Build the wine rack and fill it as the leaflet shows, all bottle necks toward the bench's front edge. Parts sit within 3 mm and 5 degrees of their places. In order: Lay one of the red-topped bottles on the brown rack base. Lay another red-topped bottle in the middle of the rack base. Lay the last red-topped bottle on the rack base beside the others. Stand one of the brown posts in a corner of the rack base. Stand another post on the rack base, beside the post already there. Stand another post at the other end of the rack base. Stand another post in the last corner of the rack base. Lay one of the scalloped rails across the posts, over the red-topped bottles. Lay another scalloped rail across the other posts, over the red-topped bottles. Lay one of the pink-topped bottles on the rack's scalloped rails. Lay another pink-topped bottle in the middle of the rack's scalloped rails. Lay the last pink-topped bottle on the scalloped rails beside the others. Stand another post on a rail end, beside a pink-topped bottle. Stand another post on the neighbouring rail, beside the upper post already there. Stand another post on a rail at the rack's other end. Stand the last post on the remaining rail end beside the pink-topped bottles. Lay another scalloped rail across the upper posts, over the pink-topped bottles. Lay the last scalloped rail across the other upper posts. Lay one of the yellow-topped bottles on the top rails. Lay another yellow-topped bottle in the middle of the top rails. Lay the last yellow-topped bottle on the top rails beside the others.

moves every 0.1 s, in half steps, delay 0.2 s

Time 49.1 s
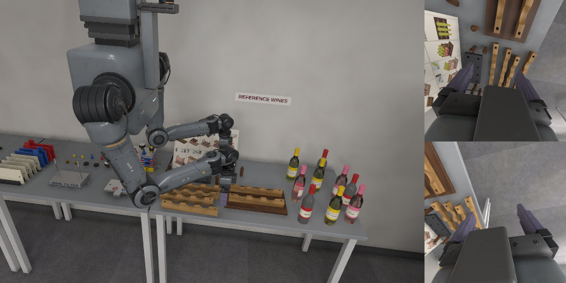C529 R520697482500600500489500401094e446650431 L522700571500600500489500401094e438654538

hold
B500500504
B501501513
B503503526
B504504539
B504504551
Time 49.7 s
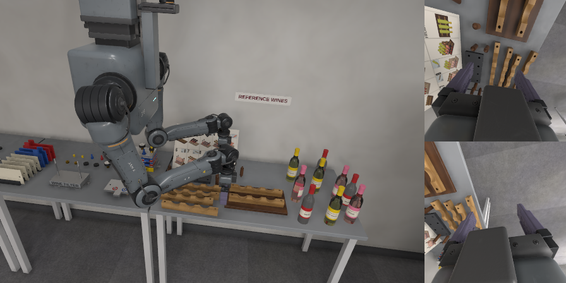C529 R521697486500600500493500400094e449650433 L519700575500600500493500400094e436654539

B505505560
B506506566
B506507571
B506507573
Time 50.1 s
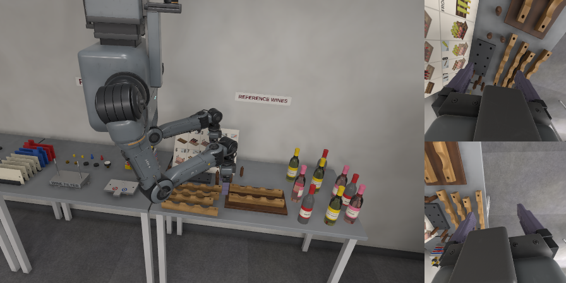C529 R520697506500600500511500401094e459650440 L503700593500600500511500401094e428654543

B506507573
B506506570
B506506565
B506505557
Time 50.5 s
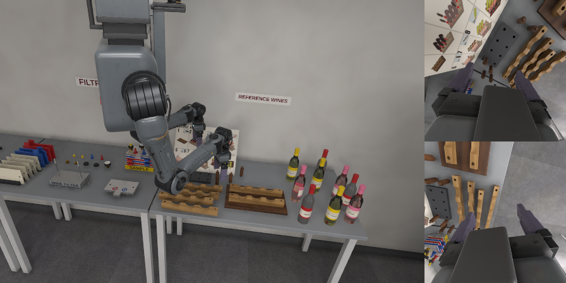C529 R515697530500600500533500406094e470650452 L478700611500600500533500406094e417654545

B504504548
B503503537
B502502525
B501501512
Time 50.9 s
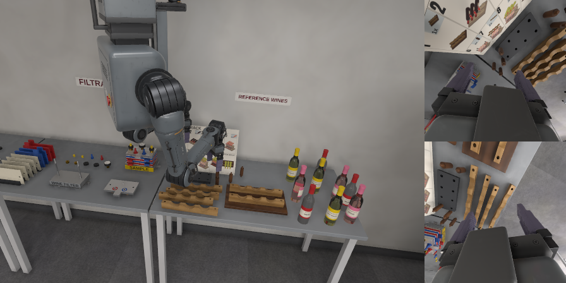C529 R508697545500600500547500412094e475650461 L460700620500600500547500412094e409654545

B501501507
B502501513
B503500526
B505500540
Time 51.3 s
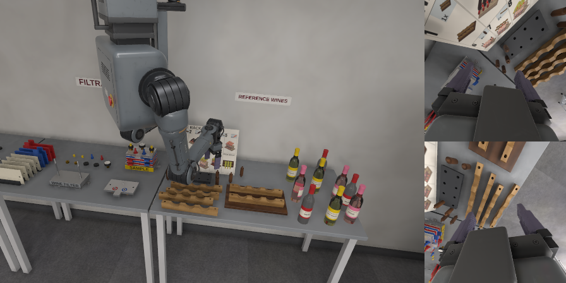C529 R506697549500600500550500414094e477650464 L455700621500600500550500414094e407654545

B506501551
B507502560
B508502566
B509501571
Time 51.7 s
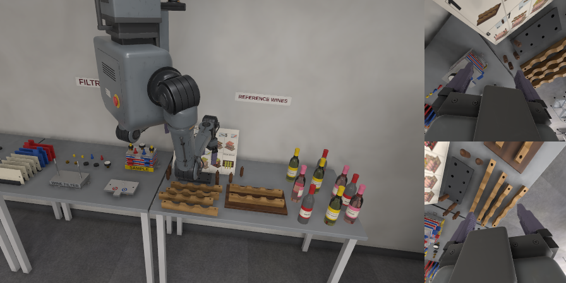C529 R499697561500600500563500422094e482650473 L437700625500600500563500422094e401654543

B509501574
B509502574
B509502571
B508502567
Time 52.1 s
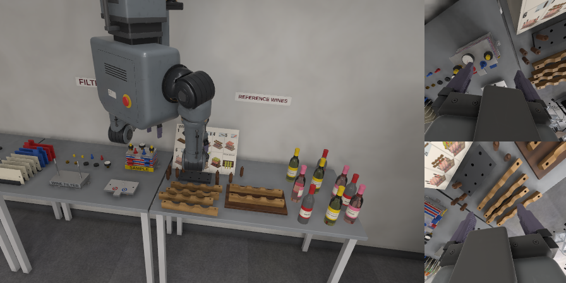C529 R483697578500600500578500438094e487650488 L409700626500600500579500438094e392654538

B507501560
B506501552
B505501541
B503501529
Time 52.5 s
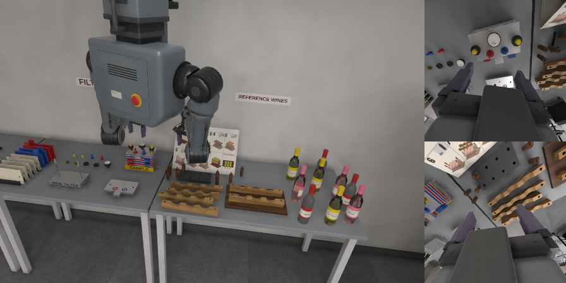C529 R468697589500600500589500454094e489650501 L386700622500600500589500454094e386654532

B502500516
hold
hold
hold
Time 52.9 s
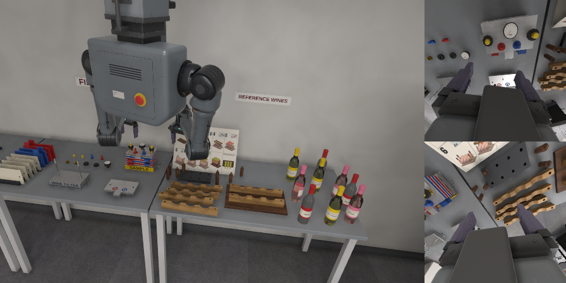C529 R463697592500600500591500459094e489650505 L379700620500600500591500459094e384654530

hold
hold
R527514489501492499500 L474484504508498506500
R556530476503484494500 L444466510516496515500
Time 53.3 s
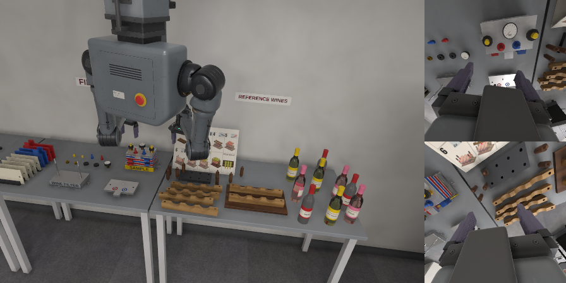C529 R463697591500600500591500459094e489650505 L379700620500600500591500459094e384654530

R580538460505482493500 L422450509522496521500
R594536452507480493500 L410436511527496524500
R603530447507480493500 L406426510529496525500
R605522443507480493494 L406422507527496527500
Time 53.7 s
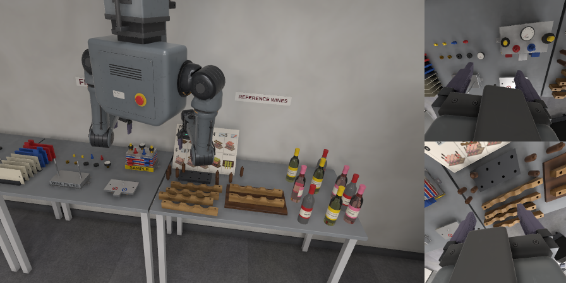C529 R480704584504600504596497472094e497653493 L363689623485598516591520464094e372653525

R603512441505480493500 L409416504526496528500
R603506435500478492490 L412412502526496528500
R601500435500478492500 L414410500524496527500
R601494432499478490486 L414410500521494526500
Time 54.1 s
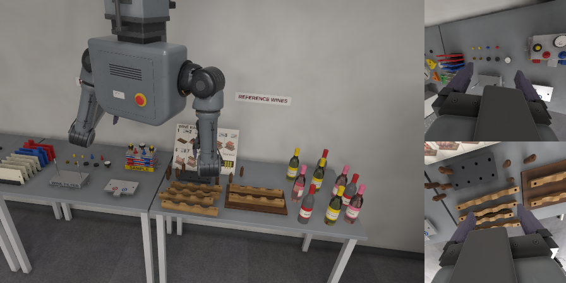C529 R503707570508599509599493488094e502653476 L343671623465587534585545473094e352647518

R599488431496478490500 L415410502521492526500
R597482431495478491497 L415408505521492526500
R594476428493478490500 L415408505519488526500
R595472427492478488497 L416408506519486526500
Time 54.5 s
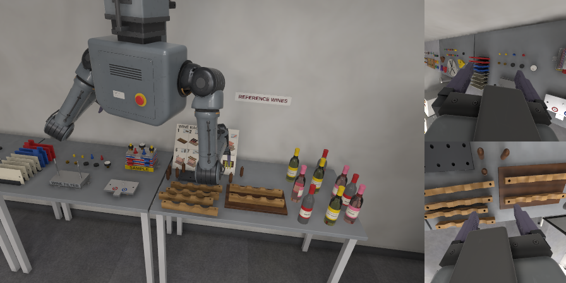C529 R525704555513599509599486505077e499652463 L324650624446571545575565486094e332635514

R595468429489478488500 L419408509519484524500
R592466429489478488497 L419406509520482522500
R592462429488478487500 L420406510519480521500
R590460426486478488497 L420404510519480521500
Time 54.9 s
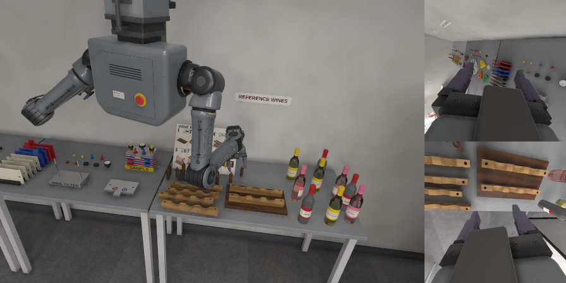C529 R546697539521598505595479524071e492651459 L306630625429553547562578505094e315617515

R591456428486478488500 L426406508522480518500
R588456428485480487497 L433412507522480515500
R590454426484480485500 L447428505516482512500e479460516
R591452428484478485497 L462446502514486509500e491484514
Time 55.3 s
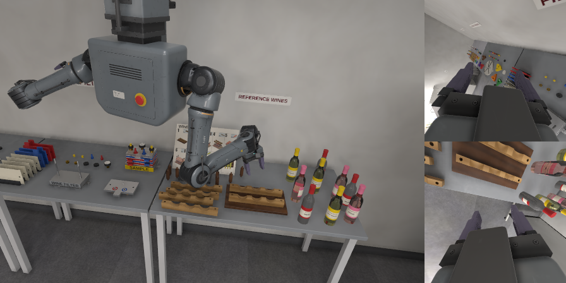C529 R566688522529596499587474542065e489651462 L289609627416536542549583527094e306601519

R590450429484478485500 L480470499e497494506
R588450428482480486500 Le499496501
R590448429481480485500 L500500500
R585452430482480484500
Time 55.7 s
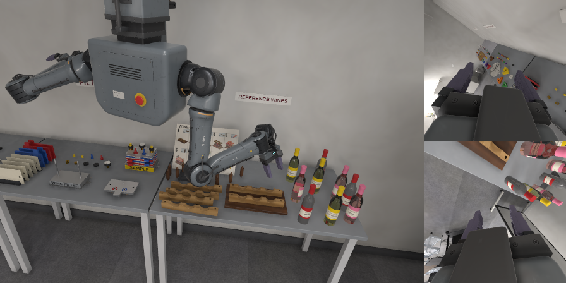C529 R586677506540592493576472559062e493652466 L284602627413530538544583535094e305599521

R575458440485482487500
R557466453488486490497
R532480476492494494497
R510494491497500497497
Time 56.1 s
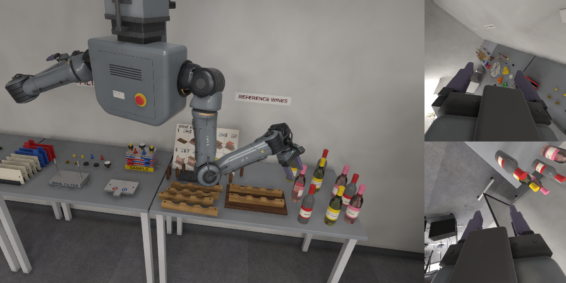C529 R603668493550586489564472572062e502652466 L284602627413530538544583534094e305599521

R500500500500500500497
hold
hold
hold
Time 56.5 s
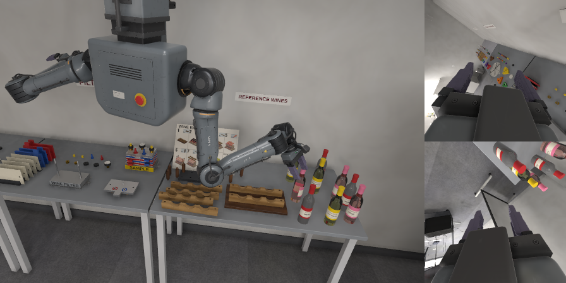C529 R604667492550586488563473572059e503652465 L284602627413530538544583534094e305599521

B501500500
B507502504
B519505510
B533508517
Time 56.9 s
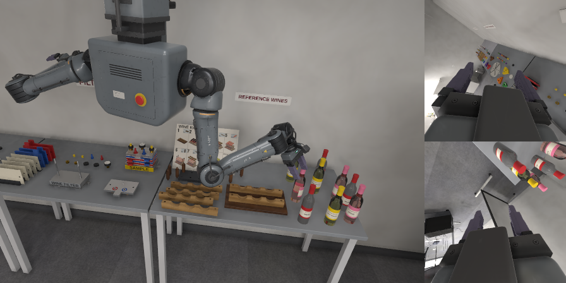C529 R604667493550586488563473573059e503652467 L283602628413530538544583534094e305599522

B544511522
B552514527
B556515529
B557515530
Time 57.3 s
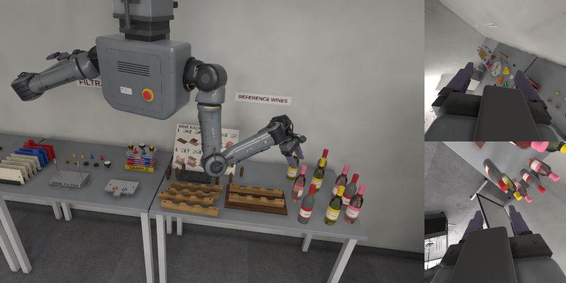C529 R607667523551586492558473577059e508652490 L278602636410530532541583537094e306599531

B555514528
B549512525
B539509521
B528507515
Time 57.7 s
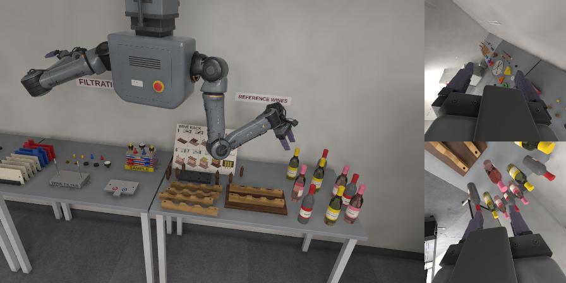C529 R608667563552586496551473581059e512652521 L271602647408530525538583541094e308599545

B515504508
hold
hold
hold
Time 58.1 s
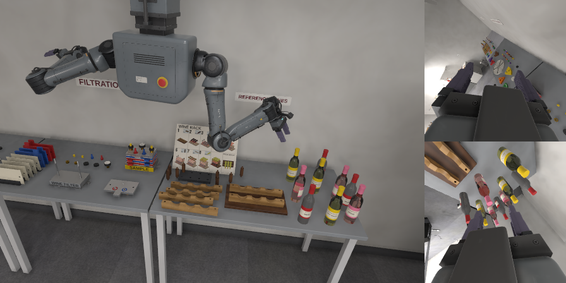C529 R607667576552586498549473583059e513652531 L267602650407530522537583542094e308599549

hold
hold
hold
R500502500 L500502500
R500510500e500510500 L500510500e500510500
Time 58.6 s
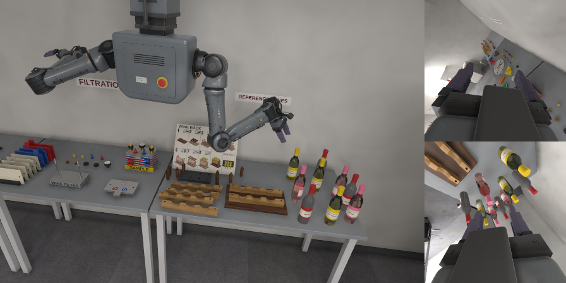C529 R607667576552586498549473583059e513652531 L268602650407530522537583542094e308599549

R500520500e500522503 L500520500e500522500
R500530500e500532503 L500530500e500534500
R500538500e500536497 L500538500e500536500
R500548500e503538489 L500548500e499534499
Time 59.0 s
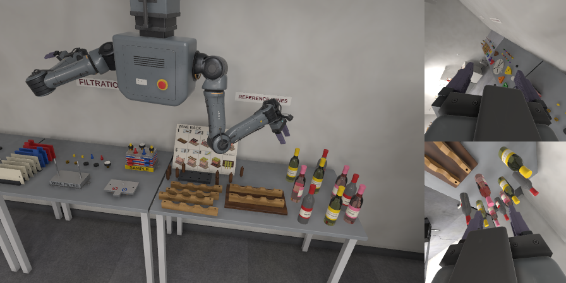C529 R607672576552586498549473583059e513656531 L268606650407530522537583542094e308603549

R500550500e503538489 L500550500e497532497
R500546500e502538493 L500546500e499536499
R500542500e500540497 L500540500e500540500
R500540500e499540501 L500540500e500542500
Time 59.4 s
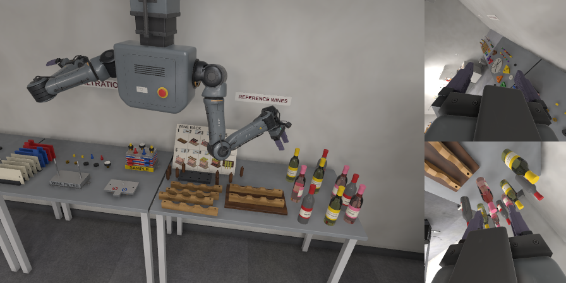C529 R607682576552586498549473583059e514664528 L268617650407530522537583542094e307611549

R500536500e498542504 L500538500e500542500
R500538500e498542504 L500538500e500542500
R500542500e500540500 L500540500e500542500
R500540500e500540500 L500540500e500542500
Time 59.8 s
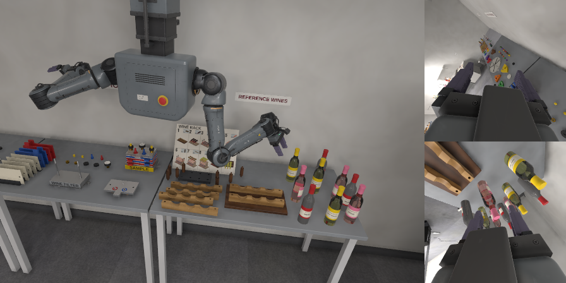C529 R607691576552586498549473583059e514674529 L268626650407530522537583542094e307620549

R500538500e500540500 L500540500e500542500
R499540501e500540500 L500542500e500540500
R500538500e499540501 L500538500e500542500
R500538500e500542503 L500536500e500542500
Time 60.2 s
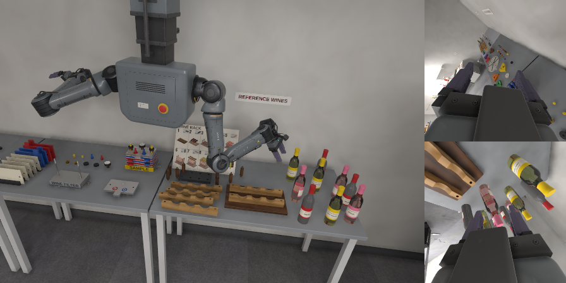C529 R607700576552586498549473583059e514683528 L268635650407530522537583542094e307629549

R500542500e500542500 L500540500e500542500
R500542500e500542500 L500544500e500542500
R500542500e500542500 L500544500e500542500
R500540500e500542503 L500540500e500542500
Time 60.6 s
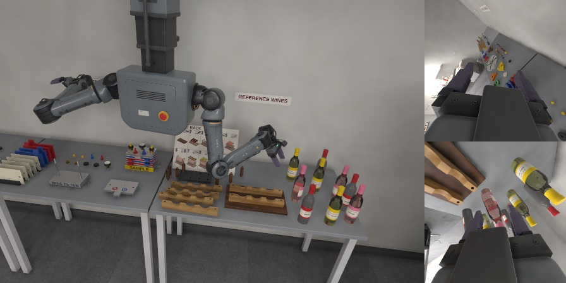C529 R607709576552586498549473583059e514692528 L268644650407530522537583542094e307638549

R500540500e500540500 L500540500e500542500
R500536500e498540504 L500536500e501544501
R500528500e496542517 L500528500e504550502
R500518500e496532517 L500516500e504538502
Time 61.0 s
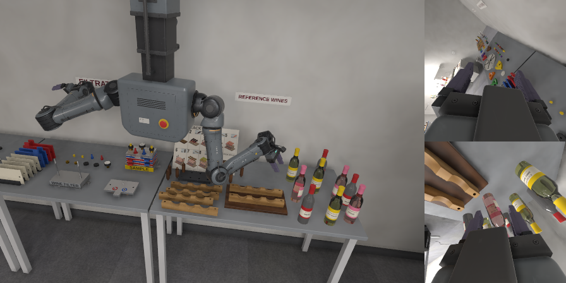C529 R607718576552586498549473583059e514701529 L268653650407530522537583542094e307647549

L500506500e501516501
hold
hold
hold
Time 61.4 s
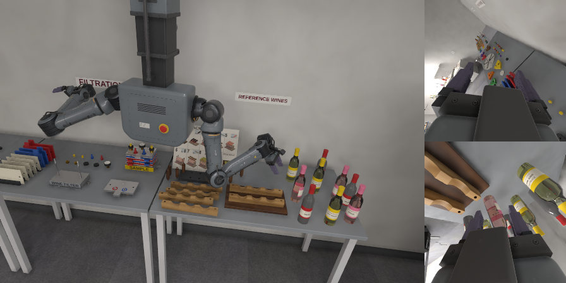C529 R607720576552586498549473583059e513705531 L268655650407530522537583542094e308653549

hold
R526488487496494496500
R555476471491488490500
R578464458488486487500
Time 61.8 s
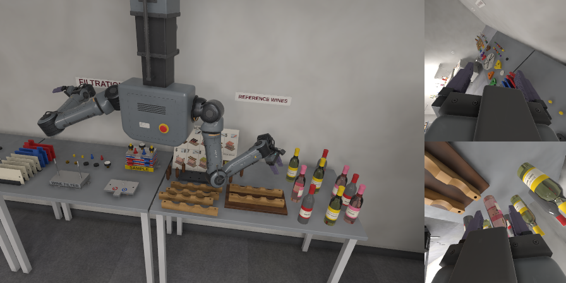C529 R609719575553585498547473584059e514705531 L267655650407530522537583542094e308653549

R591458452487482482500
R600456452485480481500
R603458450484480479500
R603460450484482479500e572436407
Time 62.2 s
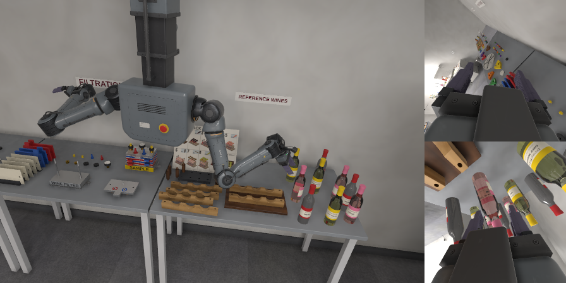C529 R629711565563577497532477592059e528700523 L268655650407530522537583542094e308653549

R603464452485482481500
R604470457485480481500
R607474457484480479500
R609480460485482481500e550422451
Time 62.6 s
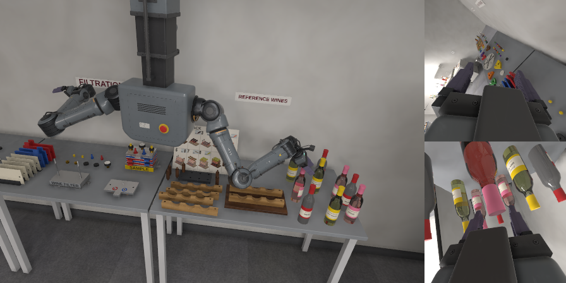C529 R652703555574567498515485598059e544684504 L268655650407530522537583542094e308653549

R611488464485484481500e549436477
R610502470488484481500
R606512474488484484500
R586518484492488488500
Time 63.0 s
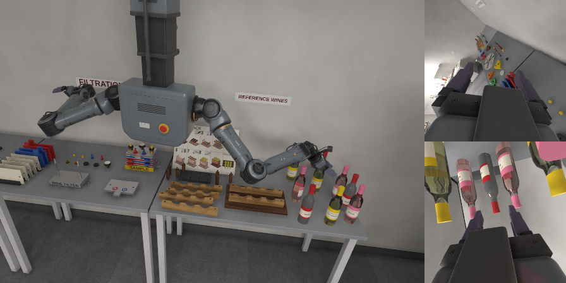C529 R677700547583556502501495600059e556669498 L268655650407530522537583542094e308653549

R563522494496492493500
R531518499
R509508498499500499500
hold
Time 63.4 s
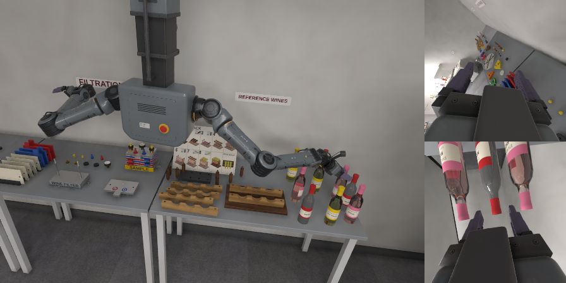C529 R691703545586551506494500600059e564663503 L268655650407530522537583542094e308653549

hold
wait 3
R499502499
hold
hold
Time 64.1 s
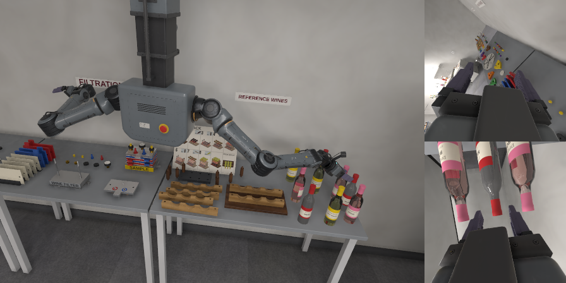C529 R691704545586551505494500600059e564663503 L268655650407530522537583542094e308653549

hold
R524514503
R548528505
R555528507
R548526505
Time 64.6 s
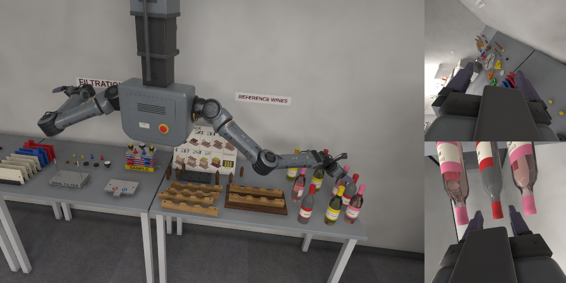C529 R696707545586551505494500600059e568662508 L267655650407530522537583542094e308653549

R538522503
R531516501
R525514501500498500500
R520512501
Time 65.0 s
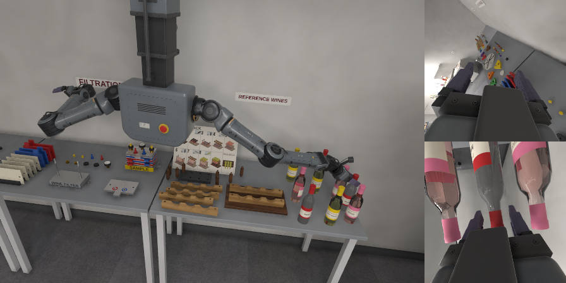C529 R705712546586551505494500600059e575660519 L268655650407530522537583542094e308653549

R515510502
R513508502
R508504500
hold
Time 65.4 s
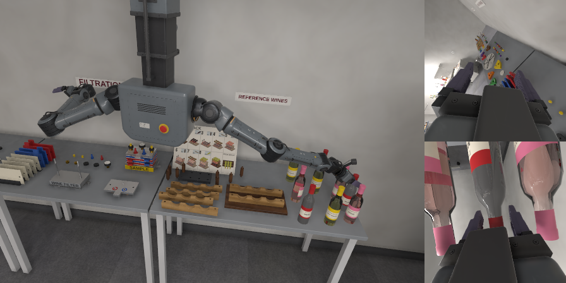C529 R709714546586551506493500600059e578658527 L268655650407530522537583542094e308653549

hold
R500500500500500500460
R500500500500500500460
R500500500500500500460
hold
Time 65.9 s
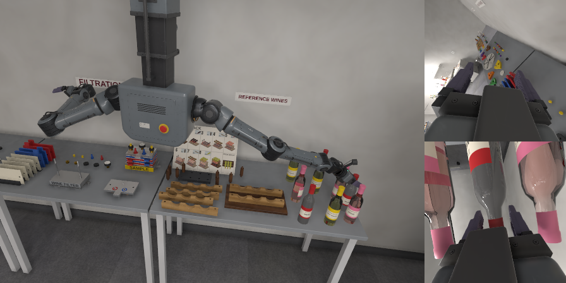C529 R710715546586551506493500600059e578658528 L268655650407530522537583542094e308653549

hold
R500500500500500500460
R500500500500500500466
hold
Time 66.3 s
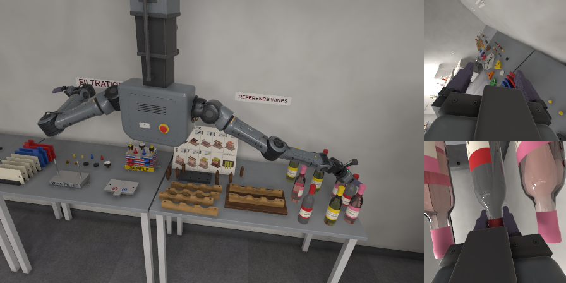C529 R710715546586551506493500600031e578658528 L268655650407530522537583542094e308653549

R500498500
R500486500
R500474500
R504458502
R507456502500500497500
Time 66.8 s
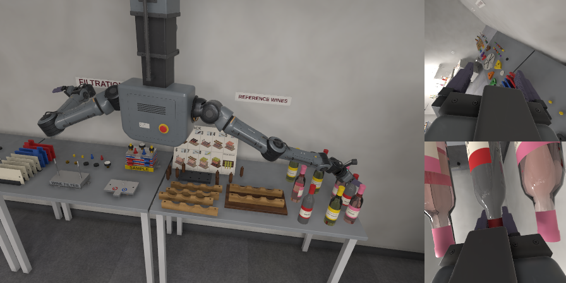C529 R709713546586551506493500600031e578657526 L267655650407530522536583542094e308653549

R503468500
hold
R500496500
hold
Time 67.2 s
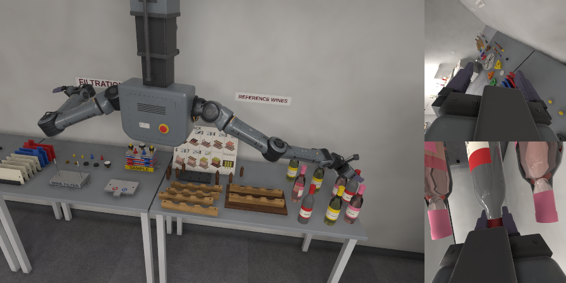C529 R709707546586551506493500600031e577656522 L267655650407530522537583542094e308653549

hold
hold
R503494500
R506492500
hold
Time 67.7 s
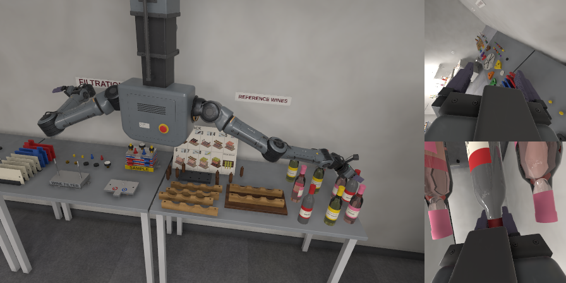C529 R709707546586550506493500600031e578656522 L267655650407530522537583542094e308653549

hold
hold
R500486500
R500476500e498500489
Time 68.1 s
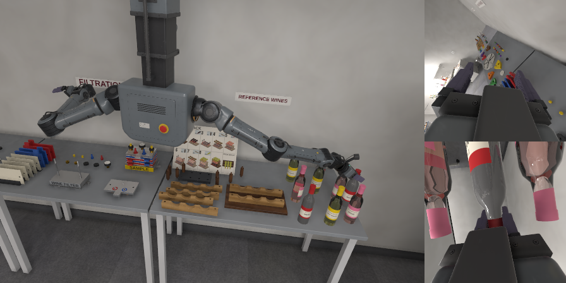C529 R710707546586550506493500600031e578655523 L267655650407530522537583542094e308653549

R497474500499502499500
R487480498
R473490497501504499500
R463498498501508499500
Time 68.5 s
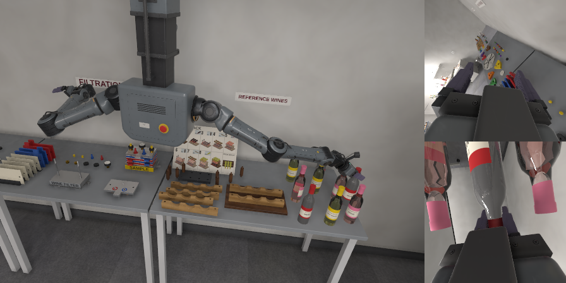C529 R709703546586550504494501600031e576655519 L268655650407530522537583542094e308653549

R450504505500510500500
R440504511500512500500
R431498522501514499500
R428492533501512499500
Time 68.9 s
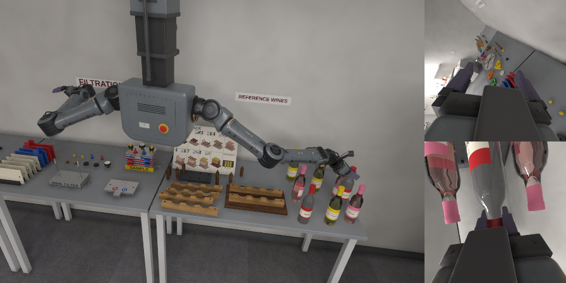C529 R699703546586551499500501600031e569661509 L267655650407530522537583542094e308653549

R427486545501512499500e471526480
R428484549501510499500
R427484553501508499500
R428486555500508500500
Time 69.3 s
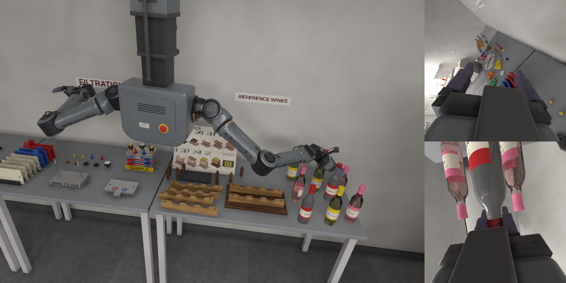C529 R682702554586550491510501600031e563666504 L267655650407530522537583542094e308653549

R429490556500508500500
R428494558501508499500
R428500558501506499500
R429504556500506500500
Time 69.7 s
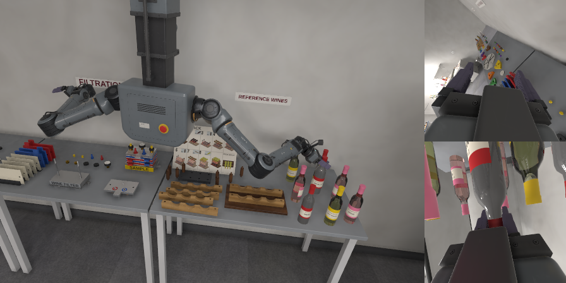C529 R666700566585550486516500599031e562666503 L267655650407530522537583542094e308653549

R434510552500506500500
R441518548
R453524537500504500500
R466526525
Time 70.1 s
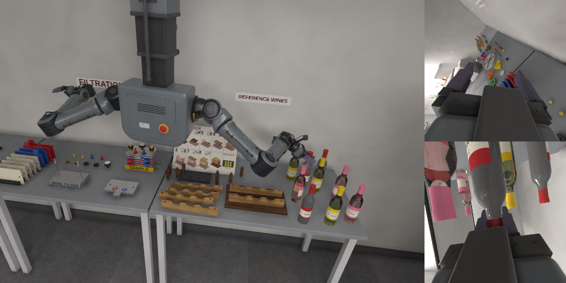C529 R650702577585550483520500598031e566663506 L267655650407530522536583542094e308653549

R481524518500502500500
R491520508
R497512503
hold
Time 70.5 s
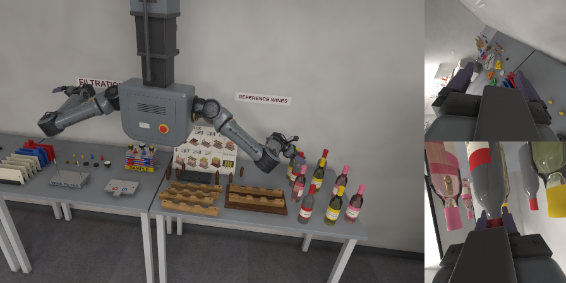C529 R643708582584550481522500598031e569662509 L267655650407530522537583542094e308653549

hold
hold
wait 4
R499498501
hold
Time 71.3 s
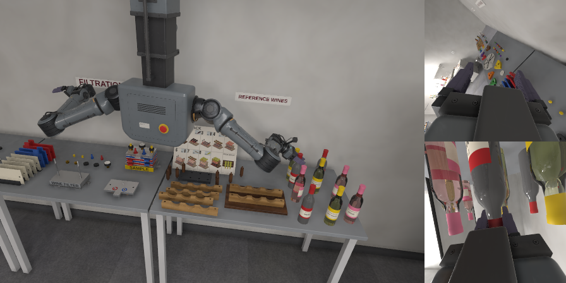C529 R643709582584551481522500598031e569662509 L267655650407530522537583542094e308653549

R501496501
hold
hold
R500504500
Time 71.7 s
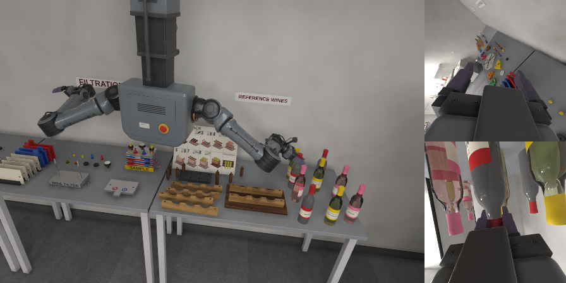C529 R643709582584550481522500598031e569662509 L267655650407530522537583542094e308653549

R501512501
R501514501
R501512501
R500512500500502500500
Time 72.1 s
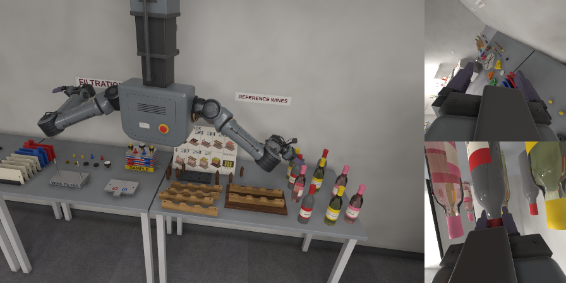C529 R643712583584550481522500598031e569661510 L267655650407530522537583542094e308653549

R500514500500502500521
R501506501500500500500
hold
hold
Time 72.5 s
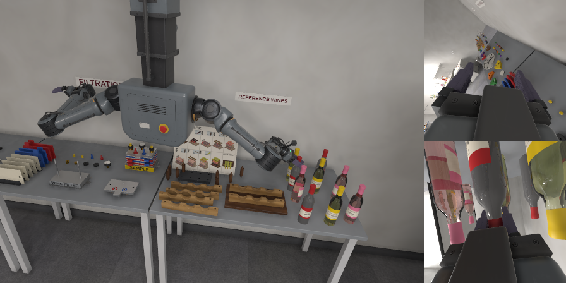C529 R643715583584550480523500597031e570661511 L267655650407530522537583542094e308653549

hold
hold
hold
L500500500
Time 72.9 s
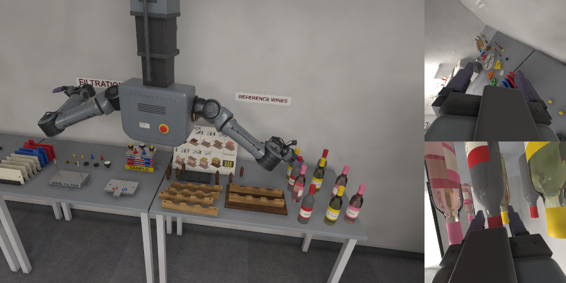C529 R644714583584550480523500597052e570661511 L268655650407530522537583542094e308653549

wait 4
R499502499
hold
hold
hold
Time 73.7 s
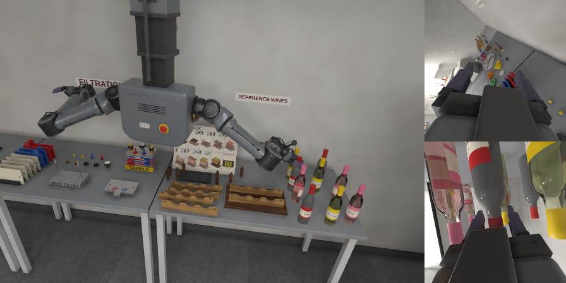C529 R643715582584550480523500597052e570661511 L268655650407530522537583542094e308653549

R478488506
R457476509
R448470512
R447472513499500499535
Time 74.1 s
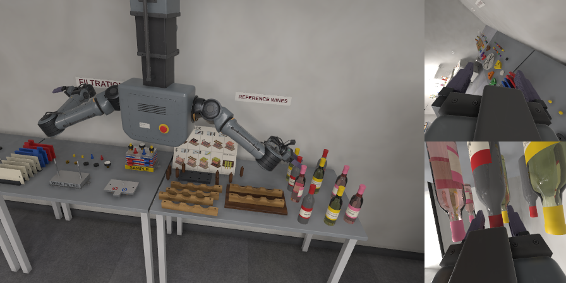C529 R638712584584550481523500597052e570660510 L268655650407530522537583542094e308653549

R451492515499504496500
R460516515496508493536
R468524513498508491500e530476545
R476524509499508493500e524484538
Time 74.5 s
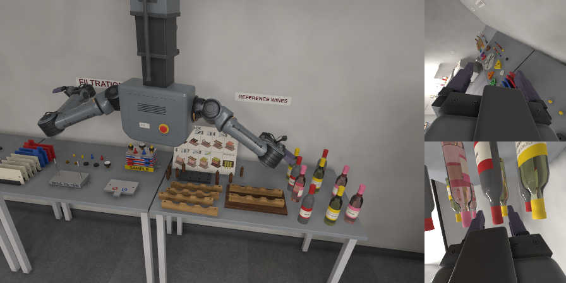C529 R628710587585547478525501597053e574656513 L268655650407530522537583542094e308653549

R486516502499504496500e510496520
hold
R499500499500500500500
hold
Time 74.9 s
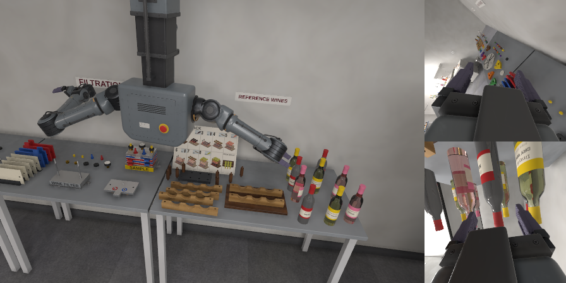C529 R624714588586544475528500596088e577654519 L268655650407530522537583542094e308653549

R500500500
hold
R503504500
R507528499
R511554498
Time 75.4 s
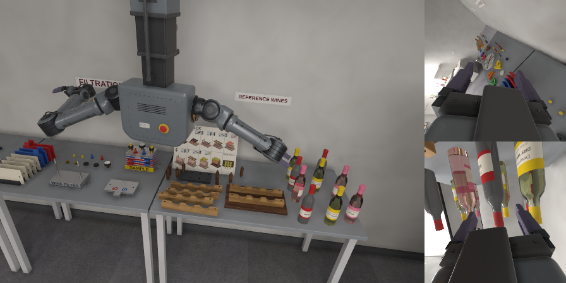C529 R624714587586544475528500596088e577654519 L268655650407530522537583542094e308653549

R516570496
R520576495
R526572493
R527562491501500501500
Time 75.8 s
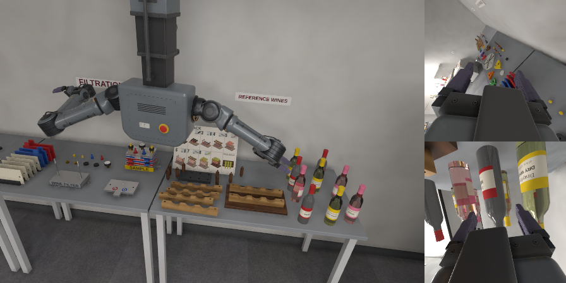C529 R628728587586543474528500596088e577658523 L268655650407530522537583542094e308653549

R530550491
R530540491
R527530491
R523520493
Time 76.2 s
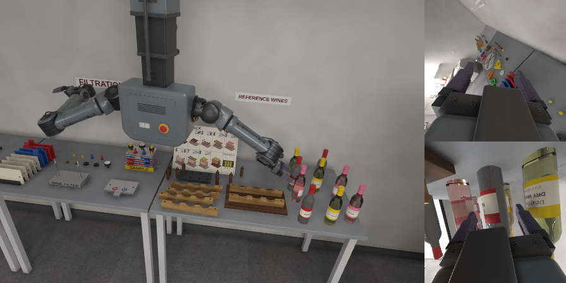C529 R635740585586544474529500596088e575662527 L268655650407530522537583542094e308653549

R514510495
hold
hold
R500498500500500500460
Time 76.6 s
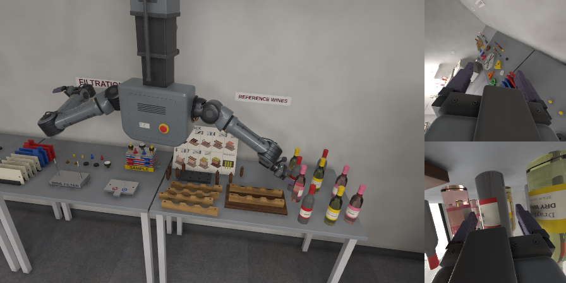C529 R638743584586544475528500596088e575663528 L268655650407530522537583542094e308653549

R500498500500500500460
R500500500500500500460
hold
hold
R500500500500500500460
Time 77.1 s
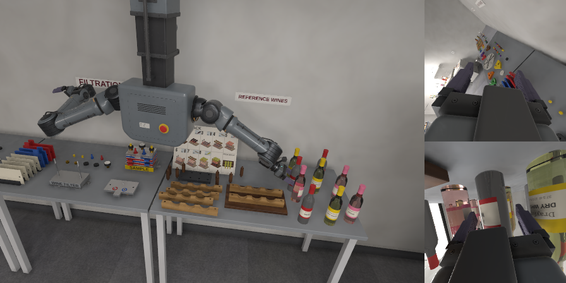C529 R638743584586544475528500596083e575663528 L268655650407530522537583542094e308653549

R500500500500500500460
R500500500500500500490
R500498500500500500490
R500486500500500500490
R500472500
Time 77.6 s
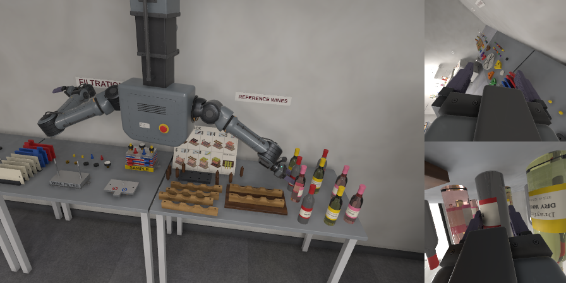C529 R638743584586544475528500596058e575663528 L268655650407530522537583542094e308653549

R504460502
R504458502
R501472501
hold
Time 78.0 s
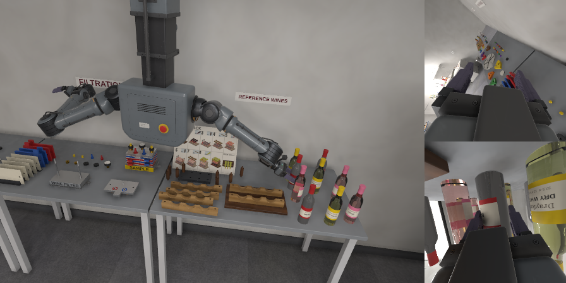C529 R638737584586545475528500596058e575661524 L268655650407530522537583542094e308653549

hold
hold
hold
R503496500
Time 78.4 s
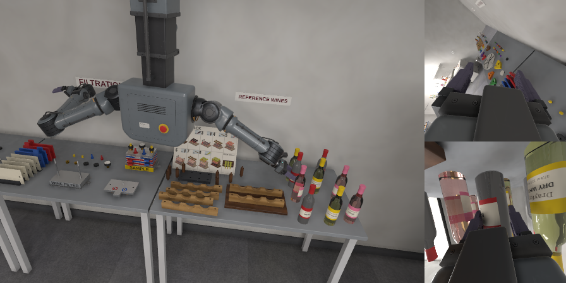C529 R638735584586545475528500596058e575661524 L267655650407530522537583542094e308653549

hold
R500496500499500499500
hold
R501496501
R499496501501502499500
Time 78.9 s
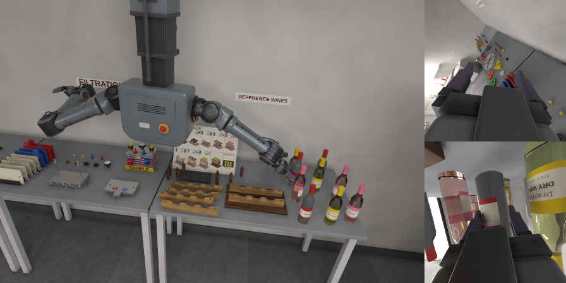C529 R638735584586544474528500596058e576660524 L268655650407530522537583542094e308653549

R486488499511510503500
R469480499522520510500
R451476491529534514500
R438476483535542517500
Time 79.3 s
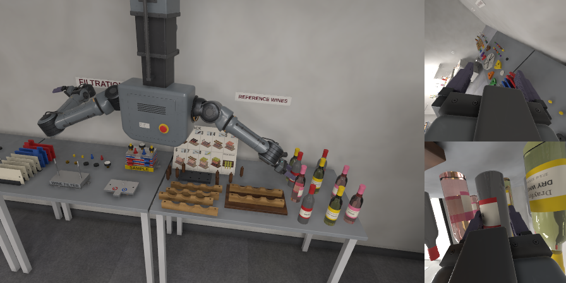C529 R636734584583548473534495594058e572664520 L268655650407530522537583542094e308653549

R437480476537544520500
R442484466540542523500
R447486456541540525500
R450488451543538523500
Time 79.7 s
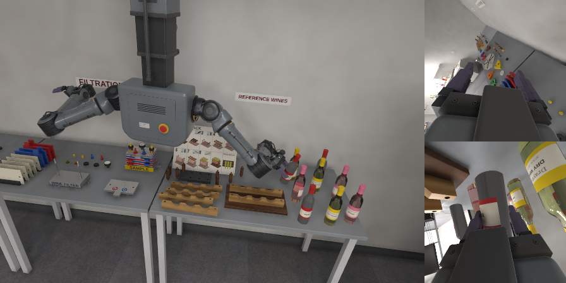C529 R622730579564569466563479575058e554682513 L268655650407530522537583542094e308653549

R456490451546534521500
R461492451547532519500e367572551
R463494453550530519500e368564590
R462496456552528518500e384550631
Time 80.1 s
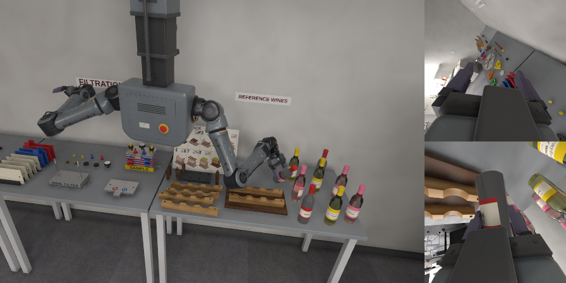C529 R611728568541589479585472545058e524700518 L268655650407530522537583542094e308653549

R462500461552526515500e412528662
R465504467553524514500e450506670
R466512474552524512500
R468522480548522511500
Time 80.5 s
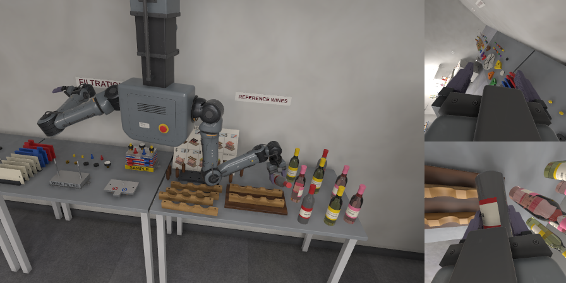C529 R602729558525596511595473515058e503707553 L267655650407530522537583542094e308653549

R478534488538518509500
R489540494528514507500
R499524499514506503500
hold
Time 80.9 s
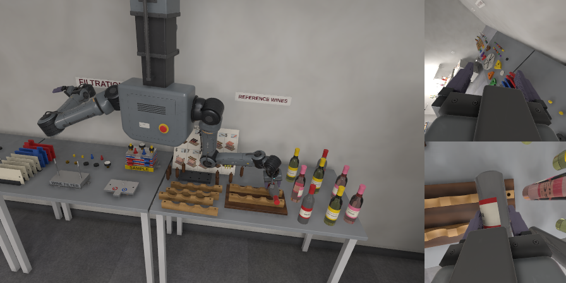C529 R594737554522589540598480492058e507701577 L268655650407530522537583542094e308653549

R504496499
hold
R503494500500502500500
hold
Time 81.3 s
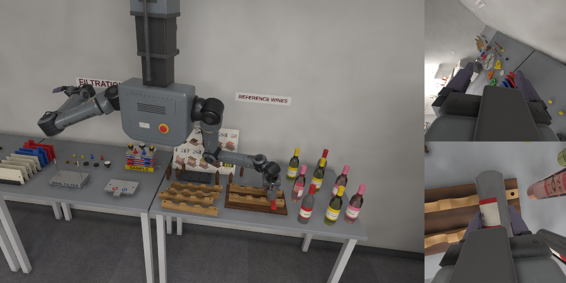C529 R594739554521588543598481490058e508700578 L268655650407530522537583542094e308653549

R501496499500500500500
R501498499
R501510499
R501520499
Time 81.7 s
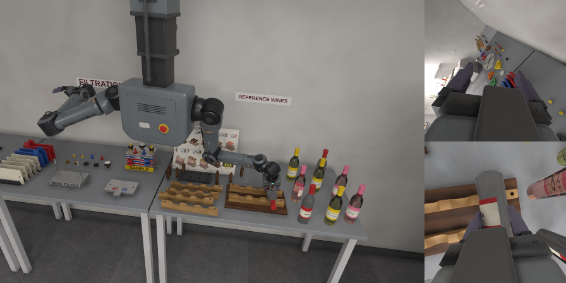C529 R595739554521588543598482489058e508700578 L268655650407530522537583542094e308653549

R501522499500498500500
R501520499
R501516499
R503514500500500500511
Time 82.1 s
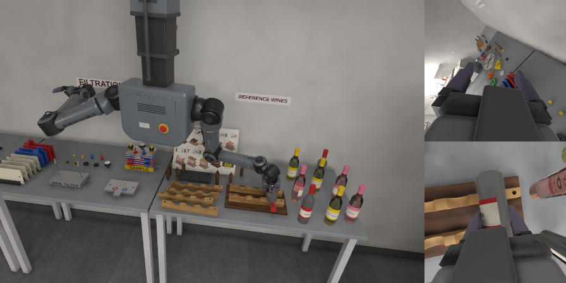C529 R595744554521588543598482490058e509700580 L268655650407530522537583542094e308653549

hold
hold
hold
R500502500500500500500
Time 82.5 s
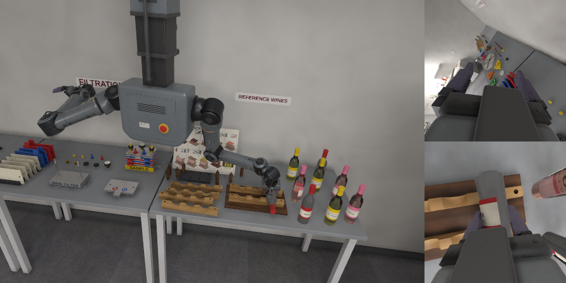C529 R595746554521588543598482490058e510699581 L268655650407530522537583542094e308653549

hold
hold
hold
hold
R494476487
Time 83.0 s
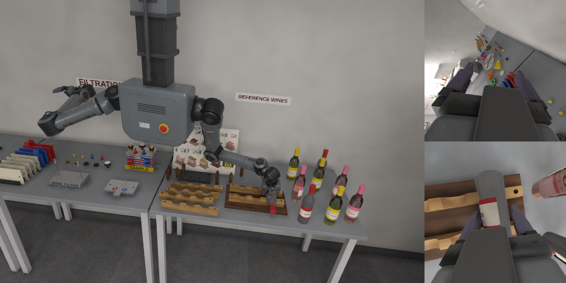C529 R595746554521588543598482489069e510699581 L268655650407530522537583542094e308653549

R487452477
R489448473497498500500
R498452483496494496500
R524458505488484487500
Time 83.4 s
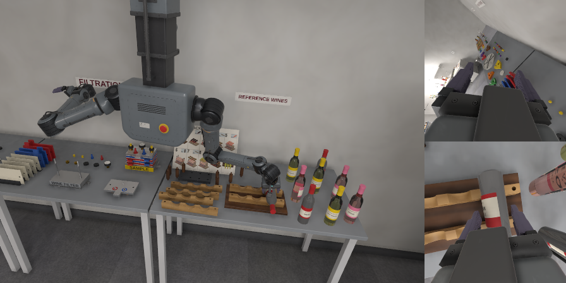C529 R593738550521588542598482490069e508701577 L268655650407530522537583542094e308653549

R554464529478474476497
R577464546472466472500
R591460555469462469500
R596458558468460467500
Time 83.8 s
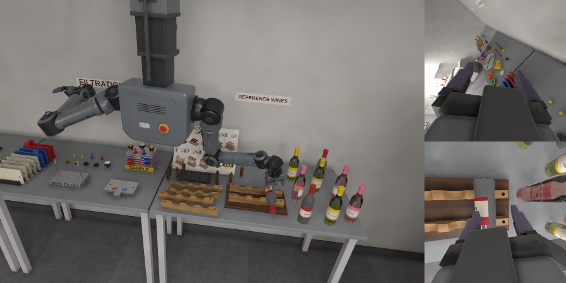C529 R603730555527590533594467512069e509702573 L268655650407530522537583542094e308653549

R596458564466458469500
R595458565466456472496
R593458564466456472494
R592458565466456472500
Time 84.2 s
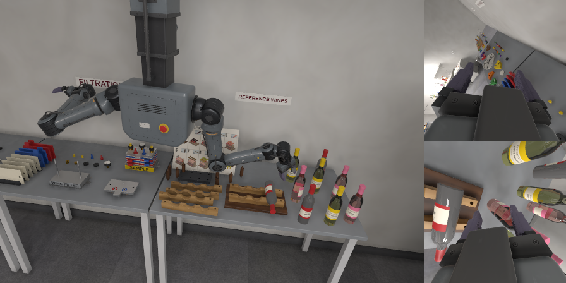C529 R624721569539590520575457550061e519704561 L268655650407530522537583542094e308653549

R589458565464458473500
R588458566464458473500
R587460569463458474500
R586460573462460473500e585456477
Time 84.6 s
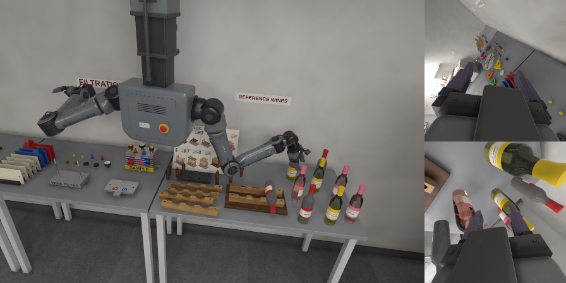C529 R644712584552585510544463582060e536700551 L268655650407530522537583542094e308653549

R586460573462460470500e583450484
R586466573463462469500
R586474568467464470500
R575488553474470475500
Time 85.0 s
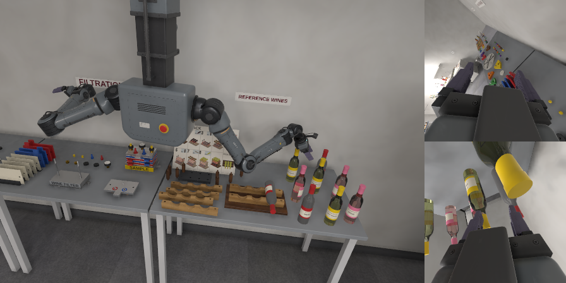C529 R662704600567574504511485598060e555689547 L268655650407530522537583542094e308653549

R559500535481478482500
R533504516491488490500
R513500505
hold
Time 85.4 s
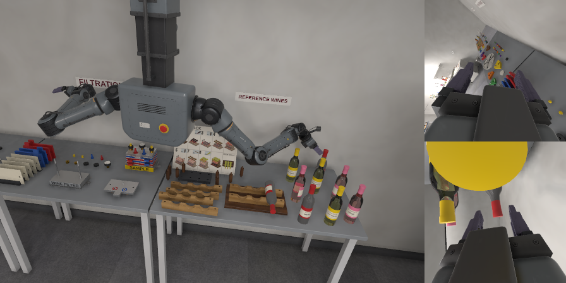C529 R675703609576565505493500600060e565680548 L268655650407530522537583542094e308653549

hold
hold
hold
R524518500499500499500
R547538501
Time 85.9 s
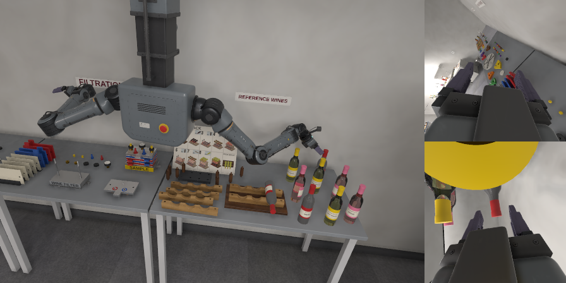C529 R675703609576565506493499600060e565680548 L268655650407530522537583542094e308652549

R554540502
R548538502
R540532502
R530526503
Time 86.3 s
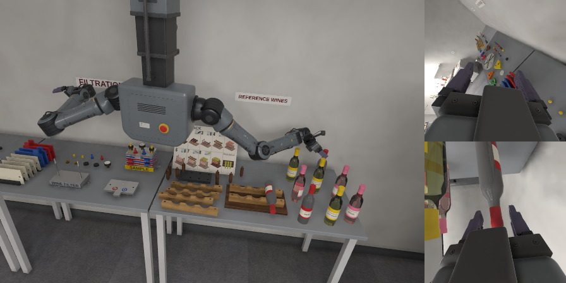C529 R686711609577564505493500600060e569674554 L268655650407530522537583542094e308653549

R524520503
R518516502
hold
hold
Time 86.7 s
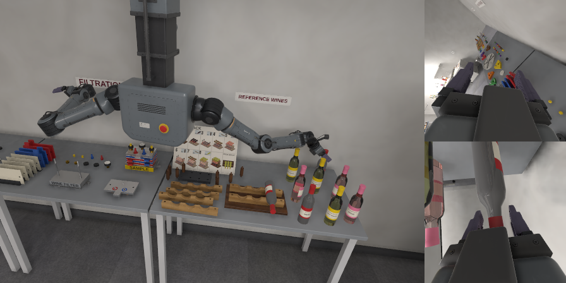C529 R691716610577564505493500600060e572669561 L268655650407530522537583542094e308653549

hold
R501500499500502500460
R500500500500502500460
R500500500500500500460
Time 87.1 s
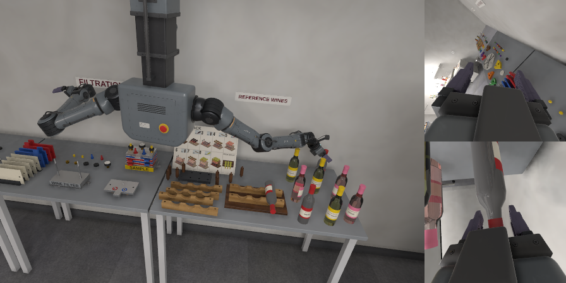C529 R692716609577564505493500600060e572669561 L268655650407530522537583542094e308652549

hold
R500500500500500500460
R500500500500500500460
hold
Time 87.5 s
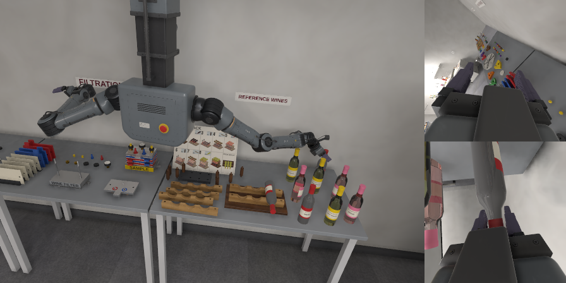C529 R692716609577564505493500600031e572669561 L268655650407530522537583542094e308652549

hold
R500498500
R500486500
R500472500e499504496
R504458502
R504456502
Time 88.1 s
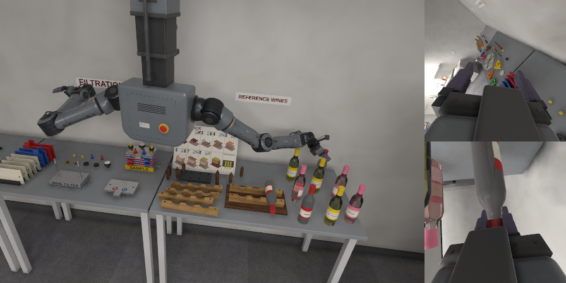C529 R691716609576565505493501600031e572669561 L267655650407530522537583542094e308653549

R503470500
hold
R500496500
hold
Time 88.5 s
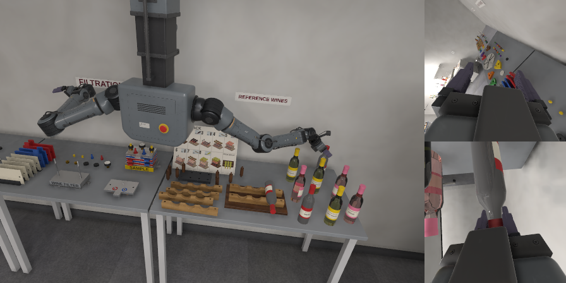C529 R691709609576564505493500600031e572669560 L268655650407530522537583542094e308653549

R501492501
R497484500
R489474499500502500500
R475472496499504499500
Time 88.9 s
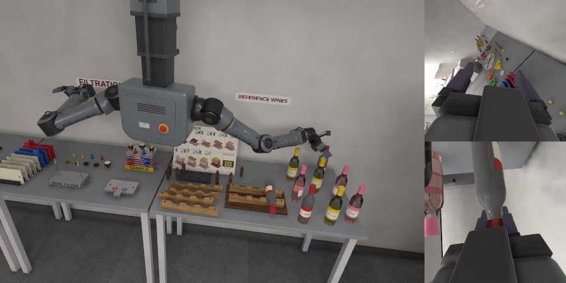C529 R691709609576564505493500600031e572669559 L268655650407530522537583542094e308653549

R459476491500506497500
R440482479501510499500
R426488467500512500500e464548443
R421494455500512500500
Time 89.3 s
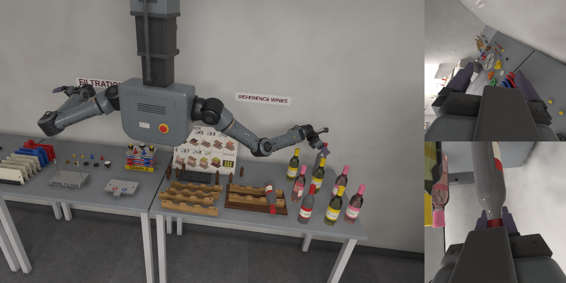C529 R684703608577564502497501600031e568676551 L268655650407530522537583542094e308653549

R417502448501514499500
R421506443501514499500
R422512444500512500500
R425516447500512500500
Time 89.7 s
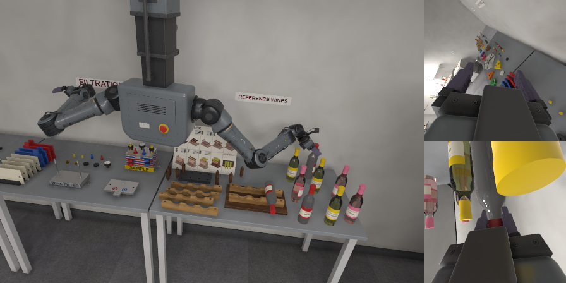C529 R666703598577564495506500600031e560684535 L268655650407530522537583542094e308653549

R427518453500512500500
R435520462500510500500
R447522472499508499500
R464520481
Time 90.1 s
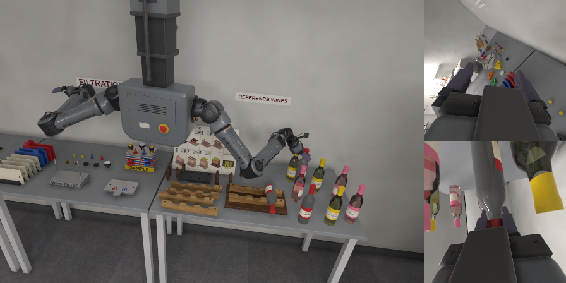C529 R649707587576564489514500599031e555684519 L267655650407530522537583542094e308653549

R479516489500504500500
R492508497
hold
hold
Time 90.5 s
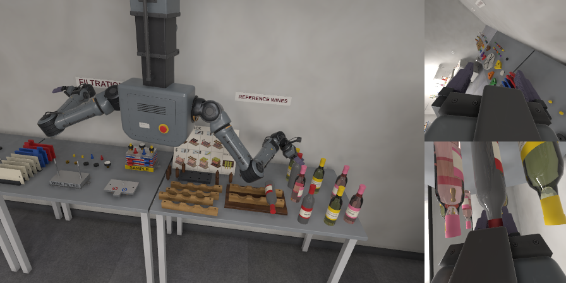C529 R642712583576564486518500598031e555682514 L267655650407530522537583542094e308653549

hold
R500496500
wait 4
R503494500
hold
R501496501
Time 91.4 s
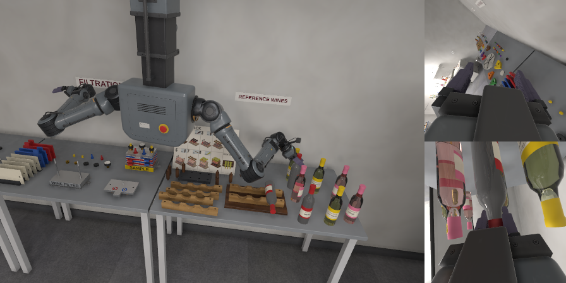C529 R642712583576564486518500598031e555682514 L268655650407530522537583542094e308653549

hold
hold
R500504500
R500512500
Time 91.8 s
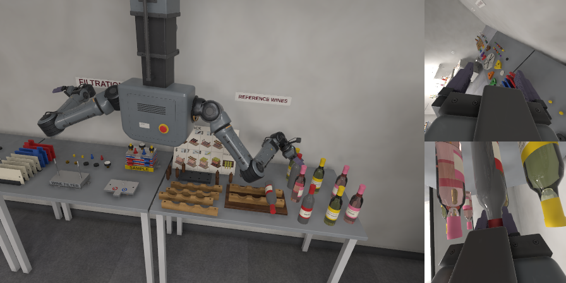C529 R642712583576564486518500598031e555682514 L268655650407530522537583542094e308653549

R500514500
R500514500
R501512501
R501512501501500501521
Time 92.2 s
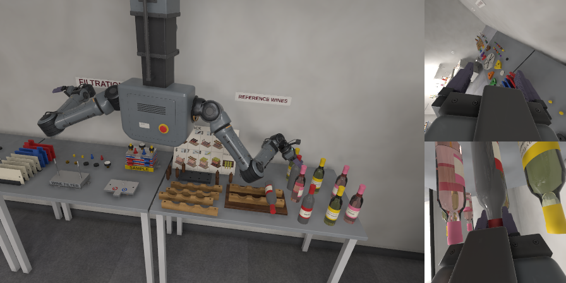C529 R642715583576564486518500598031e554682514 L268655650407530522537583542094e308653549

R501506501
R499504501500500500500
Re496504504
hold
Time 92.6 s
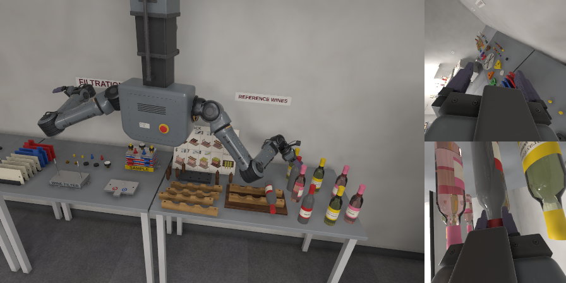C529 R642716583575564486518500598031e554682515 L268655650407530522537583542094e308653549

R499504499
hold
hold
hold
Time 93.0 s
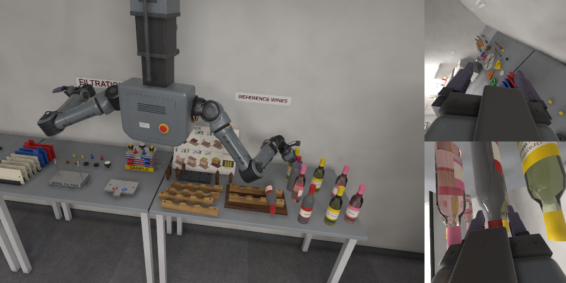C529 R642717583575564486518500598052e554683515 L268655650407530522537583542094e308652549

hold
hold
hold
R499502499
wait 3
R481484503
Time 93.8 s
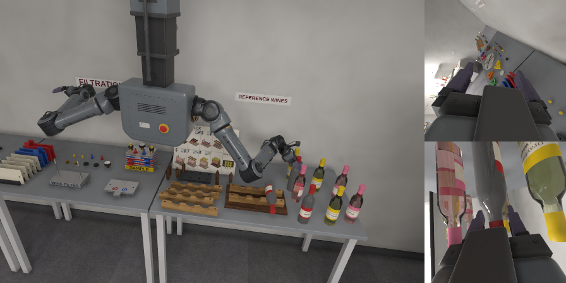C529 R642717583575564486518500598052e553683515 L268655650407530522537583542094e308652549

R461468508
R454460509
R453462508499500499528
R453482508492496494500
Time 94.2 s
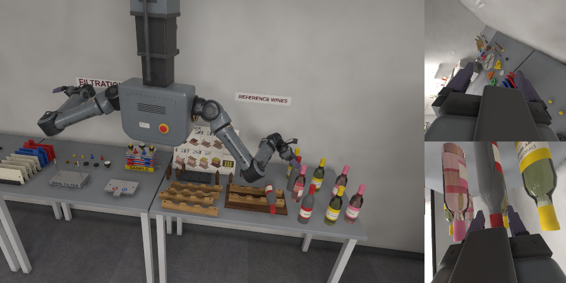C529 R635712584576564486518500598052e556679512 L268655650407530522537583542094e308652549

R456506505485494489536
R464516503495496488500
R476514503509496492500
R486510502
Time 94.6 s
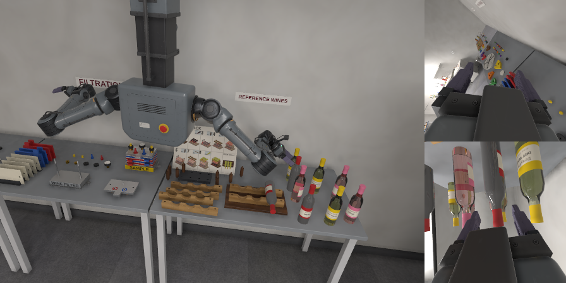C529 R625711585580558485515504599087e568663508 L268655650407530522537583542094e308652549

hold
R501498501501500499500
hold
R500500500
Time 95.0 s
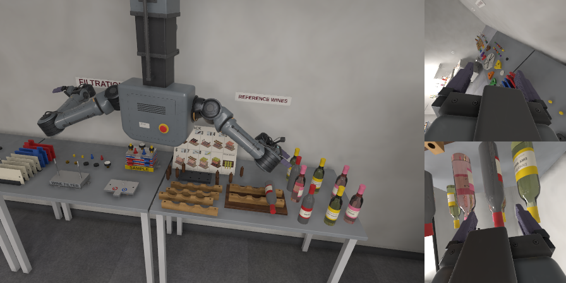C529 R624712586581557489514500599088e568661508 L268655650407530522537583542094e308653549

hold
R501506501
R504530499
R509556498
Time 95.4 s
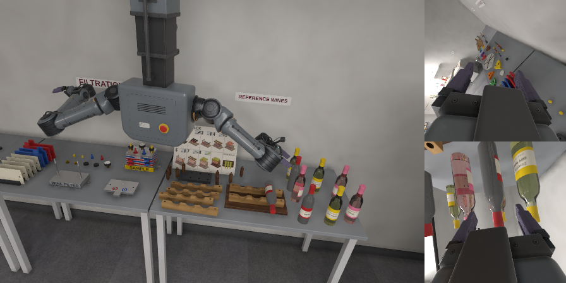C529 R624712586582557489514500599088e568661508 L268655650407530522537583542094e308652549

R513570499
R518576499500500503500
R523572498
R524566497e475542514
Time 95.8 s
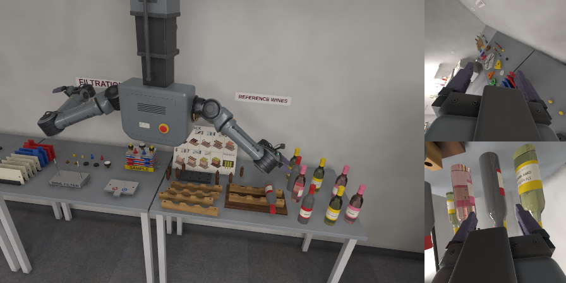C529 R627727586581557488514500599088e566667510 L268655650407530522537583542094e308652549

R529554496e478536515
R529542496e481530512
R527530497
R523522495
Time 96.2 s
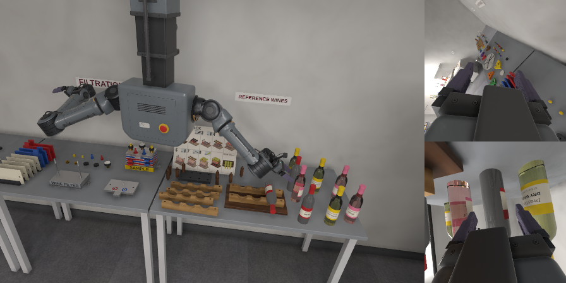C529 R633739585581558488514500599088e561675514 L268655650407530522537583542094e308652549

R514512498
hold
hold
R499500501500500500460
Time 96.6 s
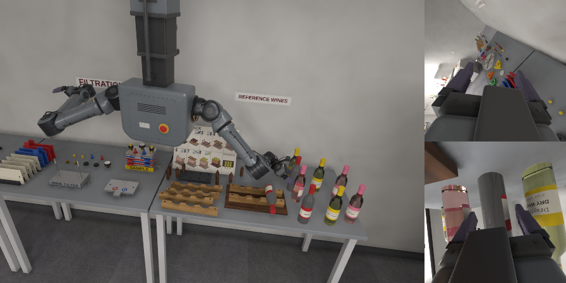C529 R636742584581558488514500599088e560677515 L268655650407530522537583542094e308653549

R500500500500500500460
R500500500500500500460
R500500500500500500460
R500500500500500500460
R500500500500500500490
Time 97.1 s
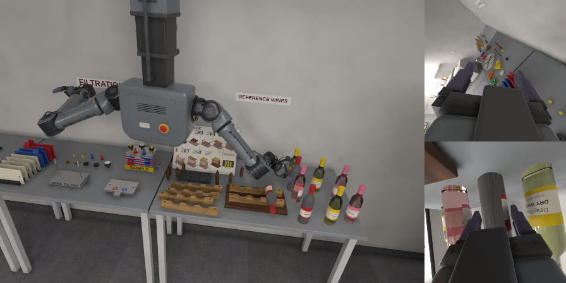C529 R636742584581558488514500599057e560677515 L268655650407530522537583542094e308653549

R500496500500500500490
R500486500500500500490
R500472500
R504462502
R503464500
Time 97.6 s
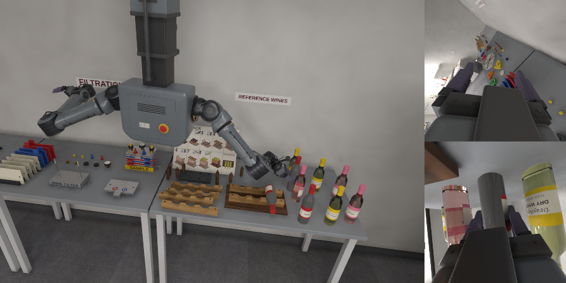C529 R636741584581558489514500599057e560676514 L267655650407530522537583542094e308653549

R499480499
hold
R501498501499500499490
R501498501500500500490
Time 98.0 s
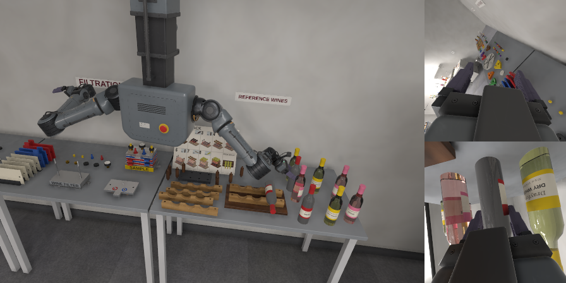C529 R636735584581558489514500599057e561675512 L268655650407530522537583542094e308653549

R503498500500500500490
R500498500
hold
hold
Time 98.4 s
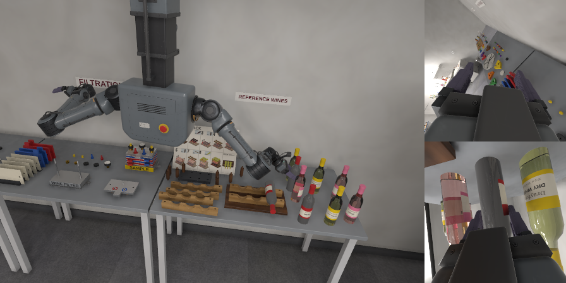C529 R636735584581558489514500599057e561675512 L268655650407530522537583542094e308653549

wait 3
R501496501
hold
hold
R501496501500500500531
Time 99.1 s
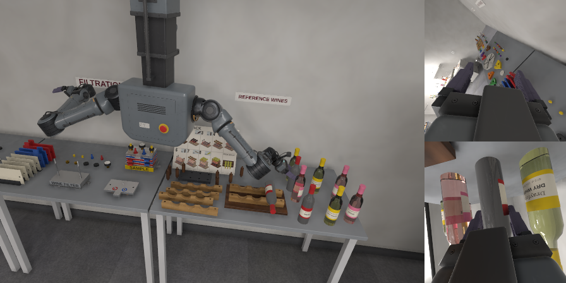C529 R636735584581558488514500599057e561675513 L268655650407530522537583542094e308653549

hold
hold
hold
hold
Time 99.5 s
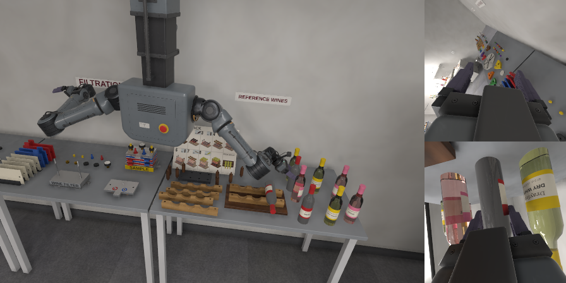C529 R636735584581558488514500599057e560675513 L268655650407530522537583542094e308653549

hold
R497504497
hold
R497498500
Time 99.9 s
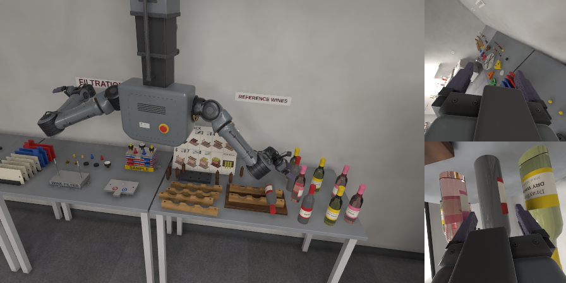C529 R636735584581558488514500599088e561675512 L268655650407530522537583542094e308653549

R483486502
R467474506
R462462505
R462450505
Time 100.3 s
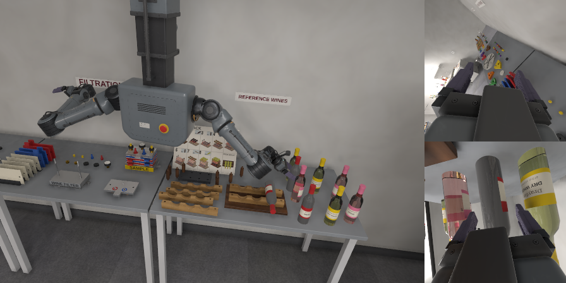C529 R632732585581558489514500599088e562672511 L268655650407530522537583542094e308653549

R469438504
R477432502
R484438501
R489452502499500499500
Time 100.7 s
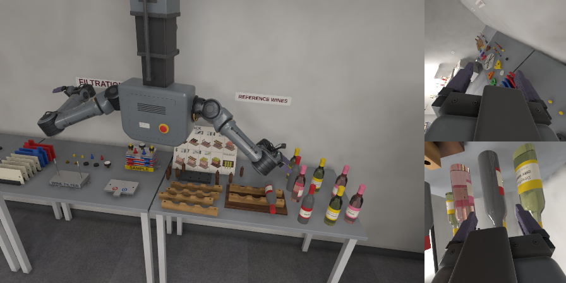C529 R625718586581558489514500599088e566665508 L268655650407530522537583542094e308653549

R493474501
hold
R501500499
hold
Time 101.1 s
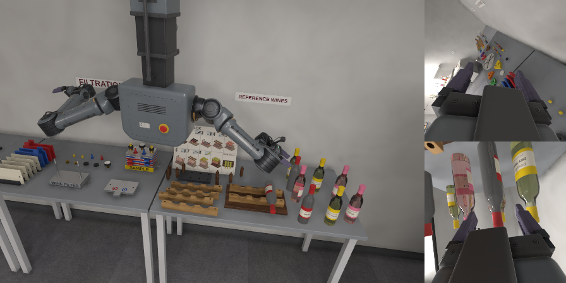C529 R624712586581557489514500599088e568662507 L268655650407530522537583542094e308653549

hold
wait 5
R503530500
R507560499
R513574499
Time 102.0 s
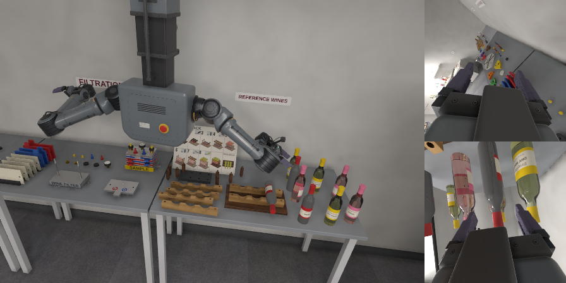C529 R624715586581557488514500599088e567662508 L268655650407530522537583542094e308653549

R517576498e486536518
R521572497503500500500
R524566497
R526554496
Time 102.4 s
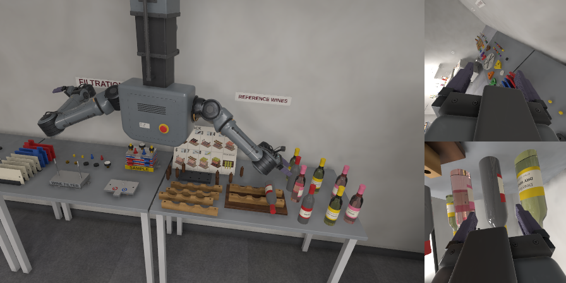C529 R628731585581557489514500599088e565669511 L268655650407530522537583542094e308653549

R527542497
R527532497
R524522497
R513512496
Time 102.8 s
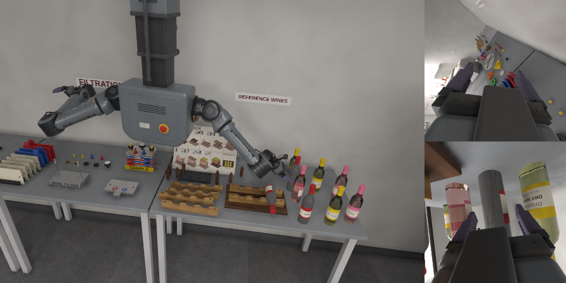C529 R634741585581557489514499599088e562675514 L268655650407530522537583542094e308653549

hold
R500500500
R500498500500500500460
R500498500500500500460
R500500500500500500460
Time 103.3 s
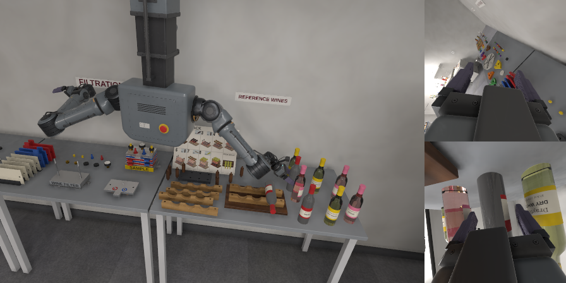C529 R636742584581557489514499599088e561676515 L268655650407530522537583542094e308653549

hold
hold
hold
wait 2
R500500500500500500460
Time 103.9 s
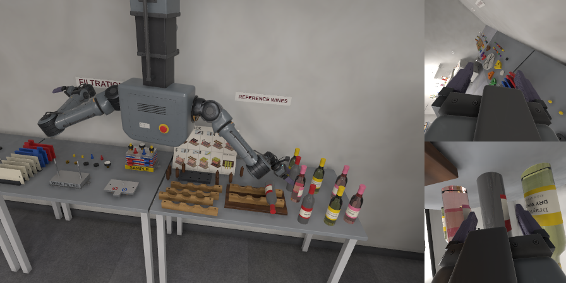C529 R636742584581557489514499599087e561676515 L268655650407530522537583542094e308653549

R500500500500500500460
R500500500500500500490
R500500500500500500490
R500498500500500500490
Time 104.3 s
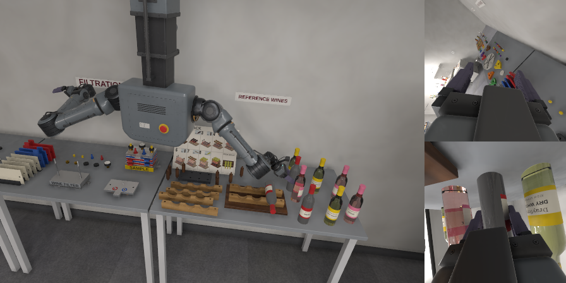C529 R636742584581557489514499599057e561676515 L268655650407530522537583542094e308653549

R500486500
R500472500
R504460502
R503458503
R501472501
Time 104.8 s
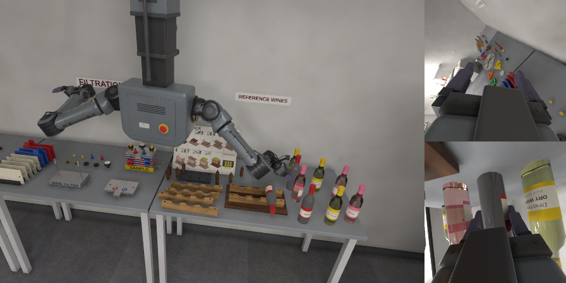C529 R636738584581558489514500599057e561675513 L267655650407530522537583542094e308653549

hold
hold
hold
hold
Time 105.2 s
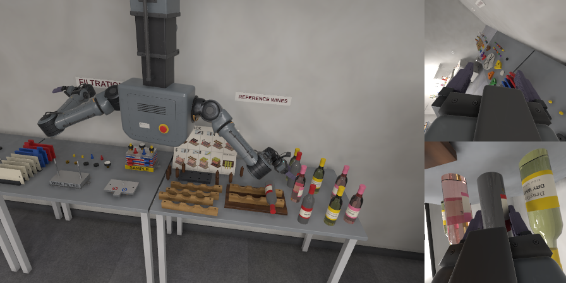C529 R636735584581558489514500599057e561674512 L268655650407530522537583542094e308653549

R503494500
R504494502
hold
hold
hold
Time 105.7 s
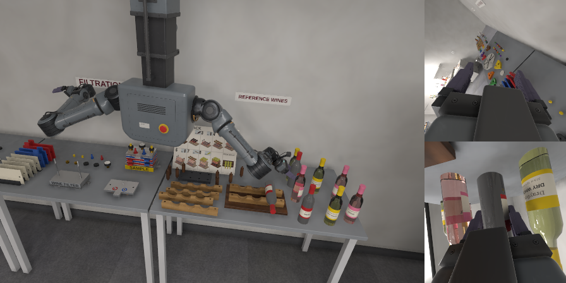C529 R636735584581558489514499599057e561674512 L268655650407530522537583542094e308653549

R487484506514500501500
R470472511531500501500e458522468
R448478515545500502500e434532457
R432490521554500502500e420536454
R427498526558500507500e408540462
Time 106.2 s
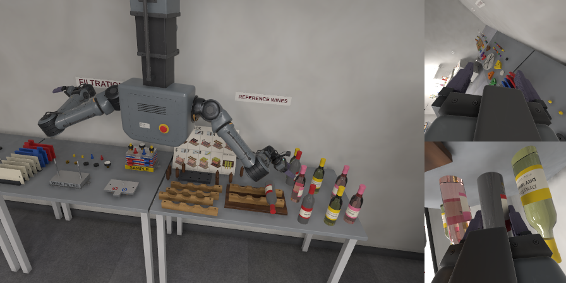C529 R631731586580560498514484598057e552679506 L268655650407530522537583542094e308653549

R429506529559502511500e401540471
R429516529556506517500
R432524527551510521500
R444524524543510520500
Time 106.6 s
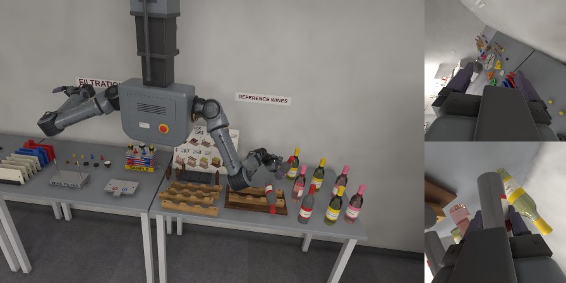C529 R615733592576561524519444581057e531688499 L268655650407530522537583542094e308653549

R460520518532510520500
R478510509516506512500
hold
hold
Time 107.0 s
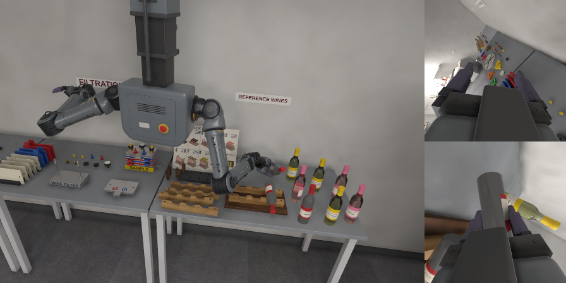C529 R604738596568563537534428560057e519692500 L267655650407530522537583542094e308653549

hold
hold
R501488501e497492500 L500492500e500490500
R501474501e497480500 L500480500e500476500
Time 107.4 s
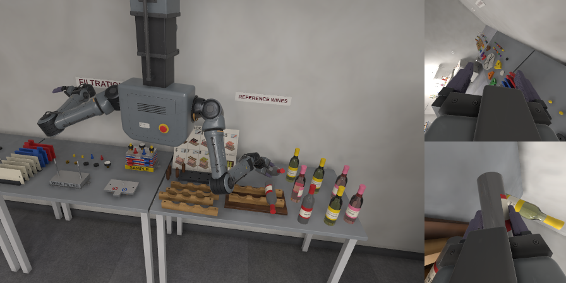C529 R604738596568563537535428560057e519692500 L268655650407530522537583542094e308653549

R501462501e499466499 L501466501e500464500
R501452499e500458497 L501456501e501464501
R501444499e502456496 L501448501e503468503
R500450500e500458497 L501454499e501466501
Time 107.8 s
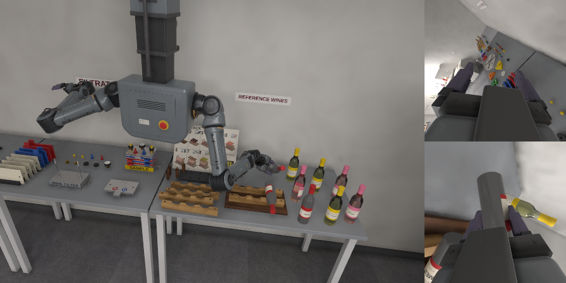C529 R604731596568563537535428560057e519685500 L267647650407530522537583542094e308647549

R500456500e499460499 L501462499e500460500
R500460500e499460499 L500464500e499458499
R503456500e501460499 L500460500e500460500
R503456500e500460500 L501462501e500460500
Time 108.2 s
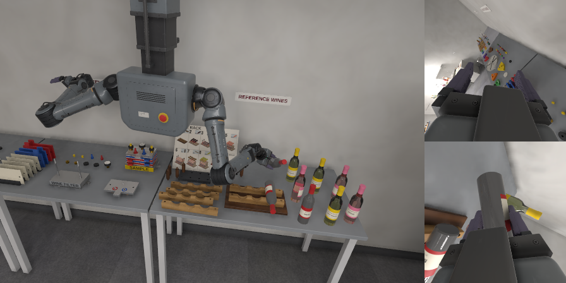C529 R603721596568563537535428560057e519676500 L267638650407530522537583542094e308638549

R501456501e499458499 L501462501e500460500
R500456500e499458499 L500460500e500458500
R500458500e499458499 L500462500e499454499
R501468499e499460501 L501472499e496446496
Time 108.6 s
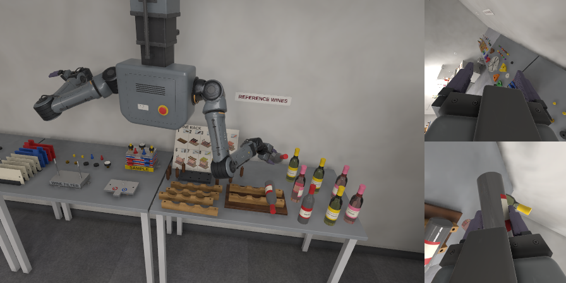C529 R604712597568563537535428560057e519667500 L267629650407530522537583542094e308629550

R501484499e499476501 Le497464497
R500494500 L501498501
hold
hold
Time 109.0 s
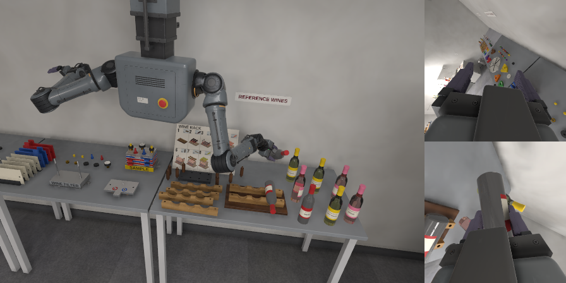C529 R604708596568563537535428560057e518662500 L267625650407530522537583542094e308622549

hold
hold
B494499500
B483498501
B469496502
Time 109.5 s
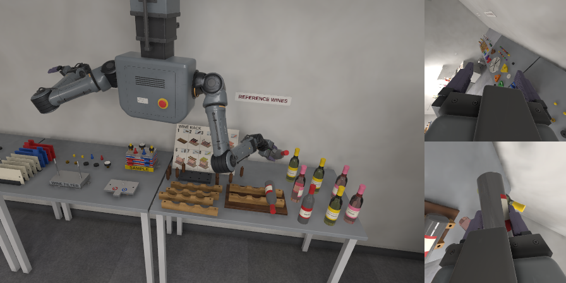C529 R604708596568563537535428560057e518662499 L268625650407530522537583542094e308622548

B456494503
B447493504
B443493504
B444493503
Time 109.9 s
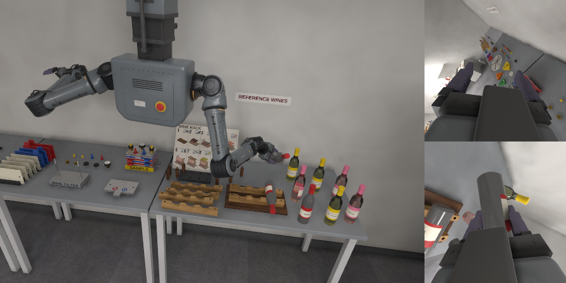C529 R602708582568563538534428560057e517662482 L265625633407530521536583542094e306623529

B449493503
B458494503
B470496502
B484498501
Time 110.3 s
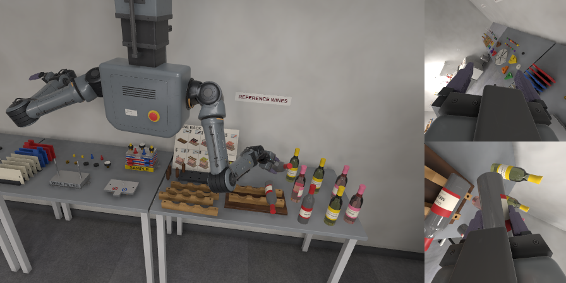C529 R599708559567563538534428560057e515662460 L262625607407530520536583542094e304623505

hold
hold
hold
hold
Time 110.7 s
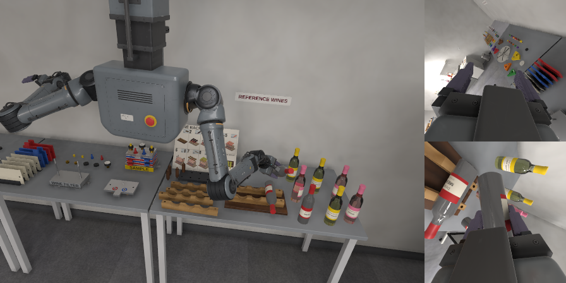C529 R598708554567563539533428560057e515662456 L261625600407530520536583543094e303622501

hold
hold
R486506505511506509500
R470518509522510521500
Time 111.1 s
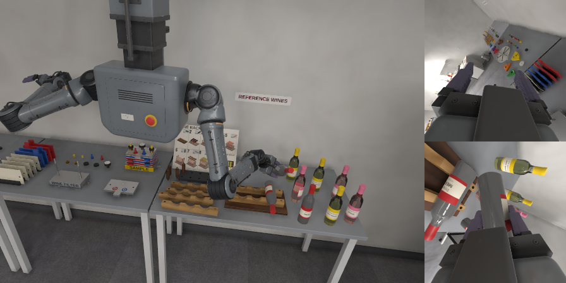C529 R598708554567563539533428560057e515662456 L261625601407530520536583543094e303622501

R458530511528516528500
R454536509532520535500
R454540509531524540500
R457540507528524542500
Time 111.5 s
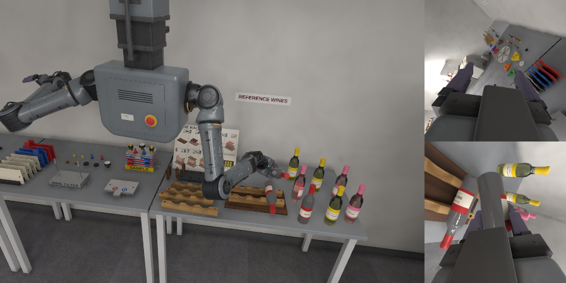C529 R591714556559567544552426543057e505665459 L261625601407530520536583543094e303622501

R459542505525526545500
R462546500525526545500
R465548497523526544500e470516535
R469550496519526542500
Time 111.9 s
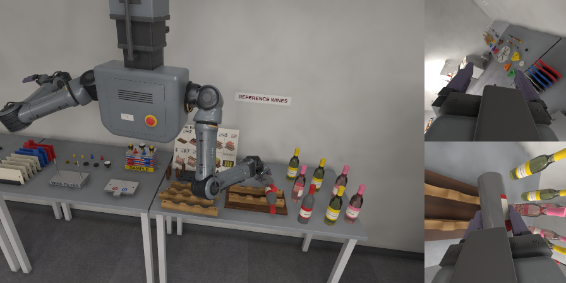C529 R582724558544575549580442516057e497669465 L261625601407530520536583543094e303622501

R476548497517522533500
R486542497513516523500
R494524497508510512500
hold
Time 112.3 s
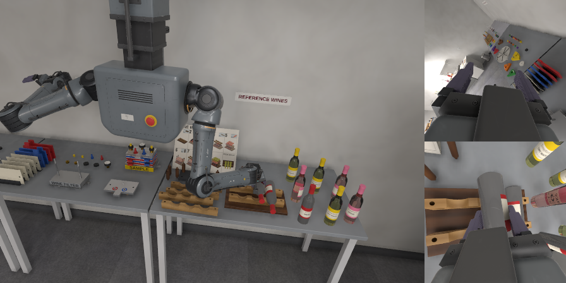C529 R575736557531578554594467493057e493672472 L261625601407530520536583543094e303623501

R503496500500500500500
R501496499
hold
hold
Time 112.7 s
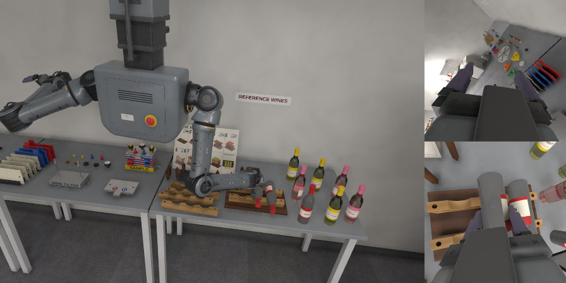C529 R575738557530578555595471489057e493672472 L261625601407530520536583543094e303623501

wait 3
R501496501
hold
hold
R500496500
hold
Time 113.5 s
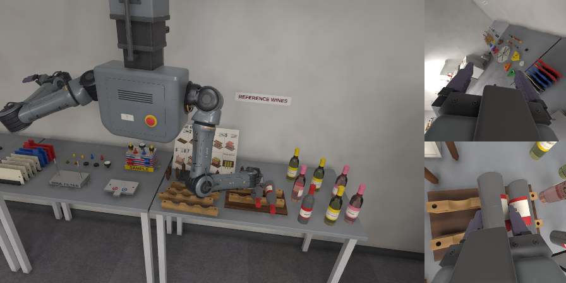C529 R575738557530578555595471489057e493672472 L261625601407530520536583543094e303623501

R499504499
R500516497
R500524497
R500522497
R501518499
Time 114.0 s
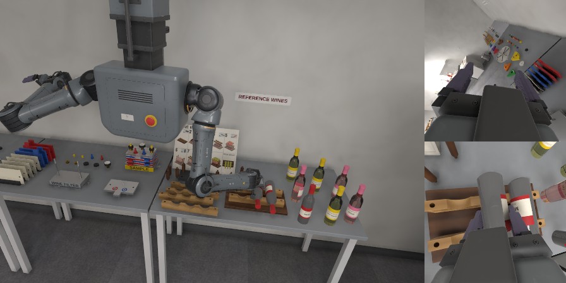C529 R575742556530578555595471489057e494672473 L261625601407530520536583543094e303623501

R501514499
R500512500500500500512
hold
hold
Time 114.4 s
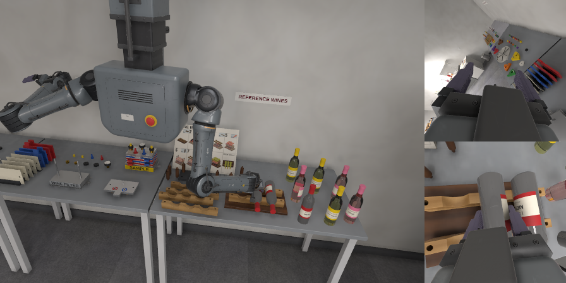C529 R575746556530578555595471489057e494672473 L261625601407530520536583543094e303623501

hold
hold
hold
hold
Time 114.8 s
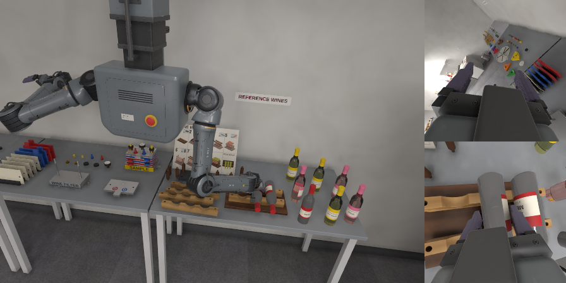C529 R575746556530578555595471489069e494672473 L261625601407530520536583543094e303623501

hold
hold
hold
R499502499
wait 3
R491476484
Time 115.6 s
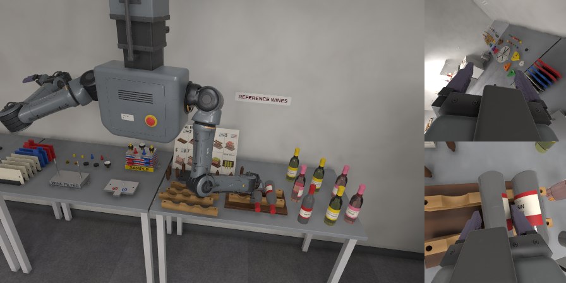C529 R575746556530578555595471489069e494672473 L261625601407530520536583543094e303623501

R483454469
R481450461493498498500e472484469
R486452461483494496507e482484471
R509460465466490490500
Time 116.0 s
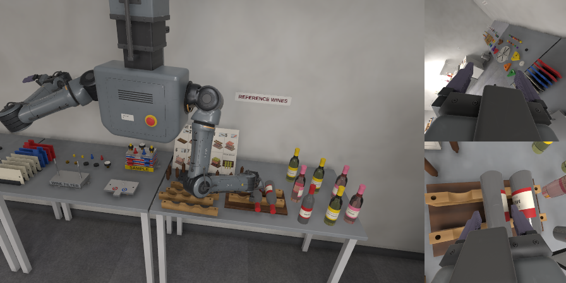C529 R572738550530579553595470490069e489670468 L261625601407530520536583543094e303623501

R534468469452486486512
R556470473444484486500
R572470469440484484515
R584470467440482484500
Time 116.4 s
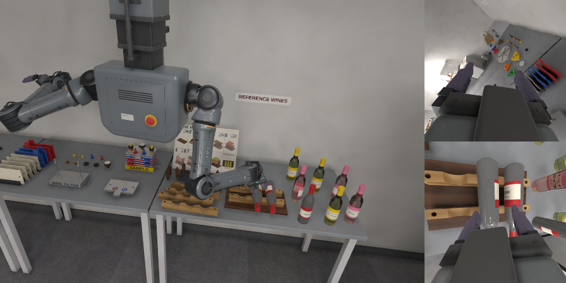C529 R578730543534590528592462511081e499669464 L261625601407530520536583543094e303622501

R588470466438482486500
R592466467438482486500
R595464465440480487500
R595464465438480489500
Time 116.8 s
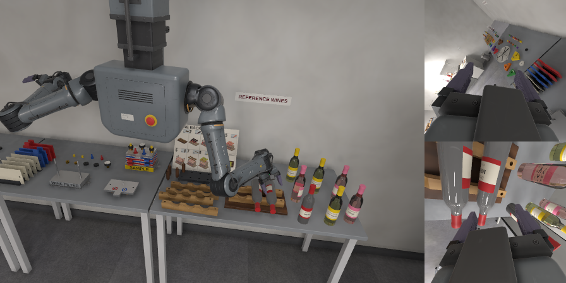C529 R597723536543590491583464541086e525665467 L261625601407530520536583543094e303622501

R589464467438480489503
R583466470440480490500
R574470471442480490500
R549480477452482492500
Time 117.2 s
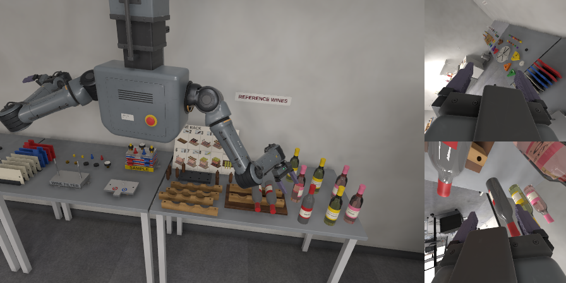C529 R617715528555573460572483567089e548656475 L261625601407530520536583543094e303622501

R526492484465486494500
R510500493482494498500
R504502499494498500500
R500500500
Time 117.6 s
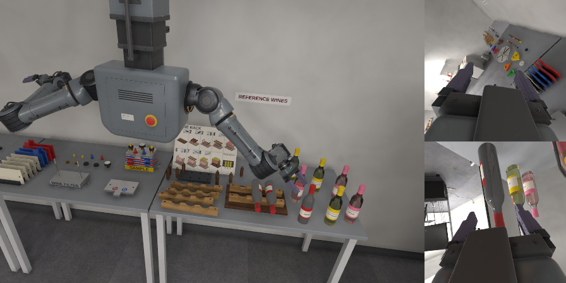C529 R625713525563557447565500576089e558649479 L261625601407530520536583543094e303622501

hold
hold
hold
R503530500
R507558496
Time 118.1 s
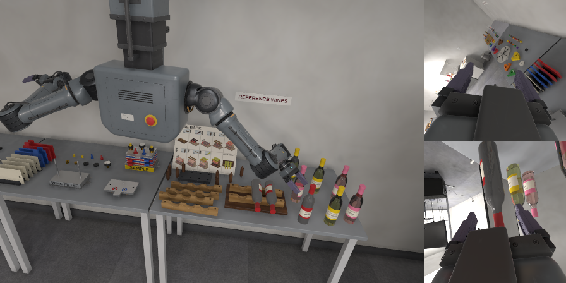C529 R625713525563557447564500577089e558649479 L261625601407530520536583543094e303622501

R510572491
R515574489501500499500
R518570487
R521562484
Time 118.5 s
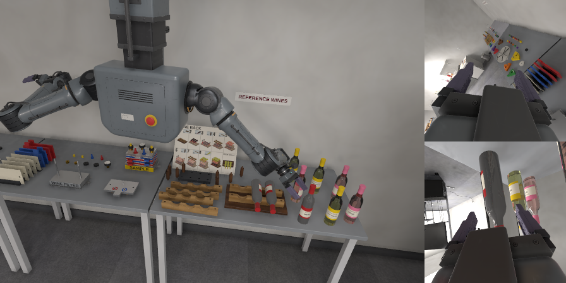C529 R627725523563557447564500577089e561648485 L261625601407530520536583543094e303622501

R521552484
R521542484
R519532482
R516522485
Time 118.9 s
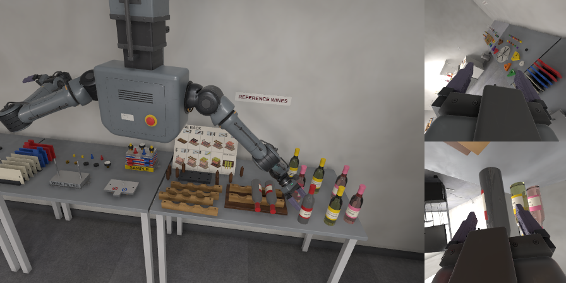C529 R632738520563557447564500576089e562648493 L261625601407530520536583543094e303622501

R509510492
R503502497
hold
R500500500500500500460
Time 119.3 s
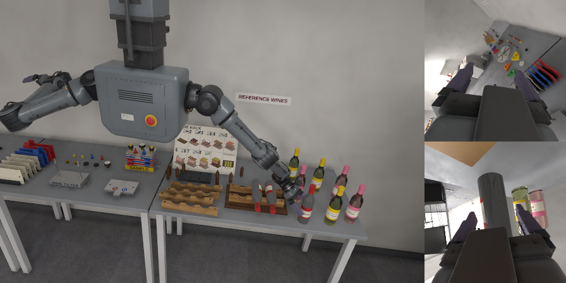C529 R635742517563557447564500577089e561649494 L261625601407530520536583543094e303622501

R501500501500500500460
R500500500500500500460
hold
R500500500500500500460
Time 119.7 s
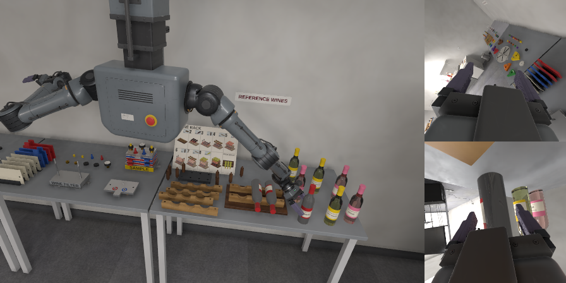C529 R635742517563557447564499577088e562649494 L261625601407530520536583543094e303622501

R500500500500500500460
R500500500500500500460
R500500500500500500490
R500498500500500500490
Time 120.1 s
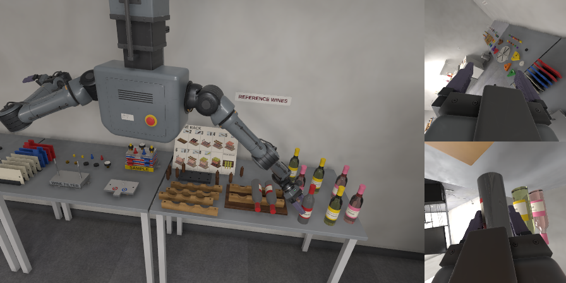C529 R635742517563557448564500577057e561649494 L261625601407530520536583543094e303622501

R500488500500500500490
R500474500
R504460499
R506460500
R501472501
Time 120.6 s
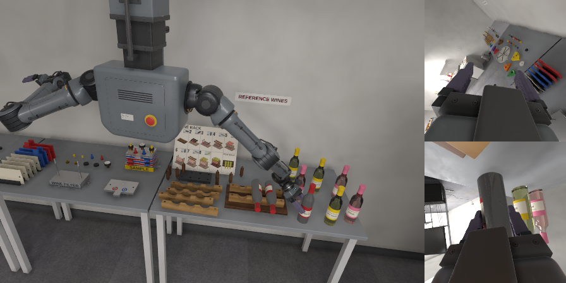C529 R634739517563558448564500577057e562647491 L261625601407530520536583543094e303622501

hold
hold
R503496500
hold
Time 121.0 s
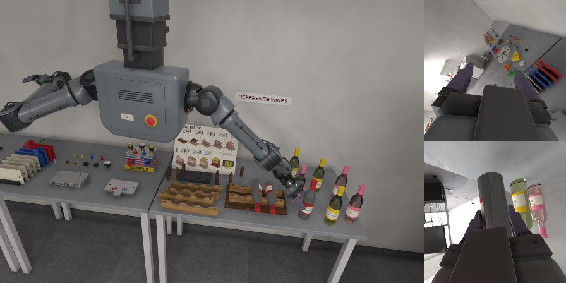C529 R634735517563558448564500577057e563646489 L261625601407530520536583543094e303622501

hold
hold
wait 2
R494472508512504495500
R481446518526508493500
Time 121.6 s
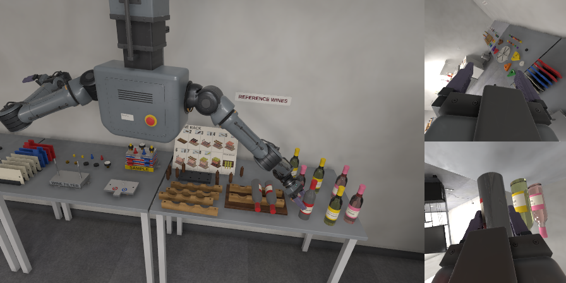C529 R635735517563558448564500577057e563646489 L261625601407530520536583543094e303622501

R458434528540512488500
R432436538550516484500
R412444545556518490500
R400454551557520497500
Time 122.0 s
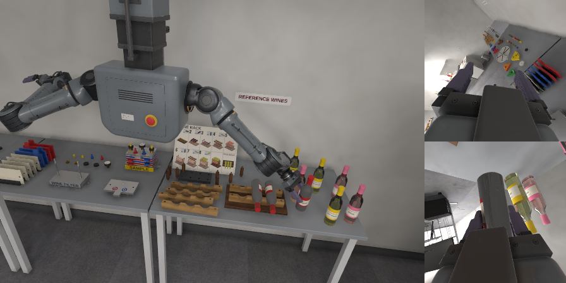C529 R625723523564566461569473567057e558645473 L261625601407530520536583543094e303622501

R394466553557520503500
R391476556556518508500
R388486556556516517500
R385496558557512521500
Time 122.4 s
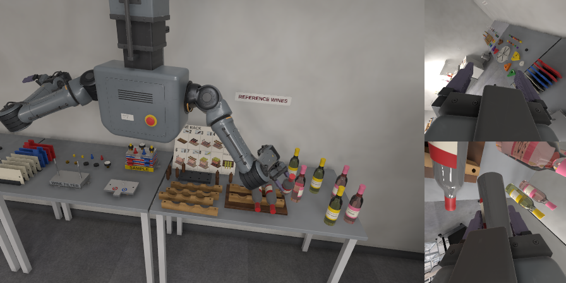C529 R602715535558580484578451538057e540654461 L261625601407530520536583543094e303622501

R384508560557510521500e373542491
R391516556556510522500e376532494
R396528555555508525500e383520499
R401540555554506527500e397506497
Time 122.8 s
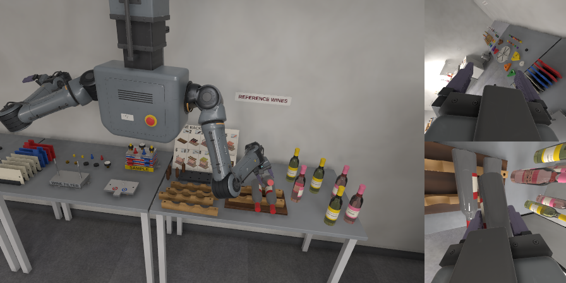C529 R577717547543589517589455510057e512664459 L261625601407530520536583543094e303623501

R411556548551504524500e418500496
R429566538543502520500e438500500
R455564525532502514500e461502508
R477554516521502508500
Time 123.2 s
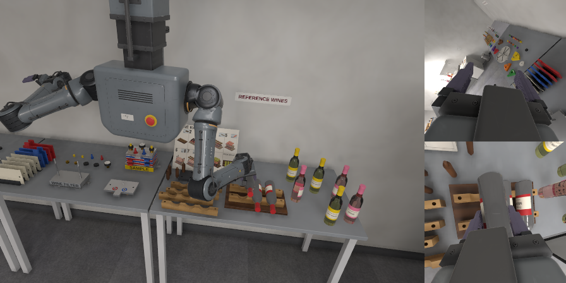C529 R558730557528583548596472493057e494665458 L261625601407530520536583543094e303623501

R491532508
R497510503
hold
hold
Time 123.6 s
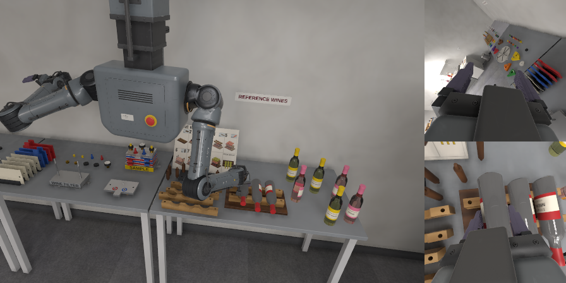C529 R555738559526579555597476489057e491666460 L261625601407530520536583543094e303623501

R500496500
R500496500501500501500
hold
hold
R500510500
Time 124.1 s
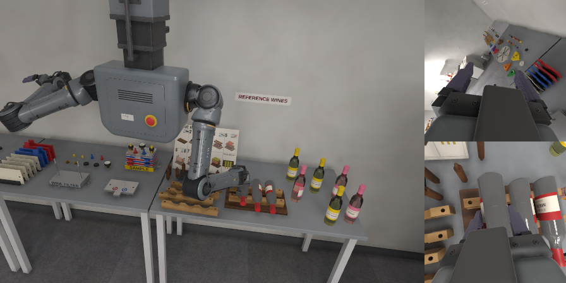C529 R555738559525579556597477489057e491666460 L261625601407530520536583543094e303623501

R499522499
R500524497
R500520497
R501516499499500499500
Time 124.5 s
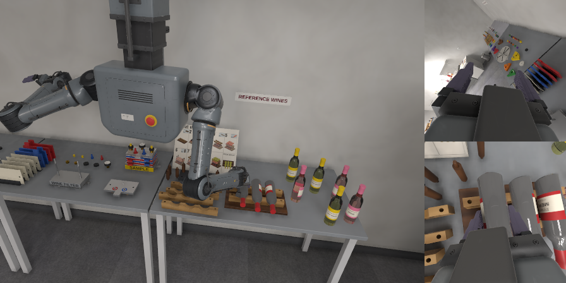C529 R555741559525579556597477489057e492666461 L261625601407530520536583543094e303623501

R501514501499500499512
R501508501500500500500
hold
R499502499
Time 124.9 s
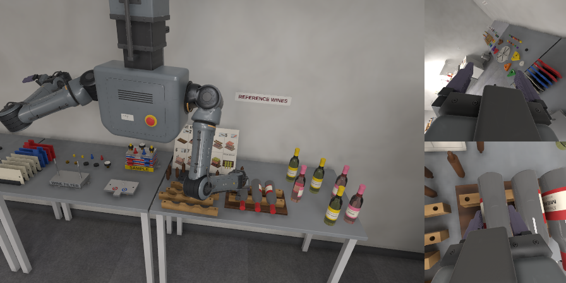C529 R555745559526579556597476489057e492667462 L261625601407530520536583543094e303622501

hold
hold
hold
hold
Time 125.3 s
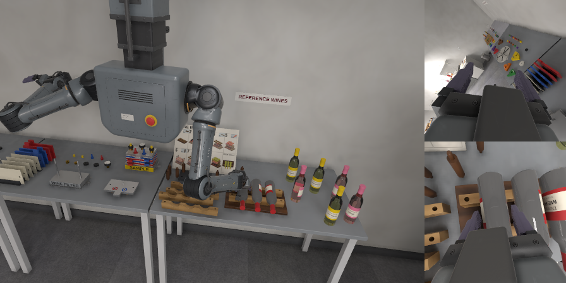C529 R555745558525579556597477489069e492667462 L261625601407530520536583543094e303623501

hold
hold
R497500500
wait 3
R492478485
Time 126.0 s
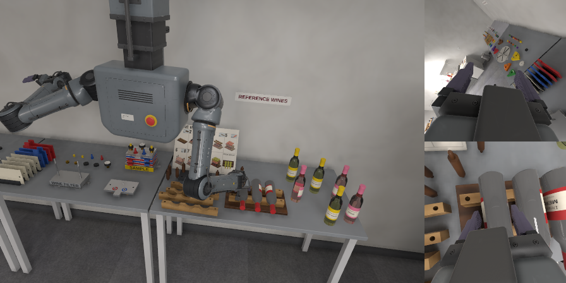C529 R555745558525579556597477489069e492667461 L261625601407530520536583543094e303623501

R486456470
R484454468499502501500
R485458487498504504491
R483472532495510510500
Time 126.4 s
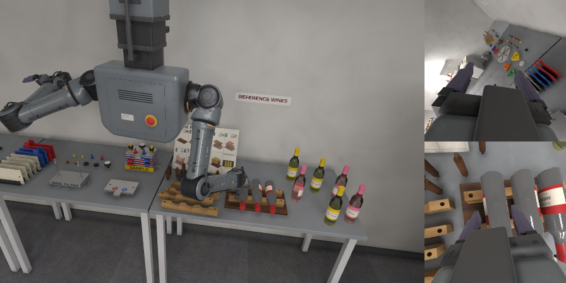C529 R552738553525580555597477489069e489663456 L261625600407530520536583543094e303623501

R482488576489516515481
R478494607484518518500
R475494612478520520494
R472492612472520523500
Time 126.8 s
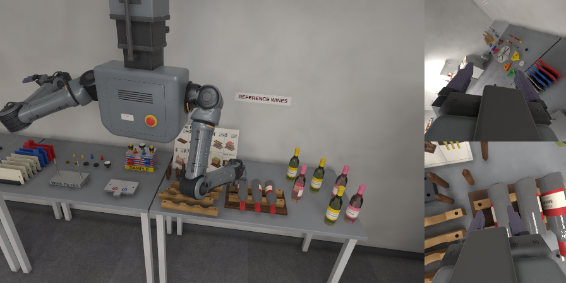C529 R548734567522586546597486480050e489669467 L261625601407530520536583543094e303623501

R470490606471518521500
R473494587475516520500
R479500560482514519500
R486502532491508511500
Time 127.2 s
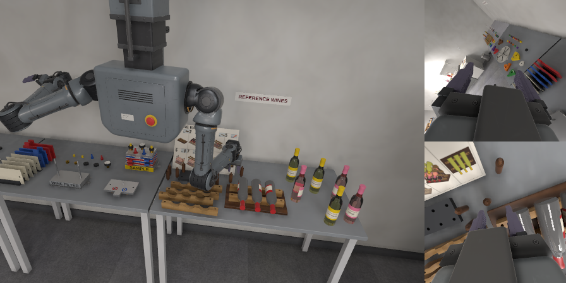C529 R542733590512596525595496468046e498677493 L261625601407530520536583543094e303622501

hold
hold
R501500499
hold
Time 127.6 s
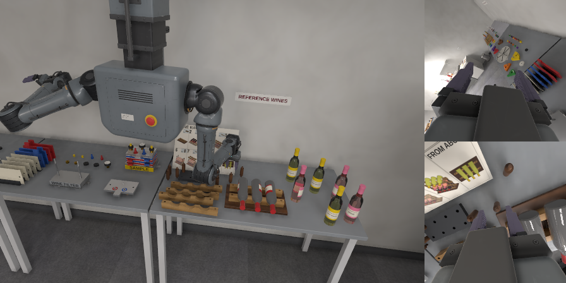C529 R540733594509597521594499465046e498677500 L261625601407530520536583543094e303623501

hold
R500522500501502501500
R500542500
R500548500
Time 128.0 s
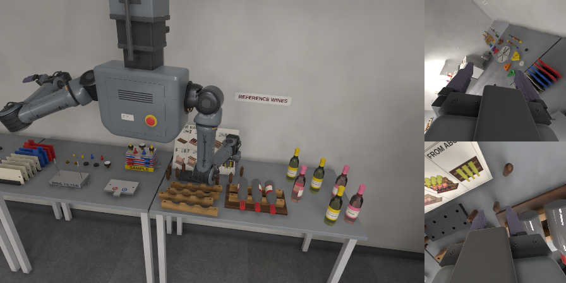C529 R540735594508597521593500464046e498677500 L261625601407530520536583543094e303623501

R501546501500500500500
R501542501
R500536500
R500532497
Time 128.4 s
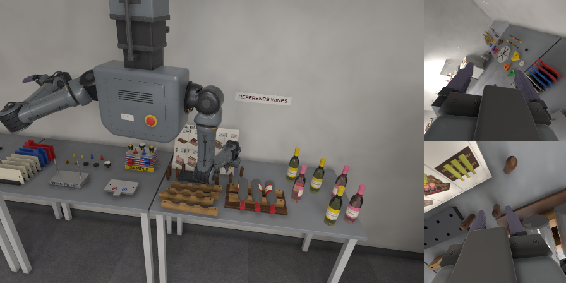C529 R540745594508597521593500464046e499677501 L261625601407530520536583543094e303623501

R500526497
R500514500
hold
hold
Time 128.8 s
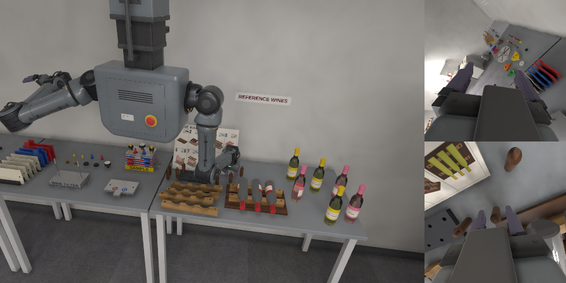C529 R540751594508597521593500464046e500677501 L261625601407530520536583543094e303623501

R500498500500500500460
R500500500500500500460
R500500500500500500460
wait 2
R500500500500500500467
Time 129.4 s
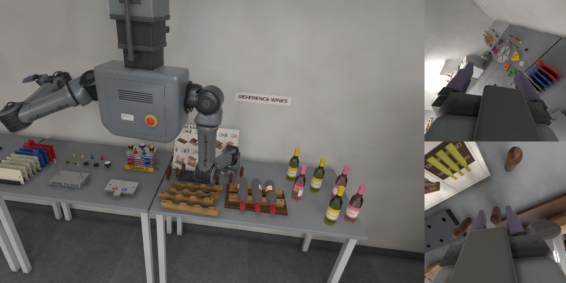C529 R540751594508597521593500464033e500677501 L261625601407530520536583543094e303623501

hold
hold
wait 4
R500474500
R500450500
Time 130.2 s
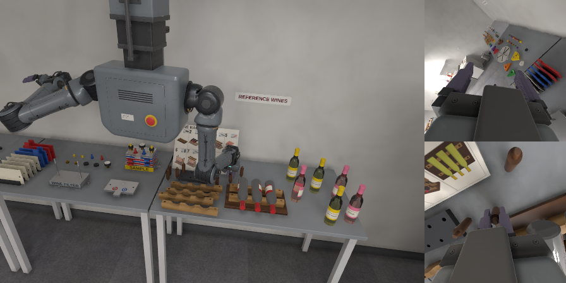C529 R540751594508597521593500464021e500677501 L261625601407530520536583543094e303623501

R507444499500504500500
R520448495500510500500
R553456487501518499500
R584466480503524497500
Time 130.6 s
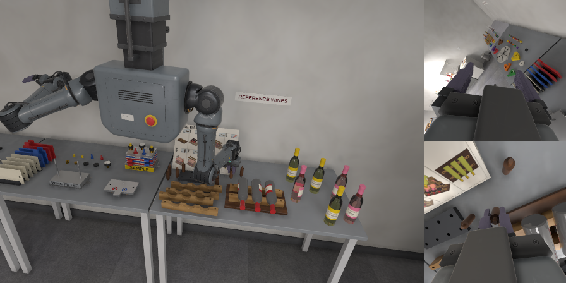C529 R542739593509597521592500460021e499677500 L261625601407530520536583543094e303623501

R603468476504528496500
R606466477504530496500
R606462474504530496500
R605462469502528496500
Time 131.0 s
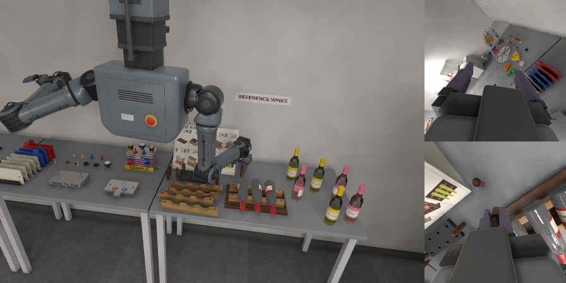C529 R563731589515596522582500443021e501677504 L261625601407530520536583543094e303623501

R604464465502528496500
R602466461501530499500
R601474454500530500500
R599482448499530501500
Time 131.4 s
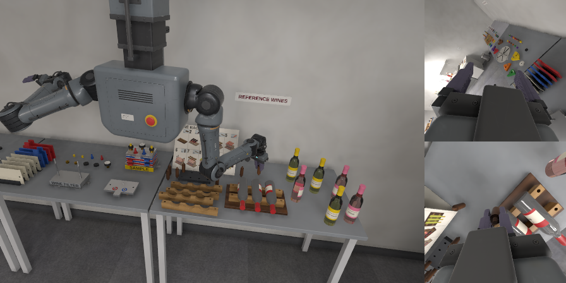C529 R586723581522596519567500426021e508676509 L261625601407530520536583543094e303623501

R592500438496530504500
R581516434495528507500
R553528449497522506500
R527534467498514504500
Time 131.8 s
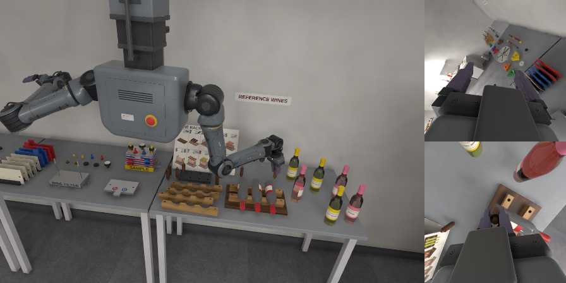C529 R607723568522597512549500413021e518674512 L261625601407530520536583543094e303623501

R511526482499508501500
R505512493499504501500
hold
R500500500
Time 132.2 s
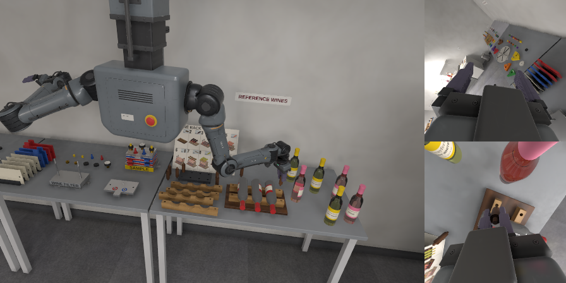C529 R611728563521597510542500409021e521673512 L261625601407530520536583543094e303623501

hold
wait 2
R500518500
R501534501501500499500
R501536501
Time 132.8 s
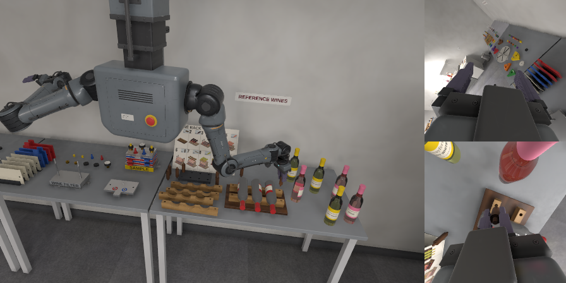C529 R611729563521597510542500409021e521673513 L261625601407530520536583543094e303623501

R500532500
R500524500
R500520500
R500518500
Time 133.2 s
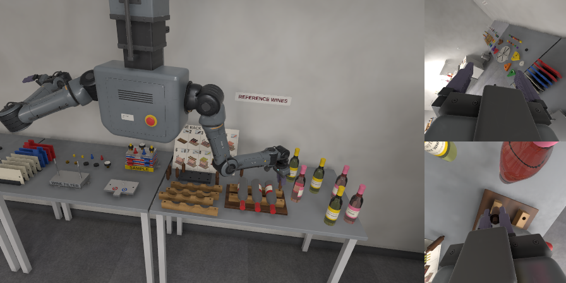C529 R611736563521597510542500409021e521673513 L261625601407530520536583543094e303623501

R500516500
R500510500
hold
hold
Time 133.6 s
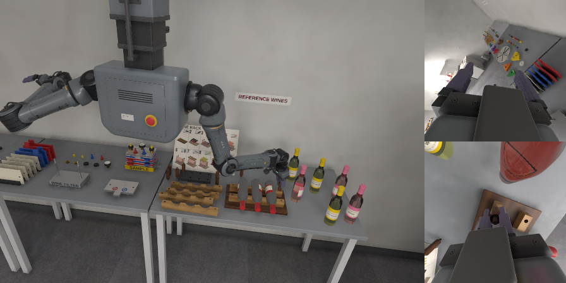C529 R611740563521597510542500409021e522673513 L261625601407530520536583543094e303623501

R500500500
hold
hold
hold
R500500500500500500515
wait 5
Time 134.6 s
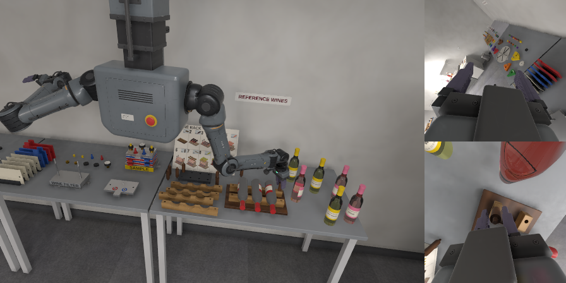C529 R611740563521597510542500409036e522673513 L261625601407530520536583543094e303623501

R500490500
R500468500
R499450501
R494446503499498499500
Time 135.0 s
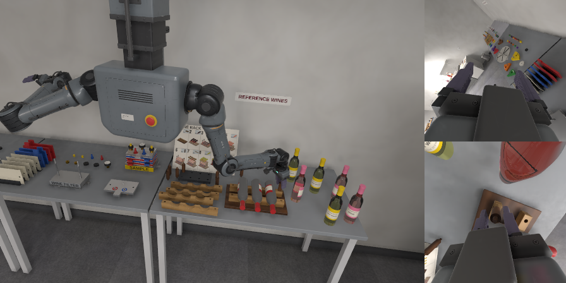C529 R611737563521597510542500409036e521673513 L261625601407530520536583543094e303623501

R477456507499496499504
R446480514496494498500
R415498523494492497506
R398508525494492497500
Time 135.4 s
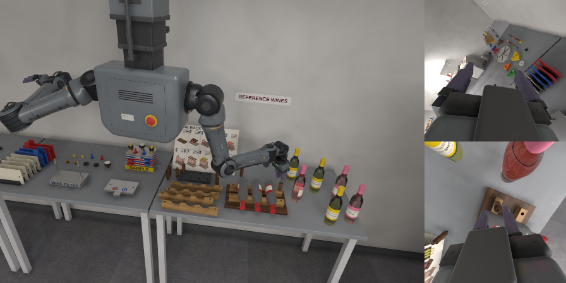C529 R605728565522597509544498410036e517674510 L262625601407530520536583543094e303623501

R393510525494490497509
R391510526496486498500
R390510525497482500500
R390508525500480500500
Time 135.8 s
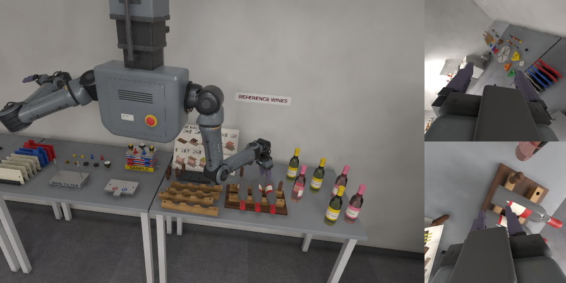C529 R582729571524597507551494414045e510676498 L261625601407530520536583543094e303623501

R389506523501480501500
R389506523500478503500
R389506523501476504500
R389504523501476504500
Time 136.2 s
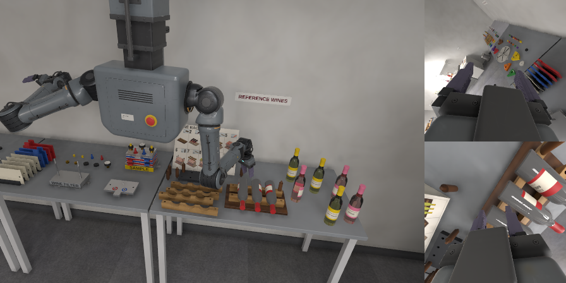C529 R557731576522597511564493424045e506676488 L261625601407530520536583543094e303623501

R387504525503474506500
R390504525503472506500
R398504522504472504500
R420508516504476504500
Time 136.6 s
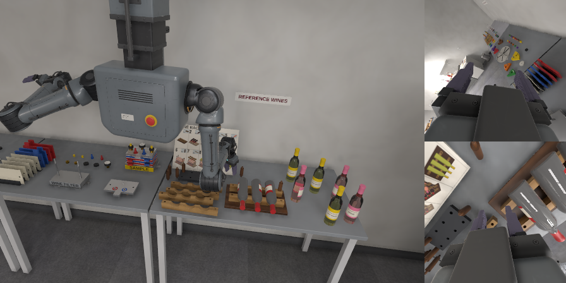C529 R531732581516597516578497438045e506675484 L261625601407530520536583543094e303623501

R446510512503482503500
R474506507
hold
hold
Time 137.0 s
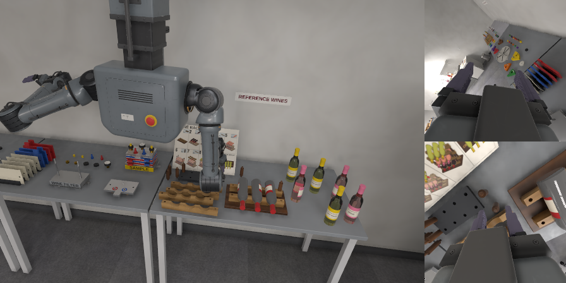C529 R519733584512597520586499449045e505675483 L261625601407530520536583543094e303623501

R500500500
hold
hold
R501528499499500501500
R501556499
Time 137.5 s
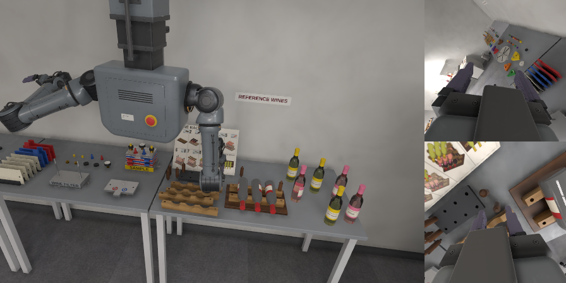C529 R519733584512597520586500449045e505675483 L261625601407530520536583543094e303623501

R497560500
R499554499
R501546499
R500536500
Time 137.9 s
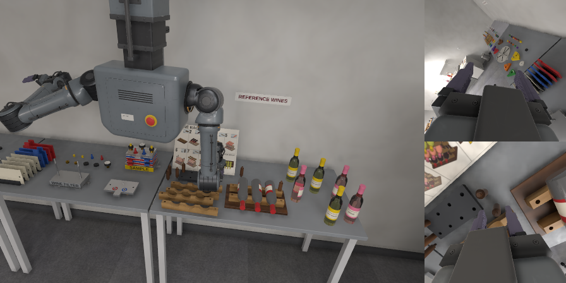C529 R519744583512598519586500449045e502675485 L261625601407530520536583543094e303623501

R500520500
hold
hold
R500498500500500500460
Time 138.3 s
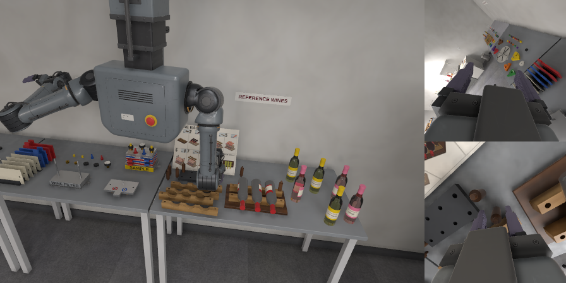C529 R519751583512597519586500449045e502676486 L261625601407530520536583543094e303623501

R500500500500500500460
R500500500500500500460
hold
hold
R500500500500500500463
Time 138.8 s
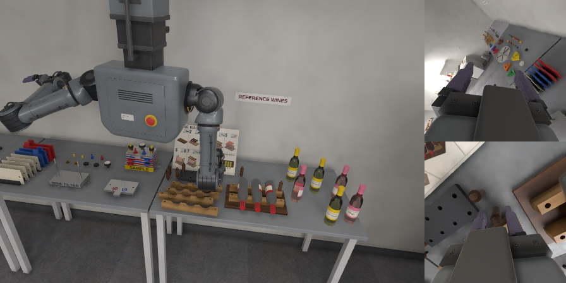C529 R519751583512597519586500449037e502676486 L261625601407530520536583543094e303623501

hold
hold
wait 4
R500472500
R501442499
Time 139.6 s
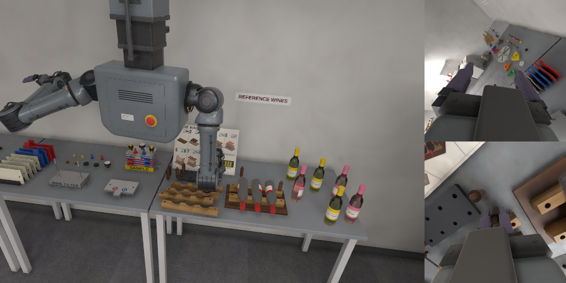C529 R519751583512597519586500449021e502676486 L261625601407530520536583543094e303623501

R510428496501504501500
R523426493501512501500
R555428483500522500500
R586434473500530497500
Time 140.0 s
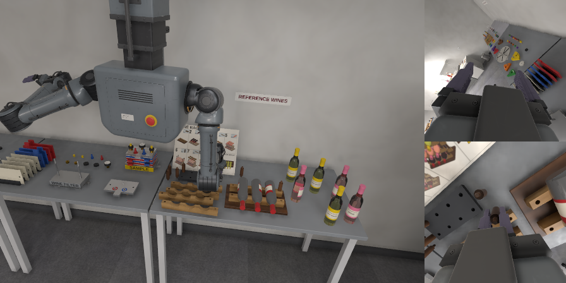C529 R521738583511597520585501447021e502675483 L261625601407530520536583543094e303623501

R602444464500534497500
R607454457499534496500
R611462453499532496500
R613470451497532494500
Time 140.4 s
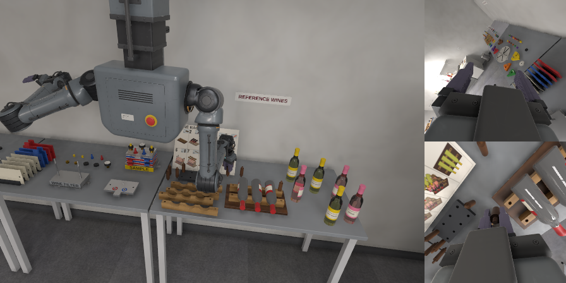C529 R539724576517597517570500429021e501675482 L261625601407530520536583543094e303623501

R611478447497532494500
R613484446497532494500
R612490444496532496500
R610496443497532497500
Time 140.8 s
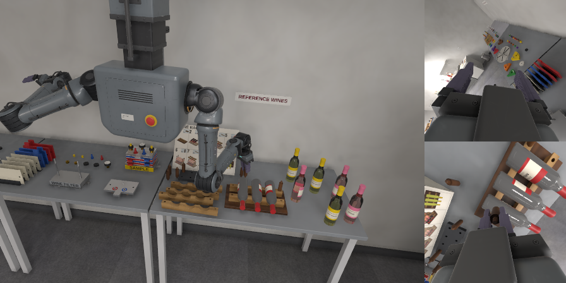C529 R564718565524597510551497414021e503675485 L261625601407530520536583543094e303623501

R610504440499534499500
R606514441500534500500
R605524443503534503500
R594532446504532504500
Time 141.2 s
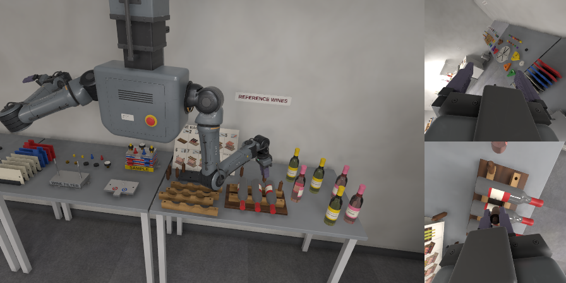C529 R589718552526597503527495404021e508676492 L261625601407530520536583543094e303623501

R568540462504526504500
R541542476504520504500
R520530490
R509512498500504500500
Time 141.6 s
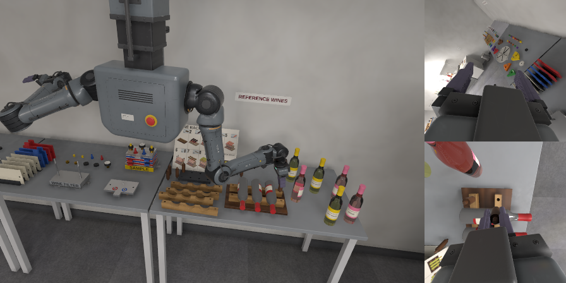C529 R607726542522597500505499400021e514676502 L261625601407530520536583543094e303623501

R503504497
hold
hold
hold
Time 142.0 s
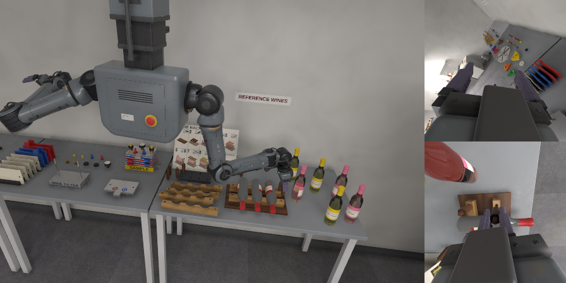C529 R609728541522598500502500400021e515675503 L261625601407530520536583543094e303623501

hold
R499516501501500499500
R499532501
R499536501501500499500
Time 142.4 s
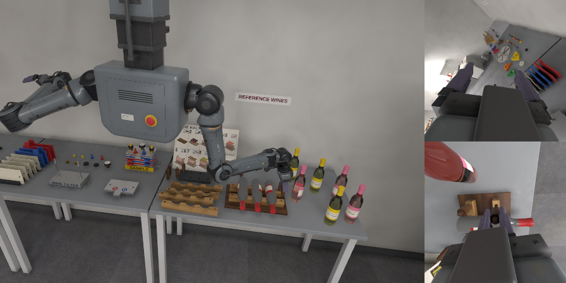C529 R609730541522598500502500400021e514676503 L261625601407530520536583543094e303623501

R501532501
R500526500
R500520500
R500518500
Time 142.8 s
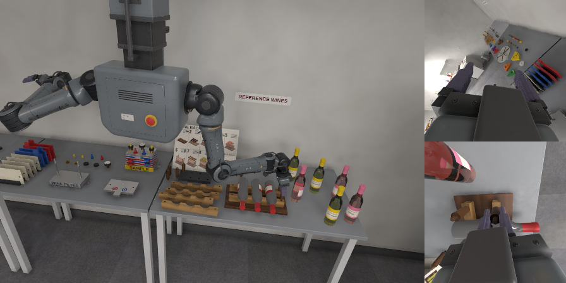C529 R609737541523597501502501400021e513676505 L261625601407530520536583543094e303623501

R499516501
R499510501
hold
hold
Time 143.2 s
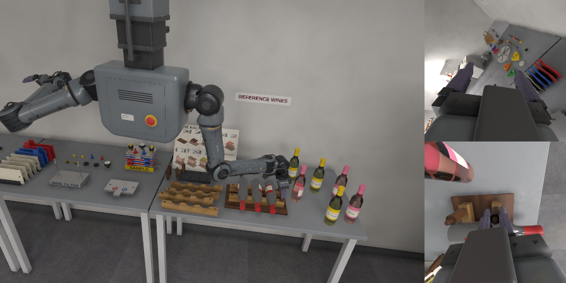C529 R609740541523597501502500400021e513676506 L261625601407530520536583543094e303623501

R500500500
hold
hold
hold
R499500501500500500515
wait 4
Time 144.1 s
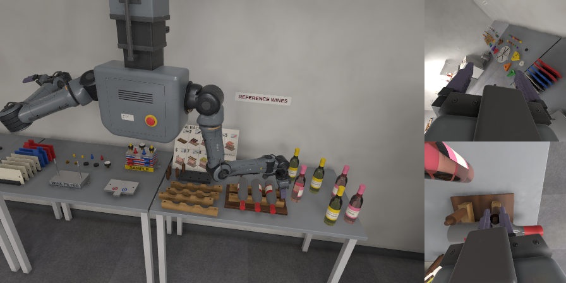C529 R608740541523597501502500400031e513676506 L261625601407530520536583543094e303623501

hold
R500490500
R500464500
R499446501
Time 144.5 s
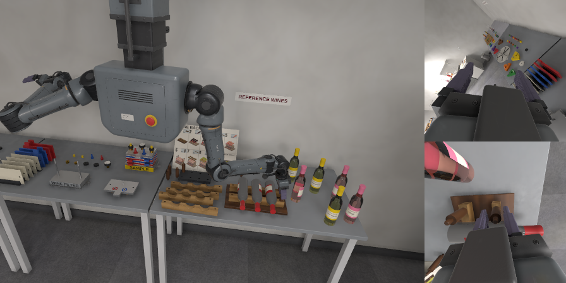C529 R608739541523597501502501400036e513676506 L261625601407530520536583543094e303623501

R491446505
R472458520499498501503
R439480542497494503500
R414498560497492503505
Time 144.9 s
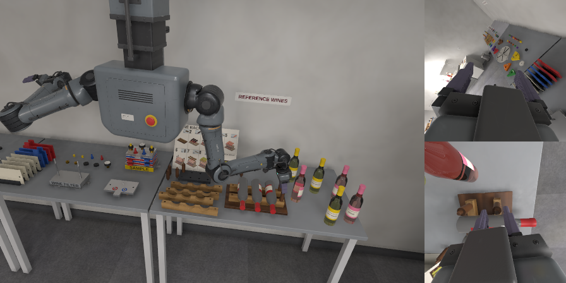C529 R606728543523597501502500400036e513676502 L261625601407530520536583543094e303623501

R401508566497492503500
R401508569496490504500
R399510570497490503500
R398512569498490504504
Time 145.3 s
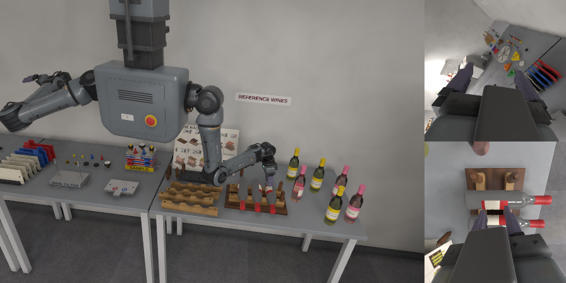C529 R585728557521598499509497400041e509676495 L261625601407530520536583543094e303623501

R396512567500490503500
R399510568499488501500
R396510567499488501500
R396508567501488501500
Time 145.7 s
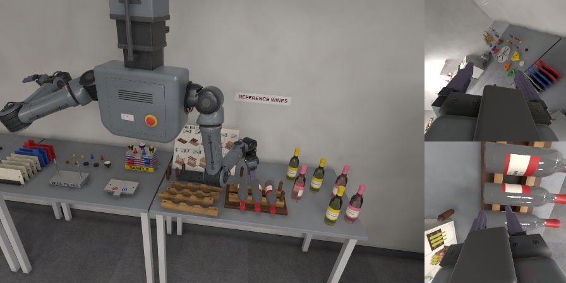C529 R562731572520598499517496402045e512676493 L261625601407530520536583543094e303623501

R396506567503490500500
R395504566504490499500
R395502566504488499500
R401500561506490497500
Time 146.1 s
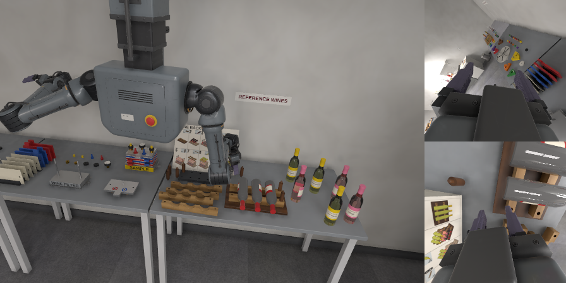C529 R538733587520598502525497403045e516675498 L261625601407530520536583543094e303623501

R421500547506492497500
R446502530504494499500
R474502513503496500500
R493500504
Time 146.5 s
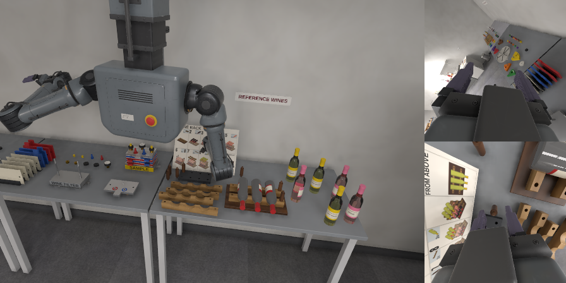C529 R521733597522597507531500405045e517675506 L261625601407530520536583543094e303622501

hold
hold
hold
R499522499
R500542497
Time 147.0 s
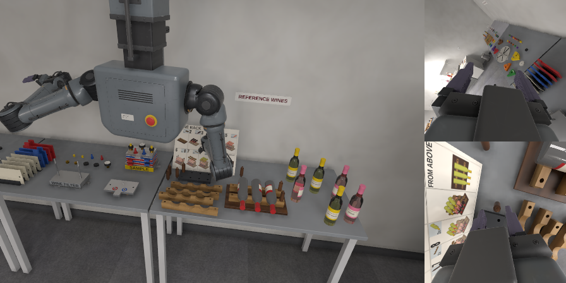C529 R520733597522597508532500405045e517675506 L261625601407530520536583543094e303623501

R500550497499500501500
R500548500
R500542500
R499536499
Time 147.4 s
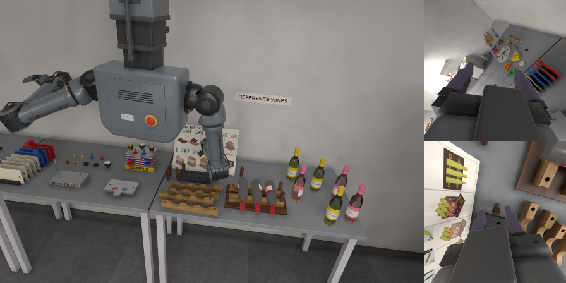C529 R520742597521598507532500405045e510676506 L261625601407530520536583543094e303623501

R499530499
R500524500
R500514500
hold
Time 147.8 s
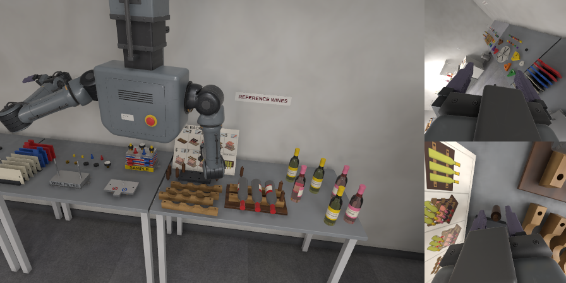C529 R519750597521597507532500405045e507676507 L261625601407530520536583543094e303623501

hold
R500500500500500500460
R500500500500500500460
R500500500500500500460
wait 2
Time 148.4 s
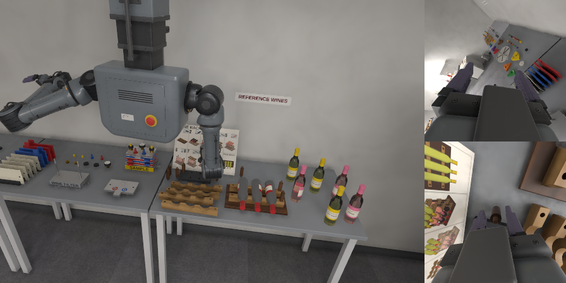C529 R519751597521597507532500405045e506676507 L261625601407530520536583543094e303623501

R500500500500500500463
hold
hold
hold
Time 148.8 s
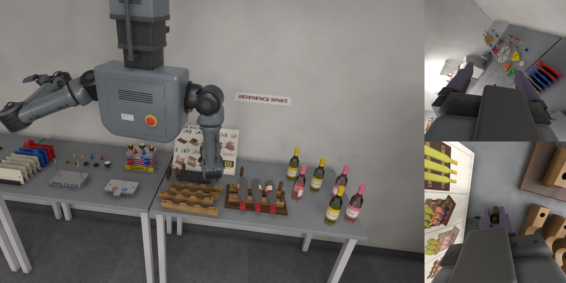C529 R519751597521597507532500405021e506676507 L261625601407530520536583543094e303623501

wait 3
R501472501
R501446499
R509440489500502500500
R519446477500504500500
R542456454501506501500
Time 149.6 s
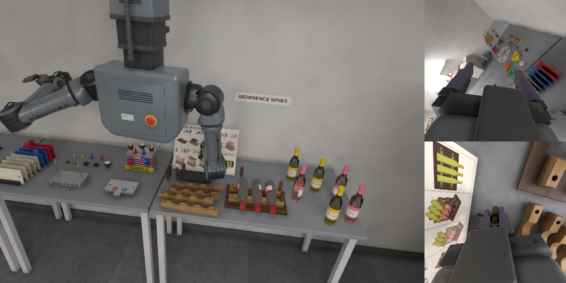C529 R520741596521597507532500405021e511676505 L261625601407530520536583543094e303623501

R563466429503508503500
R572468416500508503500
R569466418
R558474436497504497500
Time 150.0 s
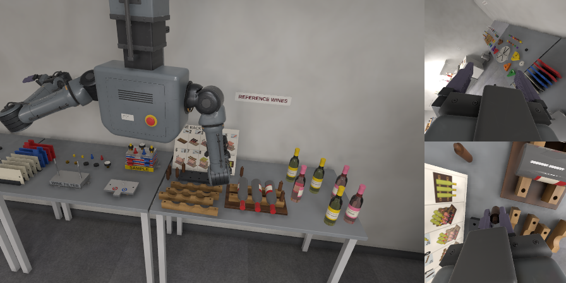C529 R532733582520598507527502404021e513675491 L261625601407530520536583543094e303623501

R540486452
R521494473497502497500
R508498488499502499500
hold
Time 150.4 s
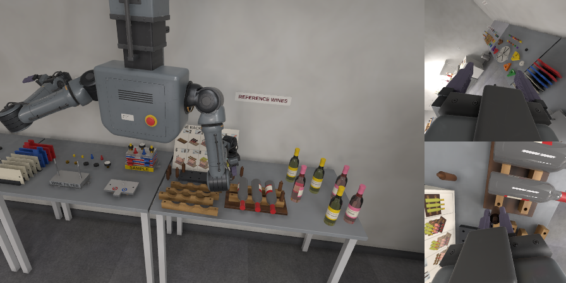C529 R542729571521598506525500403021e513673482 L261625601407530520536583543094e303623501

hold
hold
R501518499
R503534497
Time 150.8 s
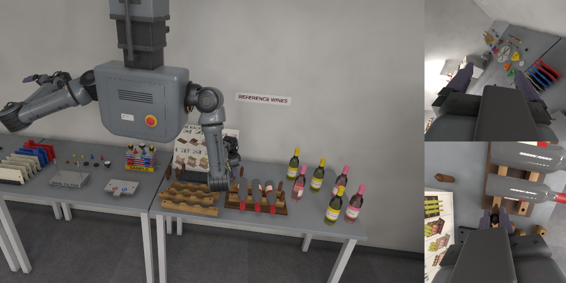C529 R542728571521598505524500403021e514673481 L261625601407530520536583543094e303623501

R501538499501500499500
R500532500
R500526500
R500520500
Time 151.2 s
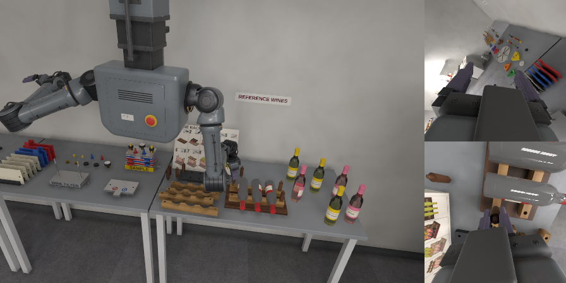C529 R542736570522597506524500403021e509674482 L261625601407530520536583543094e303623501

R500520500
R500518500
hold
hold
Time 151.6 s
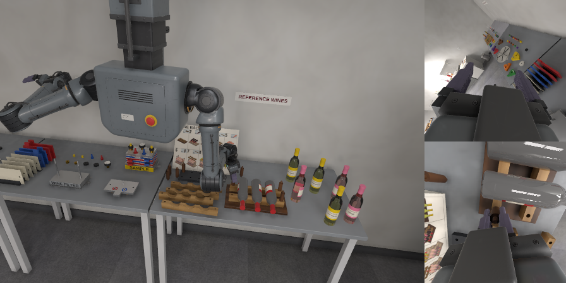C529 R542740570522597506524500403021e506675483 L261625601407530520536583543094e303623501

R500500500
hold
hold
hold
R500500500500500500515
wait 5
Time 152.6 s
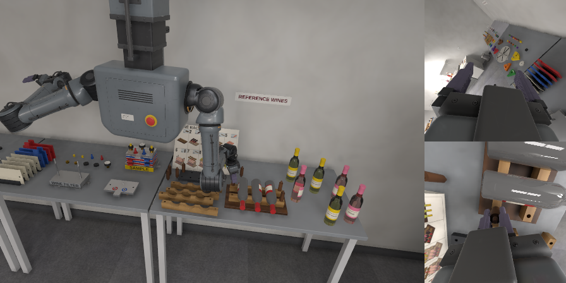C529 R542740570522597506524500403023e506675483 L261625601407530520536583543094e303623501

R500498500
R500480500
R501458499
R506446503
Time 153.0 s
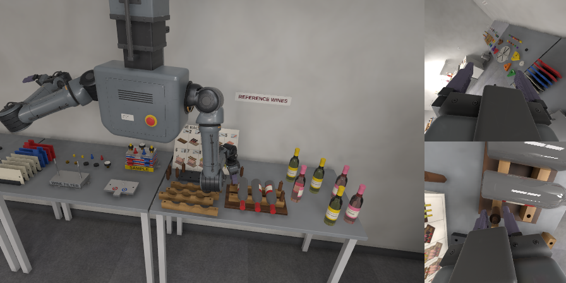C529 R542740570522597506524500403036e507675483 L261625601407530520536583543094e303623501

R508448512500498500505
R521470541499494499500
R538496571496490496509
R550510593496488496500
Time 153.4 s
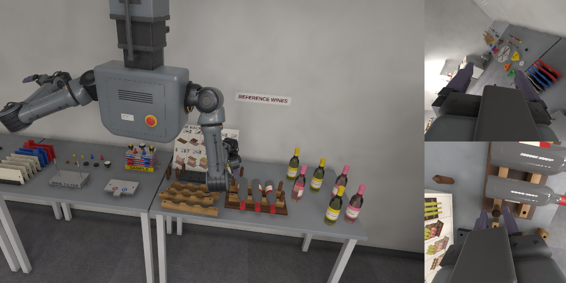C529 R544729572522597506526500403036e514674485 L261625601407530520536583543094e303623501

R551516600494486497510
R546516601494488497500
R542512602497490500500
R530508589504494504500
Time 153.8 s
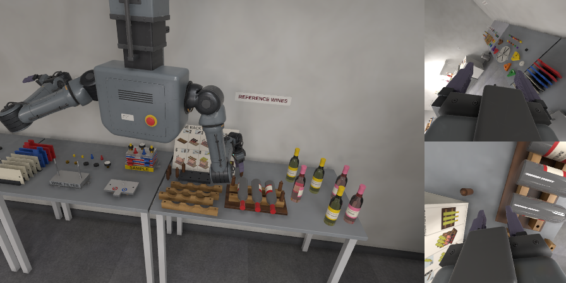C529 R554731593525597504534495406046e518675508 L261625601407530520536583543094e303623501

R515506570510498508500
R504506537
R501502513
R501500501503502500500
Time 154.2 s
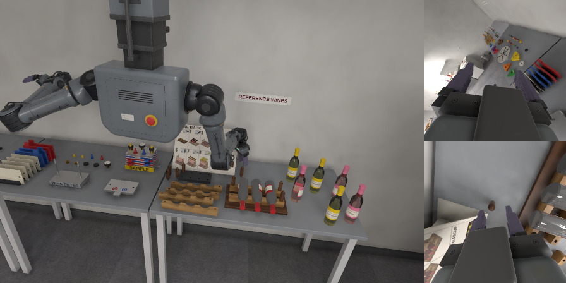C529 R560733611521597508538499407046e516672524 L261625601407530520536583543094e303623501

hold
R499500499500500500500
hold
R500502500
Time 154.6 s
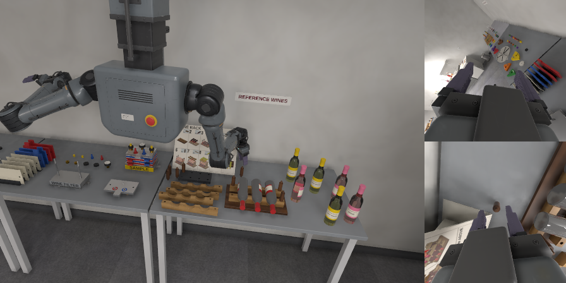C529 R560733611521597509537500407046e515672524 L261625601407530520536583543094e303623501

R500522500
R500548500
R499560499
R499558499
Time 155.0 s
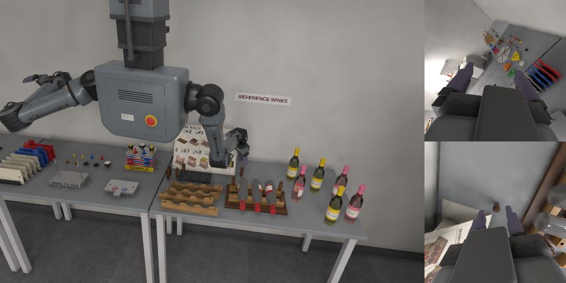C529 R560737611521597508537500407046e514672525 L261625601407530520536583543094e303623501

R501548499
R501538501
R499522501
hold
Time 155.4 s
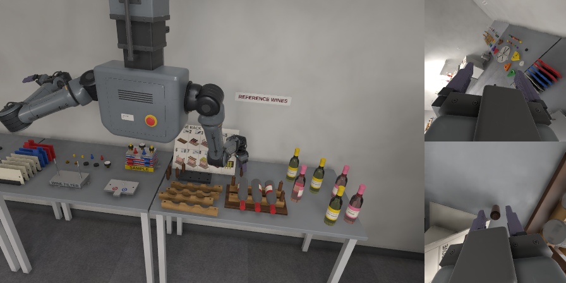C529 R560749611521597508537500407046e513671528 L261625601407530520536583543094e303623501

hold
R501500499500500500460
R501500499500500500460
R500500500500500500460
hold
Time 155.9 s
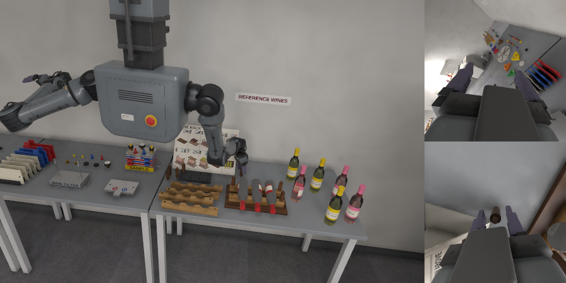C529 R560751611521597508537500407046e513671528 L261625601407530520536583543094e303623501

R500500500500500500460
R500500500500500500472
hold
hold
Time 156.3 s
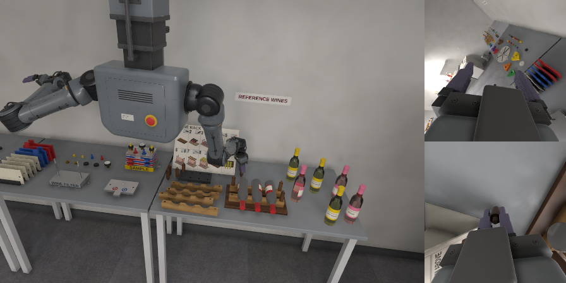C529 R560751611521597508537500407021e513671528 L261625601407530520536583543094e303623501

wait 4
R500474500
R500446500
R500430494
R498426486500502500500
R494428454501504499500
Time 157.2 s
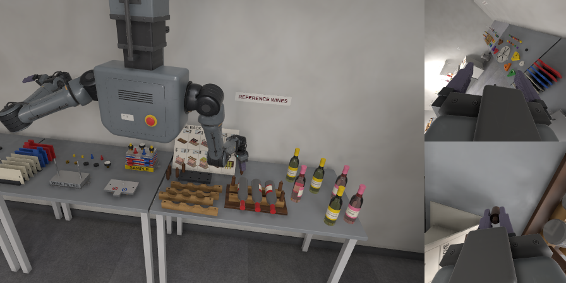C529 R560743611521597509537500407021e513672525 L261625601407530520536583543094e303623501

R487432423504504499500
R483446402507504499500
R484456393507504499500
R482468389504504499500
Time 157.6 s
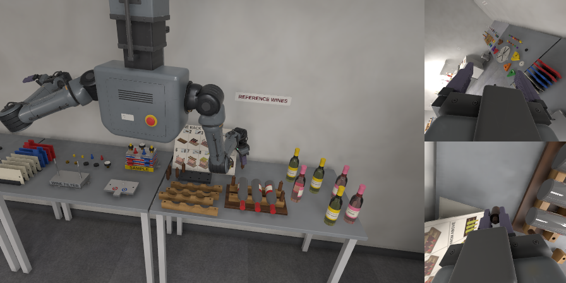C529 R558727599522597511535503406021e513676506 L261625601407530520536583543094e303623501

R478478387503504497500
R467490387499504499500
R458500389494504500500
R452512394491502502500
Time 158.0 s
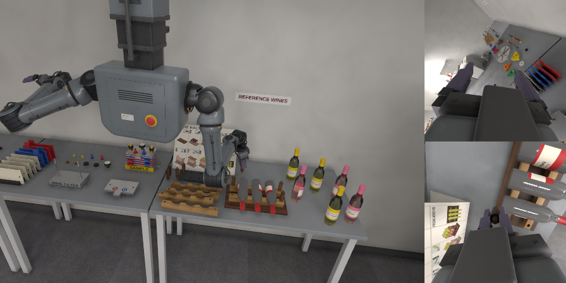C529 R553720574524596514533506406021e508674481 L261625601407530520536583543094e303623501

R448524404490500504500
R458534430494502503500
R475536458497502503500
R488524481
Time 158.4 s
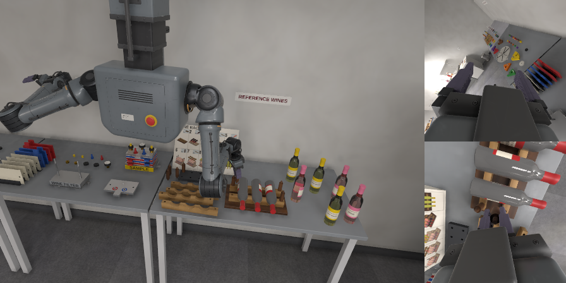C529 R542724552523597508531501405021e504667462 L261625601407530520536583543094e303623501

R495512494
hold
hold
hold
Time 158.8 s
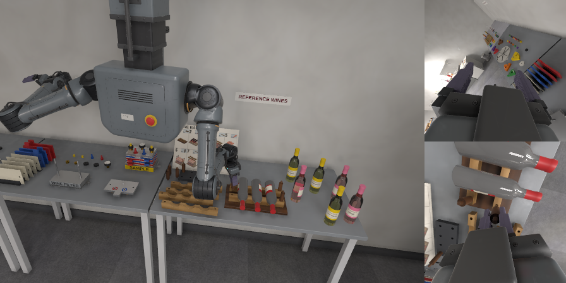C529 R540728548522597507531500405021e499667461 L261625601407530520536583543094e303623501

R499516499499500499500
R499534499
R499538499
R497534500
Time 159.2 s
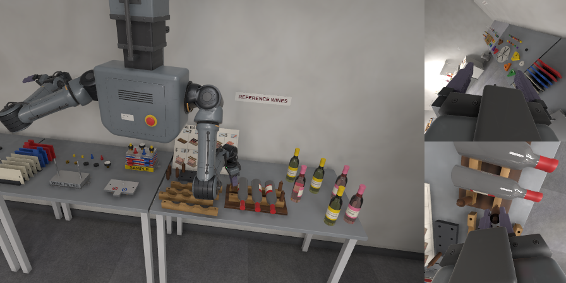C529 R540731548522597507531499405021e499667462 L261625601407530520536583543094e303623501

R499526499
R500520500
R501520499
R499518499
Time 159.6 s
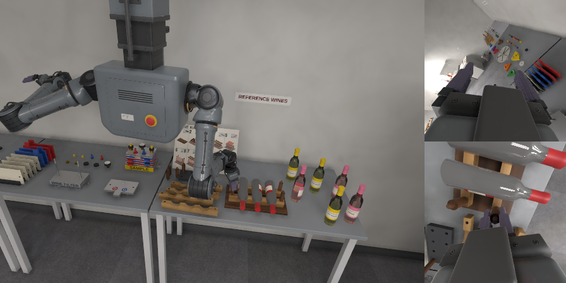C529 R540737548522597507531500405021e494668464 L261625601407530520536583543094e303623501

hold
hold
R500502497499500501515
hold
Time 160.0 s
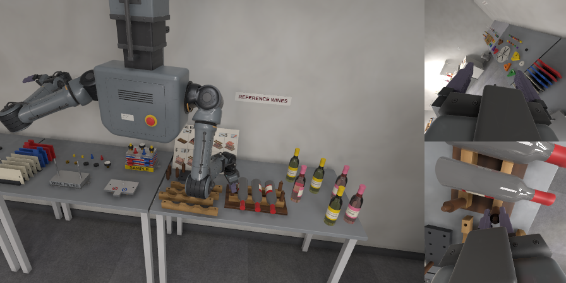C529 R540740548522597507531500405021e492668465 L261625601407530520536583543094e303623501

hold
hold
R500502500
hold
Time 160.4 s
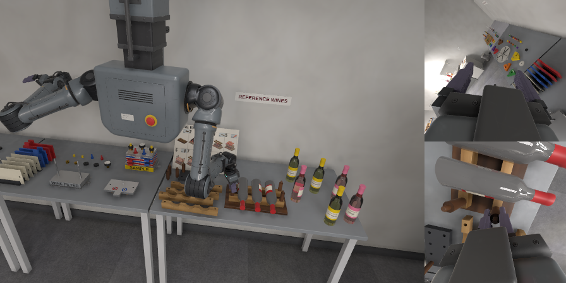C529 R540740548522597506531499405033e492669465 L261625601407530520536583543094e303623501

R501494501
R500474500
R500452500
R496444501500502500500
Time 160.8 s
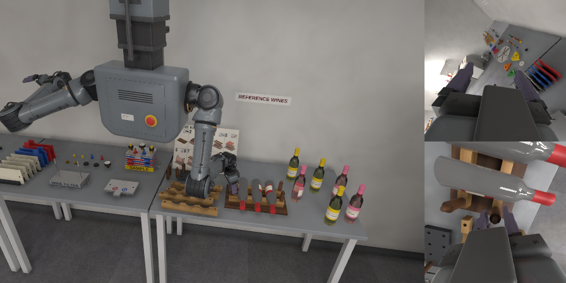C529 R540739548522597506531499405036e494668464 L261625601407530520536583543094e303623501

R484450506498504504503
R454472521495508510500
R423496538492514512505
R407512544490520512500
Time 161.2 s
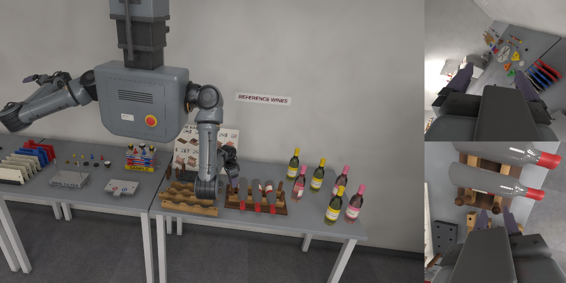C529 R537728549520598505528499404036e507667462 L261625601407530520536583543094e303623501

R399516546490522509500
R394518548493522504500
R396518549497522500500
R399514552503522497500
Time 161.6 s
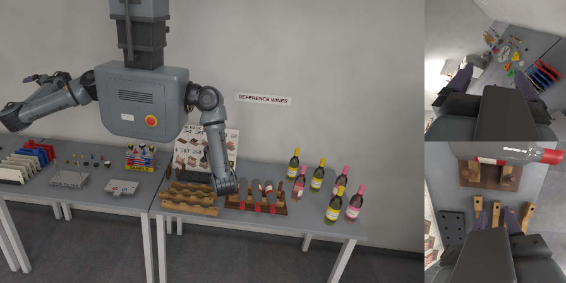C529 R516730559513599496514494401041e522670477 L261625601407530520536583543094e303622501

R401512552506520495500
R420512543509516495500
R442512531510512496500
R467508517
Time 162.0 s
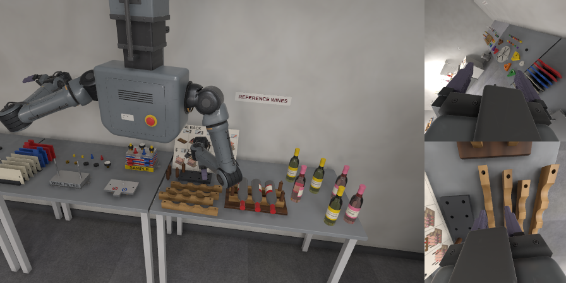C529 R495734569516599496499496400041e525673496 L261625601407530520536583543094e303622501

hold
hold
R500500500500500500500
hold
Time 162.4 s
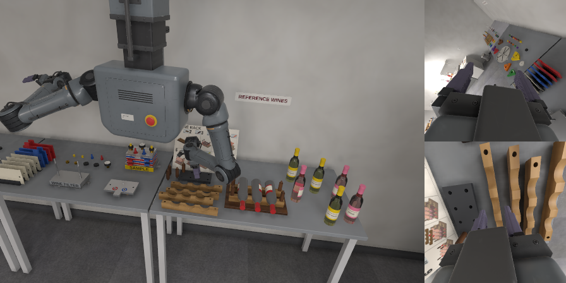C529 R489735572518598499495500400041e523673499 L261625601407530520536583543094e303623501

hold
R501530501
R501560501
R499570499
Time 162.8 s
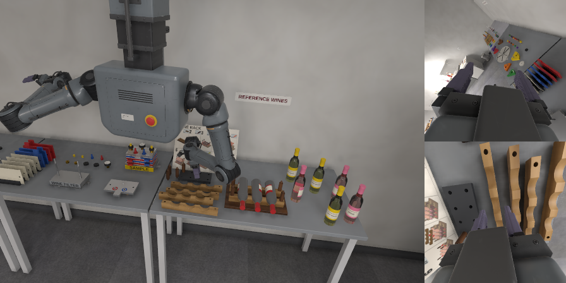C529 R489736572518598499495500400041e522674498 L261625601407530520536583543094e303623501

R500568500
R501560501
R500552500
R500542500
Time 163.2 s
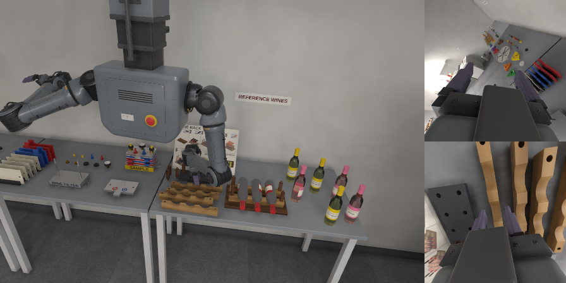C529 R489751572518598498494499400041e510676495 L261625601407530520536583543094e303623501

R499532499
R500516500
R500504500
hold
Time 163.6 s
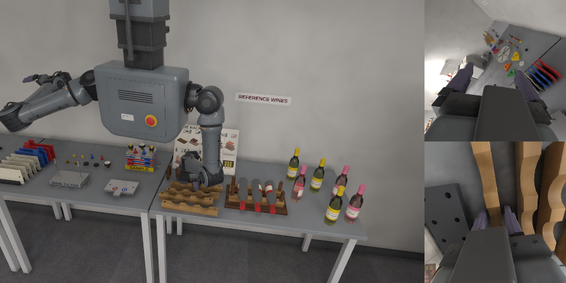C529 R489760572518598498494499400041e505677495 L261625601407530520536583543094e303623501

R500500500501500501460
hold
hold
hold
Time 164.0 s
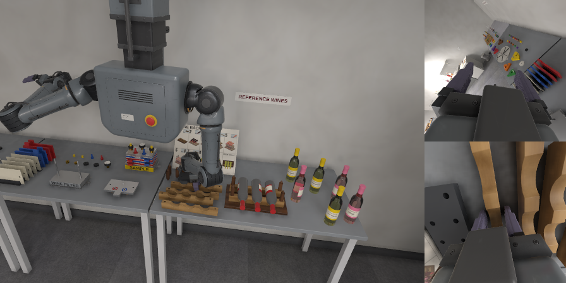C529 R489760572517599499494500400041e504677494 L261625601407530520536583543094e303623501

hold
hold
hold
hold
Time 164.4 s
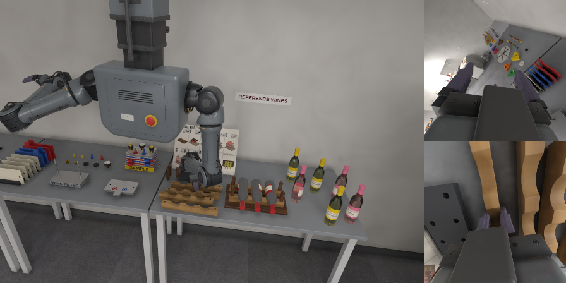C529 R489760572517599499495500400024e504677494 L261625601407530520536583543094e303623501

R500470500
R503440500500502500500
R516424494500508500500
R532420482499514499500
R561424472499516499500
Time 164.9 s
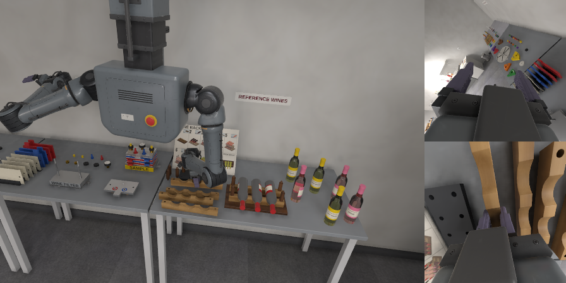C529 R490749572517599499492501400024e512676494 L261625601407530520536583543094e303623501

R591432469500516500500e557478453
R606440471500510500500
R611448477
R615456487
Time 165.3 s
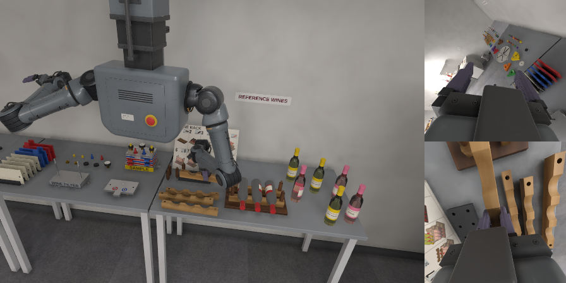C529 R508733565517599497481501402024e525671485 L261625601407530520536583543094e303623501

R619462491499496499500
R622468497499494499500
R623472501499492499500
R624480506499492499500
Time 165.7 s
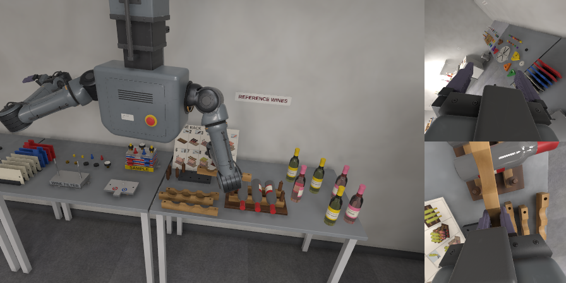C529 R534724563517599497484500401024e522670479 L261625601407530520536583543094e303623501

R626488507500494500500
R626496510500496500500
R618506511500496500500
R594516511
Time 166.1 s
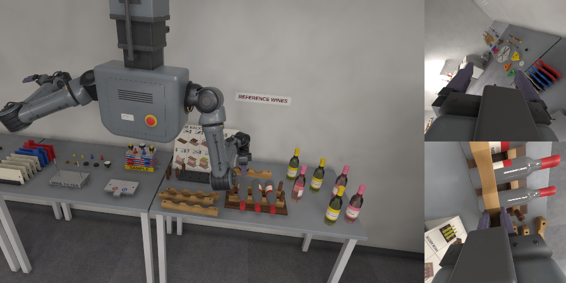C529 R562721565516599498489500401024e516674487 L261625601407530520536583543094e303622501

R563522510
R532518506
R514510503
hold
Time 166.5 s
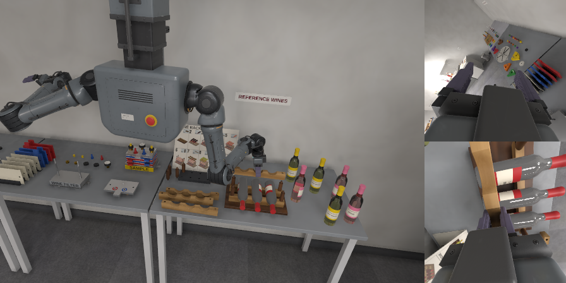C529 R577725566516599498489500401024e515675497 L261625601407530520536583543094e303622501

hold
hold
R499512501
R499522501
R499522501
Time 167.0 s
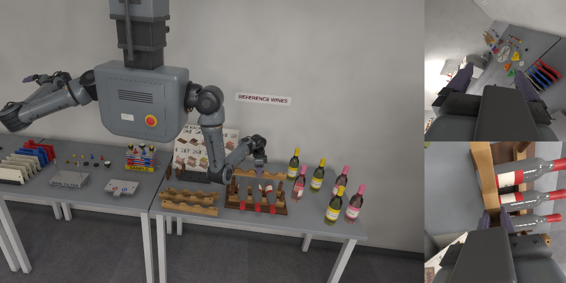C529 R577726566517599498490500401024e514675498 L261625601407530520536583543094e303622501

R500518503
R501516501
R501514501
R500510500
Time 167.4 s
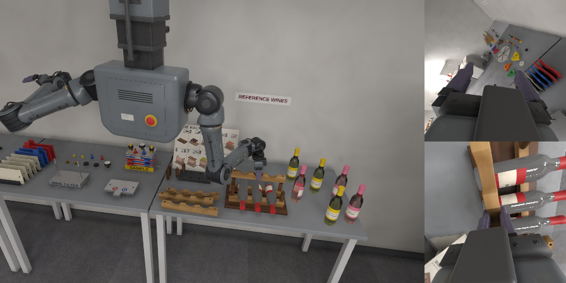C529 R577731567517599498490500401024e512676500 L261625601407530520536583543094e303622501

hold
hold
R500500500
hold
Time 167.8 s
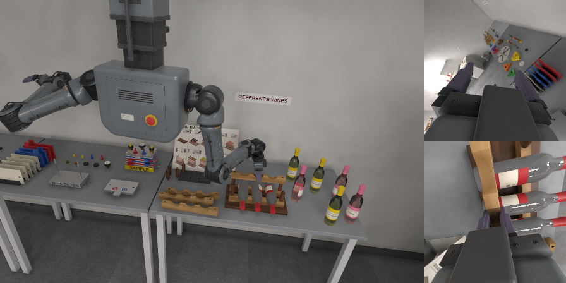C529 R577732567517599498489500401024e512676500 L261625601407530520536583543094e303622501

hold
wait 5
R500498500500500500514
R500500500
hold
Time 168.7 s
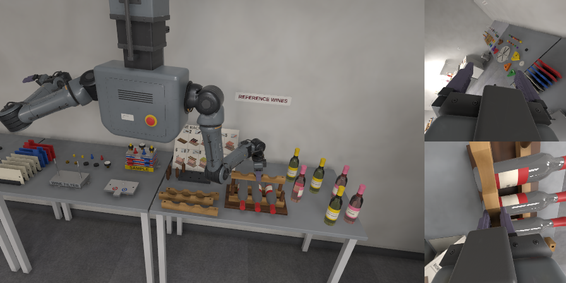C529 R577732567517599498489500401024e512676500 L261625601407530520536583543094e303622501

hold
hold
hold
hold
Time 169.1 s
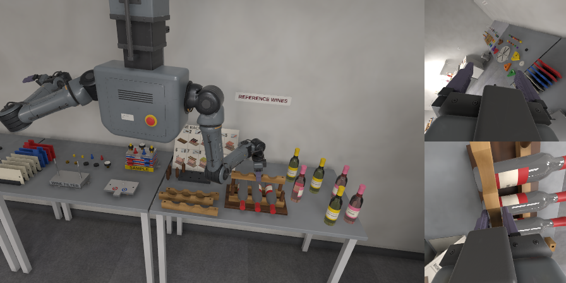C529 R577732567517599498489500401038e512676500 L261625601407530520536583543094e303622501

R500484500
R499458499
R490446495
R475450490499502499500
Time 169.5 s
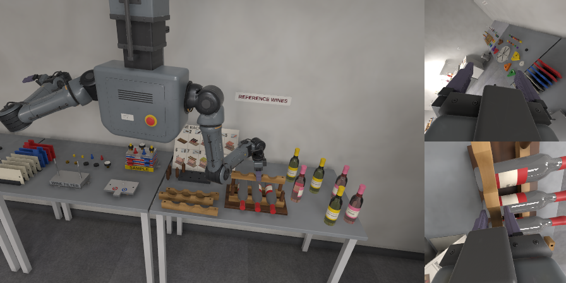C529 R577728567517599498489500401038e514676499 L261625601407530520536583543094e303622501

R447468478497502497500
R415488466496502496503
R394504458494502497500
R389512458494502497500
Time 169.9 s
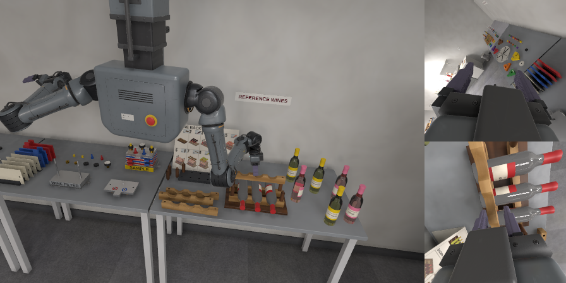C529 R566720562519598496488499401038e519673485 L261625601407530520536583543094e303622501

R390516460496504496500
R391520461
R390524460497502497500
R389524461
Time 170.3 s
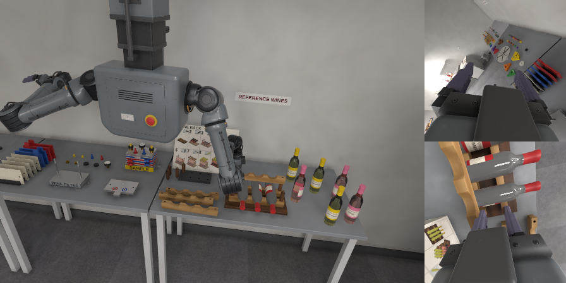C529 R541723553522597493486496401041e527666471 L261625601407530520536583543094e303622501

R391524461
R390526460
R391524458503500500500
R391522458504500502500
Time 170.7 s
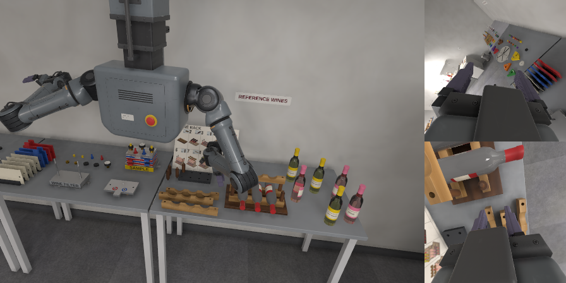C529 R516729543524597492485495401041e540660471 L261625601407530520536583543094e303622501

R393520457504500504500
R390518454504500507500
R404514457505500509500
R426512467505500509500
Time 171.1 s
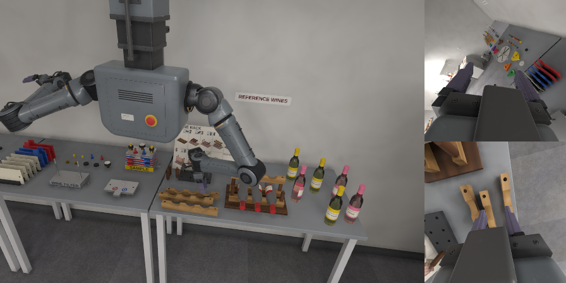C529 R493733532522597494485498401041e547659481 L261625601407530520536583543094e303622501

R454510479505500506500
R479506495
hold
hold
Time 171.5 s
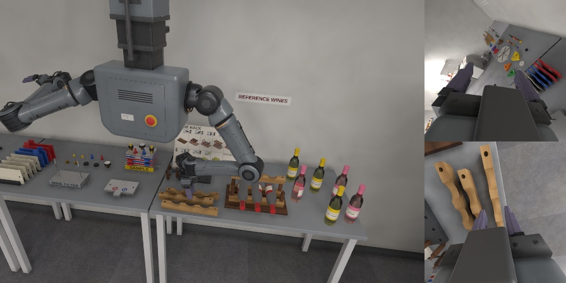C529 R482735527518598498485500401041e547660487 L261625601407530520536583543094e303622501

hold
R500528500499498501500
R500558500
R497570497
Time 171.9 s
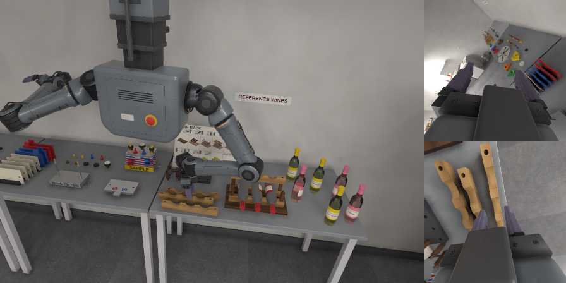C529 R482738527518598497486500401041e545661485 L261625601407530520536583543094e303622501

R499568501501500501500
R501562501
R501552499
R500540500
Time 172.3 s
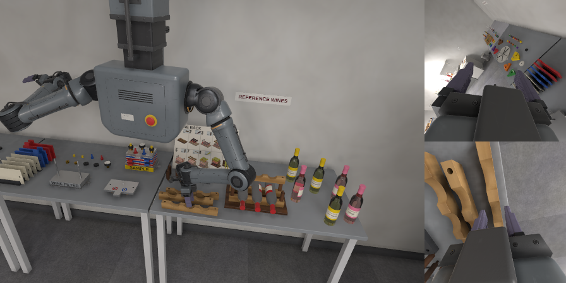C529 R482753527517599497486499401041e534665475 L261625601407530520536583543094e303622501

R501532501
R500518500
hold
hold
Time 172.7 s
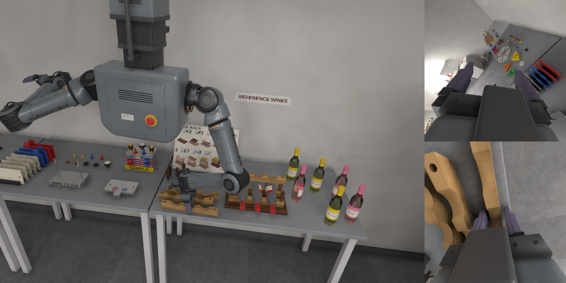C529 R482760527517599497486499401041e529666473 L261625601407530520536583543094e303622501

R501500501500500500460
hold
hold
hold
hold
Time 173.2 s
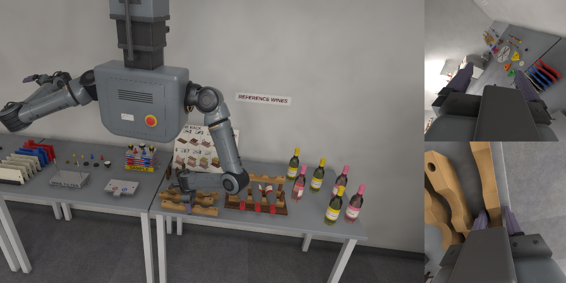C529 R482760527517599497486500401041e529666473 L261625601407530520536583543094e303622501

hold
hold
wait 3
R500474500
R503448500
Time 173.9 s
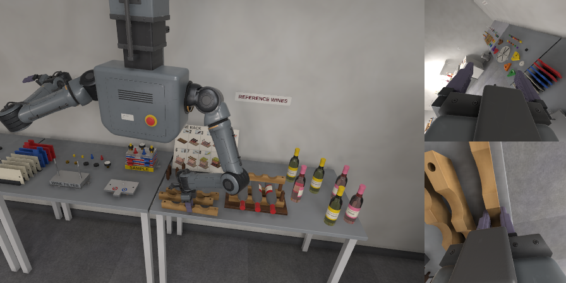C529 R482760527517599497486500401024e529666473 L261625601407530520536583543094e303622501

R515440505499500499500
R532444511496500498500
R560448518493500495500
R587452521492502494500
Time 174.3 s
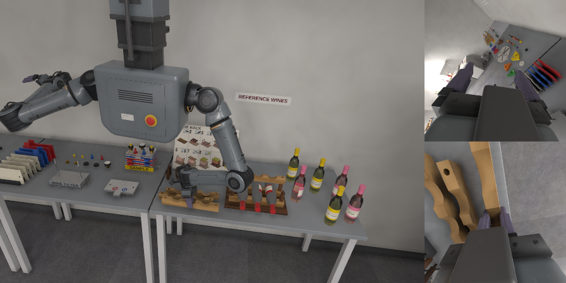C529 R484749528517598497486499401024e537663475 L261625601407530520536583543094e303622501

R602454523493502495500
R605458520492500497500
R608460518
R610462516497500497500
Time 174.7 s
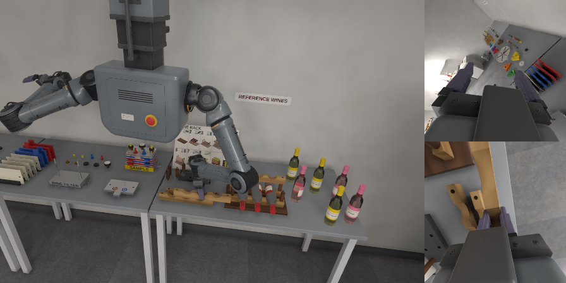C529 R503739533520598491485494401024e534659463 L261625601407530520536583543094e303623501

R610464514497500497500e441504468
R611464515499498499500e430514483
R613466514
R613470514503498500500
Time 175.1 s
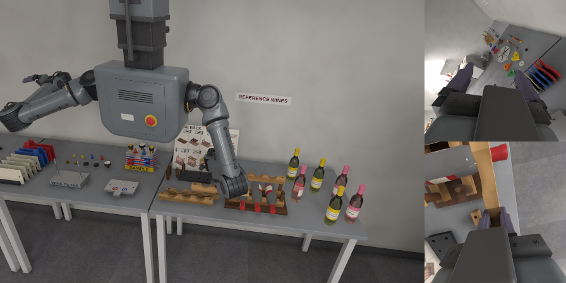C529 R528730536521597488486491401024e520660455 L261625601407530520536583543094e303622501

R614474518504498502500
R612478519504498502500
R612482525507498502500
R605492526510496505500
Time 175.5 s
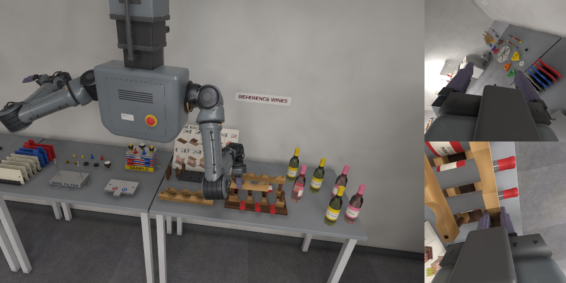C529 R553724539519598491487493401024e505669465 L261625601407530520536583543094e303622501

R577510522508498503500
R546522518506498500500
R524520511503498500500
R510510508503500500500
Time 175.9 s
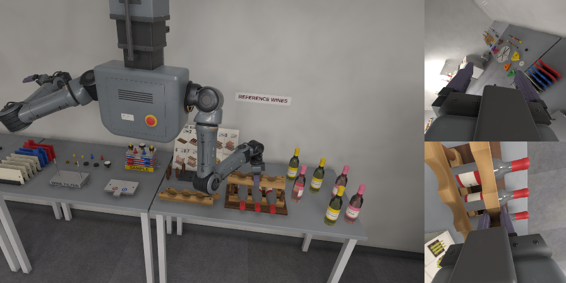C529 R572724544517599497489498401024e500675483 L261625601407530520536583543094e303622501

hold
hold
hold
R500510500
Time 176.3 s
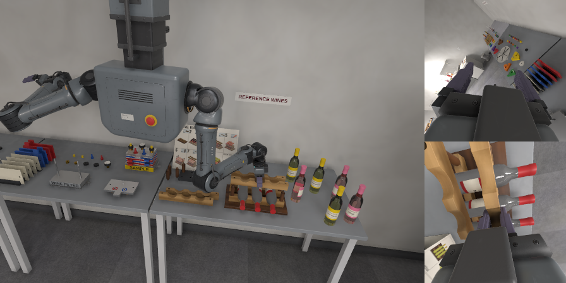C529 R574726545517599498490500401024e500675485 L261625601407530520536583543094e303622501

R499520499
R499522499
R500518500
R501516501
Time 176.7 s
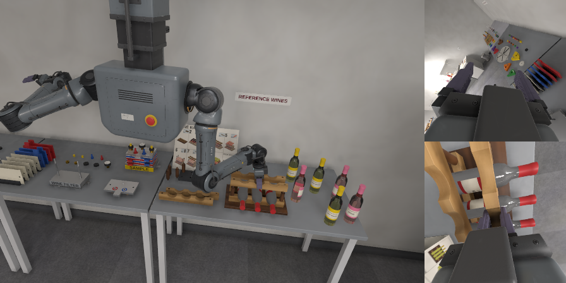C529 R574729544517599498490500401024e498675486 L261625601407530520536583543094e303622501

R501514501
R500508500
hold
hold
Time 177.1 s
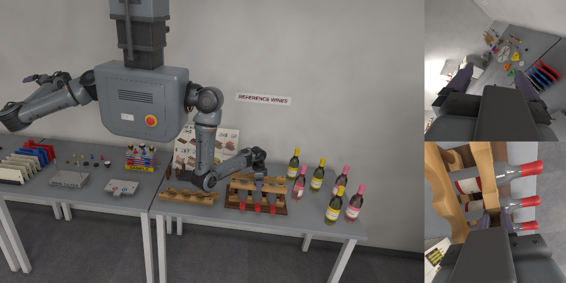C529 R574732544517599498490500401024e498676487 L261625601407530520536583543094e303622501

R500500500
hold
hold
hold
R500500500500500500514
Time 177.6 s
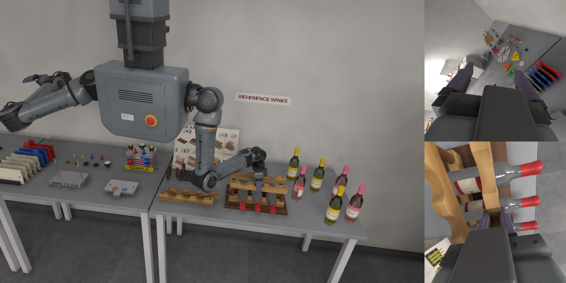C529 R574732544517599498490500401024e498676487 L261625601407530520536583543094e303622501

hold
hold
hold
R500498500
R500478500
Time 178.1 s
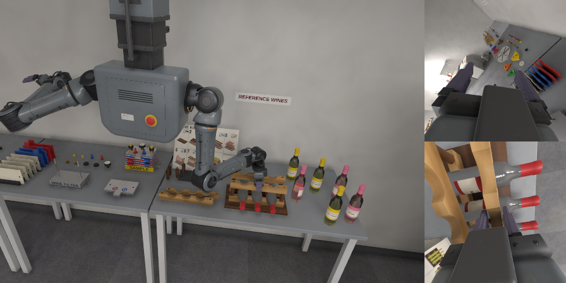C529 R574732544517599498490500401038e498676487 L261625601407530520536583543094e303622501

R501452501
R514438501500500497500
R533436500500500492503
R561432501499498484500
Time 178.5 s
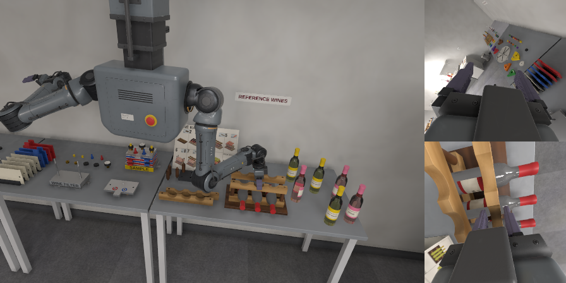C529 R575725545517598498490500401038e501675484 L261625601407530520536583543094e303622501

R586426503498498480505
R600420503497498479500
R602420502497498479500
R602420502500500479500
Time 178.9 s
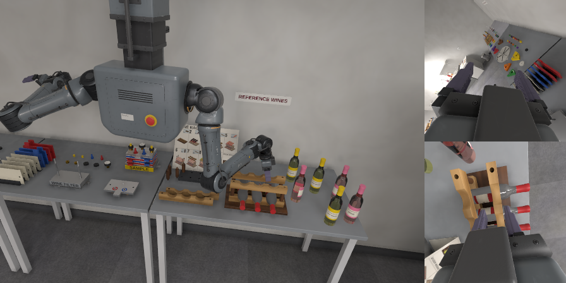C529 R590709545529596498491500400043e515673483 L261625601407530520536583543094e303622501

R600420500498500480505
R601420498497500479500
R601420498497500479500
R599420496498502480500
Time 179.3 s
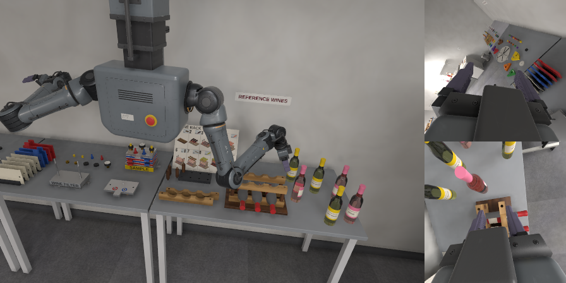C529 R613691545544590496491500400048e531669487 L261625601407530520536583543094e303622501

R598418495498502480505
R598418492497502481500
R598418489498504483500
R597418485498504483500
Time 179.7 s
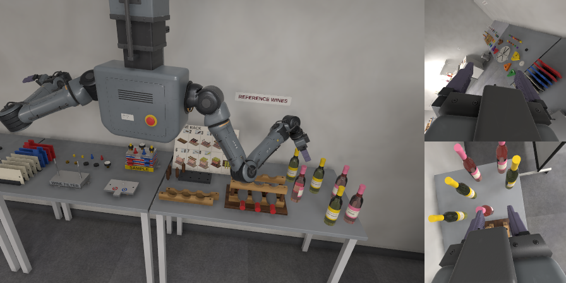C529 R635673544557582494490499401053e546662491 L261625601407530520536583543094e303622501

R596418480498506483506
R593420477498506483500
R592422473496506484500
R583434470498506489500
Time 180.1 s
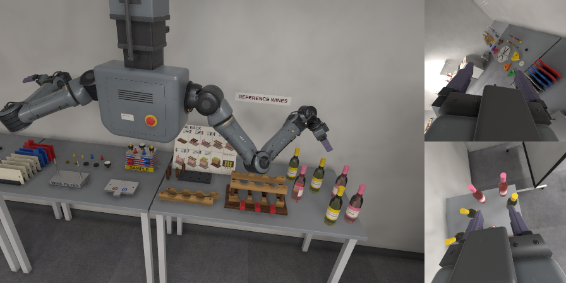C529 R656655541566574490486499401059e559652495 L261625601407530520536583543094e303622501

R568448471499506490500
R539472481
R512492492500502497500
hold
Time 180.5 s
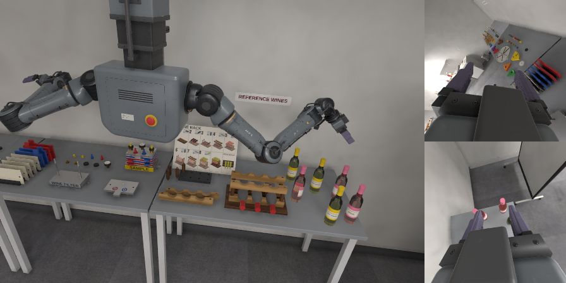C529 R673641534572568486481499402059e566643498 L261625601407530520536583543094e303622501

hold
hold
R500506500 L500504500
R500514500e500512500 L500512500e500512500
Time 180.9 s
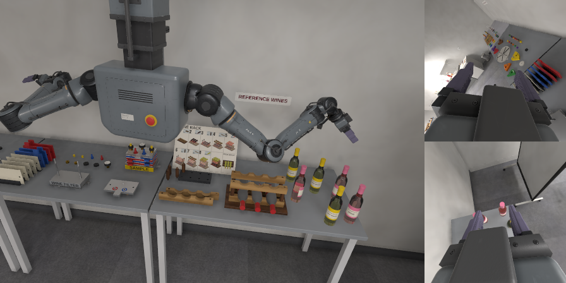C529 R674641534572568485481499402059e566643498 L261625601407530520536583543094e303622501

R500522500e501522501 L500522500e500526500
R500530500e503532500 L500530500e501536501
R500536500e501538499 L500538500e500538500
R500546500e499542499 L500546500e499538499
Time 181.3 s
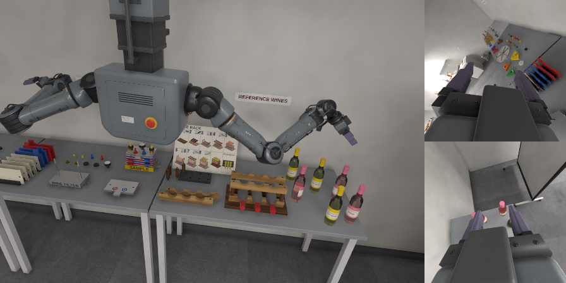C529 R674646534572568485481499402059e566648498 L261630601407530520536583543094e303627501

R500550500e497544500 L500550500e497532497
R500548500e497544500 L500548500e499534499
R500544500e500540500 L500542500e500540500
R500540500e500538500 L500540500e500540500
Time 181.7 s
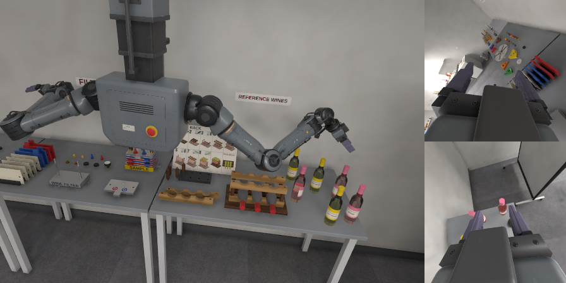C529 R674657534572568485481499402059e566658497 L261640601407530520536583543094e303634500

R500536500e500538500 L500538500e500538500
R500534500e503538500 L500536500e500540500
R500538500e503540500 L500538500e500544500
R500542500e500542500 L500542500e501544499
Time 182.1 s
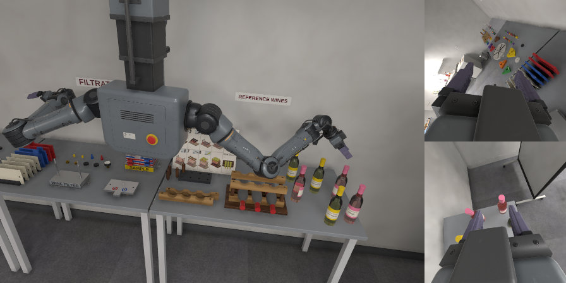C529 R674665534572568485481499402059e566666497 L261649601407530520536583543094e303643500

R500544500e500540500 L500542500e500540500
R500540500e500538500 L500540500e500538500
R500536500e500538500 L500538500e500540500
R500538500e500540500 L500538500e500540500
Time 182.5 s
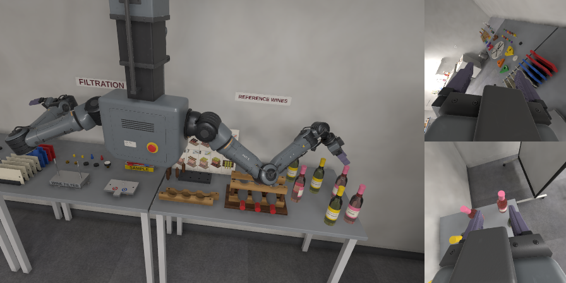C529 R674675534572568485481499402059e566675497 L261658601407530520536583543094e303652500

R500538500e501540501 L500538500e500544500
R500542500e500542500 L500542500e500542500
R500540500e500540500 L500542500e500542500
R500540500e500540500 L500540500e500542500
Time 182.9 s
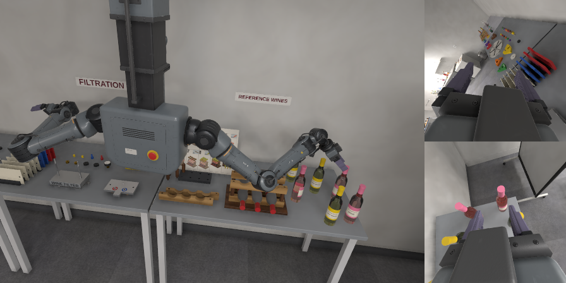C529 R674683534572568485481499402059e566684497 L261667601407530520536583543094e303661500

R499538501e500540500 L500538500e500542500
R500540500e500540500 L500540500e500542500
R500540500e500540500 L500540500e500540500
R500540500e500540500 L500540500e500540500
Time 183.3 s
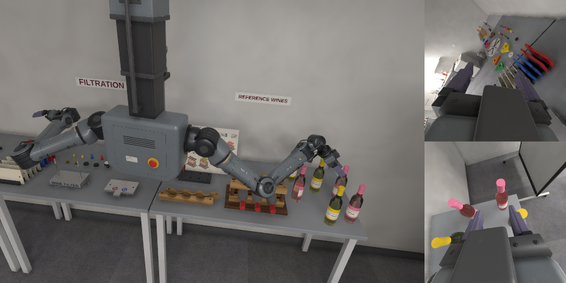C529 R674692534572568485481499402059e566693497 L261676601407530520536583543094e303670500

R500536500e501538501 L500536500e501544501
R500530500e504536502 L500528500e504550502
R500520500e503526500 L500518500e504540502
Re503512500 L500510500e501518501
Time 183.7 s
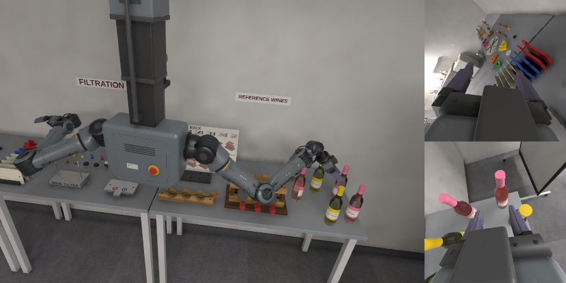C529 R674700534572568485481499402059e566702498 L261684601407530520536583543094e303680501

hold
hold
R519496488499502499500 L500500500
R538490476500504497500
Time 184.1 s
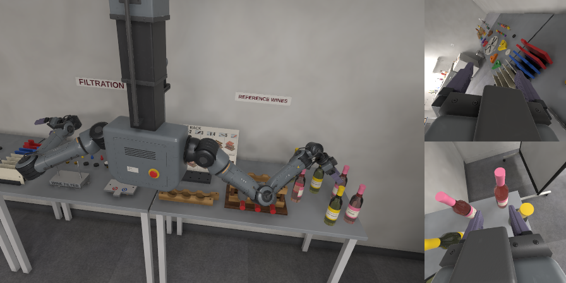C529 R674701534572568485481499402059e566703498 L261685601407530520536583543094e303683501

R555492466500504494500
R565504462500504494500
R554518470
R538520482500500497500
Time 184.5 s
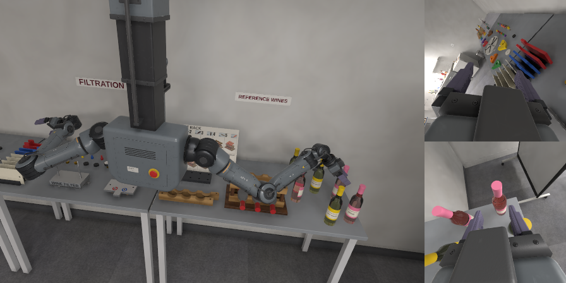C529 R685700527574565483478500403059e570699499 L261685601407530520536583543094e303683501

R520516492
hold
hold
R500500500
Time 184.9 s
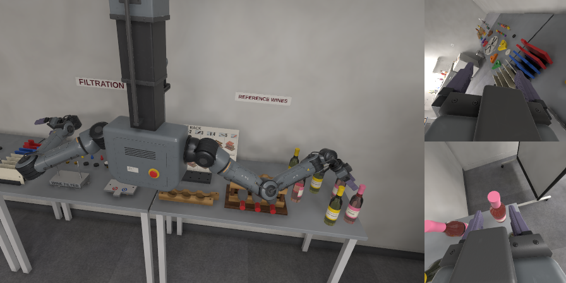C529 R690703525574565483478500403059e571697501 L261685601407530520536583543094e303683501

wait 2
R523520493499502499500
R545538486
R550540487
R546538488
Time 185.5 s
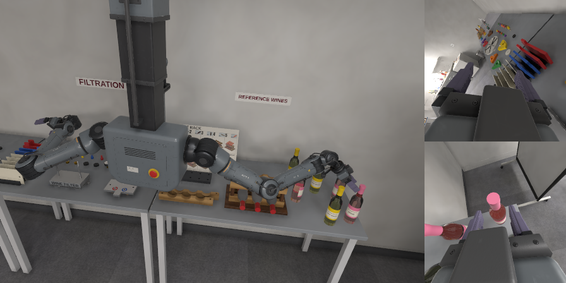C529 R695707523575564482477499403059e572694502 L261685601407530520536583543094e303683501

R537532490
R530526494
R523520495
R516514496
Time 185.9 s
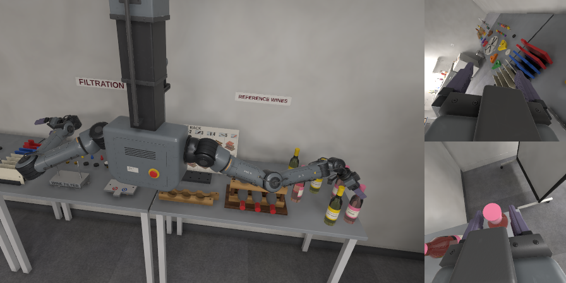C529 R704715521575564482477500403059e576687507 L261685601407530520536583543094e303683501

R509508498
hold
hold
R500500500500500500460
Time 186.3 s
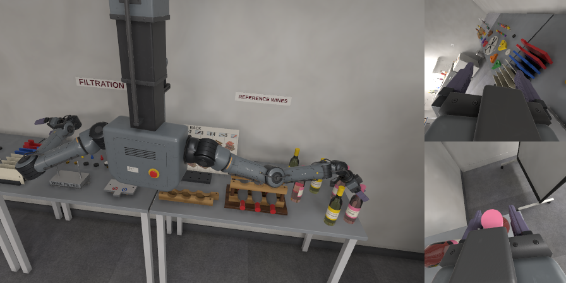C529 R706717520575564482477500403059e577683508 L261685601407530520536583543094e303683501

R500500500500500500460
R500500500500500500460
R500500500500500500460
R500500500500500500461
hold
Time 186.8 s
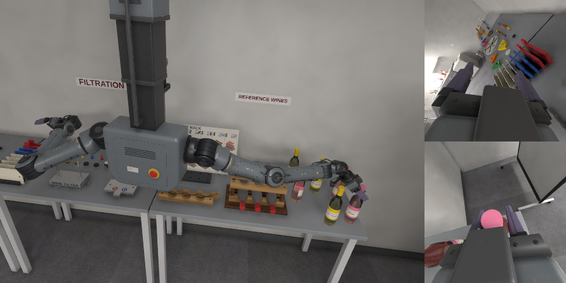C529 R706717520575564482477500403032e577683508 L261685601407530520536583543094e303683501

R500498500
R500486500
R500472500
R503458500
R506456500
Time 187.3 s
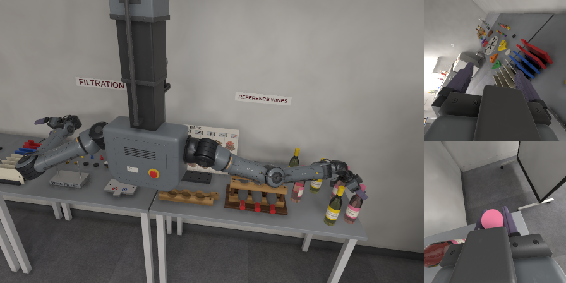C529 R706716521574564482477499403031e578683508 L261685601407530520536583543094e303683501

R503468500
hold
hold
hold
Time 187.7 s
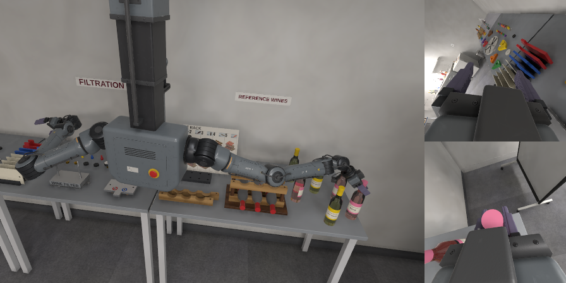C529 R706709520575564482477500403031e578682508 L261685601407530520536583543094e303683501

hold
hold
R503494500
R504494499
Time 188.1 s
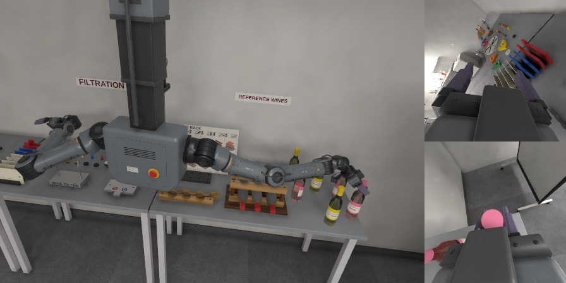C529 R706709520575564482477500403031e578682508 L261685601407530520536583543094e303683501

hold
hold
hold
R501486501
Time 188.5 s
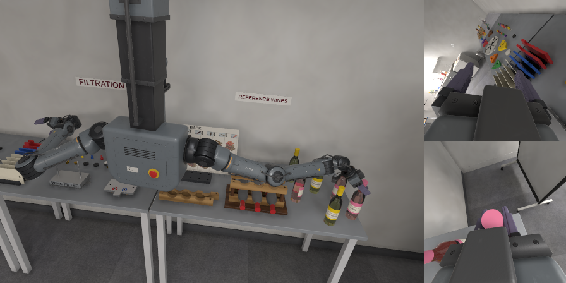C529 R706709520575564482477500403031e578681508 L261685601407530520536583543094e303683501

R501474501499498499500
R495462510499496499500
R486458521500494500500
R477462532500492500500
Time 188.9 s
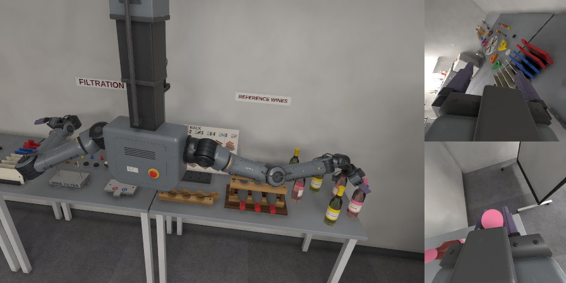C529 R706705521575564483478499402031e578682507 L261685601407530520536583543094e303683501

R473472536501492499500
R476480530501492499500
R482486522
R492492512499498499500
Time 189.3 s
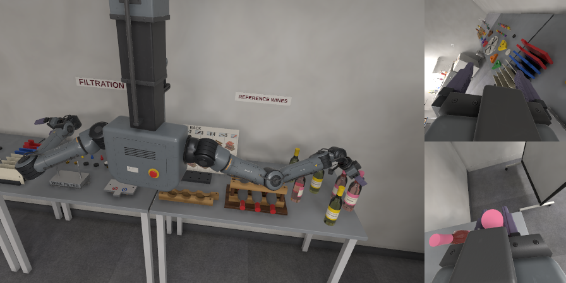C529 R700699528576564488484500401031e576687506 L261685601407530520536583543094e303683501

hold
hold
hold
B497499498
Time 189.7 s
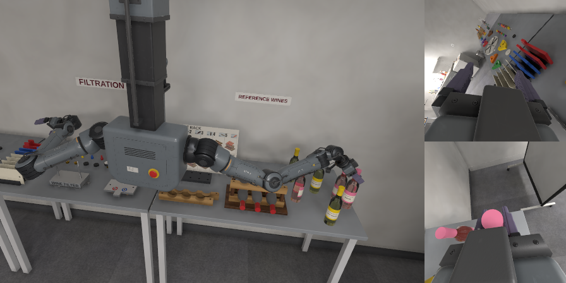C529 R699698529576563488485499401031e575688506 L261685601407530520536583543094e303683501

B486497492
B472495483
B459494476
R501496489 B450493470
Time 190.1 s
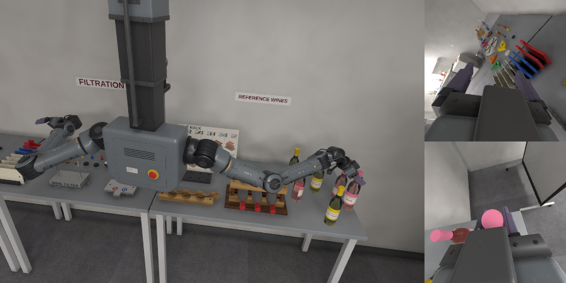C529 R699698518576563486482500402031e575688497 L264685600407530522537583542094e303683498

B444491467
B443490466
B446491468
B453492472
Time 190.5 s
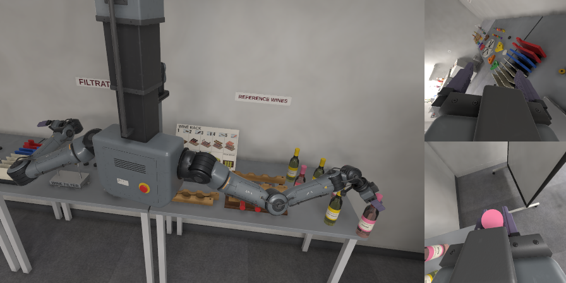C529 R697698467574563479473499404031e572688459 L272685591410530531541583538094e301683487

B464494478
B477496486
hold
hold
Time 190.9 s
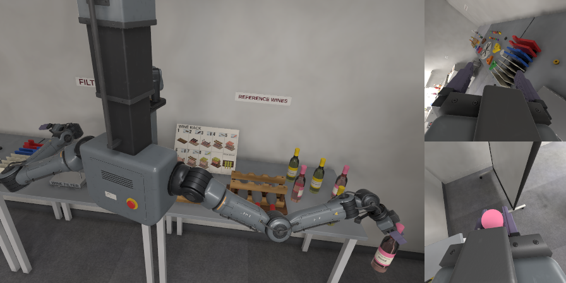C529 R693698430573563473466499406031e567688432 L277685585412530537543583535094e300683480

hold
hold
hold
hold
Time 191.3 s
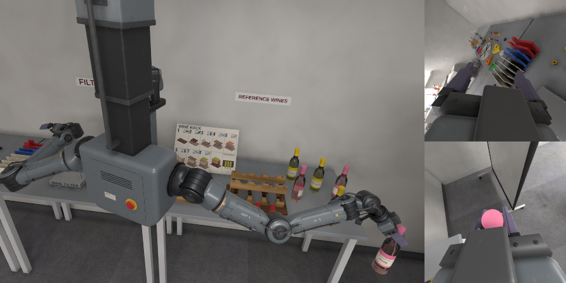C529 R693698432573563474466500406031e567688433 L277685586412530537543583535094e300683480

hold
hold
hold
R495494510500498500500
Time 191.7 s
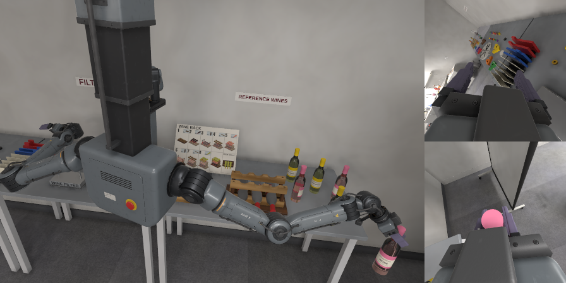C529 R693698432573563473466499406031e567688433 L277685586412530537543583535094e300683480

R488490525500496500500
R480490537500494500500
R474488548500490500500
R469490561500488500500
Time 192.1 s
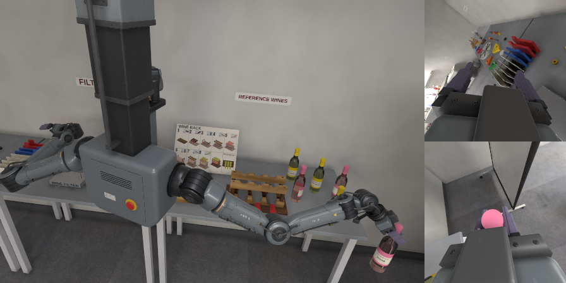C529 R690697436573564476469499405031e566691433 L277685586412530537543583535094e300683480

R464490573500486500500
R458494582500486500500
R456496586499484499500
R456498589499482499500
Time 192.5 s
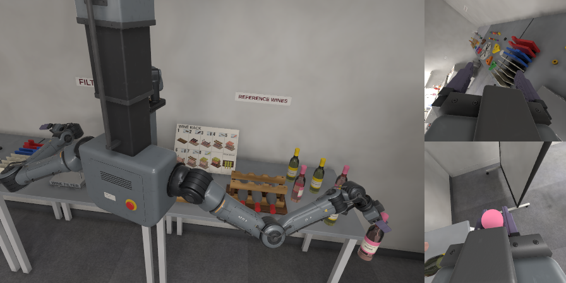C529 R682696452575564483479499402031e562698436 L277685586412530537543583535094e299682480

R458498590500482500500
R458498590500482500500
R460500590501482499500
R462502592500482500500
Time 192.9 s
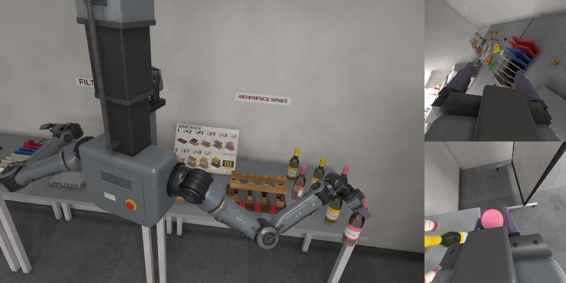C529 R672697471577564493492499400031e558704440 L277685586412530537543583535094e299682480

R463502593500480500500
R466502593500478500500
R467506595500478500500
R470506595500478500500
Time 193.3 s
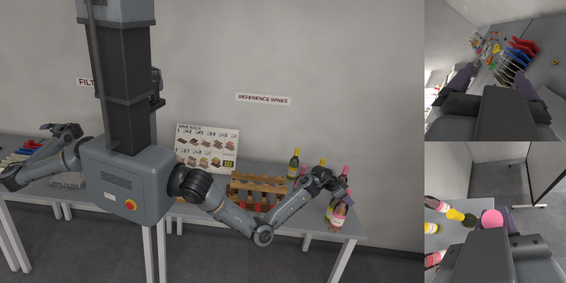C529 R663698492577564505507499400031e555708447 L277685586412530537543583535094e299683480

R474508597500476500500
R480510597500474500500
R487512599500474500500
R494514597500474500500
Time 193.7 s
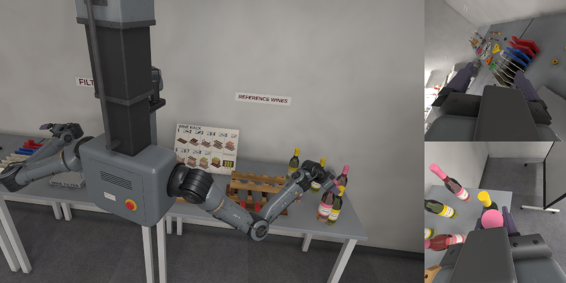C529 R657701513574564519525499403031e552710456 L277685586412530537543583535094e299683480

R501516596500472500500
R510520591500472500500
R517522581499472501500
R521522568499476501500
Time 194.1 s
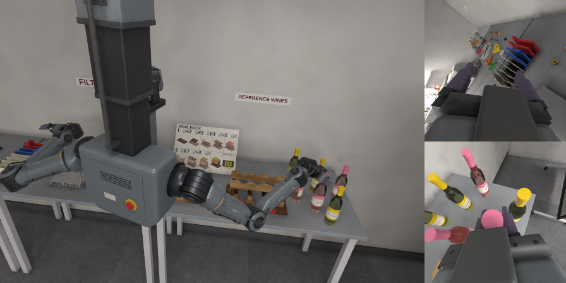C529 R657706534569564534544499410031e552706468 L277685586412530537543583535094e300683480

R523520552500480500500
R518516535500484500500
R512512519499488501500
R508504506
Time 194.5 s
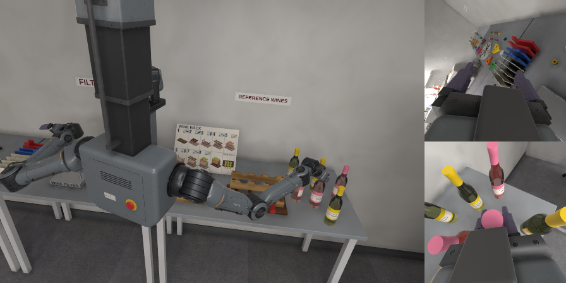C529 R662711547563563545558499419031e554699475 L277685586412530537543583535094e300683480

hold
hold
R500496500
hold
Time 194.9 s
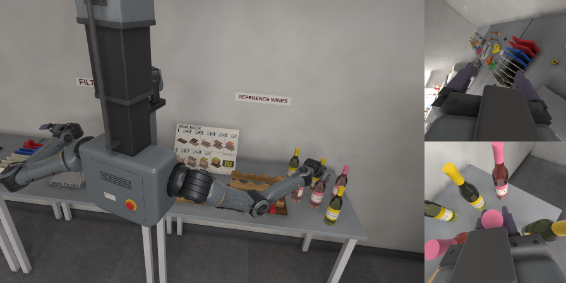C529 R662712548562564546560499420031e555698475 L277685586412530537543583535094e300683480

hold
hold
hold
R501496501
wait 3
R499504501501500501500
R497514503501498501500
R497518503
R500516500500500500521
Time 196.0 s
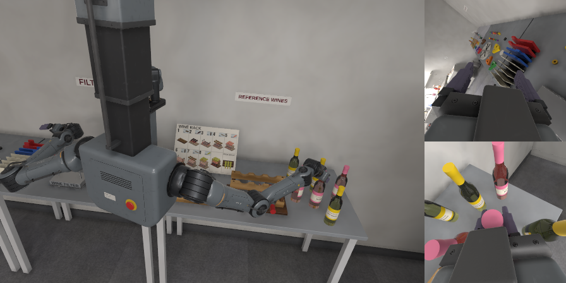C529 R662714548561564546560500420031e554698475 L277685586412530537543583535094e300683480

R503508500
hold
R500500500
hold
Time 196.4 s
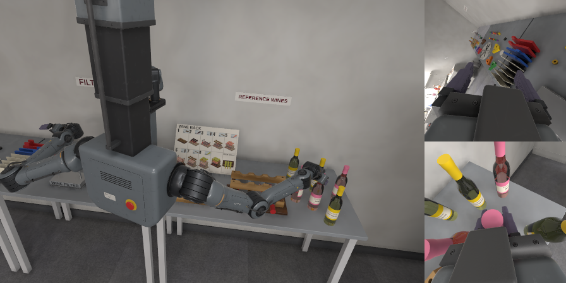C529 R662716549561564547561500421041e554699475 L277685586412530537543583535094e300683480

hold
hold
hold
hold
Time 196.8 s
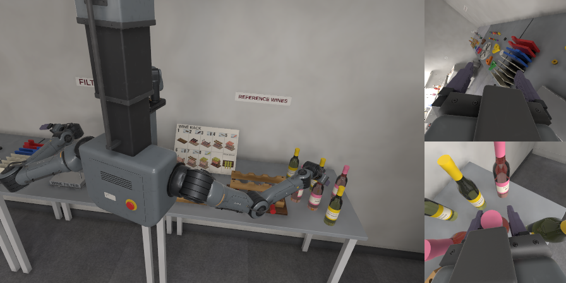C529 R662717549561564547561500421052e554699475 L277685586412530537543583535094e300683480

hold
R499502499
R499502499
hold
hold
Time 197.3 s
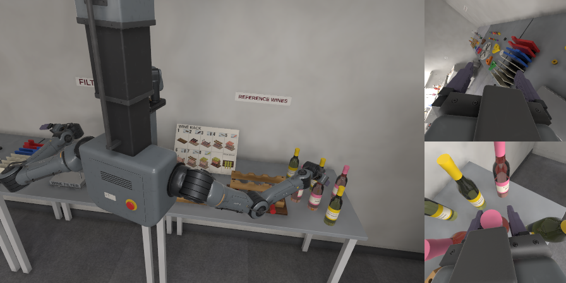C529 R662717548561564547561500421052e554700475 L278685586412530537543583535094e300683480

R485484489
R468468477
R460462471
R462464470501500499528e482530484
R469490472500496492500e479538471
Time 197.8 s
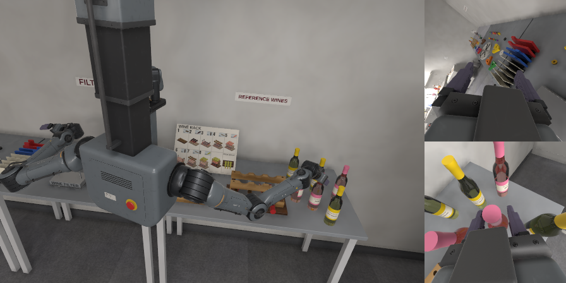C529 R657712545561564547561500421052e551705473 L278685586412530537543583535094e300683480

R474518472499494484536e471548462
R471534477505496490500
R471532483510498499500
R482520492508500500500
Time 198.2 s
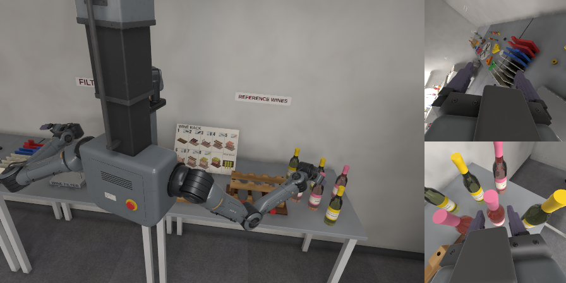C529 R650712539564559549563496422060e544714466 L278685586412530537543583535094e300683480

hold
R501500499
hold
hold
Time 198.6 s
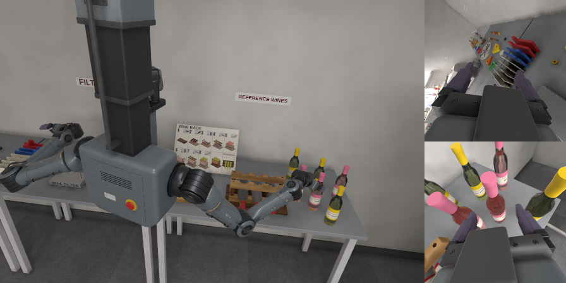C529 R647716537564557551563500422088e541717465 L278685586412530537543583535094e300683480

hold
R503526503
R508554506
R512568510
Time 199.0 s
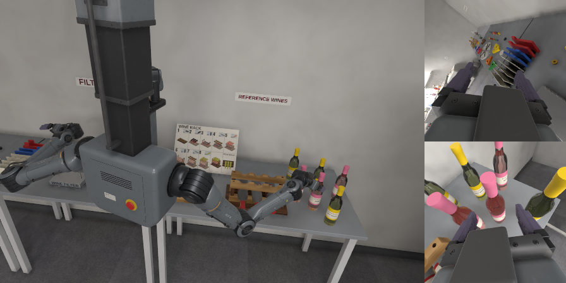C529 R647716537564557551563500422088e541718465 L278685586412530537543583535094e300683480

R515568513501500501500
R518564516
R520556519
R520544519
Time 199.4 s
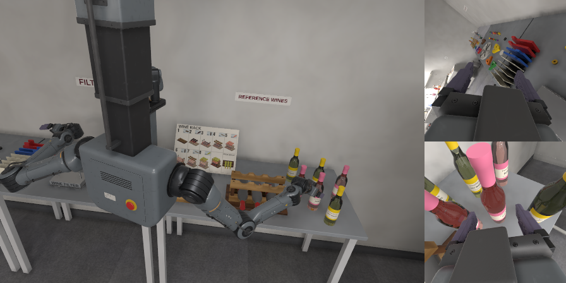C529 R650731540564557552563501422088e541717464 L278685586412530537543583535094e300683480

R520534517
R519526515
R518518514
R510510508
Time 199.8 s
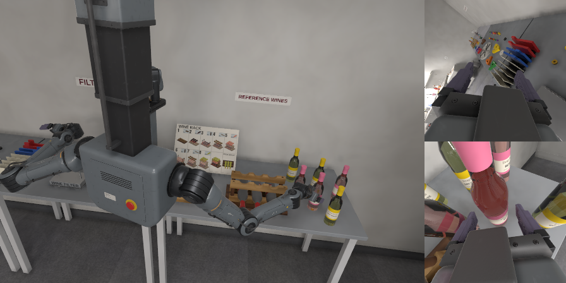C529 R655740544564557552563501422088e545714467 L278685586412530537543583535094e300683480

hold
R500500500
R500500500499500501460
R500500500500500500460
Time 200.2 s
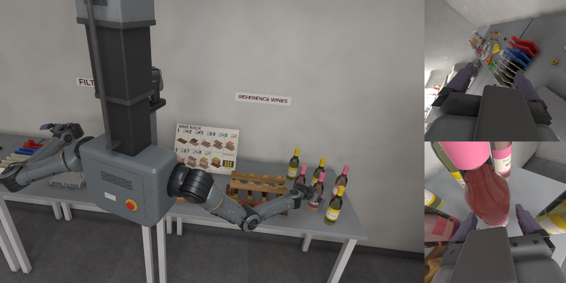C529 R657742545564557552563501422088e546712468 L278685586412530537543583535094e300683480

R500500500500500500460
hold
R500498500500500500460
R501498501500500500460
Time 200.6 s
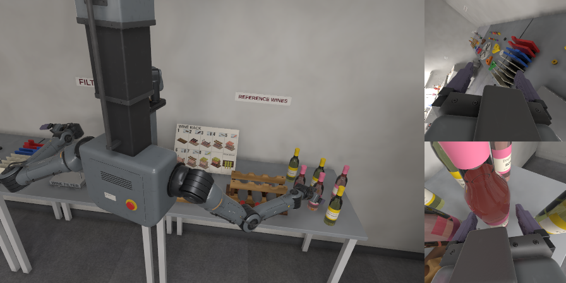C529 R657743545563558551563500422079e546712468 L278685586412530537543583535094e300683480

R500500500500500500460
R500500500500500500490
R500498500500500500490
R501486501500500500490
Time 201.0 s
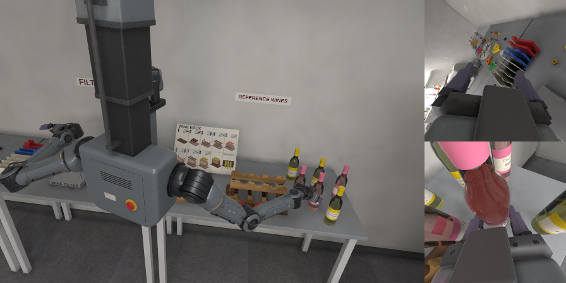C529 R657742545563558551563500422057e546712468 L278685586412530537543583535094e300683480

R501474501
R503458500
R506456500
R503468500
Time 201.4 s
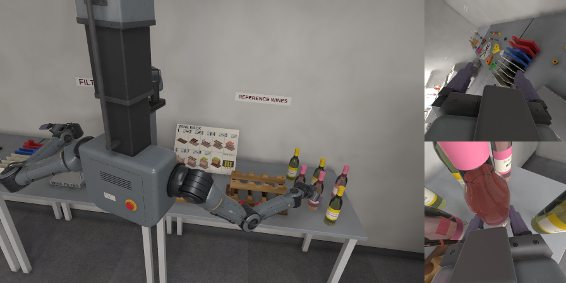C529 R656739545563558551563501422057e546712468 L277685586412530537543583535094e300683480

hold
hold
hold
hold
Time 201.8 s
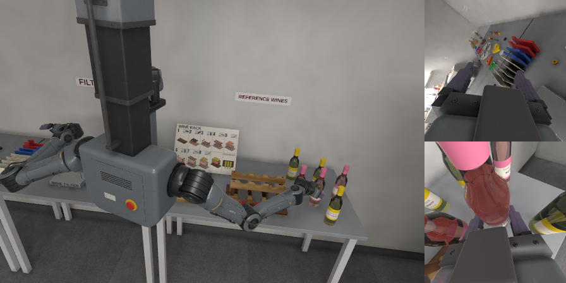C529 R656735545563558551563501422057e546712468 L277685586412530537543583535094e300683480

hold
hold
hold
R504492502
hold
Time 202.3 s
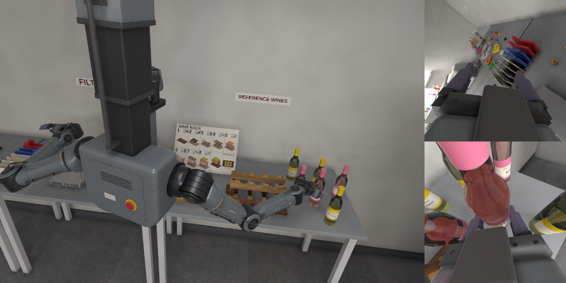C529 R656735545563558551563501422057e546712468 L277685586412530537543583535094e300683480

hold
hold
hold
R493474490508510509500
R485450478516520521500
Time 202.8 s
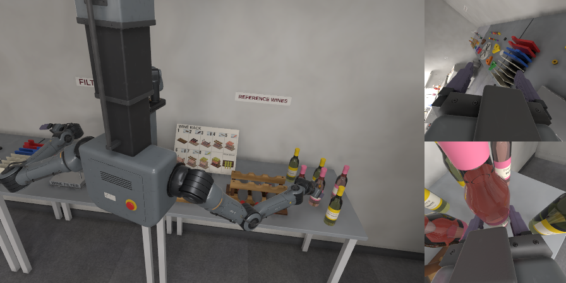C529 R657735545563558551563501422057e547711468 L277685586412530537543583535094e300683480

R475440466524528529500
R464440460530534535500
R459444461529538538500
R458448465529540538500
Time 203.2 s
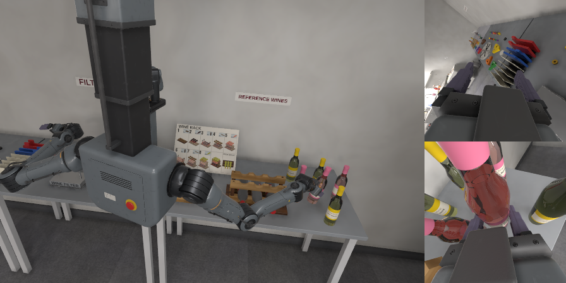C529 R652725539561562549547522414057e541714472 L277685586412530537543583535094e300683480

R459450473531540537500
R457452480532538538500
R454458488531538540500
R453460496529540538500
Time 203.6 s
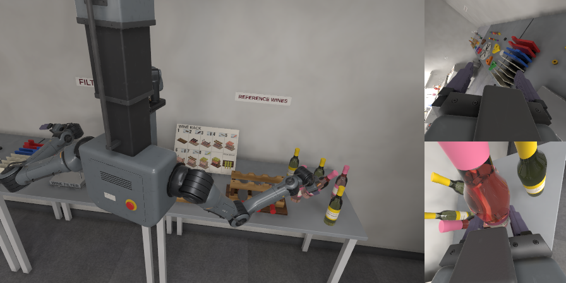C529 R642715532556569547510551414057e534715480 L277685586412530537543583535094e300683480

R453464502529540538500
R450468508529538538500
R447472516527538538500
R442476523528540540500
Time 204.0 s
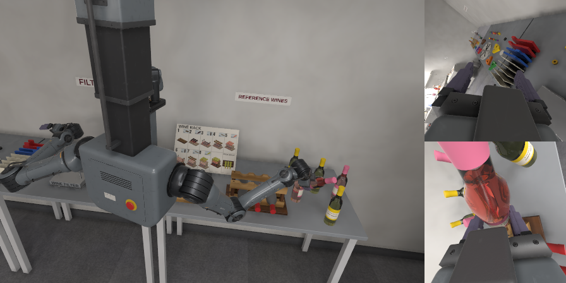C529 R632707531548573548468566431057e532715484 L277685586412530537543583535094e300683480

R438482530528540540500
R435490538525538539500
R431500546524538541500
R428508552525540542500
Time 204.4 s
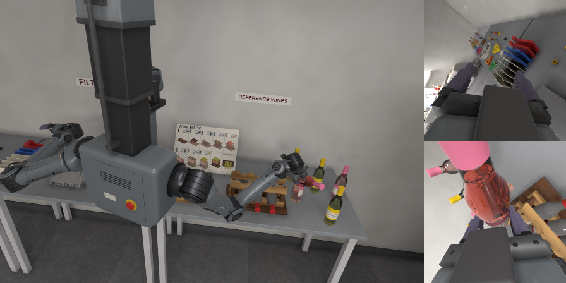C529 R619703536541576550432562461057e530716484 L277685586412530537543583535094e300683480

R422520557525538542500
R422532557521536541500
R437538547517530533500
R460536531512522525500
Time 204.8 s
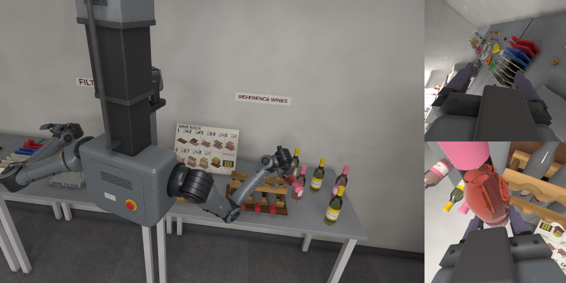C529 R603707548531578554408540495057e524718485 L277685586412530537543583535094e300683480

R482522516506510513500
hold
R503496500500500500500
R501496499
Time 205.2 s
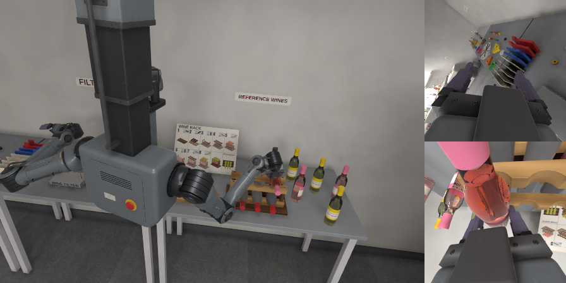C529 R595714554526579556404525510057e519720486 L277685586412530537543583535094e300683480

hold
hold
R501510501
R501522501
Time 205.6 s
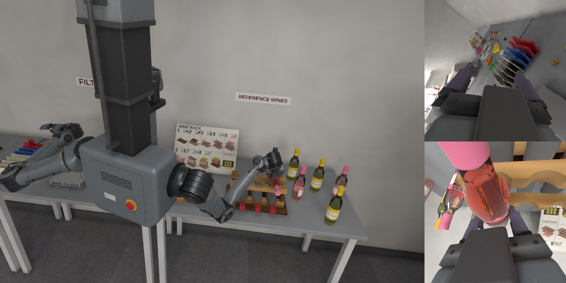C529 R595714553526579556404525510057e519720486 L277685586412530537543583535094e300683480

R499526501
R500522500
R501518501
R501516501500502500512
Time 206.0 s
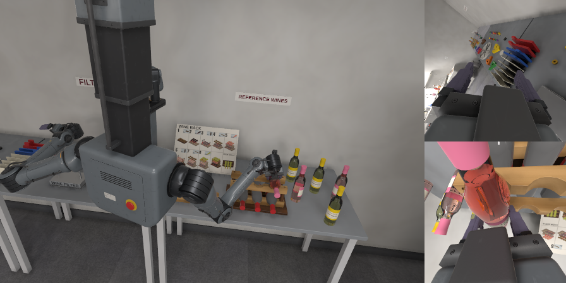C529 R595719554526579556404525510057e515721487 L277685586412530537543583535094e300683480

hold
hold
hold
hold
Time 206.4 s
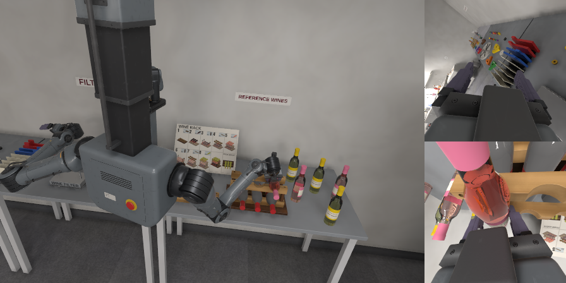C529 R595721554527579556404525511062e514721487 L278685586412530537543583535094e300683480

hold
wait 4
R499502499
hold
hold
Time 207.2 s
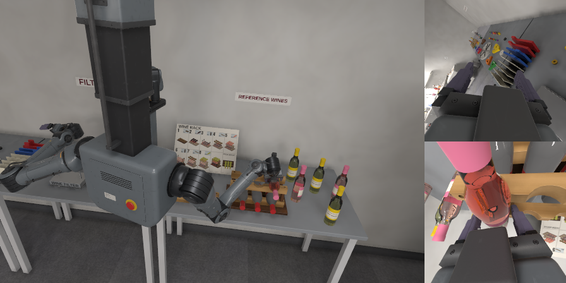C529 R595722554526579556404525511069e514721487 L278685586412530537543583535094e300683480

hold
R492478485
R486456470499498499500
R486446461497496494500
R487444465496492490503
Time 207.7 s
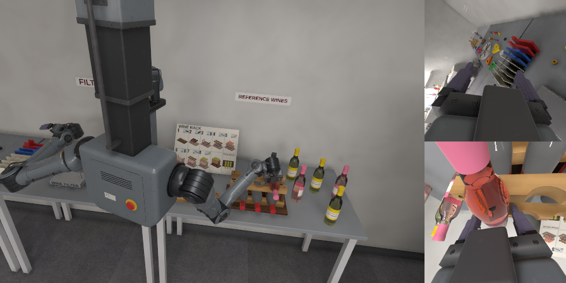C529 R593719552527579556404525511069e516722483 L277685586412530537543583535094e300683480

R499450482493488477500
R516458496486482464507
R528466507481476455500
R539470513480474451508
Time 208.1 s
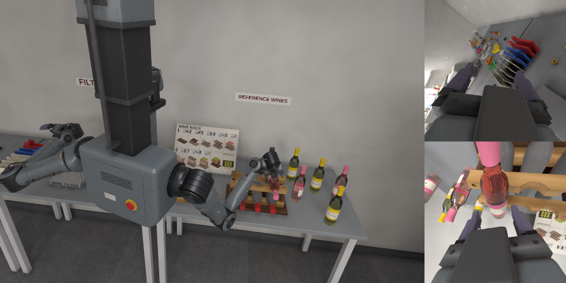C529 R592707546533577554408538502069e524723476 L278685586412530537543583535094e300683480

R546476515481470450500
R548480514482466451503
R545486513484464453500
R545488511482462454503
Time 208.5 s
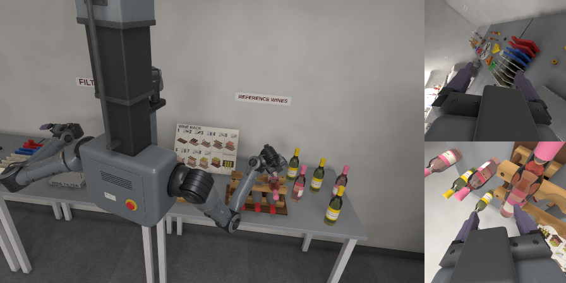C529 R601701548550570552430568476082e525723476 L278685586412530537543583535094e300683480

R545492508481460455500
R545492505482460457500
R541494503484458458500
R537498502484456458500e477466558
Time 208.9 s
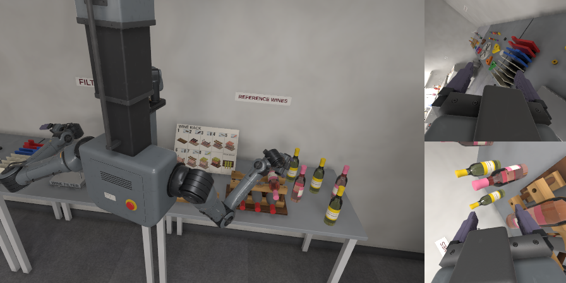C529 R612699551555559559468580450085e517721486 L278685586412530537543583535094e300683480

R535500500482454460500
R536502497481454461503
R533504500482454462500
R530506497482454462500
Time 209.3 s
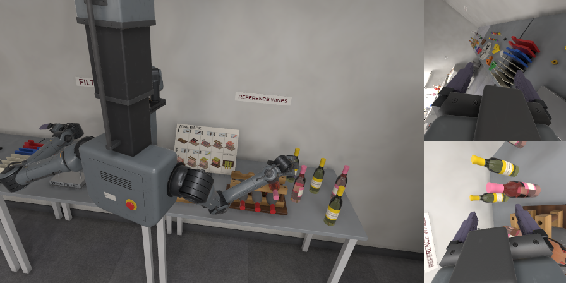C529 R620698551550551570514576436085e515711499 L277685586412530537543583535094e300683480

R527508494482454462500
R527510494480454464500
R524512494480454464500
R523516493480454464500
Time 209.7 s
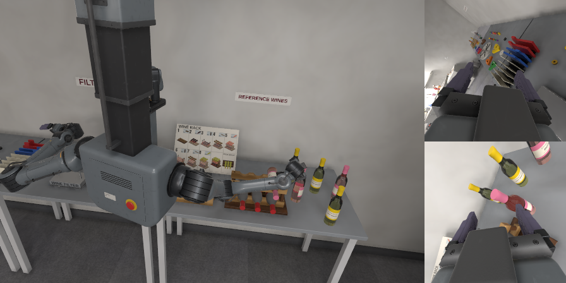C529 R626700550538548579556557439088e526700504 L277685586412530537543583535094e300683480

R520522492480454464500
R519526494482454465500
R516532494483456467500
R514538495484460468500
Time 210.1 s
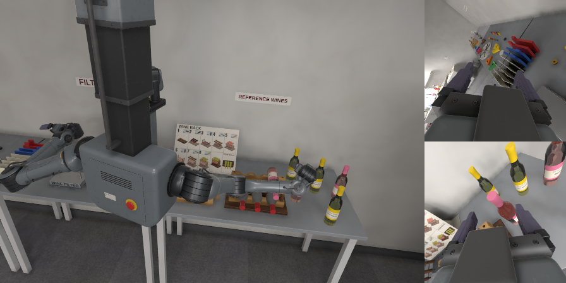C529 R631704549522551583587528459088e540693499 L278685586412530537543583535094e300683480

R510544499489468473500
R504546502491476478500
R500530500495488488500
R500510500
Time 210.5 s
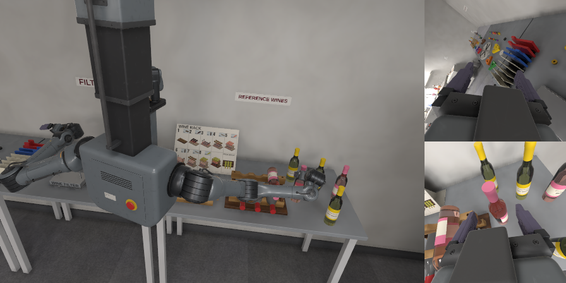C529 R634713549511556582599503484088e549694489 L278685586412530537543583535094e300683480

R501500501500500500500
hold
hold
hold
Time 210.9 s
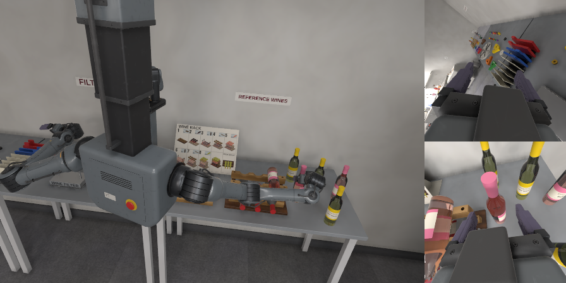C529 R634716549510557582599500488088e549694488 L278685586412530537543583535094e300683480

R498526504
R501552510
R501568513
R503570519
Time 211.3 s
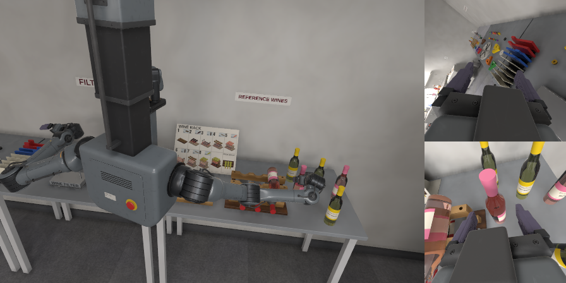C529 R634721550510557582599500488088e549697486 L278685586412530537543583535094e300683480

R503564524
R504554526
R503544527
R503534527
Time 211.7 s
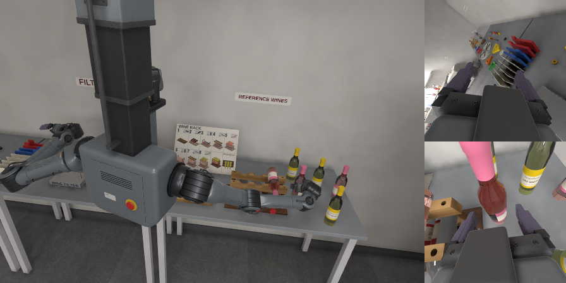C529 R635735555510557582599500488088e550700481 L278685586412530537543583535094e300683480

R504526526
R503520521
R502510511
hold
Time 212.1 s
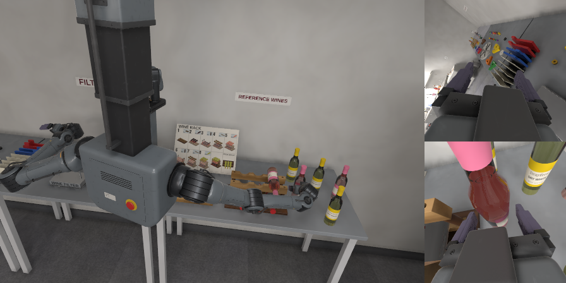C529 R636742560510557582599500488088e553697480 L278685586412530537543583535094e300683480

R500500500
R500500500500500500460
R500500500500500500460
R500500500500500500460
hold
R500500500500500500460
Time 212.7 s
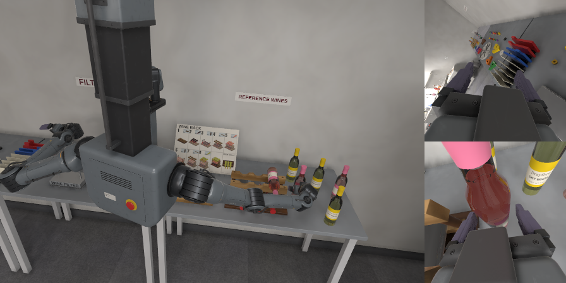C529 R636742561510557582599500487085e553697480 L278685586412530537543583535094e300683480

R500500500500500500460
R499500501500500500490
R499500501500500500490
R499498501500500500490
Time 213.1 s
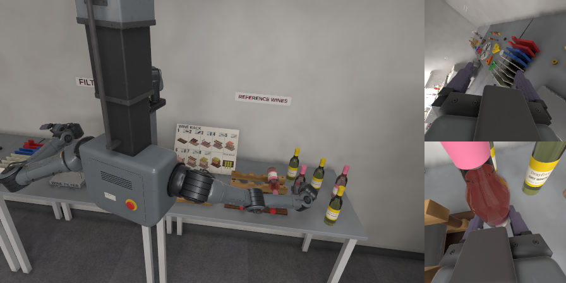C529 R636742561510557581599500487057e553697480 L278685586412530537543583535094e300683480

R499486501
R500472500
R506460500
R507458502
R503470500
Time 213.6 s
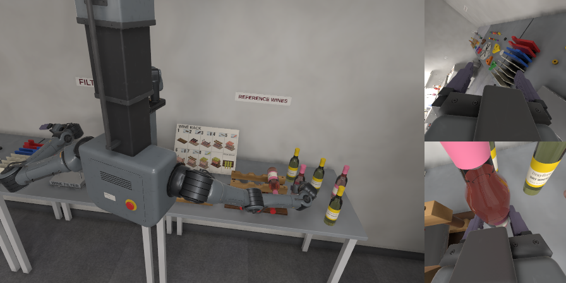C529 R635739561510558581599500487057e552697481 L277685586412530537543583535094e300683480

R500486500
hold
R503496500
hold
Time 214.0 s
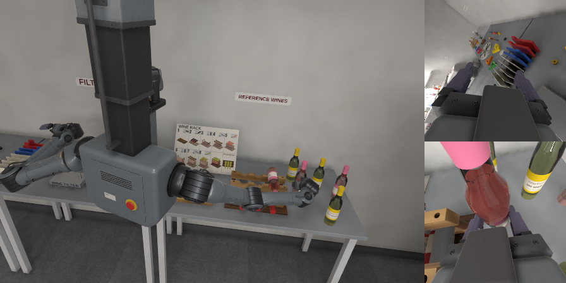C529 R635735561510557581599500487057e551697482 L277685586412530537543583535094e300683480

hold
R504496502
R504494502501500499500
hold
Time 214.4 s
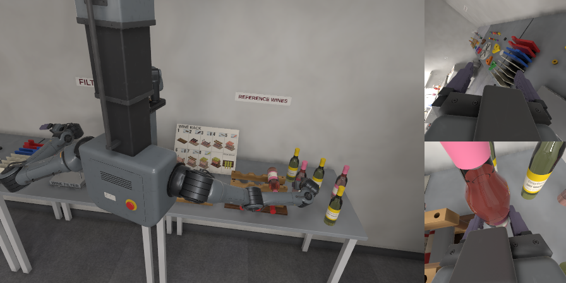C529 R636735561510557581599500487057e552697482 L277685586412530537543583535094e300683480

R503496500
hold
hold
R503460500503506506500
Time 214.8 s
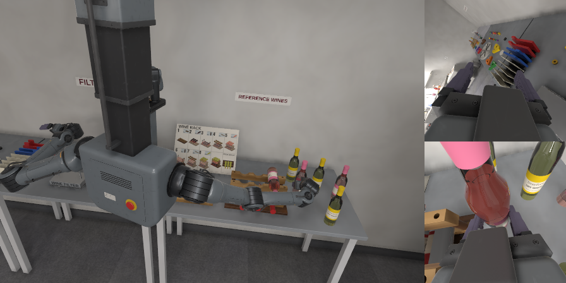C529 R636735561510557581599500487057e552697482 L277685586412530537543583535094e300683480

R503424503505514514500e480494534
R502400509509526527500e471488551
R499394511511538539500e465484559
R495406510511542544500
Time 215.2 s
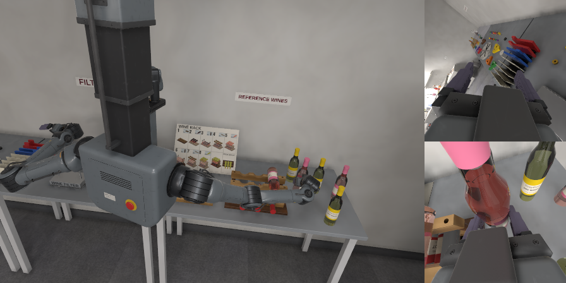C529 R636725561512557582598508480057e548695488 L277685586412530537543583535094e300683480

R488422508512544546500
R484438506511544547500
R480446505511544547500
R477454502511544544500
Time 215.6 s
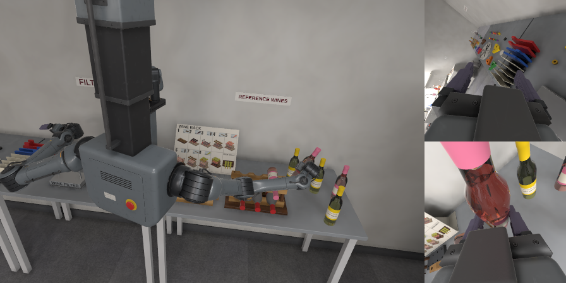C529 R634706563520556581578542452057e539693499 L277685586412530537543583535094e299682480

R470462500511544544500
R465472497509544546500
R462476497508544544500
R456480497509544543500
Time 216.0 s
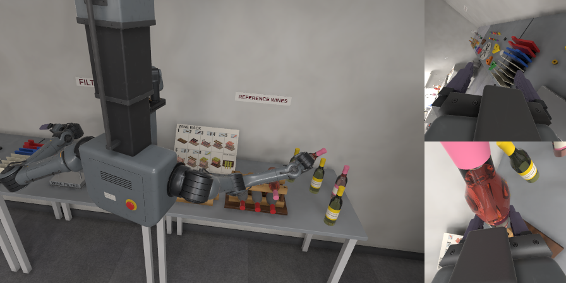C529 R628698563526558577538567436057e530696504 L277685586412530537543583535094e299682480

R451484493509546543500
R445492490509546543500
R441498492509544543500
R435502491509544543500
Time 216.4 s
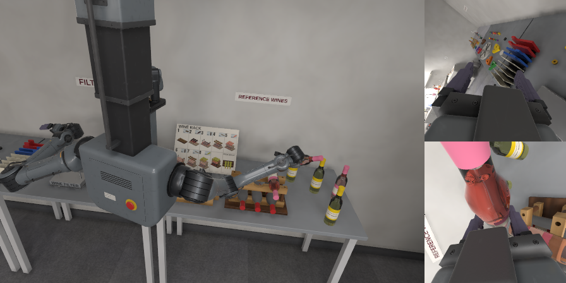C529 R618694561532563571489576436057e522704503 L277685586412530537543583535094e299682480

R432506491509546543500
R428512490509546543500
R425518489511546542500
R423526489511546542500
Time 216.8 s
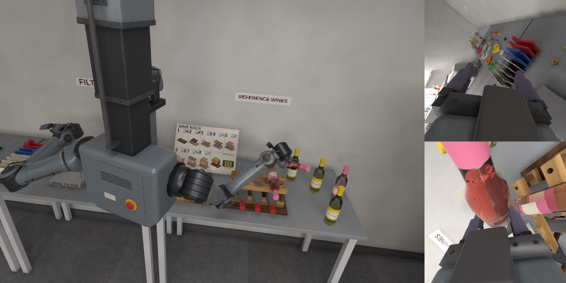C529 R603696559533569564444569454057e519714494 L277685586412530537543583535094e300682480

R421532491509546540500
R425540492509546540500
R434548493510542537500
R449552495507534531500
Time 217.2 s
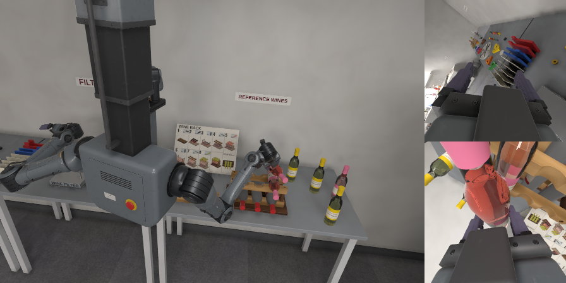C529 R585702557533575558414549486057e519723481 L277685586412530537543583535094e300682480

R468550497505524523500
R486528499504514513500
R496508498
hold
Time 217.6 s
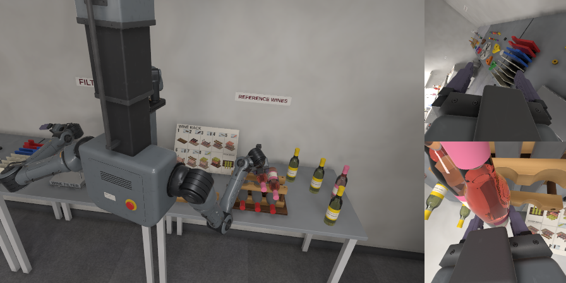C529 R575714556529578555405529510057e516727475 L277685586412530537543583535094e300682480

R503496500
R501496501499500499500
hold
R501496499
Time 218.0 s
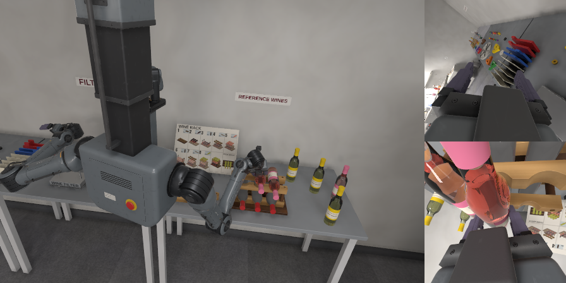C529 R575714556529578555405528511057e517727474 L277685586412530537543583535094e300682480

hold
hold
R500496500
R499496499
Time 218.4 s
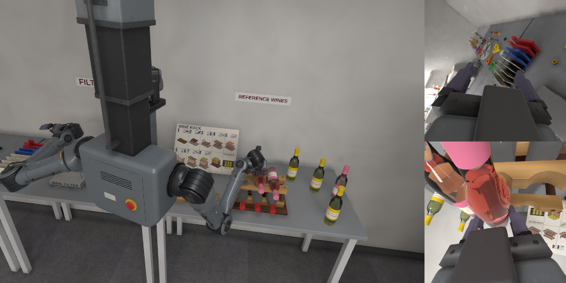C529 R575714556530578554405528511057e517727474 L277685586412530537543583535094e300682480

hold
R500496500
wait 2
R501510501
R503524503
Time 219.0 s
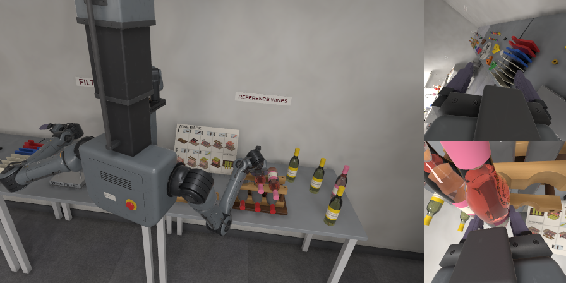C529 R575714556530578555405528511057e517727474 L277685586412530537543583535094e300682480

R501528501499500501500
R500522500
R503516500
R503514500500500500512
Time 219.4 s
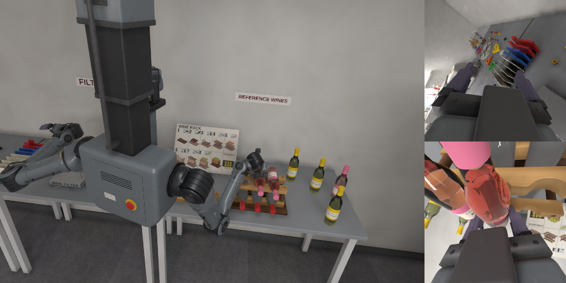C529 R575720556529579554404528511057e512728474 L277685586412530537543583535094e299682480

hold
hold
hold
hold
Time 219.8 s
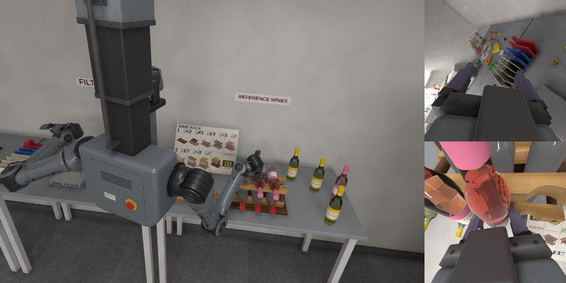C529 R575721556529579554405528511057e511728474 L277685586412530537543583535094e299682480

hold
hold
hold
hold
hold
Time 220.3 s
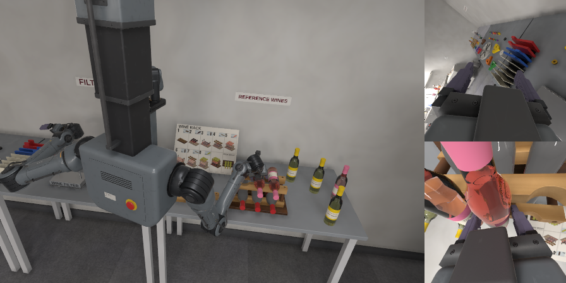C529 R575722556529579554404528511069e511728474 L278685586412530537543583535094e300682480

R499502499
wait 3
R492478485
R484456471500498497500
R483446461499498496500
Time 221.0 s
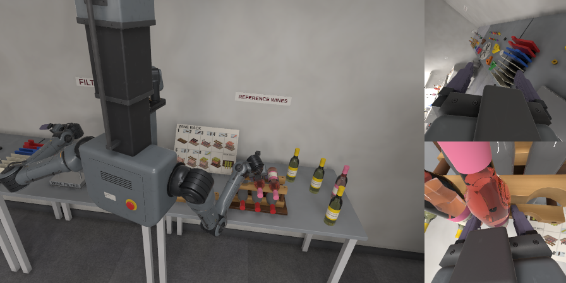C529 R575722556529579554404528511069e512729473 L278685586412530537543583535094e300682480

R486444461493496493500
R500450467484490479500
R518460473477486466504
R535468476475484458500
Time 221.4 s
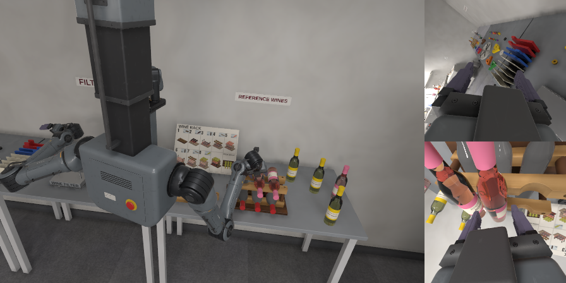C529 R572710548532579552406534507069e525727464 L277685586412530537543583535094e300682480

R545472478471482453507
R550476481470480452500
R556480481470480452508
R559484479467480452500
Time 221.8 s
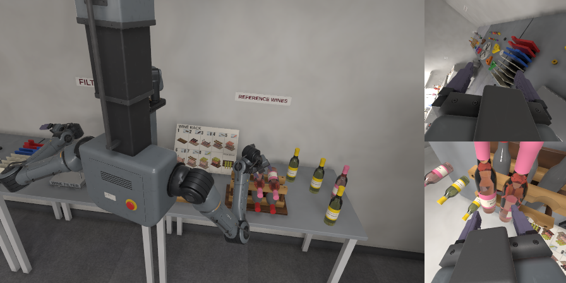C529 R580703543553574541423562485076e541720454 L277685586412530537543583535094e300682480

R562484476467480452500
R566484475468480453500
R571486474467480455505
R574488471465480456500
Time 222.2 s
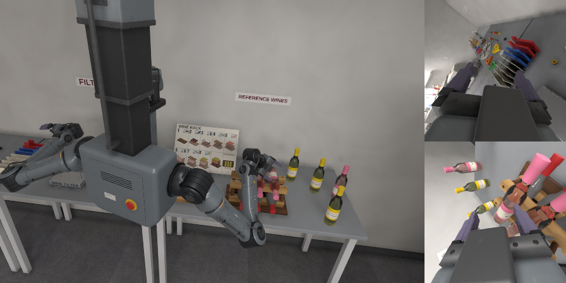C529 R593699538572560534455578457079e553710441 L278685586412530537543583535094e300683480

R578488467464478457503
R584490461464478457500
R584492459464478460500e516450426
R577494460468480467500e510456437
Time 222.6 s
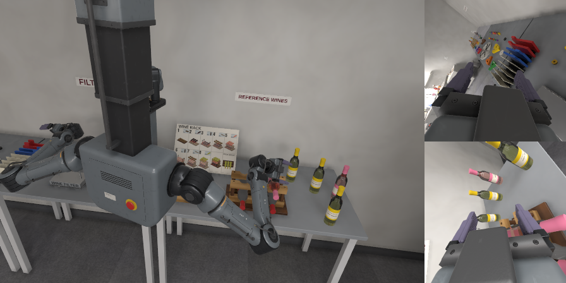C529 R610696531585542533490572432087e559700426 L278685586412530537543583535094e300683480

R564496466474484475500e504468453
R535498482487492485500e501482475
R510498496496498496500e502494493
hold
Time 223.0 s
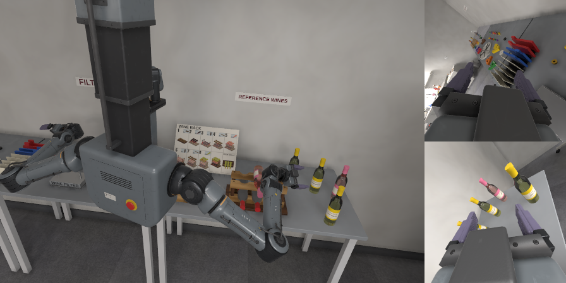C529 R626695523588529536516554418087e561693415 L278685586412530537543583535094e300683480

hold
B501500500
B506502500
B516505499
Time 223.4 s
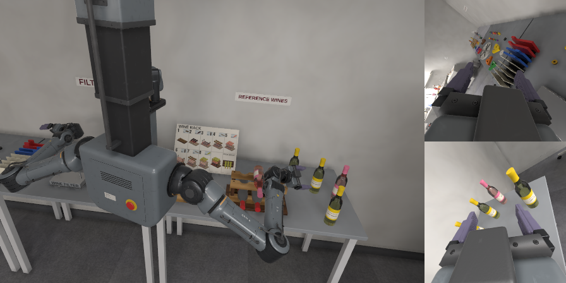C529 R626695523588529536516554417087e561693415 L278685586412530537543583535094e300683480

B527509499
R501498507 B537512499
B546514498
B553516498
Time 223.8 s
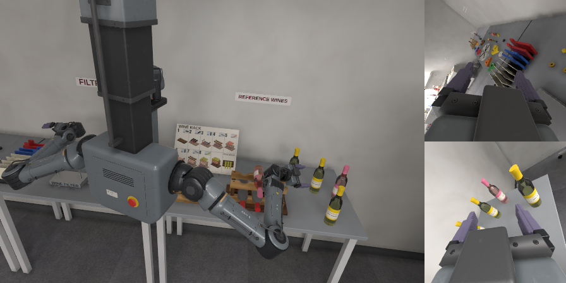C529 R627695531589529536516554417087e562693426 L279685595412530538543583535094e301683491

B558518498
B560519498
B561519498
B559519498
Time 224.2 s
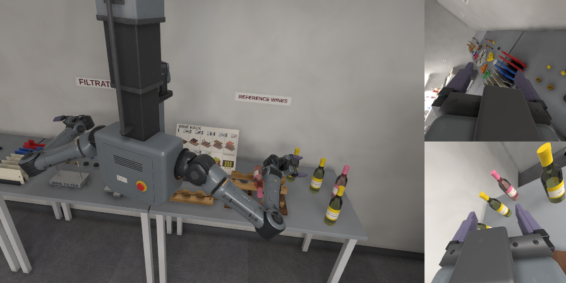C529 R631695556589529536516554417087e565693452 L282685621413530538544583535094e304683519

B555518498
B549515498
B542513498
B532510499
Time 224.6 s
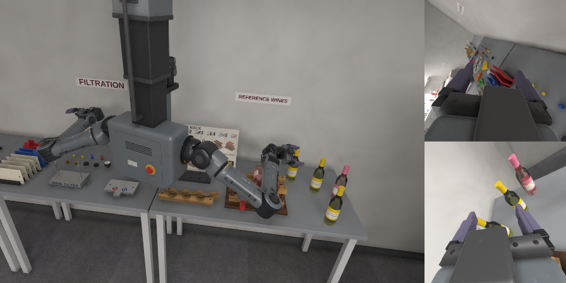C529 R634695582589529535515554417087e567693477 L286685649413530539544583534094e307683545

B522507499
B511503500
hold
hold
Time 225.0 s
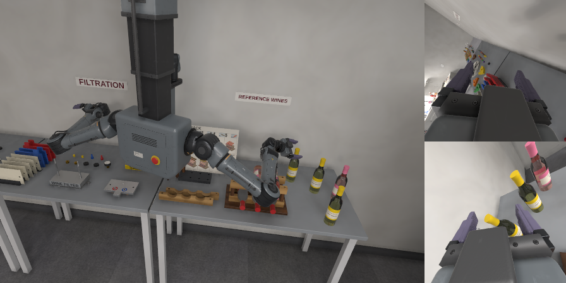C529 R636695594589529535515554417087e568693488 L288685664413530539544583534094e308683557

hold
hold
hold
hold
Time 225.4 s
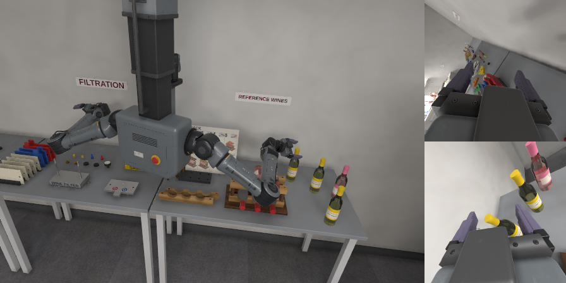C529 R636695594589529535515554417087e568693487 L288685663413530539544583534094e308683556

R504500496499500499500
R525500486490494492500
R552498471481488485500
R576500455473486482500e495478464
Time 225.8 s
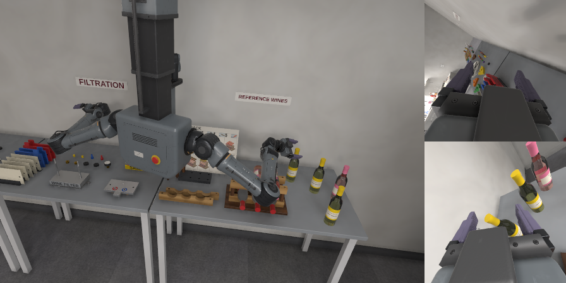C529 R637695594589528535516553417087e568692486 L288685663413530539544583534094e308683556

R587502445467484481500e496474463
R592504441468484486500e497476470
R593506439471486492500e500478479
R592508438472488496500e506474489
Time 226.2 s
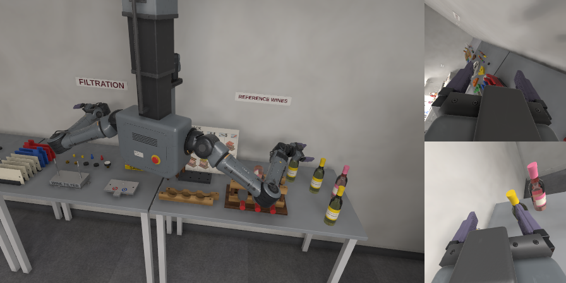C529 R654695583588525540532531410087e567687479 L288685663413530539544583534094e308683556

R592512438473488500500e513468496
R591518436476490506500e521462508
R586522440477492510500e526454517
R567526455480492508500e526456520
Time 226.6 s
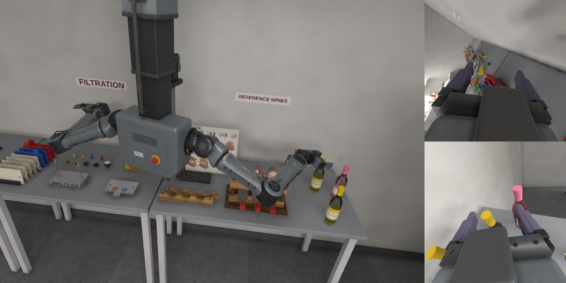C529 R675697570585532542541511410087e570680478 L288685663413530539544583534094e308683556

R544528471483494505500
R521520484
hold
R500502500500500500500
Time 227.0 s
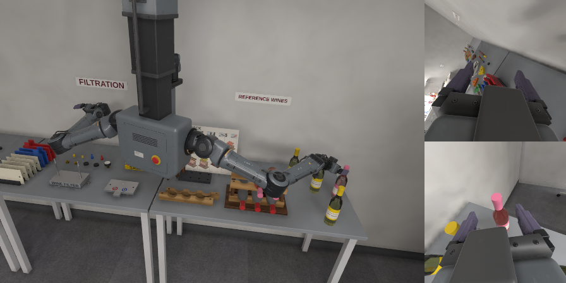C529 R688703561581542542546500411087e574672482 L288685663413530539544583534094e308683556

hold
hold
hold
R501528501
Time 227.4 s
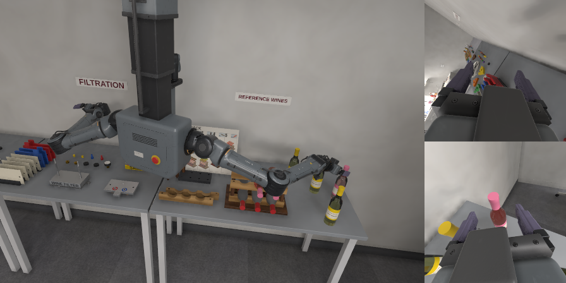C529 R688703561581542542546500411087e574672482 L288685663413530539544583534094e308683556

R504558502
R506574503
R510580505
R514582506
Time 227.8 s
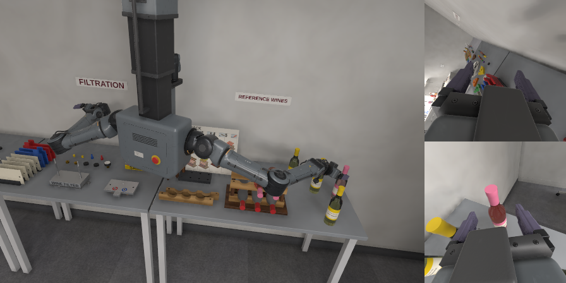C529 R689714561581542541546500411087e575675484 L288685663413530539544583534094e308683556

R517582509
R519574512
R521566514
R522550512
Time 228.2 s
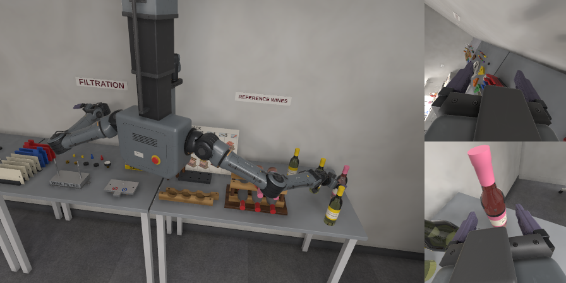C529 R693732563581542542546500411087e574686494 L288685663413530539544583534094e308683556

R521538511
R519526509
R517518509
R514512506
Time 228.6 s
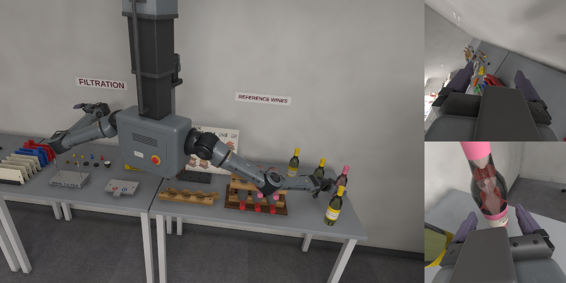C529 R698741565581542542546500411087e575691507 L288685663413530539544583534094e308683556

R511508506
hold
hold
hold
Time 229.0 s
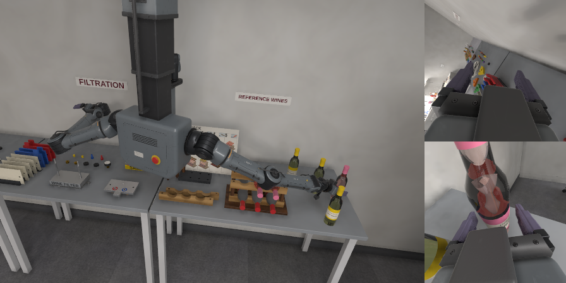C529 R700742567581542542546500411087e575690514 L288685663413530539544583534094e308683556

R501502499500500500460
R500500500500500500460
R500500500500500500460
R501500499500500500460
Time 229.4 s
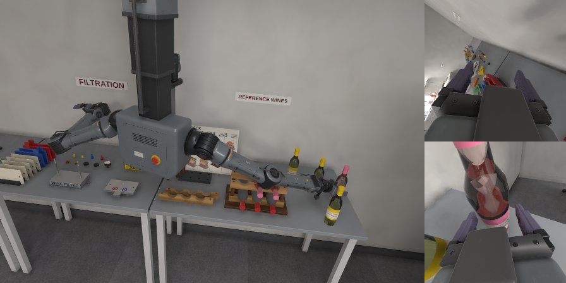C529 R700743567581542541546500411085e575690514 L288685663413530539544583534094e308683556

R500500500500500500460
R499500501500500500460
R500498500500500500490
R500486500500500500490
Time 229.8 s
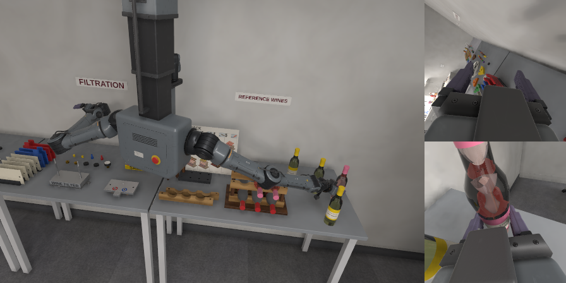C529 R700743566581542541546500411057e575690514 L288685663413530539544583534094e308683556

R500472500500500500490
R503458500
R506456500
R504470502
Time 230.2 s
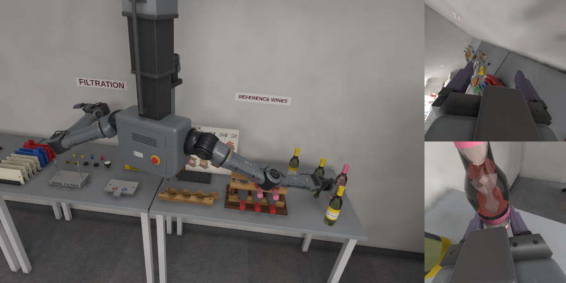C529 R699739566581543541546500411057e576689510 L288685663413530539544583534094e308683556

R503486500
hold
hold
R503494500
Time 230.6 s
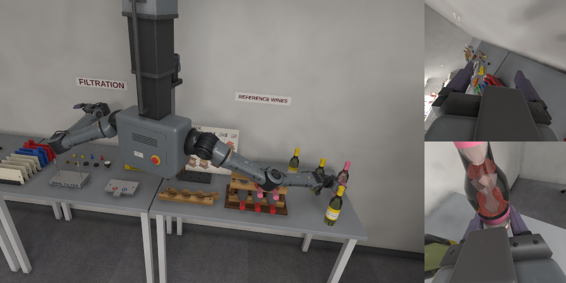C529 R699735567581542541546500411057e576688508 L288685663413530539544583534094e308683556

hold
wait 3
R504494499
R506494500
hold
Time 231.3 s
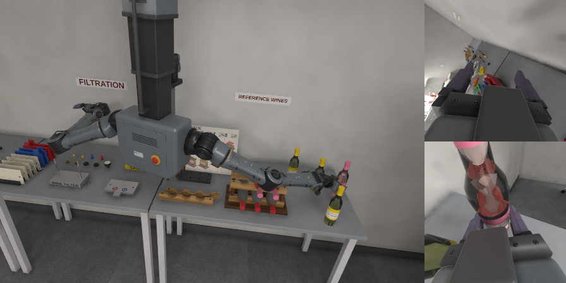C529 R700735566581542541546500411057e576688508 L288685663413530539544583534094e308683556

R503496500
hold
hold
R496472496504504502500
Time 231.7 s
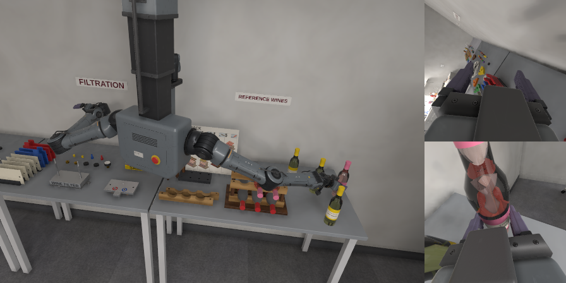C529 R700735567581542541546500411057e576688509 L288685663413530539544583534094e308683556

R486452491507510507500
R472458487511514512500e499482439
R465480488512516510500e495486445
R473494495508510506500
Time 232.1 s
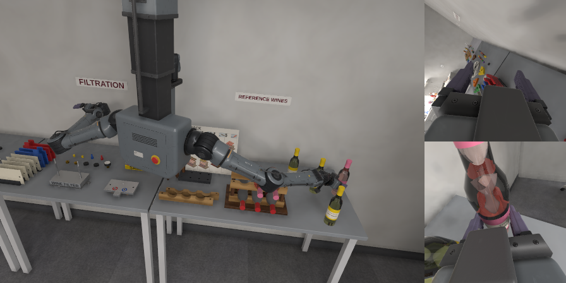C529 R698729565581544538541505409057e576685500 L288685663413530539544583534094e308683556

hold
R503494500
hold
hold
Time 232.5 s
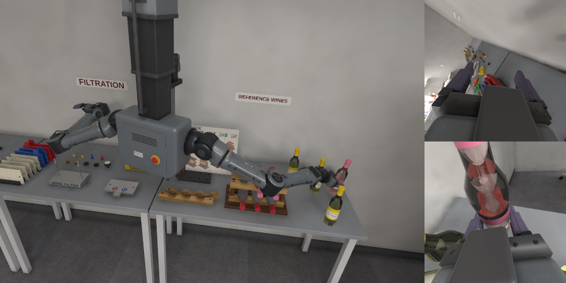C529 R693728564581546536535511407057e575685495 L288685663413530539544583534094e308683556

R500494500 L500496500
R501486501e500490500 L501490501e500490500
R503476500e500480500 L503482500e499476499
R503468500e500472500 L503476500e499468499
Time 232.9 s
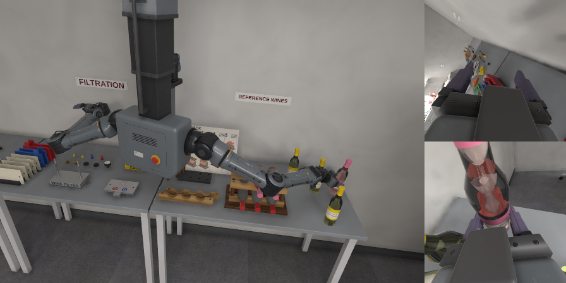C529 R693728564581546536535511407057e575684495 L288684663413530539544583534094e308683556

R501464499e500466500 L503470500e500466500
R501458501e500460500 L500462500e500460500
R501452501e501456499 L500456500e500458500
R503444500e502454496 L503450500e501464501
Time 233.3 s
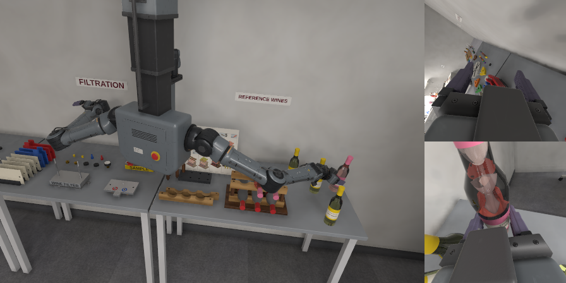C529 R693721564581546536535511407057e575676495 L288678663413530539544583534094e308675556

R503444500e502454496 L503450500e503468503
R503452500e500458497 L503458500e501464501
R501456499e499460499 L500462500e500458500
R501454499e499458499 L500460500e500458500
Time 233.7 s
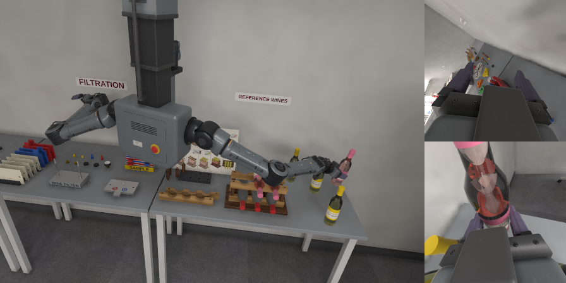C529 R693710564581546536535511407057e575666495 L288667663413530539544583534094e309667557

R503452500e501456499 L500458500e500456500
R503452500e501456499 L503458500e500460500
R501456499e500458500 L503462500e500458500
R500456500e500458500 L501460499e499454499
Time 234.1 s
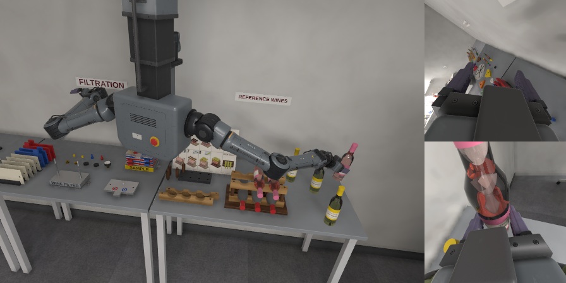C529 R693701564581546536535511407057e575657495 L288658663413530539544583534094e309658557

R501454501e500456500 L500458500e499454499
R501450501e501456499 L501456501e499458501
R503452500e500458497 L501460501e499460501
R501456499e500460500 L503462500e500462500
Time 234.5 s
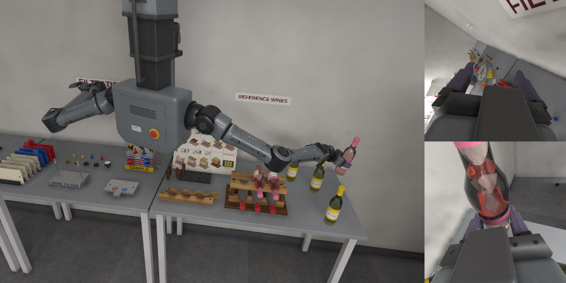C529 R693691564581546536535511407057e575647495 L288648663413530539544583534094e309648557

R501456499e500458500 L501458499e500458500
R503456500e500458500 L500460500e499454499
R503454500e500458500 L501460501e500458500
R500452500e500456497 L503458500e500458500
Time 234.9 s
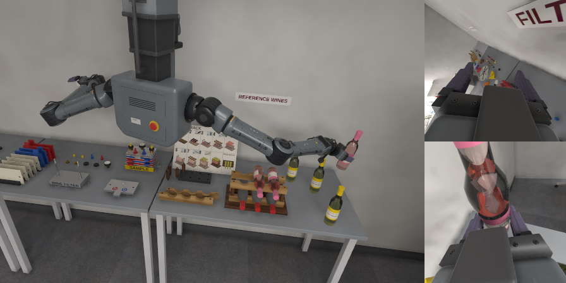C529 R693682564581546536535511407057e575638495 L288639663413530539544583534094e309639557

R501450501e500456497 L503456500e500456500
R503456500e500458500 L500462500e499456499
R503456500e500460500 L500462500e500458500
R500456500e499460499 L501460499e500458500
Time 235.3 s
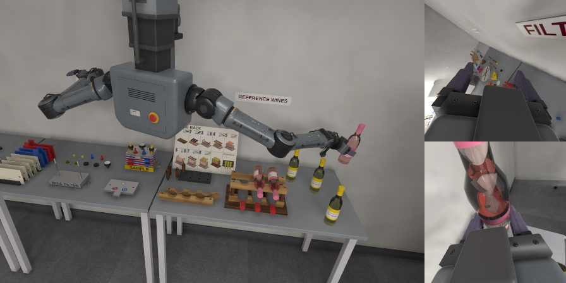C529 R693672564581546536535511407057e575629495 L288629663413530539544583534094e309629557

R500452500e500456497 L503456500e500458500
R500452500e501456499 L501456501e500458500
R503452500e500456500 L501458501e500456500
R503454500e500456500 L500460500e499454499
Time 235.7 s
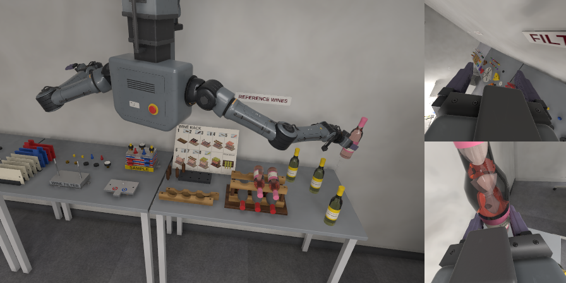C529 R693663564581546536535511407057e575619495 L288620663413530539544583534094e309620557

R503454500e501456499 L501460499e499454499
R500454500e500458497 L503460500e500460500
R500454500e499458499 L501460501e500458500
R501458501e499460501 L500462500e499450499
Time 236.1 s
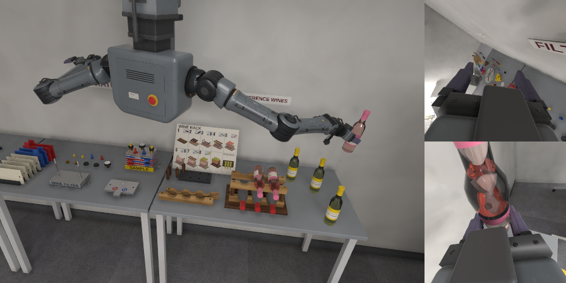C529 R693654564581546536535511407057e575610495 L288611663413530539544583534094e309610557

R503466500e500462503 L500470500e494446497
R501474499e500472500 L501478501e496462498
R500480500e500484500 L503486500e500482500
L503492500e501496499
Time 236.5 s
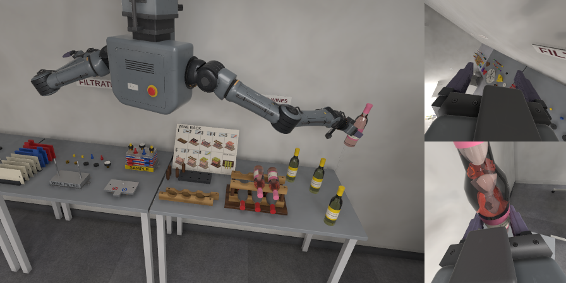C529 R693646564581546536535511407057e575602495 L288603663413530539544583534094e308600556

R501492501
hold
hold
R471504492508510506500
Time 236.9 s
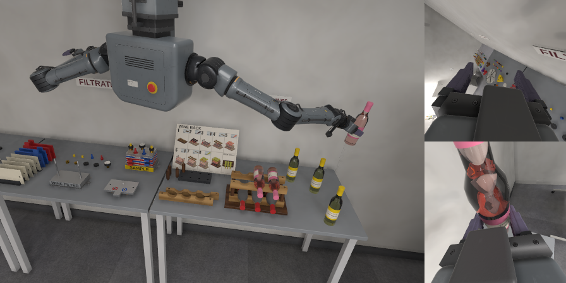C529 R693645564581546536535511407057e575601495 L288602663413530539544583534094e308599556

R438520483516522515500
R412542478522530521500
R399550478527534524500
R393556478530534524500
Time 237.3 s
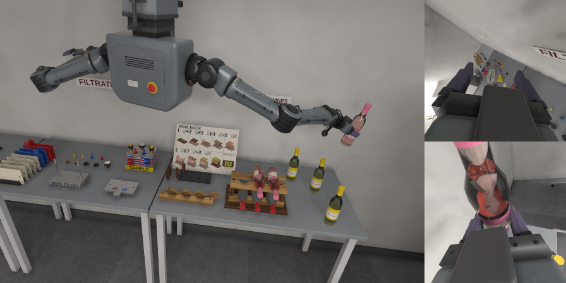C529 R684648561581550531523521405057e571604486 L288602663413530539544583534094e308600556

R393560481529534523500e438564465
R390562484527534524500e435564473 L500500500
R389560488529534525500e429566481
R389560491530534524500e423568487
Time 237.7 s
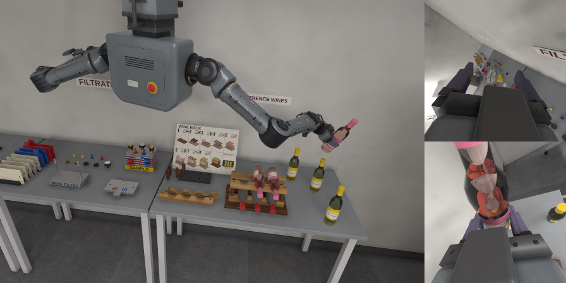C529 R660662557578559521492543410057e557618477 L288602663413530539544583534094e308599556

R387558492530532524500e417564489
R384556495529532525500e413560493
R384554498529532525500e408554497
R382552502530530524500e404546498
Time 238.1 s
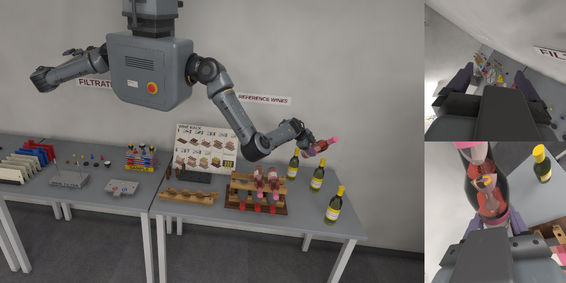C529 R635675554570570517461557428057e539632475 L288602663413530539544583534094e308600556

R380550502530528524500e400540500
R377546504529528525500e395534504
R378544506529528525500e394526505
R378540509530528527500e391516505
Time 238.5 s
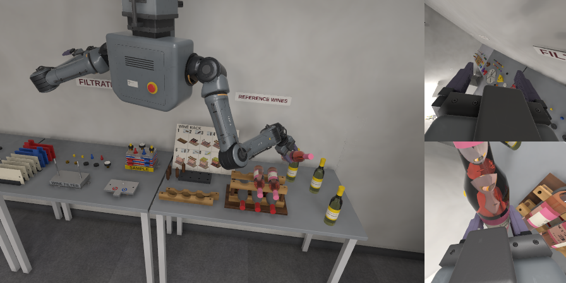C529 R609687554560578519435560453057e516641474 L288602663413530539544583534094e308600556

R375540508530526527500e389508506
R376540510529524525500e389500506
R381542511529522525500e392494509
R391546511527522524500e402488511
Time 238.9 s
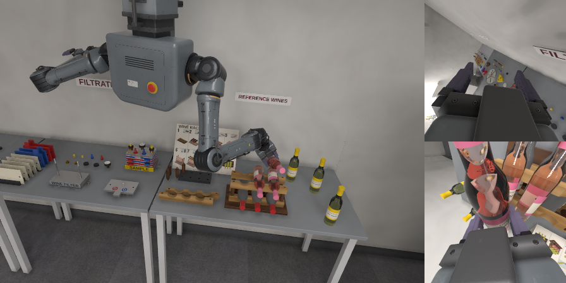C529 R582697555547584526417552482057e492643475 L288602663413530539544583534094e308600556

R402554508523520522500e419484512
R432558505519514518500e448490515
R463554504514510512500e477498513
R489530502e494502508
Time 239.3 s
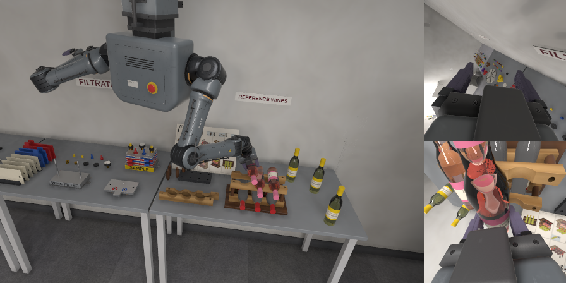C529 R558709557537586536407537506057e474641478 L288602663413530539544583534094e308600556

hold
R500496500
R501496499
hold
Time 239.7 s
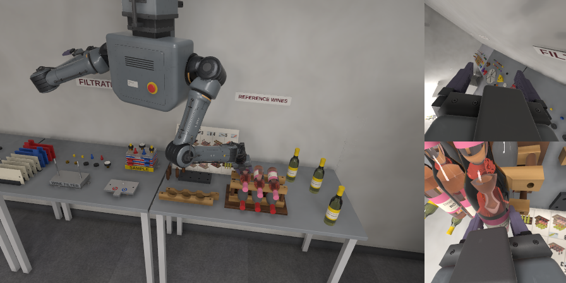C529 R555715558535585539406534510057e473641479 L288602663413530539544583534094e308600556

hold
R501510501500500500500
R503524503
R500526503
R500522500
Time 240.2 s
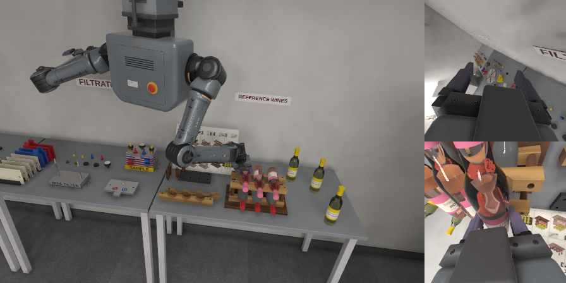C529 R556717558535585539406533510057e474642480 L288602663413530539544583534094e308600556

R500518500
R501514501500500500512
R500508500
hold
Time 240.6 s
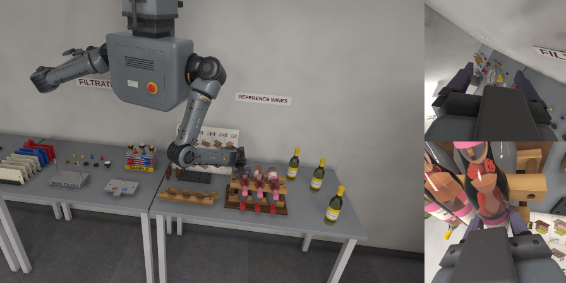C529 R556722559535585539406534510057e474643481 L288602663413530539544583534094e308600556

R500506500500500503500
hold
hold
hold
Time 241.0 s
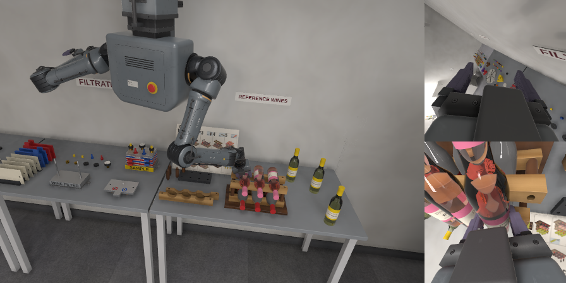C529 R556722559535585539406533510057e474643481 L288602663413530539544583534094e308600556

hold
hold
hold
hold
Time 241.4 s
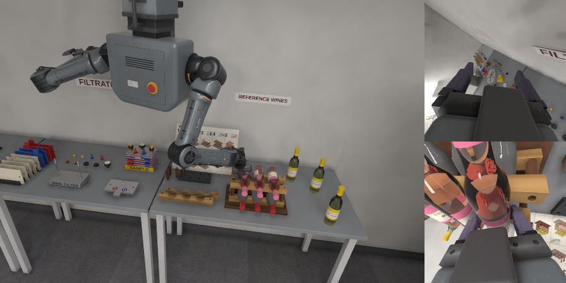C529 R556723559534586539406533510069e475643482 L288602663413530539544583534094e308600556

hold
R497500497
R496502498
hold
hold
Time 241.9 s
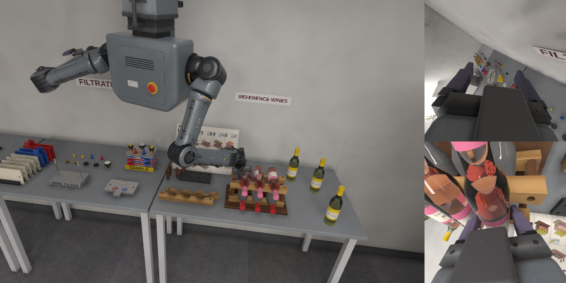C529 R555723558534586539406533510069e474643481 L288602663413530539544583534094e308600556

hold
R491476490
R481454479e476476473
R474448475497498500500e476472468
R470452484494492503495
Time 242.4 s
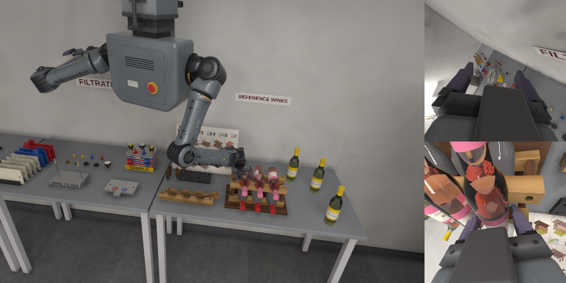C529 R554720557534586539406533510069e471640479 L288602663413530539544583534094e308600556

R451472512485480511500
R430498539475468517489
R415516558471462518500e545526516
R405528562468460518496e566530513
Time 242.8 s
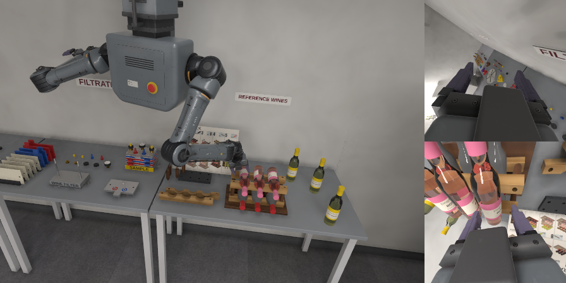C529 R545712556526590534404528497058e471639476 L288602663413530539544583534094e308600556

R402532559468462513500
R401532558473464509495
R399534552474466507500
R396532549476468503497
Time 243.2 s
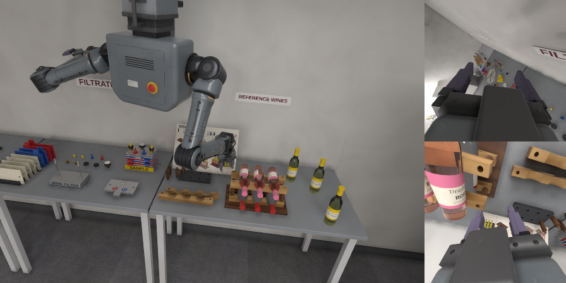C529 R524718570508598516407513465049e490645479 L288602663413530539544583534094e308600556

R394528548479468500500
R395528545482468498500
R393526546485470495500
R395522545487472495500
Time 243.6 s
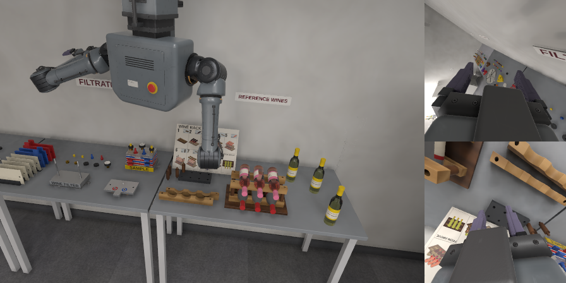C529 R501725580505600500419504441046e506651495 L288602663413530539544583534094e308599556

R393518543489472494500
R390516543489470494500
R395514545492472494500
R399510543495472494500
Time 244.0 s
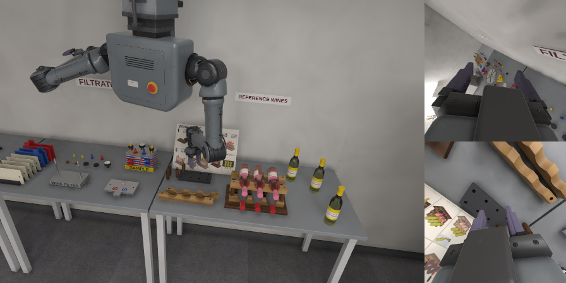C529 R478730590512599491434501424046e505654517 L288602663413530539544583534094e308599556

R418508534496476493500
R439508526496480496500
R468506513497488500500
hold
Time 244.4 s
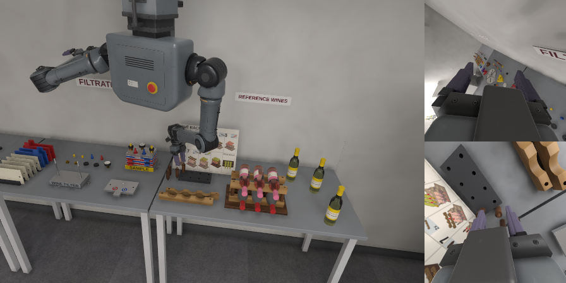C529 R458733598519598490451501413046e495652534 L288602663413530539544583534094e308599556

R500500500500500500500
hold
hold
hold
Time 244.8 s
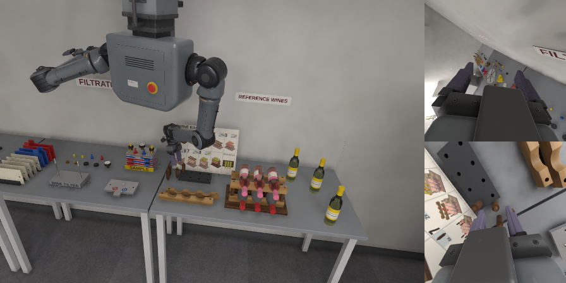C529 R455733599520597489454500411046e494652535 L288602663413530539544583534094e308600556

hold
hold
R501508499500486500500
R501516499500474500500
R503522500500468500500
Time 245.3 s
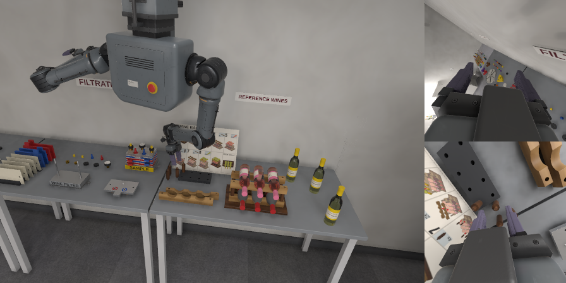C529 R455733599520597490455500411046e494652535 L288602663413530539544583534094e308600556

R503526503500466500500
R503532503500470500500
R501538499500474500500
R500540500
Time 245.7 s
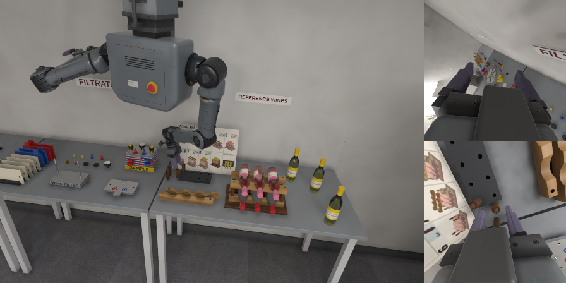C529 R456739599522597495478500402046e496651537 L288602663413530539544583534094e308600556

R500540500500496500500
R499536501e489494518
R500530500e492494515
R500516500e495496507
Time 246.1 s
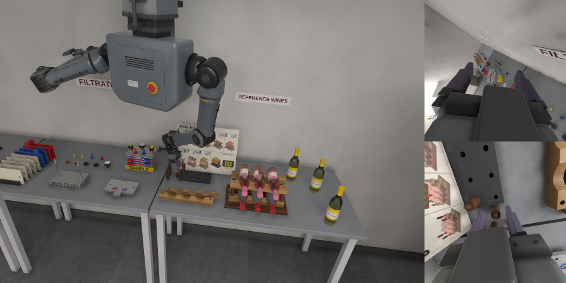C529 R456748599523597497487500401046e493650540 L288602663413530539544583534094e308600556

hold
hold
R501500501500500500460
R500500500500500500460
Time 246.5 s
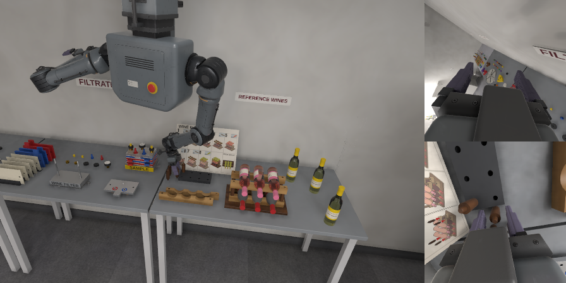C529 R456751599523597497487500401046e492650541 L288602663413530539544583534094e308600556

R500500500500500500460
hold
R500500500500500500460
R500500500500500500472
hold
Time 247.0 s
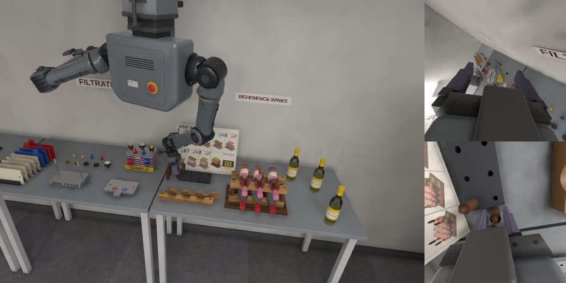C529 R456751599523597497487500401022e492650541 L288602663413530539544583534094e308600556

hold
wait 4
R500472500
R503444500
R513440499
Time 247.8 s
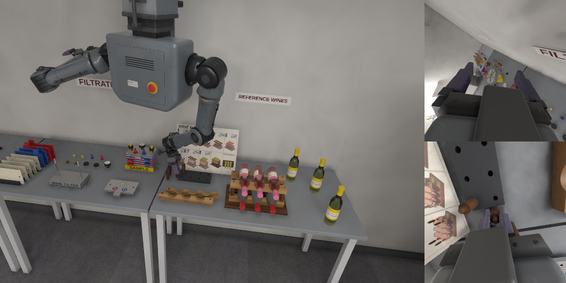C529 R456748599522597497487500401021e494650540 L288602663413530539544583534094e308600556

R527446497499502499500
R560450494497504497500
R591454493494504497500
R611456491494504497500
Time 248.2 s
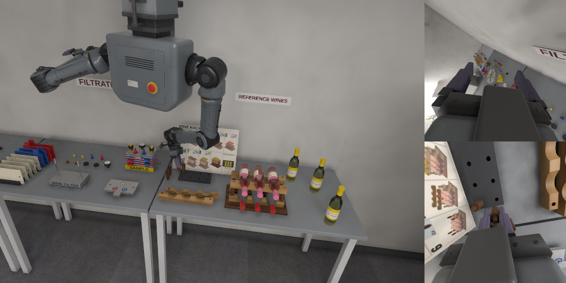C529 R463736599523597496486499401021e502652533 L288602663413530539544583534094e308600556

R616454491496504496500
R617454488496504496500
R617456488497504497500
R614458488497506497500
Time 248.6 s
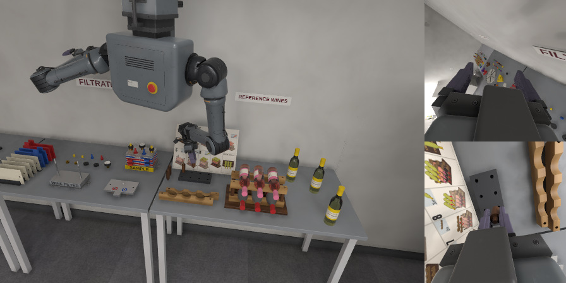C529 R488725597525597492483497402021e513653522 L288602663413530539544583534094e308600556

R615460487499506499500
R615460487499506499500
R615460484499506499500
R615460484500506500500e497498470
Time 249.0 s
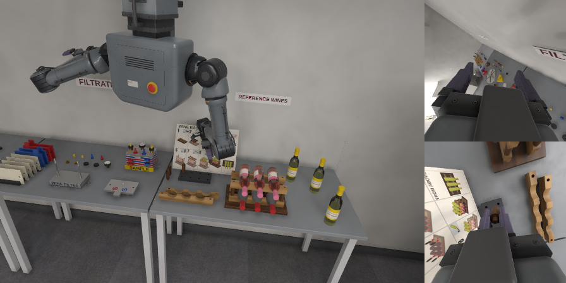C529 R513716594525596490478496402021e518652512 L288602663413530539544583534094e308600556

R613462481501508499500e491500476
R613464478501508499500
R616464476500508500500
R614466474501508501500
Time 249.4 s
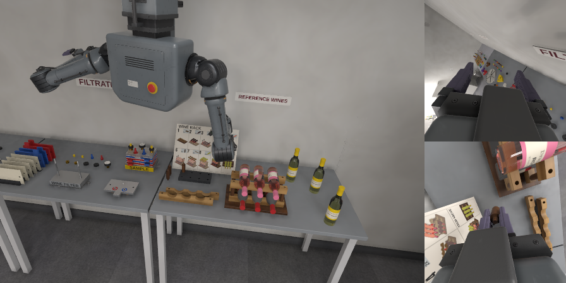C529 R539707590524596489473496404021e517652506 L288602663413530539544583534094e308600556

R613468473503508500500
R613470467501510499500
R613472464503510500500
R614478461503510500500
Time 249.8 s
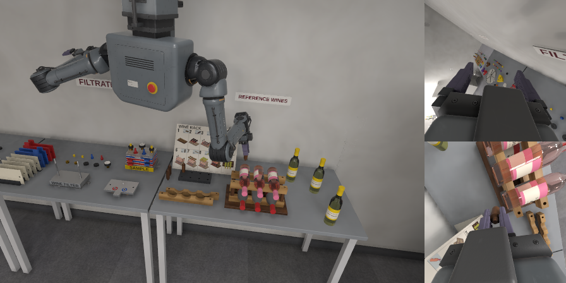C529 R564700583523597489467497406021e515652507 L288602663413530539544583534094e308600556

R614482459503510500500
R613486454503510500500
R610494451503510500500
R603508450501512499500
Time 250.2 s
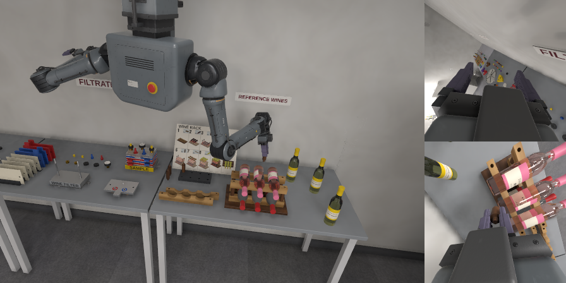C529 R590696574520597490459499409021e518652513 L288602663413530539544583534094e308600556

R591522452500512500500
R563534465500508500500
R535540479
R513532491500502497500
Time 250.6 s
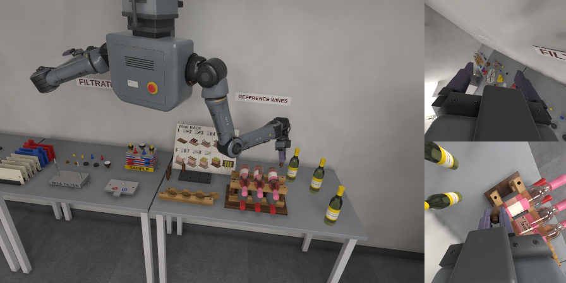C529 R609700564519598489453499412021e527649516 L288602663413530539544583534094e308600556

R506514497
R503504500
hold
hold
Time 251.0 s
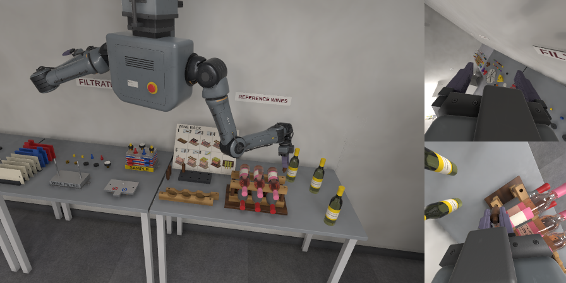C529 R611705563520597489452500412021e528649515 L288602663413530539544583534094e308600556

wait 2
R499518501
R499534501
R499536499
R500532500e509496498
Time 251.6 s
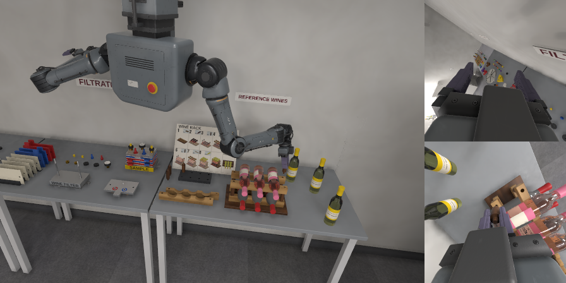C529 R611708563520597489452500412021e528649514 L288602663413530539544583534094e308600556

R500528500e509496498
R500520500e504498499
R500516500e503498500
R500516500e503498500
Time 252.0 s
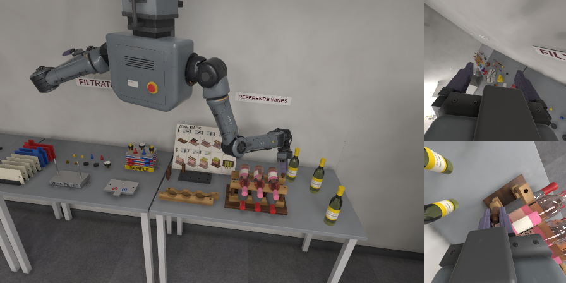C529 R611715563520597489452500412021e530648514 L288602663413530539544583534094e308600556

R500510500e503500500
hold
hold
hold
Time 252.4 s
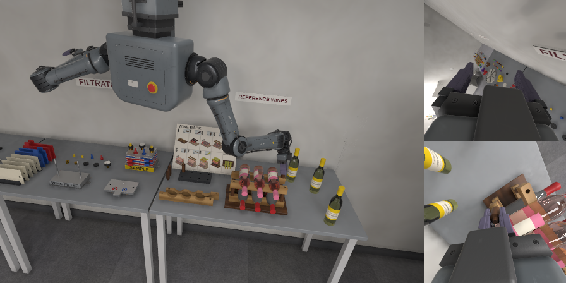C529 R611716563520597489452500412021e530648514 L288602663413530539544583534094e308600556

R500500500
hold
hold
hold
R500500500500500500515
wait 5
R500490500
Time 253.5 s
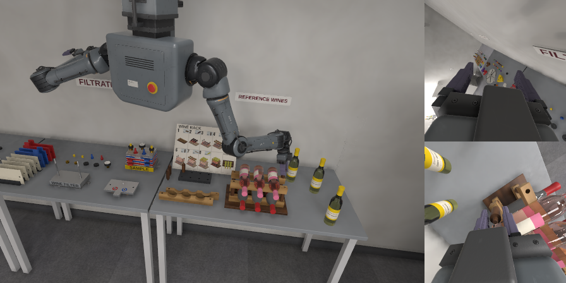C529 R611716563520597489452500412036e530648514 L288602663413530539544583534094e308600556

R500466500
R496448501
R491448502500496500500
R475462512499490499503
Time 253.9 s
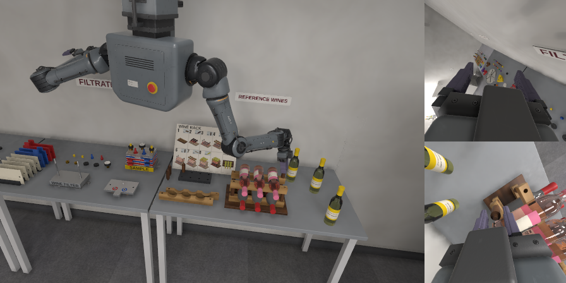C529 R611710563520597489452500412036e529649514 L288602663413530539544583534094e308600556

R442486528496482498500
R413508544496476498500
R397518550497474497500
R393520552497472497500
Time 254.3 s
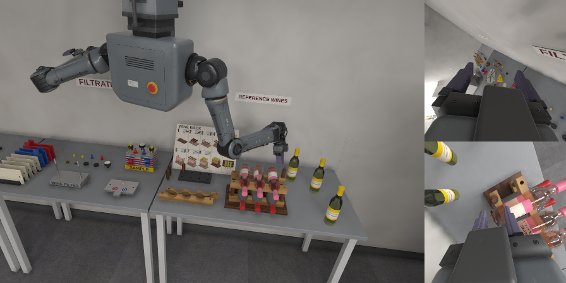C529 R599706569523597490463499407039e523650511 L288602663413530539544583534094e308600556

R391520553497472500500
R391520553499474501504
R390520552499474501500
R387522549500474503500
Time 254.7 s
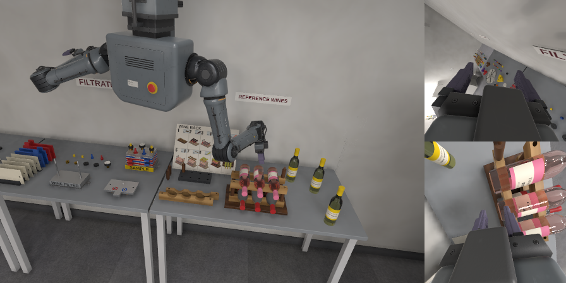C529 R575710580526596493484497401042e519651504 L288602663413530539544583534094e308600556

R387520549501474501500
R387520549500476503500
R387520546501476504500
R386520544503474506503
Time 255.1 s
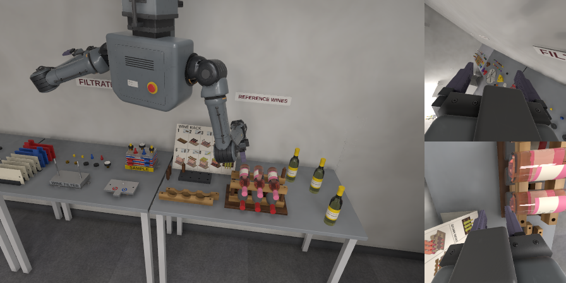C529 R549715591526597498503497400043e520650504 L288602663413530539544583534094e308600556

R385520540501474504500
R383520541501476504500
R384520539501476504500
R381520536501476504500
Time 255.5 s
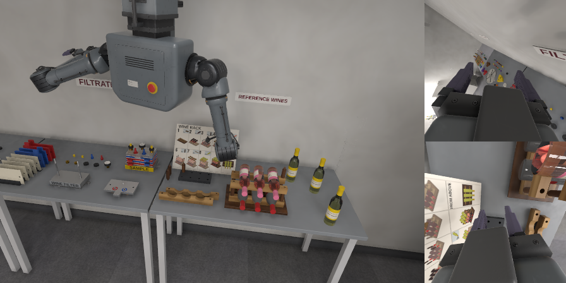C529 R524719600523597503523498403046e521651510 L288602663413530539544583534094e308599556

R381520533501476504500e493502549
R381520530501476504500
R383520529503476503500
R380522523503476503500
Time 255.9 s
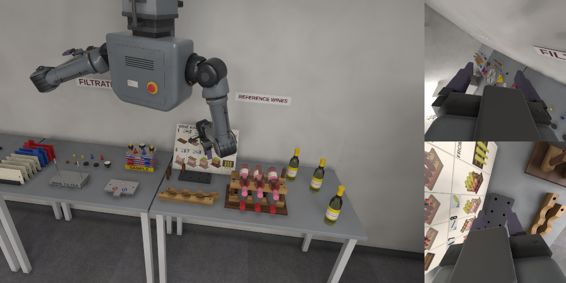C529 R497724607520598508540499409046e519651521 L288602663413530539544583534094e308599556

R383524520501476501500
R393524516501476499500
R415522510501478499500
R442520504501484499500
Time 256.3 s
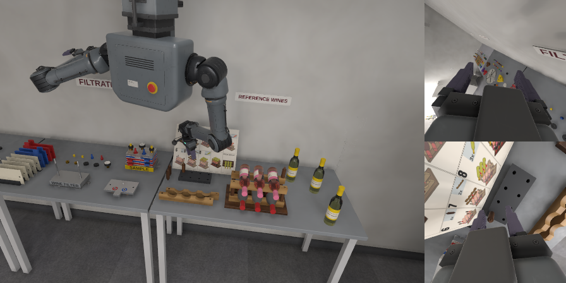C529 R471729612518598513557500418046e512651534 L288602663413530539544583534094e308599556

R473512500500492500500
R493502501
hold
hold
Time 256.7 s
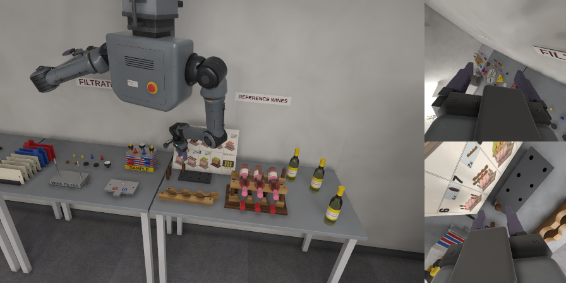C529 R464732612517597514563500422046e508651538 L288602663413530539544583534094e308600556

hold
hold
hold
R501500501
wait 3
R501520499
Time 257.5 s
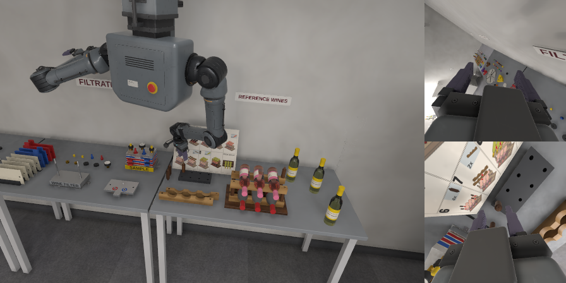C529 R464732613517597514563501422046e508651537 L288602663413530539544583534094e308600556

R501542499499500499500
R500548497
R497546500
R500544500
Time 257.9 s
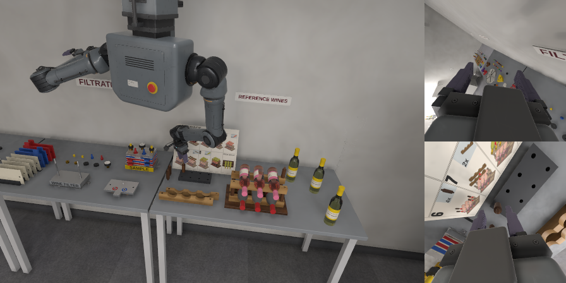C529 R464739612518597514563500422046e506650539 L288602663413530539544583534094e308600556

R500538500
R500530500e492496515
R501524499
R501512501
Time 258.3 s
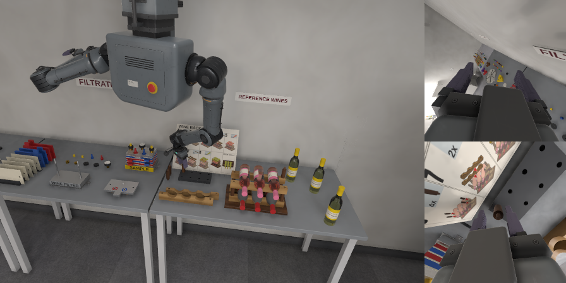C529 R464748612518597514563499422046e503649543 L288602663413530539544583534094e308600556

R499504499
hold
R501500499500500500460
R501500499500500500460
R500500500500500500460
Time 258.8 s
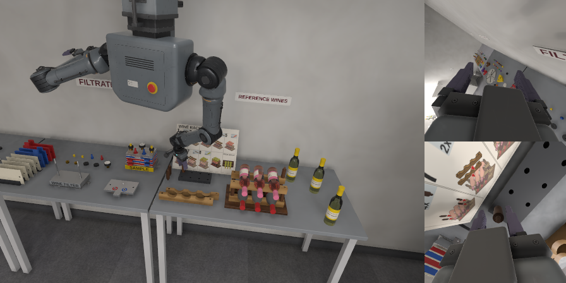C529 R464749612518597514563500422046e502649544 L288602663413530539544583534094e308600556

hold
R500500500500500500461
R500500500
hold
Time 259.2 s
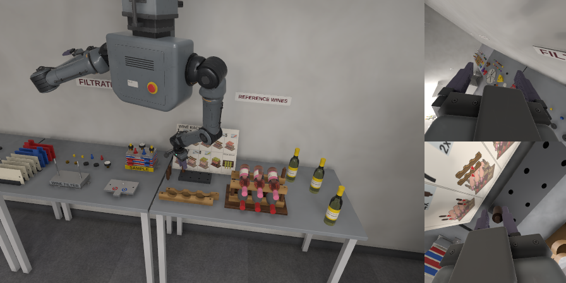C529 R464749612518597514563499422022e502649543 L288602663413530539544583534094e308600556

hold
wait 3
R496500501
hold
hold
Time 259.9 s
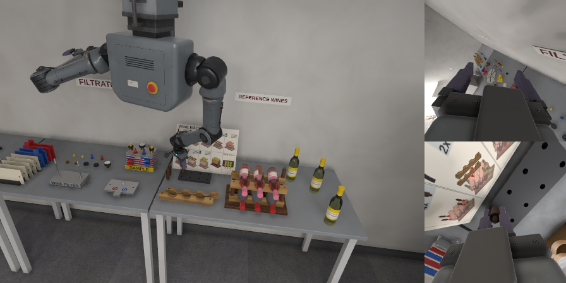C529 R464749612518597514563499422021e502649544 L288602663413530539544583534094e308600556

R496472501
R496442501
R504424499
R520418492499504499500
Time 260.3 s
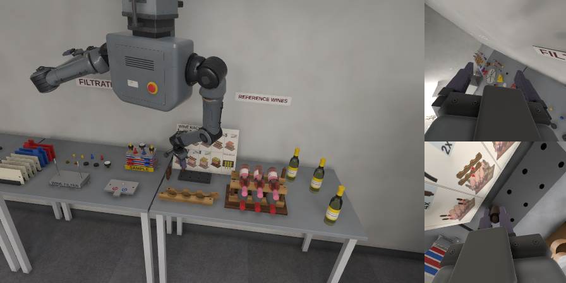C529 R464745612518597514563500422021e505650541 L288602663413530539544583534094e308600556

R549416482497508500500
R576420471496512501500
R598430465494514500500
R606440462494514497500
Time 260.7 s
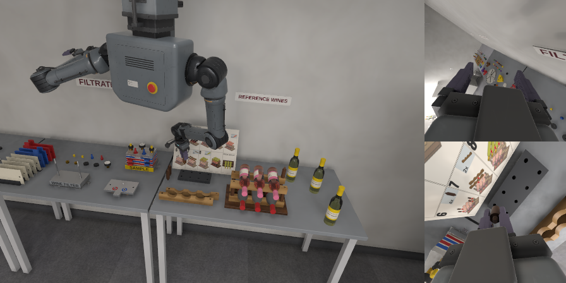C529 R471727610517598512560500420021e513652530 L288602663413530539544583534094e308600556

R608446461496514496500
R611450458496514496500
R612454457497514497500
R614458456497514497500
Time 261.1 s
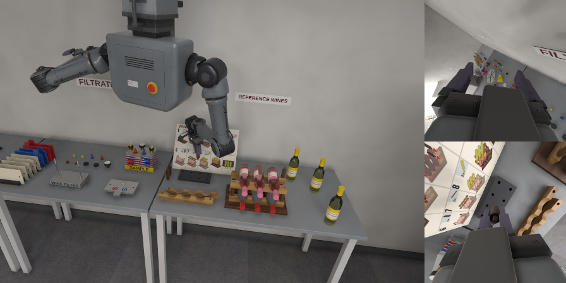C529 R493714602519598507551496414021e518652513 L288602663413530539544583534094e308600556

R613462454496514496500
R613464454497514494500e481494450
R613466451499512496500e475494455
R611468450499512496500
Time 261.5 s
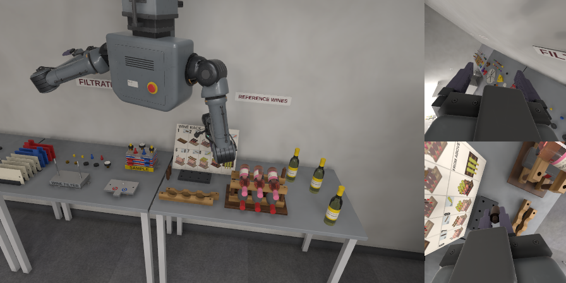C529 R518704592522598503541494409021e516651500 L288602663413530539544583534094e308600556

R611472450499514496500
R610474448502512496500
R610476446502512496500
R610480443502512496500
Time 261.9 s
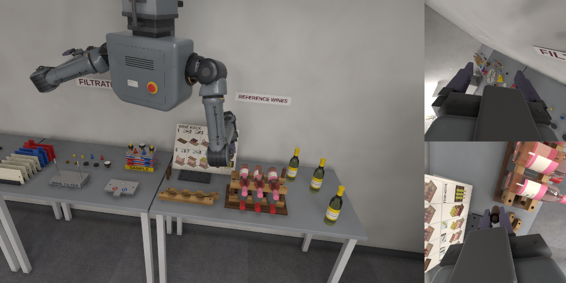C529 R543698581524597501532493406021e509650493 L288602663413530539544583534094e308599556

R610484443503512497500
R608488440503512497500
R606492438501510499500
R608496437503510500500
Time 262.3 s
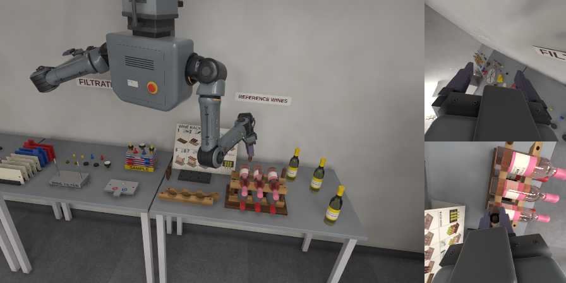C529 R567694568526597501523494403021e501651496 L288602663413530539544583534094e308599556

R605504437504510502500
R601512435504510502500
R596522436504508502500
R586530443504508502500
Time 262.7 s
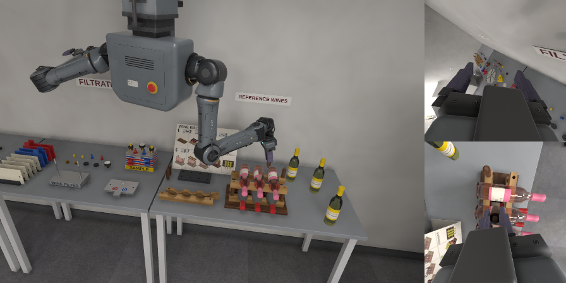C529 R591694553525597501516497401021e501653509 L288602663413530539544583534094e308599556

R563538459501508501500
R539540475501506501500
R519528488
R507512499
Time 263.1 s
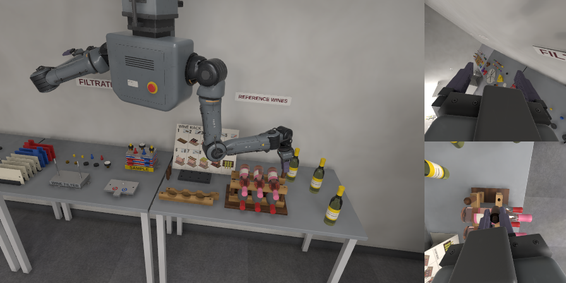C529 R607701542523597501510499400021e510653513 L288602663413530539544583534094e308599556

hold
R501502501
hold
hold
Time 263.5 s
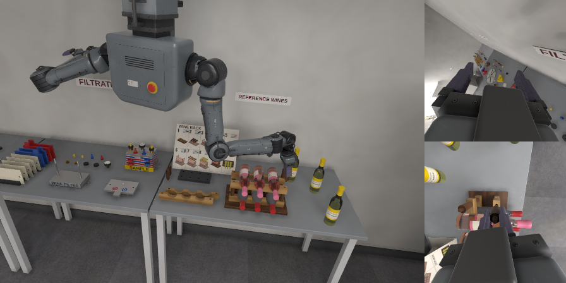C529 R608704541523597502509500400021e510653512 L288602663413530539544583534094e308599556

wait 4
R503498500
hold
R500500500
hold
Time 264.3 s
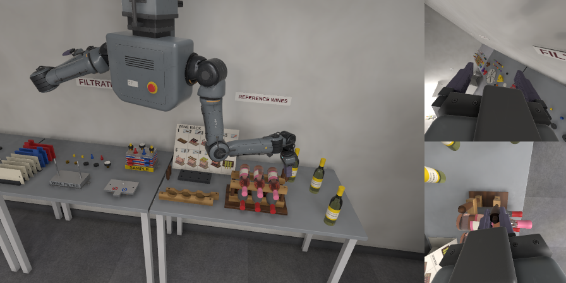C529 R609703541523597502509500400021e511653513 L288602663413530539544583534094e308599556

R499504499
R501518499
R500534497500502503500
R499540499
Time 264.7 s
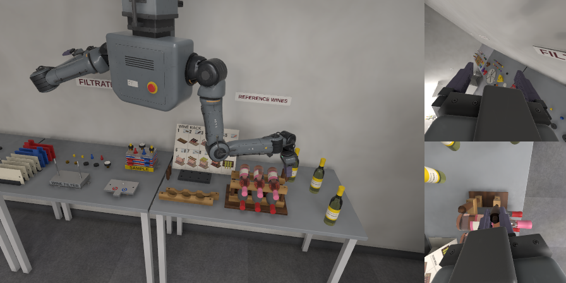C529 R609704541523597502509500400021e511653512 L288602663413530539544583534094e308599556

R500538500e509498483
R500532500
R500524497
R497526500
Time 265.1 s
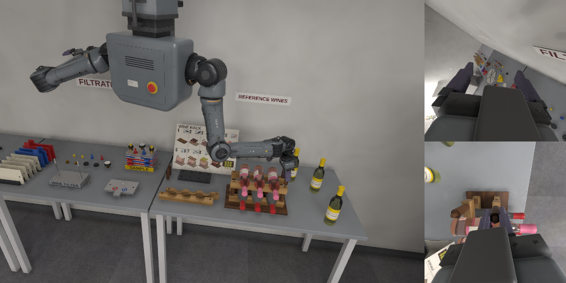C529 R609713541522598501508500400021e513652510 L288602663413530539544583534094e308599556

R496532498
R493534498
R487532498
hold
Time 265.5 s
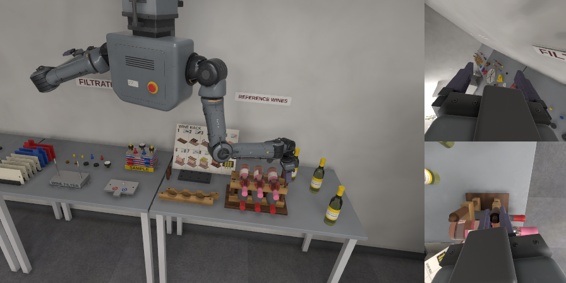C529 R611714541523597502508500400022e513652509 L289602663413530539544583534094e308599556

hold
R485504498
R485480498
R496460498
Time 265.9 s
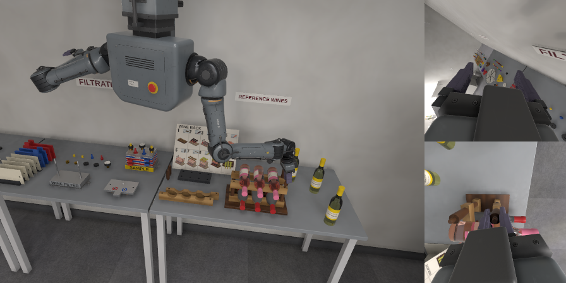C529 R610714541523597502508500400021e513653509 L289602663413530539544583534094e308599556

R506454500
R500472500
R499488501
hold
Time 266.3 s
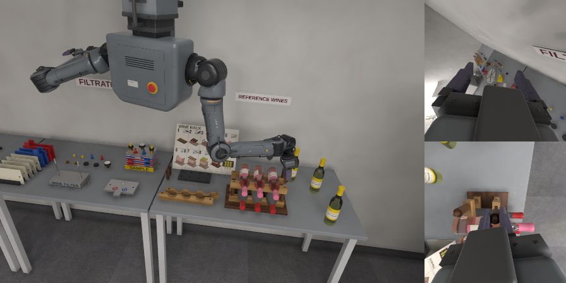C529 R609707541522598502508500400021e512653512 L288602663413530539544583534094e308600556

hold
R500498500
hold
R500500500
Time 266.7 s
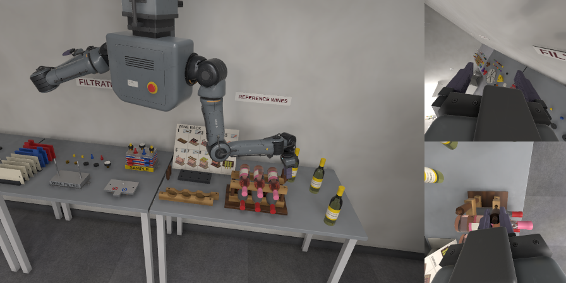C529 R609706541522598502508500400021e512653512 L288602663413530539544583534094e308599556

hold
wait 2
R500502500500500497500
R500508500500500494500
R500510500502498493500
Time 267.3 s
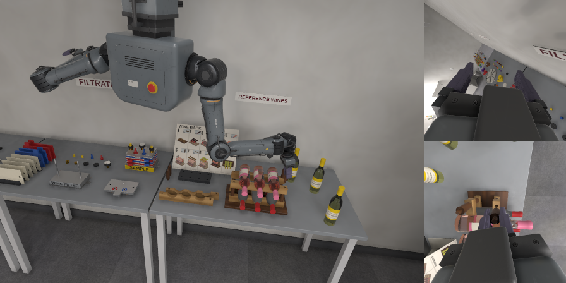C529 R609706541522598502508500400021e511653511 L288602663413530539544583534094e308599556

R500510500500498492500
R500510500500500492500
R500510500500500492500
R500510500502500493500
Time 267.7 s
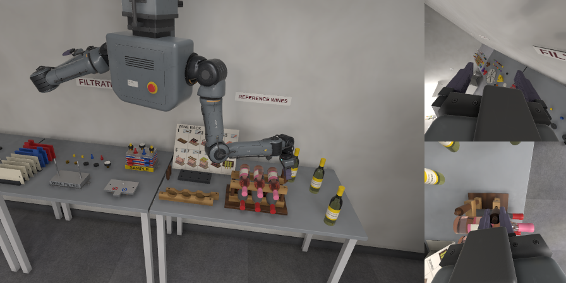C529 R609708541528596502509500400021e510653507 L288602663413530539544583534094e308599556

R500510500502500493500
R499512501502500493500
R499512501
R499512499500500497500
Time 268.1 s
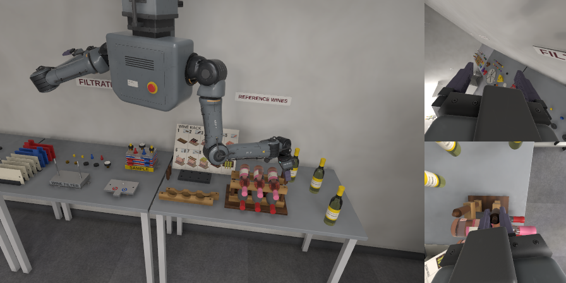C529 R609710541533594503509500400021e508652503 L288602663413530539544583534094e308599556

R500510500
R500510500
R500510500
R500512500
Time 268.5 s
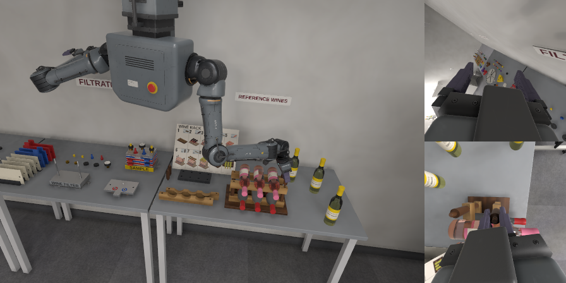C529 R609713541535594503509500400021e508652501 L288602663413530539544583534094e308599556

R500512500
R500510500
R500510500
R500512500
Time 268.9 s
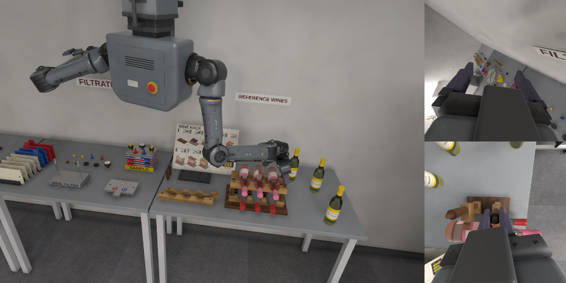C529 R609715541535594503509500400021e509652501 L288602663413530539544583534094e308599556

R500512500
R500508500
hold
hold
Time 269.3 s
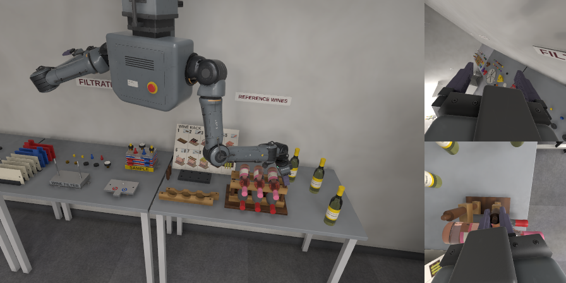C529 R609717541535594503509500400021e509652501 L288602663413530539544583534094e308599556

R500500500
hold
hold
hold
R500500500500500500515
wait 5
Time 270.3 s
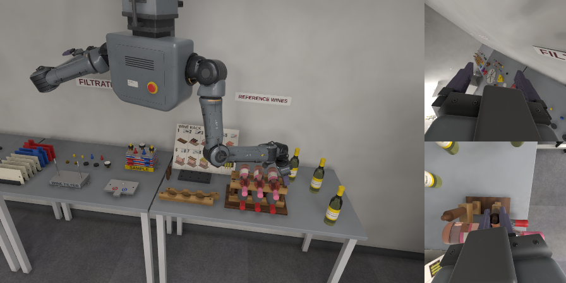C529 R609717541535594503509500400027e509652501 L288602663413530539544583534094e308599556

R500496500
R500474500
R499452499
R496446501499496501500
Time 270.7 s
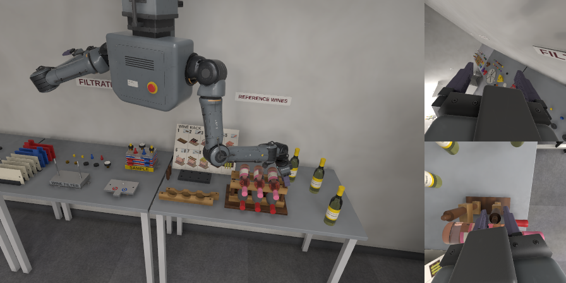C529 R609716541535594503509500400036e509652501 L288602663413530539544583534094e308599556

R487452506497492500500
R459472524494480500500
R428494536492468500503
R405508544490462501500
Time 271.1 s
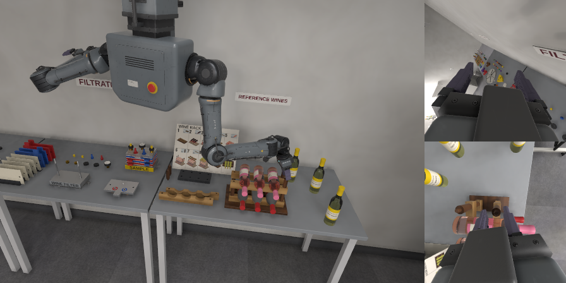C529 R606705542535594504514499401036e505652501 L288602663413530539544583534094e308599556

R394512548491462502505
R393512549491462502500
R390514546491460505500
R389516544493460507500
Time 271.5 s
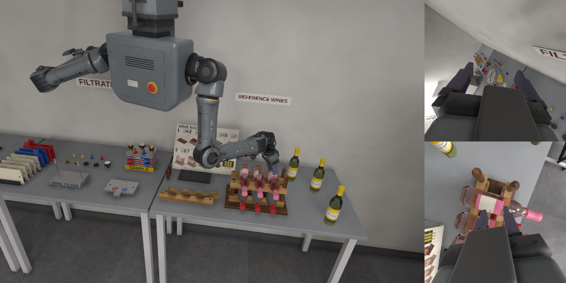C529 R585707552532594507541492409041e498650489 L288602663413530539544583534094e308599556

R389516544493462507500
R388514540493462507500
R386514539494460508504
R386516539495460510500
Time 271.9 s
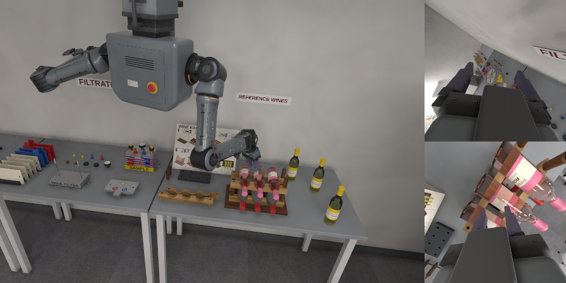C529 R560710562526596509567489426041e499646480 L288602663413530539544583534094e308599556

R386516539495462510505
R385516537495462510500
R385516534497462508500
R384518533498462507500
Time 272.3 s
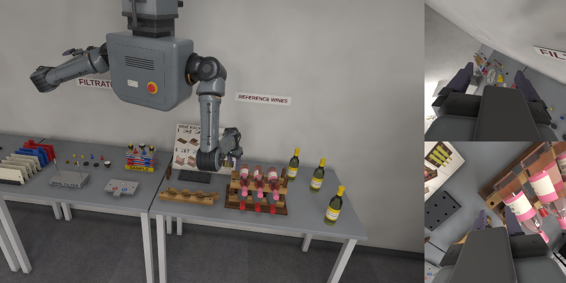C529 R534713570517598511586491450046e505644477 L288602663413530539544583534094e308599556

R385518532498462507500
R385518532500462508500
R382520531500462508500e521514543
R384520530501462507500
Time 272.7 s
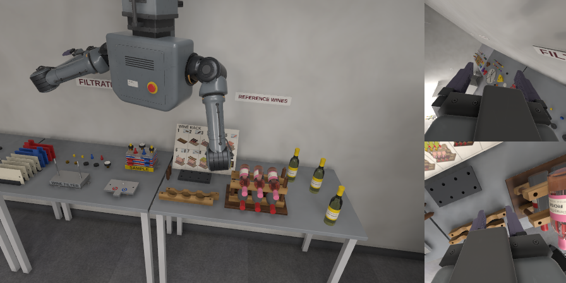C529 R509717577508599513597495478046e513646482 L288602663413530539544583534094e308599556

R387520530503464506500
R384522530503464506500
R383524529503464506500
R385526529504464504500
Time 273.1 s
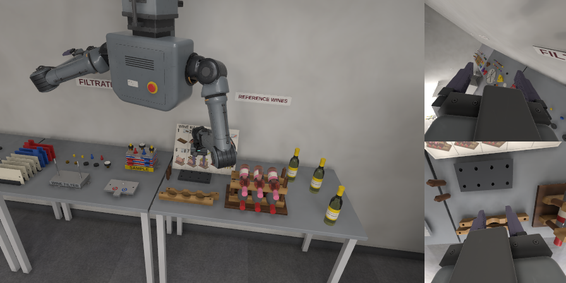C529 R483722583500599515600499506046e517649495 L288602663413530539544583534094e308599556

R387526527506464503500
R393528528507466502500
R401528525507468502500
R420528519506470503500
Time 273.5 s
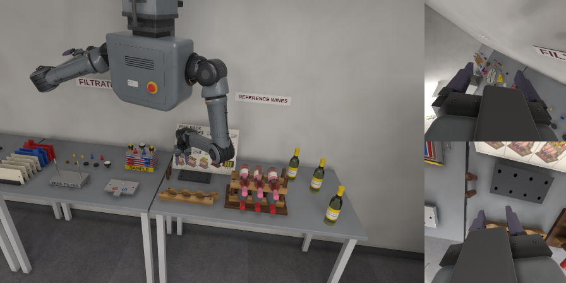C529 R457728589493598517594501533046e513652512 L288602663413530539544583534094e308599556

R441524513504474502500
R469514507503484500500
hold
R500500500
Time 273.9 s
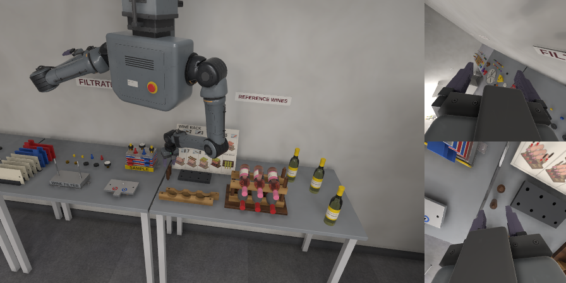C529 R441733593489598519585499552046e508653521 L288602663413530539544583534094e308599556

hold
hold
R500528500
R500556503
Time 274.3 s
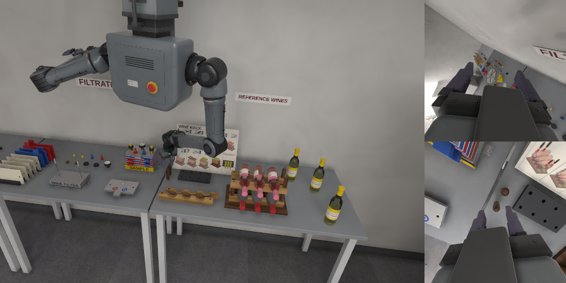C529 R441734593489597519585499553046e508653521 L288602663413530539544583534094e308599556

R500560503
R501552501
R500544500500500503500
R500536500
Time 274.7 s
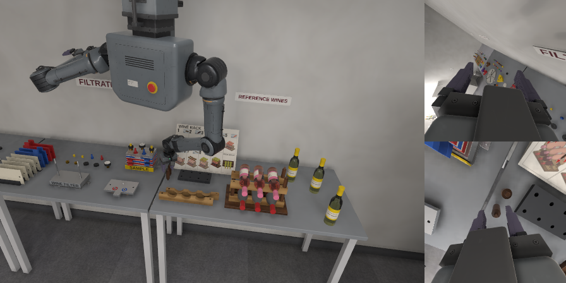C529 R441746593489597519585500553046e504653525 L288602663413530539544583534094e308599556

R500520500500500500500
hold
hold
R501500499500500500460
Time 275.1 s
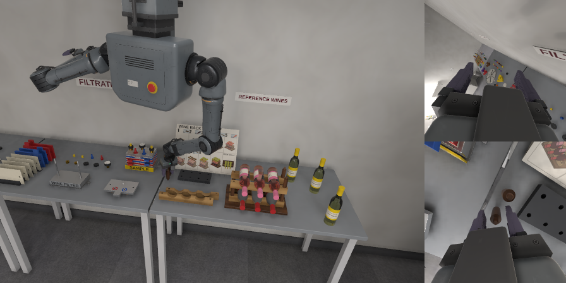C529 R441751593488597519585500553046e503653526 L288602663413530539544583534094e308599556

R500500500500500500460
R500500500500500500460
hold
R500500500500500500460
hold
R500500500
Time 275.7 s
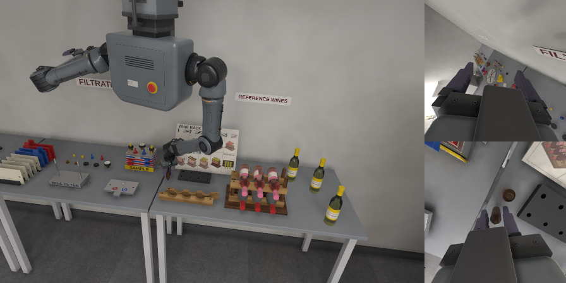C529 R441751593488597519585500553021e503653526 L288602663413530539544583534094e308599556

hold
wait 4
R500472500
R503444500
R516438496500498500500
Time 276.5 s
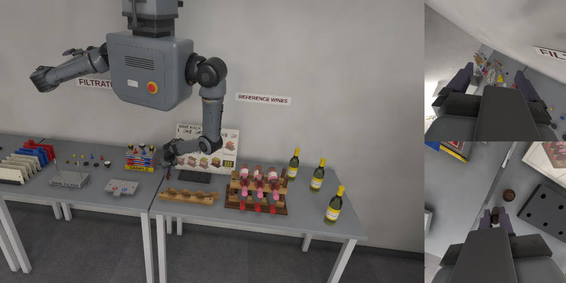C529 R441750593488597519585500553020e504653525 L288602663413530539544583534094e308599556

R531442493503492500500
R566450486506488500500e571492459
R599458478507484502500
R614462474507482502500
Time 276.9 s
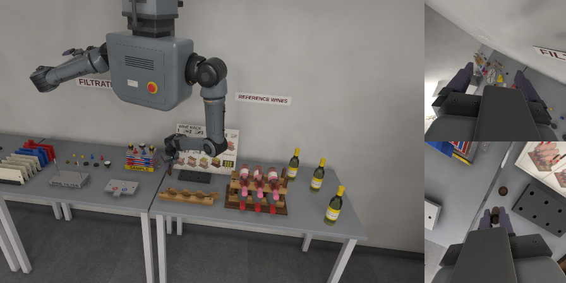C529 R446736592487597520583500556020e514652518 L288602663413530539544583534094e308599556

R615464471506484500500
R613464473504486499500
R616464473503486500500
R616464473503486500500e574456462
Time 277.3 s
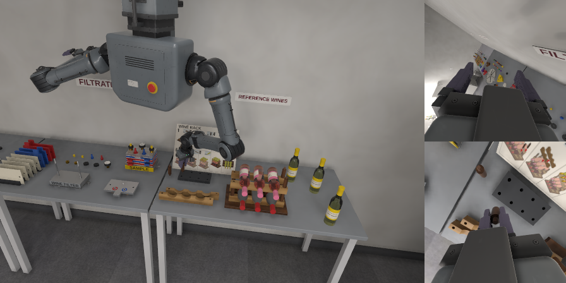C529 R471728586484596523575497566020e532646504 L288602663413530539544583534094e308600556

R615464471500488500500
R616462473499490499500
R614462474497490500500
R614462474496490498500
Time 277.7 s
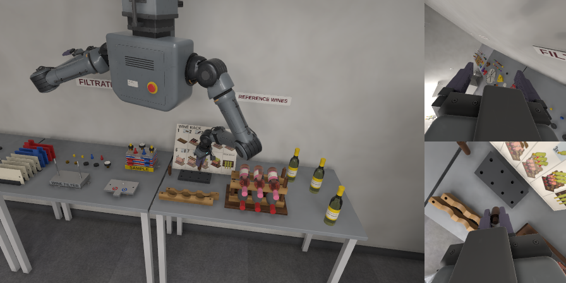C529 R496719580482596523568496573020e548636497 L288602663413530539544583534094e308600556

R614462474496492498500
R614460474493492498500
R611462477493492498500
R591472484493494498500
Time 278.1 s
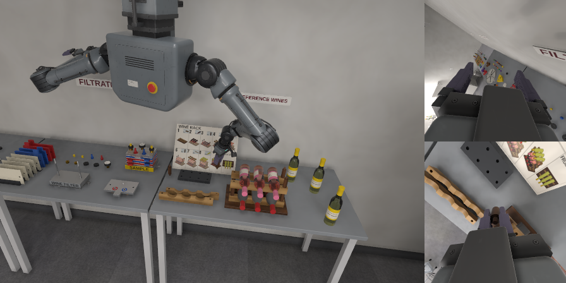C529 R522711574481596519563497578020e562621493 L288602663413530539544583534094e308600556

R563484489494496500500
R533494494497496500500
R516498496499498499500
hold
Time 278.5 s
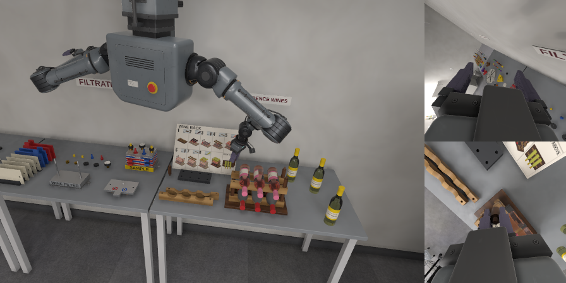C529 R540705571481597514560500580020e568614493 L288602663413530539544583534094e308599556

R501500501
hold
R500500500
hold
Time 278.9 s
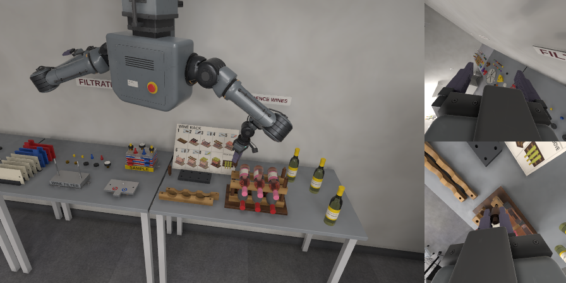C529 R541705571482597513559500581020e568614493 L288602663413530539544583534094e308599556

hold
R500516500
R500532500
R499536501
R500532500
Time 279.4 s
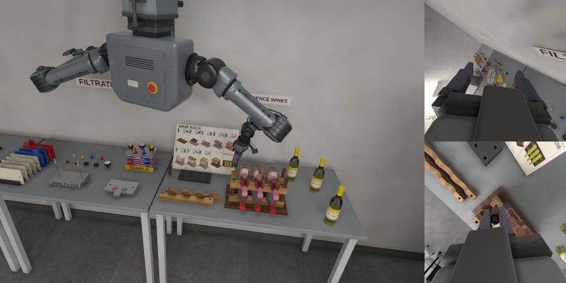C529 R541708571481597513559500581020e567615494 L288602663413530539544583534094e308599556

R500526500503500500500
R500520500
R500518500
R500516500
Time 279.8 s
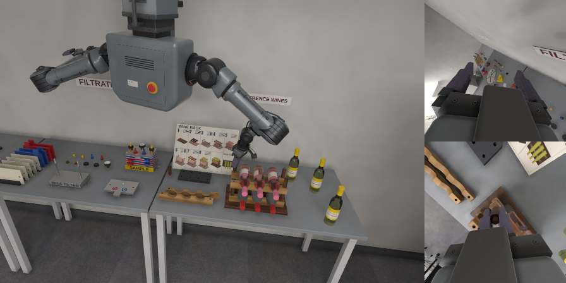C529 R541714571481597514559499581020e565618494 L288602663413530539544583534094e308599556

R500508500
hold
hold
R500502500500500500516
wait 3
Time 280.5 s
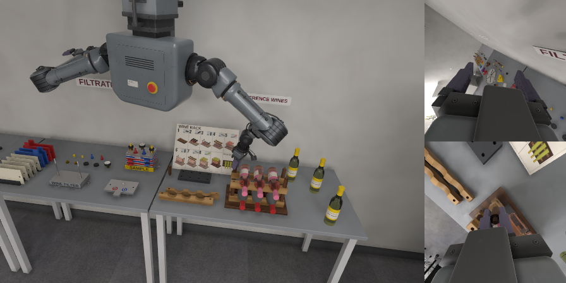C529 R541716571481597514559499581020e564619494 L288602663413530539544583534094e308599556

hold
hold
R500486500
R499460499
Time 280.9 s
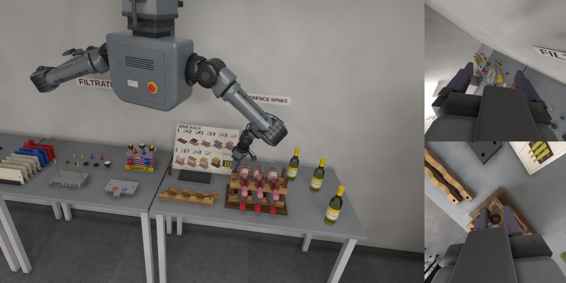C529 R541717571481597514559499581036e564619494 L288602663413530539544583534094e308599556

R500446500
R496446501
R473468511500498500503
R444502524500494500500
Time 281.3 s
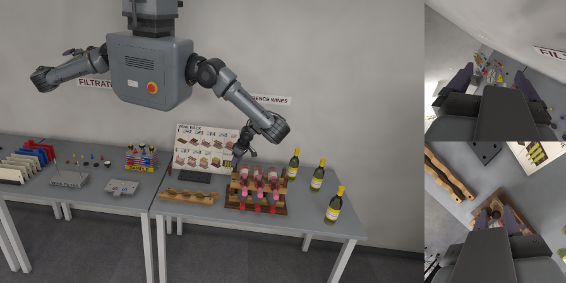C529 R541708571482597515559499581036e567614493 L288602663413530539544583534094e308599556

R416526533501494501504
R403534537503494500500
R396536538503492500506
R394536538503492500500
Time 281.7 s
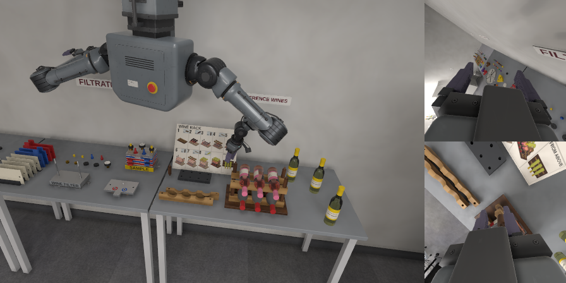C529 R527709577481597514556499583041e561625499 L288602663413530539544583534094e308599556

R395536536503494500500
R395534533501494499500
R394530535501494499503
R392528536500494500500
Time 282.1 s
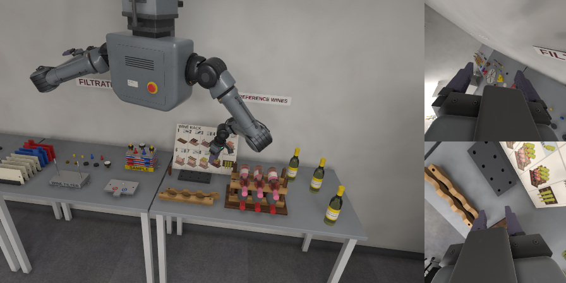C529 R503717585480597515552497586043e548638509 L288602663413530539544583534094e308599556

R394526535500494500500
R392524536500494500500
R392524536
R392524536499496499500
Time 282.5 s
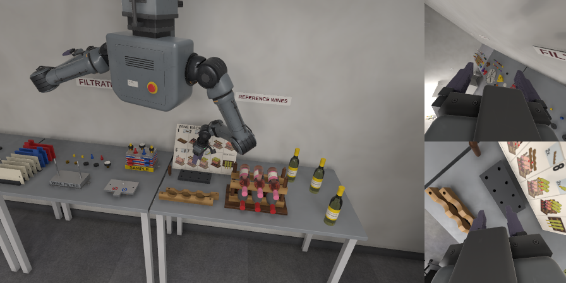C529 R479723592480597514547497588046e534646520 L288602663413530539544583534094e308599556

R395524536497496500500
R396524538497496500500
R409522534
R429520526497498500500
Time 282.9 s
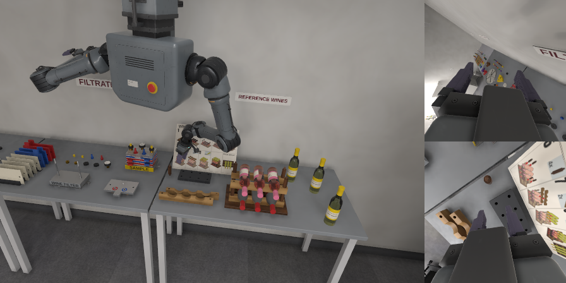C529 R456729600479597512545499589046e517650533 L288602663413530539544583534094e308599556

R458516516
R483506508
R499502501
R500500500
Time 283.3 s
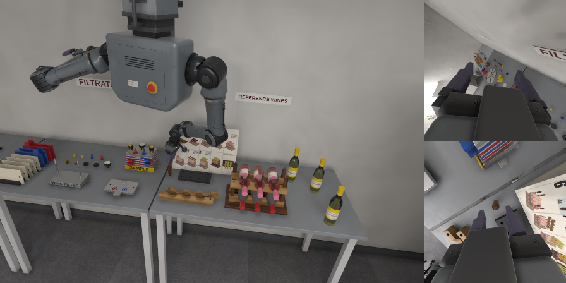C529 R442733606480597510543500590046e508650540 L288602663413530539544583534094e308599556

hold
hold
hold
R501520499
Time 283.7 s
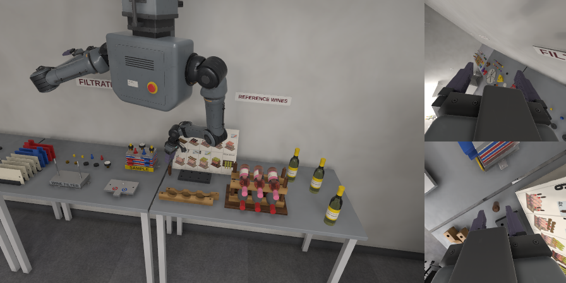C529 R442733606480597510543500590046e508650540 L288602663413530539544583534094e308599556

R503542500
R500548500
R499546501
R500542500
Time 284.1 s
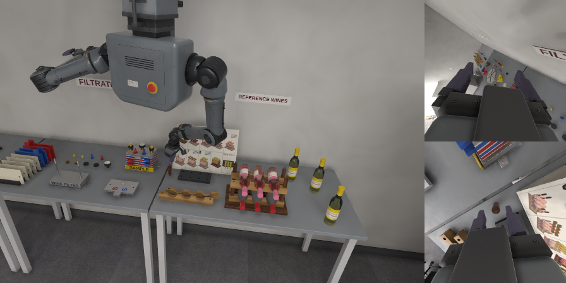C529 R442740606480597510543500590046e507649542 L288602663413530539544583534094e308599556

R500536500
R500532500
R500526500
R500514500
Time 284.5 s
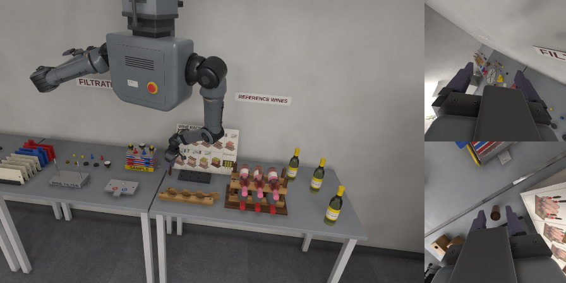C529 R442749606480597510543500590046e504649545 L288602663413530539544583534094e308599556

hold
hold
R500500500500498500460
R500500500500498500460
R500500500500500500460
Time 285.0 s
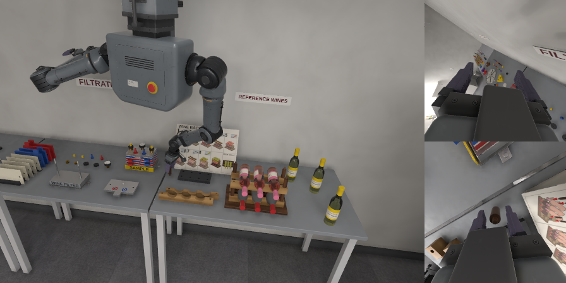C529 R442751606480597510543500590046e503648546 L288602663413530539544583534094e308599556

hold
hold
R500500500500500500466
hold
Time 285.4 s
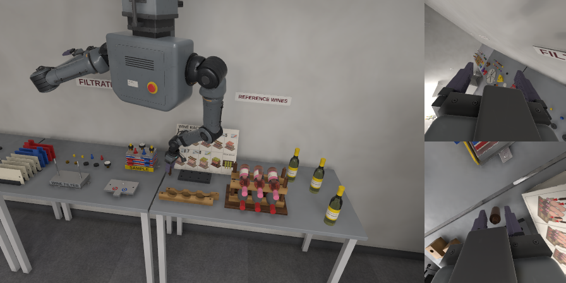C529 R442751606480597510543500590027e503648546 L288602663413530539544583534094e308599556

hold
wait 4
R500472500
R501444499
R510442493500496500500
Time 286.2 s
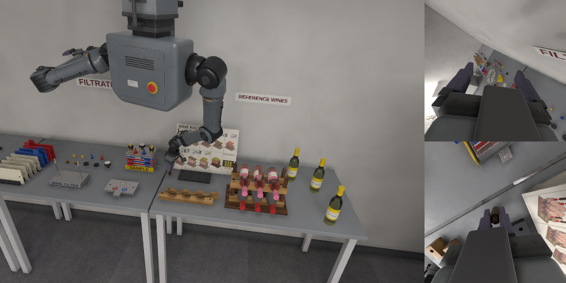C529 R442750606480597510543500590021e504649545 L288602663413530539544583534094e308599556

R523450484500492500500
R553460466499488501500
R580470448500482503500
R596474439501478504500
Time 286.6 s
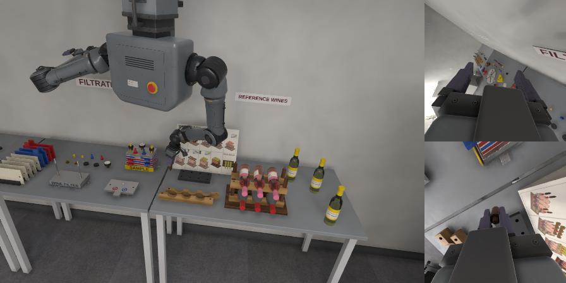C529 R446738603479597509539500592021e514650538 L288602663413530539544583534094e308600556

R599472437500478503500e592480446
R601470438501478501500
R600468441501478501500
R602468440501478501500
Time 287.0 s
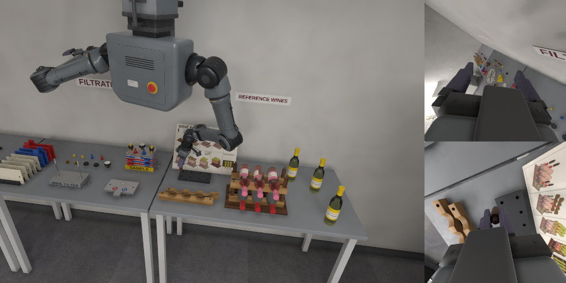C529 R467731590476597507524499597021e534646525 L288602663413530539544583534094e308599556

R600466441501476501500
R600464441500476500500
R598464441500478500500
R599462442501478499500
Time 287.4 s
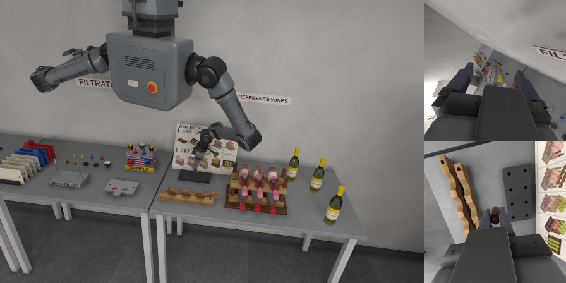C529 R489723577474597504506498600021e552635514 L288602663413530539544583534094e308599556

R599462442501476499500
R600460444499476499500
R599460442499476499500
R600460444500476497500
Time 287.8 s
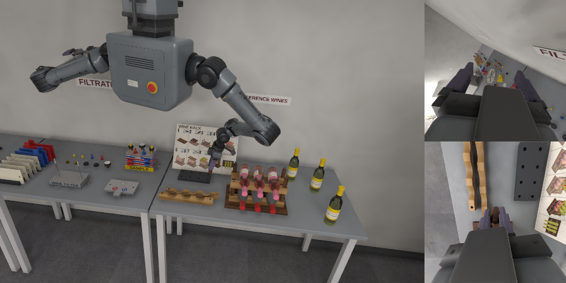C529 R511715564475597500489497599021e566620503 L288602663413530539544583534094e308599556

R595462443497476497500
R576472455497478497500
R554484470497482497500
R529494482
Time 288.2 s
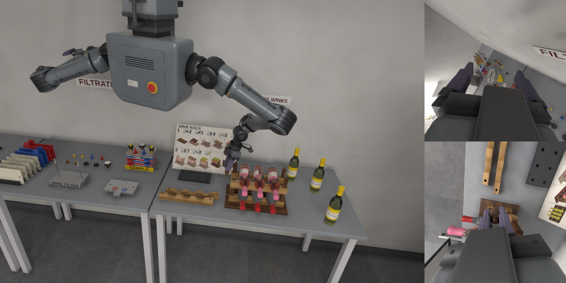C529 R533706551477597494470499596021e574603495 L288602663413530539544583534094e308599556

R515498492499496499500
hold
R501500499
hold
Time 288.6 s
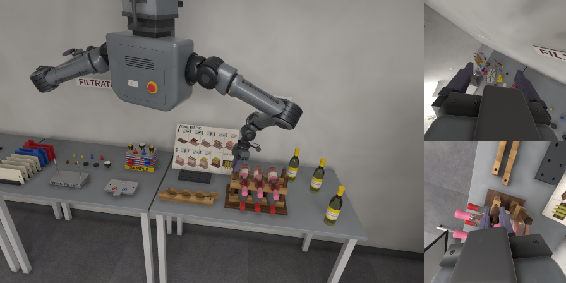C529 R539705548479597492464500593021e575600494 L288602663413530539544583534094e308599556

hold
hold
R499518501
R497534500500500503500
R496538498
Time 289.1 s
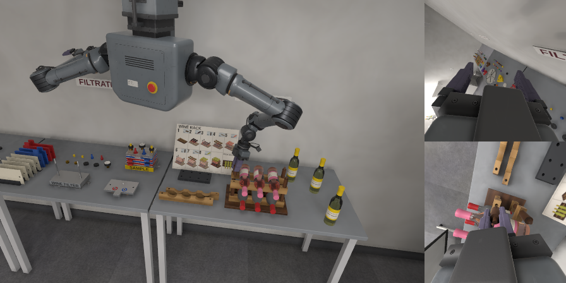C529 R539706548479597492464500593021e575601494 L288602663413530539544583534094e308599556

R500534500
R500526500
R500520500
R500518500
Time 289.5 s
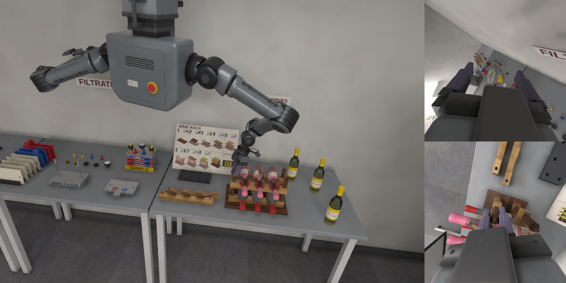C529 R538714548478597492464500593021e573605495 L288602663413530539544583534094e308599556

R500518500
hold
hold
hold
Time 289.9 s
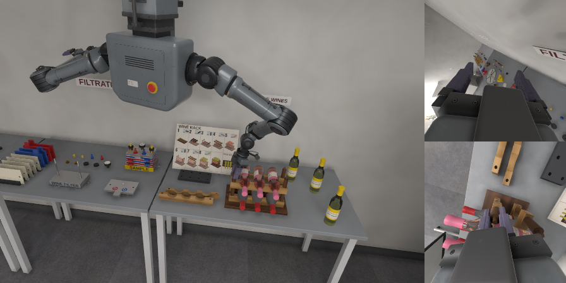C529 R538716548478597492464500593021e572607496 L288602663413530539544583534094e308599556

R500500500
hold
hold
hold
R500500500500500500515
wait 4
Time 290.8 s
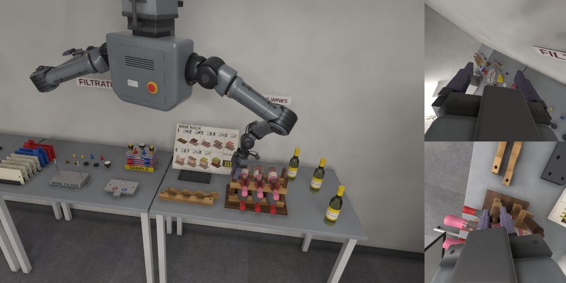C529 R538716548478597492464500593036e572607496 L288602663413530539544583534094e308599556

hold
R500492500
R500470500
R500452500
R500448500499502499500
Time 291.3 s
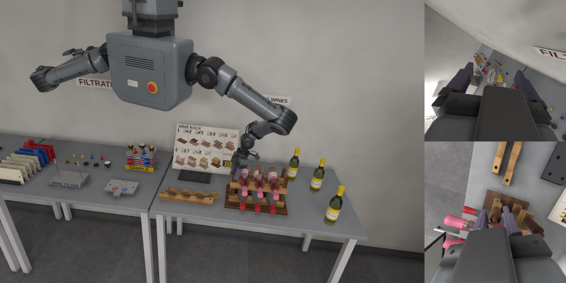C529 R538715548478597492464500593036e573605495 L288602663413530539544583534094e308599556

R484462501500508497500
R457498504499516496500
R430532507499522496500
R413550512499524496500
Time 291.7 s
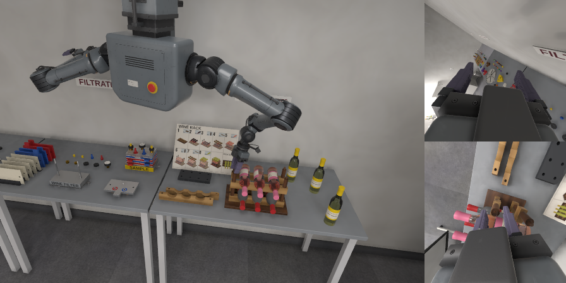C529 R536706548480598493468500595036e574603494 L288602663413530539544583534094e308599556

R407556511499522499497
R405558514500520500500
R404554517500520500500
R402552517501518501500
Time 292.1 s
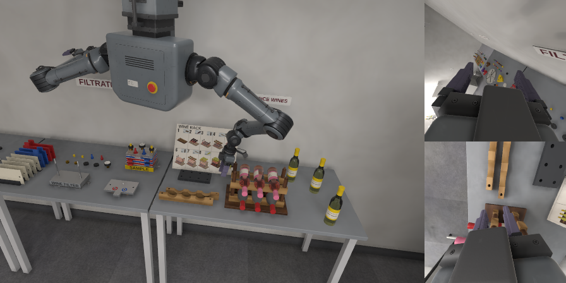C529 R517717550480598495485502599036e565619497 L288602663413530539544583534094e308599556

R401548520503518500500
R403544518503516497500
R410538517503514497500
R429532514502514496500
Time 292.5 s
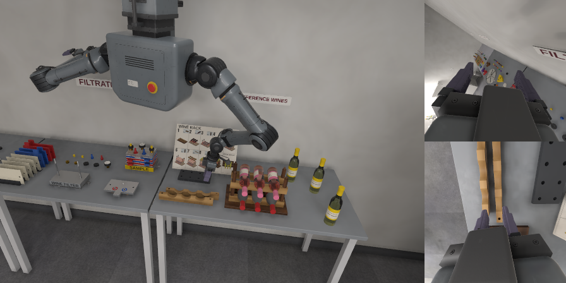C529 R495728554480598499499501600033e552633501 L288602663413530539544583534094e308599556

R454524509502510496500
R480512505
hold
hold
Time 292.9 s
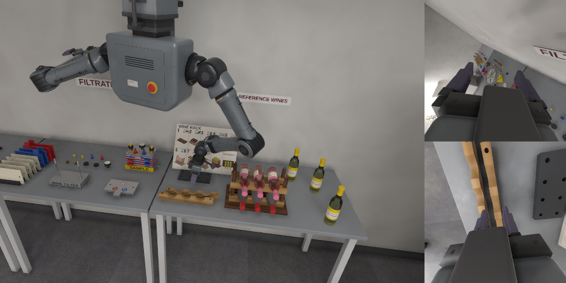C529 R481735557482598501508500600033e544639502 L288602663413530539544583534094e308599556

R500498500
hold
R500500500
R500512500500502500500
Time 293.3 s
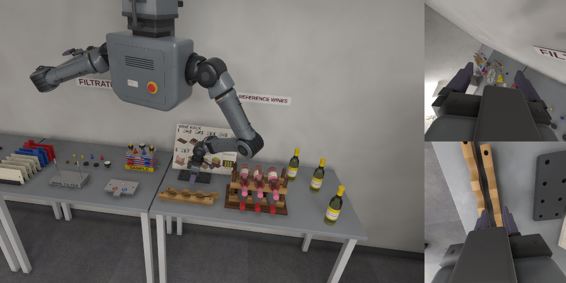C529 R481735557482598502508500600033e545639502 L288602663413530539544583534094e308599556

R500540500
R500562497
R500568500
R501566501
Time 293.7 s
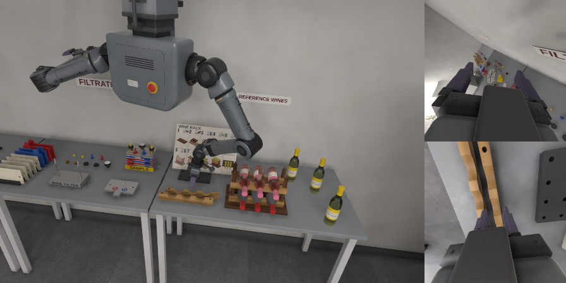C529 R481743557482598501509500600033e542641504 L288602663413530539544583534094e308599556

R500558500
R500550500
R500540500
R500528500
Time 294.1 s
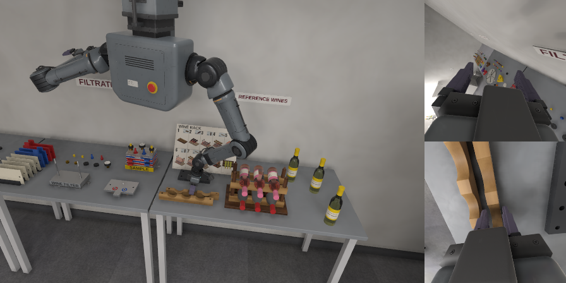C529 R481756557482598502508500600033e537644507 L288602663413530539544583534094e308599556

hold
R500502500
R500500500499500499467
hold
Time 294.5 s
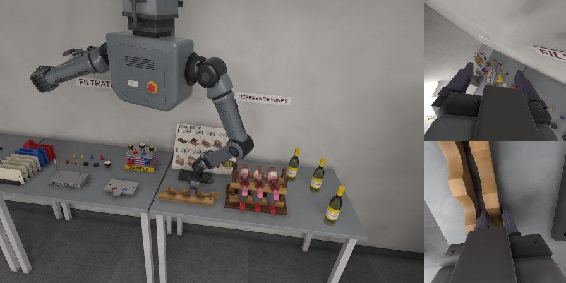C529 R481760557482598502509500600033e536645508 L288602663413530539544583534094e308599556

hold
hold
hold
hold
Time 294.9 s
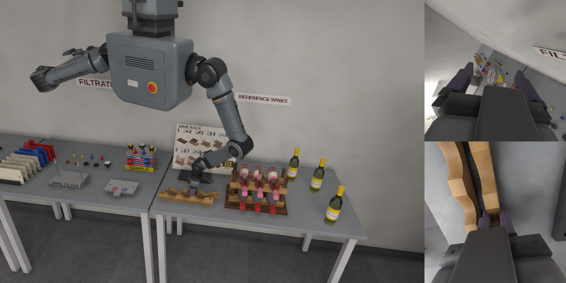C529 R481760557483599501509500600024e535645509 L288602663413530539544583534094e308599556

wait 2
R500472500
R500442500
R503424500
R507412502
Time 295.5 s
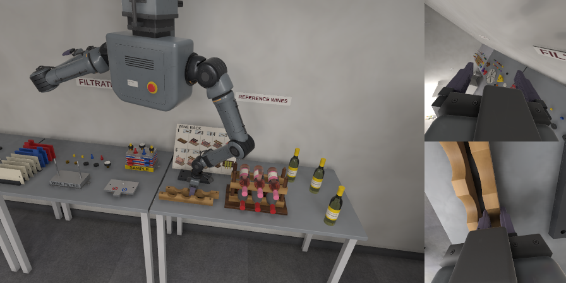C529 R481754557483599501509500600024e538644507 L288602663413530539544583534094e308599556

R517400504501496499500
R532392506503494497500
R552396507503492497500
R570404509502492496500e554458500
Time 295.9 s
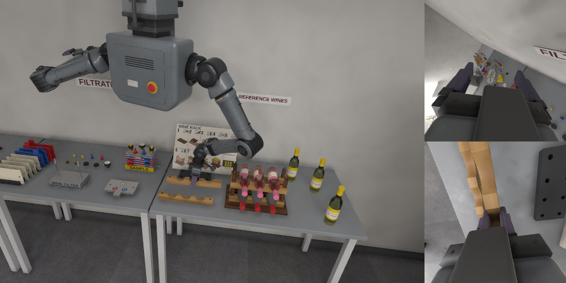C529 R485732557484599502506499600024e547637501 L288602663413530539544583534094e308599556

R585416510500492497500
R594426511500494497500
R603438509500496497500
R607446508
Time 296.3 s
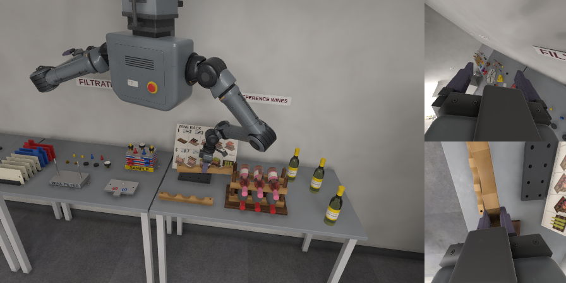C529 R503713559486599503501497600024e559627501 L288602663413530539544583534094e308599556

R612454507499502499500
R614462507497504500500
R616470508497506503500
R619476508497508503500
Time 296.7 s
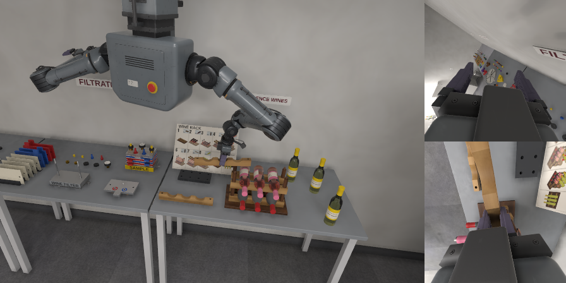C529 R527702561487599502501498600024e570611498 L288602663413530539544583534094e308599556

R618482511499508501500
R617490512499508501500
R617498512499508501500
R613506514499508501500
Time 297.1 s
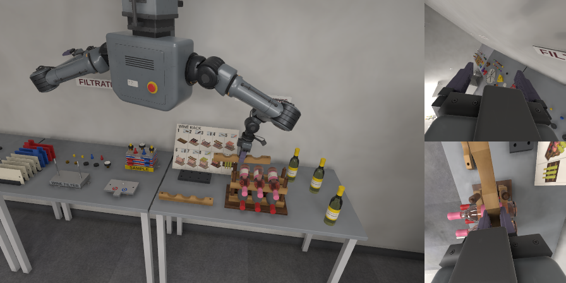C529 R553698563485599501507500600024e575601496 L288602663413530539544583534094e308599556

R587514513500506500500
R557516513501502501500
R531512507
R514506503
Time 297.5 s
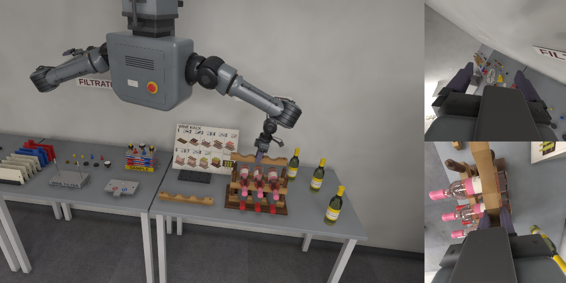C529 R573701566483599502511500599024e576602499 L288602663413530539544583534094e308599556

hold
R501500501
hold
hold
hold
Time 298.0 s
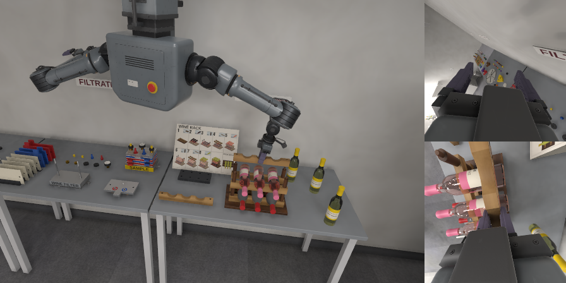C529 R575702567483599502511500599024e576603500 L288602663413530539544583534094e308599556

R499512501
R500522503
R500522503
R501518501
R500516500
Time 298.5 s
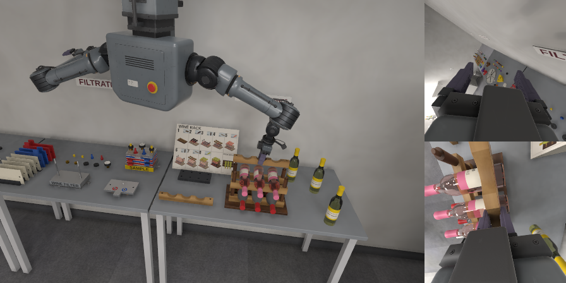C529 R575705567483599502511500599024e575605501 L288602663413530539544583534094e308599556

R499516499500502500500
R500510500
hold
hold
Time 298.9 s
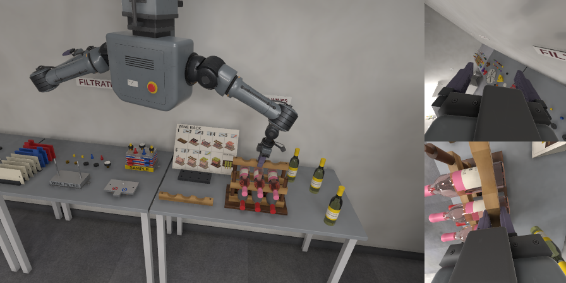C529 R575708567483599502512500599024e574606502 L288602663413530539544583534094e308599556

R500500500
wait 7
R500500500500500500514
hold
hold
hold
hold
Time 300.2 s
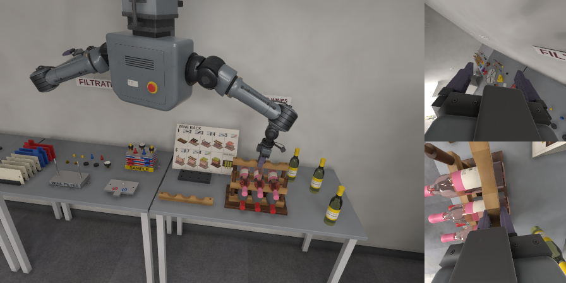C529 R575708567483599502512500599027e574606502 L288602663413530539544583534094e308599556

hold
R500494500
R500470500
R497448500
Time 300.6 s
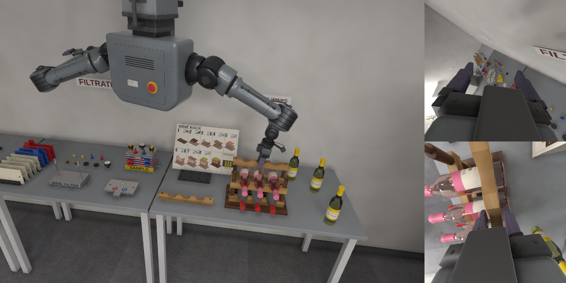C529 R575708567483599502512500599038e574606502 L288602663413530539544583534094e308599556

R485442495499498501500
R462452486498494504500
R429476470498490507500
R401502457498488510503
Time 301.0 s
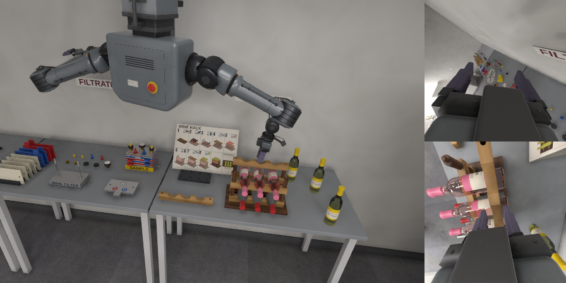C529 R571696566482598501509501600038e576600498 L288602663413530539544583534094e308599556

R388516451501488513500
R389520450504492513500
R389524452502496511500
R389526458504498510500
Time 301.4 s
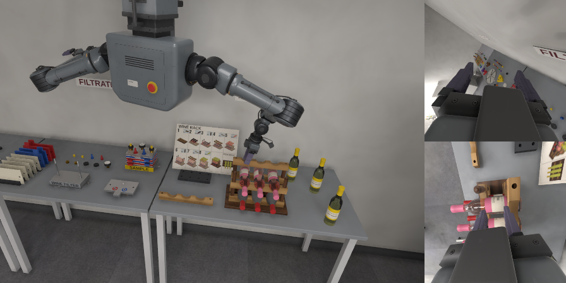C529 R548699555474597500501501600041e576597492 L288602663413530539544583534094e308599556

R385528466505500509500
R387530468504500504500
R385534475503502500500
R386538482501506499500
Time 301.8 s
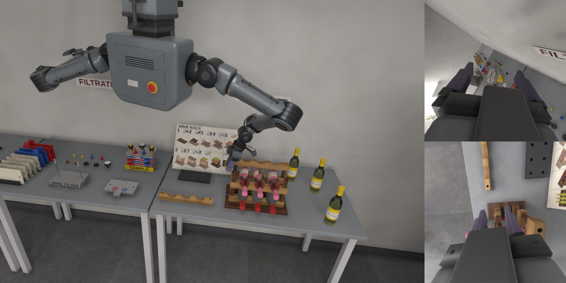C529 R522705547469595502501498600041e572601488 L288602663413530539544583534094e308599556

R389542488502506496500
R391546494500506494500
R392552501498508491500
R399556505498508489500
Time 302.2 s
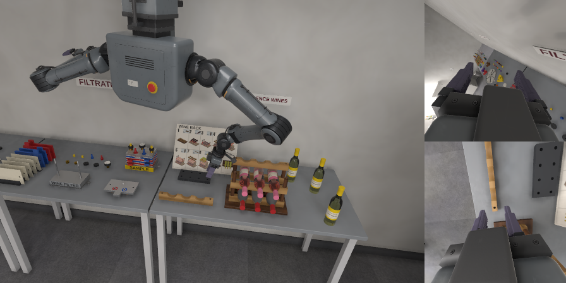C529 R497714544472596504505497600041e562618486 L288602663413530539544583534094e308599556

R406560507496508487500
R423562508495506488500
R446560509498504491500
R470552506500504494500
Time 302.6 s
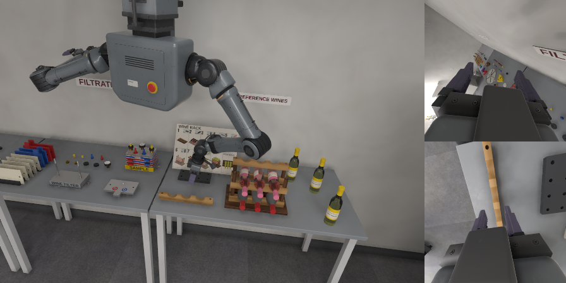C529 R477728545480598502510500599041e545635490 L288602663413530539544583534094e308599556

R489530502500502497500
hold
R501500501
hold
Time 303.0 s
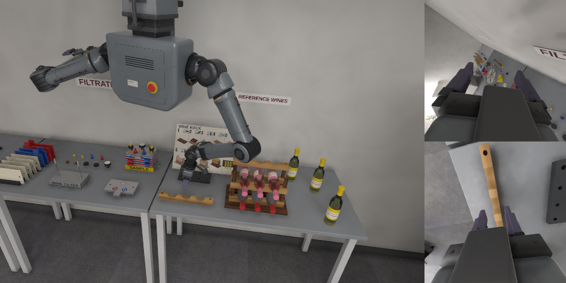C529 R473735546483599502512500599041e540639492 L288602663413530539544583534094e308599556

hold
R501530499
R500560497
R499570499
R500568500500498500500
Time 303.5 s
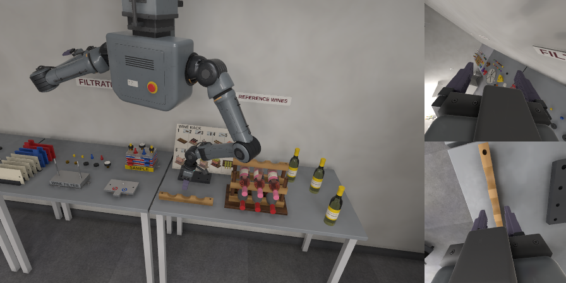C529 R473740546483599502512500599041e539641494 L288602663413530539544583534094e308599556

R500560500
R500552500
R500542500
R500532500
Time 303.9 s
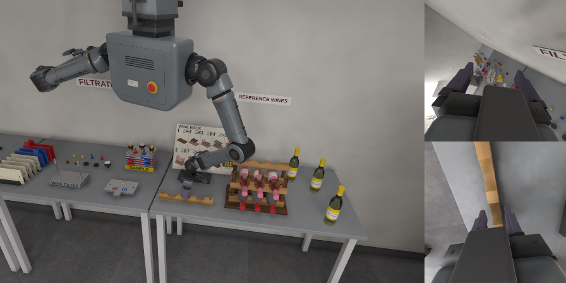C529 R473754546483599502511500599041e534644498 L288602663413530539544583534094e308599556

R500518500
hold
hold
R501500499500500500460
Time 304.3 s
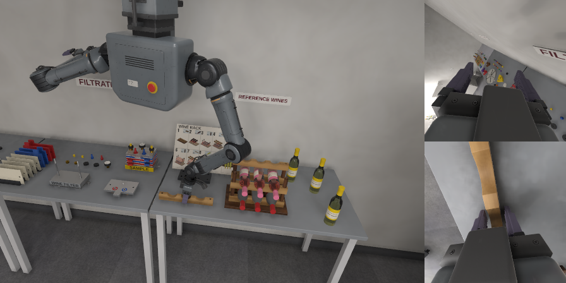C529 R473760546483599502511500599041e531646500 L288602663413530539544583534094e308599556

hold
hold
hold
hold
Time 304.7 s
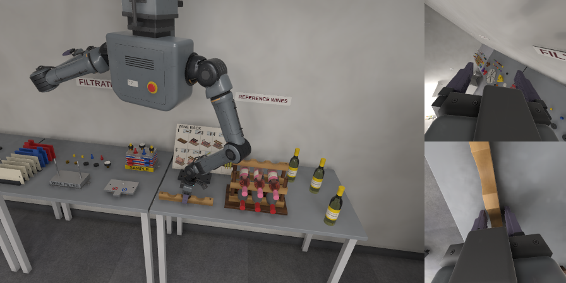C529 R473760546483599502511500599031e532646500 L288602663413530539544583534094e308599556

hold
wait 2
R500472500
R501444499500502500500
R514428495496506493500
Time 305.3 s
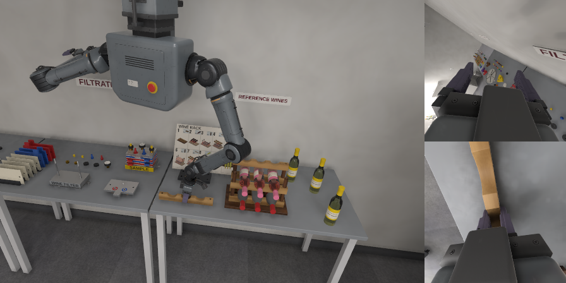C529 R473759545483599502511500599024e533645499 L288602663413530539544583534094e308599556

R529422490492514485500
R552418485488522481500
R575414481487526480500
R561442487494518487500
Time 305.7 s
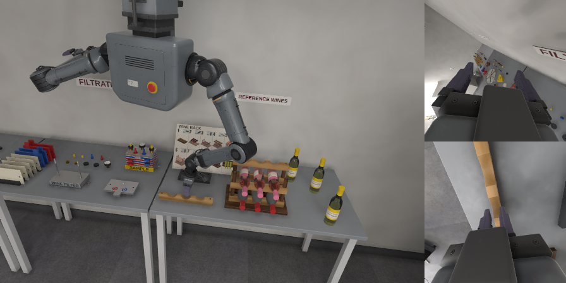C529 R477743544490599499519503598006e538640491 L288602663413530539544583534094e308599556

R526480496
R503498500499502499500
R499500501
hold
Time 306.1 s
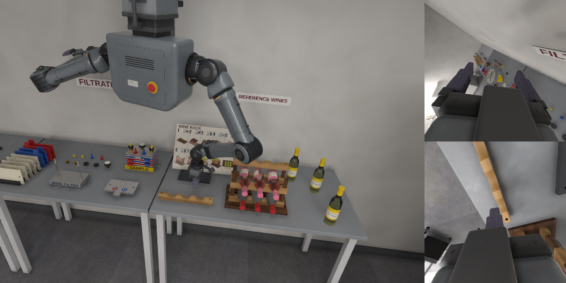C529 R487733542497600496529505596000e540637486 L288602663413530539544583534094e308599556

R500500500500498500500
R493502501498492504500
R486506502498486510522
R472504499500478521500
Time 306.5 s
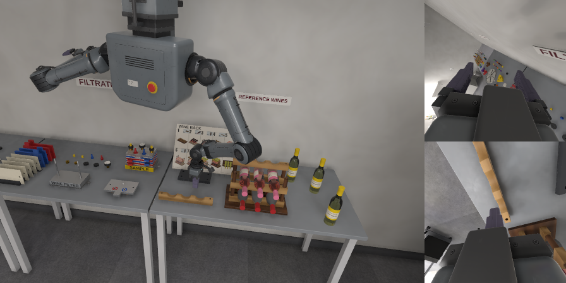C529 R486733542497600495528505596000e539638487 L288602663413530539544583534094e308599556

R458498492506476530540
R449490498513484523539
R446488506518492514500
R462504515511496501500
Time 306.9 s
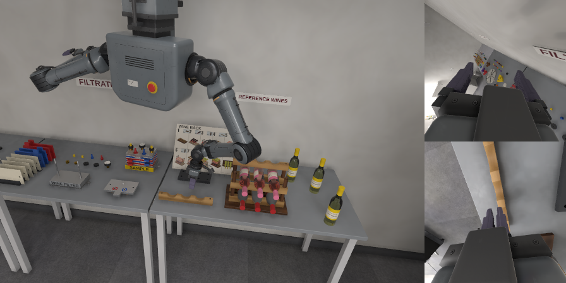C529 R479733541481598496512506599025e541637487 L288602663413530539544583534094e308599556

R485518522502498490500
R495516518
R498506504500500497500
hold
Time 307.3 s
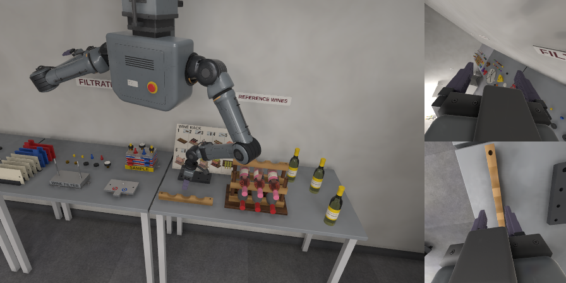C529 R472734545482598502509500600042e538639489 L288602663413530539544583534094e308599556

hold
hold
hold
R501530501500502500500
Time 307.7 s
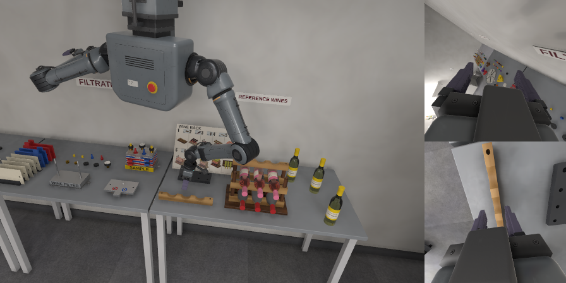C529 R472735545483598502509500600042e538639489 L288602663413530539544583534094e308599556

R501560504
R498570504500502500500
R500570503
R500562500
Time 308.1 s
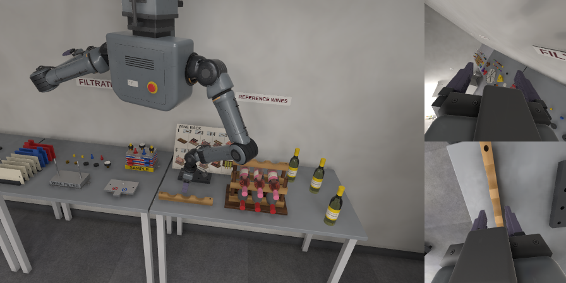C529 R472743546483598502510500599042e535642492 L288602663413530539544583534094e308599556

R500552500
R499542499
R500532500
R501516501
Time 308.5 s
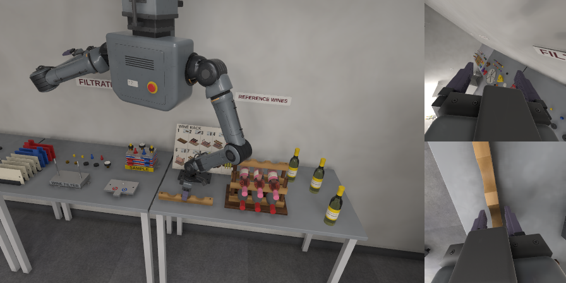C529 R472757545483599502511500599042e530645496 L288602663413530539544583534094e308599556

hold
R501500499
R500500500500500500460
R500500500500500500460
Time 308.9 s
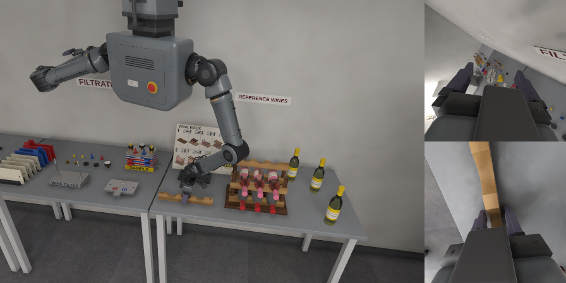C529 R472760546483599502511500599042e529646497 L288602663413530539544583534094e308599556

R500500500500500500460
hold
R500500500500500500465
hold
hold
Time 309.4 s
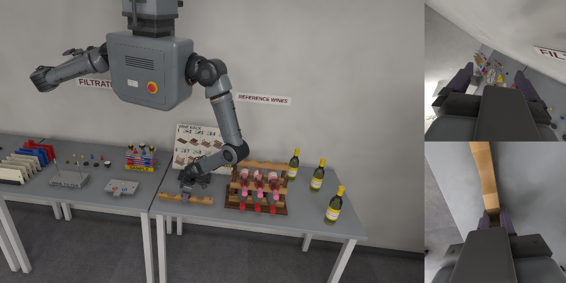C529 R472760546483599502511500599024e529646497 L288602663413530539544583534094e308599556

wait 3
R500472500
R501444499
R507426493496504496500
R516414491493510490500
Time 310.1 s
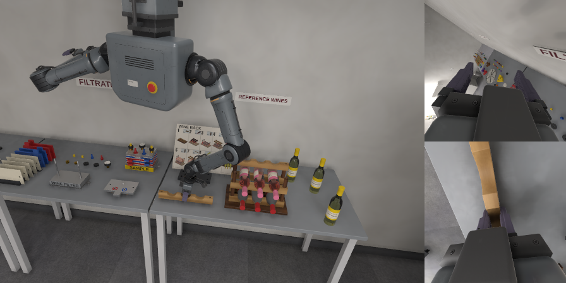C529 R473754546483599502510500599024e532644495 L288602663413530539544583534094e308599556

R538408482492516485500
R562406476492522483500
R579412480494524487500
R588420487496524496500
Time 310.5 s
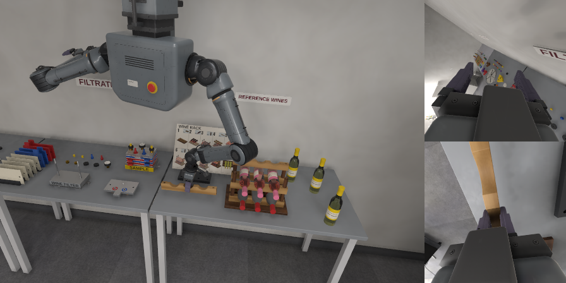C529 R481734542493600498523503597024e538638485 L288602663413530539544583534094e308599556

R597428493500520503500
R601434498502514509500
R603440503505510512500
R605444505506508513500
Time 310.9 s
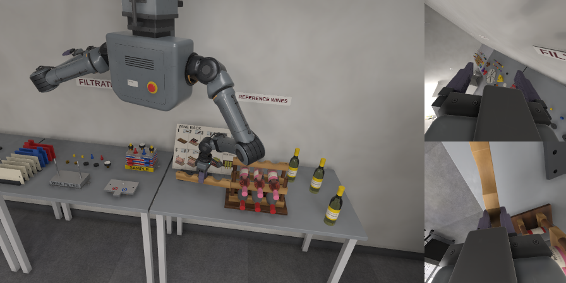C529 R501717540491600500537504593024e543628474 L288602663413530539544583534094e308599556

R604448508508504515500
R607454511508498515500
R611460512508494515500e555422501
R614464512508492512500
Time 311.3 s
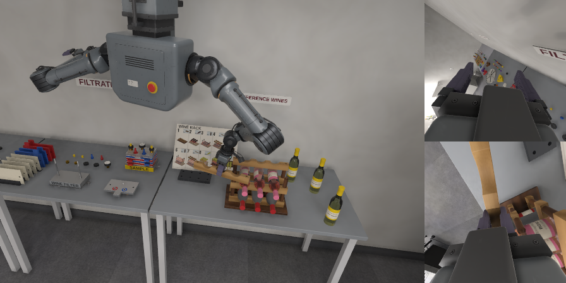C529 R524705542481598505539503592024e559611472 L288602663413530539544583534094e308599556

R613470511507488507500
R614478509504484502500
R617488507502478496500
R616498502499474490500
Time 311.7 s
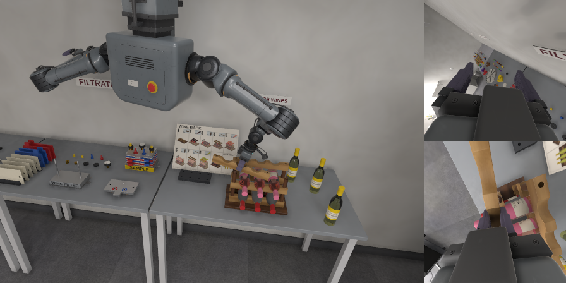C529 R550699545474596508530500596024e568597474 L288602663413530539544583534094e308599556

R592510500498478486500
R562520497496484487500
R531516496496490490500
R513506499
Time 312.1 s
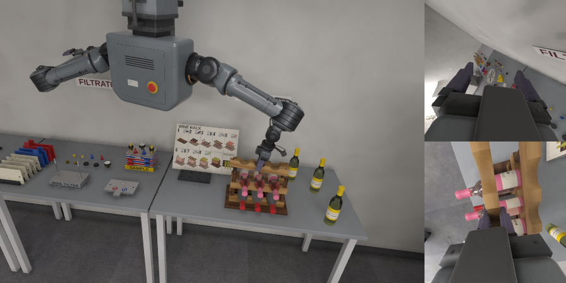C529 R570701545481598503513500599024e571596480 L288602663413530539544583534094e308599556

R504502499500498497500
hold
R500500500
hold
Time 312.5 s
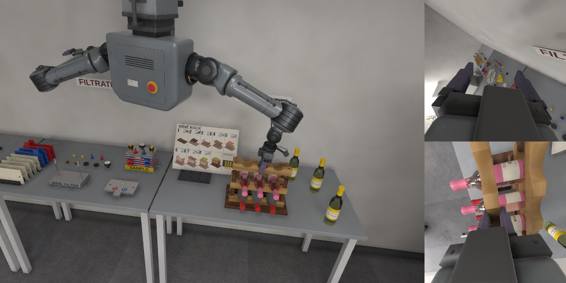C529 R572702545484599502511500599024e571597481 L288602663413530539544583534094e308599556

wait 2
R500510500500500503500
R499522501
R499522501
R500518500
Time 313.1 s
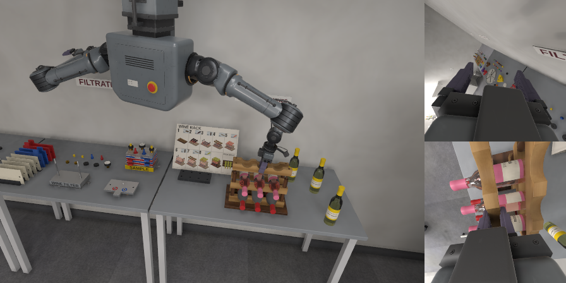C529 R572703545482598502511500599024e570600482 L288602663413530539544583534094e308599556

R501516499
R500514500
R500508500
R500502500
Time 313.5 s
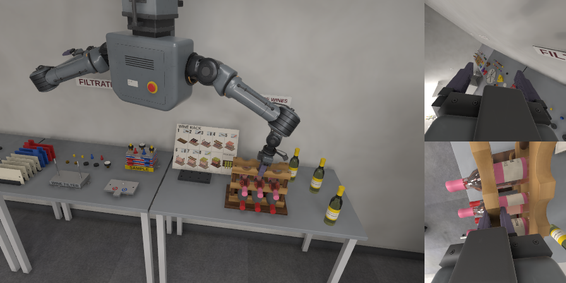C529 R572708545482598502511500599024e569603482 L288602663413530539544583534094e308599556

hold
hold
R499502499501500501514
hold
hold
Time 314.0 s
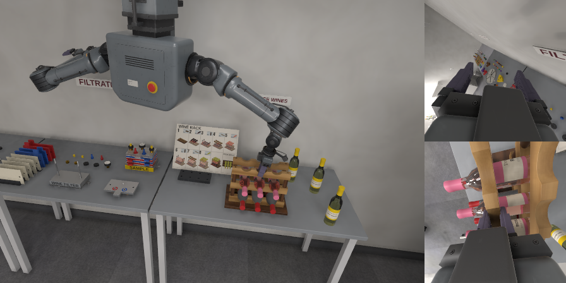C529 R572708545483598502511500599024e569603482 L288602663413530539544583534094e308599556

R499502501499500501500
hold
hold
R501486499
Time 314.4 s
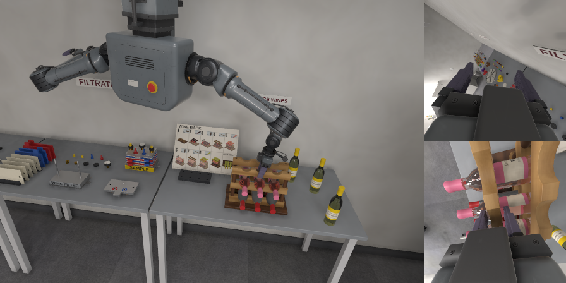C529 R572709545482598502511500599038e569603482 L288602663413530539544583534094e308599556

R501460499
R504448502500498497540
R511454509500494492540
R509470510502494490540
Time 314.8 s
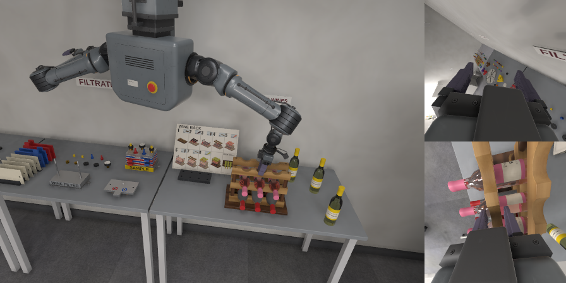C529 R573702545483599502510500599038e571597481 L288602663413530539544583534094e308599556

R505486506502496496540
R501496501500500500540
R501500501500500500540
R500500500500500500528
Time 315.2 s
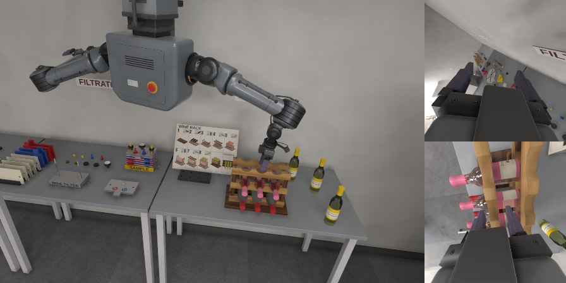C529 R574697546487599502507499600060e573593481 L288602663413530539544583534094e308599556

hold
hold
hold
hold
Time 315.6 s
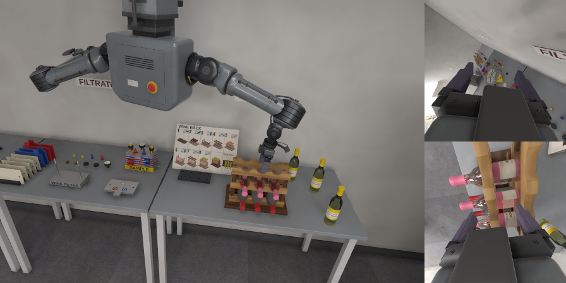C529 R574697546487599502508499600088e573593481 L288602663413530539544583534094e308599556

B504501503
B515504512
B530507524
B542511535
R501500504 B550513541
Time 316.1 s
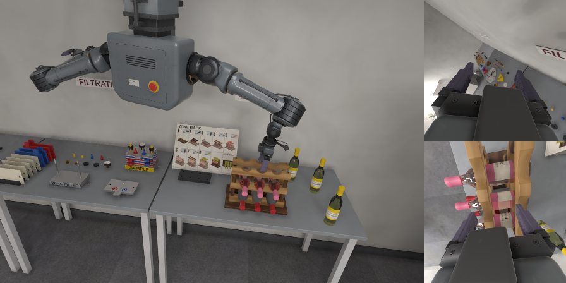C529 R574698557487599501504499600088e576593493 L284602663412530536543583536094e309599558

B551513541
B546512537
B536510530
B522506519
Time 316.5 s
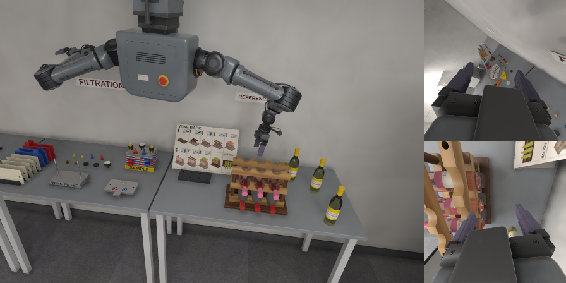C529 R574697597487599500491499600088e583594532 L273602666408530525538583541094e310599564

B508502506
hold
hold
hold
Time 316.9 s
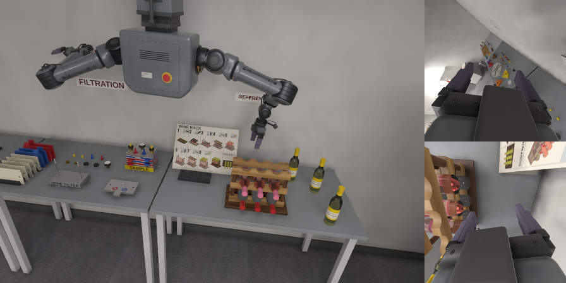C529 R572698607487599499488499599088e584594543 L269602666407530521537583542094e310599566

hold
R500500500
R500506500e500506500 L500506500e500506500
R500522500e500522500 L500522500e500522500
R500534500e500536500 L500536500e500536500
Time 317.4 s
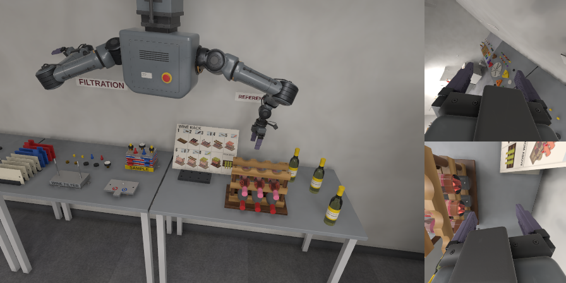C529 R572698606487599500488499599088e584594542 L270602666407530522537583542094e310599566

R500538500e500538500 L500538500e500542500
R500530500e501530501 L500530500e500534500
R500516500 L500514500e500518500
hold
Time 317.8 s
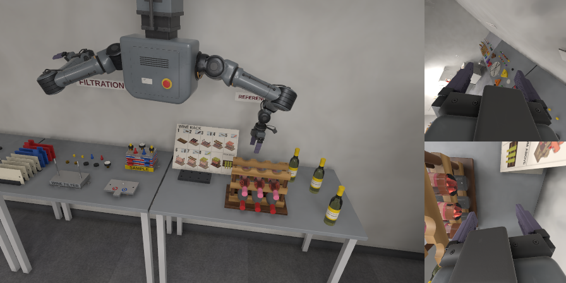C529 R572706606487599499488499599088e584602543 L270610666407530522537583542094e309607566

L500500500
hold
hold
R520502517506492489500
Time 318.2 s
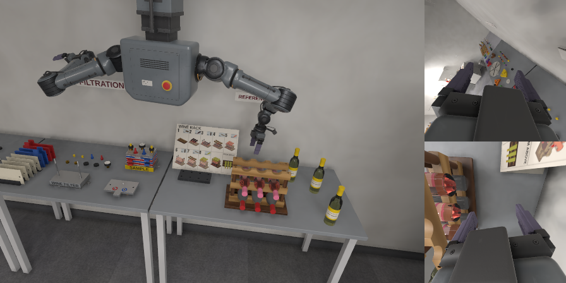C529 R572706606487599499488499599088e584602543 L270610666407530522537583542094e309607566

R545506532511482476500
R575510535514480465500
R598516530518484454500
R610512516517494447500
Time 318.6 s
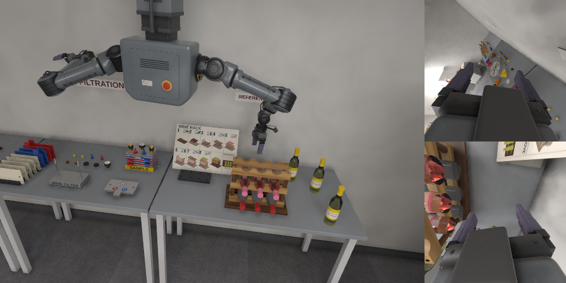C529 R582708612503600506477495597088e584602543 L269610666407530522537583542094e309607566

R607508505514504444500
R599500496510514445500
R587494491505524446500
R573486491502530449500
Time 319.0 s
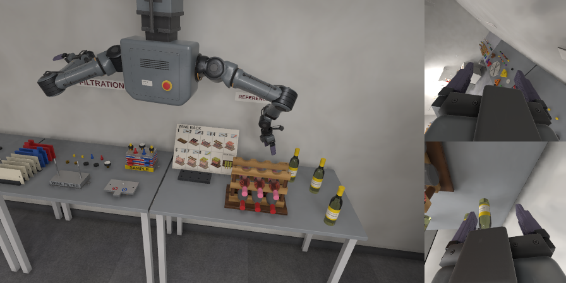C529 R605709614542590515477495597088e584601541 L270610666407530522537583542094e309607566

R557482488499534452500
R542480489498534456500
R526482493496532463500
R513488496497524473500
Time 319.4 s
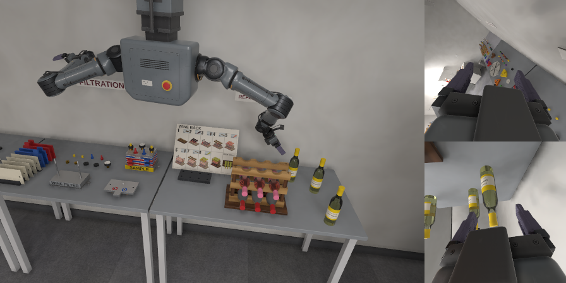C529 R618706612573569501500500600088e580612542 L270610666407530522537583542094e309607566

R507494499498514480500
hold
R500500500500502497500
hold
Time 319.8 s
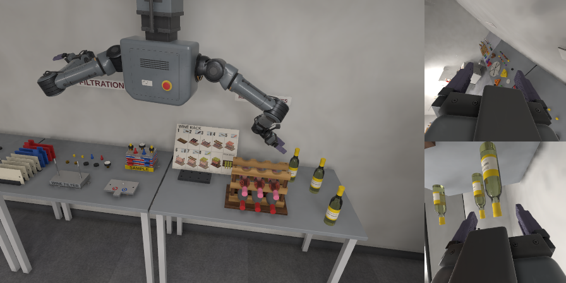C529 R621704611582557490512500599088e578617547 L270610666407530522537583542094e309607566

hold
hold
R507526499
R513554499
R517570498
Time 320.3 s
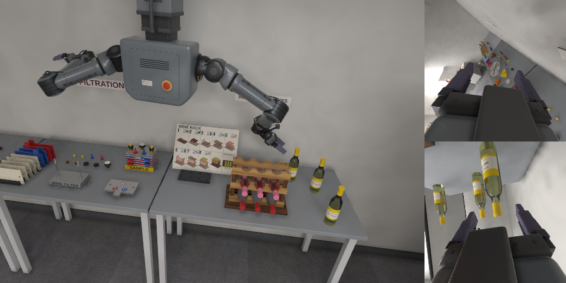C529 R621705611582557490512500599088e578617548 L270610666407530522537583542094e309607566

R521576497
R529578496
R531574496
R534566496
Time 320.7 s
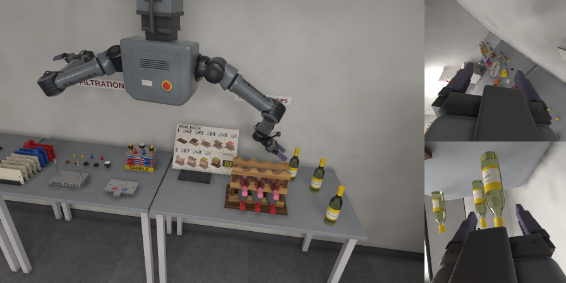C529 R625721610582557489513501599088e576624556 L270610666407530522537583542094e309607566

R537562496
R536550495
R531540496
R529528496
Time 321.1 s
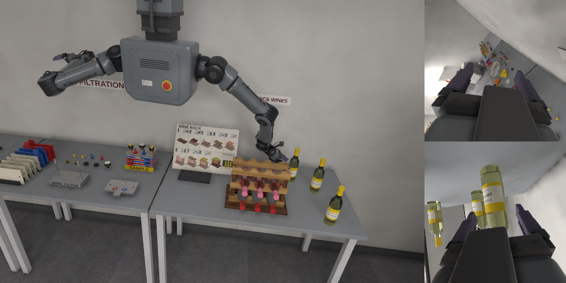C529 R633735610582557489512501599088e569632565 L270610666407530522537583542094e309607566

R521522497
R519516497
R516514496
hold
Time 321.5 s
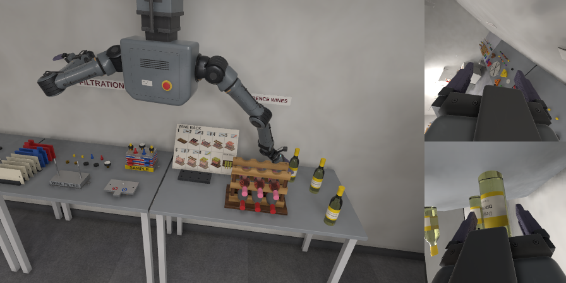C529 R639741609582557490512500599088e565637571 L270610666407530522537583542094e309607566

R503502500
hold
R500500500501500499460
R499500501501500499460
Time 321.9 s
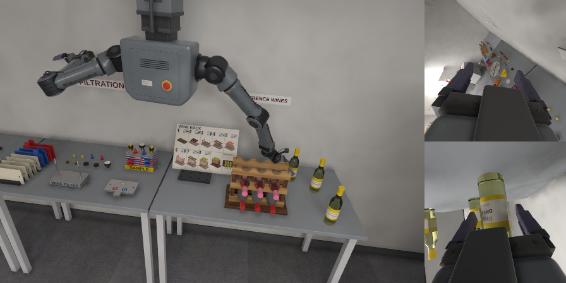C529 R641742609582557490512500599088e564638572 L270610666407530522537583542094e309607566

R499500499500500500460
R500500500
hold
R500500500500500500460
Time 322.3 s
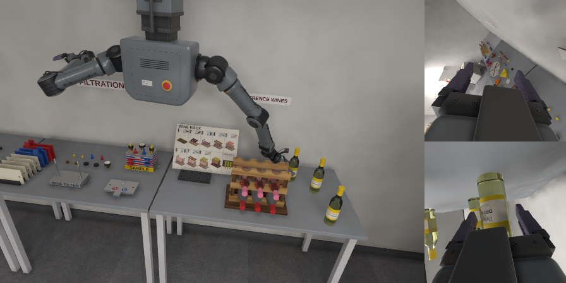C529 R641742609582556490512500599082e564638572 L270610666407530522537583542094e309607566

R500500500500500500460
R500500500500500500490
R500498500500500500490
R500486500500500500490
R500472500
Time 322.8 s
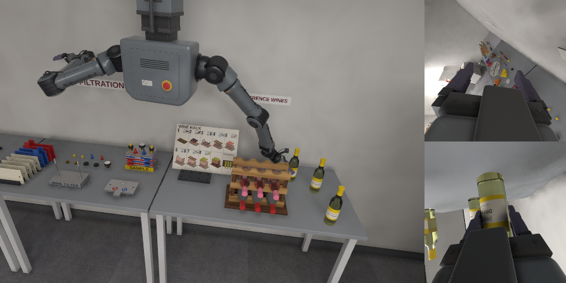C529 R641742609582556490512500599057e564638572 L270610666407530522537583542094e309607566

R506460500
R506458500
R503472500
R503488500
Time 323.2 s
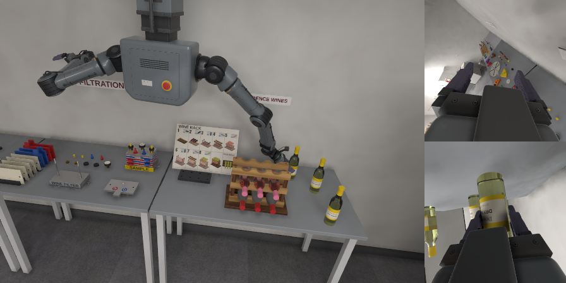C529 R641737609582557490512500599057e569632566 L269610666407530522537583542094e310607566

hold
hold
hold
hold
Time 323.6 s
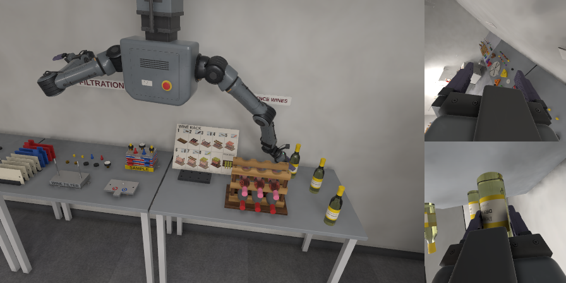C529 R641735609582557490512500599057e570632566 L269610666407530522537583542094e309607566

hold
R503496500
hold
R503496500
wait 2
R490468501507506502500
R476438500514512506500
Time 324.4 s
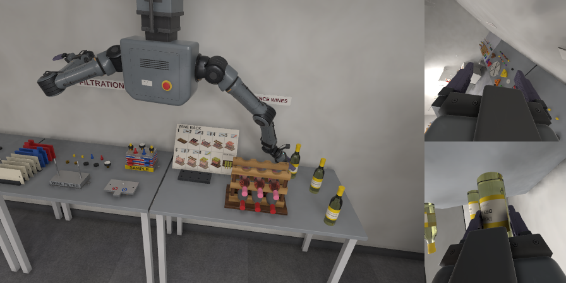C529 R641735608582557490512500599057e570632566 L269610666407530522537583542094e309607566

R462418500521520508500
R441416500528528513500
R432422497530530516500
R441430489530530516500
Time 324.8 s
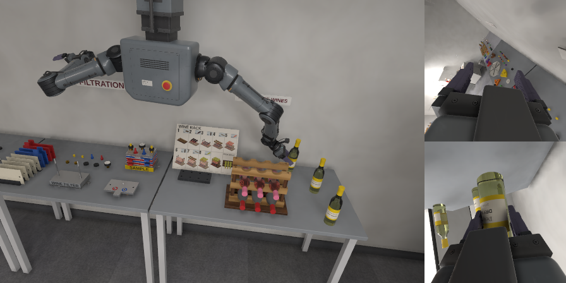C529 R631720608575565488527486595057e576622552 L270610666407530522537583542094e310607566

R450438481530530516500e471510426
R452444474535532517500
R455448463537534520500
R460448453539534522500
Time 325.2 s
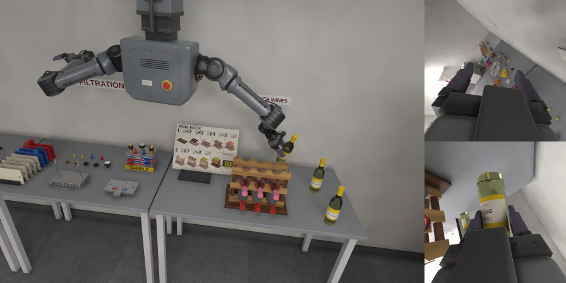C529 R619707605563577490551469580057e571623535 L269610666407530522537583542094e309607565

R464448443541534525500
R465450432546536526500
R468454421547534528500
R470458414547532528500e410504428
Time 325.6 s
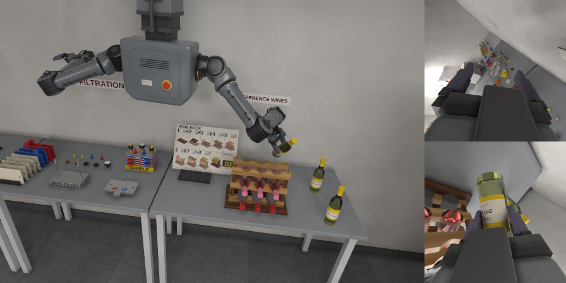C529 R610696593545589504576460551057e551633518 L269610666407530522537583542094e309607565

R470460405548532526500e413476417
R468462399551530526500e405468419
R464470395551528526500
R459482396550528525500
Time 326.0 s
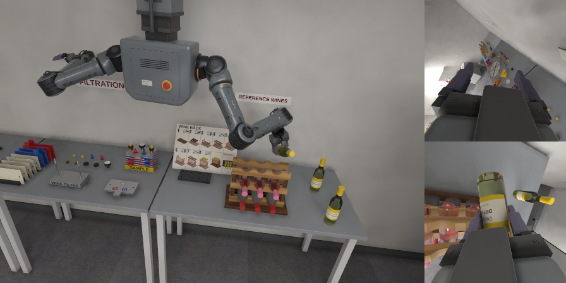C529 R603688573529591529592465517057e530630501 L269610666407530522537583542094e310607566

R463504418542522519500
R473524446531516513500
R487522474517510506500
R498508491506504503500
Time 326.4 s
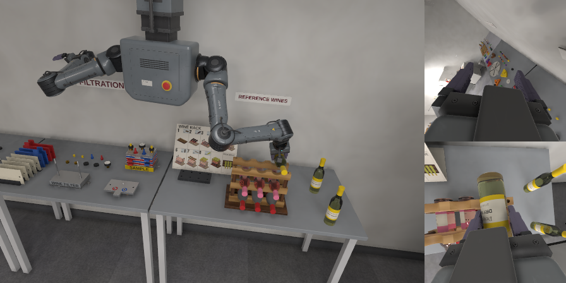C529 R596689555523582553597478492057e511631496 L269610666407530522537583542094e310607566

R501498499
hold
hold
hold
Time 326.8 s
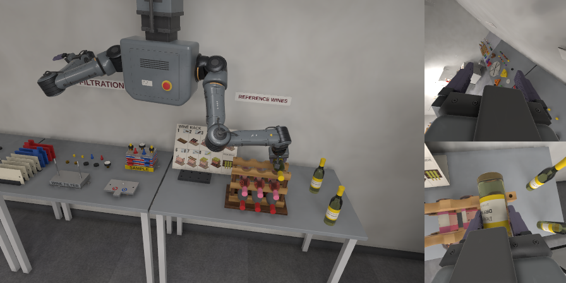C529 R595691554522581555597480489057e509631497 L269610666407530522537583542094e310607566

hold
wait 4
R499508501
R500522503
R499526501
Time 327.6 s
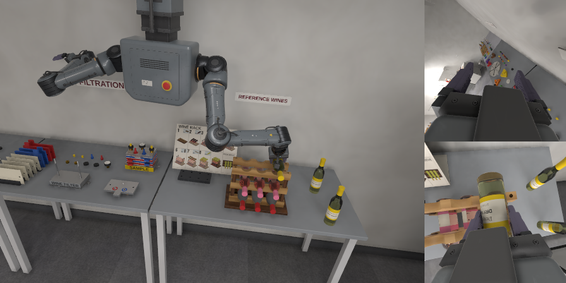C529 R595692554522581555597480490057e509631497 L269610666407530522537583542094e309607566

R500520500
R500516497
R501514499500500500512
R503506500
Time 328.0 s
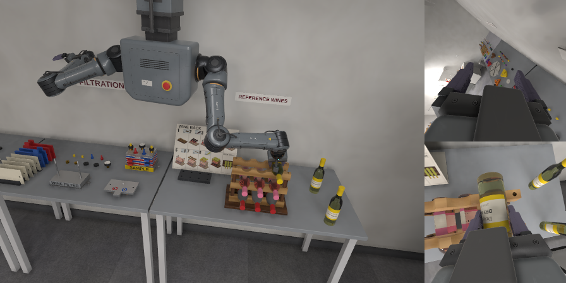C529 R595697554522581555597480490057e509633498 L269610666407530522537583542094e309607566

R500504500
hold
hold
hold
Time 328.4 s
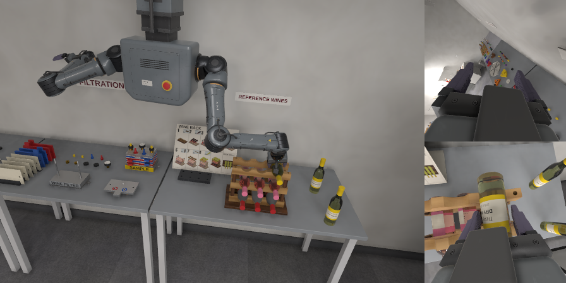C529 R595698554522581555597480490069e509633499 L270610666407530522537583542094e309607566

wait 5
R492478485
R486456470500502500500
R488446463500504500500
R494442470503510500500
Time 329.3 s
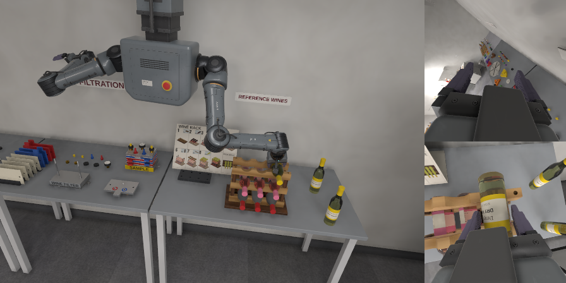C529 R594695552523581555597480489069e507631496 L270610666407530522537583542094e310607566

R523438495506524503500
R553440522507538507505e525510510
R579442545507546507500
R592446554507550507507
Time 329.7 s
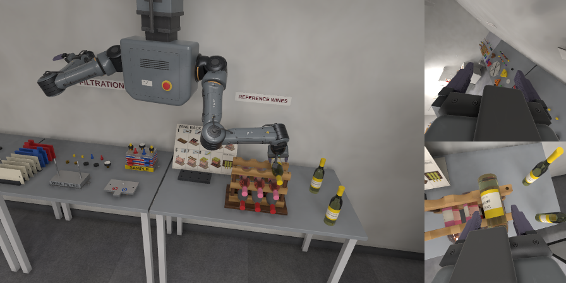C529 R596682548529580553595482475069e507629495 L269610666407530522536583542094e309607565

R598450557508550506500
R598454557507548505503
R597456555506546503500
R598456554506548500503
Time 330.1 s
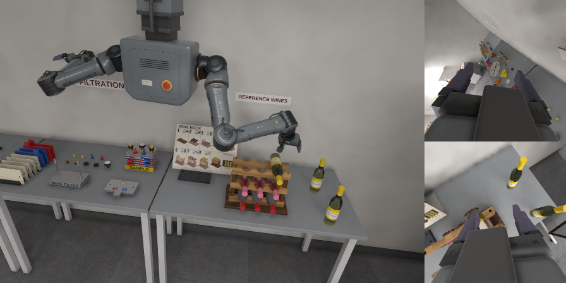C529 R616670560543579544580489441079e525632501 L270610666407530522537583542094e309607566

R600458553504550499500
R600458553503550497503
R600458553502554493500
R595462551500558492503
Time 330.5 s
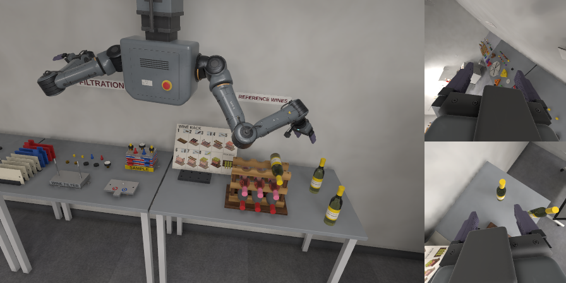C529 R638661572556578529553493416085e547630511 L269610666407530522537583542094e309607566

R584468548500560492500
R572474543499558487500
R551484535499550487500
R530494524499540490500
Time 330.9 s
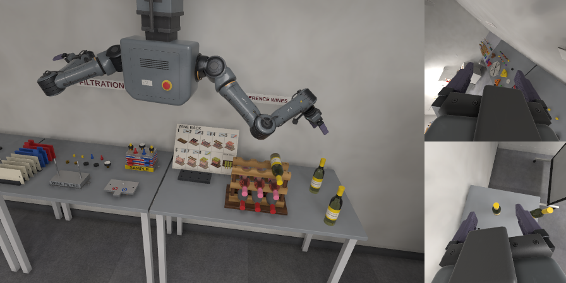C529 R659653583568573502512491401088e566625528 L270610666407530522537583542094e309607566

R514498512497522494500
R504500504499506499500
R500502500
hold
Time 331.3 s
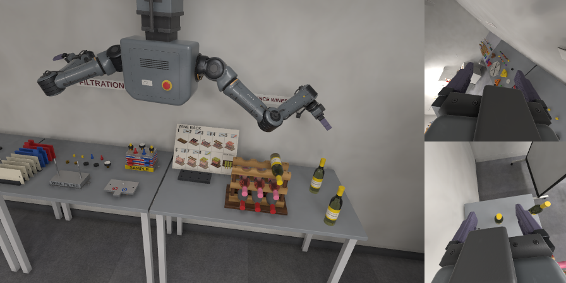C529 R665651588571569484487490401088e571624536 L270610666407530522537583542094e309607566

hold
hold
R500504500 L500502500e501508501
R500510500e501510499 L500510500e501516501
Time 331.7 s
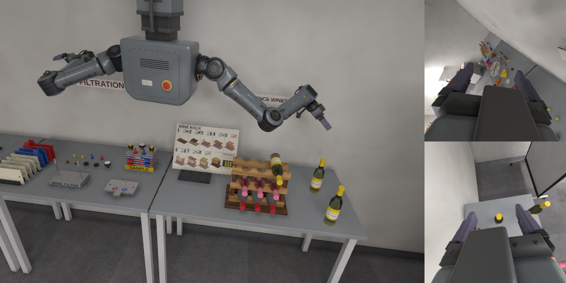C529 R665651588570569484487491401088e571624536 L270610666407530522537583542094e309607565

R500522500e501522499 L500522500e500524500
R500534500e500534500 L500534500e500534500
R499544499e500538497 L500542500e500538500
R499550499e500538494 L500550500e497532497
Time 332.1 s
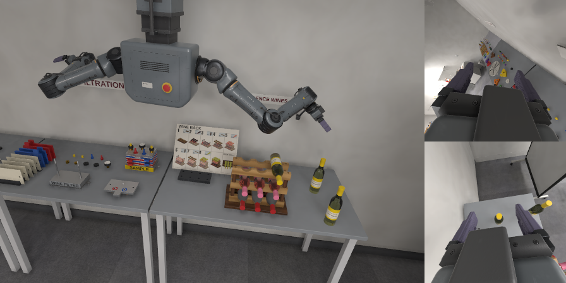C529 R665656588571569484487490401088e571628536 L270615666407530522537583542094e310612566

R500548500e499540496 L500550500e499534499
R500544500e499540499 L500544500e500536500
R501536501e500538500 L500536500e500540500
R500536500e500538500 L500538500e500540500
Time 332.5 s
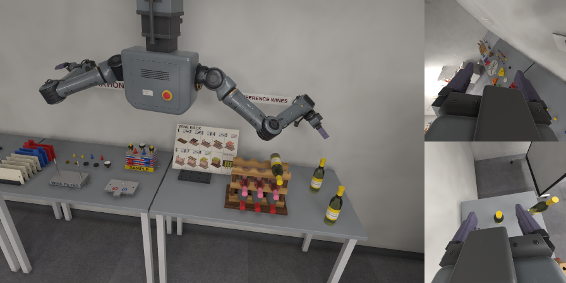C529 R665667588570569484487490401088e571637535 L270626666407530522536583542094e309619565

R500536500e500538500 L500536500e500542500
R500540500e500540500 L500538500e500540500
R500540500e500540500 L500540500e500540500
R500538500e500540500 L500538500e500542500
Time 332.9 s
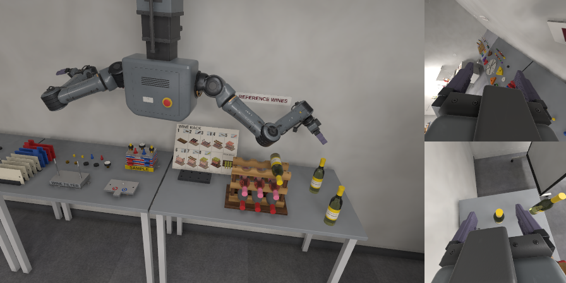C529 R665675588571569484487490401088e571645535 L269634666407530522537583542094e309628565

R500536500e501540501 L500538500e500542500
R500540500e500542500 L500540500e500542500
R500542500e500542500 L500542500e500542500
R500542500e500542500 L500542500e500542500
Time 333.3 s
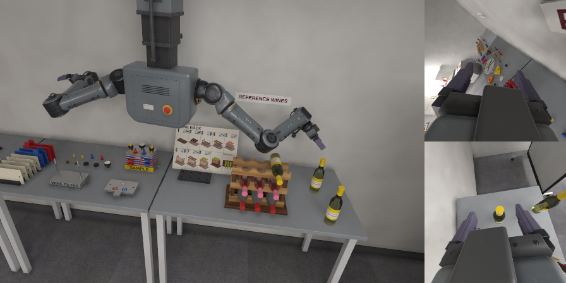C529 R665684588571569484487491401088e571655535 L270643666407530522537583542094e309637565

R500542500e500542500 L500542500e500542500
R500540500e500542500 L500540500e500544500
R500532500e500544506 L500532500e503550503
R500520500e501538507 L500522500e504546502
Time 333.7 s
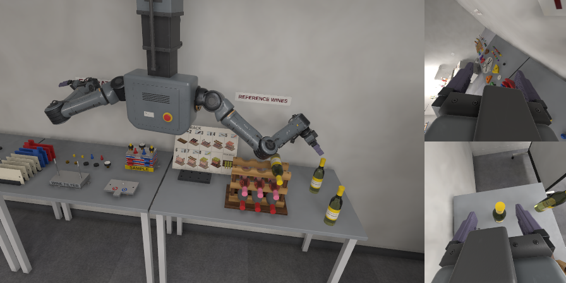C529 R665693588570569484487490401088e571664535 L269653666407530522537583542094e309647565

R500510500e500518503 Le501524501
hold
hold
hold
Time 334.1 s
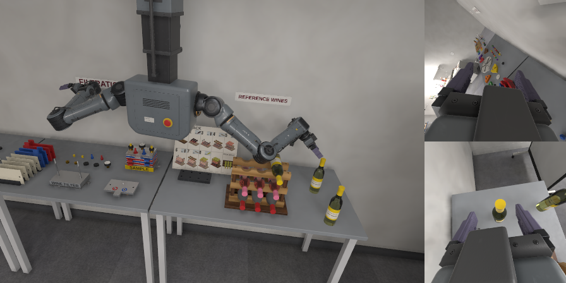C529 R665696588571569484487491401088e571669536 L270655666407530522537583542094e310653566

hold
R507502507500512497500
R511502515499526493500
R509506522499538490500
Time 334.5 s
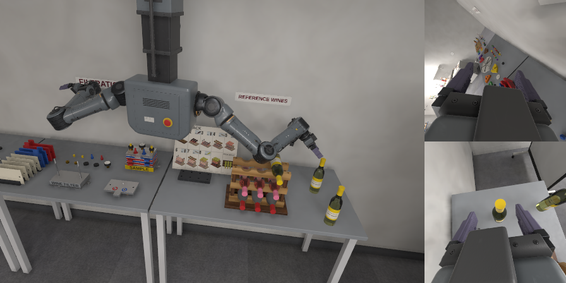C529 R665696588570569482483491402088e571669537 L269655666407530522537583542094e310653566

R505512523499546487500
R495522521498550486500
R486532518498550486500
R478546517501550486500
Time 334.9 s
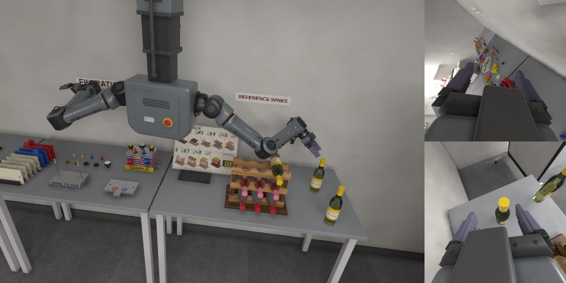C529 R666699593566562458451493413088e575668549 L270655666407530522536583542094e310652566

R474558513501546486500
R480560508502534490500
R489550502502522496500
R496528498500510497500
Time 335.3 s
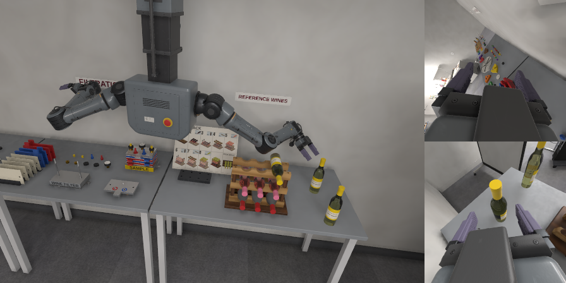C529 R661711595554557437424499435088e576668562 L269655667407530522536583542094e310652566

hold
R500502500500500500500
hold
hold
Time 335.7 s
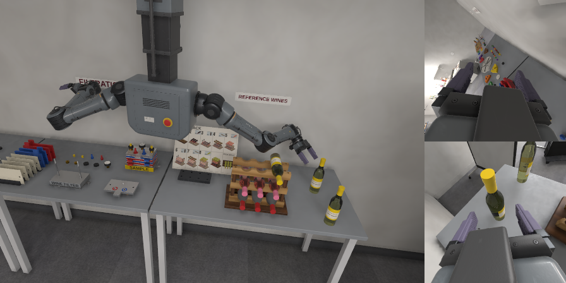C529 R661714595551556435421500438088e576668564 L269655666407530522537583542094e310652566

hold
R505532493
R509562486
R515576478
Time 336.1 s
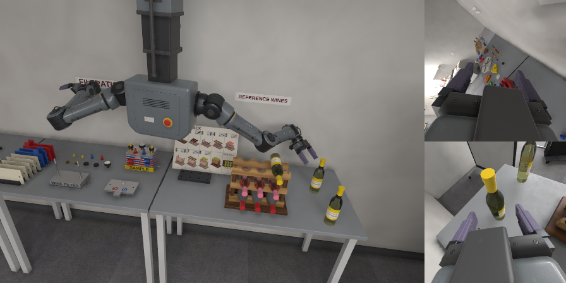C529 R661717595551556435421500438088e576668565 L270655666407530522537583542094e310653566

R522576474
R525568471501500501500
R524558470
R524548470
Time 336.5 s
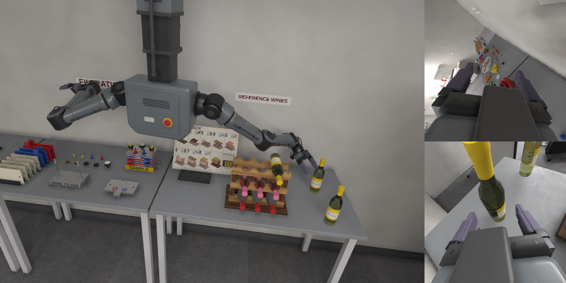C529 R666733589551556434421500439088e576668570 L269655666407530522537583542094e310653566

R523536471
R518524478
R513516485
R507508493
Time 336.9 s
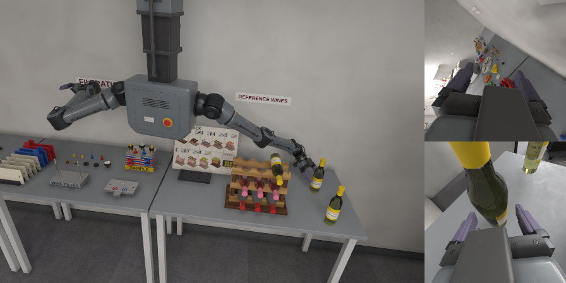C529 R670741583551556435421500439088e575668577 L269655666407530522537583542094e310653566

R503502497
hold
R500500500500498500460
R500500500500500500460
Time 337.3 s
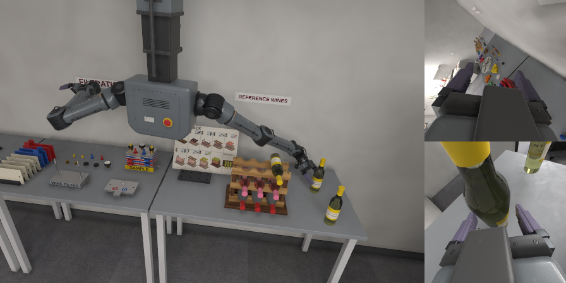C529 R671742582551556435421500439088e575667579 L269655666407530522537583542094e310652566

R500500500500500500460
R500500503500500500460
R499500499500500500460
R499500499500500500460
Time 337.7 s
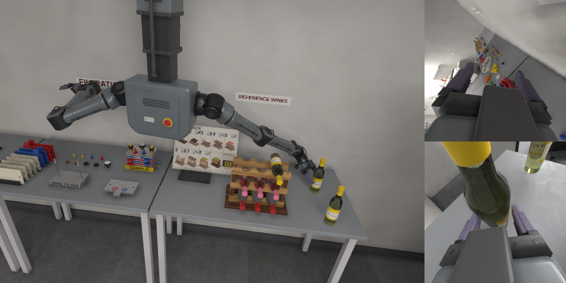C529 R671742582551556435421500438058e575668579 L269655666407530522537583542094e310652566

R499498499500500500490
R500488500500500500490
R501474499500500500490
R504462499e513488467
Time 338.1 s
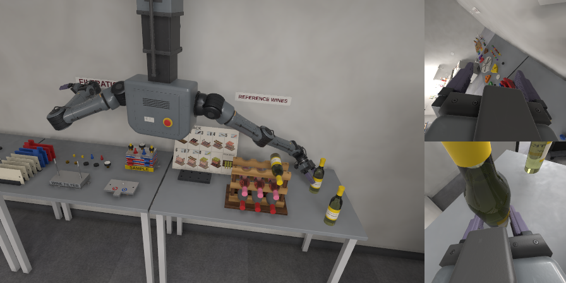C529 R671742582551557435422500438058e575668576 L269655666407530522536583542094e310653566

R506456500
R504470502
R501488501
hold
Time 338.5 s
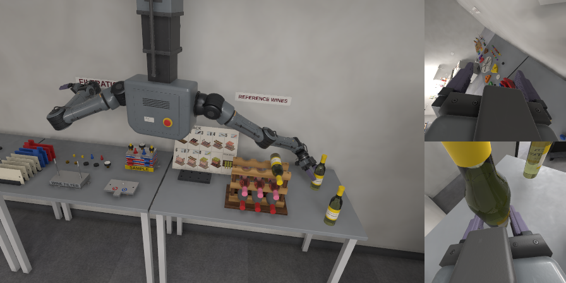C529 R671735582551557435422500438058e577666570 L269655666407530522537583542094e310653566

hold
hold
R503496500499500499500
hold
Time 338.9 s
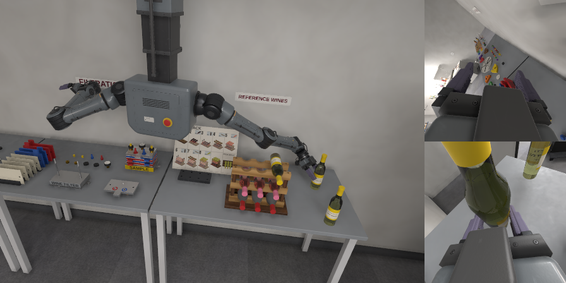C529 R671735582551557435422500438058e577666570 L269655666407530522537583542094e310652566

R500496500
hold
hold
hold
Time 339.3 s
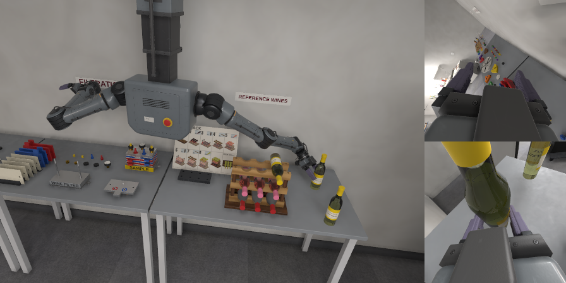C529 R671735582551557435422500438058e577666570 L269655666407530522536583542094e310652566

hold
R504496502
hold
hold
hold
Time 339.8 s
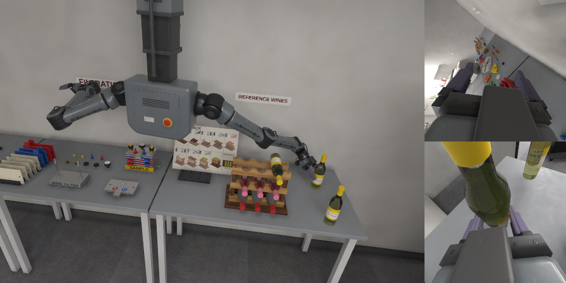C529 R671735582551557435422500438058e577666571 L269655666407530522536583542094e310652566

hold
R501464501501500499500
R498430504506500495500
R494402514513496488500
R483392529521494478500
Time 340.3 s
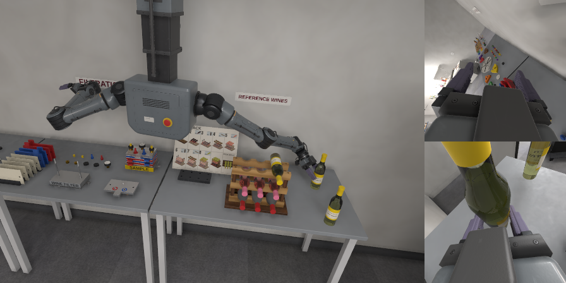C529 R671731582551557436422501438058e578665564 L269655667407530522536583542094e310652566

R468398551530492467500
R452412569539490462500
R441428581541488465500
R438438584542488472500
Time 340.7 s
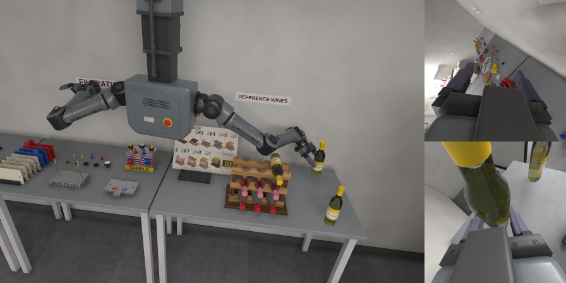C529 R665710591566557451428528436058e575668547 L269655666407530522537583542094e310652566

R443450577536490480500
R456462562529492487500
R476480536516494494500
hold
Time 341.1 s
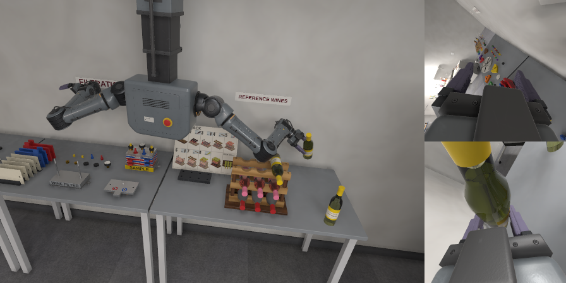C529 R652698608579555473441558444058e572670541 L269655666407530522536583542094e310652566

hold
hold
B499500500
B492499498
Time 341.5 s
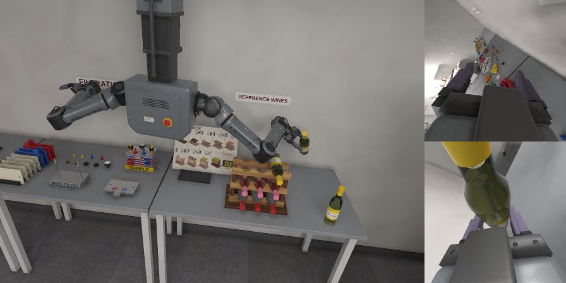C529 R650697610580555477442561446058e572670541 L269655666407530522537583542094e310652566

B480496495
R500496494 B467494491
B455492488
B447491486
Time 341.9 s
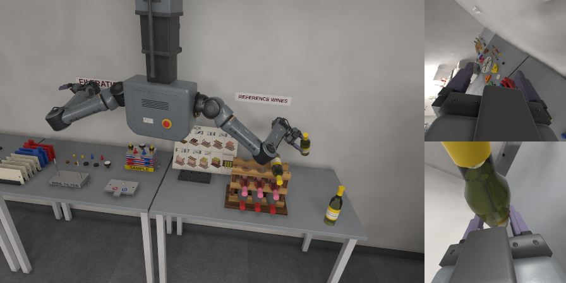C529 R650696600580555476442561447058e571670531 L270655661407530523537583542094e309652560

B442491485
B442491484
B445491485
B452492487
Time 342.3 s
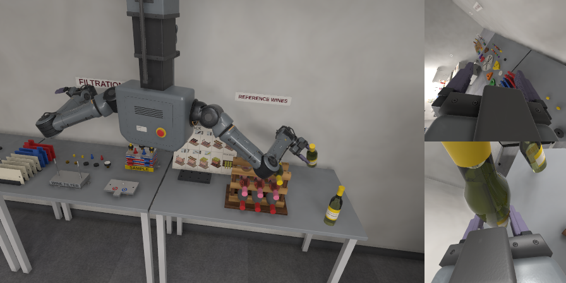C529 R650697564579555473439561449058e567670500 L273655643409530527539583540094e307653541

B462493490
B474495493
B487498497
B493499498
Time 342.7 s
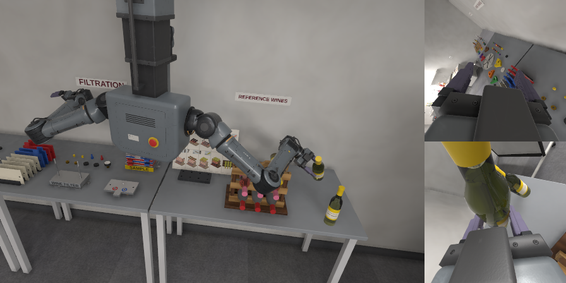C529 R648697539578555470438561451058e563670477 L274655631409530530540583538094e305652527

B486496496
L501502499 B473492492
B459488489
B449486487
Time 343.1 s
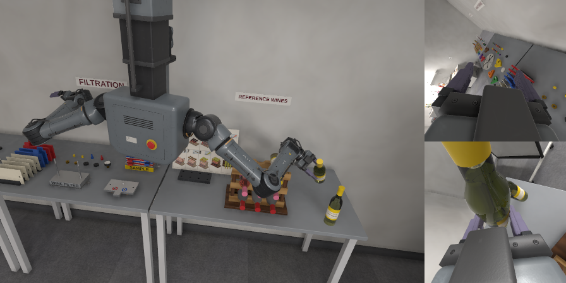C529 R648696531577555469437561452058e563670469 L275655627410530531541583538094e305652522

B444486485
B442485484
B444485485
B449486487
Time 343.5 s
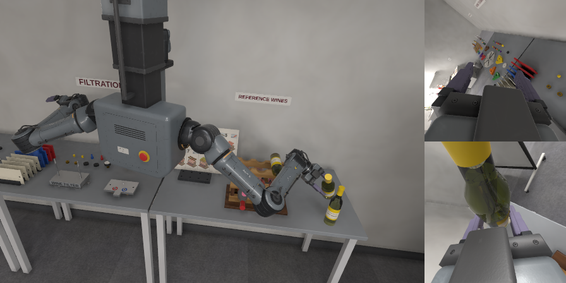C529 R646697495576556466435561455058e558670438 L279655609411530535542583536094e303652503

B458489489
B470492491
B483495495
hold
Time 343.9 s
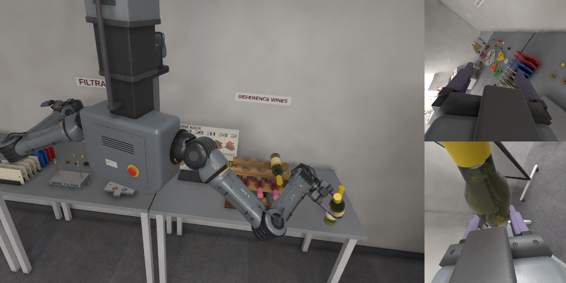C529 R644697467574555463433561457058e554670414 L281656594413530539544583534094e301652488

hold
hold
hold
hold
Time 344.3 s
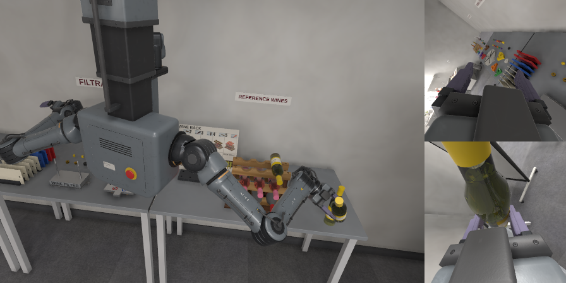C529 R644697467574555463433561458058e554670413 L281655594413530539544583534094e301652487

hold
hold
R486484526510498496500
R469472555520494492500
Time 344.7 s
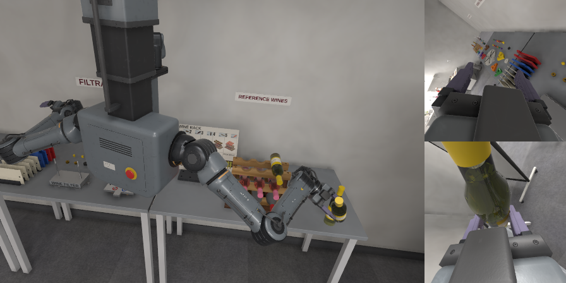C529 R644697467574555463433561457058e554670413 L281655594413530539544583534094e301652487

R455462579527492494500
R448458591531492496500
R443454598534490499500
R440456598534490502500
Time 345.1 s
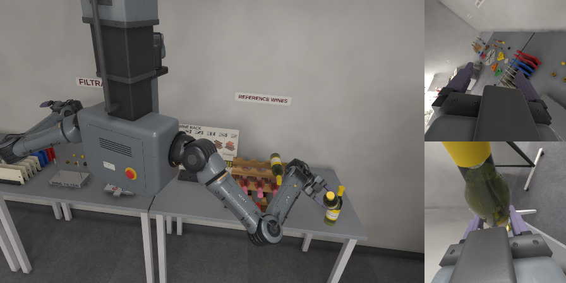C529 R635690482578559478438571468058e551677417 L281655593413530539544583534094e301652487

R436460596534492504500
R435462598532492509500e468550586
R433464596531490510500e463548599
R430466599531492513500e460540599
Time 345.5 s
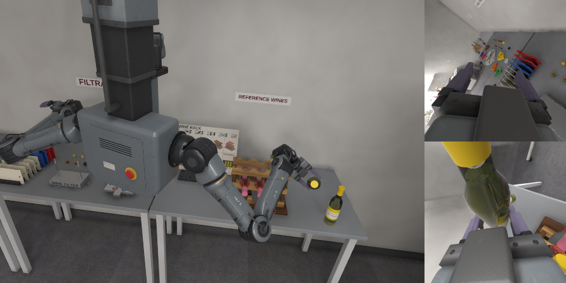C529 R621681503576565500436575483058e544688433 L281655593413530539544583534094e301652487

R428472596530492518500e459532597
R426476594530492518500e455524593
R422484596529492520500e451518588
R418492594529492523500
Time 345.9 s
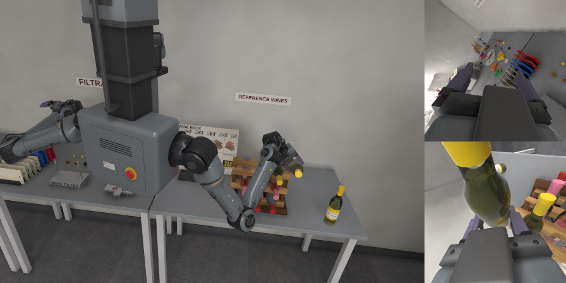C529 R604675525566572521427568496058e534695455 L281655593413530539544583534094e301652487

R418504591527492524500
R418516588527494524500
R424534580524494524500
R435550565523494522500
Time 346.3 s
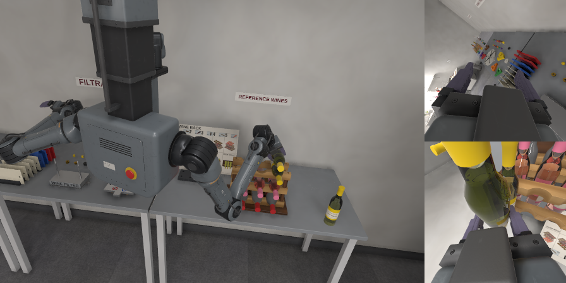C529 R586677545551576540416554505058e522698470 L281655593413530539544583534094e301652487

R457558542518496514500
R478552520511500506500
R494530505
R500508500
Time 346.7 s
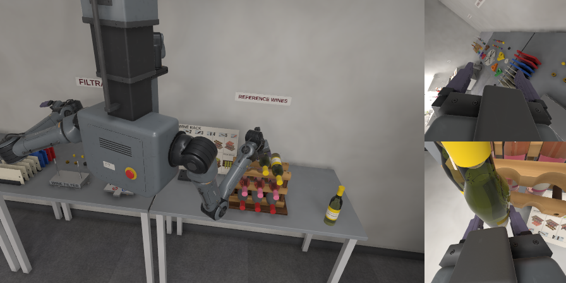C529 R575689556541575552410542510058e509702470 L281655593413530539544583534094e301652487

hold
hold
hold
hold
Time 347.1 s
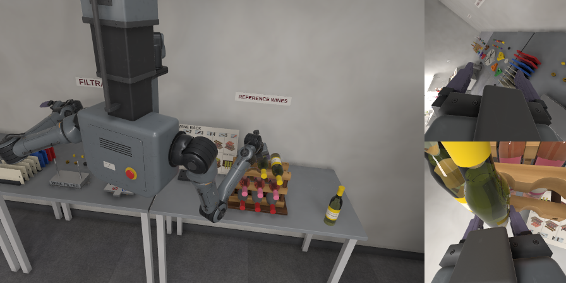C529 R575690556541575552410542510058e509702469 L281655593413530539544583534094e301652487

hold
R501496501
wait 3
R501508501
R501522501503498500500
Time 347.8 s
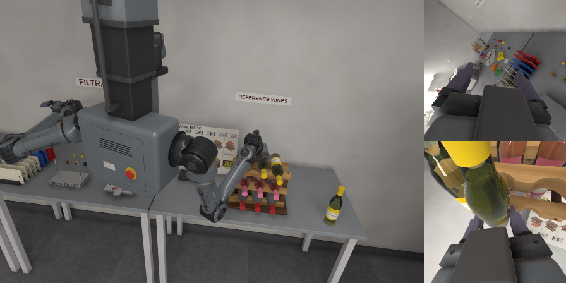C529 R575690556541575552410542510058e509702469 L281655593413530539544583534094e301652487

R501526499
R500524500
R501516501
R503514500500500500511
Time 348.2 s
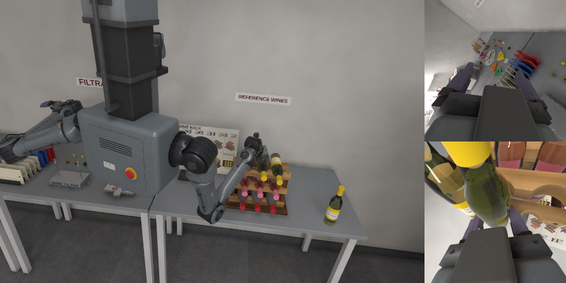C529 R575696556540575553410542509058e506703467 L281655593413530539544583534094e301652487

hold
hold
hold
hold
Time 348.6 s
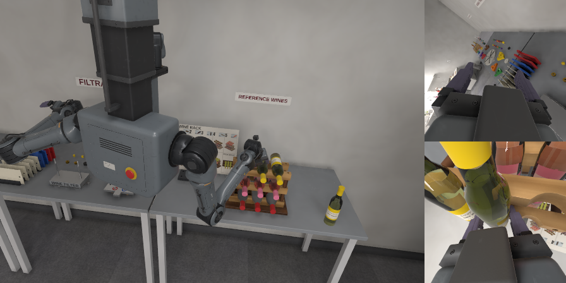C529 R576698556540574554410542510069e506704466 L281655593413530539544583534094e301652487

R497502500
hold
hold
hold
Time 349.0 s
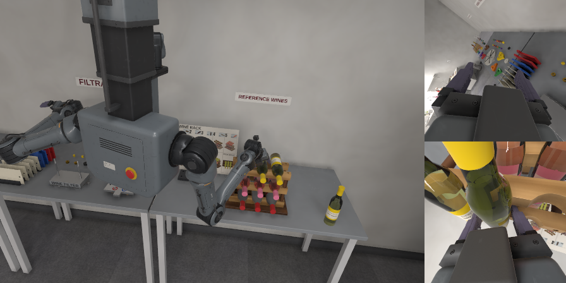C529 R575698556540575553410542509069e506704466 L281655593413530539544583534094e301652487

hold
hold
R499502501
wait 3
R489478485
R477458469
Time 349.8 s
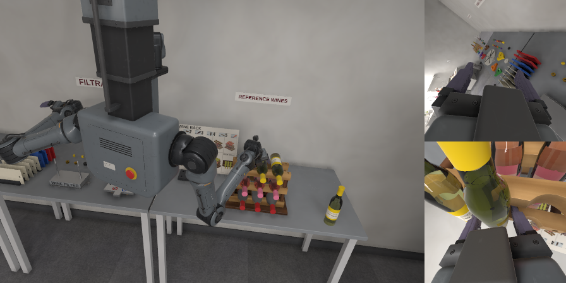C529 R575698556540575553410542509069e506704466 L281655593413530539544583534094e301652487

R476450462494498497500e488500508
R486446461490492492505e498498515
R522442461480482481500e516490532
R557444459470472470511e535482544
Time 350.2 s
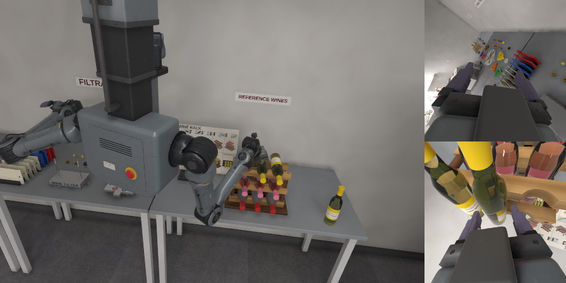C529 R571689550541575552410544507069e504704467 L281655593413530539544583534094e301652487

R588454460466466466500e546476545
R602468461463464466512e549474539
R611484461463462466500
R615498460465462467504
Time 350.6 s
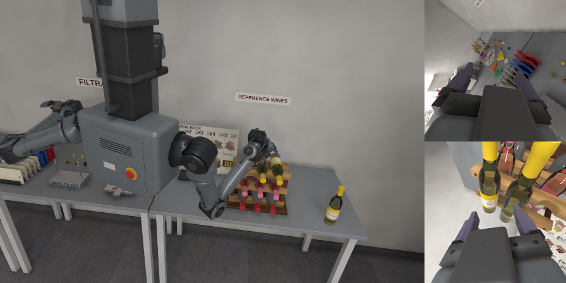C529 R585679541547576545424560477084e512699477 L281655593413530539544583534094e301652487

R615514460465462467500
R614526461462462467500
R611538461460464468500
R608546461460466468500
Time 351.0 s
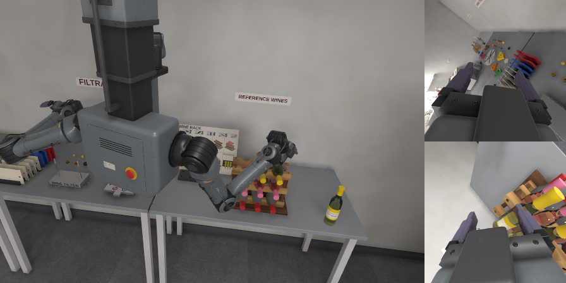C529 R611679532553575539453565440088e525695476 L281655594413530539544583534094e301652487

R604556462459466467500
R598562462458468465500e585468371
R592570465458468465500e585450365
R586574467458470468500
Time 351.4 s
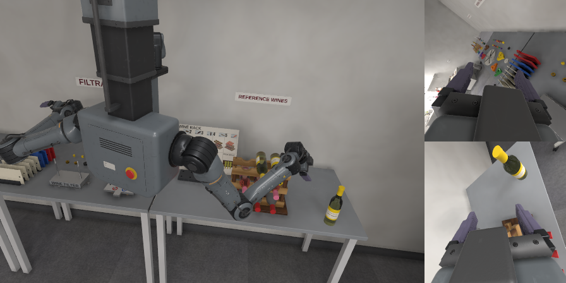C529 R634690524562572531486549414088e543690454 L281655594413530539544583534094e301653487

R578578470458472468500
R566578472460474468500
R548572478467478473500
R532560487477482481500
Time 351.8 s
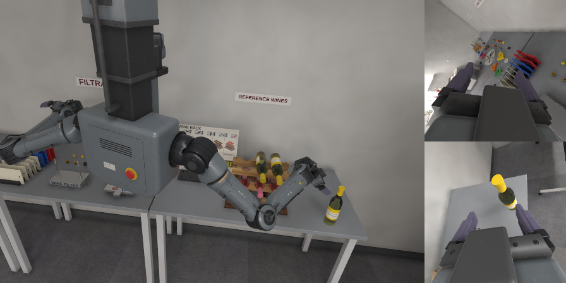C529 R653706517573564523515518403088e557677435 L281655593413530539544583534094e301653487

R516536494488490490500
R503514497
R500504500500500497500
R499502501
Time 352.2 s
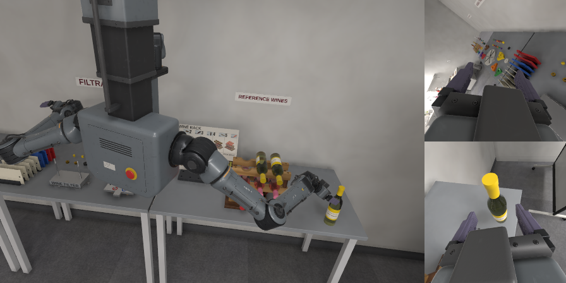C529 R659716515579558522527501404088e559673433 L281655593413530539544583534094e301653487

hold
hold
R504528499
R508556500
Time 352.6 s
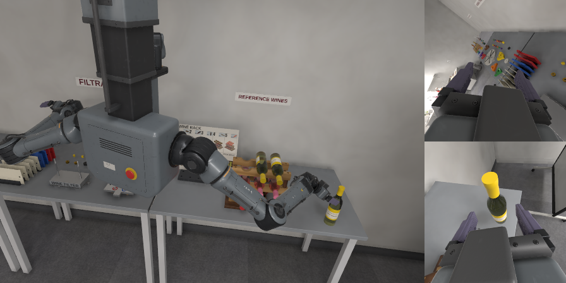C529 R659716515579557522527500404088e559673433 L281655593413530539544583534094e301653487

R514570503
R518570505499500501500
R524562505
R525552507
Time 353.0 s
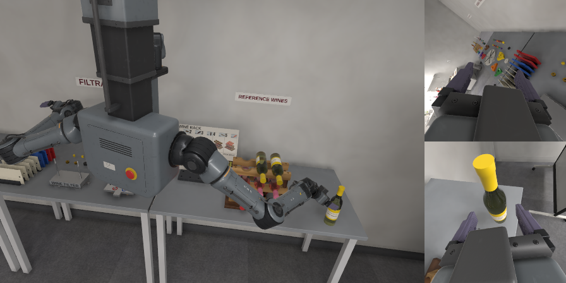C529 R662728515579557522527500404088e558676440 L281655593413530539544583534094e301653487

R524540505
R521530505
R517522504
R514516503
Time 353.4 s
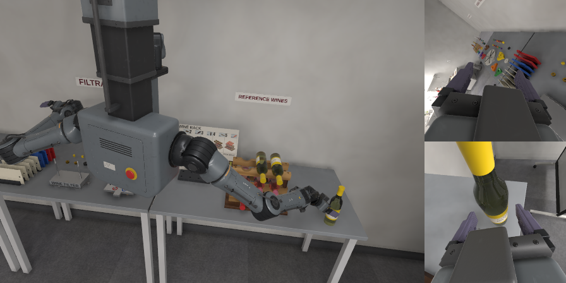C529 R667739516579558522527500404088e558676452 L281655594413530539544583534094e301653487

R514512503
R511508503
R506504503
hold
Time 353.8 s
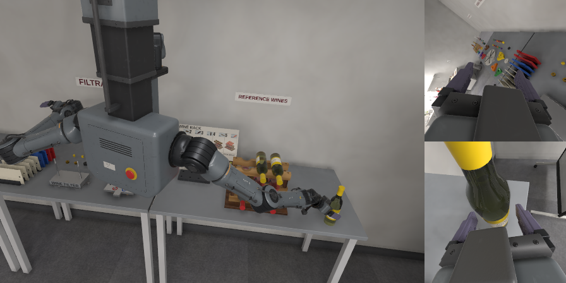C529 R671742517579558522527500404088e558674459 L281655593413530539544583534094e301653487

hold
R501500499500500500460
R501500499500500500460
R500500500500500500460
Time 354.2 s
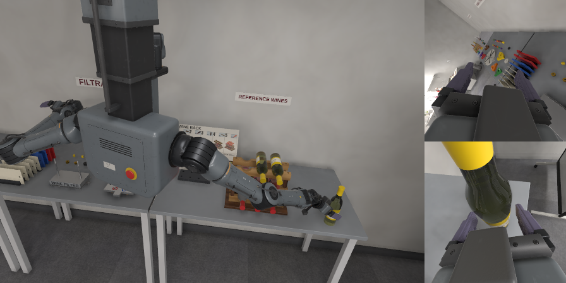C529 R671742517579558522527500404088e558674460 L281655593413530539544583534094e301653487

hold
hold
R500500500500500500460
R500500500500500500460
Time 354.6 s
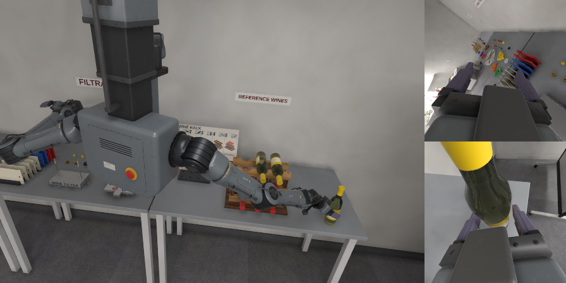C529 R671742517579558522527500404060e558674460 L281655593413530539544583534094e301653487

R499500501500500500490
R499498501500500500490
R500486500500500500490
R500474500
R506458500
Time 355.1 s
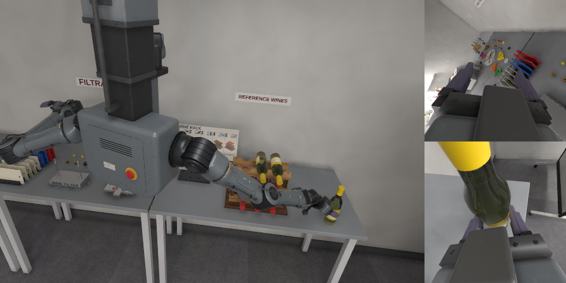C529 R670742517578558521527500404058e558674459 L281655593413530539544583534094e301653487

R506458500
R503468500
hold
hold
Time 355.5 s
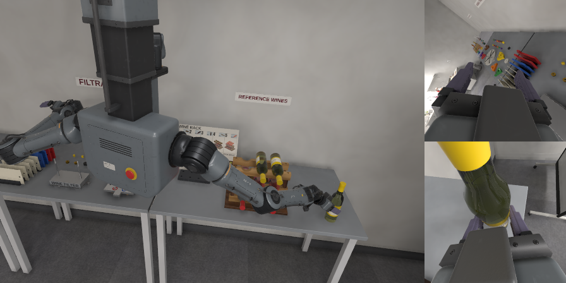C529 R671735517578558521526500404058e559674453 L281655593413530539544583534094e301653487

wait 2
R501496501
R503496503
R504496502
hold
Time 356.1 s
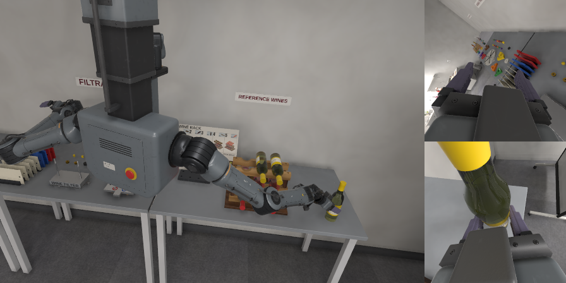C529 R671735517579558522527500404058e559674454 L281655593413530539544583534094e301653487

hold
hold
R498464504504502502500e508494479
R493432507510504505500e512490459
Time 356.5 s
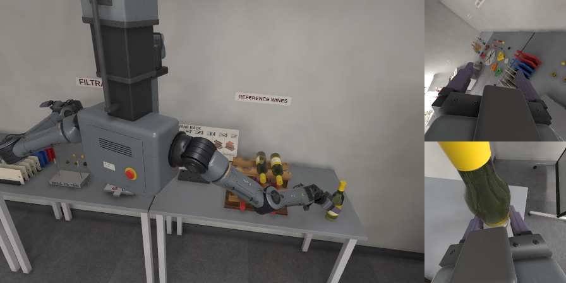C529 R671735517579558522527500404058e560674454 L281655593413530539544583534094e301653487

R485406513517508506500
R471396521522512510500
R456392532529514511500
R447396537536514513500
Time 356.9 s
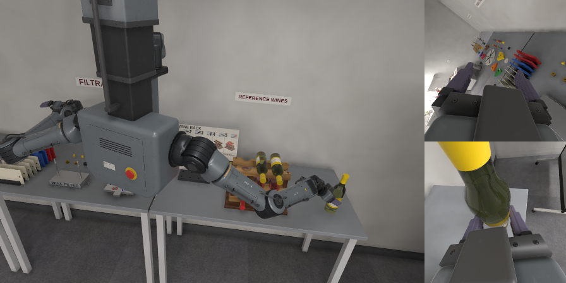C529 R666717520576560524520513403058e560673445 L281655593413530539544583534094e301652487

R437404541540516515500
R431410544542520516500
R424416545542520519500e462540535
R417420546543520520500
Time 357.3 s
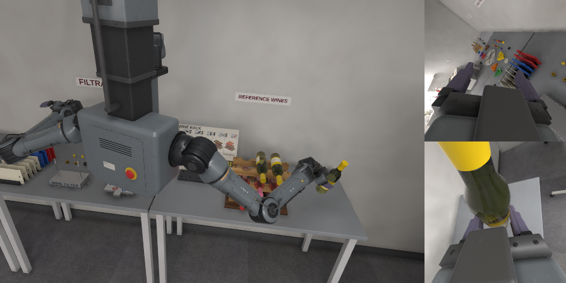C529 R653697529572561532505542409058e554680446 L281655593413530539544583534094e301652487

R413428544543522520500
R409436545544524522500
R403442545541526525500
R396450543540524529500
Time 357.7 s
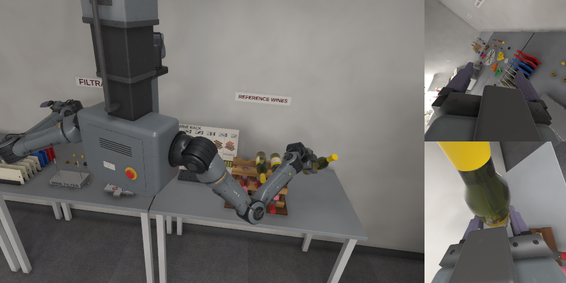C529 R634682538568561540481568429058e543690458 L281655593413530539544583534094e301652487

R392458542538524530500
R389466539535526533500
R387476536534526537500
R382486534532526538500
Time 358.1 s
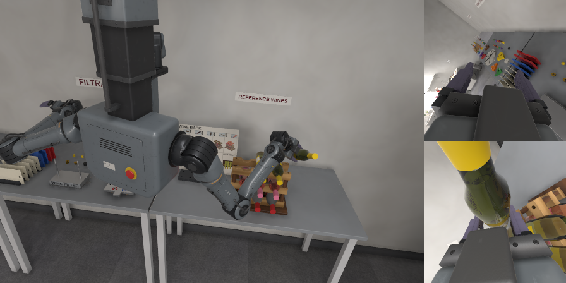C529 R610673547562564545452577457058e531695468 L281655593413530539544583534094e301652487

R378498533528524542500e459512521
R378508527523522544500e454514523
R378520527522522545500
R381532524521520546500
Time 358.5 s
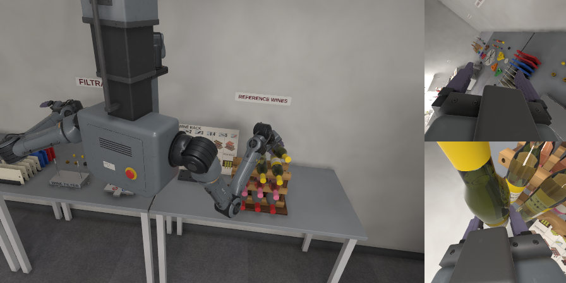C529 R584673553549572549424563485058e522697472 L281655593413530539544583534094e301652487

R391544520518518546500
R406552515516516542500
R433556512513512532500
R460550507509510522500
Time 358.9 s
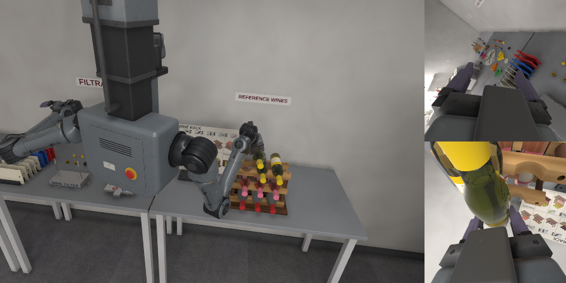C529 R561682557531578554406535505058e508702472 L281655593413530539544583534094e301652487

R483528502
R496506501
R500496500500500500500
hold
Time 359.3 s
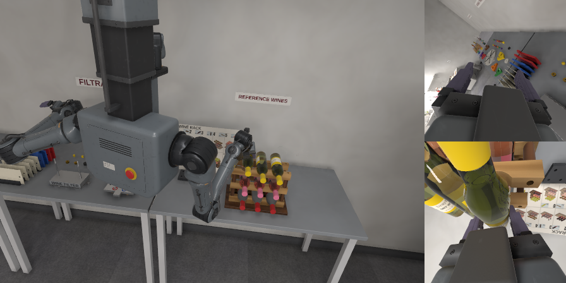C529 R555690558526579556404525510058e501704470 L281655593413530539544583534094e301653487

R500496500
hold
R500498500
R500510500
R499522499
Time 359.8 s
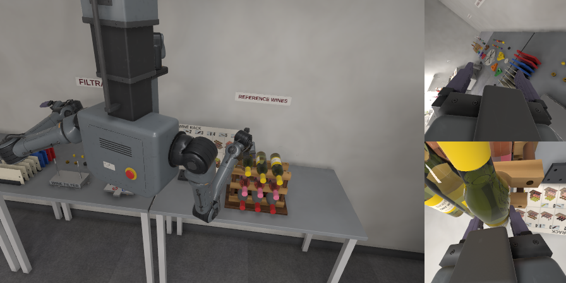C529 R555690558526579556404525510058e501704470 L281655593413530539544583534094e301653487

R499526499
R500522500
R500518500
R500516500500500500511
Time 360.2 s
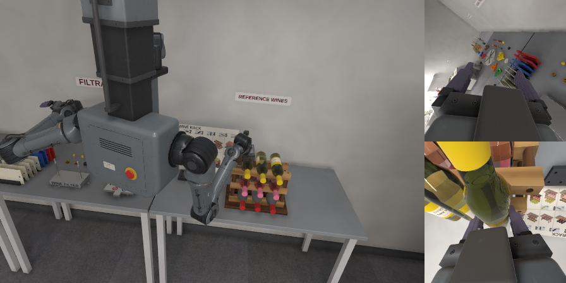C529 R555695558526579556404525510058e498705467 L281655593413530539544583534094e301653487

hold
R501500501
hold
hold
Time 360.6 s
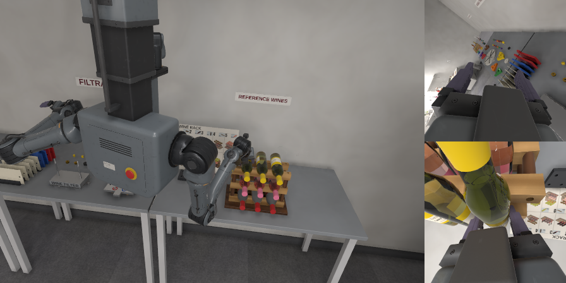C529 R555698558526579556404525510058e497705466 L281655593413530539544583534094e301652487

hold
hold
hold
hold
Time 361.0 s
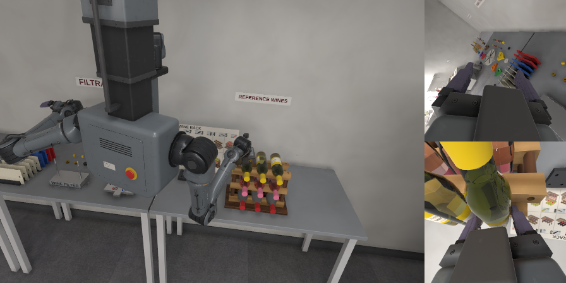C529 R555698558526579556404525510069e497705466 L281655593413530539544583534094e301652487

R499500499
hold
R499500499
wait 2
R492480485
R486460470
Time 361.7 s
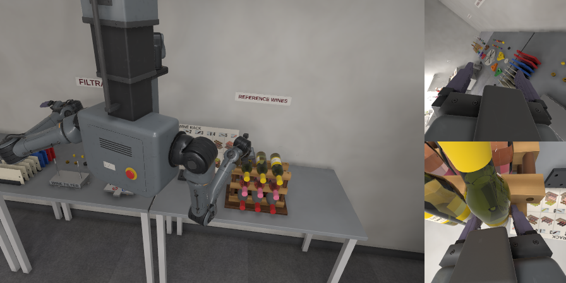C529 R555698558526579556404525510069e497705466 L281655593413530539544583534094e301653487

R485450465e503500500
R484444471499496499500e507496510
R485428498499486490500e523490528
R486416529498474480500e534482553
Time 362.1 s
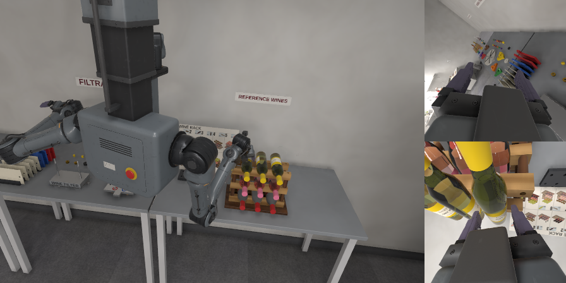C529 R552689552526579556404525510069e498705466 L281656593413530539544583534094e301652487

R490416558498466472500e532474571
R494424573500464470500e526468576
R496440566500468476500
R496458549499476482500
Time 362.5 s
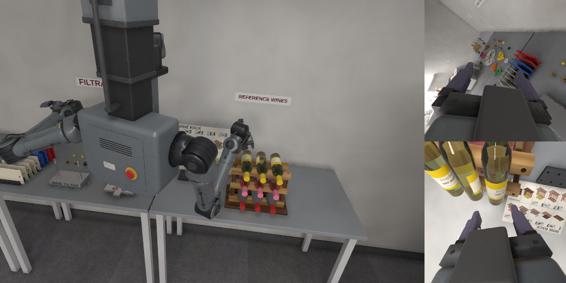C529 R549671560527575561409541490069e505699480 L281656593413530539544583534094e301652487

R497478527499488490500
R500494508500496497500
R500500500
hold
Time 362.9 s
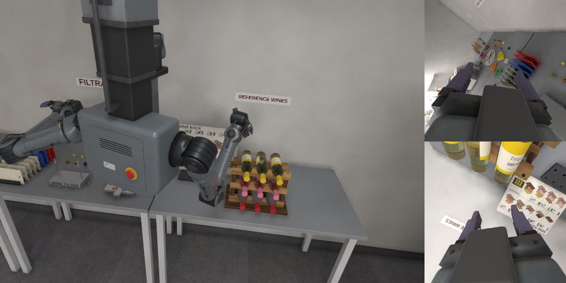C529 R549664569526572564417551477069e507696486 L281655594413530539544583534094e301652487

hold
hold
hold
hold
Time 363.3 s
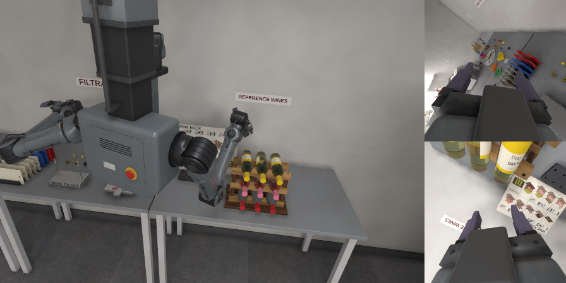C529 R549664569526572564417551477069e506696486 L281655593413530539544583534094e301652487

hold
hold
hold
hold
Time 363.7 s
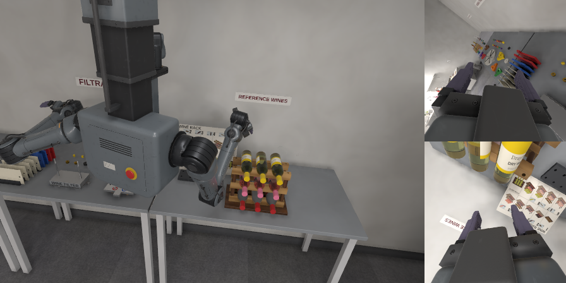C529 R549664569526572564417551477069e506696486 L281655593413530539544583534094e301652487

hold
hold
hold
hold
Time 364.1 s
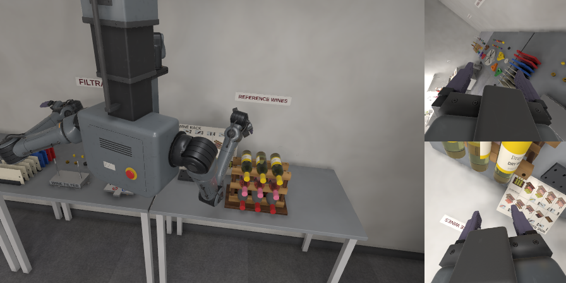C529 R549664569526572564417551477069e506696486 L281655593413530539544583534094e301653487

done
